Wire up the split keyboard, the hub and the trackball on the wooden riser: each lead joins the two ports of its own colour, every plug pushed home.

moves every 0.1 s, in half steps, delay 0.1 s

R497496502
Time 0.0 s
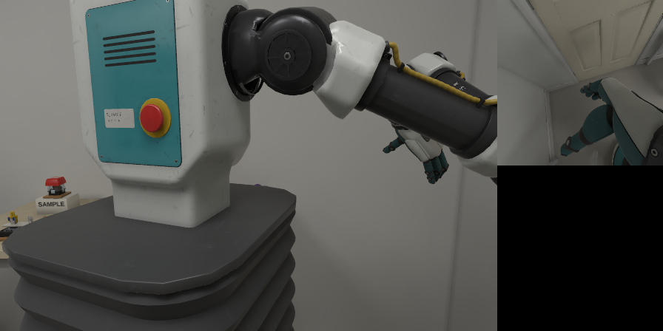C511 R598537441502567574582542460096t515488623i521606624m504606625r487607622l472604602e590521344

Rm500498500
Ri498500500m500481499r500489501l500498501
R497498500i496500500m500456485r500458494l502476507
Ri495500500m502445462r502437467l506446496
Rm502459456r503449447l507439468
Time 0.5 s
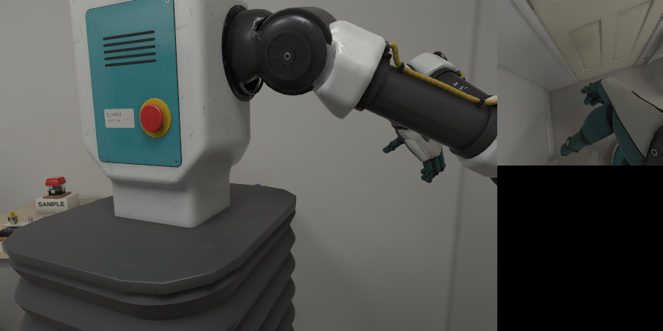C511 R598537441502567574582542460086t515488623i518605624m504572617r487577620l473589608e590522344

Ri498500500m502482469r502476457l505461455
Rl501489465
Rm500499494l500501484
Rm500500495r500500498l500501494
Rr500501496l501500497
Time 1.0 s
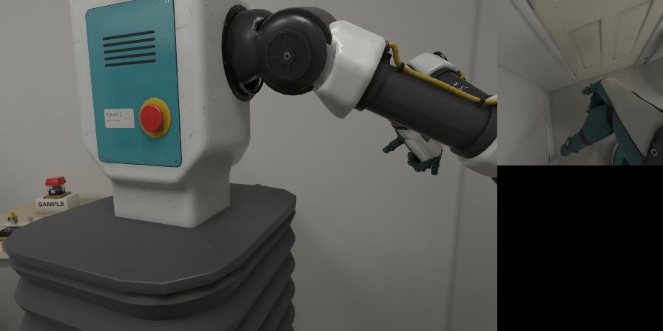C511 R597537441502567574582542460072t515488623i516605624m506543577r490539571l478539562e590521344

R496498505501500502500r500501496
R492498510505500504500r500500498
R490498514509500506500r500501499
R487498519510500508500
R483496524515500511500
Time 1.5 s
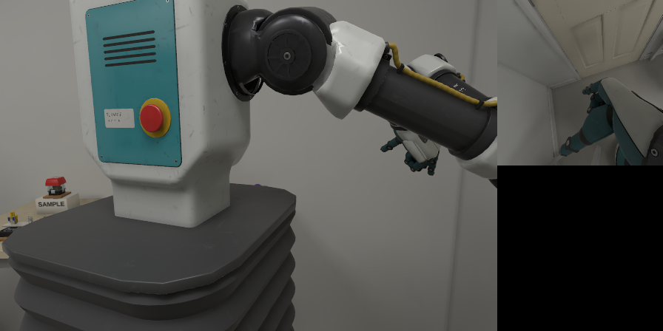C511 R596537443500564577580546462072t515488623i516605624m506544574r490540567l479539560e589522344

R481494528519498513500r500500499
R478496532521498517500
R475494537524500520500
R471490542527502525500
R469486543531502527500
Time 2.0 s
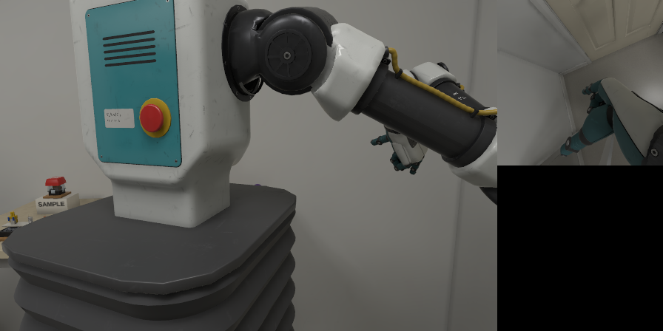C511 R591536452491548587572564472072t515488623i516605624m506544574r490540566l479539560e588526345

R468482545533502530500
R468478545536502534500
R468474545536504538500
R469470543539504541500
R472464544542506546500
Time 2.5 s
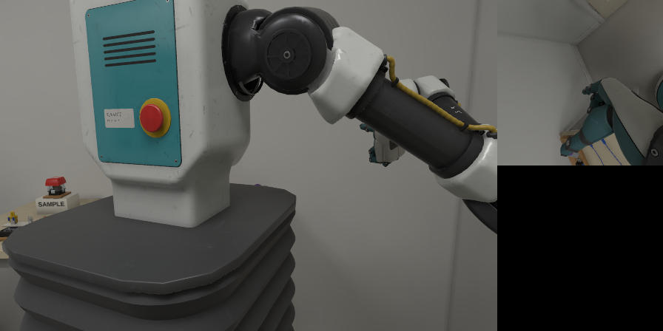C511 R583530464484514598548588495072t515488623i516605624m506544574r490540566l479539560e585531348

R477460540542508549500
R482454537544508552500
R487452534544508557500
R495450528547510560500
R505448521547512564500
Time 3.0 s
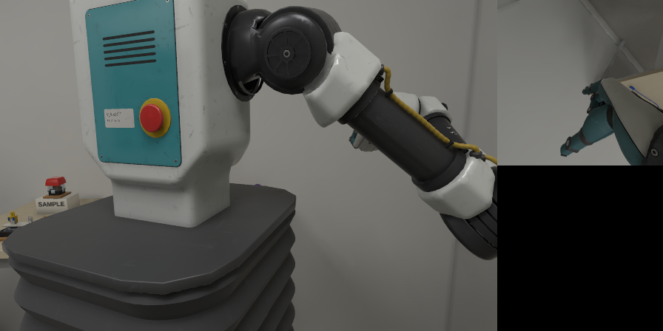C511 R580517474497469595504595531072t515488623i516606624m506544574r490540566l479539560e579539351

R515448514547512567500
R525452507548512569500
R533456502549514573500
R540460494552514581500
R544466489556512588500
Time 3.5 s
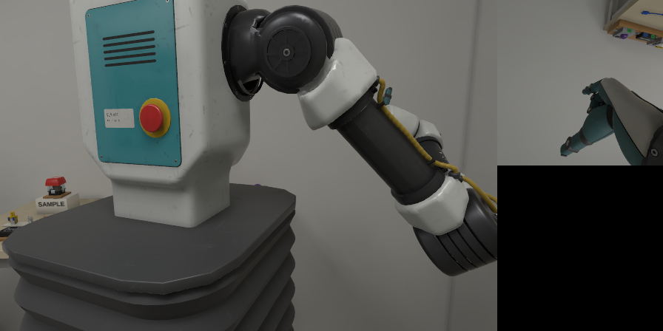C511 R588504476538441572458558570072t515488623i515606624m506544574r490540566l479539560e572546354

R544476486560510597500e445542526
R542486483563506605500
R537496479567502607500
R534508479570500604500
R536516478575500601500
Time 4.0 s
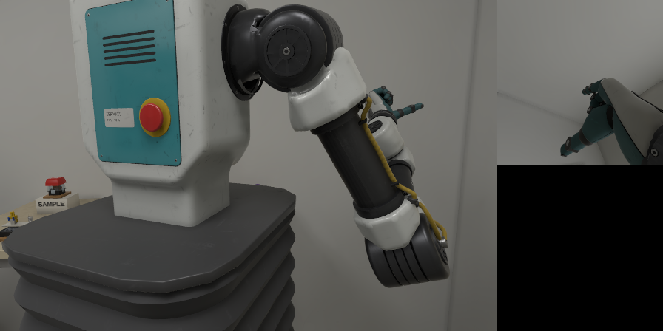C511 R602502470587470540451464579072t515488623i515606624m506544574r490540566l479539560e557557362

R540524477578504597500
R543530477575508589500
R546532478571514580500
R546534478566520571500
R543536477563526563500
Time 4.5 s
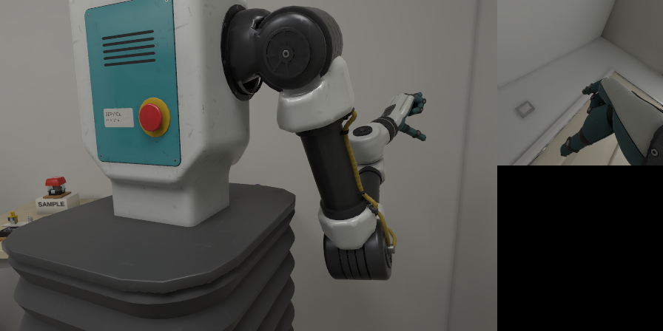C511 R614513464592522531512406531072t515488623i515606624m506544574r490540566l479539560e544562373

R538540478557528558500
R530542479554528553500
R522544482550530551500
R512550486548532547500
R503556491545532544500
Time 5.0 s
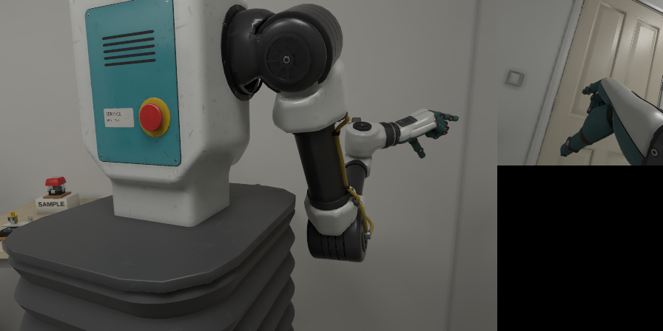C511 R623527458581551528557422475072t515488623i515606624m506544574r490540566l479539560e539559386

R493564493543532543500
R485570496541532542500
R479572498536530538500
R476570500533528533500
R474564498528526529500
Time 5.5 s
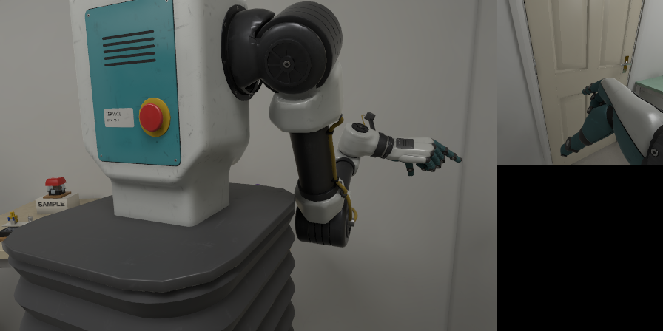C511 R620546457568567530566463434072t515488623i515606624m506544574r490540566l479539560e535556395

R474562498523526526500
R474554498518522519500
R474548498516520516500
R475542496513520515500
R478534496509518513500
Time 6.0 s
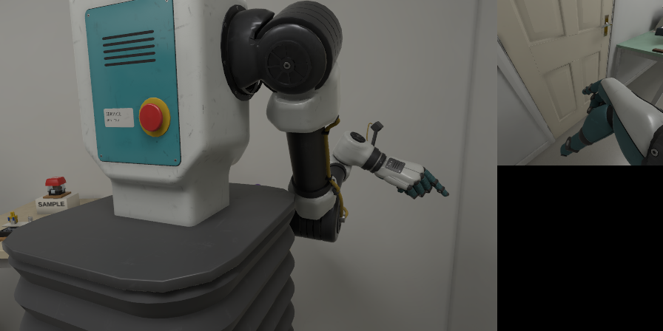C511 R613562457561573530554490417072t515488623i515606624m506544574r490540566l479539560e531555399

R479530495508514511500
R482522495507510507500
R485516496505508507500
R489510498503508505500
R493504500
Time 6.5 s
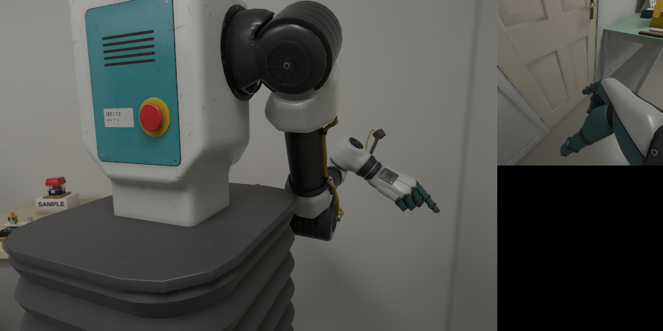C511 R609570456558576528545499411072t515488623i515606624m506544574r490540566l479539560e529555400

hold
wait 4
R496494498
R496492498
R496494498
hold
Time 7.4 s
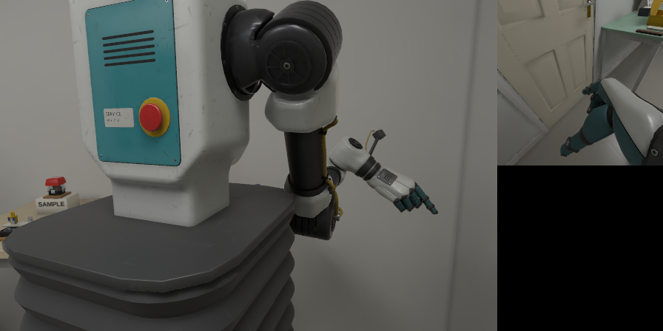C511 R608570456558577528544500410072t515488623i515606624m506544574r490540566l479539560e529554401

hold
B500501500
B500505502
B499511505
B498519508
B497527511
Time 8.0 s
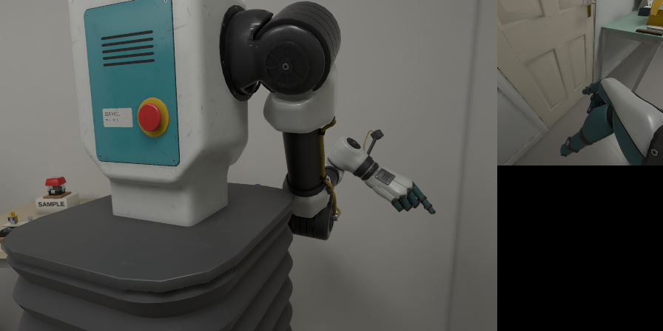C511 R606570458558577528544500410072t515488623i515606624m506544574r490540566l479539560e527554402

B497533513
B496538515
B495544518
B495550521
B495554522
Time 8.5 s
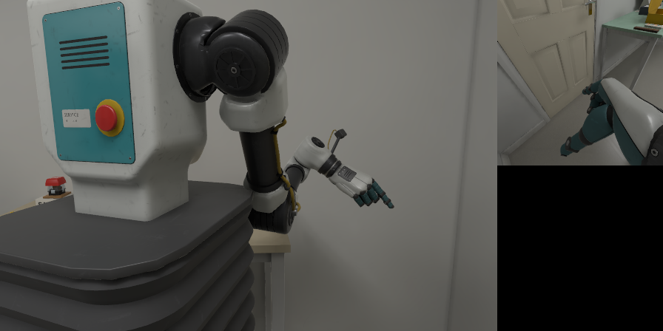C511 R583570470556577531549500413072t515488623i515606624m506544574r490540566l479539560e507554410

B494557523
B493559524
B493561525
B493563526
B493563526
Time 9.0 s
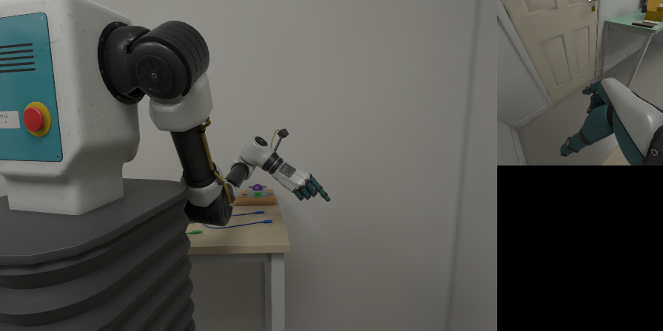C511 R543570489553577536557500418072t515488623i515606624m506544574r490540566l479539560e473554422

B493563526
B494561525
B494558524
B494555522
B494551521
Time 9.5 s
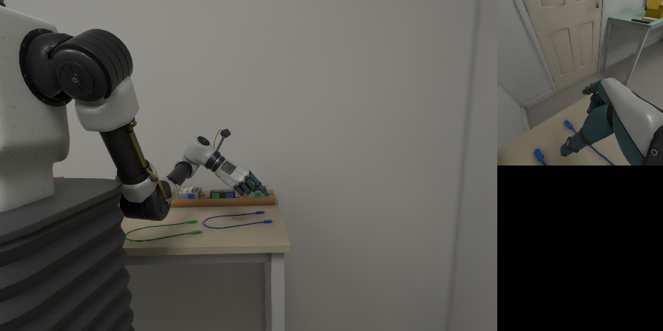C511 R498570505549577541564500423072t515488623i515606624m506544574r490540566l479539560e435554431

B495547519
B496542517
B496536515
B497530512
B498523509
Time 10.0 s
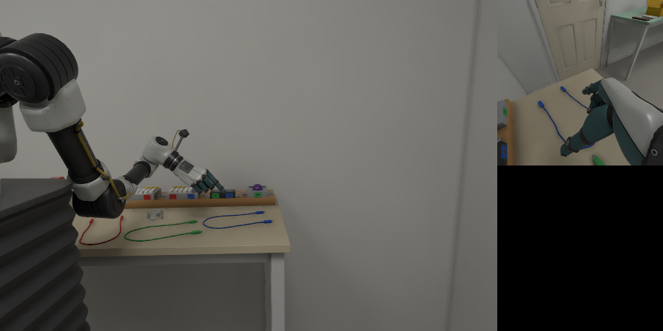C511 R465570513546576545570500428072t515488623i515606624m506544574r490540566l479539560e408554436

B499516506
B499508504
hold
hold
hold
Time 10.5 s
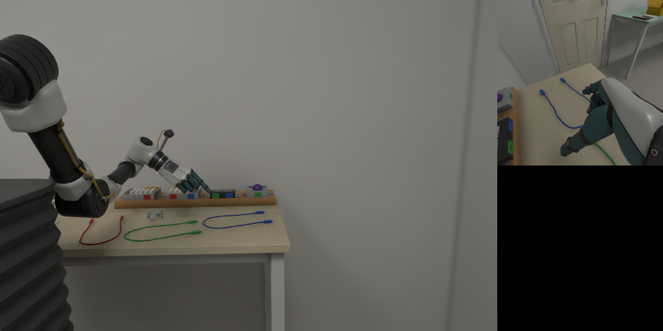C511 R455570516545576546571500430072t515488623i515606624m506544574r490540566l479539560e399554437

hold
hold
hold
hold
hold
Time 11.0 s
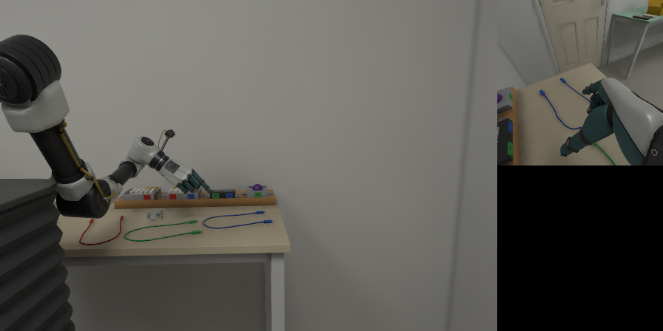C511 R455570516545577546571500430072t515488623i515606624m506544574r490540566l479539560e399554437

hold
R495502496t500510501i500490501
R488508494t500512501i500489501
R480518489500502500500t500513501i500487500
R474530487500506500500t500510497i499487490
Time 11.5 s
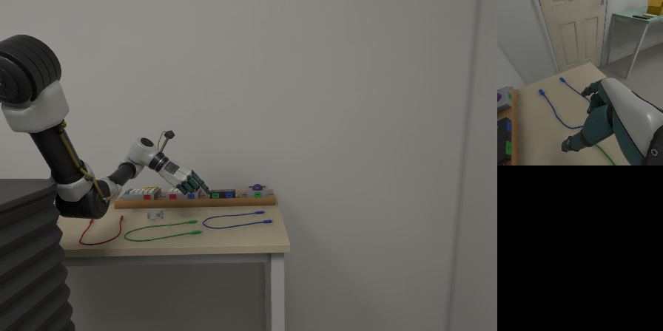C511 R454571515545577546571500430059t515496624i516597625m506544574r490540566l479539560e398555436

R470542485497518502500t500511490i500486484
R467550484495530506500t501513483i501489484
R469552487488538518500i502490492
R475554488482540527500t500511491i501491497
R488542494486530525500t499504498i500498499l500500499
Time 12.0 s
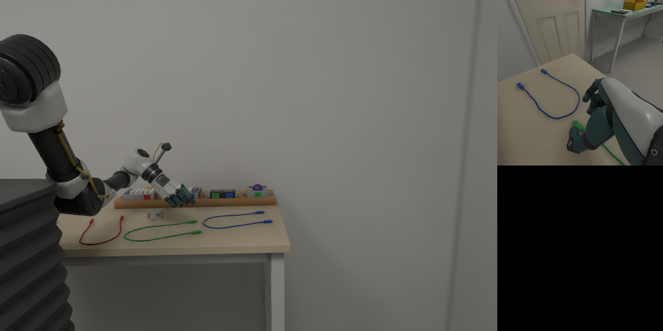C511 R447583511548581533556500417030t516515610i516576608m506544574r490540566l479539560e395552440

R498534497490518517500t500512496i501491496m500500498r500500498l500500498
R500522497t501503499i500498500m501500500r501500500l500501500
R499512498i500496501m500500501r500500501l500500501
R499504498t501500501r500500501l500500501
Rt500503501
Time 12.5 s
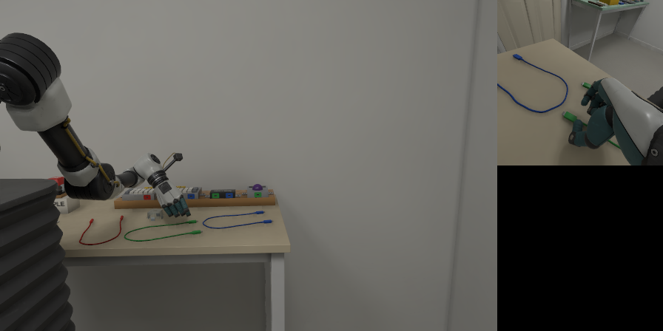C511 R446593510541589519542500409017t517524606i517568607m506544574r490540566l479539559e398546447

Rt500503500i500498500
Rt500506498i501493497m500500497r500501498l501500498
Rt500501500i500499500m501500500r500501500l501500500
Ri500502501m500500501r500500501
Rr500500501l500500501
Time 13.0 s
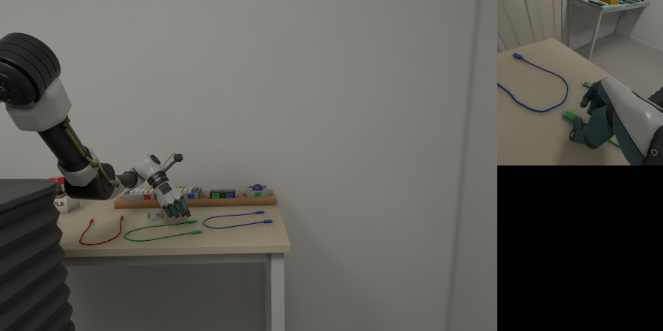C511 R446593510541589519543500410010t517529605i518564606m506543573r490541565l479539559e398546447

R497496500
hold
hold
R502506499500502500500
R506516501500504500500
R508526501500506500500
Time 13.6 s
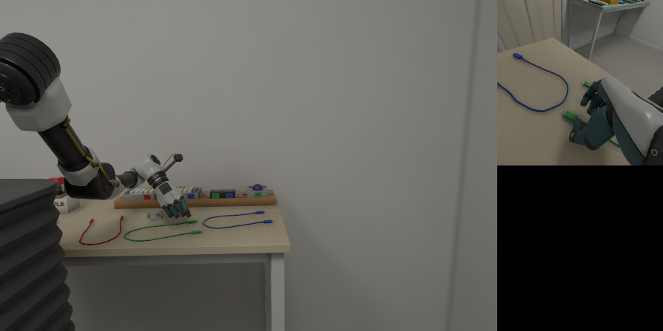C511 R446594510541589519542500409014t517527607i518567608m506543575r490541566l479539560e399546448

R507528500
R504522499
R499516498500502500500
R497508500
R497504500
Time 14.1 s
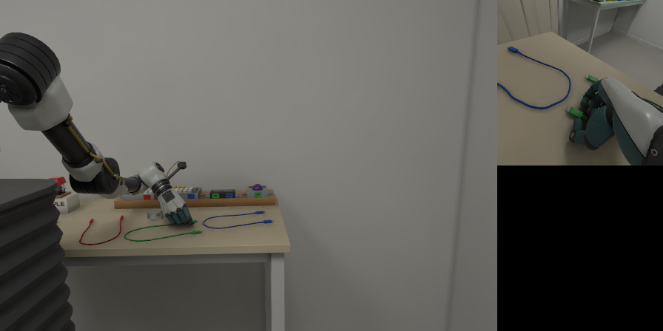C511 R448601511542589517539500408014t517527607i518567608m506543575r490541566l479539560e400543451

hold
hold
Rt500504501i500495500
hold
Rt500504500i500495500
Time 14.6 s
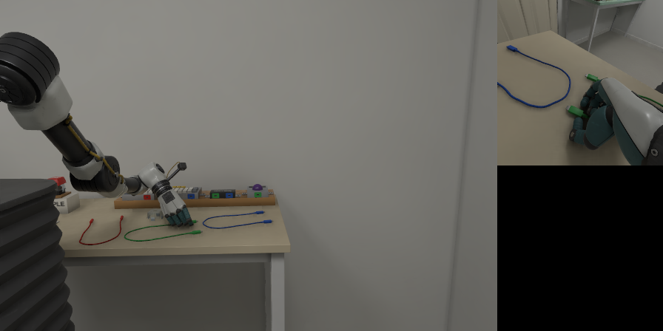C511 R448601511542589518539500408011t517529606i518565608m506543575r490541566l479539560e400542451

Ri501495500
Rt500502500i501495500
Ri501495500
Rt500503500i500495500
Rt500499500i500499500
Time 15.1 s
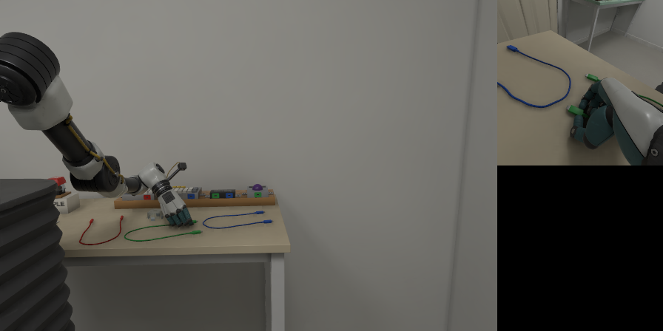C511 R448601511542589518539500408004t518532606i519558608m506543575r490541566l479539560e400542451

Rt500509496i501492495m500500498r500500498l500500498
R498500497t502518489i504484488m500500497r500500497
Rt503524485i505479484m500500497l501500497
Rm500500497r500500497
Rt503525484i506477483m500500497r500500497l501501497
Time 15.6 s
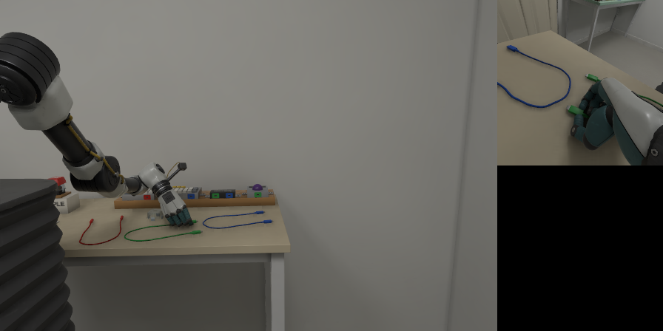C511 R448601511542589517539500408002t518534606i518558607m506544572r490540563l479539557e400542451

Rm500500497r500500497
Rt503525483m500500497r500500497l500500498
Ri506476482m500500497r500500497l500500498
R498496497
R498492497m500500497r500501498l500501498
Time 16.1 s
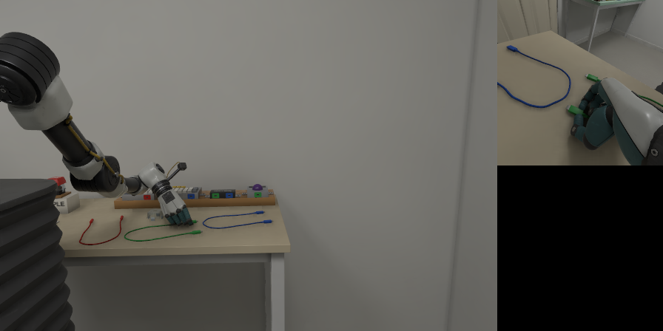C511 R448601511542589517539500408002t518534607i518558608m506544567r491540559l479540554e400542451

R499482498t502523484i505478483m500500497r499501498l500501498
R500470500t501519487i504481486r499501498
R501460502503496498500t501515490i504484489m500500497r500501497l500501498
R503456508504488495500t500511493i502488492m500501498r500501498
R508454514505474487500r500501499l500501499
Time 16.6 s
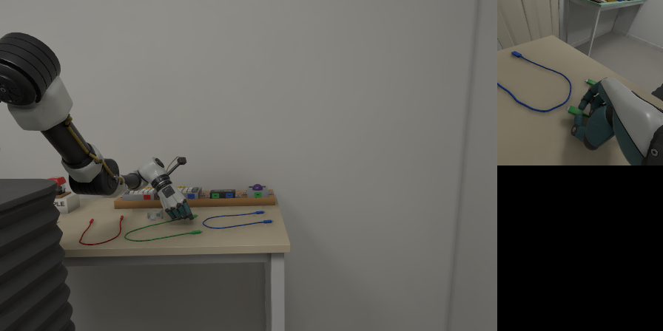C511 R448595512542589519541500409002t518534607i518557609m506544563r490542556l478541551e400544450

R513454522511460480500m500501500r499502500
R519464528513452481500t501513493i503486491
R526472533513448481500t502515491i504484489
R531482537511446485500t502518489i504482487l500500501
R533488540509446491500t503520487i505480485
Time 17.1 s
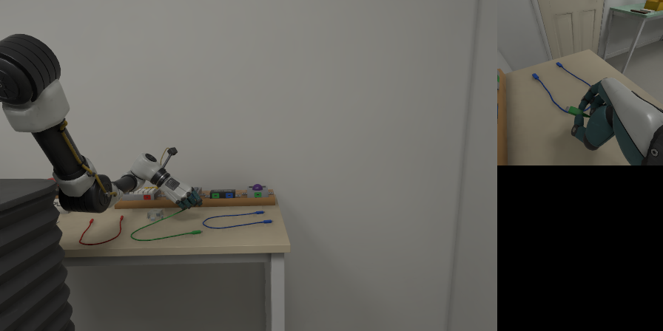C511 R454586520542579544573499432002t518534606i518557609m506545562r489543555l478542550e399552440

R533492540502448496500t503523485i505478483
R533496540497448500500t503525483i506476481
R531498541491446501500
R529500545485446503500
R525504546482448503500i506476480
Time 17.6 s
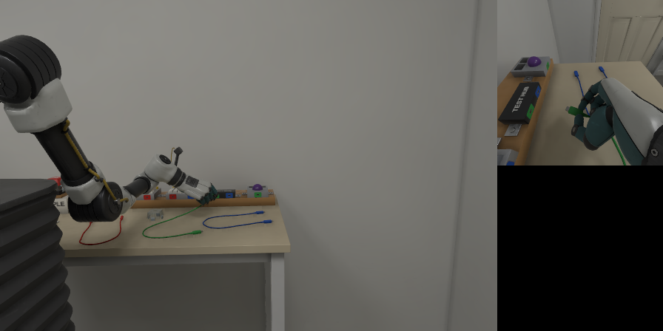C511 R462586532518580557596497474002t517534607i518557609m506545562r489544556l478542551e408556434

R519508545484450501500
R511512541486462500500
R506510537487474499500
R502508530490486500500
R500504524493496500500t503523484i505477482
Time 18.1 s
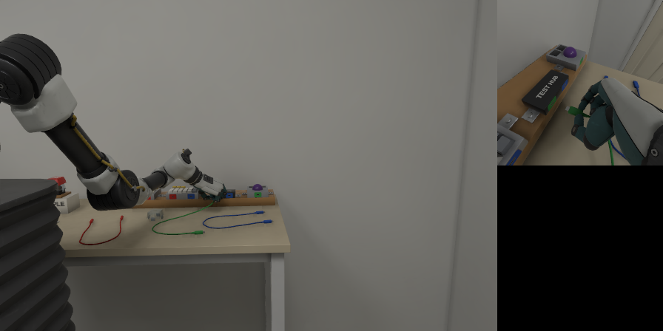C511 R466589543498588548600497509002t517534607i518557609m506545562r489544556l478542551e416551440

R497502517t503521486i505479484
R496500508497500500500t502517490i504483488m500501499r500500499l500500499
R498498501499500498500t502512493i503486491
Rt501511494i503487492
Rm500500501l501500500
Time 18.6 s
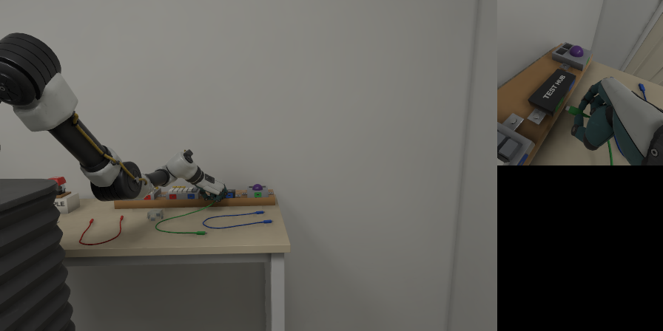C511 R466591546498589545600497509003t518534607i518557609m506546561r489543555l477542550e416547445

hold
hold
hold
R497496500
R495496503500504500500
R493494507500508500500
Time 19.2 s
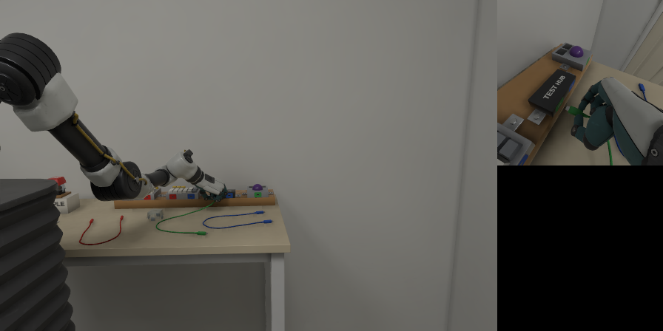C511 R466591546498589545600497509003t518534607i518557609m506546562r490543555l478542550e416546445

R494494509
R499496508500504500500
hold
R500496500
R499496498
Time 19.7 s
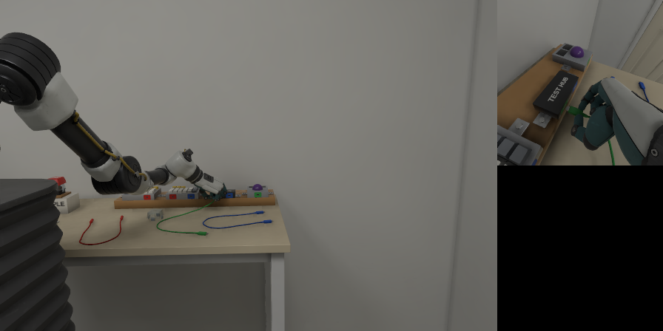C511 R465590549500589545600498505003t518534607i518557609m506546562r490543555l478542550e415543449

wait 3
R497494500
R498494501
R498494504
R499496506
R496496505
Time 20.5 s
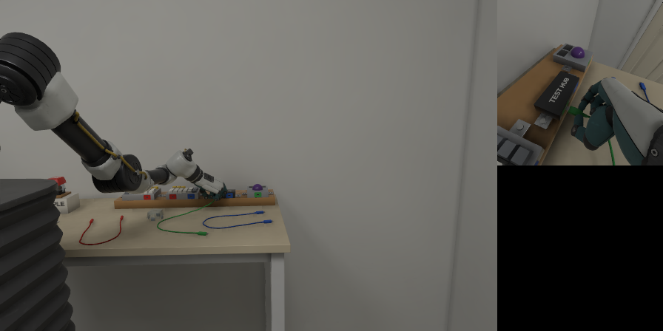C511 R465590549500589545600498505003t518534607i518557609m506546562r490543555l478542550e415543450

R496494505t501513493i503486490r500500501l500500501
R495494506t502515491i504484488
Rt502518489i504482486
Rt503520488i505480485l501500500
Rt504522485i506478482
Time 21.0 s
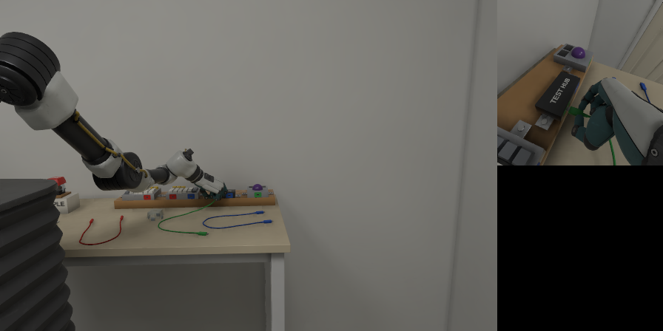C511 R466590550500589545600498504003t517534606i518557609m506546562r490543556l478542551e415541451

Rt504525484i506476480
hold
R495494506
R493494507t504525483
R490494510501502502500
R491494511502502503500
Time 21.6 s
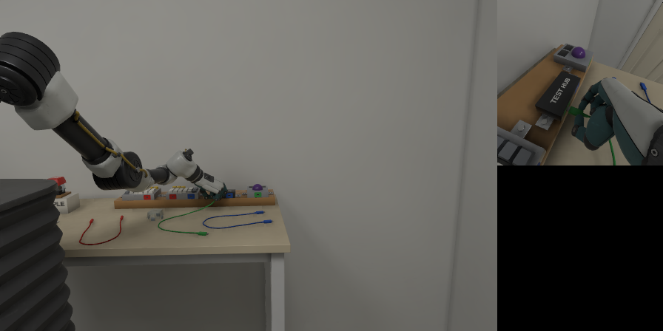C511 R465591550500589545600498504003t517534607i518557609m506546562r490543556l478542551e415541451

hold
R493494507
hold
hold
hold
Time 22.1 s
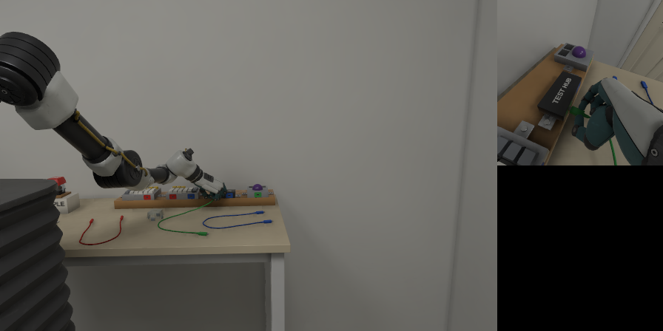C511 R465591551500589545600499503002t517534607i518557608m506546562r490543556l478542551e415540452

hold
R495494503
R497496500
R498496494
R498496487500500500500
R498494480t504523484i506478483
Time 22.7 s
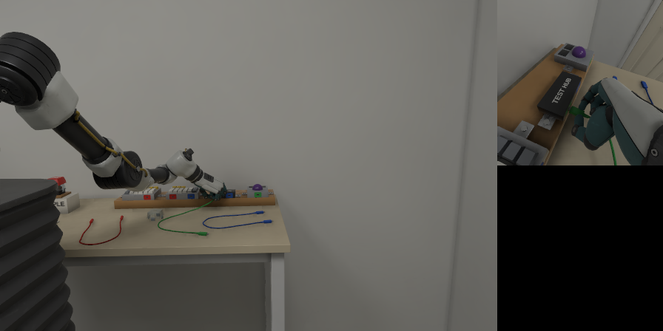C511 R465591551499589546600499503002t517534607i518557608m506546562r490543556l478542551e415541451

R498494472t502520487i504481486r500500499
R496494466504498499500t501516491i503485490m500500499
R492500457508494501500t501512493i503489493
R480510436509488503500
R470520419508482501500i499488492m500500501
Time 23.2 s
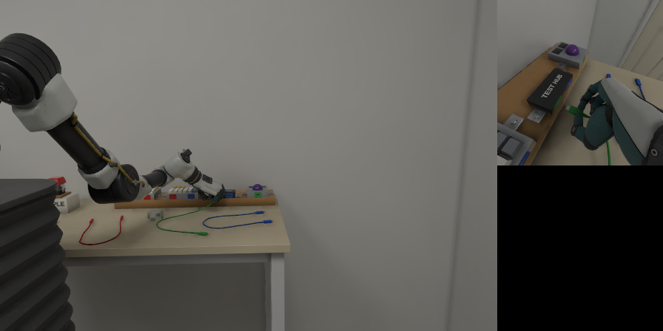C511 R464590544498588548600499505002t518534607i522557608m506546562r490543555l478542550e415549442

R469530421500482500500t503513492i494489491
R475536440492486499500t505516491i495486490
R483534468490492500500t505515491
R489528488t503510495i501489494
R496512498t499504498i501496498
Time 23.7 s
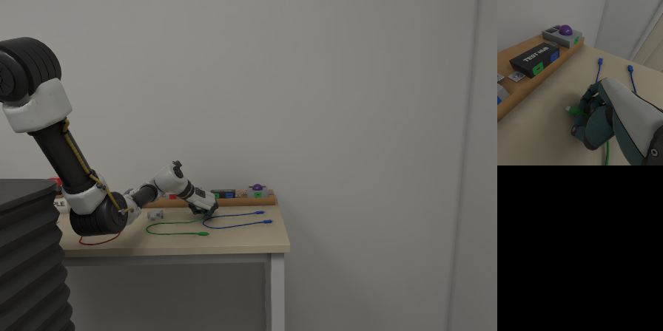C511 R458599527492588546598500517003t518534607i519557608m506546563r490543555l478542550e414561423

Rt498499500i501501500
Rt498497500i500503500
Rt499495501i501505500
Rt499490500i499512499m500499505r500498504l500498504
Rt500491500i498509499m500499506r500499503l500499503
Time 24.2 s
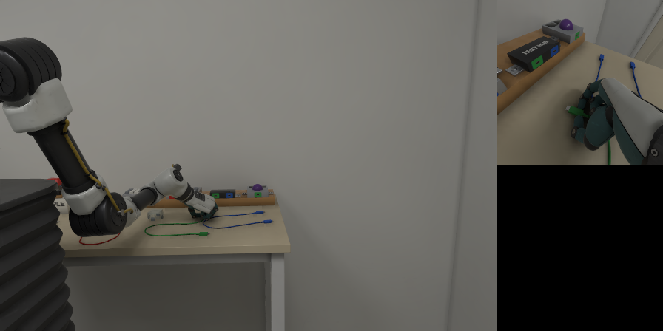C511 R457601527492589546598500518007t517531607i521560608m506546563r490543555l478542550e414561423

Rt500493500m500500506r500498507l501498506
R499492498t501499500i498500500m500500506r500499504l501499502
R501470494t500502499i498499500m500499505r500500502l500500502
R502448486t500504499m500499504r500500502l500500502
R503442473
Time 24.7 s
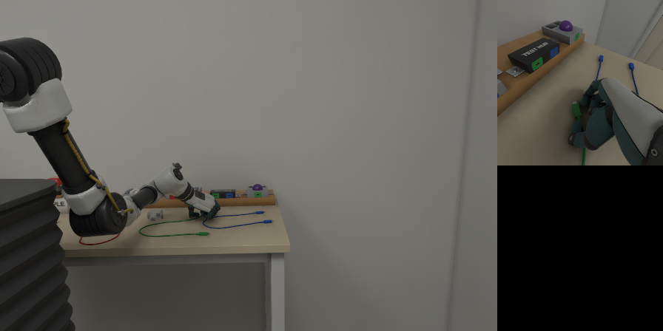C511 R458599527492589545598500518018t517523607i518568608m506544572r490541562l478540556e414561423

R504450463r500500502
R502470472r500500502l501500502
R499488488
hold
Rr500499501l500499501
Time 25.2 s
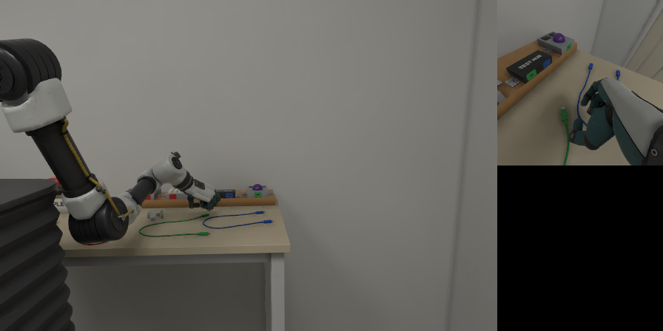C511 R459589521492589546598500518015t517526606i517568608m506544574r490541565l479540559e416562418

hold
hold
R500496497 B500500501
R505496494502502499500 B500500503
R512496489502504499500 B500500507
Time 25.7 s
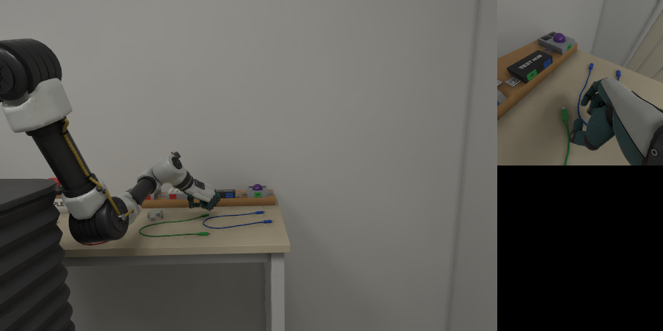C511 R459589521492589546598500518015t517526606i517568608m506544574r490540566l478539560e416562418

R517496483500504500500 B500500510
R524496478500506500500 B500500513
R529496475500506500500 B500500516
R531496471500508500500 B500500518
R536498468500508500500 B500500520
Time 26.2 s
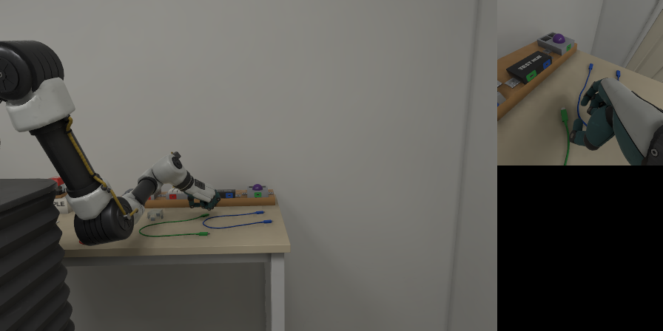C511 R459589521492588546598500518015t517526606i517568608m506544574r490540566l478539560e420562417

R538498466500508500500 B500500521
R538496466500510500500 B501500522
R538496466500510500500 B501500522
R536498468500508500500 B500500521
R534496469499508498500 B500500520
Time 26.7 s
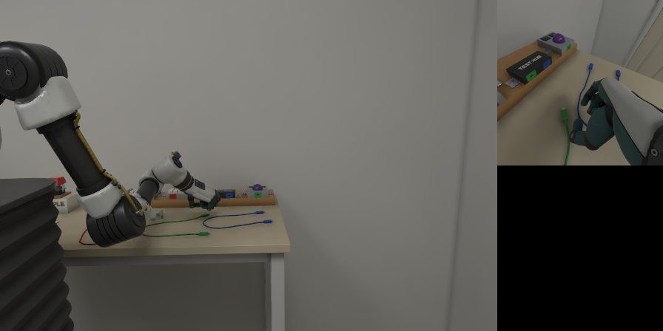C511 R459589521491588546598500517015t517526606i517568608m506544574r490540566l478539560e427562415

R533496470499508498500 B500500518
R529496475500508500500 B500500516
R522496480500506500500 B500500514
R516496484500504500500 B500500511
R511498488 B500500507
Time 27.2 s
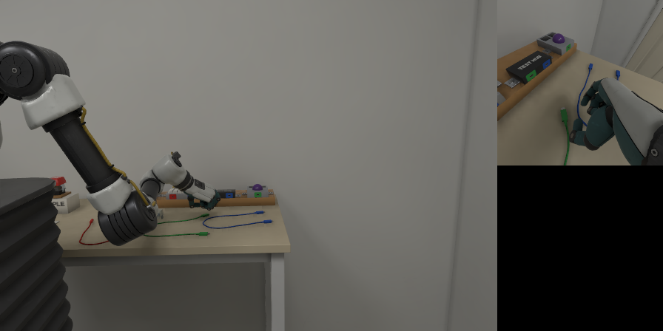C511 R459589521492589546598500517015t517526606i517568608m506544574r490540566l478539560e433560414

R507498493 B500500504
hold
hold
R497496500
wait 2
Rt500501500i500498500l501500499
R496498501t501504499i501496499m500500498r500501498l501501498
R494496502t500502500i500498500m500499500r500501500l500501500
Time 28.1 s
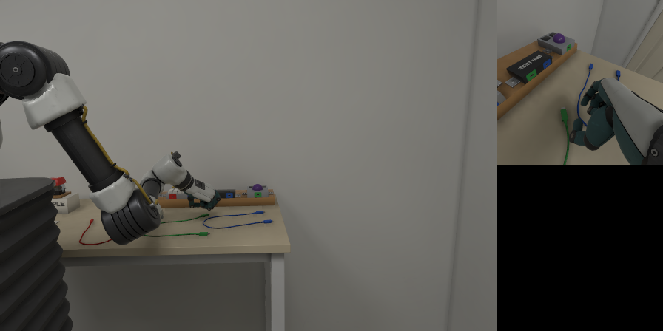C511 R459589521492588546598500518014t517526606i517568608m506544574r490540566l479539560e435559414

R492494503t501499500i500501500m500500501r500500501
R490494502t500498501l500500501
R487494502
R487492502
R488492504502504499500
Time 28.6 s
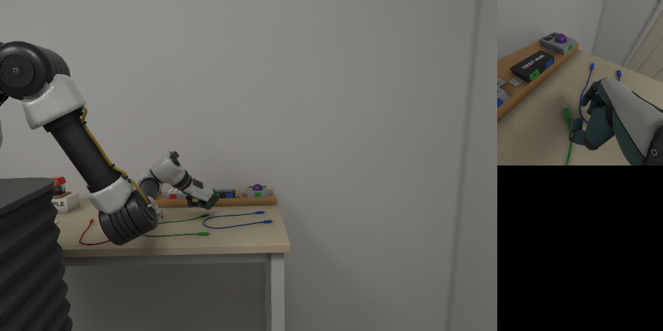C511 R457589521492589546598500518014t517527606i517567607m506544574r490540566l479539560e433560415

R488492504506518501500
R487492502508532501500
R487494502510544500500
R485496503507552500500
R485500503502556499500
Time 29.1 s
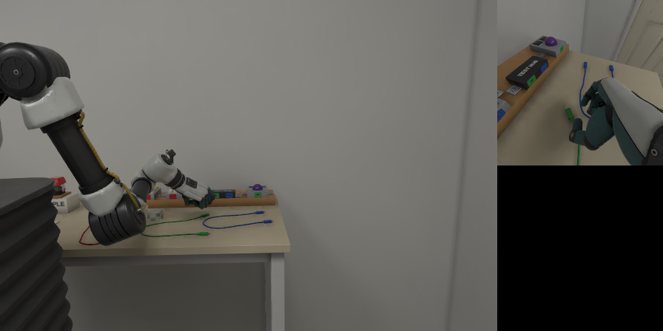C511 R454587522501586551600500497014t517527606i517567607m506544574r490540566l479539560e424562419

R488502504497558500500
R491504504491558504500
R493506505484556509500
R496508505481554511500
R498508504480548514500
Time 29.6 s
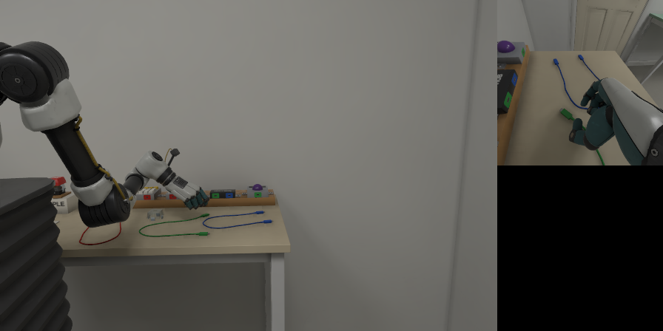C511 R453589523524589540585501448014t517527606i517567607m506544574r490540566l479539560e411558439

R498506501485534510500
R502504499492518506500
R500506497
R502506499
R500506500501500502500
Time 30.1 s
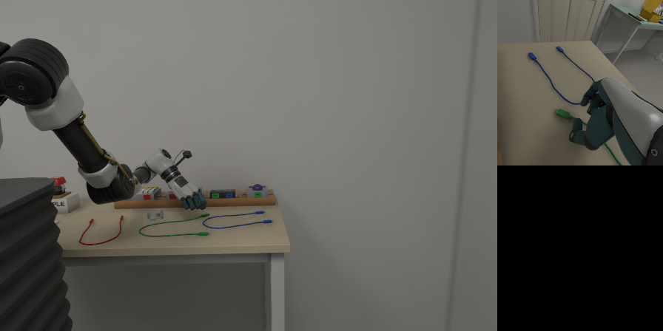C511 R453592524525594523569499427014t517527606i517567607m506544574r490540566l479539560e409550452

R500504500
R500500500500500500500
R499498498
hold
hold
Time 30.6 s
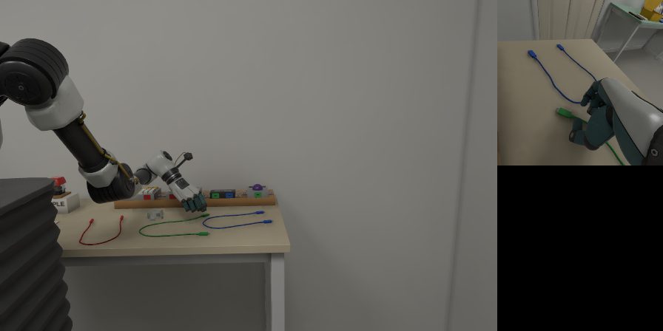C511 R453594524525594523568500427014t517527606i517567607m506544574r490540566l479539560e409549453

R500506500498500501500t500502499i500498499
R504516502497500502500t501511496i502490496m500500498r500500498l500500498
R508522504498500504500t500503499i500498499m500499500r500500499l501500500
R505524504498500504500t501511496i501491496m500500498r500500498l500500498
R503520500t500498502i499501503m500500501r500500501l500500501
R499514498t501502499i501495499m500500499r500500499l500500499
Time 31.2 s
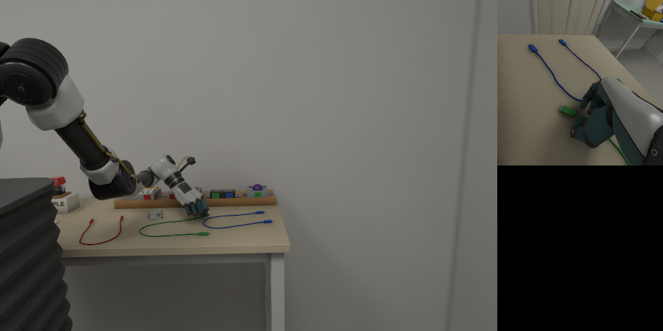C511 R455599525523595521568500427004t518534604i518561605m506543573r490540565l479539559e409547455

R498508497t499494503i499503503m500500502r500500501l500500501
Rt499497502m500500501r500500501
R499498498i499504502
Rt500504501i500496501
hold
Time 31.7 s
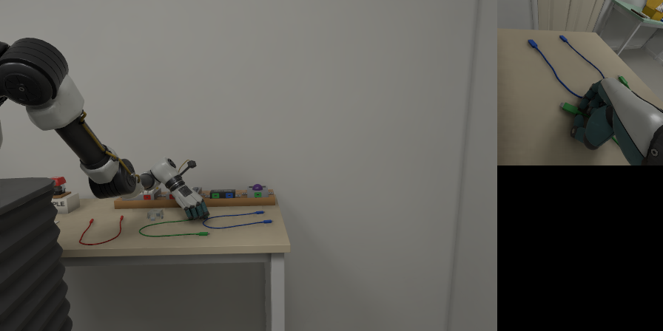C511 R455601525522595521568500427005t517532606i518562607m506543574r490540566l478539559e409547456

hold
Rt500502500i501495500
Ri501495500
Rt500501500i501495500
Rt500502498i500497498
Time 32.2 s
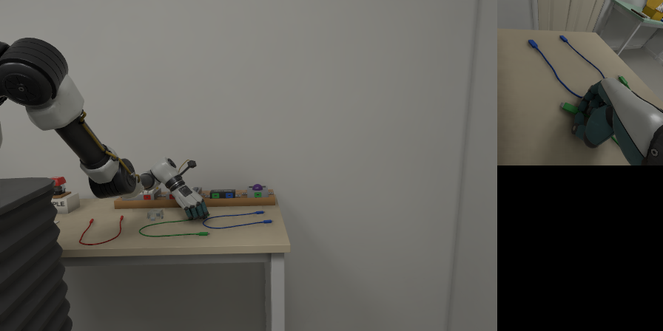C511 R455601525522595521568500427000t518537606i519555608m506543574r490540566l478539559e409547456

Rt500503498i500496498m500500499r500500499l501500499
Rt500504498m500500498r500500498
Ri501495498m500500497r500500497l501500498
Rt500505498l500500498
Rt500506497i501494497m500500498r500501498
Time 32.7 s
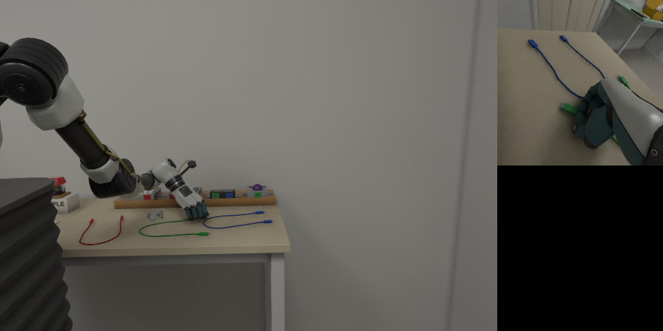C511 R455601525522595521568500427000t518537606i519553607m506543572r490540564l479539558e409547456

hold
Rt500507497i501493497m500500499r500501499l500500499
Rt501508496i502493496m500500499
hold
Rt501510496i501491495m500500499r500500499
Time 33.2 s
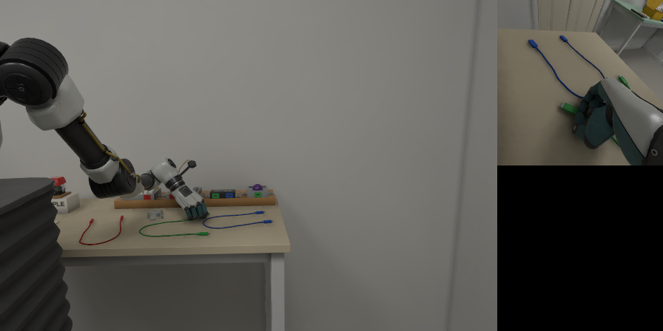C511 R455601525522595521568500427000t518537606i520552608m507543570r490541562l479539556e409547456

hold
R498494497t501511495i498491495m500500499l500501499
R498490497t502511494i499490494r500500499
R499482498t502512493i500489493m500500499
R500474500t502510494i500490494m500501498r500501498l501500499
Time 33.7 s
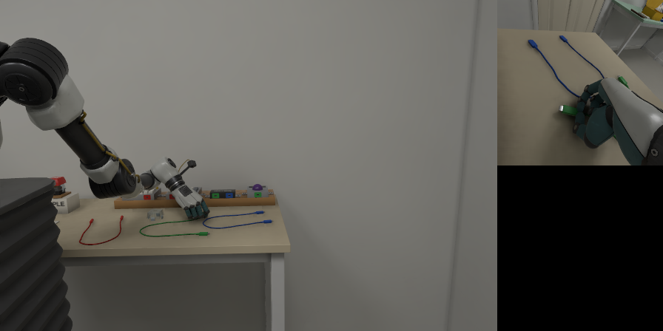C511 R455601525522595521568500427000t517538606i521551608m507543569r490541561l478540555e409547455

R500466500t502507496i501493496
R501462502503492498500t502504498i501496498m500500499
R503460505508480494500m500500501r500500501
R510462508513470491500l500500501
R515466511515460490500
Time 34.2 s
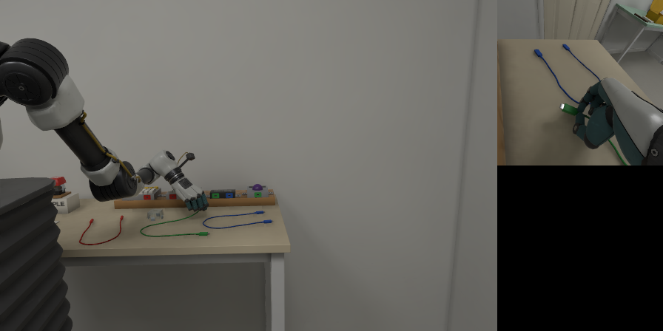C511 R455593526522594525573501432000t517537606i520552608m507544567r490542560l479540554e410549453

R520474515513456494500
R527482521508452497500m500499501r500499501
R529490524501452502500
R529496524492454506500
R525498529485454506500
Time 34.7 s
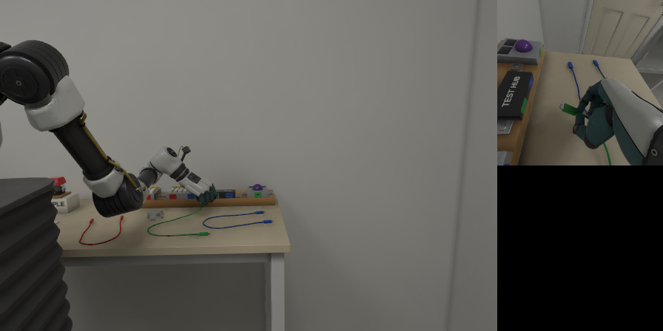C511 R461588531512591540594502466000t517537606i520552608m507544569r491541561l479540555e418555442

R520500532482456505500m500500501l500500501
R512502531485464503500
R505504528490478502500r499500501
R500504524493490500500
R499502520494496499500
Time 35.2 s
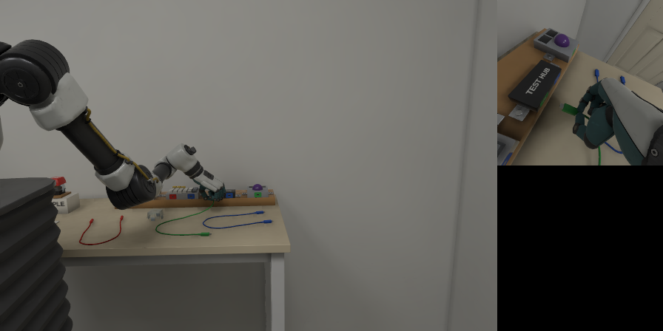C511 R466590539496596529600505499000t517537606i520552608m507543570r490541562l478540556e424550447

R498500514
R497498507
R497498502
hold
hold
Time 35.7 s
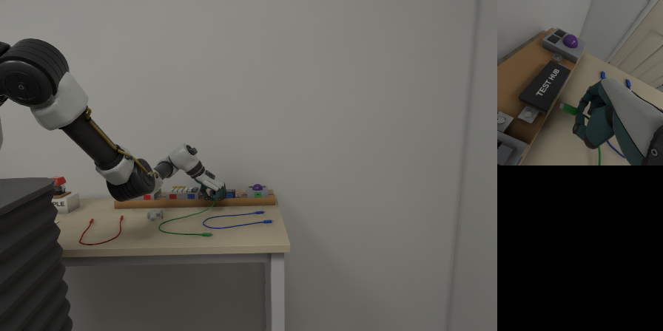C511 R466591543496596526600504501000t517537606i520552608m507543570r490541562l478540556e422547451

hold
R500498500491506501500
R498498501484510501500
R498494504480512499500
R497494502478512500500
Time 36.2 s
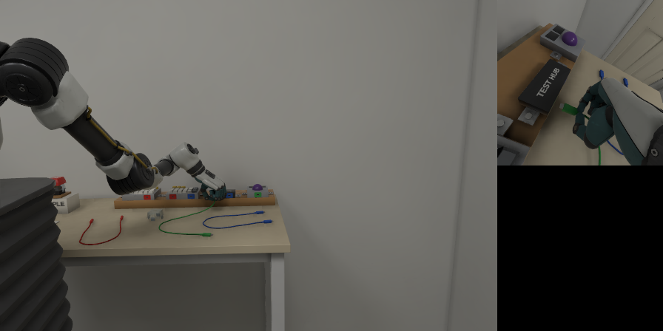C511 R466591543496598519600505496000t517537607i520552608m507543570r490541562l478540556e421544456

R497494502478512500500
R497494502481510501500
R497494502488506501500
R498494504
hold
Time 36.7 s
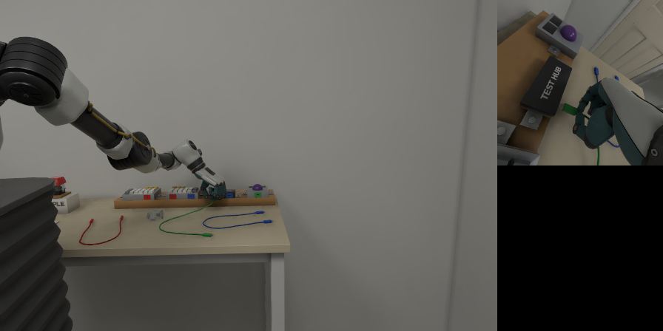C511 R465591544496600504599505487000t517537607i520552608m507543570r490541562l478540556e416530469

hold
hold
R499494498
hold
R498494501
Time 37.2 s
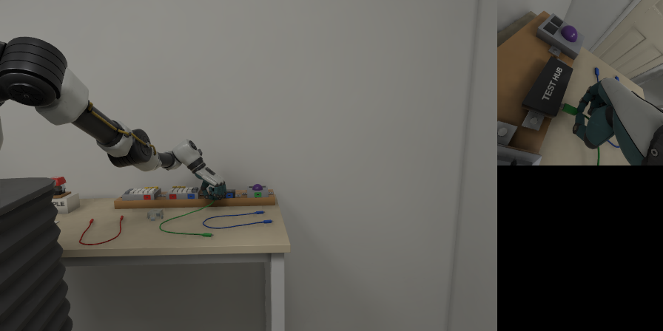C511 R465591545496600504599505487000t517537607i520552608m507543570r490541562l478540556e416529470

R498496501
R498496504
R496494505r500500499
R496494505t501506498i500495497
R496494505t502506497i501494496
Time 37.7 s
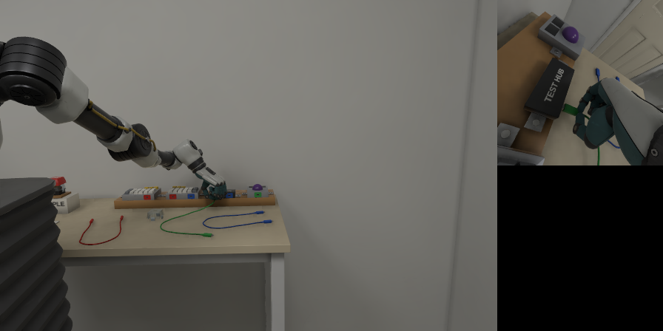C511 R466591546496600504599505487000t516537606i520552608m507543570r490541562l478540556e416525472

hold
Rt502505498i501495497
Ri500494497r500500501
Rt502506497i500494496
Rt503507497i501493496
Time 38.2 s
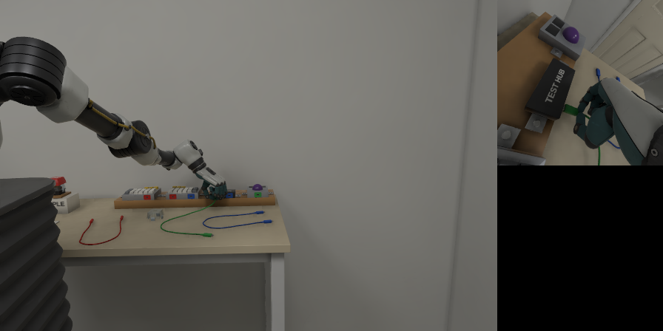C511 R466591546496600504599505486000t515538606i519552609m507543570r490540562l478540556e415523474

R493494505t503507496i502492495
R493494507
Rt503508495i501491494r500501499e495456521
hold
Rt503510495i499491494m500500499l501500499
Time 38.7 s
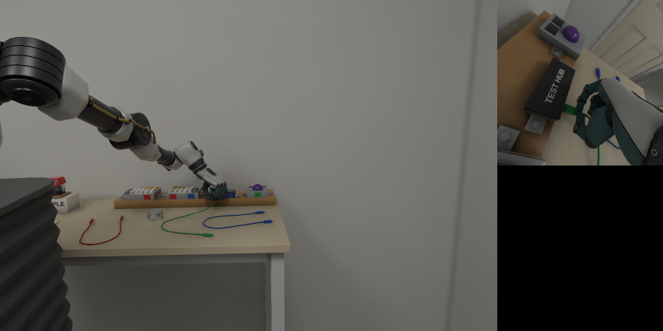C511 R466592546496600504599505486000t516539606i521552608m507543570r490541562l478540556e415517476

R490490507
Rt503510494i501489493r500500499
hold
hold
R493490507504500499500e501520492
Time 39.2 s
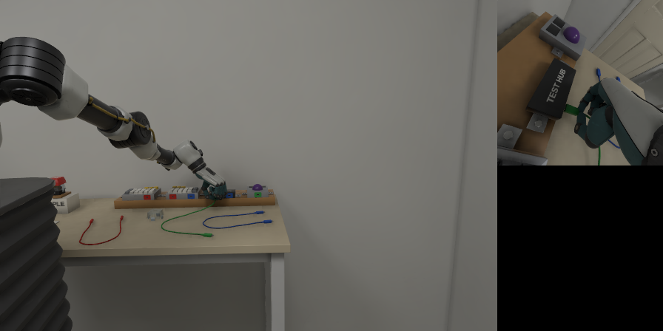C511 R466592547496600504599504486000t515539606i519552608m507543569r490541561l479540555e415517477

R493488507509500499500t504511494i502488492m500500499
R489486505512498499500
R487486506513498501500t505512493i503487491r500500499l500500499
R487486506511498502500t505513492i503486491
hold
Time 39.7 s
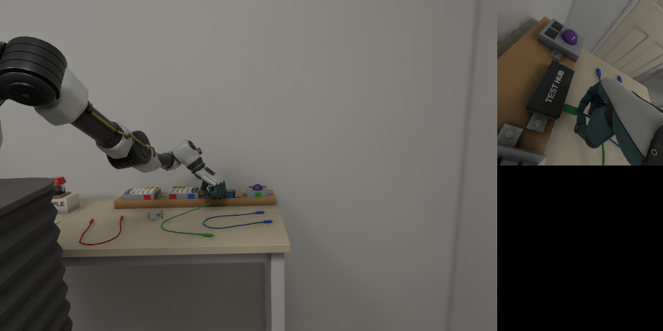C511 R465591547496599511599505486000t514539606i519552608m507543568r490541560l479540555e416530469

R493490507t505514491i503485490m500501499
Rt505513492i503486491
Rt504510494i502489493
Rt504506496i502492495m500500501
Rt503504498i501494497m500499502r500500501l500500501
R495494511507498500500
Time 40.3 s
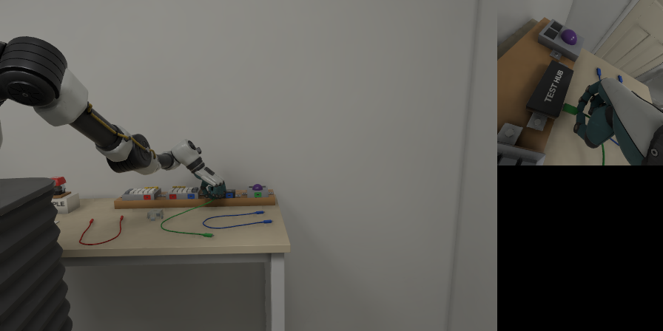C511 R465590546496599512599505486000t517539607i522553609m507544568r490541560l479540554e416532468

R496498512517498500500m500500502r500500502l501499502
R499500508517498500500
R499496508512498499500
R497494509t503506496i502492495
hold
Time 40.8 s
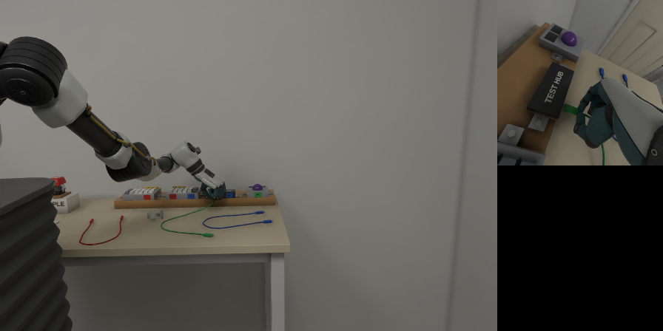C511 R465591547496598521599506487000t515539607i519553609m507544570r490541562l479539556e418537463

Rt503508495i501491494
hold
hold
Rt502510494i498490493m500500499r500500499l500501499
hold
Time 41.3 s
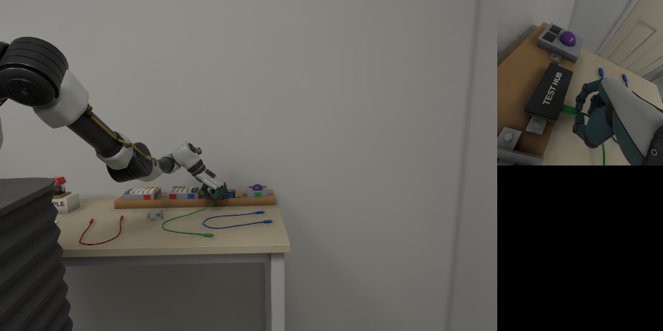C511 R466591547497598521599506487000t517538607i523553609m507544570r490541562l479539556e418537463

Rt502511494i499489493
hold
Rt504512493i503487492m500500499r500500499l500500499
hold
R495494506506500501500t504513492i503486491
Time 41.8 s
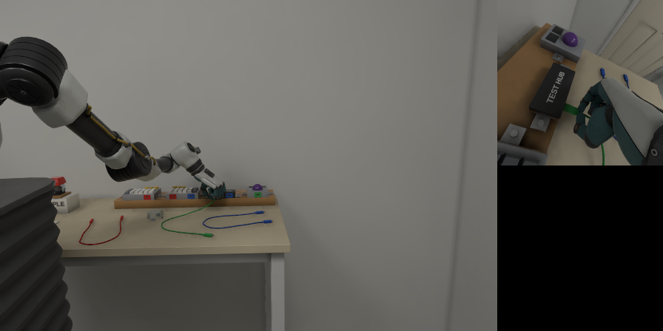C511 R465591548496598521599506488000t515538607i519552608m507544569r490541561l479540555e418537463

R490494507508500501500
Rt504515491i503486490m500500499r500501499
R492492510
Rt504516490i504484489
hold
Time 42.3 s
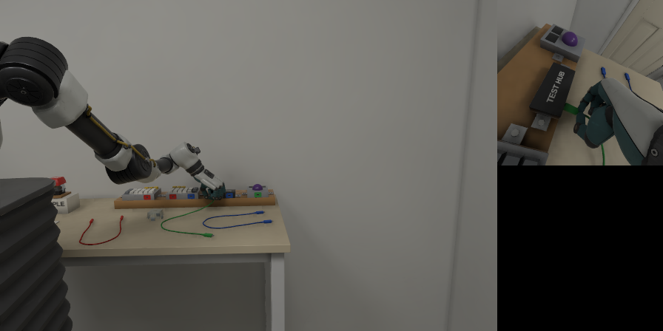C511 R465591548496597524599507487000t516539607i519553608m507544567r490542560l478540555e418539462

R494492509
Rt504517489i504483488m500500499r500500499l500500499
hold
R497492509t504518488i504482487
R501492509
Rt505519487i505481486m500500499r499501499l501501499
R498492511
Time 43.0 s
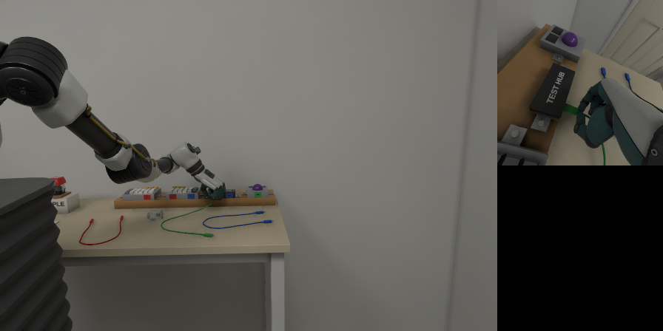C511 R465591548496597524599507487000t515539607i519552608m507544566r490542559l478540554e418538462

Rt506520486i505480485
hold
Rt506521485i505479484m500501499r500500499
hold
Rt506522484i505479483l500500499
R496492512t506523483i506478482m500500499
R499492516
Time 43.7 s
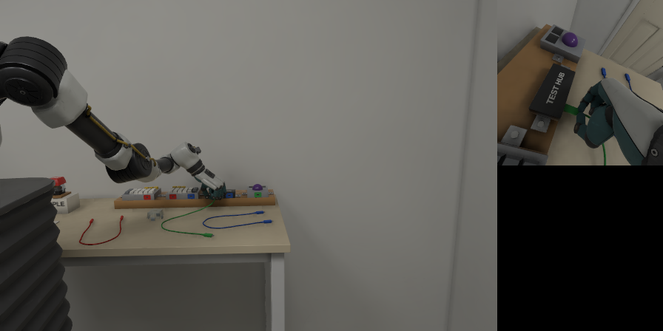C511 R465591548496597524599507488000t515539607i519552608m507545565r490542557l478541552e418538462

R497492517t506524482i506477481
R497492519
R495492521t507525481i506476480r500501499
Rt507524482i506478481m500500499
Rt506521485i505480484
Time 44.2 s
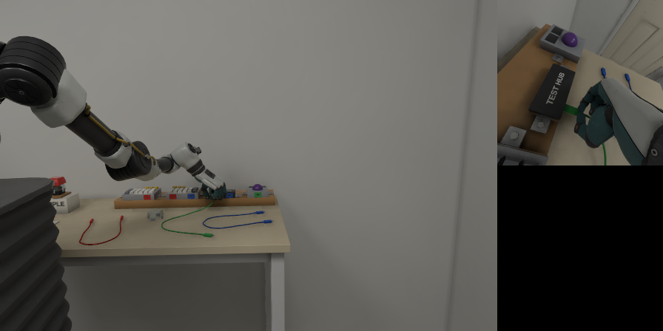C511 R465592548496597523599507487000t515539607i519552608m507545564r490543557l478541552e418537464

Rt505519487i504482486m499500500
Rt505516490i504484489m499500501r500499501
R497490519t505513492i503487491m500500502r500499502l501500501
R499490520t504510494i502489493m500499503l501499502
R499492516t504507496i502492496m500499503r500499502
R500492510t503505497i501495497m500499504r500499503l500499502
R499494508
R497494507i498495497m500500503l500500502
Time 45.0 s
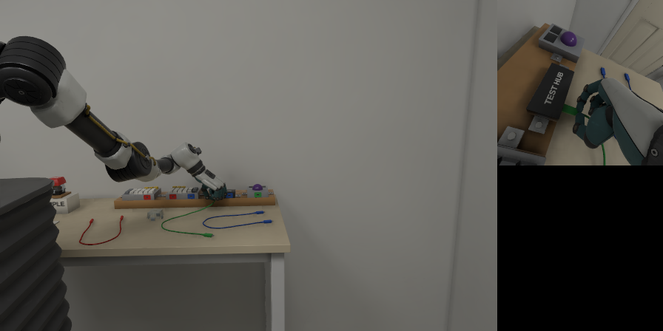C511 R466592547496597524599507487000t517538607i522552608m506544567r490541560l479540554e418538463

R497496502t502503498i500499498m500500502r500500502
Rt502496500i499508500m500500502r500499503l500500502
Rt502490501i498514500m500500502r500499503
Rt502489500i498514500m500500502r500499503l500500502
Rt502490501m500500502r500500502
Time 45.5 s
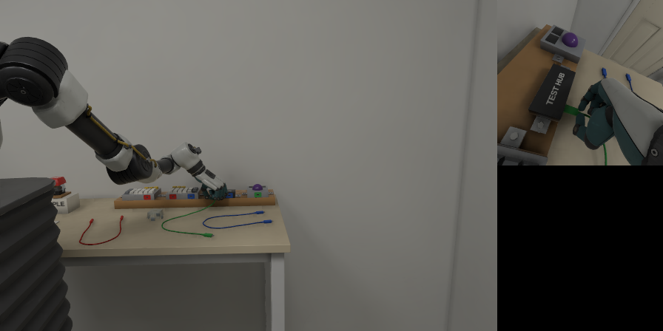C511 R466592548496597524599507488002t516534606i519559608m506543571r490540564l478540557e419539462

Rt503493501m500500503l500500502
Rt501499500
R498494497502500499500
Rt499502499l501499501
Rt499501500
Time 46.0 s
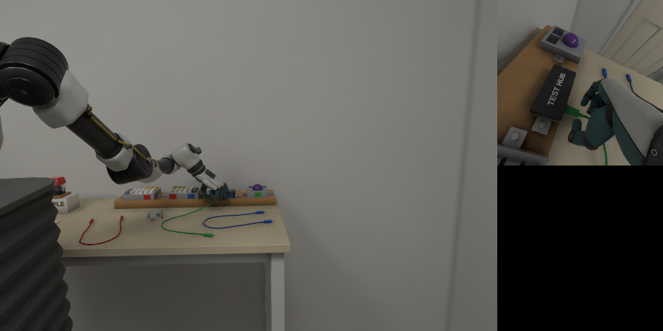C511 R466592549496597525599507488015t518526607i517568607m506543575r490540566l478540559e419539462

hold
hold
R498488497
R498478494
R499476491
R500478490
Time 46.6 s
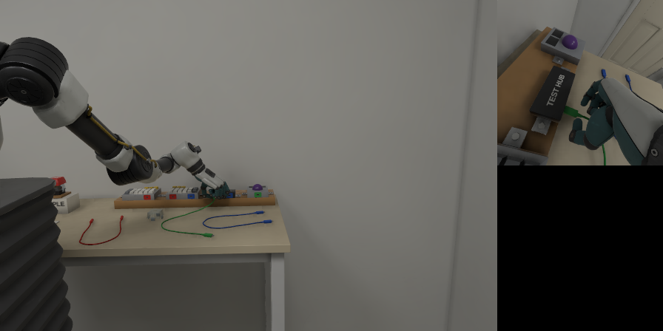C511 R466590548496597525599507488014t517527607i517568607m506543575r490540566l479539560e419539461

R501472484
R508464477504504499500
R525474463518514495500
R541488454531522493500
R551498455538530488500
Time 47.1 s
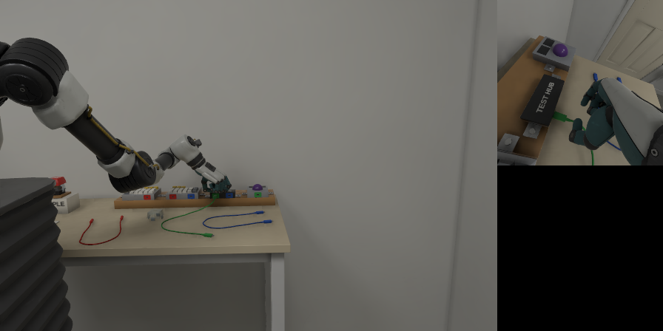C511 R468583544499595530599506484014t517527607i517568607m506543575r490540566l479539560e423544455

R556498461539534485500
R558498464530536487500
R558498467521536488500
R553498471508536490500
R543498475500534493500i500499500
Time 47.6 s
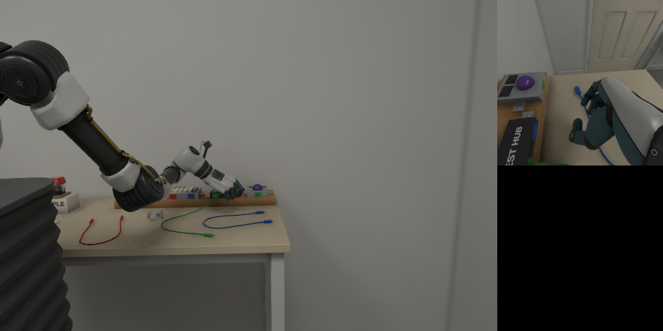C511 R484583534523582553590503457014t517527607i517568607m506543575r490540566l479539560e431551442

R531496481496528498500
R518496487496518501500
R507496493
hold
R498496497500502500500
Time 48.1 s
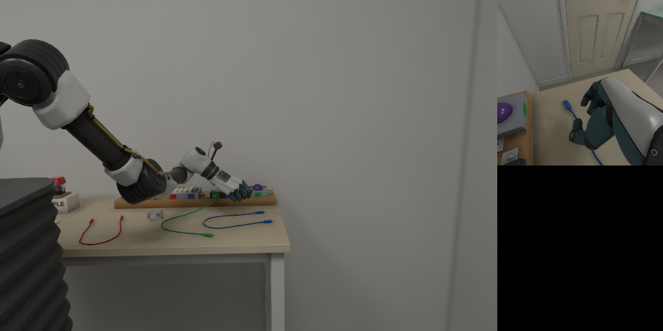C511 R492584530535582546579500439013t517527607i517567607m506543575r490540566l479539560e431547447

hold
hold
hold
hold
R499496496
R500496493 B500499502
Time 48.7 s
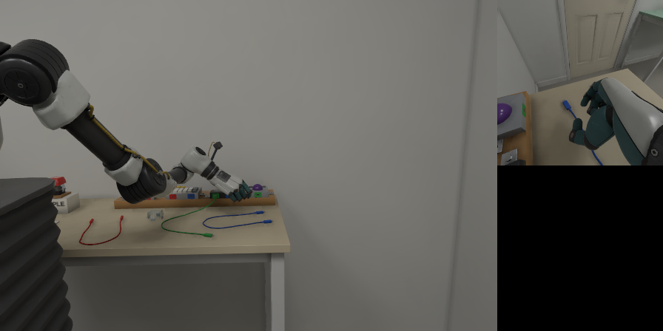C511 R492584530535582545579500438013t517527607i517567607m506543575r490540566l479539560e431547447

R500496490 B499497504
R501496487500502500500 B499495506
R501496484500504500500 B499493508
R502496482500504500500 B498492509
R502496479500506500500 B497491511
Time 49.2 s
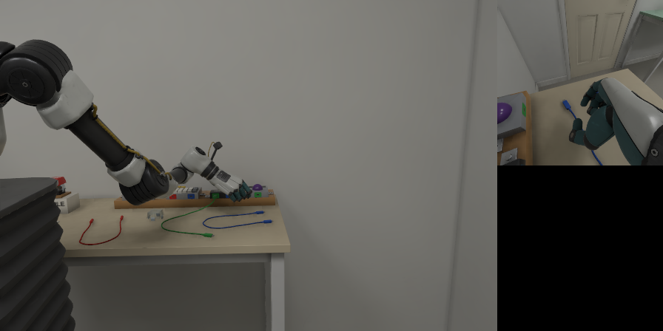C511 R492584530535582545579500439013t517527607i517567607m506543575r490540566l479539560e433548446

R502496474502506499500 B498489512
R501494473502506499500 B498488514
R502498472500506500500 B497487515
R501496470500506500500 B497486517
R500496466500508500500 B497485517
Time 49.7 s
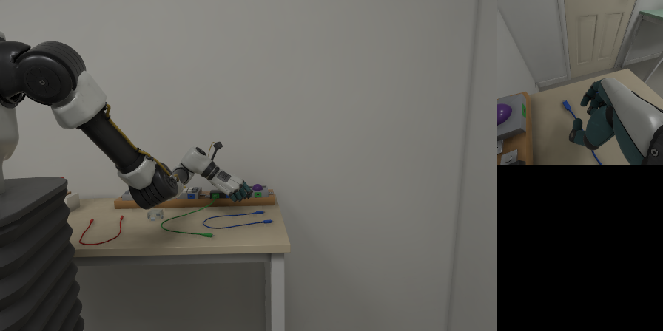C511 R492584530535582545579500439013t517527607i517567607m506543575r490540566l479539560e439550445

R502496464500508500500 B497485518
R503496466500508500500 B496485519
R502496464499508498500 B496484519
R502496464499508498500 B496484518
R502498464500508500500 B497484519
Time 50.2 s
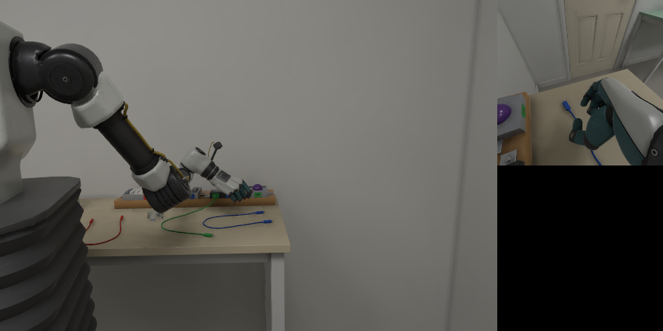C511 R492584529536582545579500439013t517527607i517567607m506543575r490540566l479539560e447552444

R503496466500508500500 B497485519
R502496467500508500500 B497485518
R502496467500508500500 B497485517
R501496470500506500500 B497486517
R502498472500506500500 B497487515
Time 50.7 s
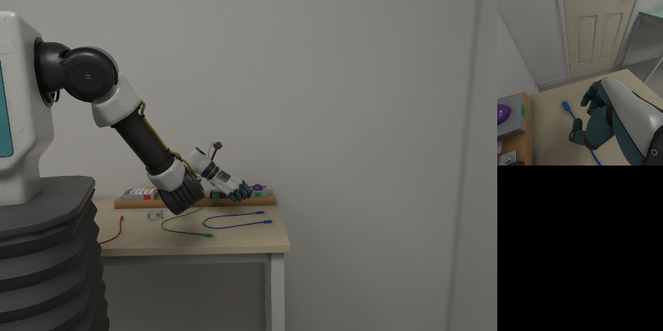C511 R492583529536582545579500438013t517527607i517567607m506543575r490540566l479539560e456553444

R501498473500506500500 B497488514
R500496476500506500500 B497490512
R501496480500504500500 B498491511
R500496483500504500500 B499492509
R500496486 B499494508
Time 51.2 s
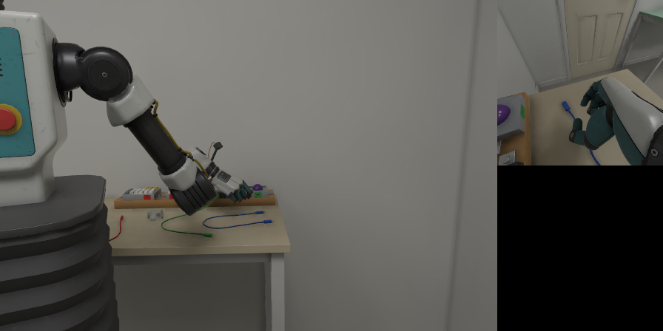C511 R493583529535582546579500439013t517527607i517567607m506543575r490540566l479539560e463553444

R500498490498502501500 B499496506
R499496491 B499497504
R497496495500502500500
hold
hold
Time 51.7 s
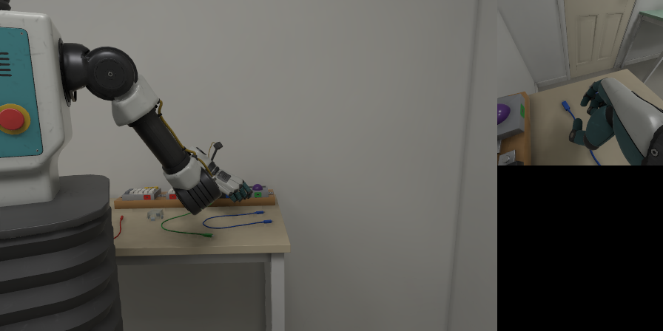C511 R492584529535582545579500438013t517527607i517567607m506543575r490540566l479539560e466553445

R500496500
R506498501
R513500501
R517500503
R522500504500502500500
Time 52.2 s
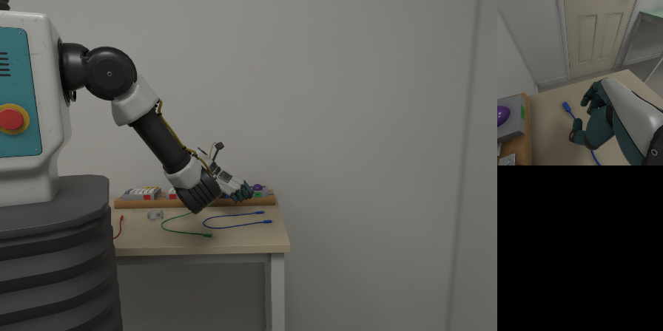C511 R494584529535582545579500438013t517527607i517567607m506543575r490540566l479539560e466553445

R523502506502508499500
R523506506503522498500
R521510505503536498500
R519514506496548505500
R515516507488550514500
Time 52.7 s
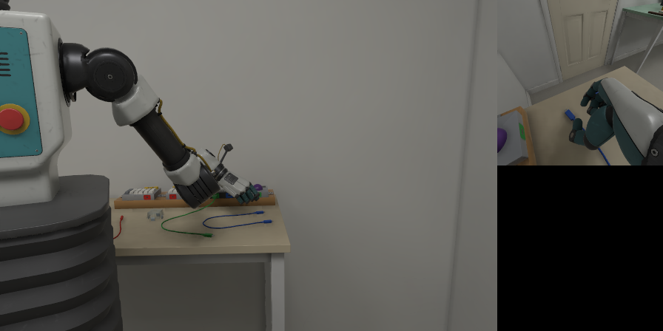C511 R501587531544581539565501424013t517527607i517567607m506543575r490540566l479539560e465551450

R512518506485540518500
R508520501490526517500
R504516499495512511500
R503512498
R500506497
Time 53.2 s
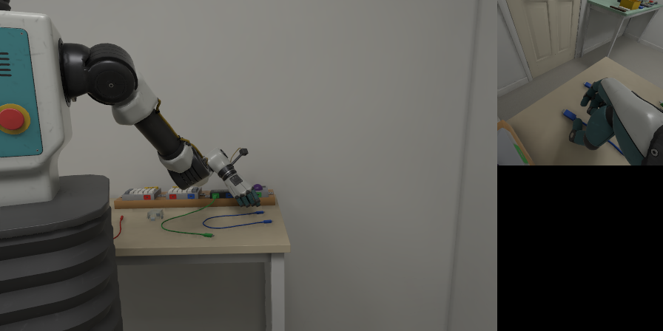C511 R504592531541589519543500410013t517527607i517567607m506543575r490540566l479539560e456543467

R500502497
hold
hold
hold
R502506499
R506514501
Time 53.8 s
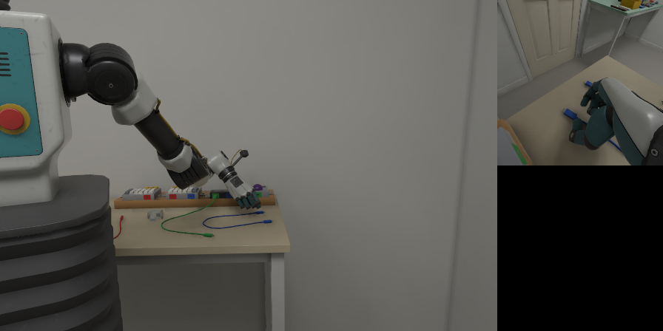C511 R504594532541589520544500410013t517527607i517567607m506543575r490540566l479539560e456543468

R508522501
R507524500
R504520499
R502514499
R498506497
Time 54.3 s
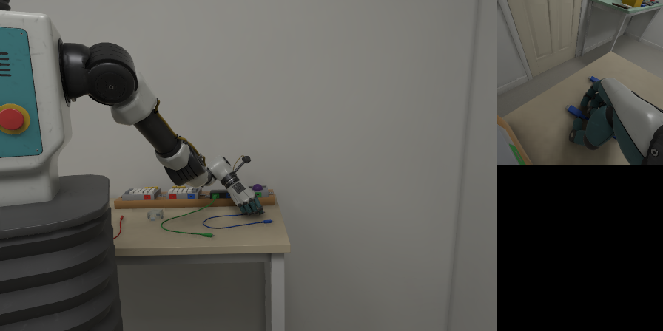C511 R506600532541589520544500410013t517527607i517567607m506543575r490540566l479539560e453541471

R498502497
hold
R499500496
Ri500500501
Rt500504500i501496500
hold
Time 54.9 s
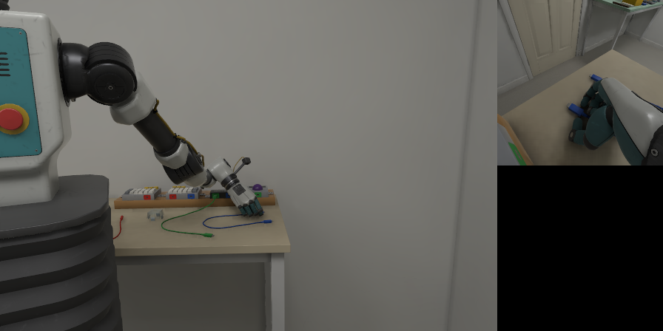C511 R506601533541589520544500410013t518527606i517567607m506543575r490540566l479539560e452540472

Rt500504500i500495500
Rt499503501i500496501
Ri500496501
Rt499498500i500496500
Rt499496500i500495500
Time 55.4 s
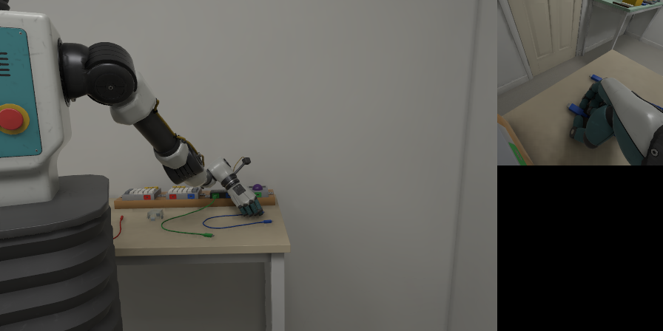C511 R506601533541589520544500410005t518532606i518560608m506543575r490540566l479539560e452540472

Ri500495500
hold
hold
Rt501509497i502493496m500500498r500500499l500500499
Rt502519491i504485489m500500497r500500497l500500497
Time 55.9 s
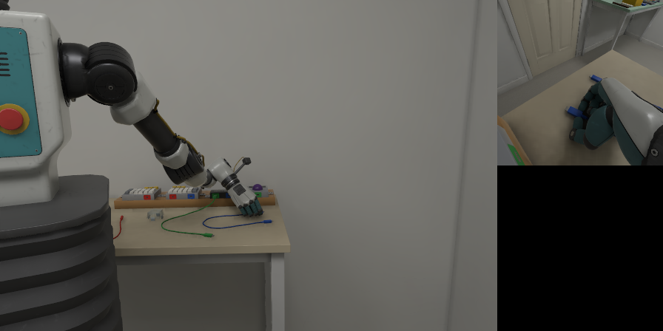C511 R506601532541589520543500410006t518529606i519555608m507543575r490540566l479539560e452540472

Rt503526486i505480483m500500497l501500497
Ri505479483m500500497r500500497
Rt503525484i506476481m500500497r500500497l501501497
Rm500500497
Ri506475480m500500497r500500497l500500498
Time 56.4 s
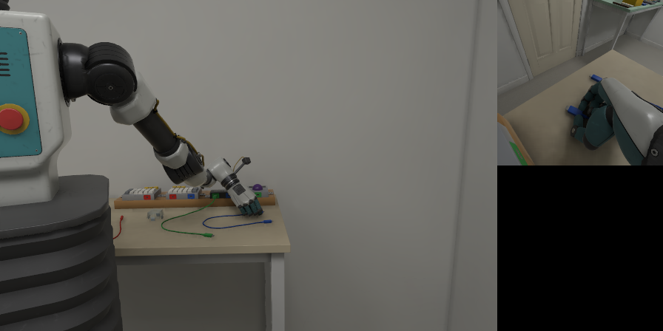C511 R506601533541589520544500410002t518533607i519556608m507543570r490540562l479539556e452540472

Rm500500497r500500497l500500498
hold
R498498494m500500497r500501498l500501498
R498492494
R497478495
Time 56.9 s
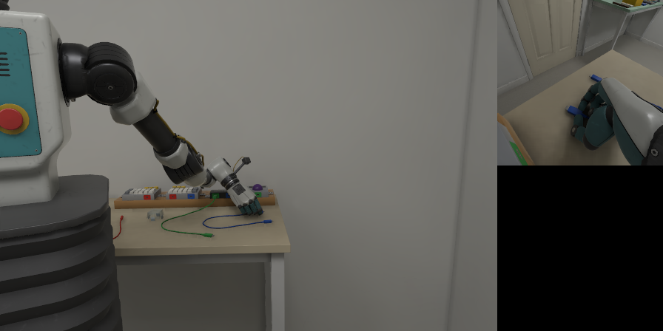C511 R506601533541589520544500410002t518533607i519556609m507543566r491540558l479540553e452540472

R493460497502500496500t503522484i506476480m500501498r499501499l500501499
R483444500506492491500t502518488i505479484m500501498r499501498l500501498
R470434502507480485500t501513491i504482487m500501497
R452434502510466483500t501511492i504484489m500501498r500501498l500501499
R431444502512458482500t501514491i504482487m500501499r500502499
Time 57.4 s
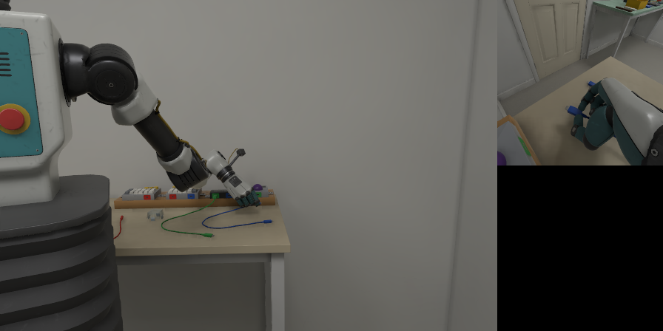C511 R503591533544586525549500413002t518534607i518557609m507545562r490541556l478541551e456545465

R414462499513452484500t502516489i505480485m500500501r500502500
R404480499511450488500t502519487i505478483
R401490498508450490500t502521485i506476480
R401496501504450495500t503523483i507474478
R401498501502450499500
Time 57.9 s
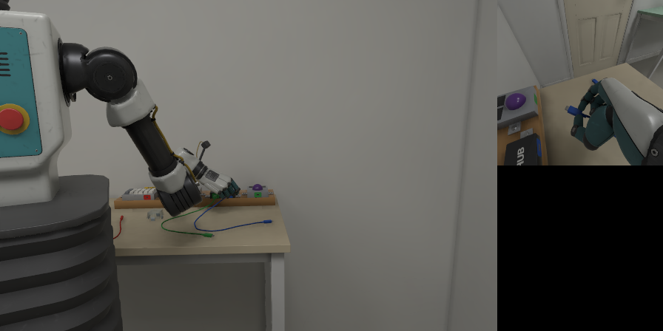C511 R481582535538577551581499441002t518533607i519557609m507545562r490543555l478542550e452557448

R401498501500450500500t502522484i506475479
R402500503496450501500
R404504506491450501500t503523483i507474478
R412512513486452500500t502520486i505476481
R428526523482454498500t502516489i505480485
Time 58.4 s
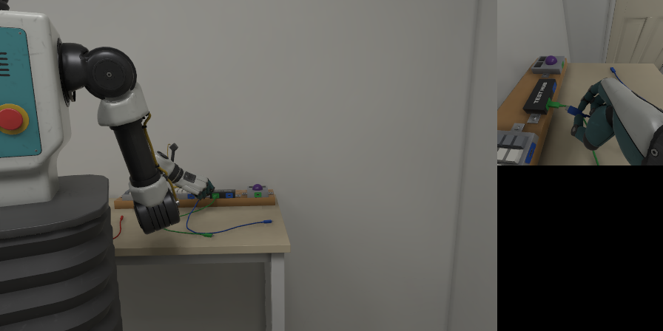C511 R454583537512579560598498483002t518534607i518557609m507545562r490543555l478542550e441564437

R450530533480464499500t501513491i504482487
R471526535480478499500
R486516532484490499500t502516489i505480484
R494508523490498500500t501513492i504482488m500501499
R498500511t500510494i503485490
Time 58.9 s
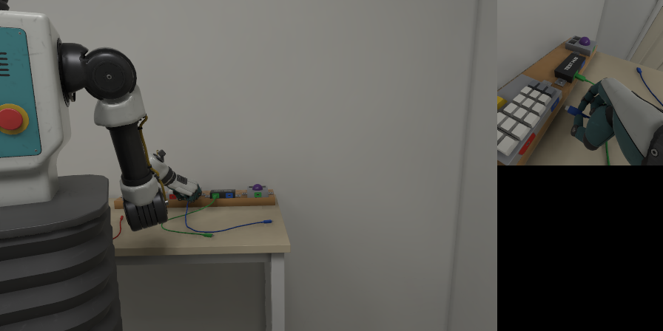C511 R442590545498588547599497510002t518533607i518557609m507545562r490543555l478542550e434563442

R500496503
R500496497500500500500m500500501
hold
hold
R499498498
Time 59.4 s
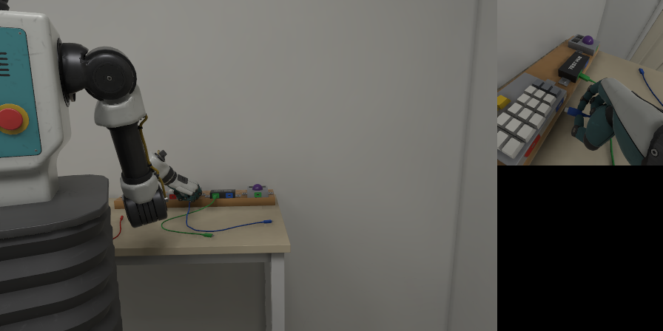C511 R442590546498589545599498510003t517534607i519556609m507546562r490543555l478542550e433562444

R497498500500504500500
R497496502502512499500
R497494502503520500500
R495496503503522500500
R496496505502518499500
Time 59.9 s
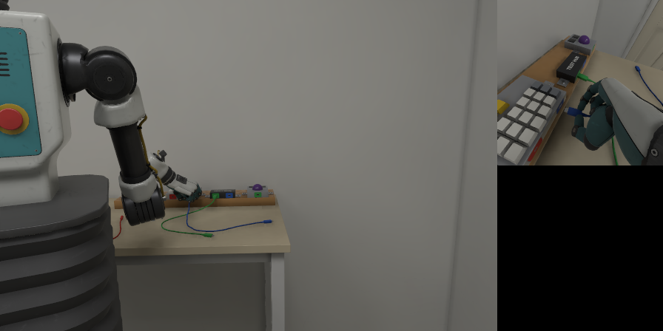C511 R442590547501589546600497502003t517534607i519556609m507546563r490543555l478542550e431561446

R497496507500510500500
R499496506500504500500t502509494
hold
hold
R499496498
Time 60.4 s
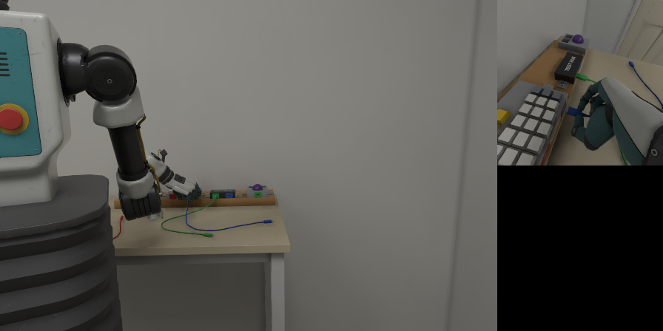C511 R441590549505588546600497493003t517533607i519556609m507546563r490543555l478542550e428560450

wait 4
R497496500
R498496501
R498496504
R499496506
R499496506
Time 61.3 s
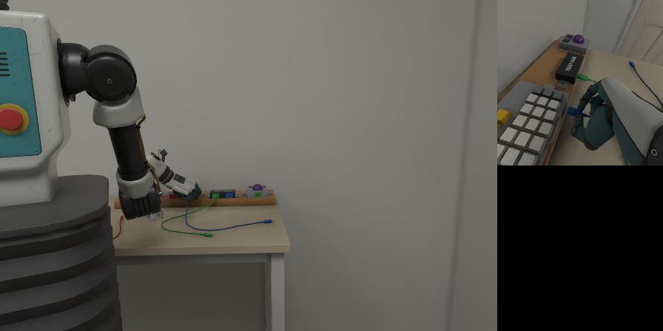C511 R441590549505589546600497493003t517533607i519557609m507546563r490543555l478542550e428559450

R497496507t503512493i503483487
Rt504515492i504481485
Rt504517490i504479483
Rt504520487i506477481
Rt503522485i506475479
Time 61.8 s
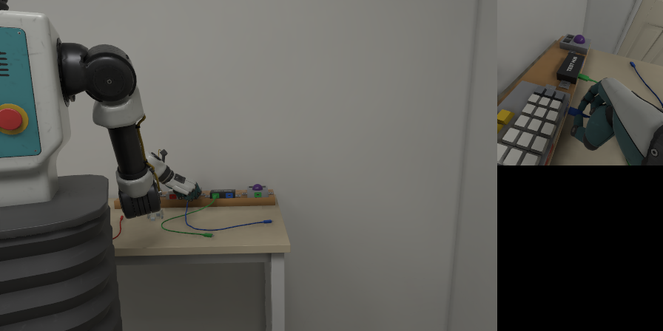C511 R441591550506589546600497493003t518533607i518556609m507546563r490543555l478542550e427559451

Rt503523485i506475478
R499496506
R499494508500502500500
R498494511501504502500
R495494513502504503500
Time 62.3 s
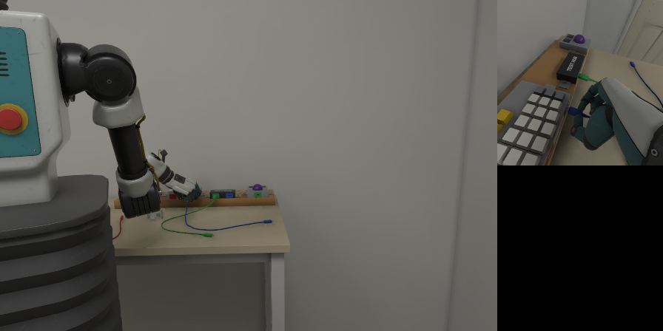C511 R441591550506589546600497493003t518533607i519557609m507546563r490543555l478542550e427559452

hold
hold
R497496507500500500500
hold
hold
R500496507
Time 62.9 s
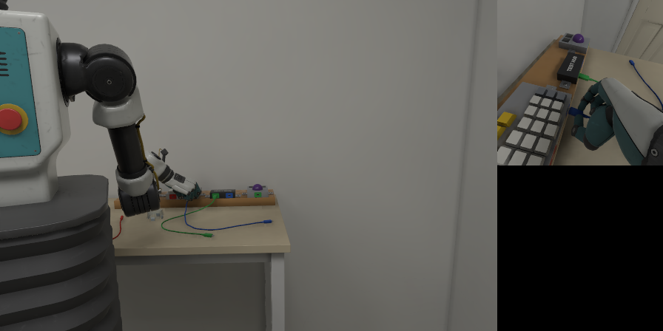C511 R441590551506589546600499491003t517534607i519557609m507546563r490543555l478542550e427558453

R505496507
hold
R500496503
hold
R496498501t504518489i504479484
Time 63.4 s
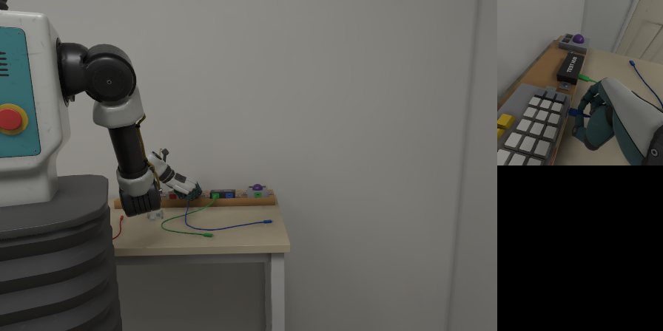C511 R441590551505588546600499491003t516534607i519557609m507546563r490543555l478542550e427558452

Rt501507497i501492496
R498498501t500499500i500501500
Rt500497500i500503500
Rt500494500i500505500
Rt500489501i499512499m500499505r500498504l500498503
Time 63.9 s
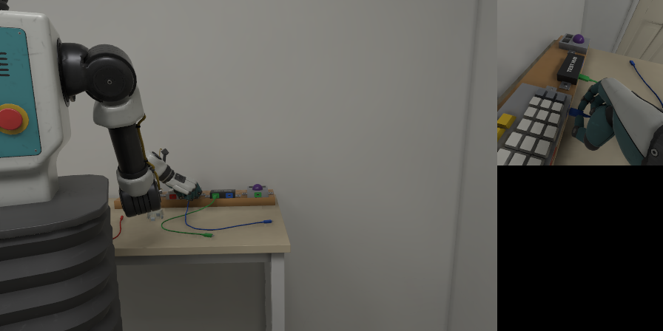C511 R441590551505588547600499491004t516533607i519558609m507546563r490543555l478542550e427558452

Rt501494500i499509499m500499506l501497504
Rt501499499i499505498m500500506r500498507l500498504
Rt501503499m500500506r500500504
Rm500499505r500500503l500501504
Ri500499500m500499504r500500502
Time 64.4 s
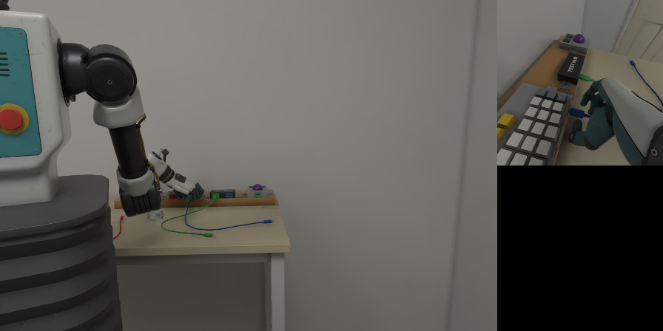C511 R441590551505588546600499491016t517526607i517568607m507545570r490541562l478540555e427558453

Rr500500502
Rr500500502l500500501
Rr500500502
R499498491494500502500
R500498486490498502500r500499501l501499501
R500498483487496502500
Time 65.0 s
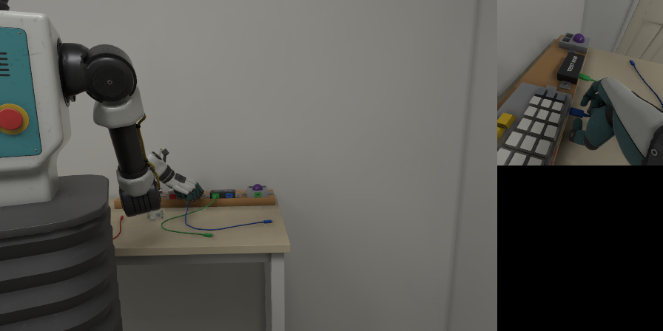C511 R441591550505589545600499491013t517527606i517567607m507544574r490541565l478540558e427558453

R500500483487496502500
hold
hold
hold
Rt500505500i500495500
hold
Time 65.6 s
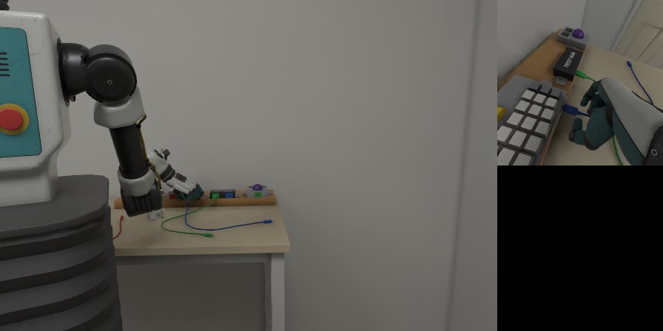C511 R441591548503593538600500493013t517527606i517567607m507544574r490540566l479539559e428558453

hold
Rt500502500i500495500
hold
Rt500502500i500495500
Rt500503500i500495500
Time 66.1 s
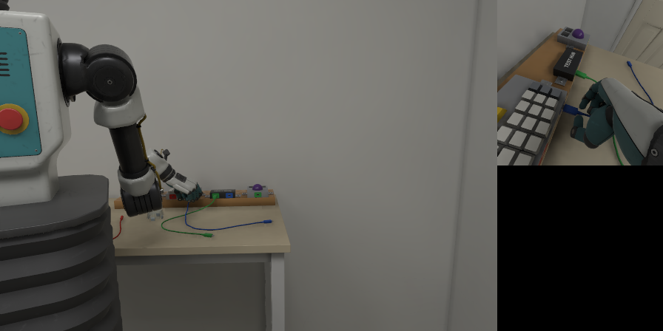C511 R441591548503593538600500493005t517532607i518560608m507544574r490540566l479539559e428558453

Rt500503500i500495500
Rt500503500i500495500
Rt501502498i501497498
Rt501509494i502491494m500500497r500500497l500500498
Rt502513492i503488492
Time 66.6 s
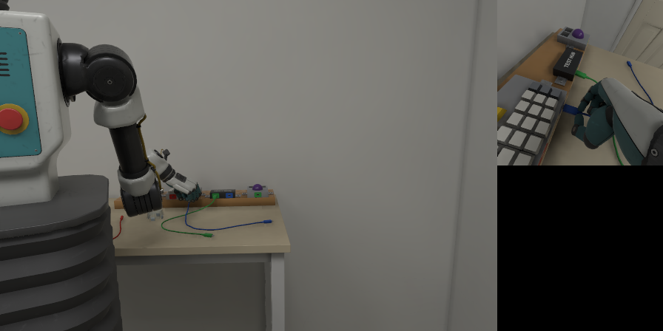C511 R441591548503593538600500493000t517535607i519555608m507544574r490540566l479539559e428558453

Rm500500497r500500497l501500497
Rt502514492i503488493m500500497r500500497
Rt502517490i503486491m500500497r500500497l501501498
Rt503520488i504483489m500500497r500500497l500500498
Rt503522485i504481486m500500497r500500497l500500498
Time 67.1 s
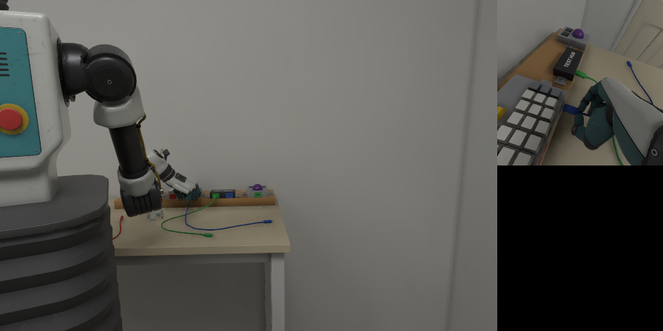C511 R441591547503593538600500493000t518535607i519553607m507544569r490540561l479540556e428558453

R500496500t504526482i506478483m500500497l500500498
R500496503t504527480i506477481m500500497r500501497l500501498
R499494506m500500497l500501498
R499494508t504528479i506476480m500501498
R497494509r499501499l500501499
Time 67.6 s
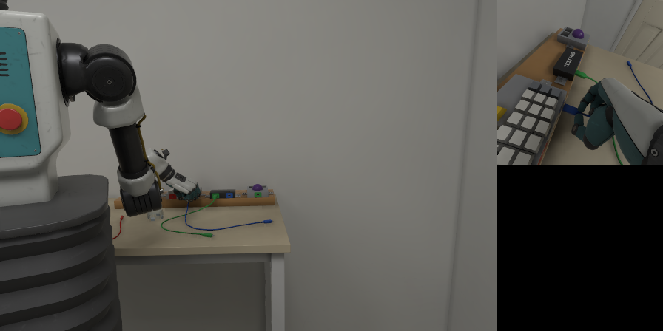C511 R441591547503593537600500493000t517535607i519553608m507544564r490541557l479541552e428558453

hold
hold
R498492511i506475479m500500499r500502499
R499490513
R499490516
R497492517
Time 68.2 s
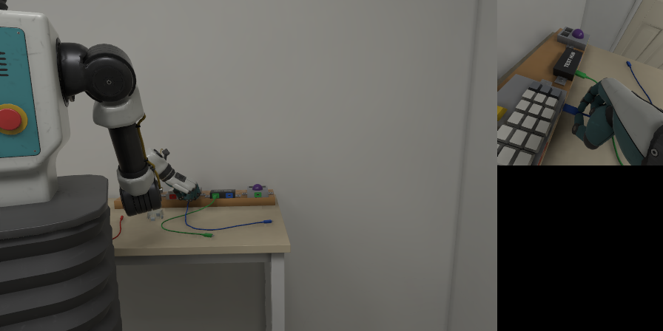C511 R441591547503593537600500493000t517536608i519553609m507545563r490543556l478542551e428558453

R497492517
hold
hold
hold
R499494508
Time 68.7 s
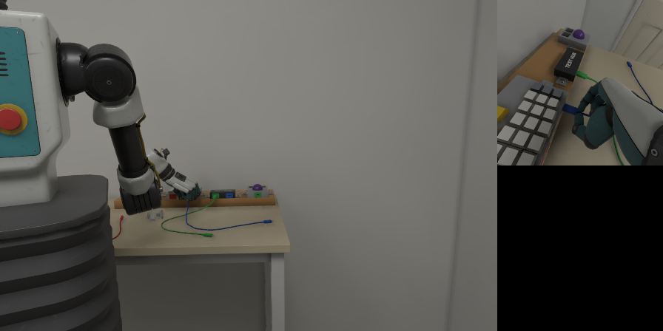C511 R441591548503593537600500493000t517536608i519554609m507545562r490543556l478542551e427557454

R499494506
R498496504
R498496501t504528479
Rt503521486i504482485m500499503r500499502l500500501
Rt501508495i501497495m499498507r500499504l501498503
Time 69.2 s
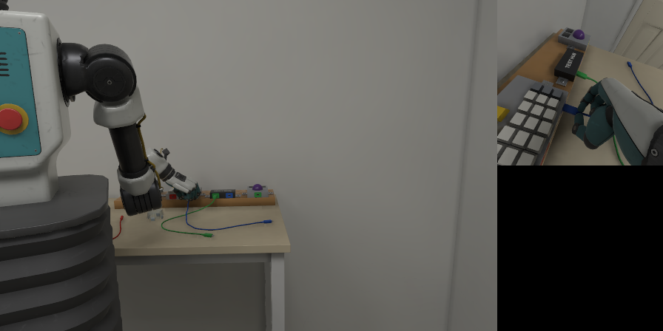C511 R441591548503593538600500493000t517536608i519554609m507545562r490543556l478542551e428558453

Rt500496498i499509498m499499507r500497507l501498507
Rt500494499i499511499m500500505r500498508
Rt500492500i498511500m500500503r500499505
Rt500496501i499505501m500500502l500500502
R498496497t500499500i500500501m500500504r500500501
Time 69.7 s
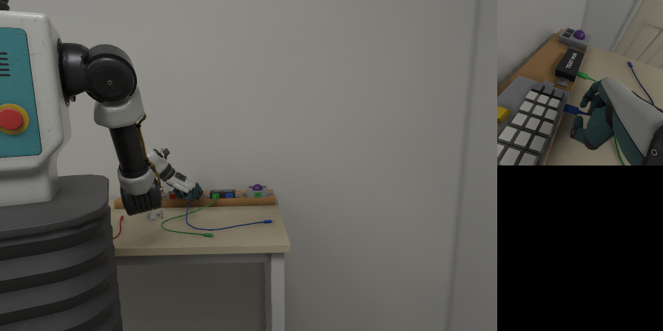C511 R441591549503593538600500493009t517530606i518565607m506543571r490540565l479540558e428558454

Rr500500501
Ri500498500
hold
hold
R499488496
R498478494t500497500i500503500
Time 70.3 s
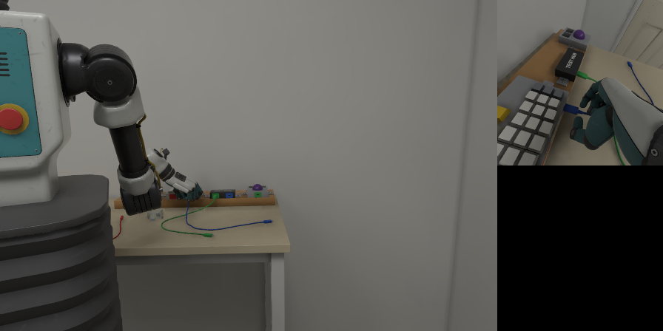C511 R441591548503593538600500493009t517530606i518564608m506543574r490540566l479539559e427558454

R500474493
R500472490
R510466479503502500500
R522458468509508499500
R548462464522518497500
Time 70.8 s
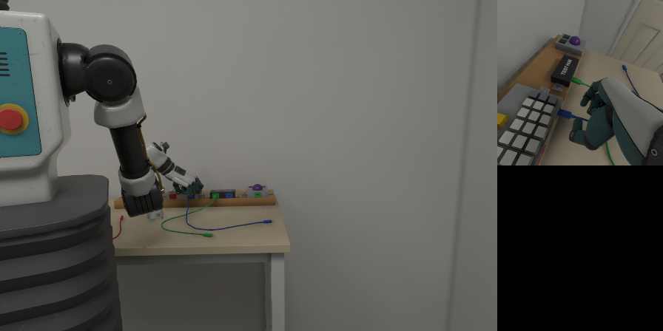C511 R442584545503592539600500492013t517527606i518567608m506543574r490540566l479539559e429558452

R575468467533528494500
R588474475530536494500
R588474483523538494500
R580476486508538497500
R567480487495538503500
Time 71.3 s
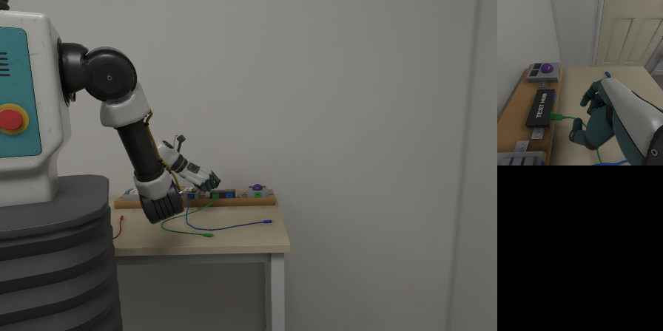C511 R463576539521581555594500465013t517527606i518567608m506543574r490540566l479539559e443560446

R548486491491530504500
R529492492491520504500
R513496494492510503500
hold
hold
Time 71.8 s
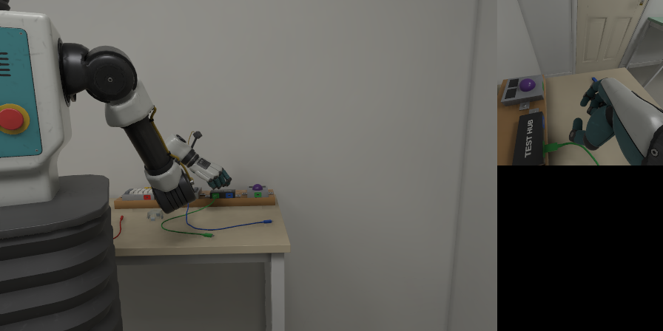C511 R473574537528585545585500447013t517527606i518567608m506543574r490540566l479539559e449556453

hold
hold
hold
R497496500
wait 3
B501503495
B504513481
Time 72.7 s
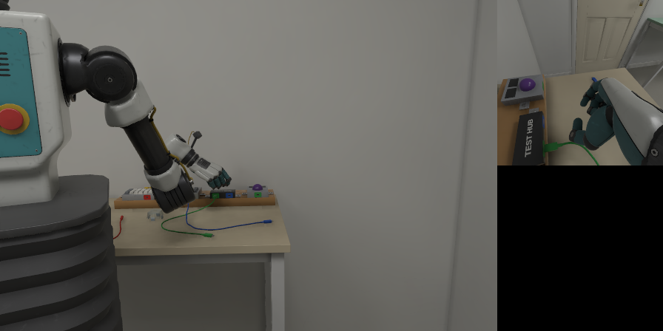C511 R473574537528585545585500447013t517527606i518567608m506543574r490540566l479539559e449555453

R496496498 B509524463
R489494495502500499500 B512533450
R489494498 B513536446
B511532452
B508523466
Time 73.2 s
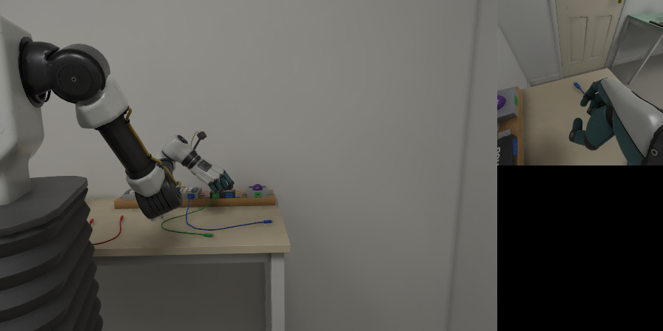C511 R477574521535585540575500434013t517527606i518567608m506543574r490540566l479539559e442556444

B504510485
hold
hold
hold
hold
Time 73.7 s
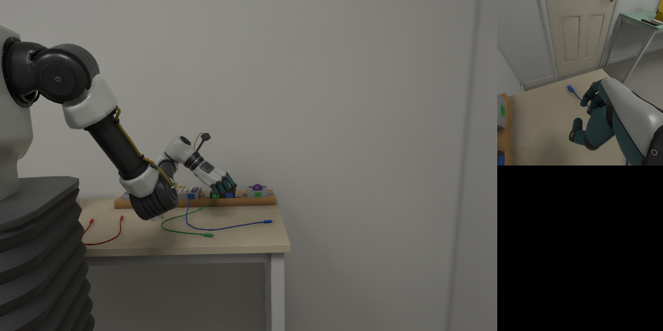C511 R481575518536585538572500431013t517527606i518567608m506543574r490540566l479539559e440555440

hold
hold
hold
hold
hold
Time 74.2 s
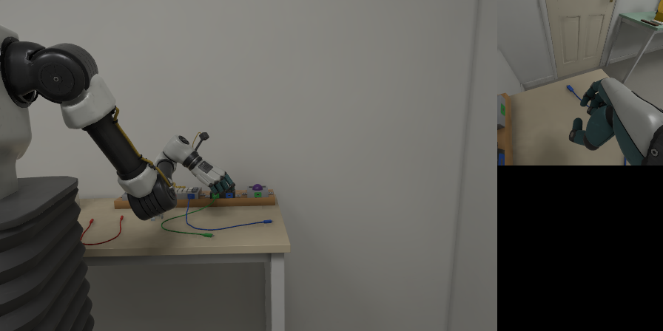C511 R479574518537585538572500431013t517527606i518567608m506543574r490540566l479539559e439556440

hold
R505498494
R516504491
R536512485503506498500
R556520478505514494500
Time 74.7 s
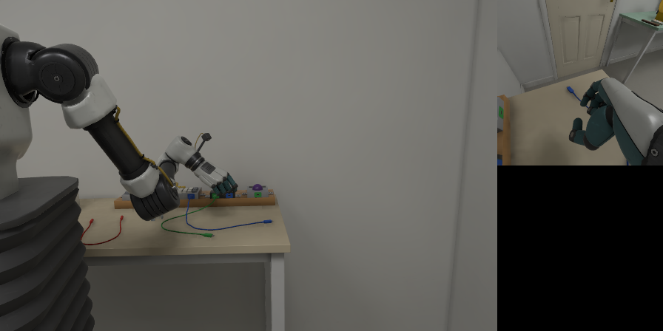C511 R482575517537585539572500431013t517527606i518567608m506543574r490540566l479539559e441555439

R573526471509528489500
R580532471511540488500
R583536472500550500500
R576538476490550517500
R556538483487540524500
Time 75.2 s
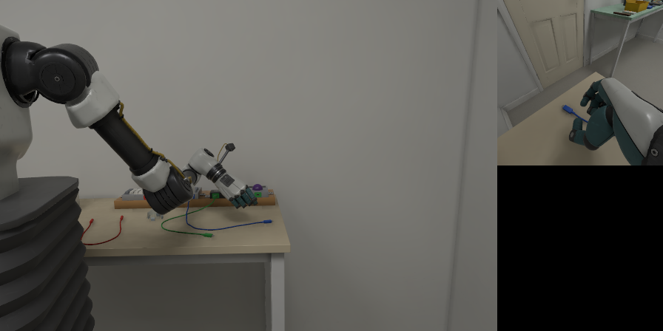C511 R503584509551582526546500411013t517527606i518567608m506543574r490540566l479539559e449551440

R536538489490526521500
R518530495495512513500
R508518497
hold
hold
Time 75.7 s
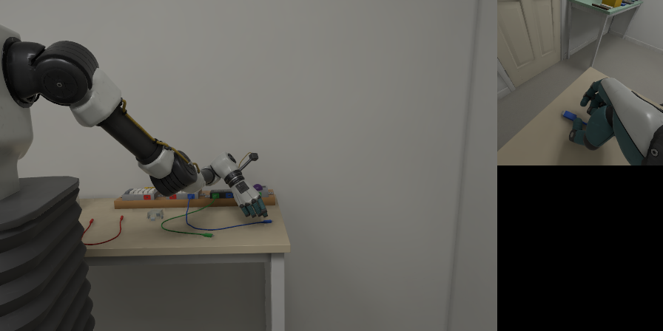C511 R510594507543589513531499405013t517527606i518567608m506543574r490540566l479539559e450543452

hold
hold
R502506499500502500500
R506516501500504500500
R508522501502504499500
R507524500502504499500
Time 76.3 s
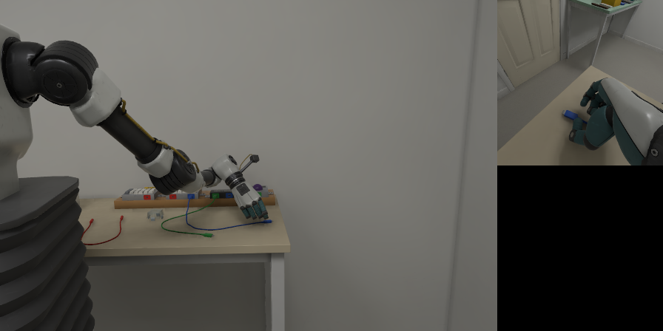C511 R511596507543589513530499404013t517527606i518567608m506543574r490540566l479539559e449543454

R503520498
R499514498
R498506497500500500500
R498502497
hold
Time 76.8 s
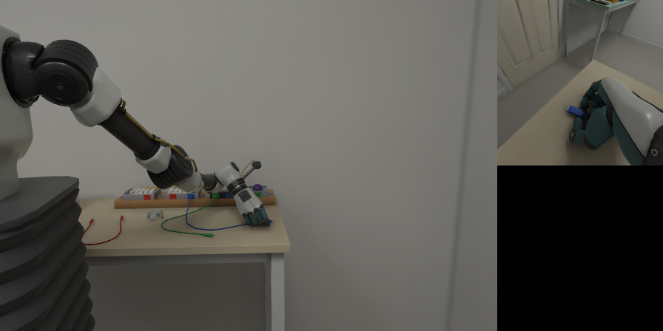C511 R512601508544589513528500404013t517527606i518567608m506543574r490540566l479539559e446540458

hold
Ri499501500
Rt500505500i500495500
hold
R498500497
Ri501495500
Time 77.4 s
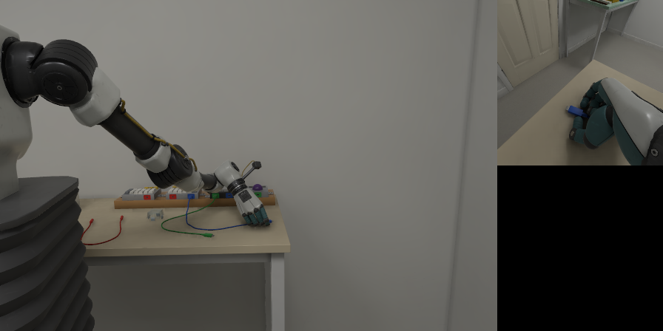C511 R512601508544589513528500404008t518530606i518563607m506543574r490540566l479539559e446540458

hold
Rt499498501i500496501
Rt499496501i500496501
Rt500498500i499500500
Rt501509496i502492495m500500499r500500499l500500499
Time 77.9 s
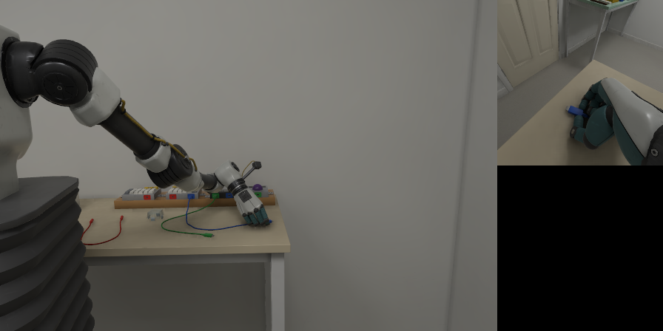C511 R512601508544589512528500404005t518531606i518558608m506543574r490540566l479539559e446540458

Rt502520490i504484489m500500497r500500497l500500497
Rt503526485i505479484l501500497
Rm500500497r500500497
Ri505477483m500500497r500500497l501501498
Rt502525484m500500497l501501498
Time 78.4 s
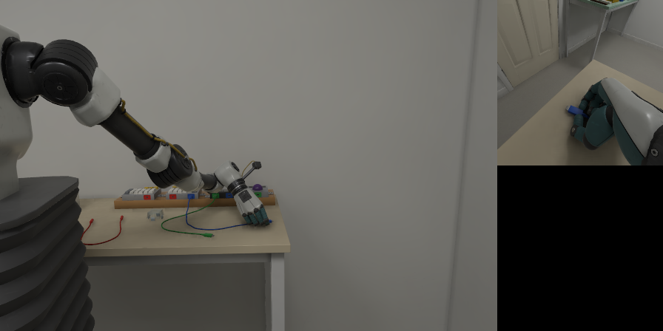C511 R512601508544589513528500404002t519534606i519557607m507543571r490540563l479539556e446540458

Rm500500497r500500497l500500498
Rm500500497r500500497l500500498
hold
R498498497t502524483m500500497r500501498l500501498
R498492497
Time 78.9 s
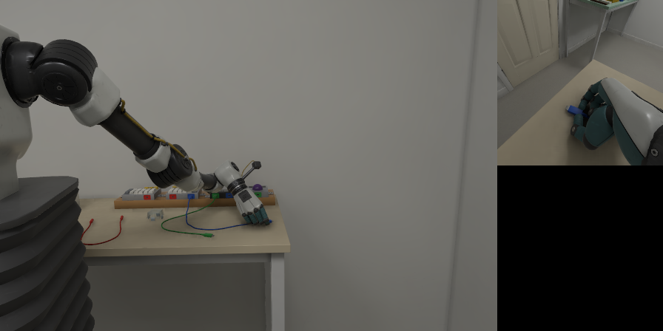C511 R512601508544589513528500404001t519534606i519557608m507543566r490540558l479540553e446540459

R498484497
R498470497t502523484i505477482m500501498r499501499l500501499
R494458502500496497500t501519488i504481486m500501498r499501498l500501498
R490448507503490493500t500514491i503484489m500501497
R481446515505476489500t500511494i503487492m500501498r500501498
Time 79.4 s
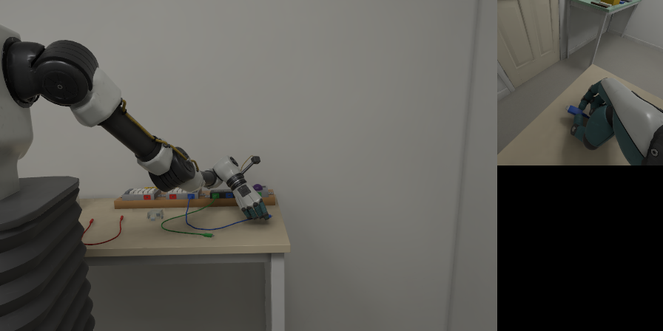C511 R511595509544589514530500405002t519534607i518558608m507544563r490541556l478542551e448541456

R473448521507462483500t500512493i503486491m500501499r500502499
R463458528510452479500t501515491i504484489m500500501
R455470534511448480500t501518489i504482487l500500501
R450482537510446486500t502520487i505480485r500500501
R447488539508446490500t502522485i505478483
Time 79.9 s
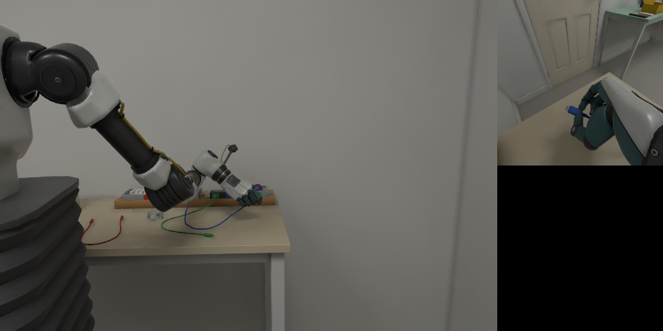C511 R503585517547580538563499423002t518534606i518557608m507545562r490543555l478542550e449550442

R447494539505448494500t503524483i506476481
R449496538502446499500t502523485i505478483
R450498540495446503500t502520487i505479485
R449500543491446504500t501518489i504481487r500501499
R453504545487448502500t500516490i503484488
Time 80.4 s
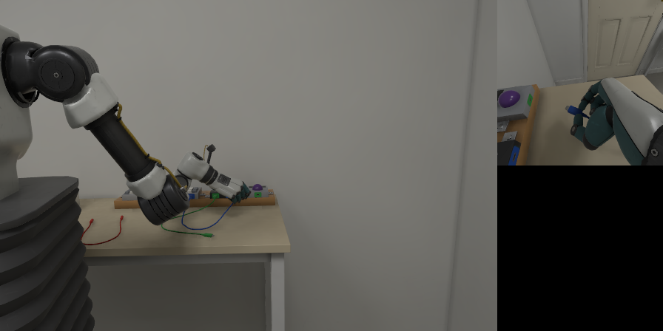C511 R489584529525579556592498461002t519534607i518557608m507545562r490543556l478542551e448555432

R457508547484448501500t500513492i503486490l500500499
R464512547486452500500t500511494i502488492
R475518544486460500500t501513492i502485490l501500500
R486518539486472500500t501516491i502483488
R494510533488486501500t502518489i503481486
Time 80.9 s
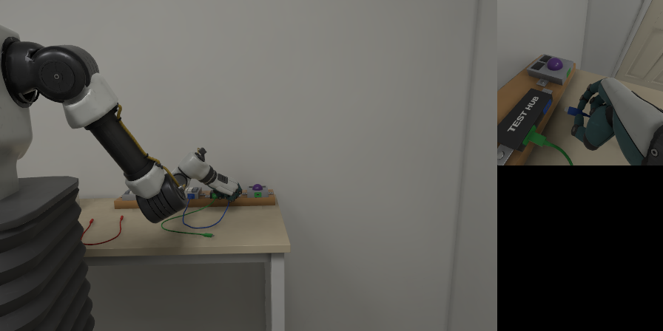C511 R480588541501587550600497503002t517534606i520557609m507545562r490544555l478542550e446555435

R496506525493496500500i503481486
R498502514t502513492i503485489m500501499
R499498506t502510494i503487491
R500496500
Rm500500501
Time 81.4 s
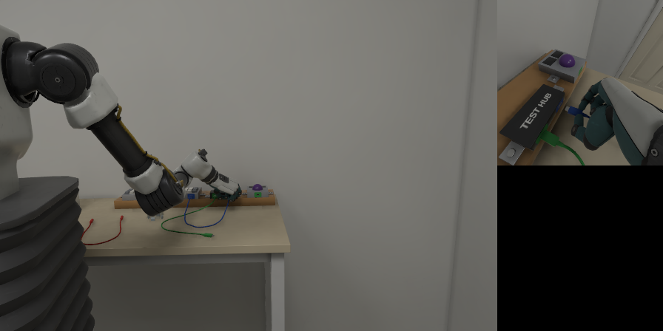C511 R479591546499589546600498506003t518534606i518557609m507546561r490544555l478542550e443553442

hold
hold
hold
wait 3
R498494501
R497494507
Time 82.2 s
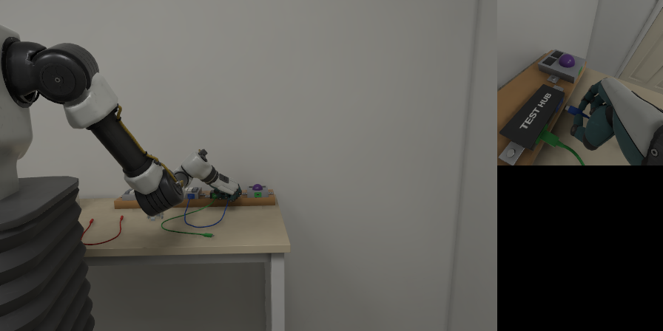C511 R479591546499589546600498506003t519534606i518557608m507546562r490544555l478542550e443553442

R497494509
R496496508
R498496504
hold
hold
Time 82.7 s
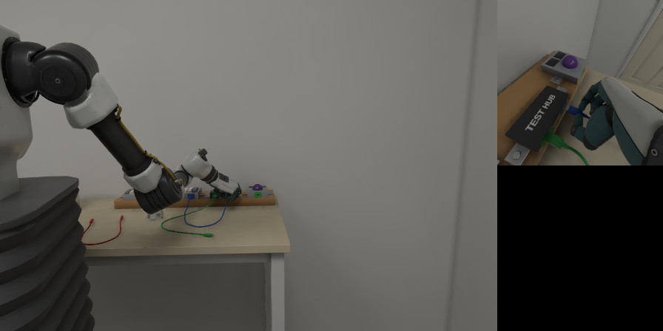C511 R479590548499589546600497506003t519534606i518557608m507546562r490544555l478542550e442553444

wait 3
R497496500
hold
R497496502
R498496504
R499496506t499511494
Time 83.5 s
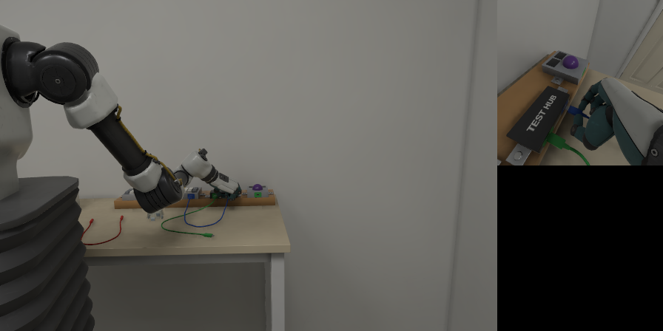C511 R479590549499589546600498506003t519534606i518557608m507546562r490544555l478542550e441552445

R498496504
R496496505
R496496505t500513493i503485490m500499500
Rt501516491i504483487
R498496504500500500500t502518489i504481485
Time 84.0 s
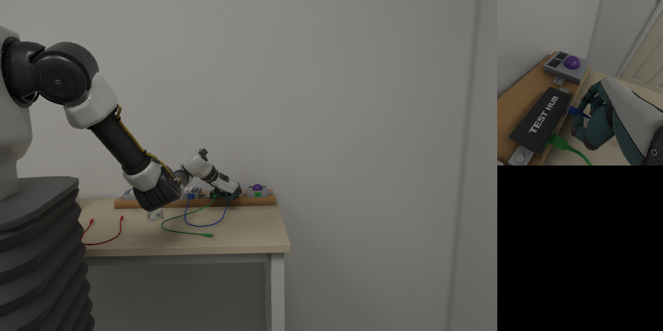C511 R479590550499589546600498506003t517534606i519557608m507545563r490544555l478542550e441552446

Rt502521487i504479483
Rt503523485i505477481
Rt503524484i505476480
R496496498
R498496494
R499496491
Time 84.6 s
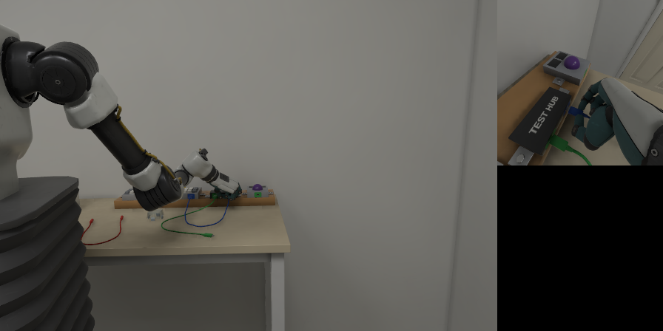C511 R479590550499589546600498506002t517534607i519557608m507545563r490544555l478542550e441552446

R499496488t503522485i505477481
R499496488t502518488i504481485m500501499
R500496493t502514492i503484489m500501498r500501499l500501499
Rt502510494i503487491m500501499r500500499
hold
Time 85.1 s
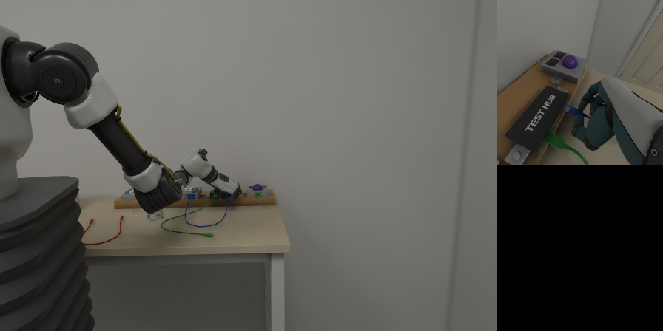C511 R479590548499589546600498506003t517534607i519557608m507546562r490544555l478542550e442553445

Ri503487491m500499501r500499500l500499501
hold
hold
hold
hold
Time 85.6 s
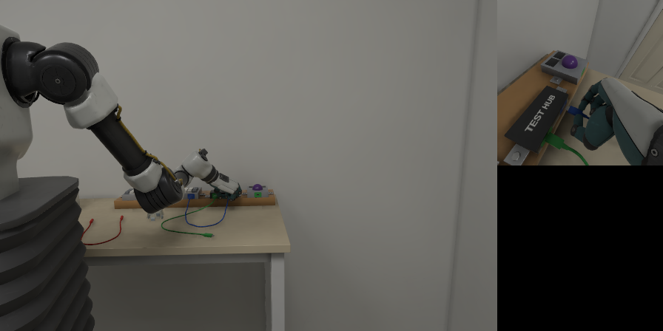C511 R479590548499589546600498506003t519534607i518557608m507545562r490543555l478542550e442552445

R498494497497500500500
R498494494
R498494497
R498496501
hold
R498496501
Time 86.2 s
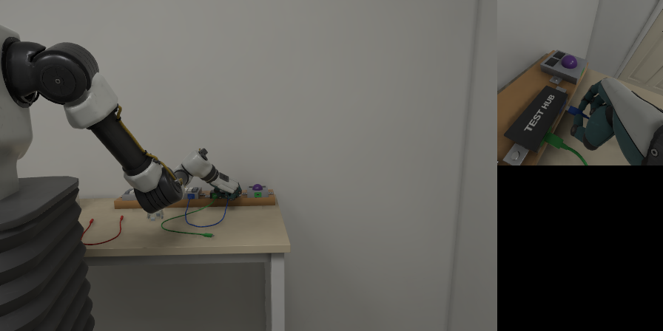C511 R479590548500590544600498506003t519534607i518557608m507545562r490543555l478542550e442552445

hold
hold
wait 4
R497496500
R497496502
R498496504
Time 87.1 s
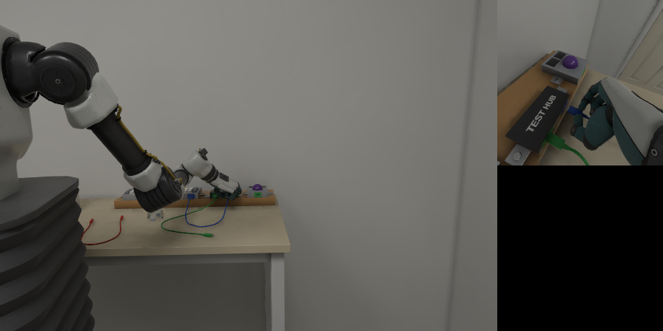C511 R479590549499590545600498506003t519533607i518557608m507545562r490543555l478542550e441552445

R498496504
R498496504
R496496505
R496496505t500514492i503485490m500500501r499500501
Rt501516490i504483488
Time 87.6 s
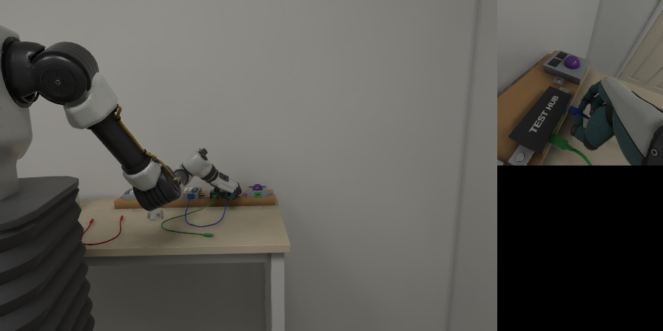C511 R479590550499590544600498506003t518534607i518557608m507545562r490543555l478542551e440552447

Rt501519489i504481486
Rt502521487i505479484l501500500
Rt502523485i505477482
Rt503524484i506477481
hold
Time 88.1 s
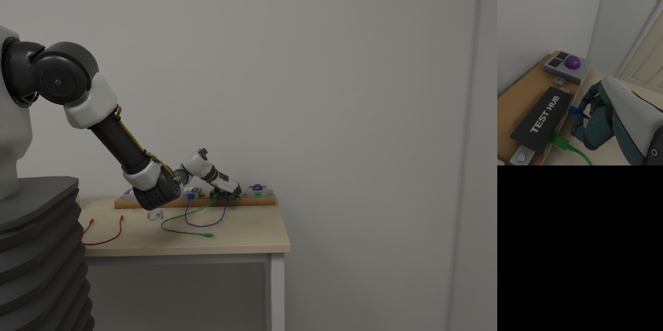C511 R479590550499590545600498506002t518534607i519557608m507545563r489543556l478542551e440552447

hold
R498496501
hold
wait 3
R498496504
R497496507500502500500
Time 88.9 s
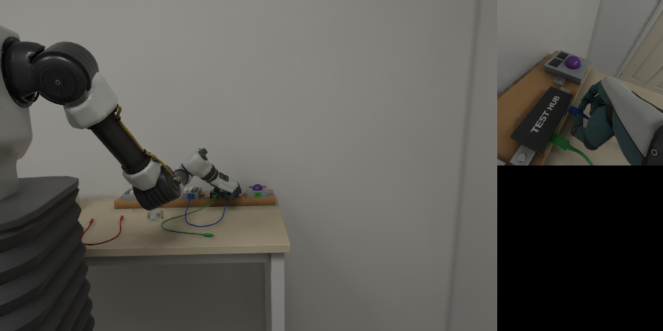C511 R479590550499590545600498506002t518534607i518557608m507545563r489543556l478542551e440551447

R496494508
R495494511500502503500
R495496511500502503500
R496494512
R495494511t502524483
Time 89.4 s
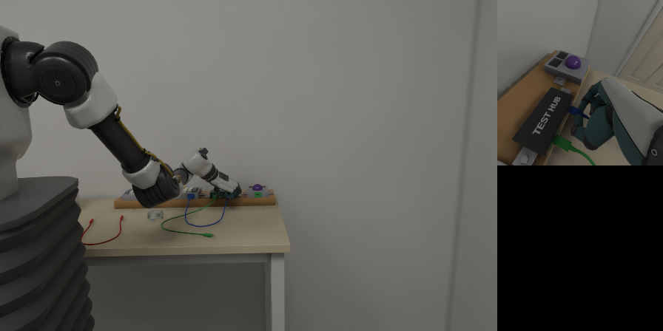C511 R479590551499590544600499504002t518534607i518557608m507545563r489543556l478542551e439551449

hold
hold
hold
R496496505
R497496502
R497496500
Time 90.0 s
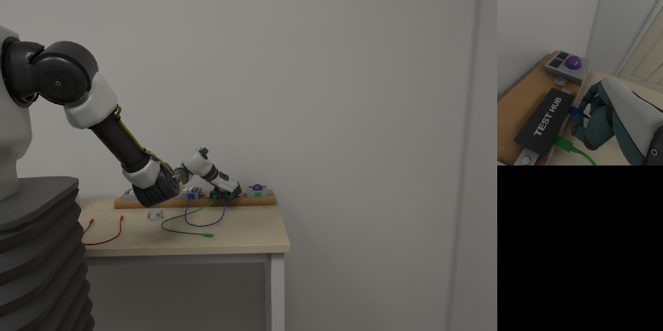C511 R479590551499590544600499504002t518534607i518557608m507545563r489543556l478542551e439550450

R499496498t502519489i505481487
Rt500507496i501493496
Rt500499500i500501500
Rt500497500i500503500
Rt500494502i499505500
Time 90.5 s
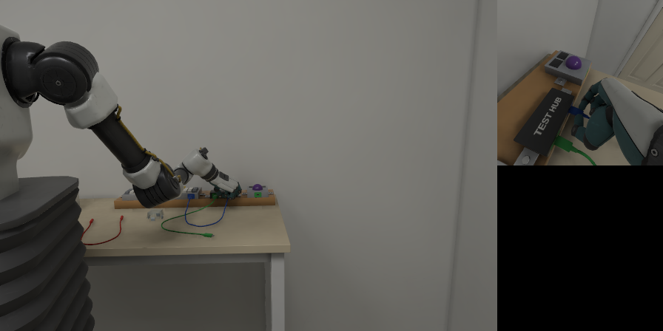C511 R479590551499590544600499504003t517533607i518558608m507545563r489543556l478542551e439551449

Rt500493500i499508499m500499505r500498503l500498504
Rt500497499i499505499m500499506r501497504l500499503
Rt500500499i500502500m500500506r500498507l501498506
Rm500500506r500499505l501500503
Rt500501500m500500505r500499503l500500503
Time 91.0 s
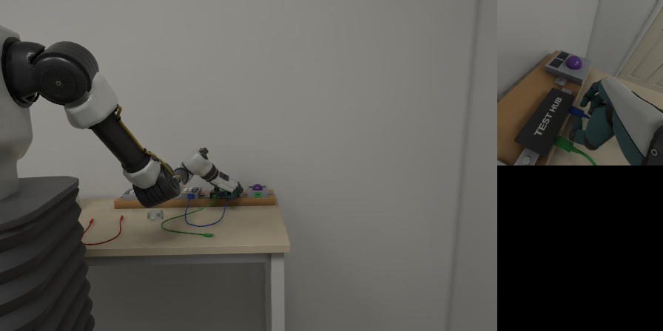C511 R479590552499590544600499504012t517528607i518565608m507544569r490540562l478540556e439551449

Rr500500502l500500502
Rm500500502r500500502
hold
R498494497r500500502l501500501
R498486497
R493476490503502500500t500499500i500502500
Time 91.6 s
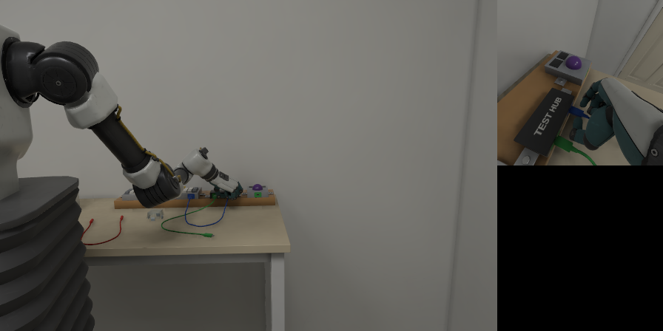C511 R479590551499590544600499504011t517529607i518565608m507544574r490540566l479540559e439551449

R466456475510504500500l500499501
R436452461516506501500
R434498478t500499500
R447550505501502502500
R469550515
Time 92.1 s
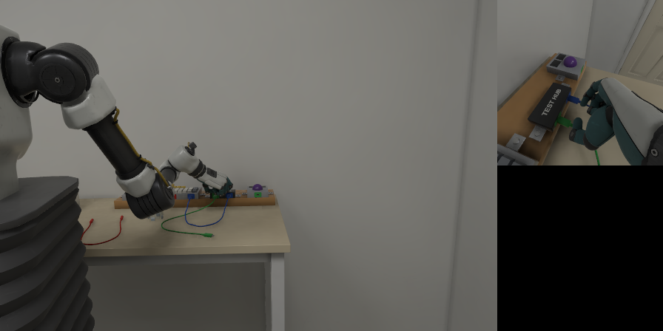C511 R468586547500586551600499501013t517528606i518567608m507544574r490540566l479539560e437555442

R489520508
R500500500
hold
hold
hold
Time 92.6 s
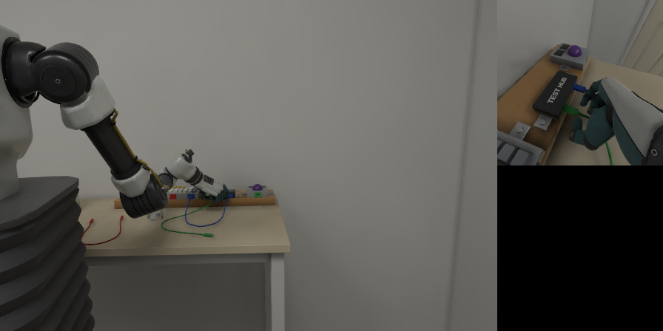C511 R465591549500587550600500501013t517527606i518567608m507544574r490540566l479539560e432556444

R498498497493504500500
R498498497486508500500
R498498497481510501500
R497500495481510501500
R497498495487506499500
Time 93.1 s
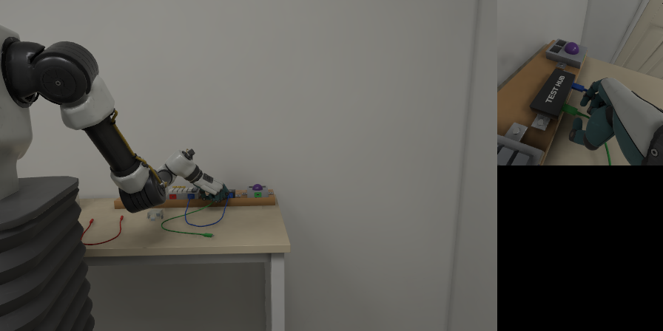C511 R465592548502591541600501495013t517527606i518567608m507544574r490540566l479539560e431554448

hold
hold
Rt500505500i500495500
R499496498
Ri500495500
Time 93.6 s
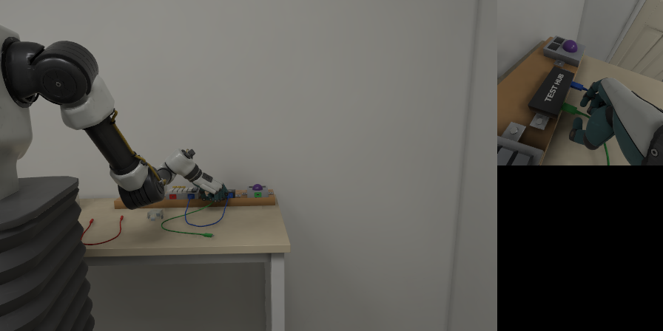C511 R465592548503593537600500493010t517530606i518564608m507544574r490540566l479539560e429552451

Rt500502500i501495500
Ri501495500
Rt500501500i501495500
Rt500503500i500495500
Rt500503500i500495500
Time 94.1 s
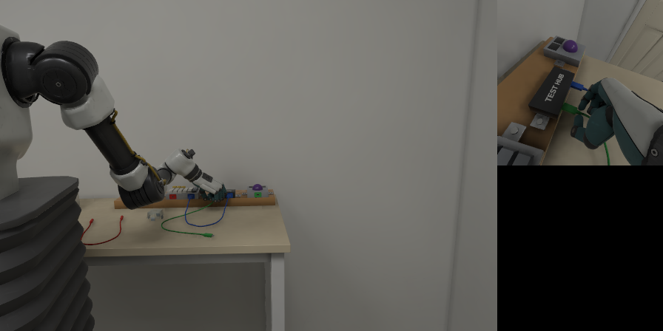C511 R465592548503593537600500493002t517533607i519557608m507544574r490540566l479539560e429552451

Rt500504500i500495500
Rt500503500
Rt500503498i501495497r500500499
Rt502514491i503486490m500500497r500500498l501501498
Rt503523484i505478482r500500497l501500497
Rt504525482i506477480m500500497r500500497l501500497
Ri505478481m500500497r500500497l501500497
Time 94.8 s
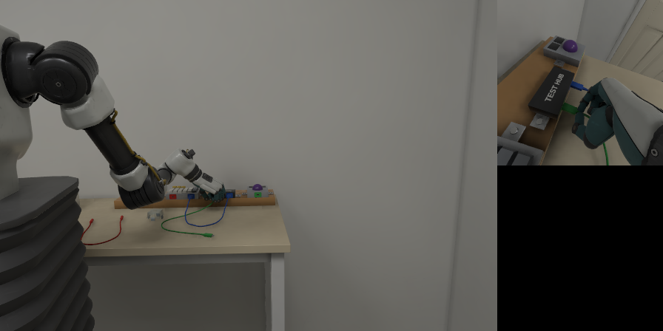C511 R465592548503593537600500493000t518537606i519551607m507544572r490540564l479539558e429552451

Rm500500497r500500497
Ri506477481m500500497r500500497l500500498
Rm500500497r500500497l500500498
hold
Rt504525481i506477480m500500497r500501497l500501498
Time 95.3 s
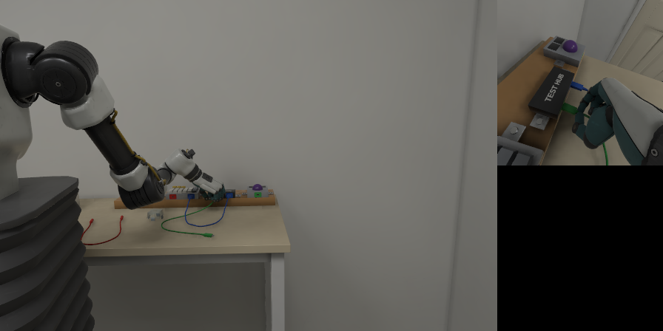C511 R465592548503593537600500493000t518538606i519551608m507544567r490540560l479539554e429552451

R500494500
R500492500m500500497l500501498
R500490500
Rt504526481m500501498r500501499l500501499
hold
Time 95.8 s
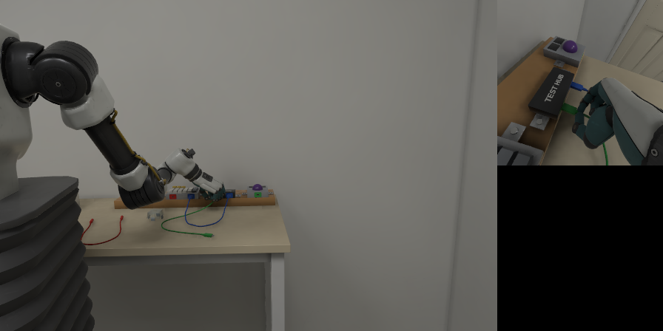C511 R465592548502593537600500493000t518538606i519551608m507544563r490540557l478541552e429552451

hold
R501492504i506476479r499502499
R502490506
R500488507
R497490509t504523483i505478482
Rt504521486i505480484m500500501
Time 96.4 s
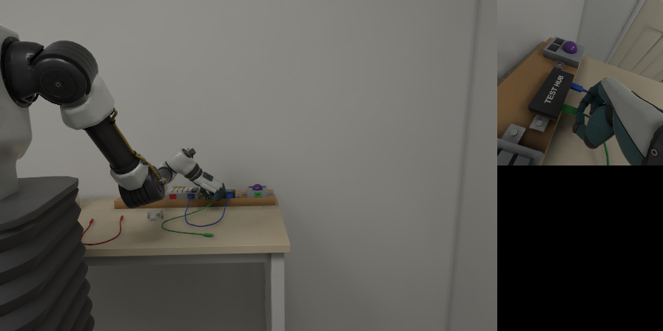C511 R466591548503593537600500493000t517538607i519551608m507545562r490543556l478541551e429552452

R497492509t503518488i504482487m500500502r500500501
Rt503515490i503485489r500500502l501500501
Rt503513493i503487492m500499503r500499502l501500502
Rt502510495i502490494r500499502l501499502
Rt502508496i502491495m499499503r500499503l500499502
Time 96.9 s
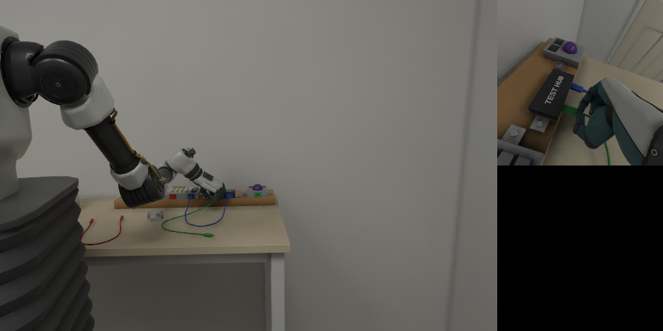C511 R466591548503593537600500493000t516538607i519551608m507545565r490542558l479541552e429552452

R495492511t502506497i501493496m499500503l500499502
R494492512t502507496i502492495r500500502
R493492515t502508496m500500502l501500502
R493492517t502506497i502492496r500500501
R493492517
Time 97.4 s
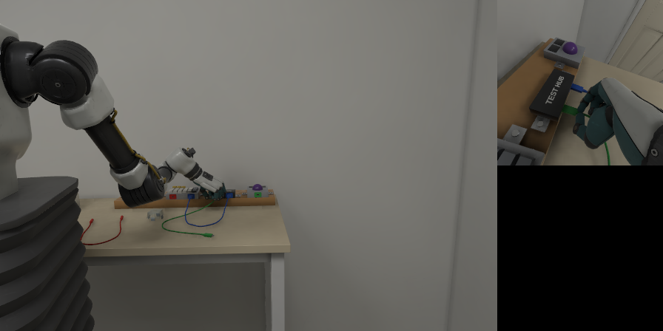C511 R466591548503593537600500493000t516537607i519552609m506544568r490541561l478540555e429551453

Ri501493496m500500501
hold
hold
Rt501508496i499492495r500499501
hold
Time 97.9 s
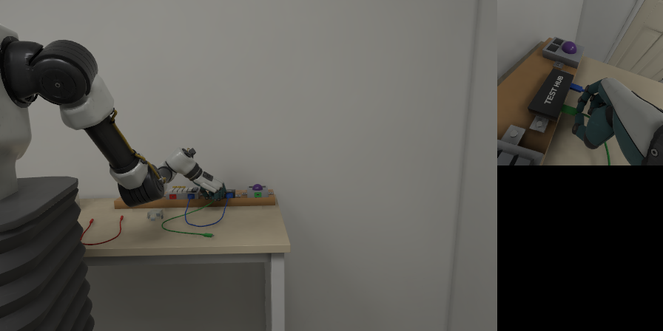C511 R466591548503593536600500492000t517537607i521552608m506543570r490541561l479540556e429551453

R493490517
R495490513t500510495i498491494r500500499
R496492508
R497494502t501512495i499490494m500500499
R499496498t502509496i500491495m500501500
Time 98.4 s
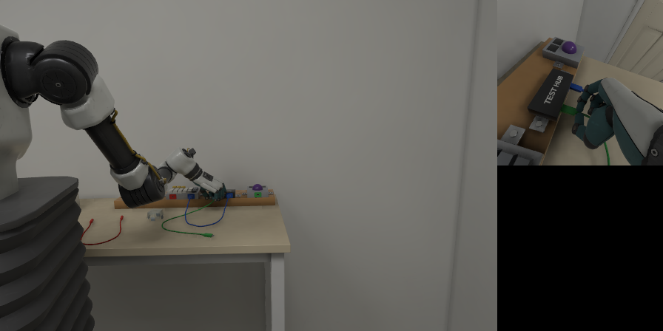C511 R466591548503593537600500493000t517537606i521552608m506543570r490541562l479540556e429552452

R498496497t502502498i500500497m500500502r500500502l500500501
Rt501495501i499509499r500500503l500500502
Rt501493500i499511499m500500502
Rt500492501i498511501m500500502r500500502l500500502
Rt500496500i499505501m500500502r500500502
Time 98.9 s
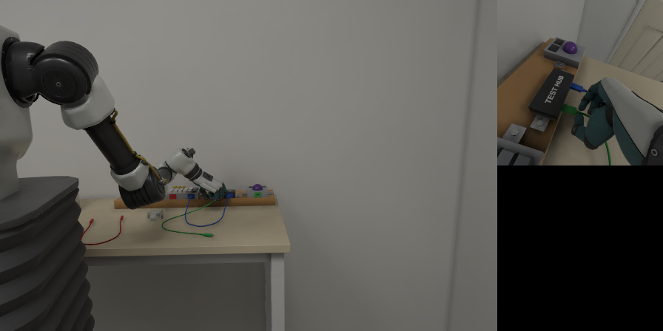C511 R466591548503593537600500493003t517534607i519559607m506544571r490541564l479540558e429552451

Rm500500502l500499501
Rt500501499
Rm500500501
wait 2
R499488496
R500480493t500496500i500503499
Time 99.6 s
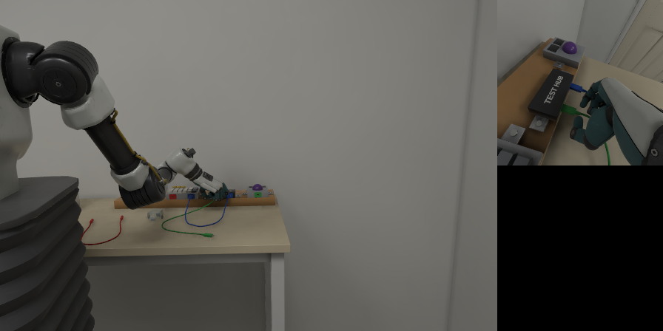C511 R466591548503593537600500493009t517530606i518564608m506543574r490540566l478539559e430552451

R500476493
R498476494i500503500
R496468488503502500500
R494458477507506500500
R484456463518522497500
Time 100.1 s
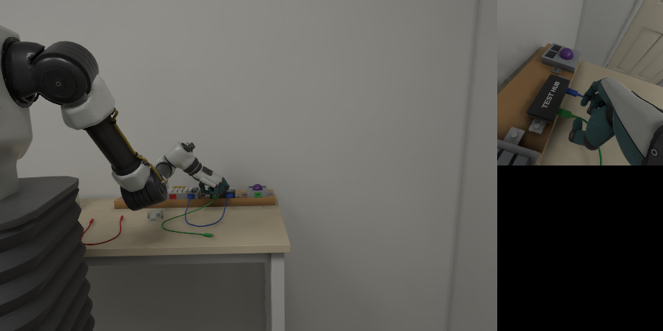C511 R466584546503592539600500492014t517527606i518568608m506543574r490540566l478539559e431553450

R473460451528538495500
R464464452525550494500
R465468461515556494500
R471476476506548498500
R482486488498532501500
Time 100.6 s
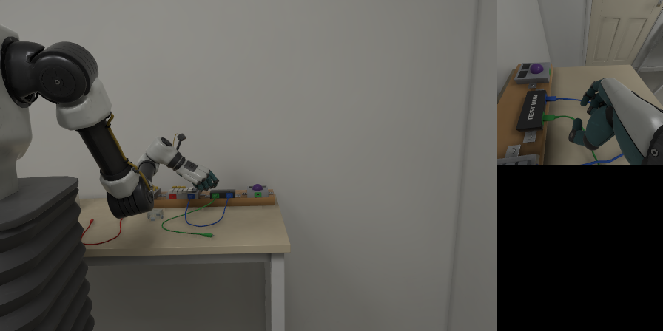C511 R459575535524584549589500455014t517527606i518568608m506543574r490540566l478539559e424557446

R493490493496516501500
hold
hold
hold
R497496500 B500501499
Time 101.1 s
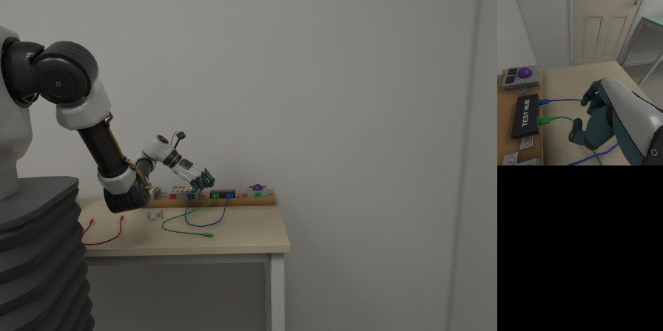C511 R458574534529585544584499446014t517527606i518568608m506543574r490540566l478539559e420555450

B500505492
B500513478
B501522462
B502530449
B502536439
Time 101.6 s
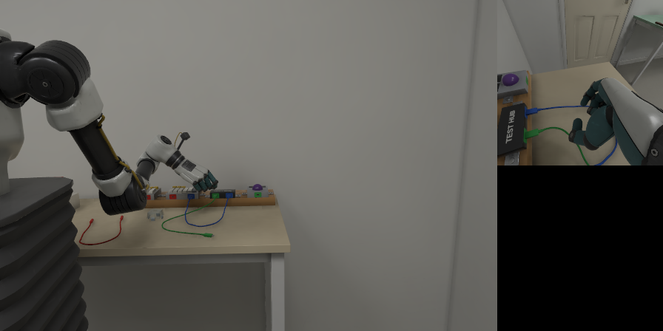C511 R463574526532585542580500439014t517527606i518568608m506543574r490540566l478539559e418555446

B502540432
B502541430
B503538433
B503535438
B502530448
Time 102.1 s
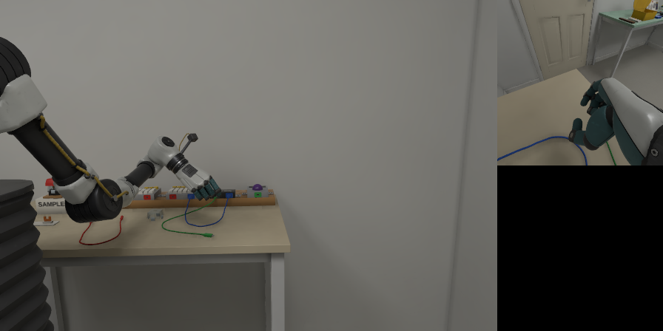C511 R471574496542585533562500421014t517527606i518568608m506543574r490540566l478539559e409555430

B501523460
B500514476
hold
hold
hold
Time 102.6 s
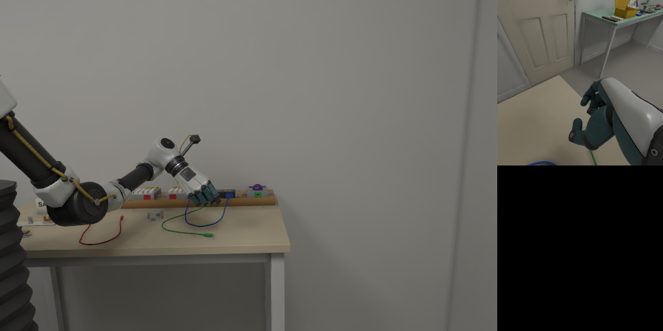C511 R473574484545585528553499415014t517527606i518568608m506543574r490540566l478539559e403555424

hold
hold
R496494501
R505498504
R518502512
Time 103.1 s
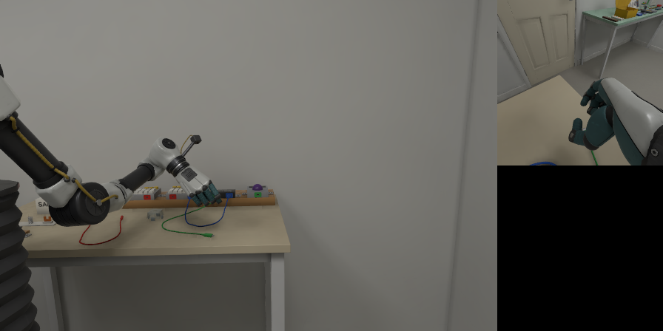C511 R474574484545585528554499416014t517527606i518568608m506543574r490540566l478539559e403555424

R534508528500504500500
R546512538498510501500
R539516539500516503500
R526522533498522504500
R509524523498524504500
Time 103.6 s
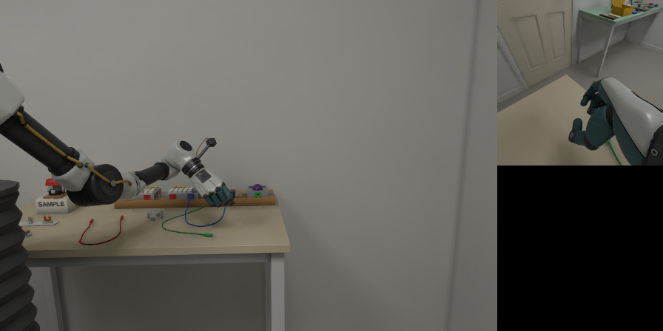C511 R483578492546586523546499411014t517527606i518568608m506543574r490540566l478539559e407546434

R468518493499530506500
R426518461500536507500
R405520447499538508500
R413522449497536507500
R435530460497528507500
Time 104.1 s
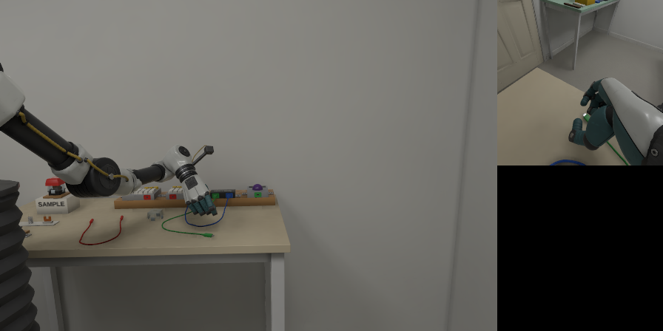C511 R470585487546589508518500402014t517527606i518568608m506543574r490540566l478539559e404543440

R459540473498520504500
R484534487500510503500
R497522495
R500508497
hold
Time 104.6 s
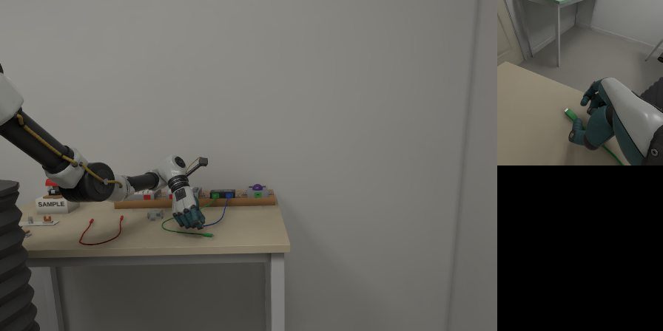C511 R463593482544590502506500400014t517527606i518568608m506543574r490540566l478539559e400545439

hold
hold
R503504498500502500500
R509514499
R510522498500502500500
R509524499502502499500
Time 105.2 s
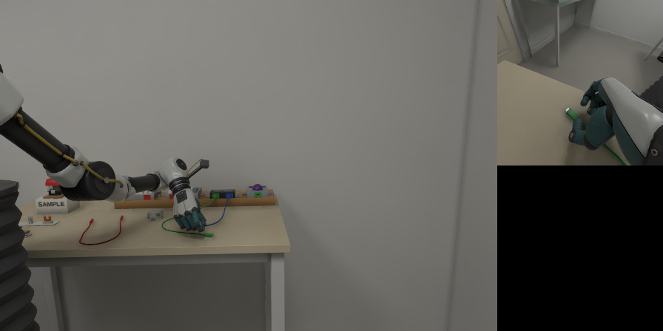C511 R464595482544590502505500400014t517527606i518568608m506543574r490540566l478539559e401544440

R504522499
R499514498
R497506500
R496504498
hold
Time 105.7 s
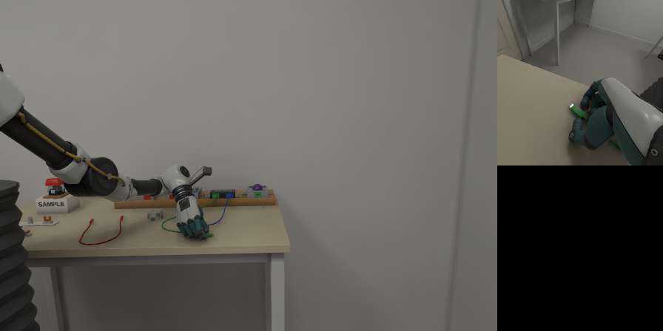C511 R466601482544590502504500400014t517527606i518568608m506543574r490540566l478539559e402543441

hold
R499498498t500505500i500495500
hold
Ri500495500
Ri501495500
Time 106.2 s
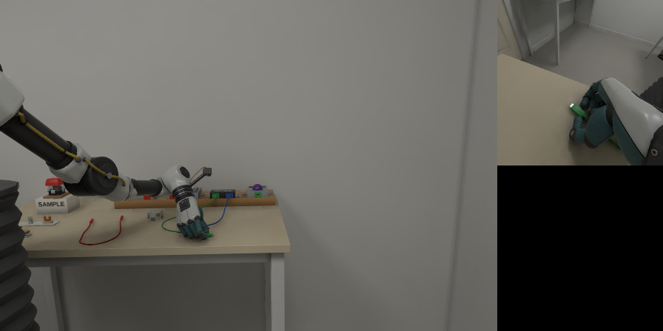C511 R466601482544590502504500400008t518530606i518564607m506543574r490540566l478539559e402542442

hold
Rt499502500i500495500
Rt499503500i500495500
Rt500503498i500496498
Rt502513493i503488492m500500497r500500497l501500498
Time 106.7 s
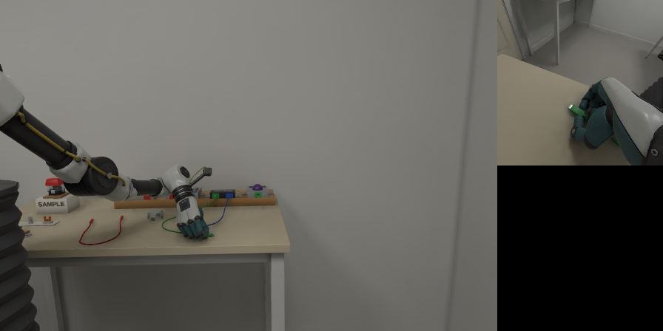C511 R466601482544590502504500400004t517532606i518559608m506543574r490540566l478539559e402542442

Rt503521487i504481485
Rt503517491i503484489m500500497r500500497l501501497
Rt502514493i500485491m500500497r500500497
Rt502510496i501488494m500500497l501501498
Rm500500497r500500497l500500498
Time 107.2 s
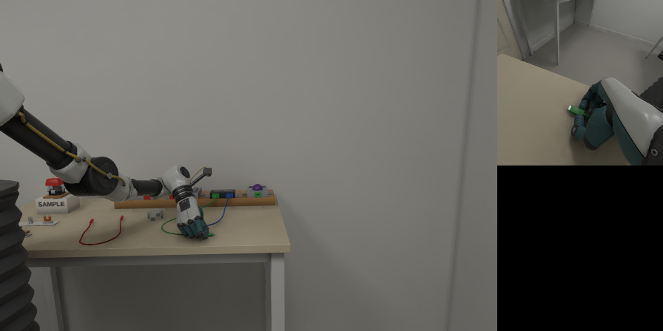C511 R466601482544590502504500400002t518534606i519558607m506544570r490540562l479540556e402542442

Rt502514493i503486492m500500497r500500497l500500498
Rt502518490i503483489m500500497l500500498
R497496500t503520488i505481487m500500497r500501497l500501498
R499490498t503522486i505479485m500500497l500501498
R499482498t504524483i506477482m500501498l500501498
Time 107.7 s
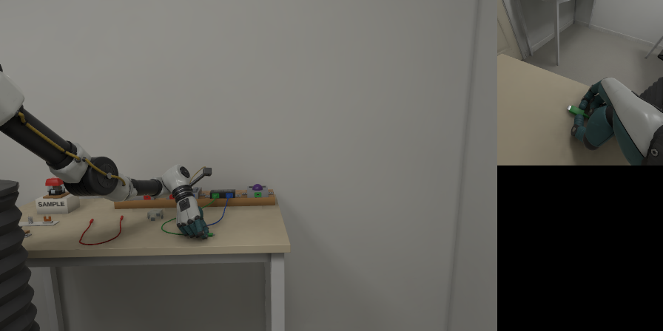C511 R466601482544590502504500400002t518534606i518558608m506544565r490541558l479541553e402542442

R504474495500496500500t503521487i505480486m500501498r500501498
R511470492500486500500t502517490i504483489m500501498l500501498
R521470488500474497500t502512493i503487492m500501498r499501498
R529472482501464494500t501511494i502488493r499501499
R535474480501458494500r499502500
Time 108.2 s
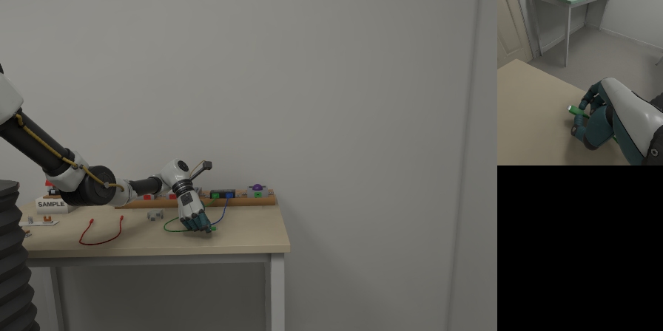C511 R469595481544589508517500401002t518534606i518558608m506545562r490542555l478542550e402547436

R535478480501456494500
R530482484501458494500
R519488489502466496500
R511490492503476498500
R505494497502488499500
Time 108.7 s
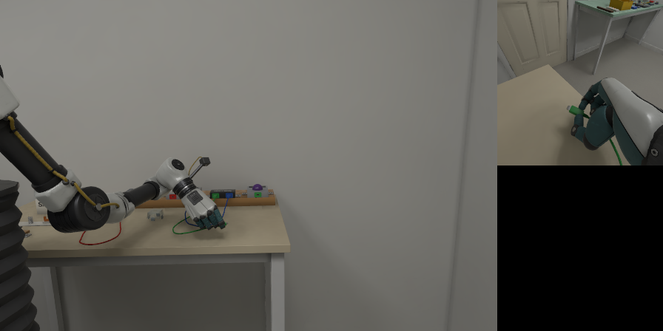C511 R477591477542588524550500414003t518534606i518558608m506545561r489544556l478542550e405556419

hold
R497496500
hold
B500499500
B500495503
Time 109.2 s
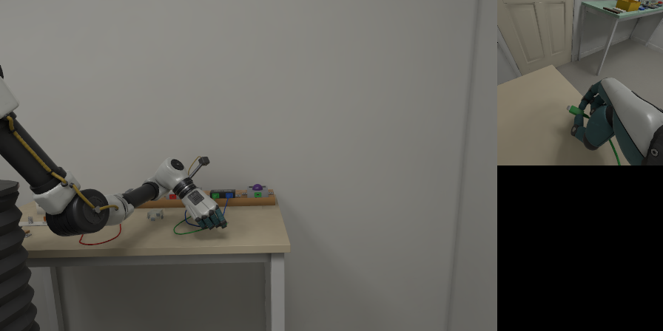C511 R477591477541587526553500415003t518534606i518558608m506545561r489544556l478542550e405557417

B501487509
B501479516
B502470522
B503463527
B503457531
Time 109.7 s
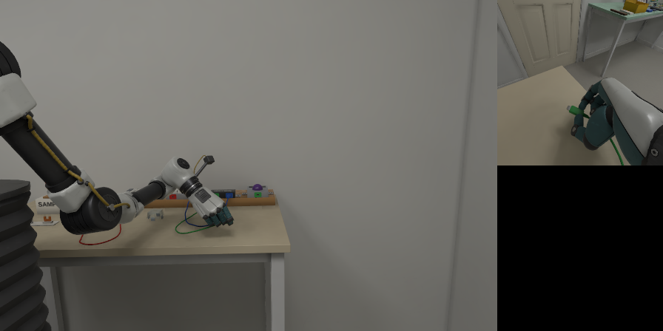C511 R483591483540587528558500418003t518534606i518558608m506545561r489544556l478542550e413557418

B503453535
B504450537
B504449538
B504450537
B504453534
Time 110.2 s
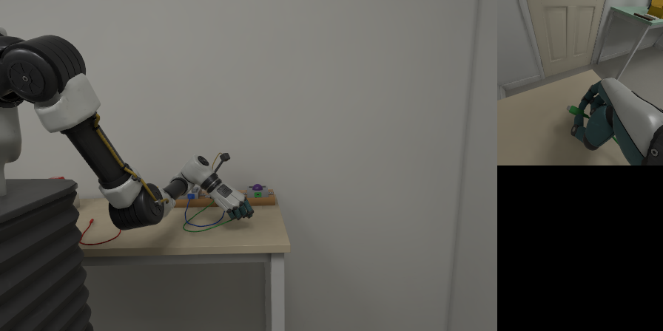C511 R496591499535587533568501427003t518534606i518558608m506545561r489544556l478542550e435557425

B504457532
B503462528
B502468523
B501476518
B501485512
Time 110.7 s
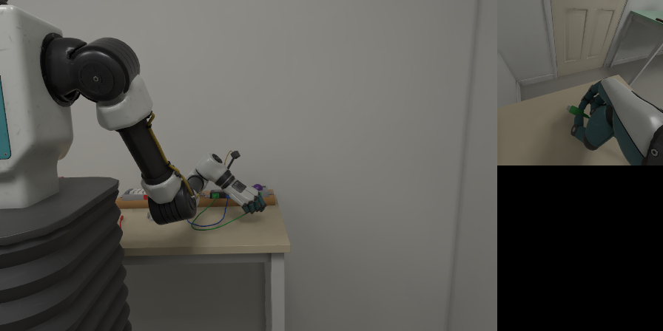C511 R505591513531588537576500435003t518534606i518558608m506545561r489544556l478542550e452557434

hold
hold
hold
hold
hold
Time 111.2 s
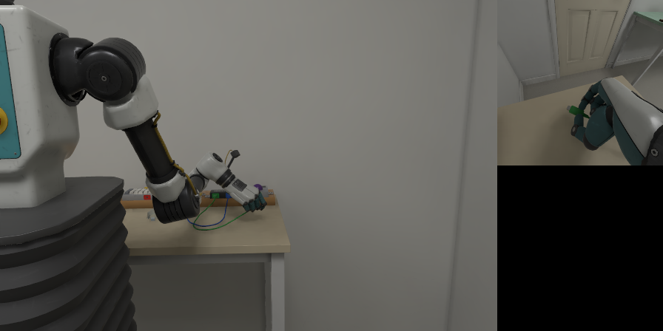C511 R505590515531587537577500436003t518534606i518558608m506545561r489544556l478542550e455557436

hold
hold
hold
hold
hold
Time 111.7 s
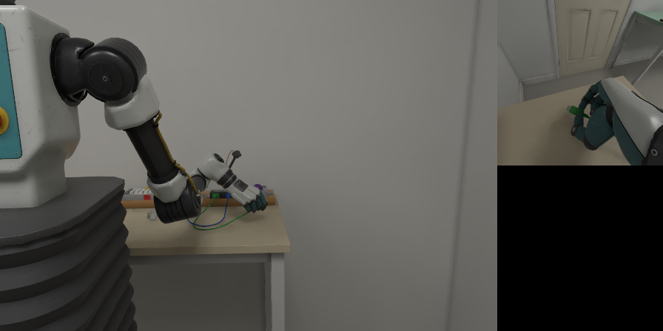C511 R506591515531587537577500436003t518534606i518558608m506545561r489544556l478542550e456557436

hold
R500492503505492497500
R501486509510480493500
R502480520516466489500
R502478535518456487500
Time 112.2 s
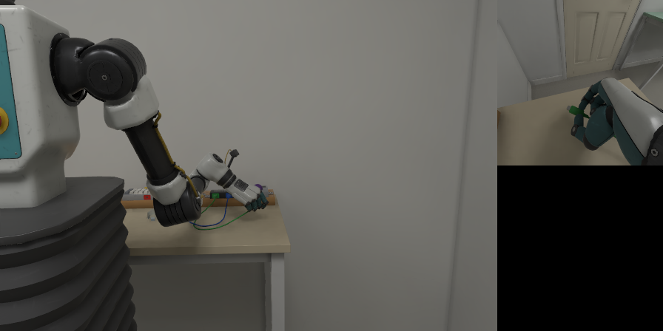C511 R506589517530585544582501443003t518534606i518558608m506545561r489544556l478542550e456558433

R502482552513452491500t502512494i503487491m500500501r500499500l500500501
R504490565504450495500t502515492i504484489
R506498571492450499500t502517490i504482487
R506502571481450501500t503520488i505481485
R504504565478456500500t503522486i505479483
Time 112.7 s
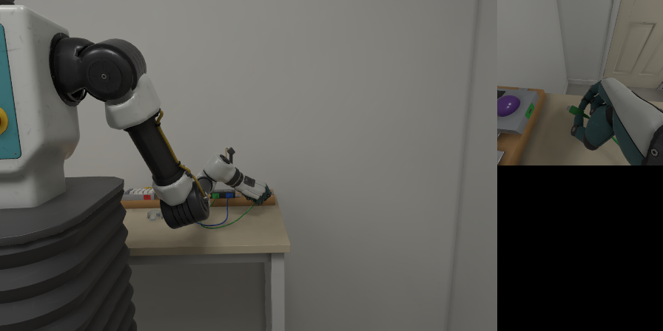C511 R507587533511582556599498484003t518534606i518558608m506545562r490543556l478542551e461558430

R500506556480464499500t503524484i506477481
R498506543486478500500
R498504533490490500500
R498502521t503522486i505478483
R498500511t502518489i504481486m500500499r500501499l500500499
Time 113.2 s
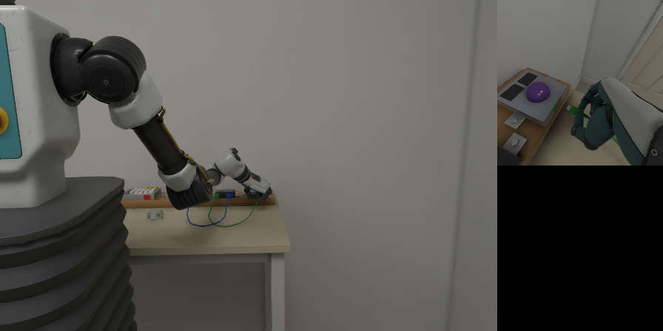C511 R507590546499590545600498507002t518534606i518558608m506545562r490543556l478542551e462551443

R498498504t501514492i503485489m500501498r500501498
Rt501510495i502488492m500500499
Rr500500499l501500500
Rm500499501r500500501l501500501
hold
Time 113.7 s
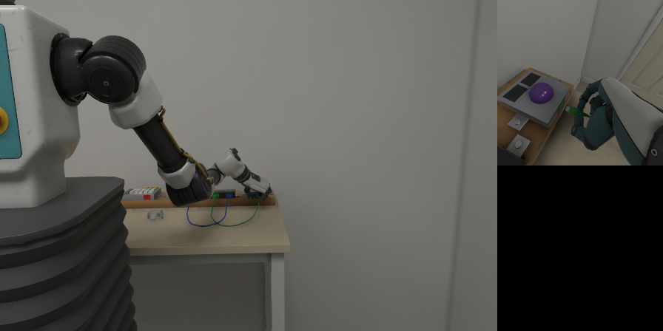C511 R507590547499589545600498507002t518534606i521557608m506545561r490544554l478542550e461550445

hold
hold
R499496498499502498500
R497496500494510499500
R497496502490516500500
R496496505490520500500
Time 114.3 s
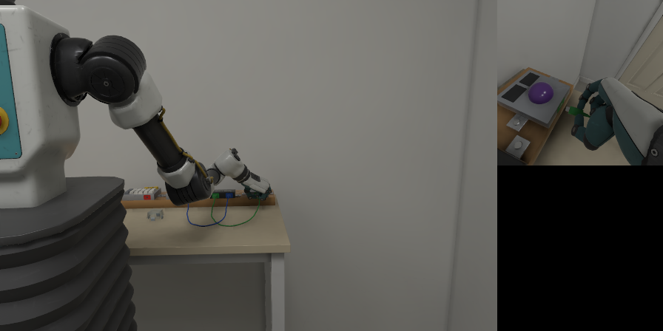C511 R507591547500590543600497504002t517534606i521557608m506545562r490544556l478542550e460549447

R496496505490520500500
R496496505493512500500t503510495m500500501
R498494504
hold
R500494500
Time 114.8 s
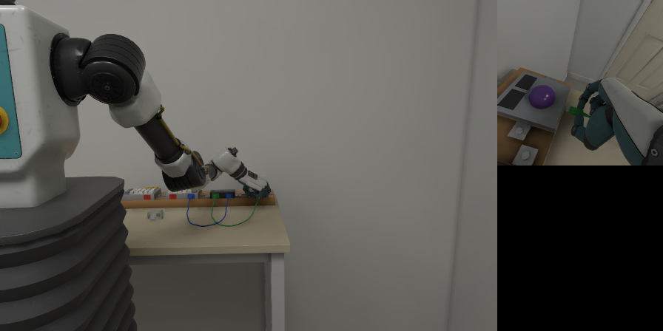C511 R507591549505593536600498492002t518534606i521557608m506545562r490544556l478542550e456543455

hold
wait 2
R498496497
hold
hold
R496494498
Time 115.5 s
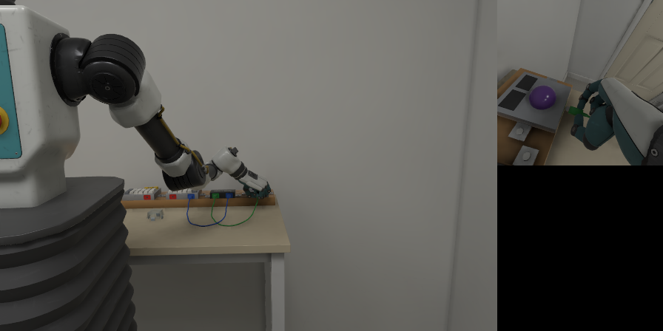C511 R507591549505593536600497492002t518534606i521557608m506545563r490544556l478542550e456543456

R496494501
R497494502
R498494504
R498496504
R496496505t503512495i500487491
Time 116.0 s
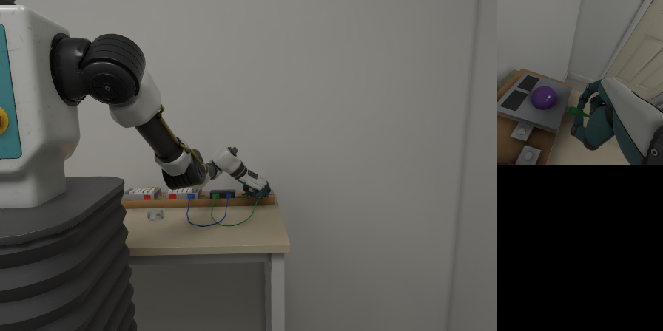C511 R507591550505593536600497492002t518534606i521557608m506545563r490544556l478542550e456542456

R496496505t504515493i501485489
R496494505t504517491i502483487
Rt504520488i503481486
Rt504523486i505480485
Rt504525483i506478483
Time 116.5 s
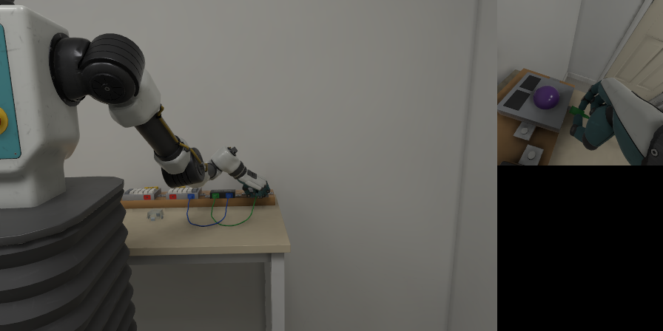C511 R506591550505593536600497492003t519533607i519557607m506545563r490544556l478542550e456541457

hold
Rt503527482i506477482
hold
hold
hold
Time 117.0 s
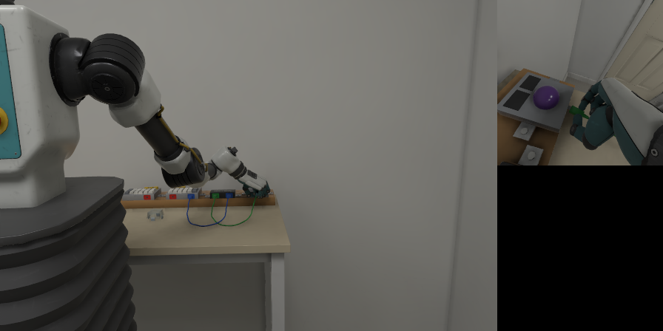C511 R507591550505593536600497492002t520534607i519557608m506545563r490544556l478542550e456541457

hold
R499496498
R498496494
R499496491
R498496490t502523485i505480485m500500499
R498496490t501518489i504483489m500501498r500500499l500500499
Rt501514492i503487492
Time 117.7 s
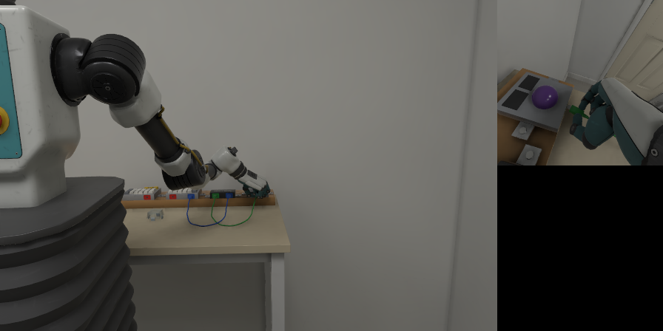C511 R507591549505593536600497492002t520534607i518557608m506545563r490544556l478542550e456543456

Rt500513493i502488493
Rm500500501l501500501
hold
Ri495487491m500499501r500500501
Rt504513492
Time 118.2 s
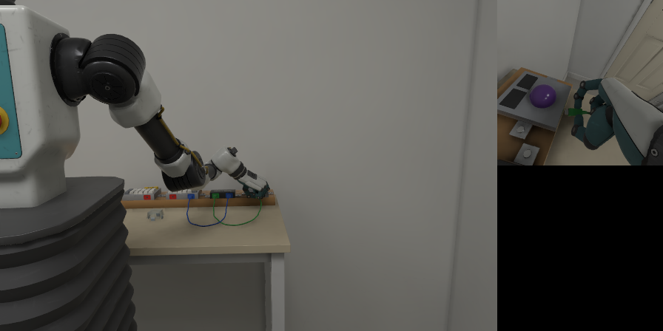C511 R506591549505593536600497492002t517534607i527555608m506546562r490544555l478542550e456543455

hold
hold
Ri501488492
hold
hold
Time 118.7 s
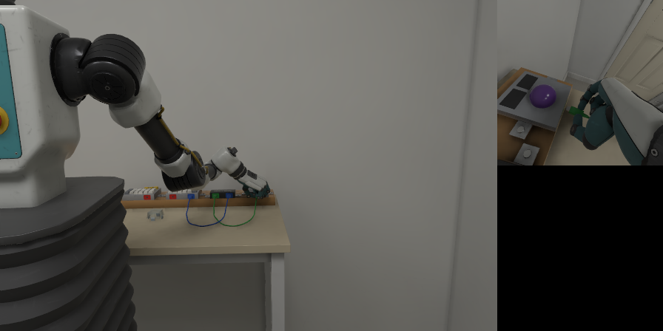C511 R506591549505593536600497492002t519534607i519557608m506545562r490543556l478542551e456543455

R498496497496510501500
R498494497490520502500
R498494497487524502500
R498494497487522502500
R499494496488518501500
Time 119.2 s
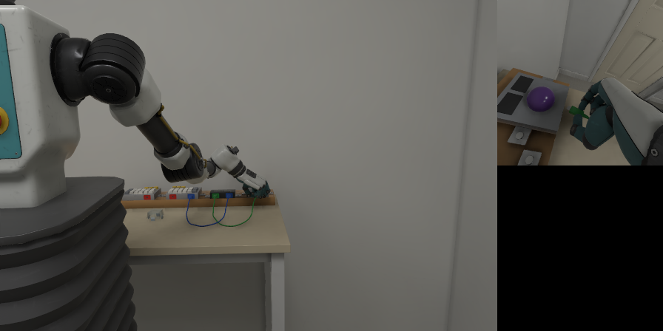C511 R507591548508595530598498481003t519534607i519557608m506545562r490543556l478542551e454537462

R499494496491514501500
R498494494491512501500
R497492492494510502500e493410546
R494492492e496438532
R496496491498502501500e500476510
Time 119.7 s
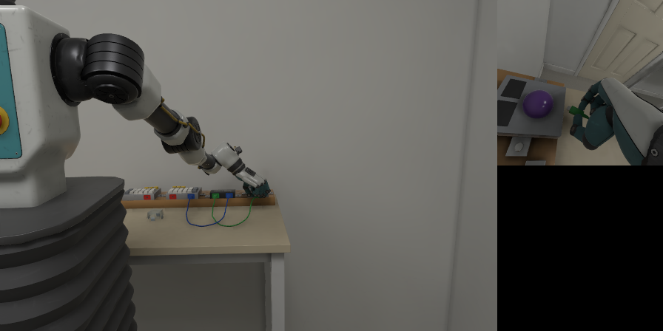C511 R507590548510597521595497468003t519534607i519557608m506545562r490543556l478542551e452518474

hold
hold
hold
R497494495
hold
hold
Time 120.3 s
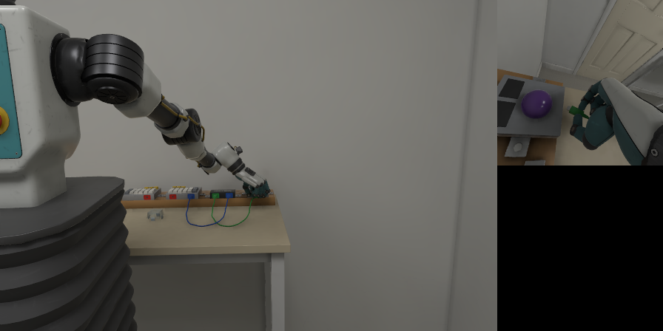C511 R507590547509598520595498468003t519534607i519557608m506545562r490543556l478542551e452515475

R495494493
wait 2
R498494494
hold
R500494493e504532488
R499494488502500499500e504572468
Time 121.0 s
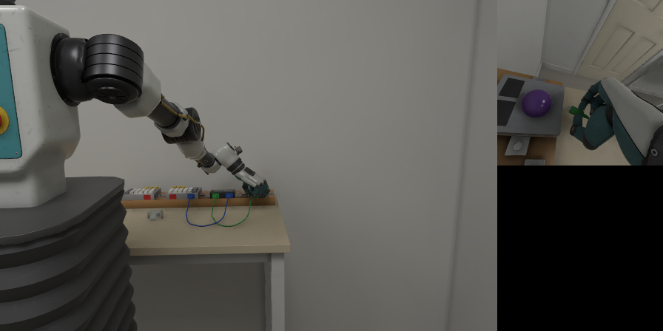C511 R506590547509598520595498468003t519534607i519557608m506545562r490543556l478542551e452514475

R496494481e506584457
R497496478e506562467
R497494485e505530482
Re504508495
R498494497500500500500
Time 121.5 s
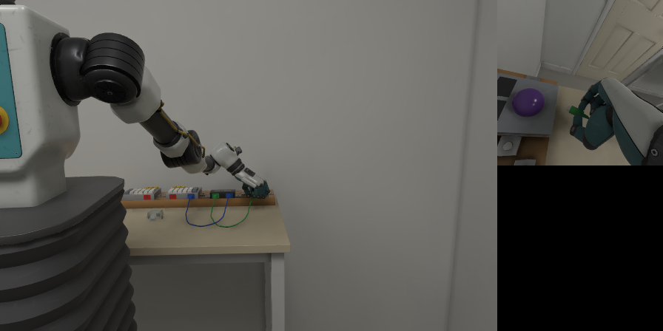C511 R506590544510598520595497467003t519534607i519557608m506545562r490543556l478542551e453530467

hold
hold
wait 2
R500494500
hold
hold
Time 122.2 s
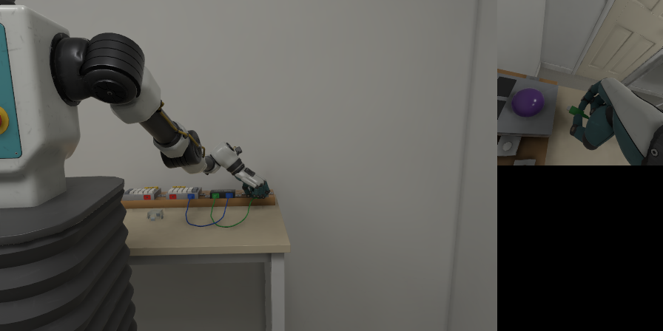C511 R506590544509598520595497467003t519534607i519557608m506545562r490543556l478542551e453530467

R499496496
hold
hold
R499496496t500514492i502488493m500500501 B500499501
R501496492500502500500 B499497504
R505496487500504500500 B499495507
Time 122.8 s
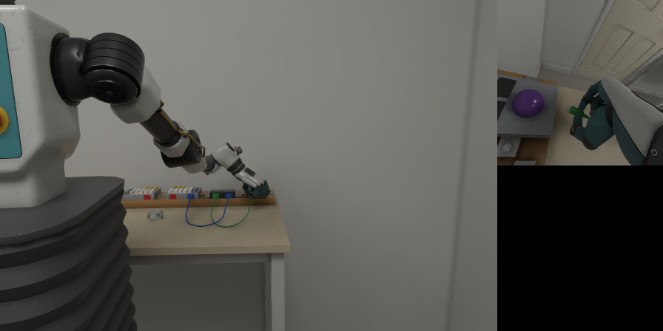C511 R507590544510598520595497468002t519534607i520557608m506545562r490543556l478542551e453530467

R508494480500504500500 B499493510
R510496476500506500500 B498491513
R510496476500506500500 B497489516
R512496472500508500500 B497488518
R513496469500508500500t503513493i497487492 B497487520
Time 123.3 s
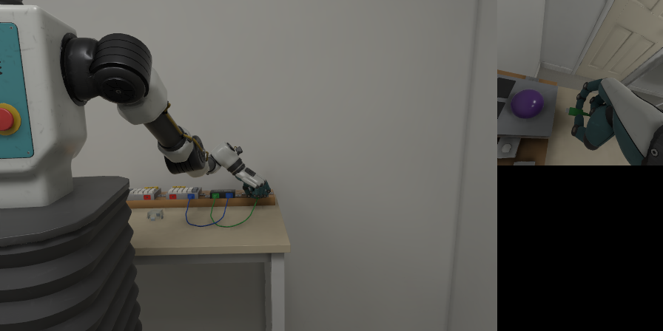C511 R507590544509598520594497467002t517534607i524556608m506545563r490543556l478542551e456534465

R514496468500508500500 B497486521
R516496467500510500500 B497485522
R516496467500510500500 B497485522
R514496468500510500500t504514492i500488492 B497486522
R513496466500508500500 B497486521
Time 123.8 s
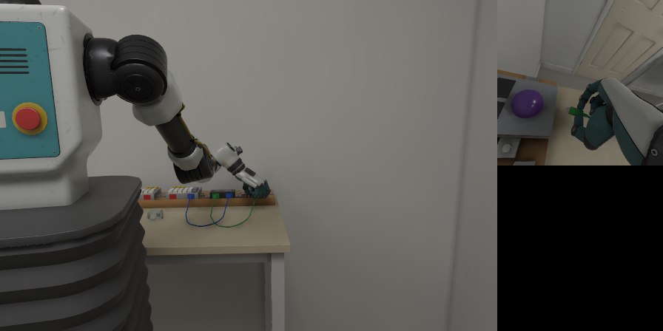C511 R507590544509598520594498467002t518534607i521557609m506545563r490543556l478542551e462540464

R513494469500508500500 B497487520
R512496472499508498500 B497488518
R512496475499506498500 B498489516
R510496479500506500500 B498490514
R507496483 B498493511
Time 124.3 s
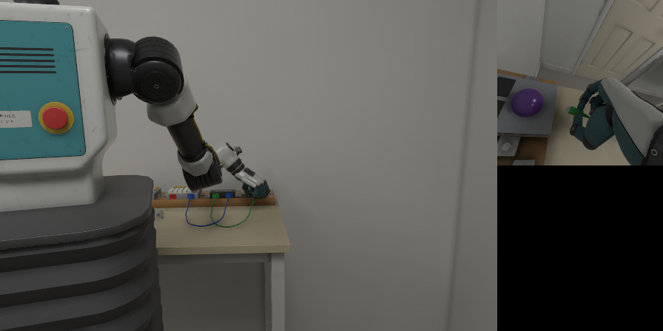C511 R506590544510598520595497467002t519534607i520557609m506545563r490543556l478542551e468545463

R504496488500504500500 B499495508
R500494490 B500497504
R499494496
hold
hold
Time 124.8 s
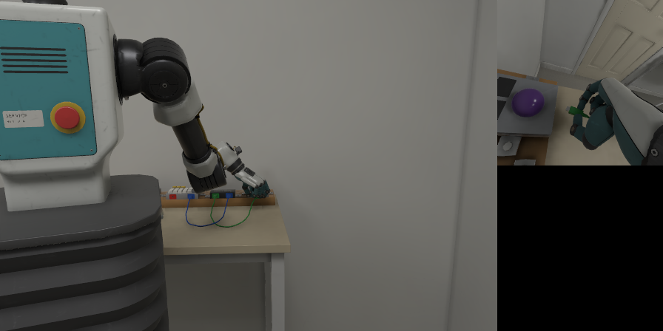C511 R506590544510598520594497467002t520534607i520557609m506545563r490543556l478542551e470546462

hold
hold
hold
R500496500504490499500
R501496502509478499500
R501498502509472499500
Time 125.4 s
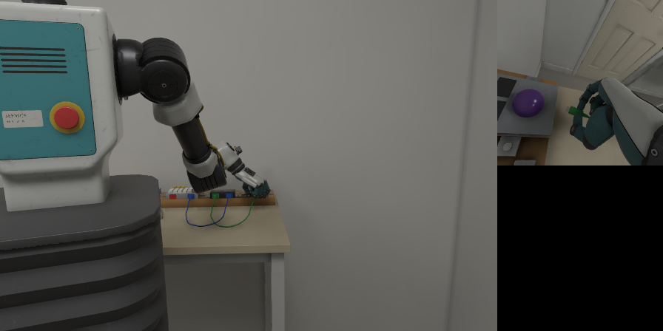C511 R507590545509597521595497470002t520534607i520557609m506545563r490543556l478542551e470546462

R501498502509472499500
R501498504510472498500
R502498506509474499500
R500496510506484498500
R499496513
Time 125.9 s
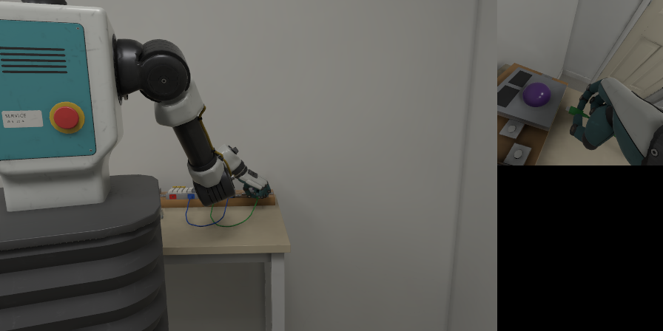C511 R507590546504595530600497494002t520534607i520557609m506545563r490543556l478542551e476552453

R497496509
R498496504
hold
hold
hold
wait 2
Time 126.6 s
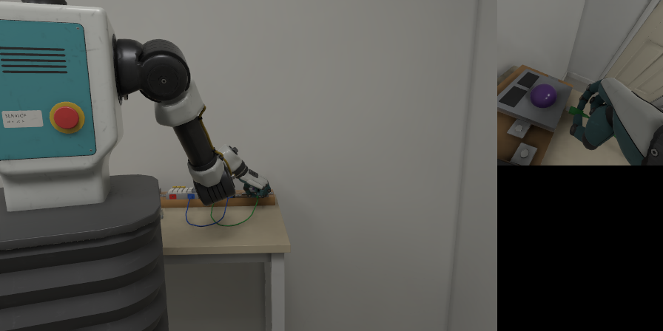C511 R507590549504595531600497496002t520534607i520557609m506545563r490543556l478542551e476551454

R499496498
R498496501
R498496504
R498496504
R496496505
R496496505
R497496507t502516491i501485490
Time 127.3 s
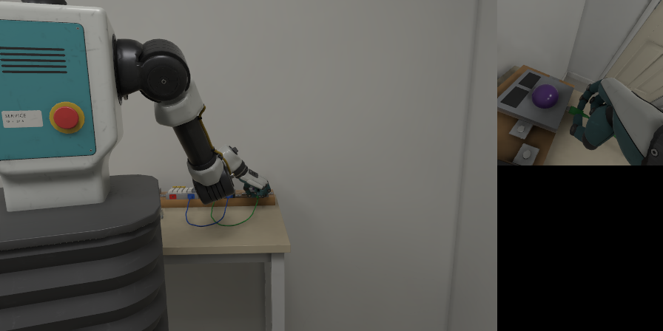C511 R507591550504595531600497496002t520534607i520557609m506545563r490543556l478542551e475551455

Rt503518489i502483488
Rt504521487i503481486
Rt504524485i504479485
Rt504526483i506478483
Rt504527481i506477482
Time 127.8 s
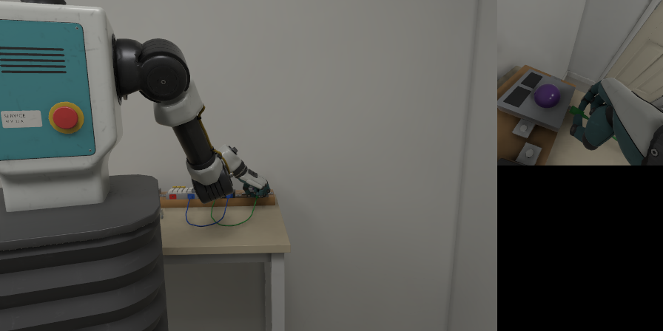C511 R507591550504595531600497496002t520534607i518557608m506545563r490543556l478542551e475551455

Rt503527481
hold
hold
hold
hold
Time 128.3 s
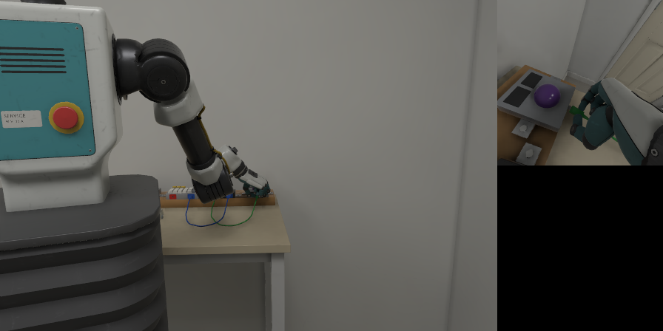C511 R507591550504595531600497496002t520534607i518557608m506545563r490543556l478542551e475551455

hold
R499496498
R498496494
R500496490
R499496488t502523484i505480485m500500499r500500499
Rt501519487i504483488m500501498r500501498l500500499
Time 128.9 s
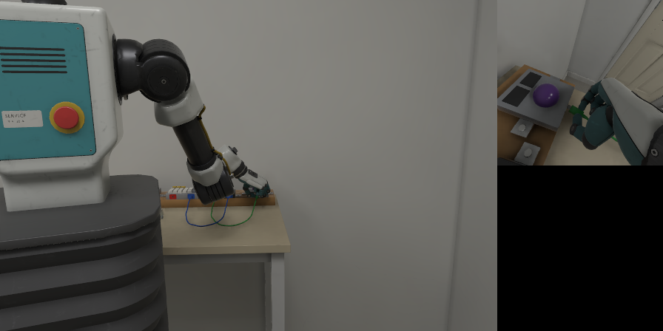C511 R507591549504595532600497496002t520534607i518557608m506545563r490543556l478542551e475551454

R498496494t501515491i503487492
Rt500513492i502488493r500500499
Rm500499501r500499500
hold
Ri497487491r500500501l500500501
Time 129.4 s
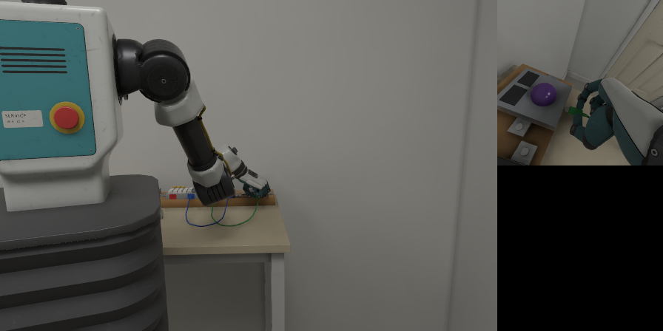C511 R507591549504595531600497496002t519534607i525556609m506546561r490544555l478542550e476552453

hold
hold
Rt503514492i503489493
hold
hold
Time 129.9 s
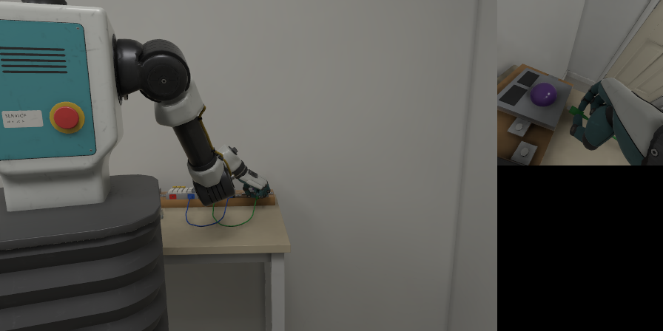C511 R507591549504595531600497496002t520534607i519557609m506545562r490544556l478542551e476552453

Ri497487491l501500500
hold
hold
R498494497501508502500
R498494497501518502500
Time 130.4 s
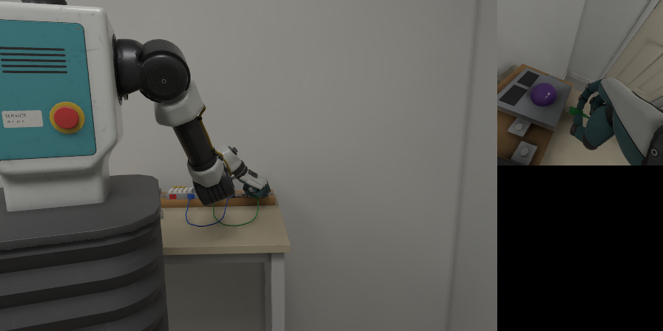C511 R507591549504595531600497496002t519534607i521557609m506545562r490544556l478542550e476552453

R497494495502526499500
R495494496502528499500
R495494496502530499500
R497494495502530499500
R498494497502522499500
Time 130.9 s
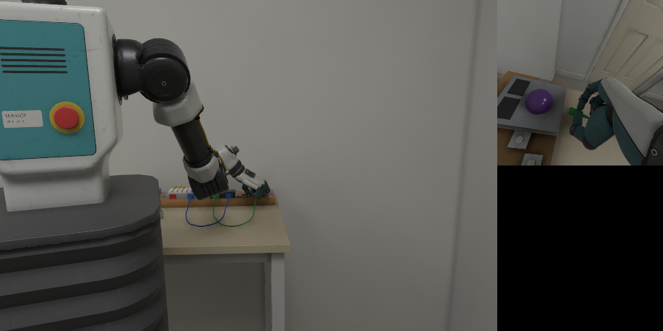C511 R506590548511594531597497474002t520534607i521557609m506545562r490544556l478542550e471549459

R498496501
hold
R498496501
hold
hold
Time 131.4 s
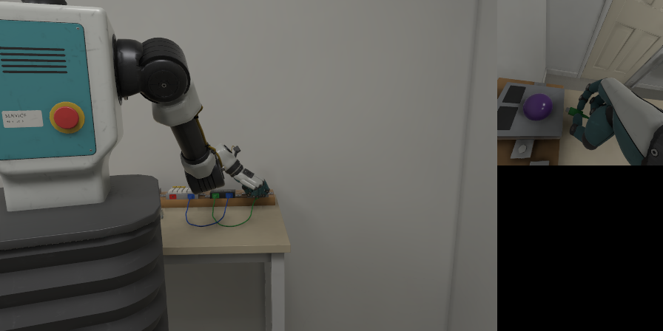C511 R507590548514594530594497465002t520534607i521557609m506545562r490544556l478542550e469546462

hold
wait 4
R500496497503488500500
R502496496503476500500
R504496495503470500500
R504494495504470499500
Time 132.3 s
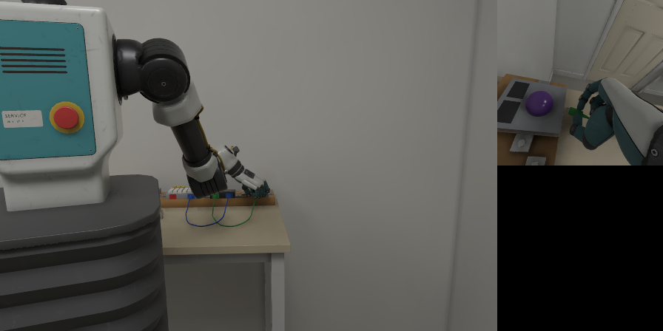C511 R507590549510594533597498476002t520534607i521557609m506545562r490544556l478542550e471549459

R504496495504470499500
R502496496504472499500
R502496499502482499500
R500496500
R498496501
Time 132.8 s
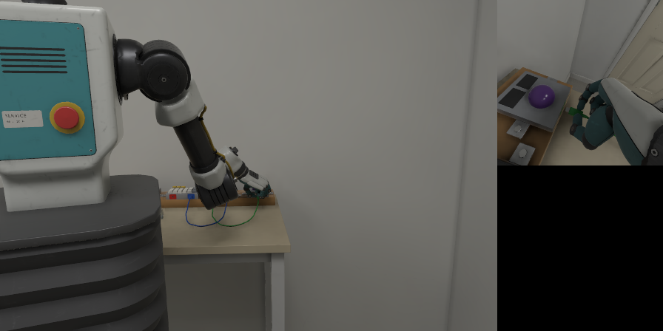C511 R507590548503593536600497497002t520534607i521557609m506545562r490544556l478542550e477553451

R498496501
hold
hold
hold
R498494494
R497492492
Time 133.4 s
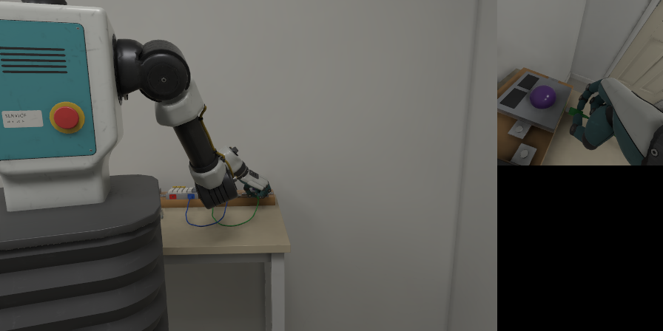C511 R507590549503593536600497497002t520534607i521557609m506545562r490544556l478542550e477553451

R498494497
R498494501
hold
R498496501
hold
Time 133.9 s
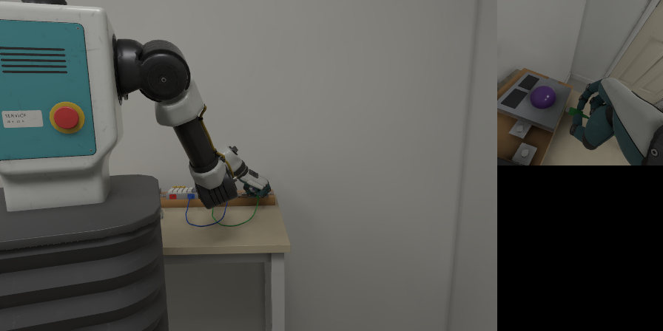C511 R507590549504593536600497497002t520534607i521557609m506545562r490544556l478542550e477553451

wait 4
R497496500
R500496503
R499496506
R498496504
R496496505t502515492
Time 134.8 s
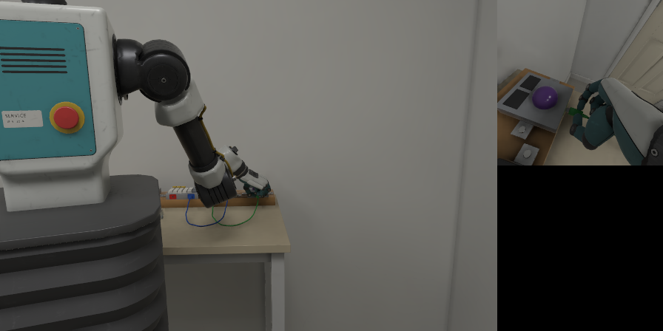C511 R507590550504593536600497497002t520534607i521557609m506545562r490544556l478542550e477552452

R497496507t502517490i501484489
Rt503520488i502482487
Rt504522486i503480485
Rt504525484i505479484
Rt503527480i506478482
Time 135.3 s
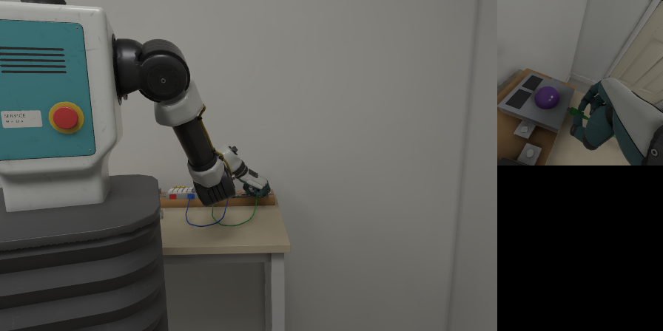C511 R507590550504593536600497497002t520533607i518556608m506545562r490544556l478542550e476552453

hold
Ri505479484
hold
hold
R502494506502502499500
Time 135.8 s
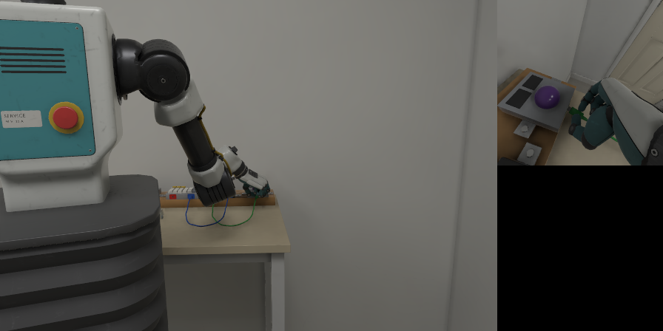C511 R507590550503593536600497497002t522533608i519555607m506545562r490544556l478542550e476552453

R501494509503504500500
R498494511502504503500t501528478
hold
hold
R499498506500502500500t501525481i504482489
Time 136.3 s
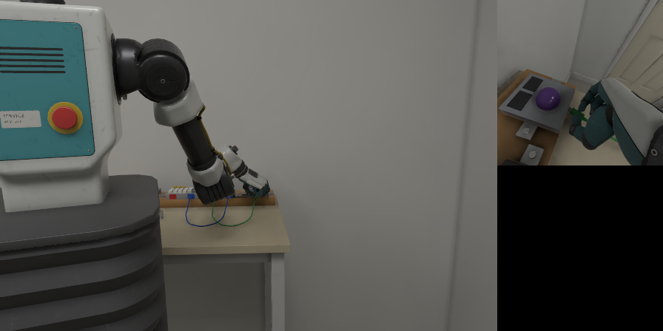C511 R507590551503593537600499495000t521538607i520550603m506545562r490544556l478542550e476551454

Rt500520486
R498494497t501520486i504482488
Rt500517489i503486490m500500502r500499501l501499501
Rt498505497i500499498m500500504r499500503l501498503
Rt497491501i498513502m500500507r500498508l501498507
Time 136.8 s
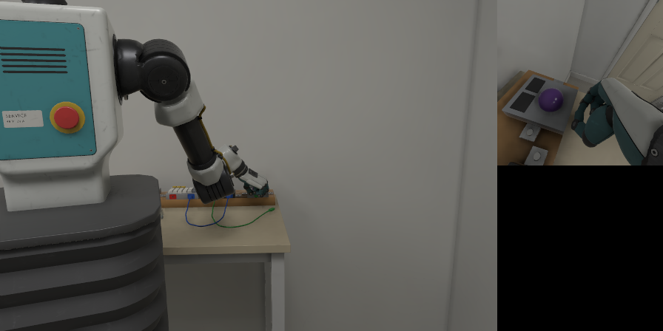C511 R507590552503593537600499494000t521541605i520550605m506545562r490543556l478542551e475551455

Rt497486502i498518502m500499506r500497508l501498507
Ri498514503r500498506l500499505
Ri499507501m500500502r500499503
Rm500500505l500500501
Rr500500501l500500501
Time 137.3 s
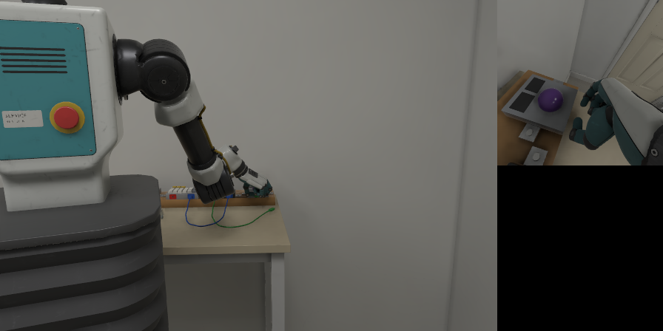C511 R507590552503593537600499494013t517528607i518567608m506544570r490540565l479539559e475551455

R499490471
R500480434
R501458424
R499434447
R497440475
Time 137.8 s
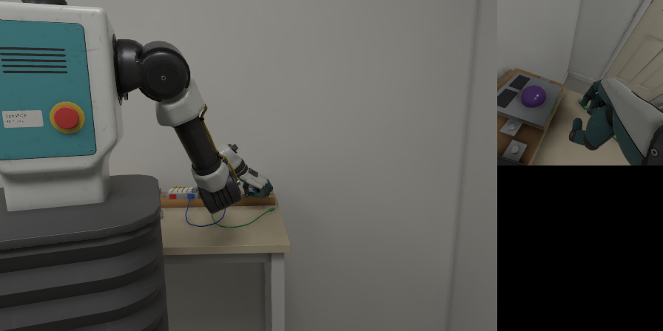C511 R507586542503593537600499494013t517527607i517567608m506544574r490540566l478539560e481555446

R497470492
hold
R500496500
hold
R500496497
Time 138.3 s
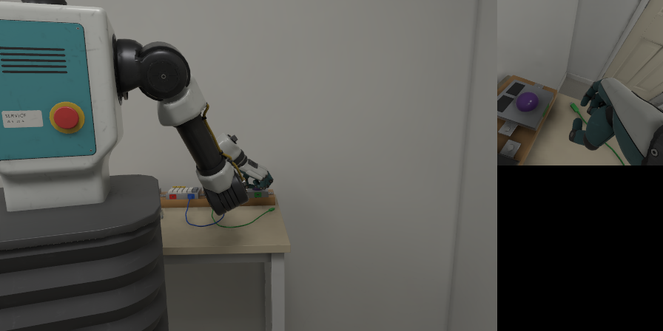C511 R507579539503593537600499494013t517527607i517567608m506544574r490540566l478539560e484554444

R500500497
R507504495
R513508494
R516512491502502499500
R520514491504506499500
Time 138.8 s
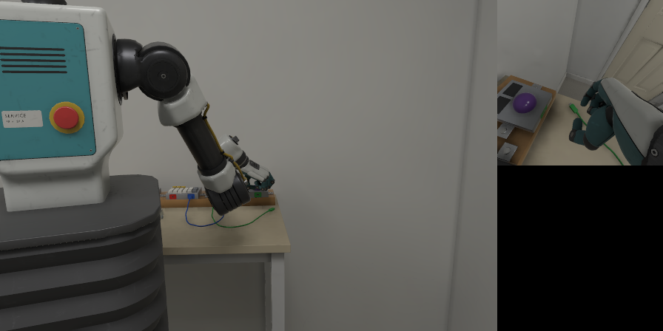C511 R508580539503593537600499494013t517527607i517567608m506544574r490540566l478539560e485554444

R520518491512520499500
R519520492520538498500
R514524492519552496500
R514522495510558498500
R510524500501552502500
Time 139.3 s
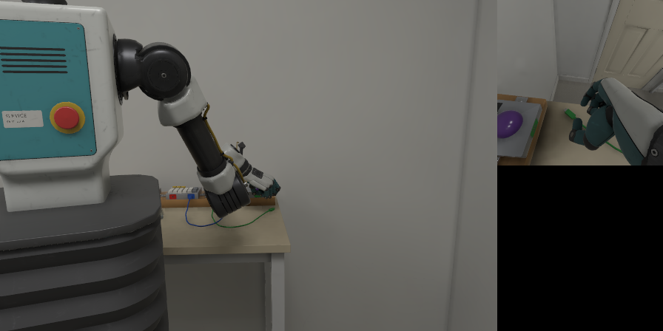C511 R514586537515588545595499470013t517527607i517567608m506544574r490540566l478539560e483555443

R508524501495538503500
R506522501495524503500
R503516500
R502510499
R502506499
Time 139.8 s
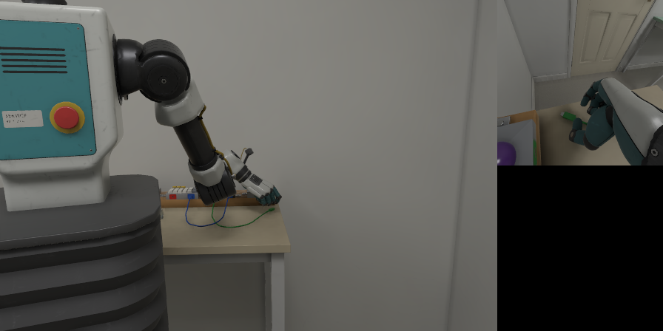C511 R517592537526589538582500442013t517527607i517567608m506544574r490540566l478539560e476551454

hold
R497498500
hold
hold
R500496497
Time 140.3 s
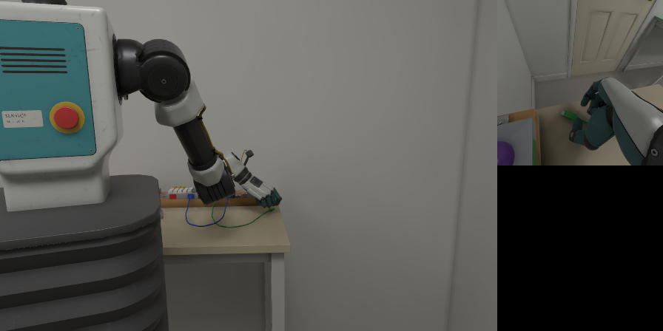C511 R517594538526589538582500443013t517527607i517567608m506544574r490540566l478539560e476551454

R503504500
R505514504
R503522505
R503524505
R502520503
R500514500
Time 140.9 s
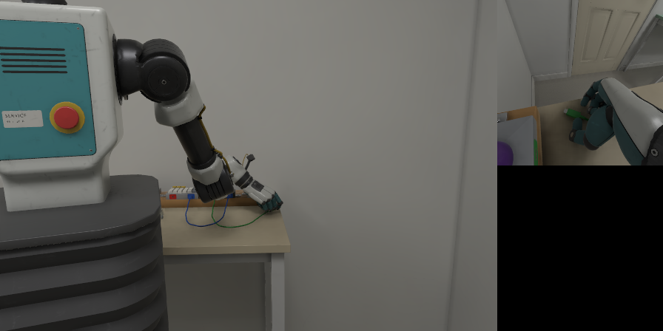C511 R518599539526589537582500443013t517527607i517567608m506544574r490540566l478539560e475550456

R499508498
hold
R499502496t500499500
hold
Rt499505500i500495500
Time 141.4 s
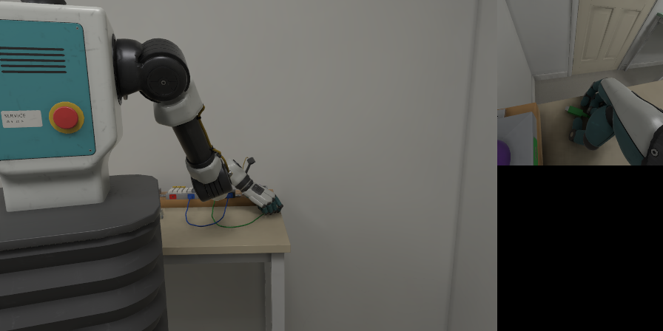C511 R519601539526589538582501443013t518527606i517567607m506544574r490540566l478539560e474550457

hold
hold
Rt500502500i501496500
Ri501496500
Rt500501501i501496501
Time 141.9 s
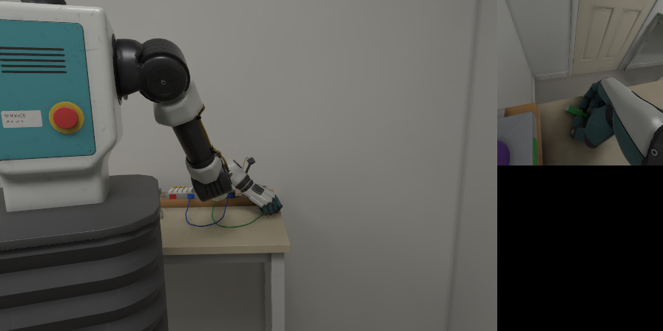C511 R519601539526589538582501443006t518532606i518561607m506544574r490540566l478539560e474550457

Rt499503501i500496501
Ri500496501
Rt500503498i500496498
Rt501513492i502488492m500500497r500500498l501500498
Rt502522486i504481485r500500497
R499500498t503525484i505479484m500500497l501500497
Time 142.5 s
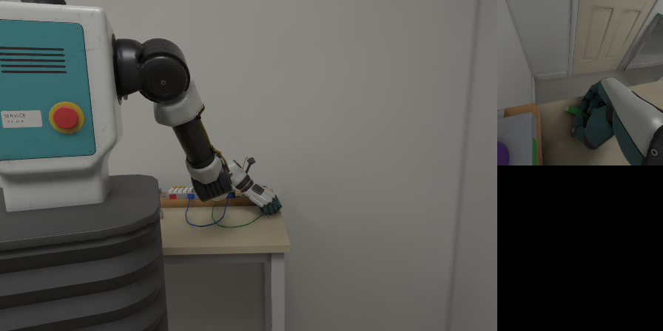C511 R519601539526589538582500443002t518533606i518557607m507544574r490540566l479539559e474550457

Rt503526483i505477483m500500497r500500497
Rm500500497r500500497l501500497
R499500498m500500497r500500497
Rm500500497r500500497l500500498
Rm500500497r500500497l500500498
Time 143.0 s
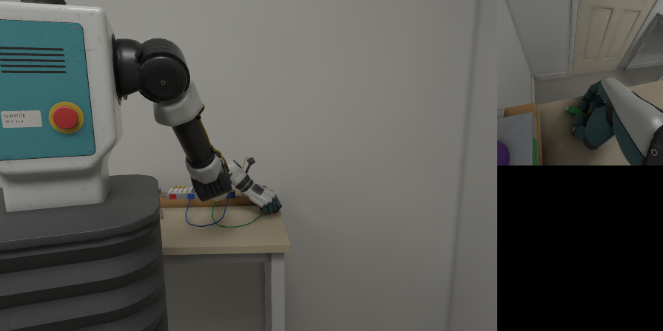C511 R519601539526589538582500443002t519534606i519558608m507544569r490540561l479539555e474550457

hold
R499498498m500500497r500501498l500501498
R499492498
R499484498
R499474498t502523484i505478483m500501498r499501499l500501499
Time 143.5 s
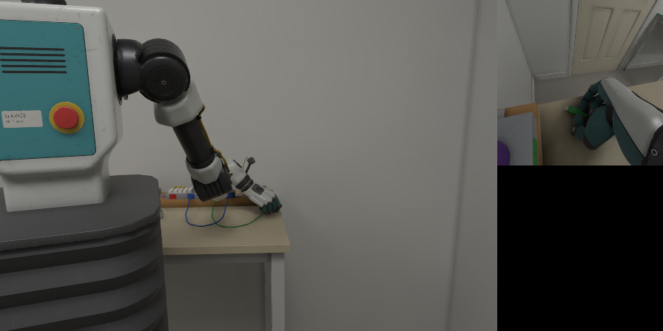C511 R519601539526589538582500443002t519534607i519558608m507544564r490541558l479540552e474550457

R498466497t502520487i504481486m500501498r499501498
R496460498503494498500t501515491i503485490m500501498l500501498
R492456499508480494500t500512493i502488492r500501498
R486458498513466491500r500502499l500501499
R477466494511454492500l500501500
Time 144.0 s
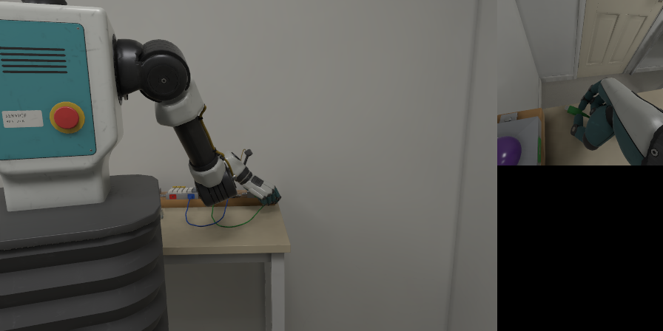C511 R517592540524587543587500451002t518534606i519558608m507545562r490542555l478541550e477552453

R467476491507448493500t501513493i501487492m500500501
R462486495498448497500
R461496503490452500500t501511494i500488492
R473504517488464501500
R485508528493476500500
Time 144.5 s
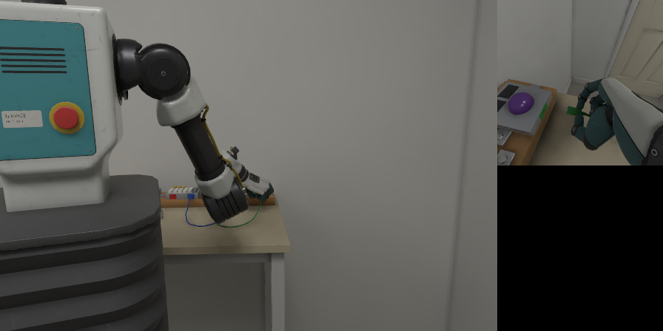C511 R508588540506587550600497493002t517534606i525557608m507545562r490543555l478542550e484558438

R492506527494488499500t503512494
R495504521
R498502511497500500500
R499500506t505512493
R500496503
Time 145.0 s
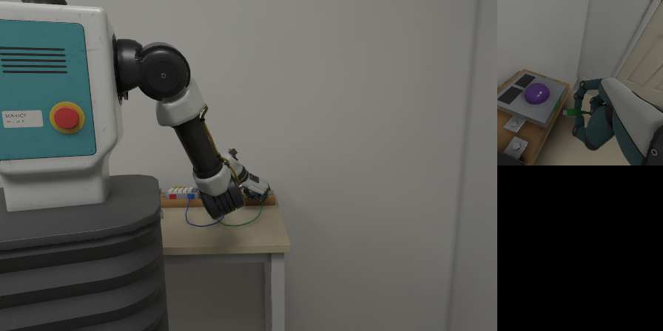C511 R507591546502589546600497501001t516534607i527555607m507545563r490543555l478542550e481556442

hold
Rt506513493i494488492
hold
hold
Rt504513493i500489493
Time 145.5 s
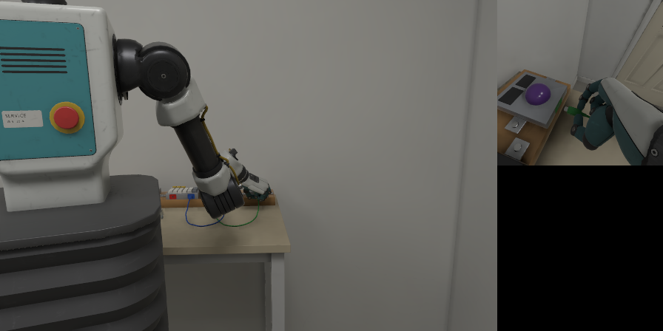C511 R507591546502589546600497501002t519534607i520557608m507545563r490543555l478542550e481556443

hold
hold
hold
R499498498510502500500t502512493i499488492
R498498501520502501500
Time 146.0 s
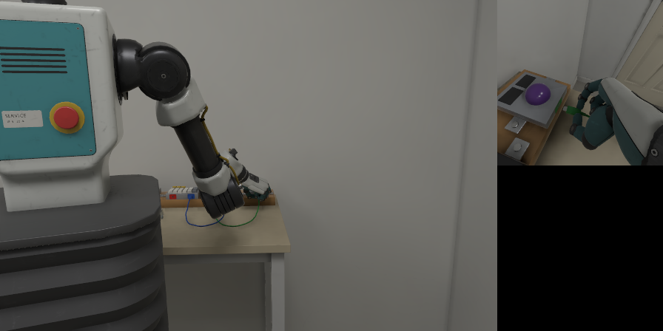C511 R507591546502588547600497500002t521534606i522557608m507545563r490543555l478542550e481556443

R498498501524502500500
R498496501524502500500i502490494
R498496501516502501500
R498498504
R499496506
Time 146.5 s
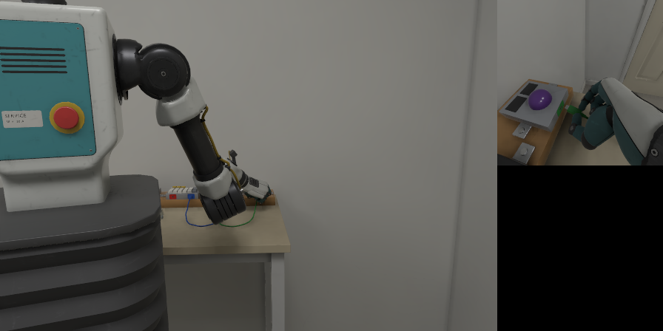C511 R507590547503579561600498498002t522534606i518557608m507545563r490543555l478542550e482558438

hold
hold
Rt499512494
hold
hold
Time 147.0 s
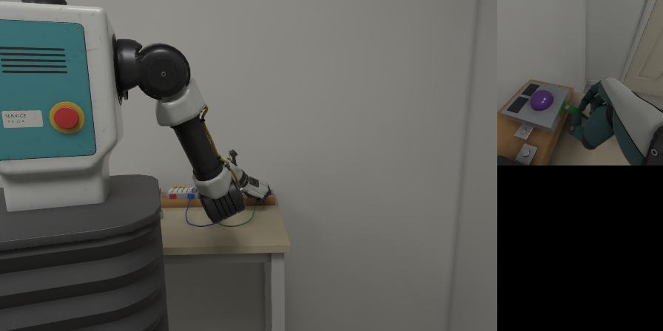C511 R507590548503579561600498498002t522534606i518557608m507545563r490543555l478542550e482558439

hold
R499496498492492499500t499511495i502491495
R499496498483484497500t499509495i502492495
R502494499479482498500i501492496
R500494497480484499500t499508496i501493496
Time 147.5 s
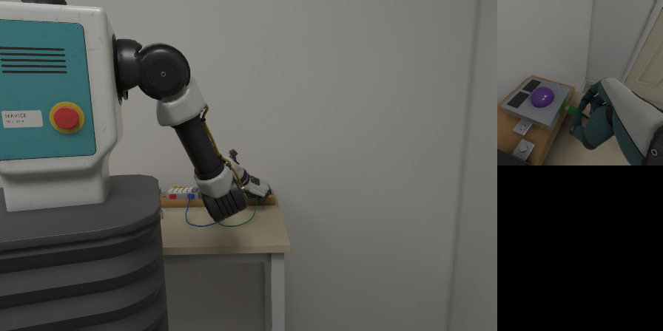C511 R507591548500584555600497505002t521534607i519557608m507545563r490543555l478542550e483557439

R499494498487488499500
Rt499507496i501494496
R498496501
hold
hold
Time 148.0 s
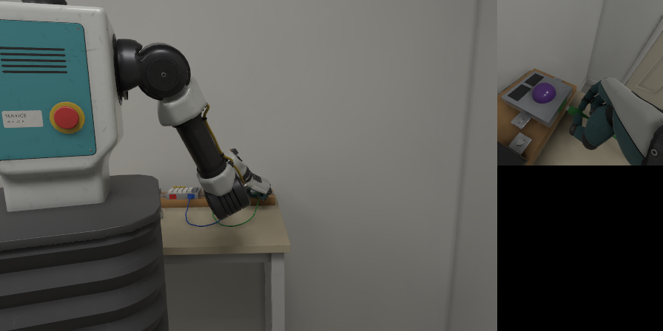C511 R507590548496588548599497512003t520534607i518557608m507545563r490543555l478542550e485556441

Rt499506497i501494497
hold
hold
R498496497503504500500
R496494498506506501500
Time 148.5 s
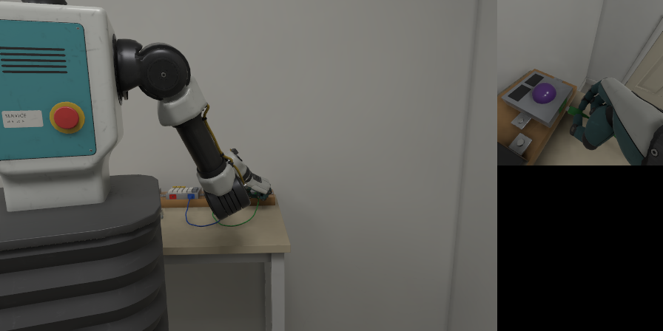C511 R507590548497587548599497512003t520534607i518557608m507545563r490543555l478542550e485556441

hold
R498496501
R500496503
hold
hold
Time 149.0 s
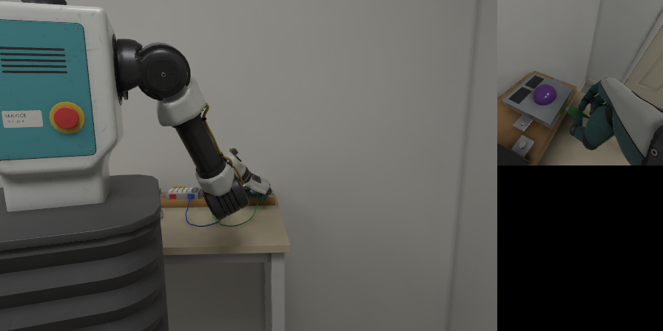C511 R507590549497586550600498510003t520534607i518557608m507545563r490543555l478542550e484556441

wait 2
R500496500
hold
R500496503
R501496504
R499496506t498506497
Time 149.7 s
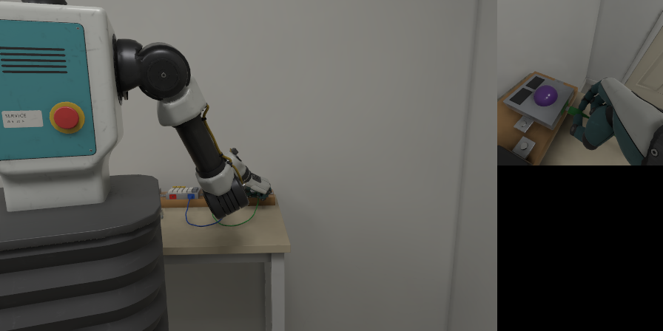C511 R507590549497586550600497510003t520534607i518557608m507545563r490543555l478542550e484556442

R498496504
R496496505
R496496505
R498496504t501507497i501493496
Rt502508496i502491495r500500501
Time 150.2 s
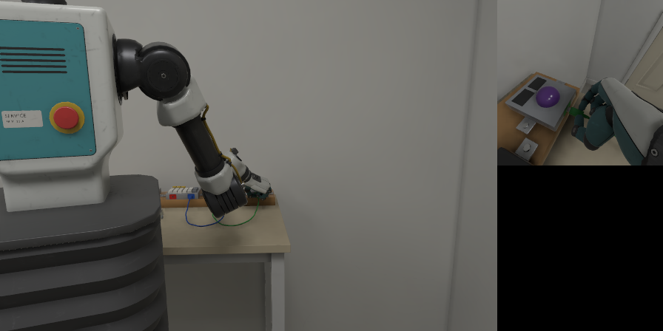C511 R507590550497586550600497509003t517534607i518558608m507545563r490543555l478542550e483556443

Rt502510495i502490494
Rt502511494i502489493
Rt502513493i502487492
R499496498t503514492
R500496497t502515492i502486491
Rt503515492i498487492
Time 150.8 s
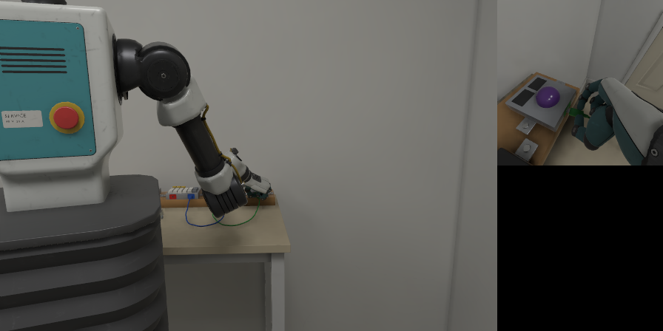C511 R507590550497586550600497510002t517534606i524556608m507545563r490543556l478542550e483556443

Rt503511494i497490494r500500499
R499496496t503507497i499493497
Rt502507496
hold
Ri500494496
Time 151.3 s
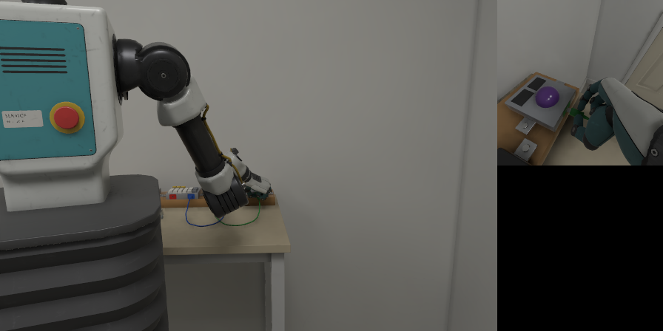C511 R508590550497586550600497510002t518534607i519557608m507545563r490543555l478542550e483556443

hold
R498496494
R498496487
R500496478
R499496467
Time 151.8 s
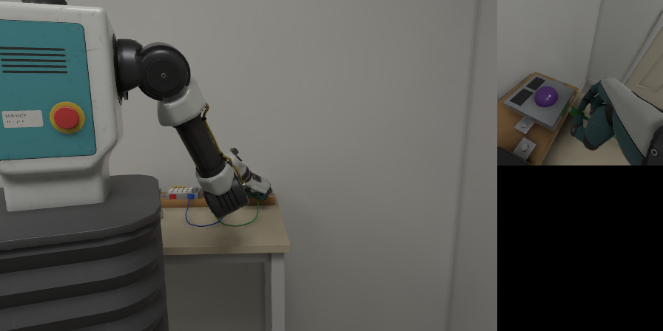C511 R508590549497586550600497510003t518533607i518557608m507545563r490543555l478542550e484556442

R496508435498500501500
R491526406494498502500
R492546415485498503500t501508496i501493496
R494552443478498500500t501507497i501494497
R496538473483500500500t500502499i500498499
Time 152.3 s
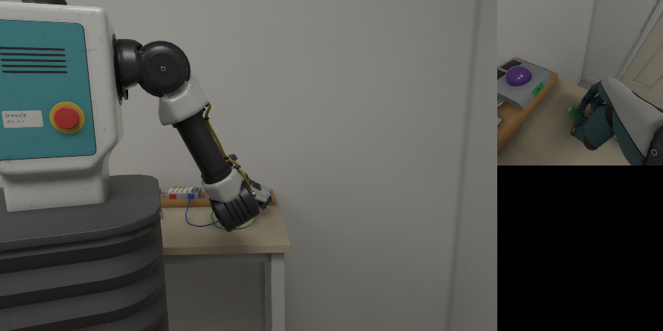C511 R506596532496589546599499510003t518533607i518557608m507545563r490543555l478542550e490559427

R496516491493500500500t500499500i500501500
Rt499497500i499504500
Rt499494501i499506500
R500498500t499490500i499512499m500499505r500498504l500500503
Rt499491500i499508500m500498507r500499503l500498503
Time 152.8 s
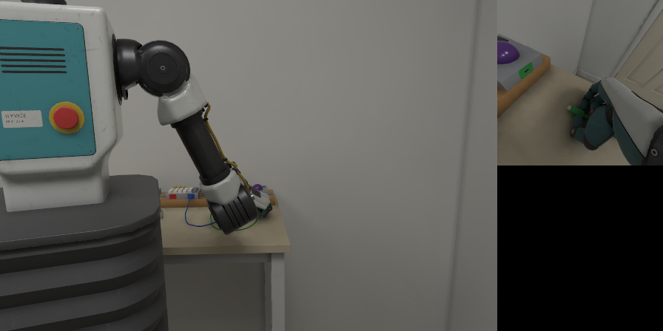C511 R506601529496592539599500511007t518531607i518561608m507545563r490543555l478542550e489560426

Rm500498507r500498507l501497506
R497492500t499499499m500500506r500499504l501497504
R498470494t500502500m500500505l501499505
R501448487t500503500r500500502l501500504
R502442472r500500502l500500502
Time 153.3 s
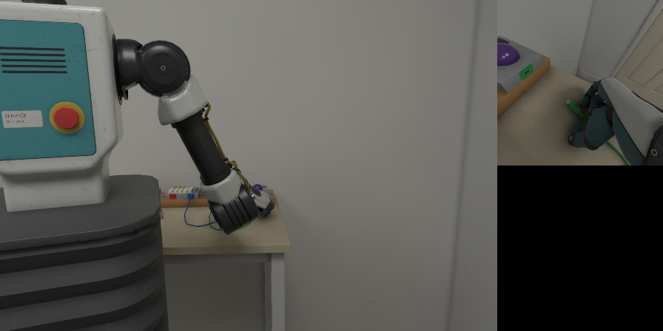C511 R506599528496592540599500511018t517523606i517569608m507543572r490541562l478539557e490559426

R504450463r500500502l500500501
R501470473t500501500r500500502
hold
R497496500
hold
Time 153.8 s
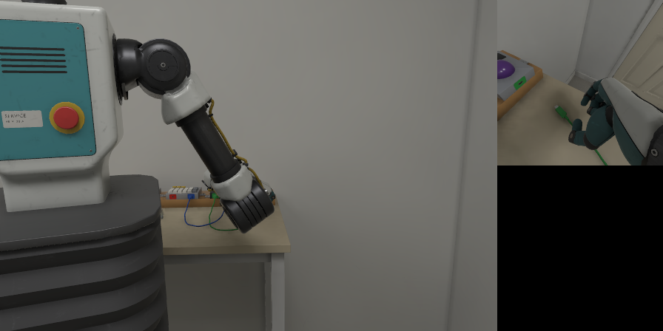C511 R507589522496592540599500511015t517526607i517569608m507543574r490541565l478539559e497557422

hold
hold
R500498500
hold
R498498501
R498496501
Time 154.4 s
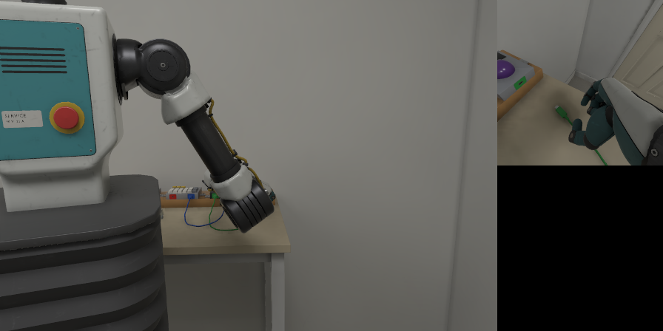C511 R507589523496592540599500511015t517526607i517569608m507543574r490541565l478539559e497557422

hold
hold
R497496500t500501499i500498499
R496494501t500504498i501495498m500500498r500500499l501500499
R494492502t500502499i500498499m499500500r500499500l501500500
R494490502t500500501i500500501m500500501r500500501
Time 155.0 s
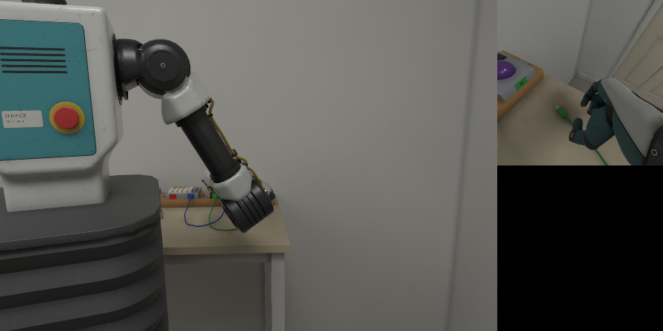C511 R507589523496592540599500511011t517528605i518565607m507543573r490541565l479539559e497557422

R491492504500504500500r500500501l500500501
R489496505502510499500i500501501
R492504506502528499500
R496510505500546500500
R496510505491552501500
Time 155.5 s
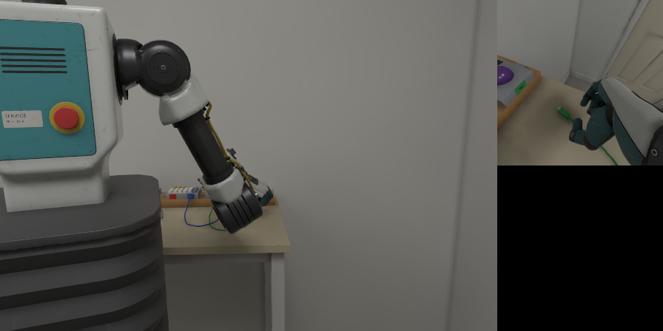C511 R505589524501591540600500497013t517527607i517567608m507543574r490540566l479539560e491559426

R496510505485546503500
R496510505487528502500
R498510501493512500500
R500508500
R500504500
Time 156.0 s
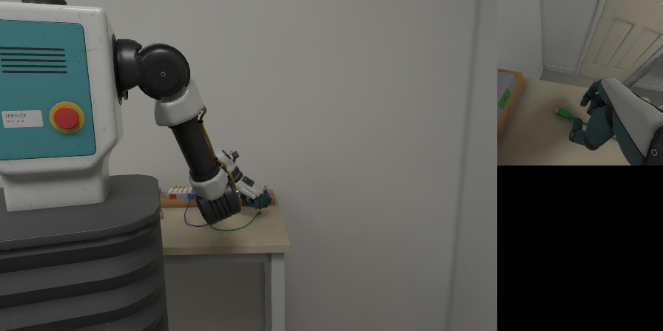C511 R505593525510595531595500469013t517527607i517567608m507543574r490540566l479539560e479559438

R499502498
R499500498
hold
hold
hold
R500506503t500503499i500497499
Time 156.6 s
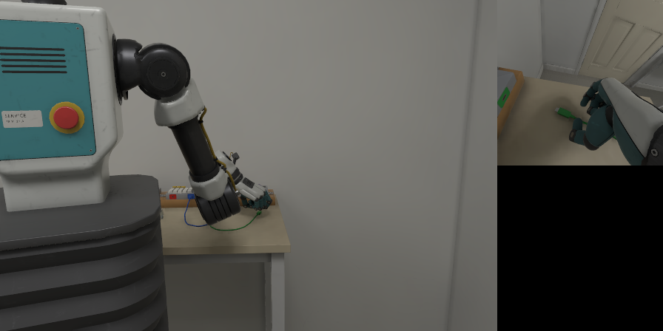C511 R505594525510595531595500469013t517527607i517567608m507543574r490540566l479539560e479559438

R502516506498502501500t501511495i502489495m500500498r500500498l500500498
R503522508t500504498i500496498m500500499r500499500l500500499
R500524507t501512495i502490495m500500498r500500498l500500498
R500522503t500498501i500499501m500500501r500500501l500500501
R500514500500500500500t501505498i501492498m500500498r500501498l500500499
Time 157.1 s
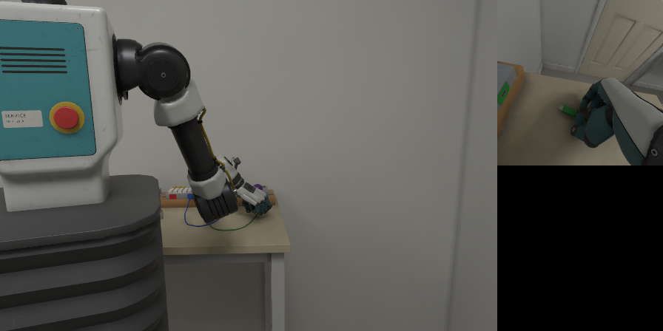C511 R506599527510595530595500469000t518537603i519557604m507543573r490540564l478539558e478558440

R499508498t500493504i499506504m500500502r500500502l500500502
R499504498
Rt499494503i498508503
hold
Rt499503501i500496501
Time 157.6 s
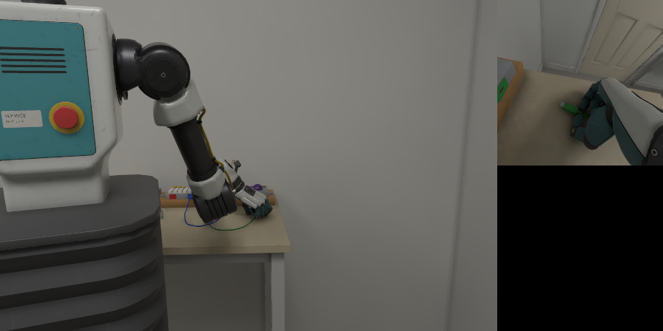C511 R506601527510595530595500469005t518532606i518562607m507543575r490540566l478539560e477558440

Ri500496501
Ri501496500
Rt500503500i501495500
Ri501495500
Ri500495500
R498500497t500497500i500498500
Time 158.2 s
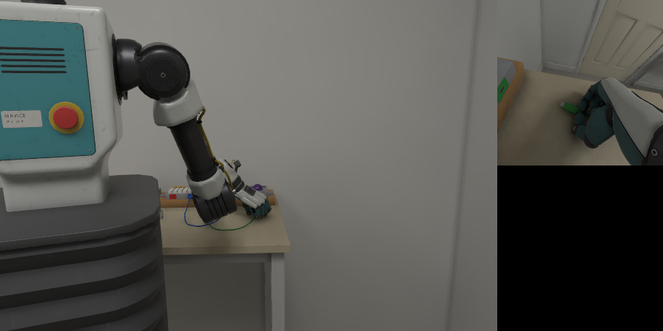C511 R506601527510595530595500469000t518537606i519555608m507543575r490540566l478539560e477558440

Rt500502498i500496498m500500499r500500499l501500499
Rm500500498r500500498l501500498
hold
Rt500504499m500500498r500500498l500500498
Ri501496499m500500498
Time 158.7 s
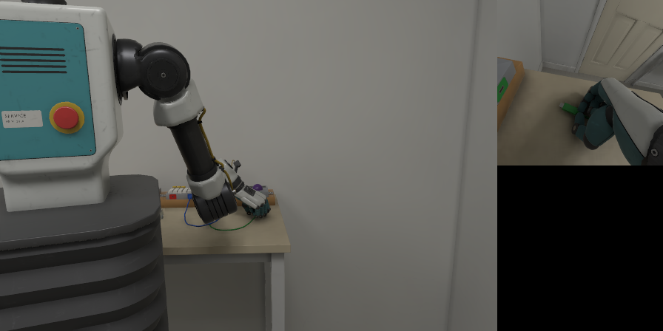C511 R506601527510595530595500469000t518537605i519553607m507543573r490540565l479539558e477559440

Rt500505498i501496498r500501498
R499496498t500506498i501495498m499500498l500501499
R499486498i501494497
R500468503503498500500t501507497i501493496r500500499
R502438513509486499500t501508496i501492496m500501498r500500498l500500499
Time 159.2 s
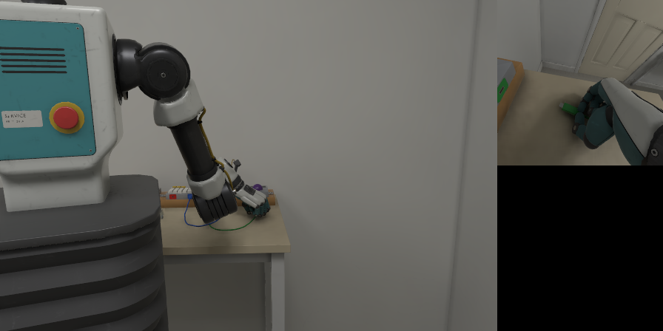C511 R506600527510595530595500469000t517537606i519552608m506543570r490541562l479540556e477559440

R504422527510472500500t501509495i501492495m500500497r500500497l500500498
R505448553499460506500t501510495i502491495
R505486574486456508500i502490494m500500497r499501498l501501498
R504506565485470506500t501511494r499501498l501501498
R500506542491488501500t501512494i502489493l500501498
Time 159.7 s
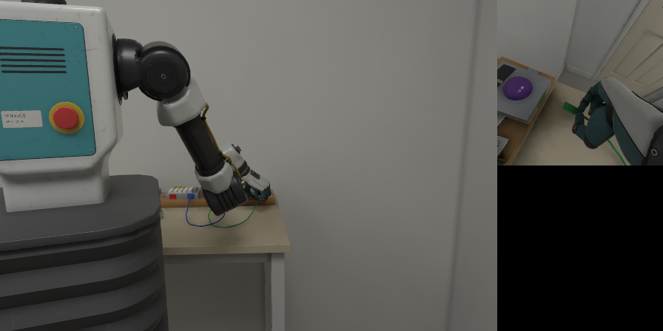C511 R507590540497596529600504497000t517538606i519552608m506544566r490541559l479541554e483555444

R497502517t502512493m500501499
Rt502513493i503488492
Ri502488492m500501499r500501499
Rm500500498r500501498l500500499
hold
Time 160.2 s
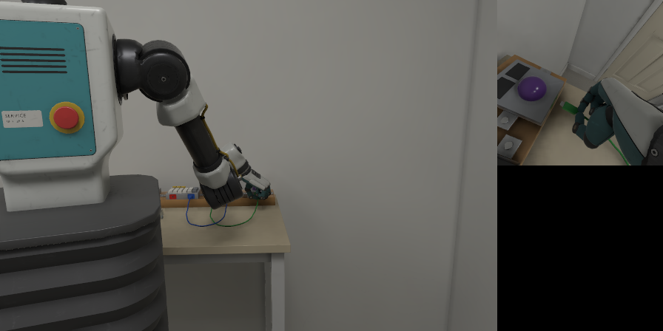C511 R507591543496596527600504499000t517538606i519552608m506545564r490542558l478541552e481552450

Rm500500499
R498496501496500501500
R498496501487498499500
R498496504481498501500
R498498504478498500500
R497496507484498499500
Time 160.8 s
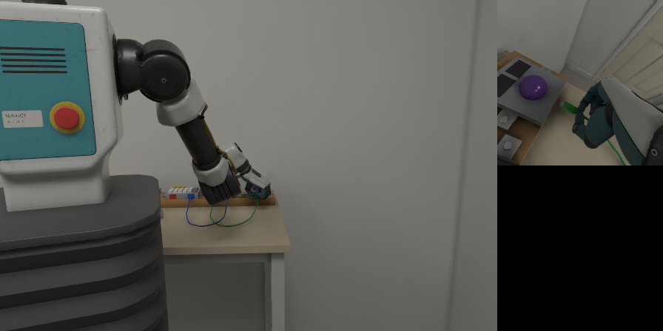C511 R507591544496598519600505500000t517538606i519552608m506545563r490543556l478541552e479550454

R498496504
R500496503497500500500
R500496500
hold
hold
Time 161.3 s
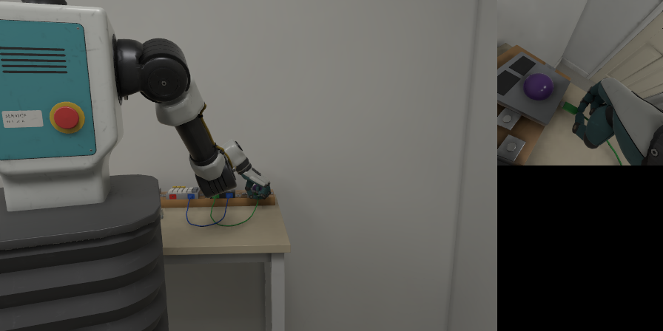C511 R507591545496599511600504500000t517538606i519552608m506545563r490543556l478541552e476547459

R499496498
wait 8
R499494498
hold
R498494501
R498494501
R498494504
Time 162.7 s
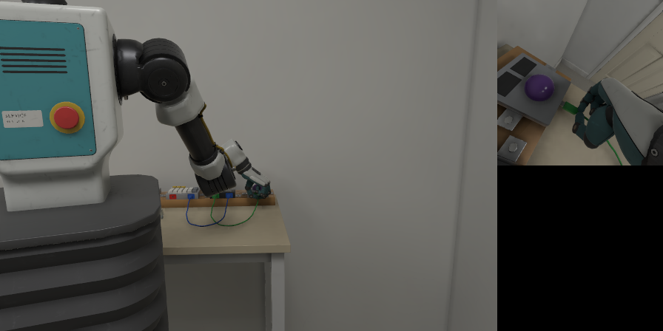C511 R507591546496599511600504500000t517538606i519552608m506545563r490543556l478541552e476547459

R496496505
R496496505t502514492i503487491l501501499
R496496505t502516490i503485489
Rt502514492i503487491l501500500
Rm500500501r500500501l500499501
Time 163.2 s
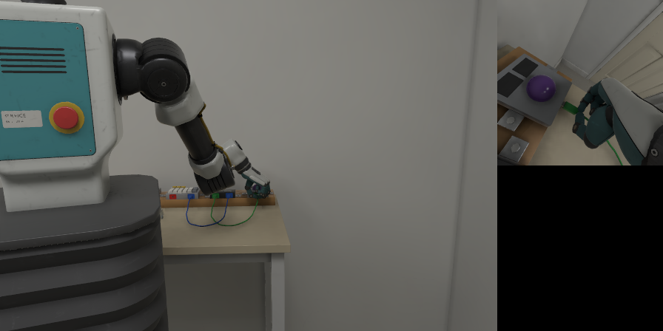C511 R507591546496599511600504500000t517538606i519552608m506545563r490543556l478542551e475546460

Rt502515491i503486490m500500502l500499502
Rr500499502
R499496506t502516490i503485489m500500502
R497496507l501500501
R497496509t503517489i504484488
hold
R496494508t503518488i504483487
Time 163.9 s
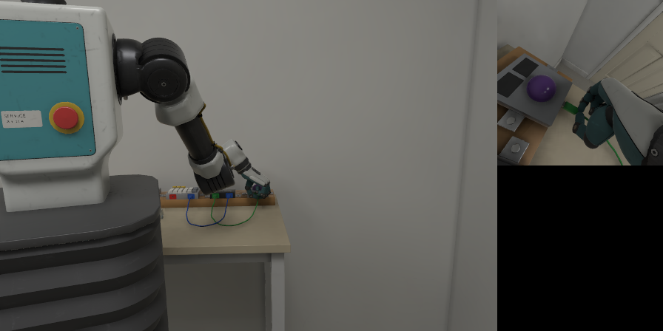C511 R507591546496599511600504500000t517538606i519552608m506545566r490542558l478541553e475546461

R496494508
Rt503519487i504482486
R497494509503500500500
R495492511513500501500t503520487i504481486m500500499r500501499l500500499
R495490511518500502500t503521486i504481485
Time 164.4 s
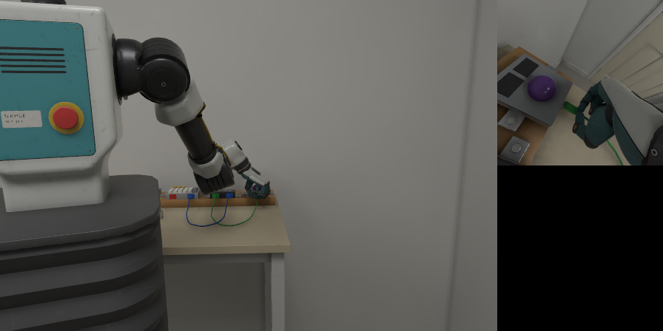C511 R507591546496599511600504500000t517538606i519552608m506545566r490542558l478541553e475546461

R495490513514500500500
R494490516t504522484i505479483
hold
R493492515503498500500
Rt505523483i505478482m500500499r500500499
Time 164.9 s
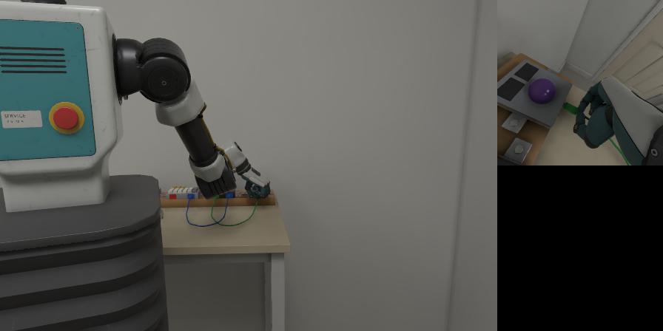C511 R507591547496598519600504499000t516539606i519552608m506545565r490543558l478541552e476548458

Rt505524482i506477481l500501499
hold
R494490516507498500500t506525481i506476479m500500499
R493490517511498502500
R494490519510498500500
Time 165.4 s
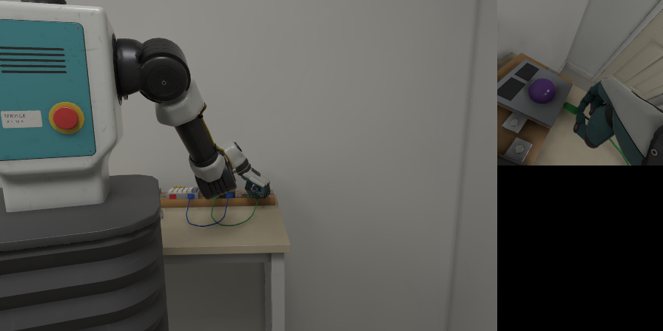C511 R507591547496598520600504500000t516539607i519553609m506545564r490542557l478542551e476549457

R493490517
hold
hold
R494492512
R496494508
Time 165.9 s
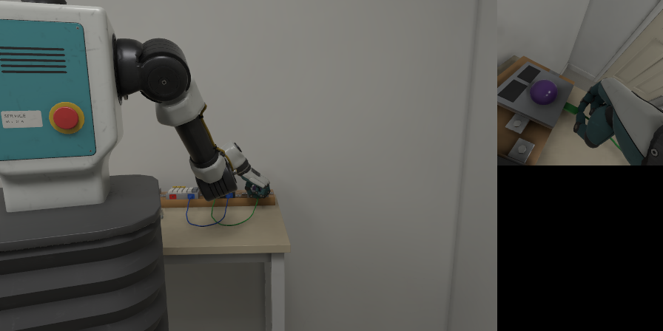C511 R507591548496597523600504500000t516539607i519553609m506545563r490542557l478542551e477549457

R498494504
R498496501r500501499
Rt504518488i504483485m500500502r500500501l501499501
Rt502502496i501500495m500499507r500500504l501499503
Rt501489501i498513499m500499506r500499506l500498504
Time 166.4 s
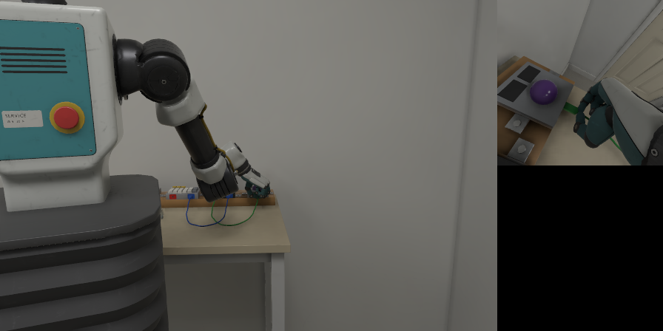C511 R507591548496597524600504501000t516539607i519553609m506544564r490543557l478541552e478550456

Rt501486502i498515500m500500508r500499504l501498507
Rt501486503i498515501m500500505r500499503
Rt500493500i499506500m500499503r500500502
Rt500499499i500501500m500500502r500500502l500500501
Ri500498500r500500502
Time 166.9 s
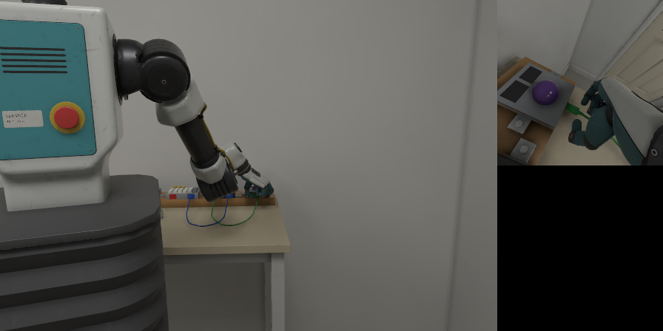C511 R507591549496597524600504501016t517525607i517569607m506543574r490542564l479539559e477549456

Rt500502499
Rr500499501
Rr500499501
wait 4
R499496496
hold
hold
hold
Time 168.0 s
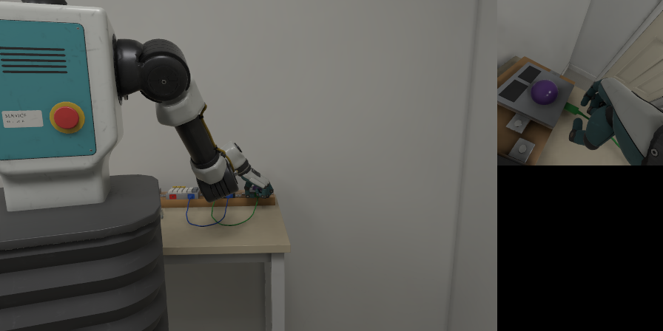C511 R507591548496597524600504501014t517527606i517568607m506544574r490540566l479539559e478550455

R498486497
R496474491503502500500
R492454471513502498500t500504499i501496499m500500499r500500499l500500499
R486440451525504497500t500501500i500499500m499500500r500500501l501500500
R463434440537506496500t500505498i501494498m500500498r500500499l500500499
R439438440544510494500t500499501i500500501m500500501r500500501l500500501
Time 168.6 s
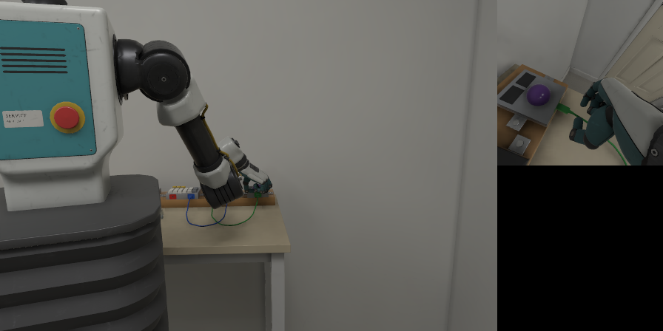C511 R505583544497594533600503499010t517529606i518565607m506543574r490540565l479539559e482553448

R446460457533508494500m500500501
R473482482515504497500m500500501
hold
hold
hold
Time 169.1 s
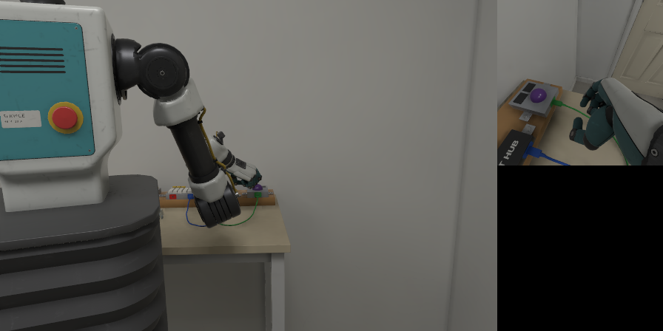C511 R497574536503585553600500495011t517528607i518565608m506543574r490540566l478539560e479560436

hold
B500502503
B499510512
B498523527
B497536543
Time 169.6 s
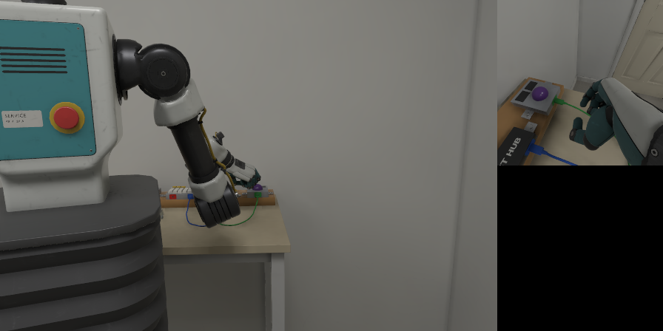C511 R494575537502585553600500496011t517528607i518565608m506543574r490540566l478539560e477560437

B496546555
B495553562
B494556565
B494556566
B494550561
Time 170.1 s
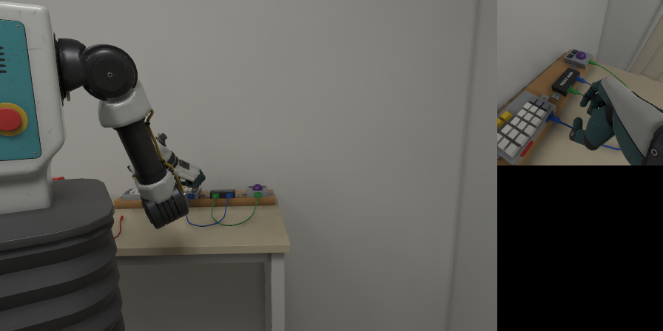C511 R437574539491585552599500517011t517528607i518565608m506543574r490540566l478539560e443560437

B495543553
B497533540
B499520525
B499508510
hold
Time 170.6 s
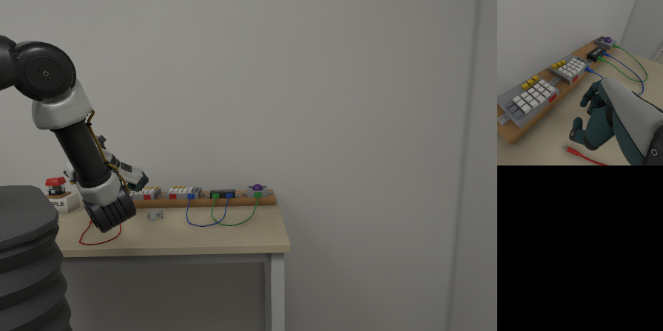C511 R392574530483585550594499534011t517528607i518565608m506543574r490540566l478539560e416559433

hold
hold
hold
hold
hold
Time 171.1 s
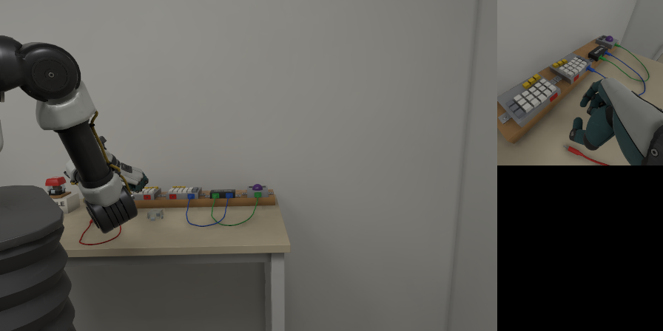C511 R393574531482585550594500534011t517528607i518565608m506543574r490540566l478539560e416560432

hold
R502498499
hold
hold
R485518481500502500500
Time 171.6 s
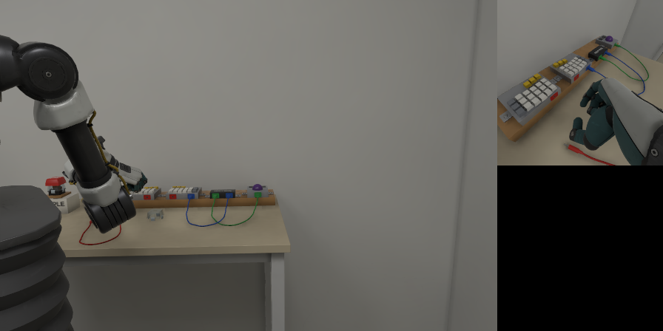C511 R393574531482585550594500534011t517528607i518565608m506543574r490540566l478539560e416560432

R464554455501504502500
R456580450496506498500
R464588469487508495500
R478564489487506495500
R491530497
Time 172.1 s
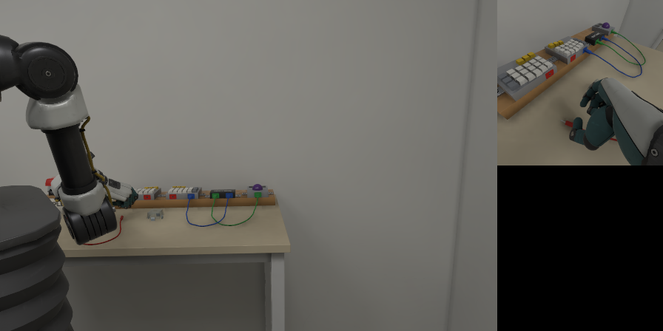C511 R385589523485587547595500530011t517528607i518565608m506543574r490540566l479539560e406563424

hold
hold
R500496497
R498504501500502500500
R499514506
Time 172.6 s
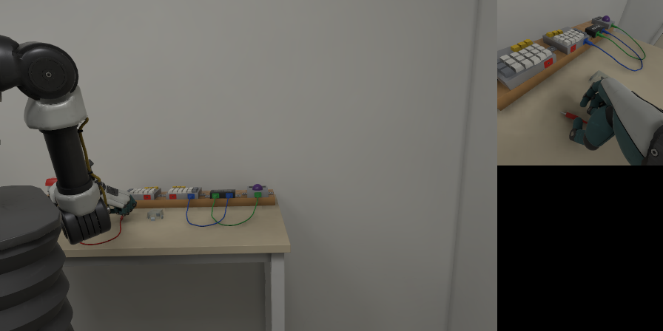C511 R384594523487589544596500529011t517528607i518565608m506543574r490540566l479539560e404563424

R497522507
R497526507
R498520504
R500514500
R500508497
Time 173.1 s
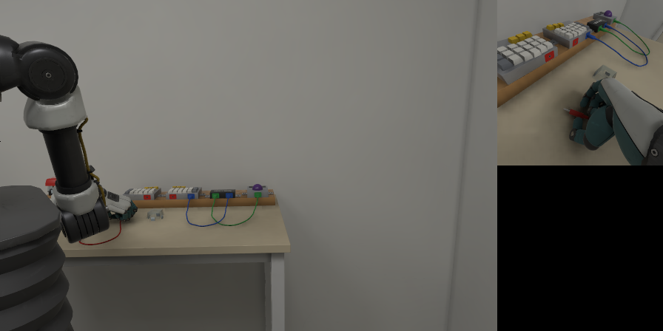C511 R384600525487589544596500528011t517528607i518565608m506543574r490540566l479539560e403563425

R500504497
hold
R499500498
Rt500505500i500495500
hold
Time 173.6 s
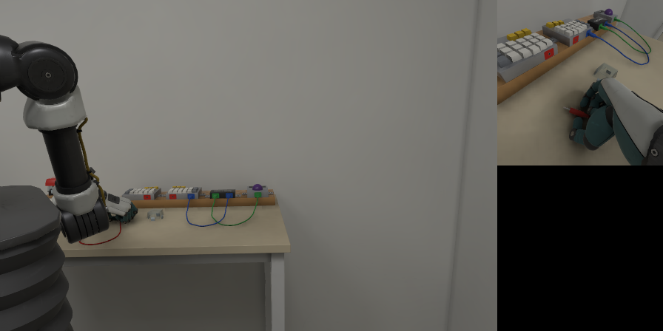C511 R384601525487589544596500528011t518529606i518565608m506543574r490540566l479539560e403563425

Ri501495500
Ri501495500
Ri500495500
Rt499498500i500495500
Rt499496500i500495500
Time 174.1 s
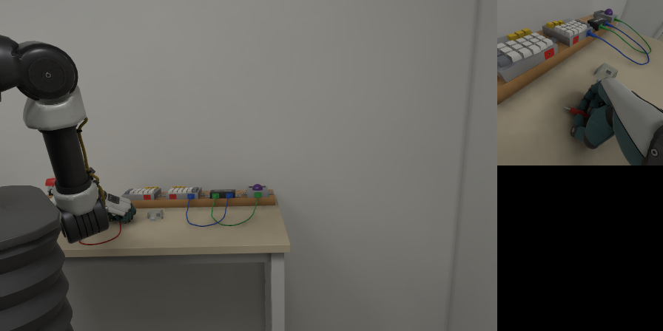C511 R384601525487589544596500528002t518534606i518557608m506543574r490540566l479539560e403563425

Ri501495500
Rt500500501i500500499
Rt501511496i502492495m500500498r500500498l500500498
Rt502521490i503485488m500500497r500500497l501500497
Rt503525484i504479483m500500497
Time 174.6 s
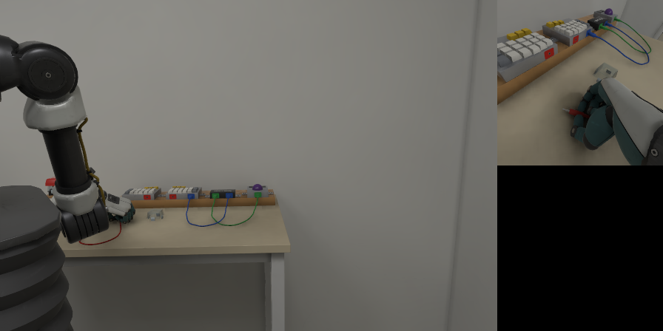C511 R384601525487589544596500528000t518534606i520553607m506543573r490540565l478539559e403563425

Ri504479482m500500497r500500497l501501497
Rt503525484i505477481m500500497r500500497
Rt503522487i505479484m500500497l501500498
Rt503523484i505477482m500500497r500500497l500500498
Ri506477481m500500497l500500498
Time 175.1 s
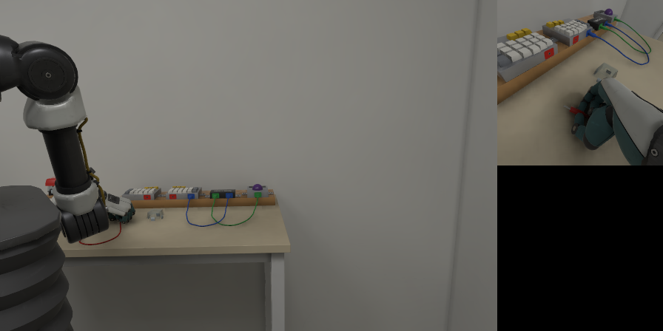C511 R384601525487589544596500528000t518536606i519553608m506543568r490540561l479540555e403563425

Rm500500497r500500497l500500498
Rm500500497l500501498
hold
R499498498m500501498r499501499l500501499
R499490498
R502480499
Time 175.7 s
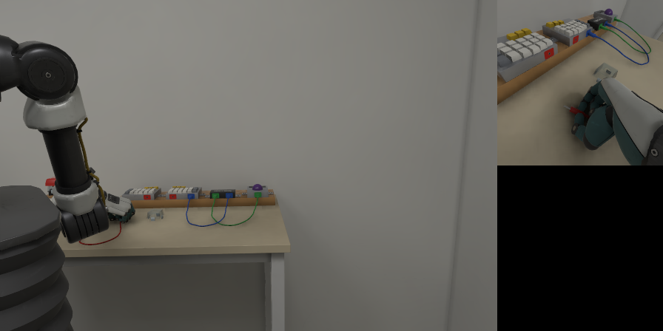C511 R384601525487589544596500528000t518536606i519553608m506544564r490540558l479541552e403563425

R511464502503502500500t502521486i505478483m500501499r500501499l500501499
R522450504506504501500t502517489i505482486m500501498r500501498
R539440507512506504500t501513492i503485489l500501498
R556432510522510507500t501510495i503488492r500501499
R567424512532514507500r500502499
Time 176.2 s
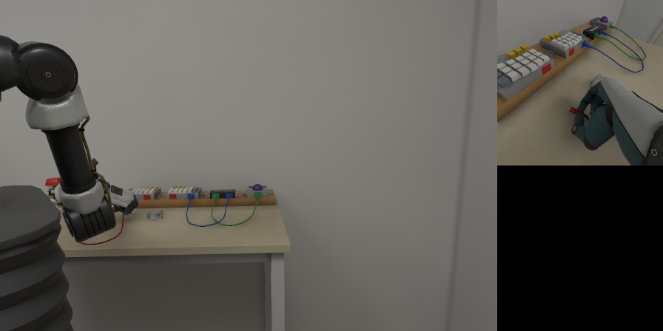C511 R389592526487586549597500526000t518536606i519553608m506545561r490542556l478542551e408563426

R571422514535516508500m500500501
R576434518528516505500
R581458522512516504500t501514492i503486489r500500501l500500501
R577508527487516499500t502516490i504484487
R568550531465516495500t501512494i503487491
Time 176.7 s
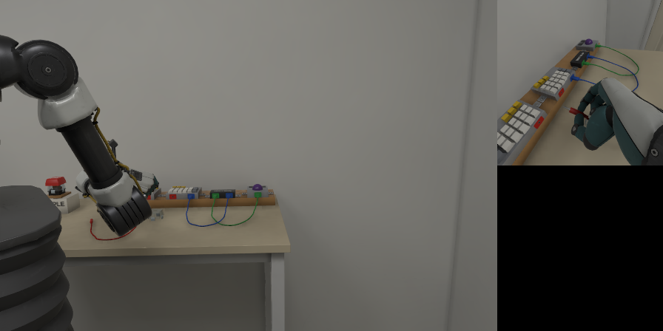C511 R408575531491572569599500513000t518535606i519553608m506545562r490543555l478542550e428559429

R554562538455516495500t501514493i503486490
R541552542453514496500t502516491i504484488
R525536543462510497500t502519489i504482486
R513520540474504498500t503521487i505480483
R503510529487500499500t503523485i506478481
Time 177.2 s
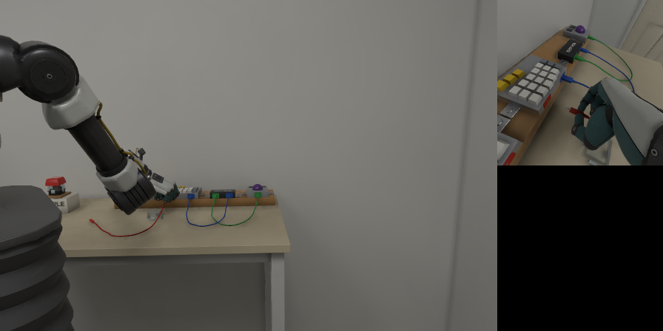C511 R423589540500592540600500500000t518535606i519553608m506545562r490543556l478542551e423551445

R499502516494500499500t503524484i506477480
R498498504t503522486i506479482
R499496498500500500500t502518490i504482486m500500499r499501499l500500499
R500496497t501513493i503485489r499501498
Rt501510495i503488492
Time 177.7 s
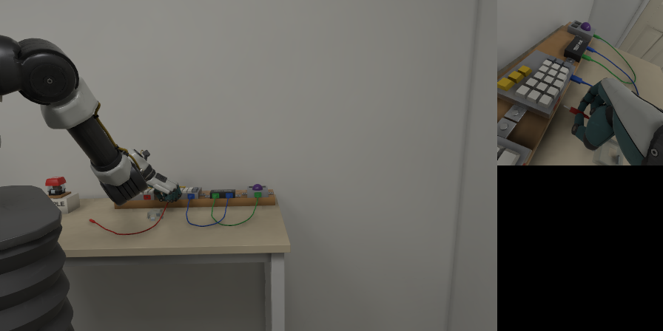C511 R423591545500594533600500500000t518536606i519553608m506545562r490543556l478542550e418548450

Rr500500499l501500500
Rm500500501r500500501l501500501
hold
hold
R500496503493502500500
R500496507486502500500
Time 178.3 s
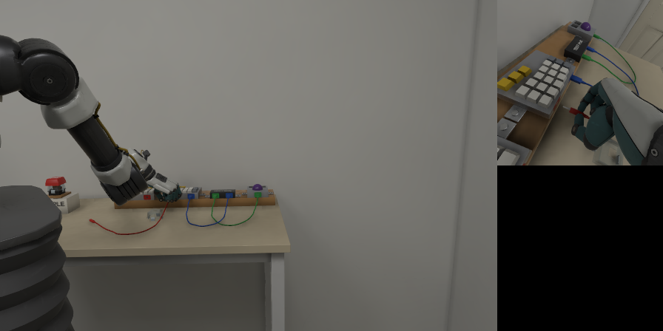C511 R423591545500594534600500500000t518535606i519553608m506545562r490544556l478542550e418548450

R500496510
R500498507
R499496506
R499494506
R500494507
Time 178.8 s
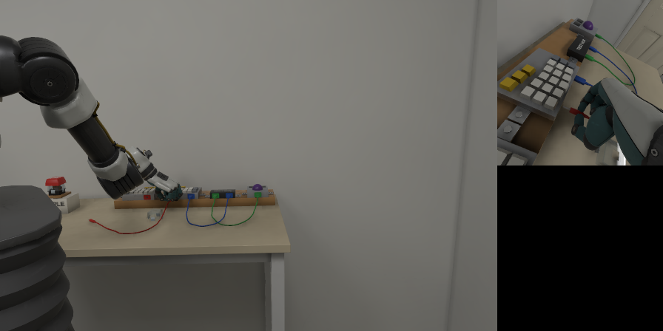C511 R423592547500596527600500499000t518535606i519553608m506545562r490544556l478542550e414545454

R500496507
R499496506
R496496505
R498496504t501513493i503486489r500499500
Rt502516491i504483487
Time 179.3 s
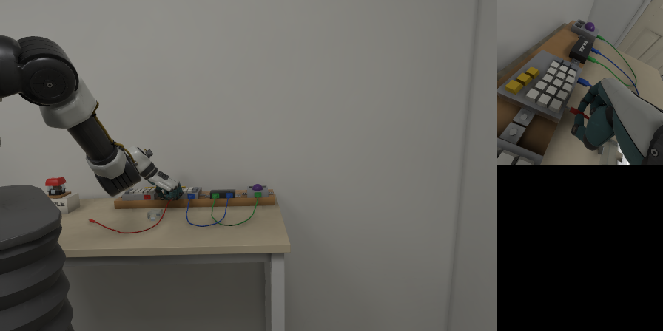C511 R423591549500596527600500499000t518535606i519553608m506545562r490544556l478542550e412543456

Rt502518490i504481485
Rt503521488i505480483
R498494501t503524484i506477479
R498494504
R496494505
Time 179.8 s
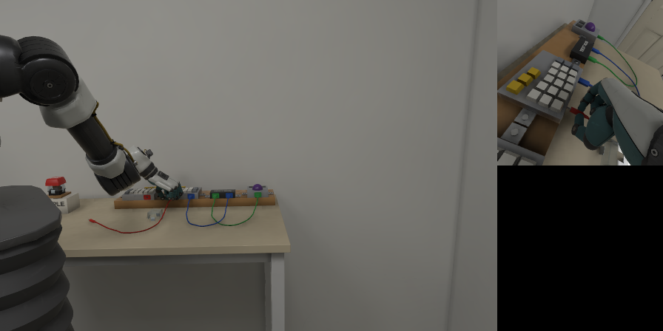C511 R423591549500596527600500499000t518536606i519553608m506545562r490543556l478542551e411543456

R496492508t503521487i506479482
R495492511t503523485i506477479
R495492513
R495492513
R495492513
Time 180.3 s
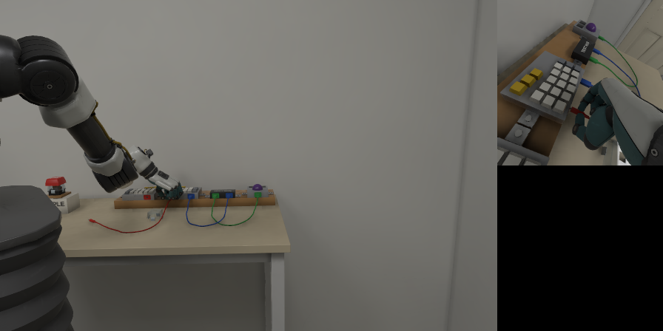C511 R423591551501596527600500498000t517536606i519553608m506545562r490543556l478542551e409541458

R495492513
R494492512
hold
hold
R496494508
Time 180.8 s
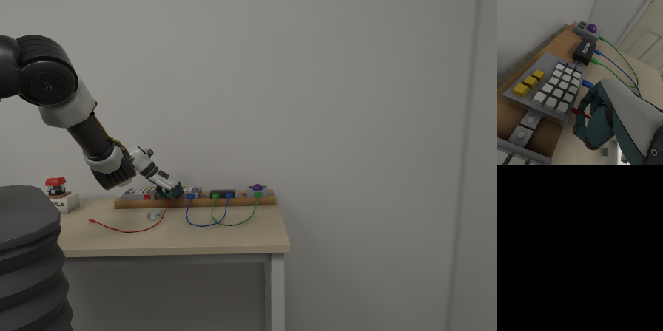C511 R423591552501596527600500498000t516536606i519553608m506545562r490543556l478542551e408540459

R496494505
R497496502
R497496500500500500500t504518490i505481485
Rt501506497i501493496
Rt500499500i500501500
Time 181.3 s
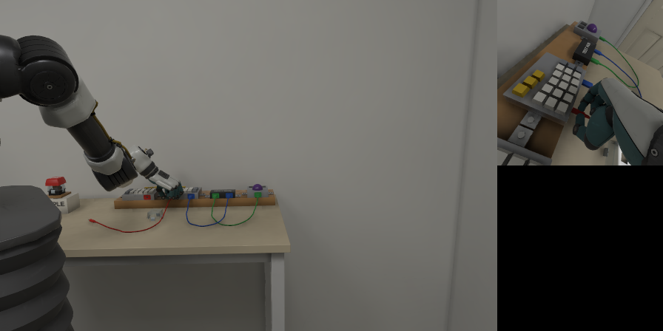C511 R423591552501596527600500498000t516536606i519553608m506545562r490543556l478542551e409541459

Rt500497500i500503500
Rt500495501i500504500
Rt500489500i498512499m500499505r500498503l500498503
Rt500493501i498512499m500499506r501497504l500499503
Rt501498500i499508499m500500506r500500505l501498506
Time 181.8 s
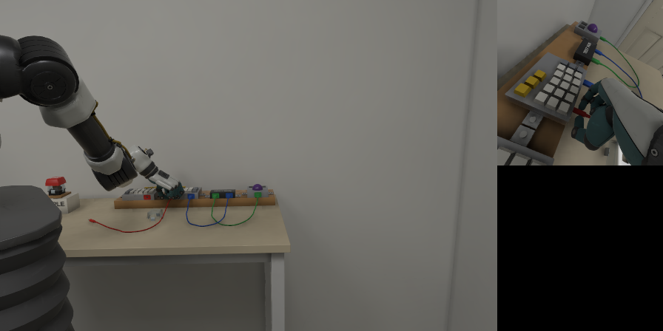C511 R423591552500596527600500498008t516530606i518560608m506545563r490542557l478542551e409541459

Ri500501500m500500506r500499503l501499503
Rm500500505l501498503
Ri500498501m500499505r500500502l501499503
Ri500499500r500500502
Rr500500502
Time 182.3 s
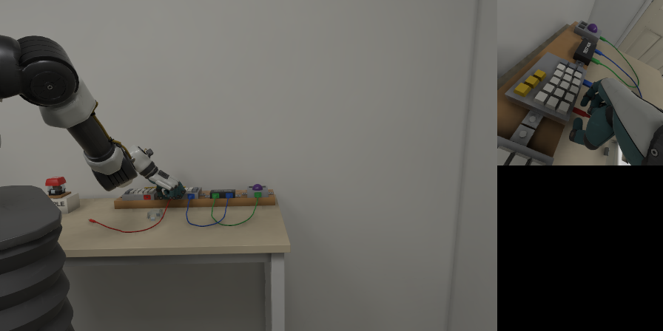C511 R423591552500596527600500498013t517528606i517566608m507544573r490540562l479539557e409541459

R500494497r500500502l500500501
R501486494r500500502
R500478493r500500502
R500472490
R498468487
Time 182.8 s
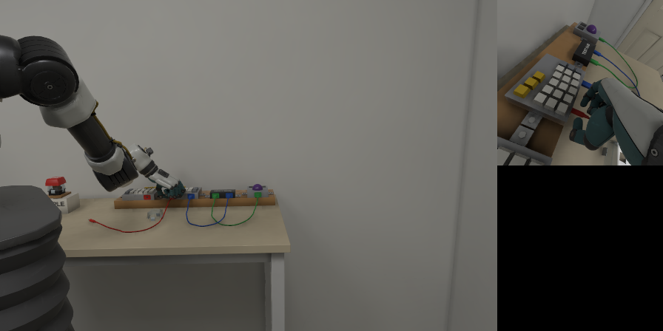C511 R423589552501596527600500498012t517528606i517566608m507544574r490540565l479539559e410541458

R486462473506494501500
R469458456513488501500
R448468443520478501500
R432480438527468503500
R416490439531460505500
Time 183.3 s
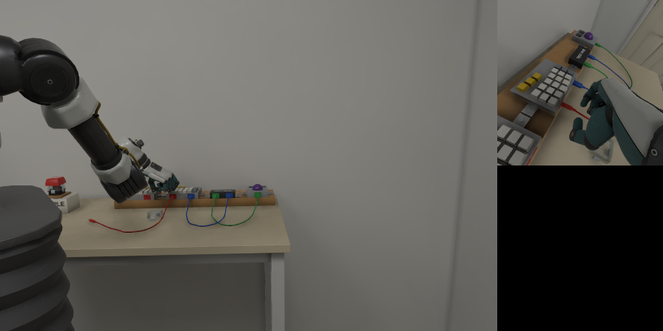C511 R417581544498594535600500507012t517528606i517566608m507544574r490540566l479539559e418549449

R404492443530454508500
R399496446523454508500
R397498447516454509500
R395500447508452504500
R393502448500450500500
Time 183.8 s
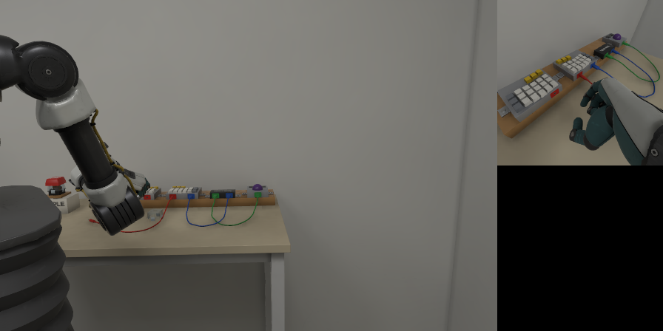C511 R391579530475583550589500545012t517528606i517566608m507544574r490540566l479539559e421561428

R401512452494452495500
R409530456489452491500
R428544467489460488500
R450552481491472491500
R473546492495484493500
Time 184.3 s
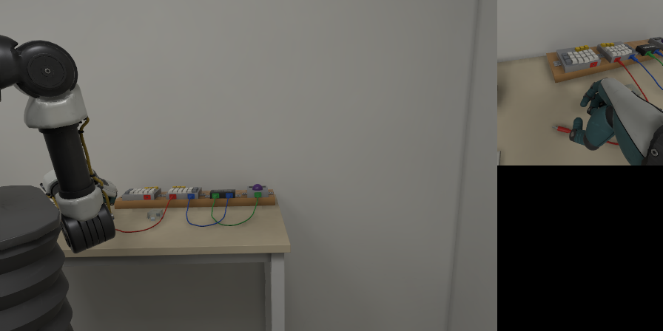C511 R366586518462587531563500578012t517528606i517566608m507544574r490540566l479539559e408565417

R487532499
R494516499
hold
hold
hold
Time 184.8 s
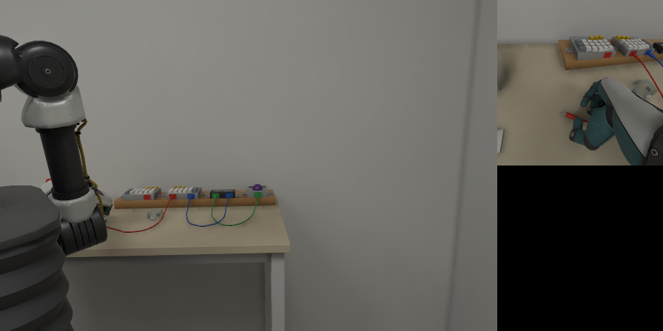C511 R362594518463589527557500582012t517528606i517566608m507544574r490540566l479539559e406566415

R498506501
R495516503
R492522506
R492524506
R495522503500502500500
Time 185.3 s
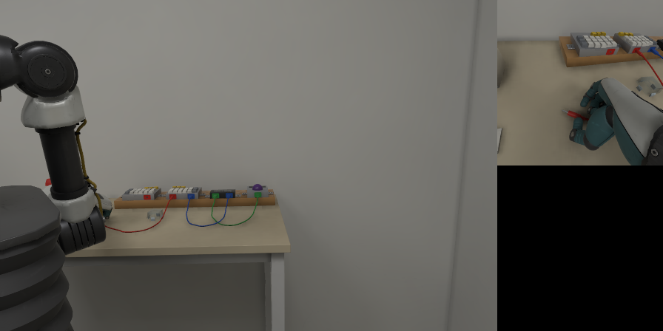C511 R361598519463589527558500582012t517528606i517566608m507544574r490540566l479539559e405566416

R497514500
R499508498
R499504498
hold
hold
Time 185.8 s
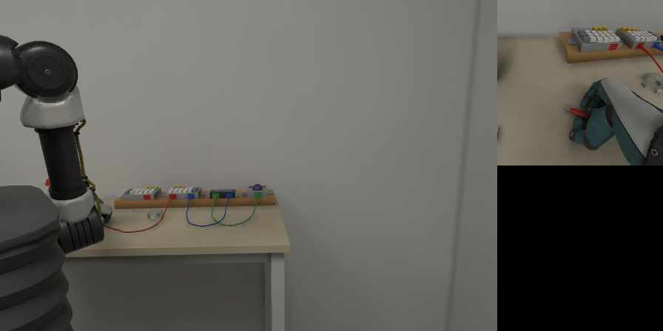C511 R361601519463589527558500581012t517528606i517566608m507544574r490540566l479539559e404565416

Rt500505500i500495500
R500500497500500500500
hold
Ri501495500
hold
Rt500501500i501495500
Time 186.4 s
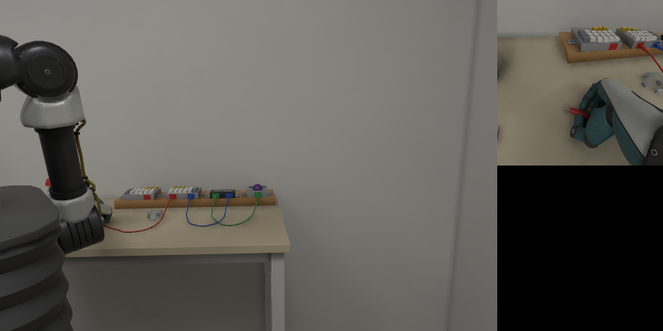C511 R361601519462589527558500581004t518533606i518561607m507544574r490540566l479539559e404566416

Rt499502500i500495500
Rt499503501
Rt500500501i499500500
Rt501508496i502492495m500500499r500500499l500501499
Rt502517489i504484488m500500497r500500497l500501498
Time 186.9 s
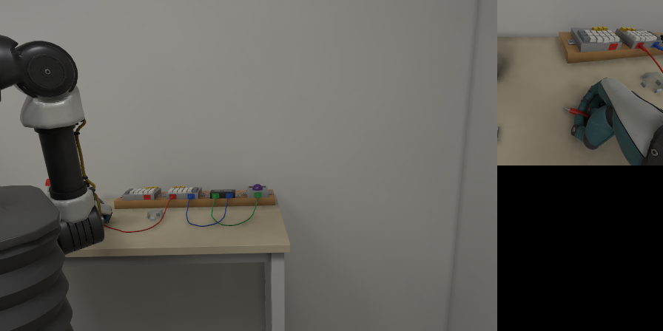C511 R361601519462589527558500581000t518535606i519556608m507544574r490540566l479539559e404566416

Rt503524484i505478483l501500497
Rt502520487i504481486m500500497r500500497l501501497
Rt503522485i505479484m500500497r500500497
Ri505479483m500500497r500500497l500500498
Rm500500497r500500497l500500498
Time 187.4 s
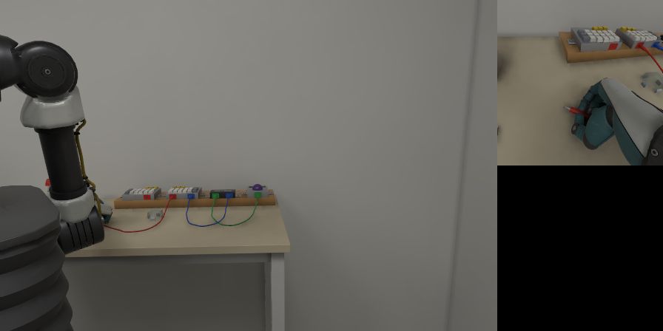C511 R361601519463589527558500581000t518536605i519555607m507544570r490541562l479540555e404566416

Rm500500497l500500498
Rm500500497r500501497l500501498
R500494500
R500488500m500500497r500501498l500501498
R500474500t502520486i505480484r500501498
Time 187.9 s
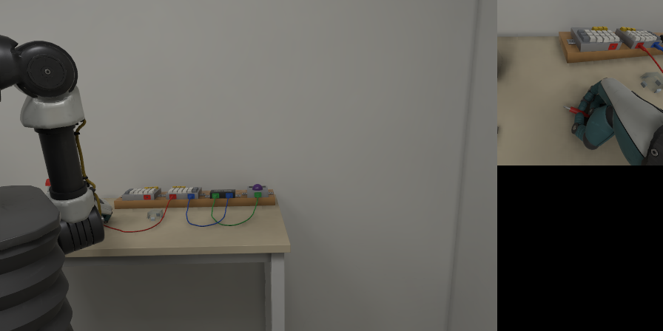C511 R361601519463589527558500581000t518537606i519555608m507544565r490541558l479541552e404566416

R501462502t502516489i504483487m500500497l500501498
R508452504502506503500t501512493i503487491r499501498
R516446509506516508500t500509495i502490493m500501498l500501499
R528448515510528510500m500502499r499501499
R541454520514538512500m500501500r500501500
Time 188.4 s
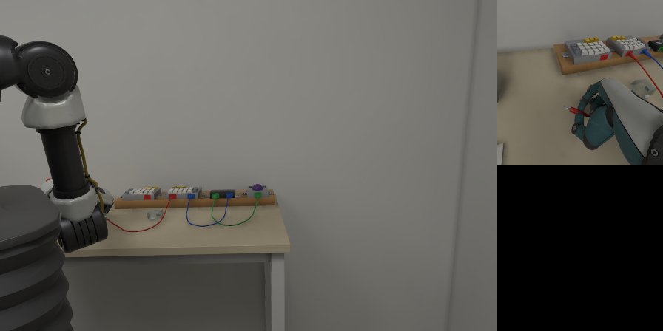C511 R364590521462587532564500576000t518536606i521555608m507544562r490542555l478542550e405565417

R552468522512542511500
R559482525509544509500
R562490525505546504500t503509495i498491495l500499501
R562494525500546500500
R560496526492544496500
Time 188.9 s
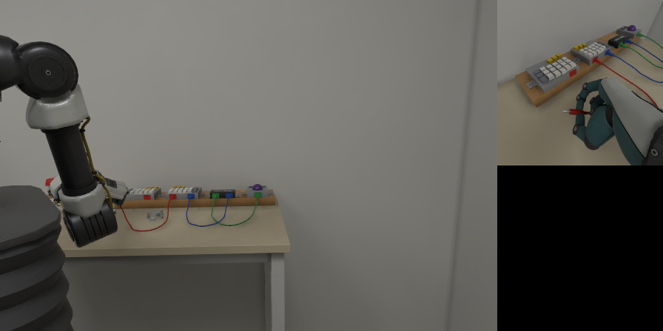C511 R379585528473581552589500546000t516536606i524554607m507545562r490543555l478542550e408564422

R561500528484544494500t504511494i497490494m500500501
R559504532478544493500
R551510535474544494500
R536514538475538496500t503513492i502488492
R523516540479532498500t503516490i504486490
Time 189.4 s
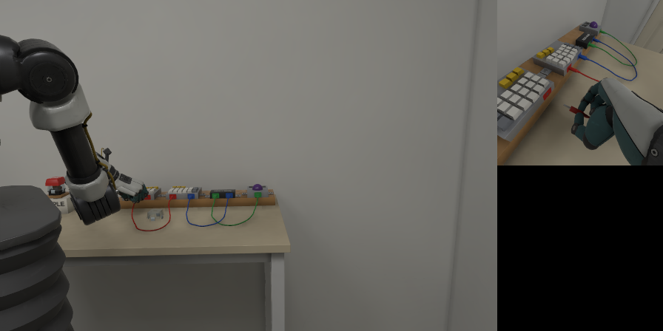C511 R395587537496590544600500507000t519536606i519554607m507545563r490543555l478542551e404557438

R510514535484518499500t503518488i504484488
R502510528490506500500t503520486i505482486
R500504517494500499500t502519487
R501500509497500500500t501515491i503486490m500501499r500501499l501501499
R500498503t500511494i502489493m500501498
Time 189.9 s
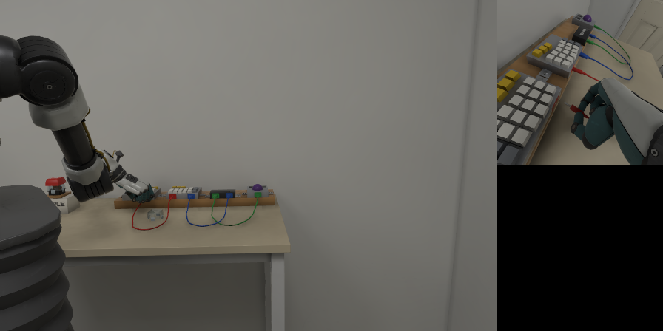C511 R398591544502594534600500496000t520537605i519554607m507545563r490543555l478542551e396547452

Rt500508496i502491495m500500499
hold
Rt501509495i500491494r500500501l500500501
hold
hold
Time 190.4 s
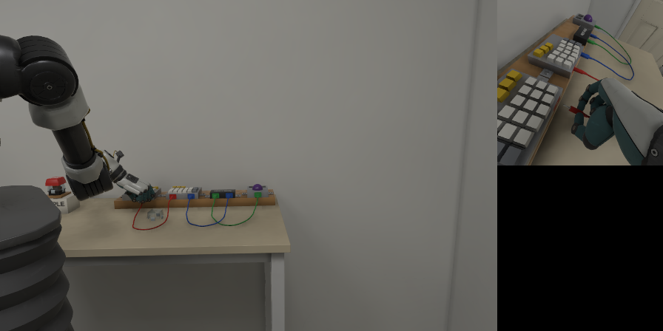C511 R397591545502594533600500496000t519536605i520554607m507545562r490544555l478543550e395546452

hold
hold
R501496502497496500500
R502496506494490499500
R501494509496492501500
R500494507
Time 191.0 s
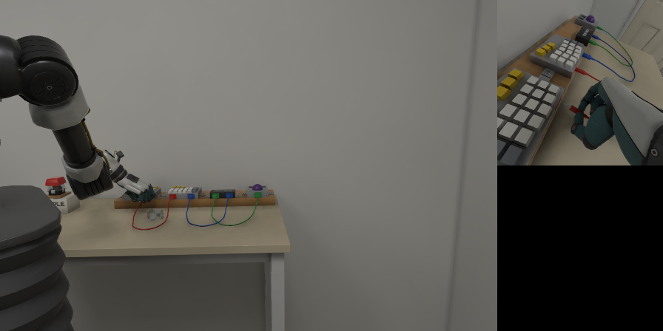C511 R398591545501595531600499499000t519536605i519554607m507545562r490544556l478543551e395545453

R499494506
R501496504
R501496504
R501496504
R497494507
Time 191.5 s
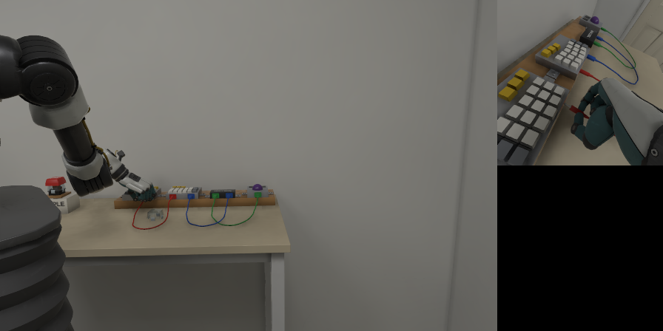C511 R398591548500595530600500501000t519536605i519554607m507545562r490544556l478543551e394543455

R499494508t501512493i502489492m500500501l501499500
R499494508t502514492i503486491r500499500
Rt502516490i503484488
Rt503518488i503482486
Rt504521487i504480485
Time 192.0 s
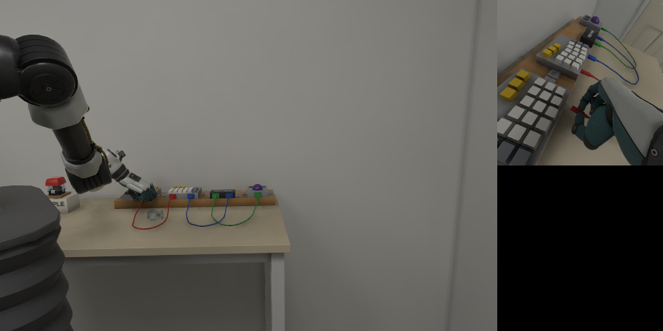C511 R398592548500595530600500500000t518537605i519555607m507545562r490543556l478542551e393542456

Rt504521486i505479484
R497494500
R500494493
R501496487
R501498484t503520487i505481485
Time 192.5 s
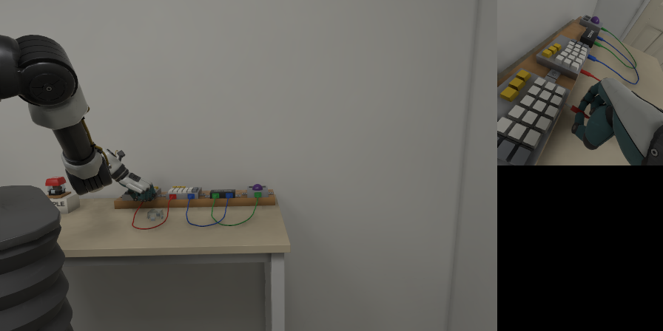C511 R398591548500595531600500501000t519537605i519554607m507545562r490543556l478542551e394543455

Rt502516490i504484488m500500499r499501499l500501499
Rt501512493i503488492m500501498r499501498
Rt501508495i502491494m500500499
Rr500500499
Rm500499501r500500501l500500501
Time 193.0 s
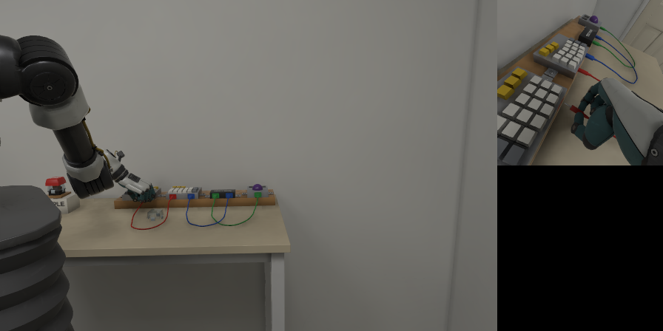C511 R398592546500595531600500501000t519536605i519554607m507546561r489544555l478543550e395545454

hold
hold
R500494497493496500500
R500494500484492499500
R502494503482488498500
R502494503484488499500
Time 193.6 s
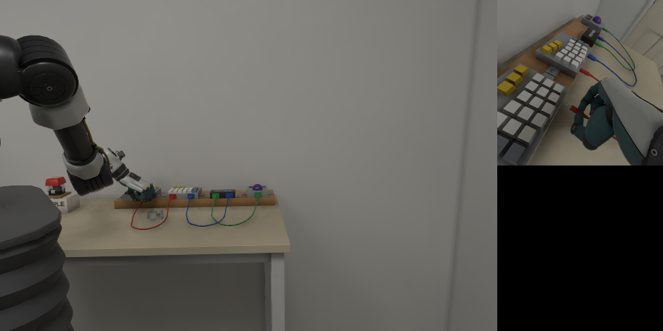C511 R398592546499597524600500504000t519536605i519554607m507545562r490544556l477543551e395543455

R500494503490494500500
R498494504
R499496506
R501496504
R499494506
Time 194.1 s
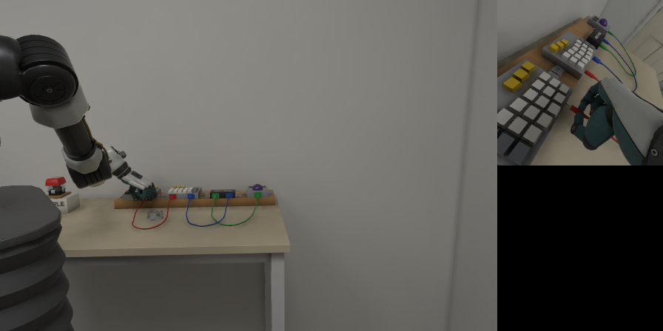C511 R398591548499598517600500508000t519536605i519554607m507545562r490544556l477543551e393539458

R497496507t500510495i502490493m500500501l501499500
Rt501513494i503488492
Rt502515492i503485490
Rt502518490i503483488
R498494501t503520488i505481486
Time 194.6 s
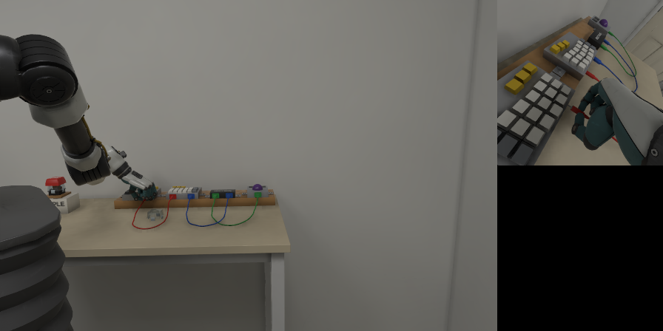C511 R398592549499598517600500508000t518536605i519554607m507545563r490544556l478542551e392537460

Rt503522486i505480483
hold
R499494506
R497494509i505479483
R495492511
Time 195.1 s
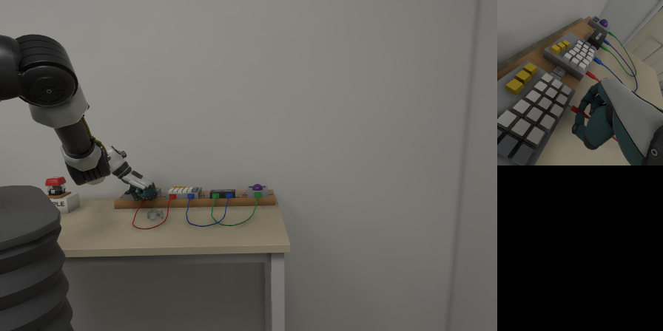C511 R398591549499598518600500508000t518537605i519554607m507545563r490544556l478542551e391537460

R494494509
R495492511
R494492512
R495494513
R494494516
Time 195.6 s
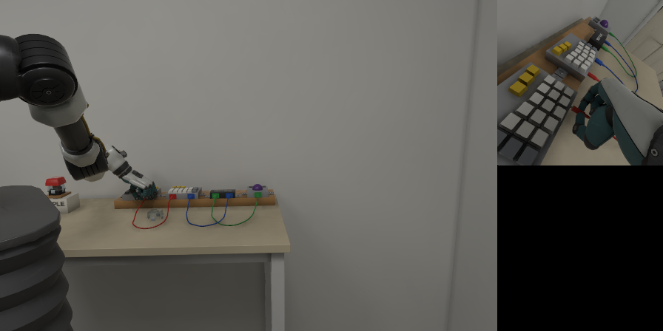C511 R398591550499599517600500508000t517537605i519555607m507545563r490544556l478542551e390534462

R494492519
R494492519
hold
hold
R495494506
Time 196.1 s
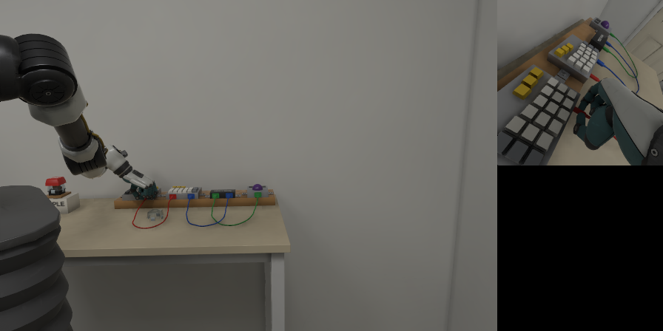C511 R398591552499599517600500508000t516538605i519555607m507545563r490544556l478542551e388531463

R498496504
R497496502
R498496501t504517490i504483488
Rt501506497i501494497
R498496501t500499500i500501500
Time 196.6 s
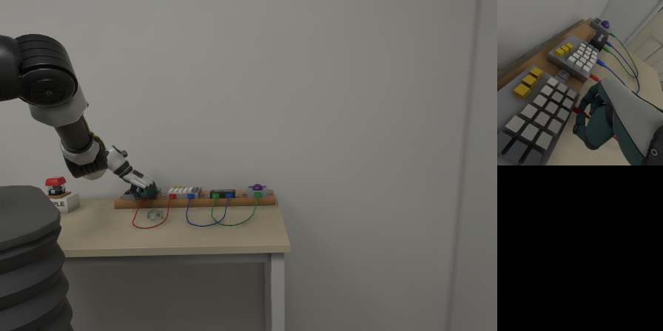C511 R398591552499598518600500508000t516537605i519555607m507545563r490544556l478542551e389533463

Rt500497500i500503500
Rt500495502i500504500
Rt501490501i499510500m500499505r500498503l501499504
Ri498510500m500499506r500499503l500499503
Rt501497500i499506500m500500506r500498506l501498506
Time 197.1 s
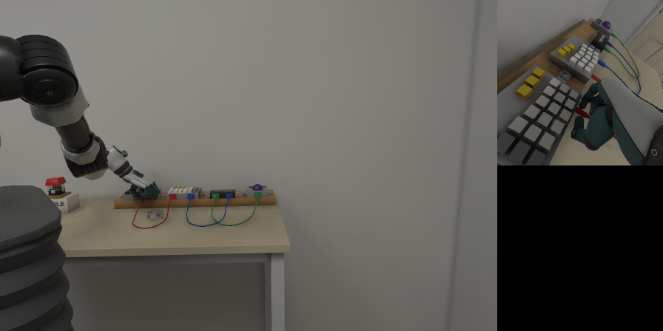C511 R398591553498598518600500508010t516529606i518563608m507544565r490542557l478541553e389533463

Ri500501500m499500506r500499503l500499503
Rm499500505l500500503
Ri500499500r500498503l500500502
Rm500500502
Rr500499503l501500502
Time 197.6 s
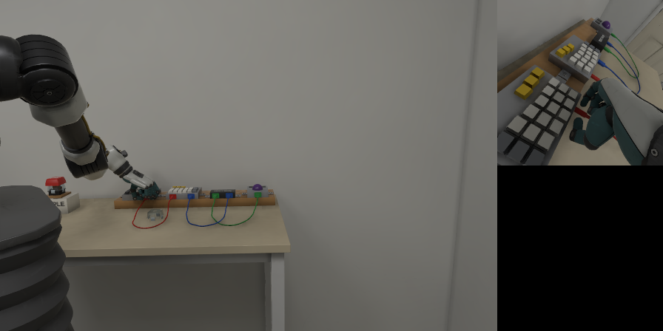C511 R398591552499598518600500508012t517528606i518566608m506544573r490540563l478540558e389533463

R499494496r500500502
R501486494l501500501
R500480493t500494500i499506500r500501501
R501476492t498485506i497517507
R499472488t498481514i497525517
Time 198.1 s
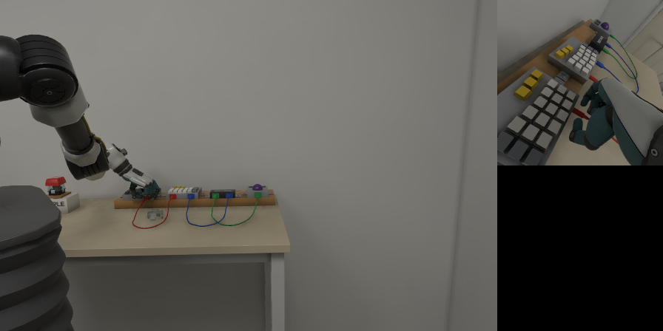C511 R397589552498598518600500508016t517525606i517569608m506544574r490540566l479540559e390534462

R500462478503498500500t499474517i499533514
R500452466504494499500t501474510
R503450456508490501500
R503452452514486502500t500491500
R502454447517484503500t499496499
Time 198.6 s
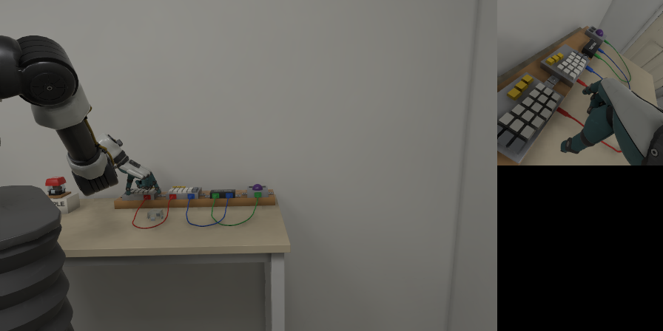C511 R398579545497597522599500514069t517491623i515606624m506544574r490540566l479540559e398543456

R502452443519480503500
R501450438522478507500
R500448434525474507500
R502446433526474509500
R501450438525472512500
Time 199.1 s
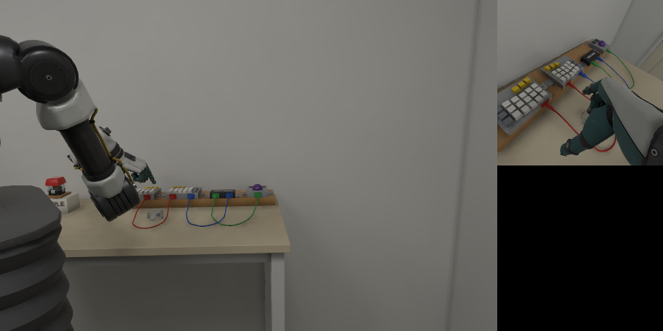C511 R398567530487591539594500533072t516488623i515606624m506544574r490540566l479540559e416555441

R500458451525472512500
R500472466520478511500
R498482477513484508500
R495490489
R495494496
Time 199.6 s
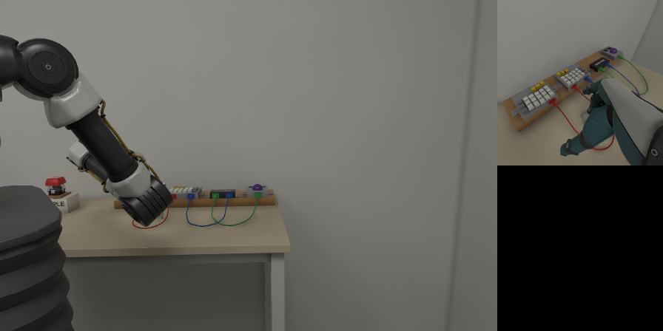C511 R398559520471581550586500551072t515488623i515606624m506544574r490540566l479540559e438555430

hold
hold
hold
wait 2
R497498500
hold
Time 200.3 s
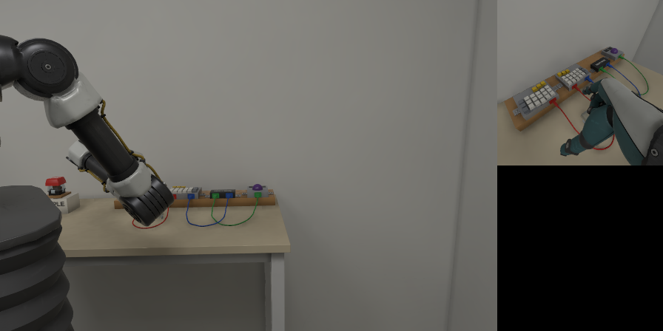C511 R397559520470581550586500551072t515488623i515606624m506544574r490540566l479540559e439554430

hold
hold
hold
hold
hold
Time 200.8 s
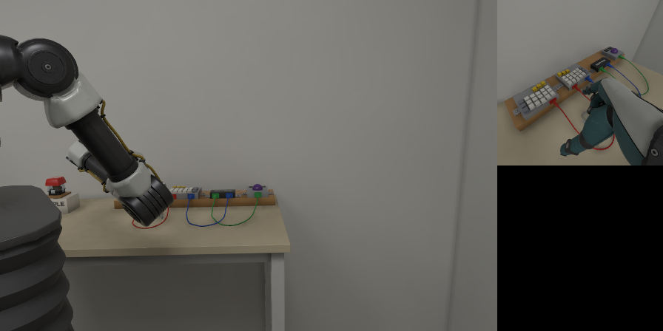C511 R397559520470581550586500551072t515488623i515606624m506544574r490540566l479540559e439554430

hold
hold
hold
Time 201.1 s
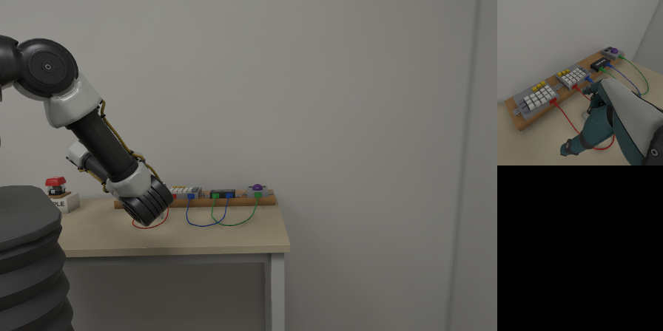C511 R397559520470581550586500551072t515488623i515606624m506544574r490540566l479540559e439554430

hold
hold
hold
hold
hold
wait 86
done
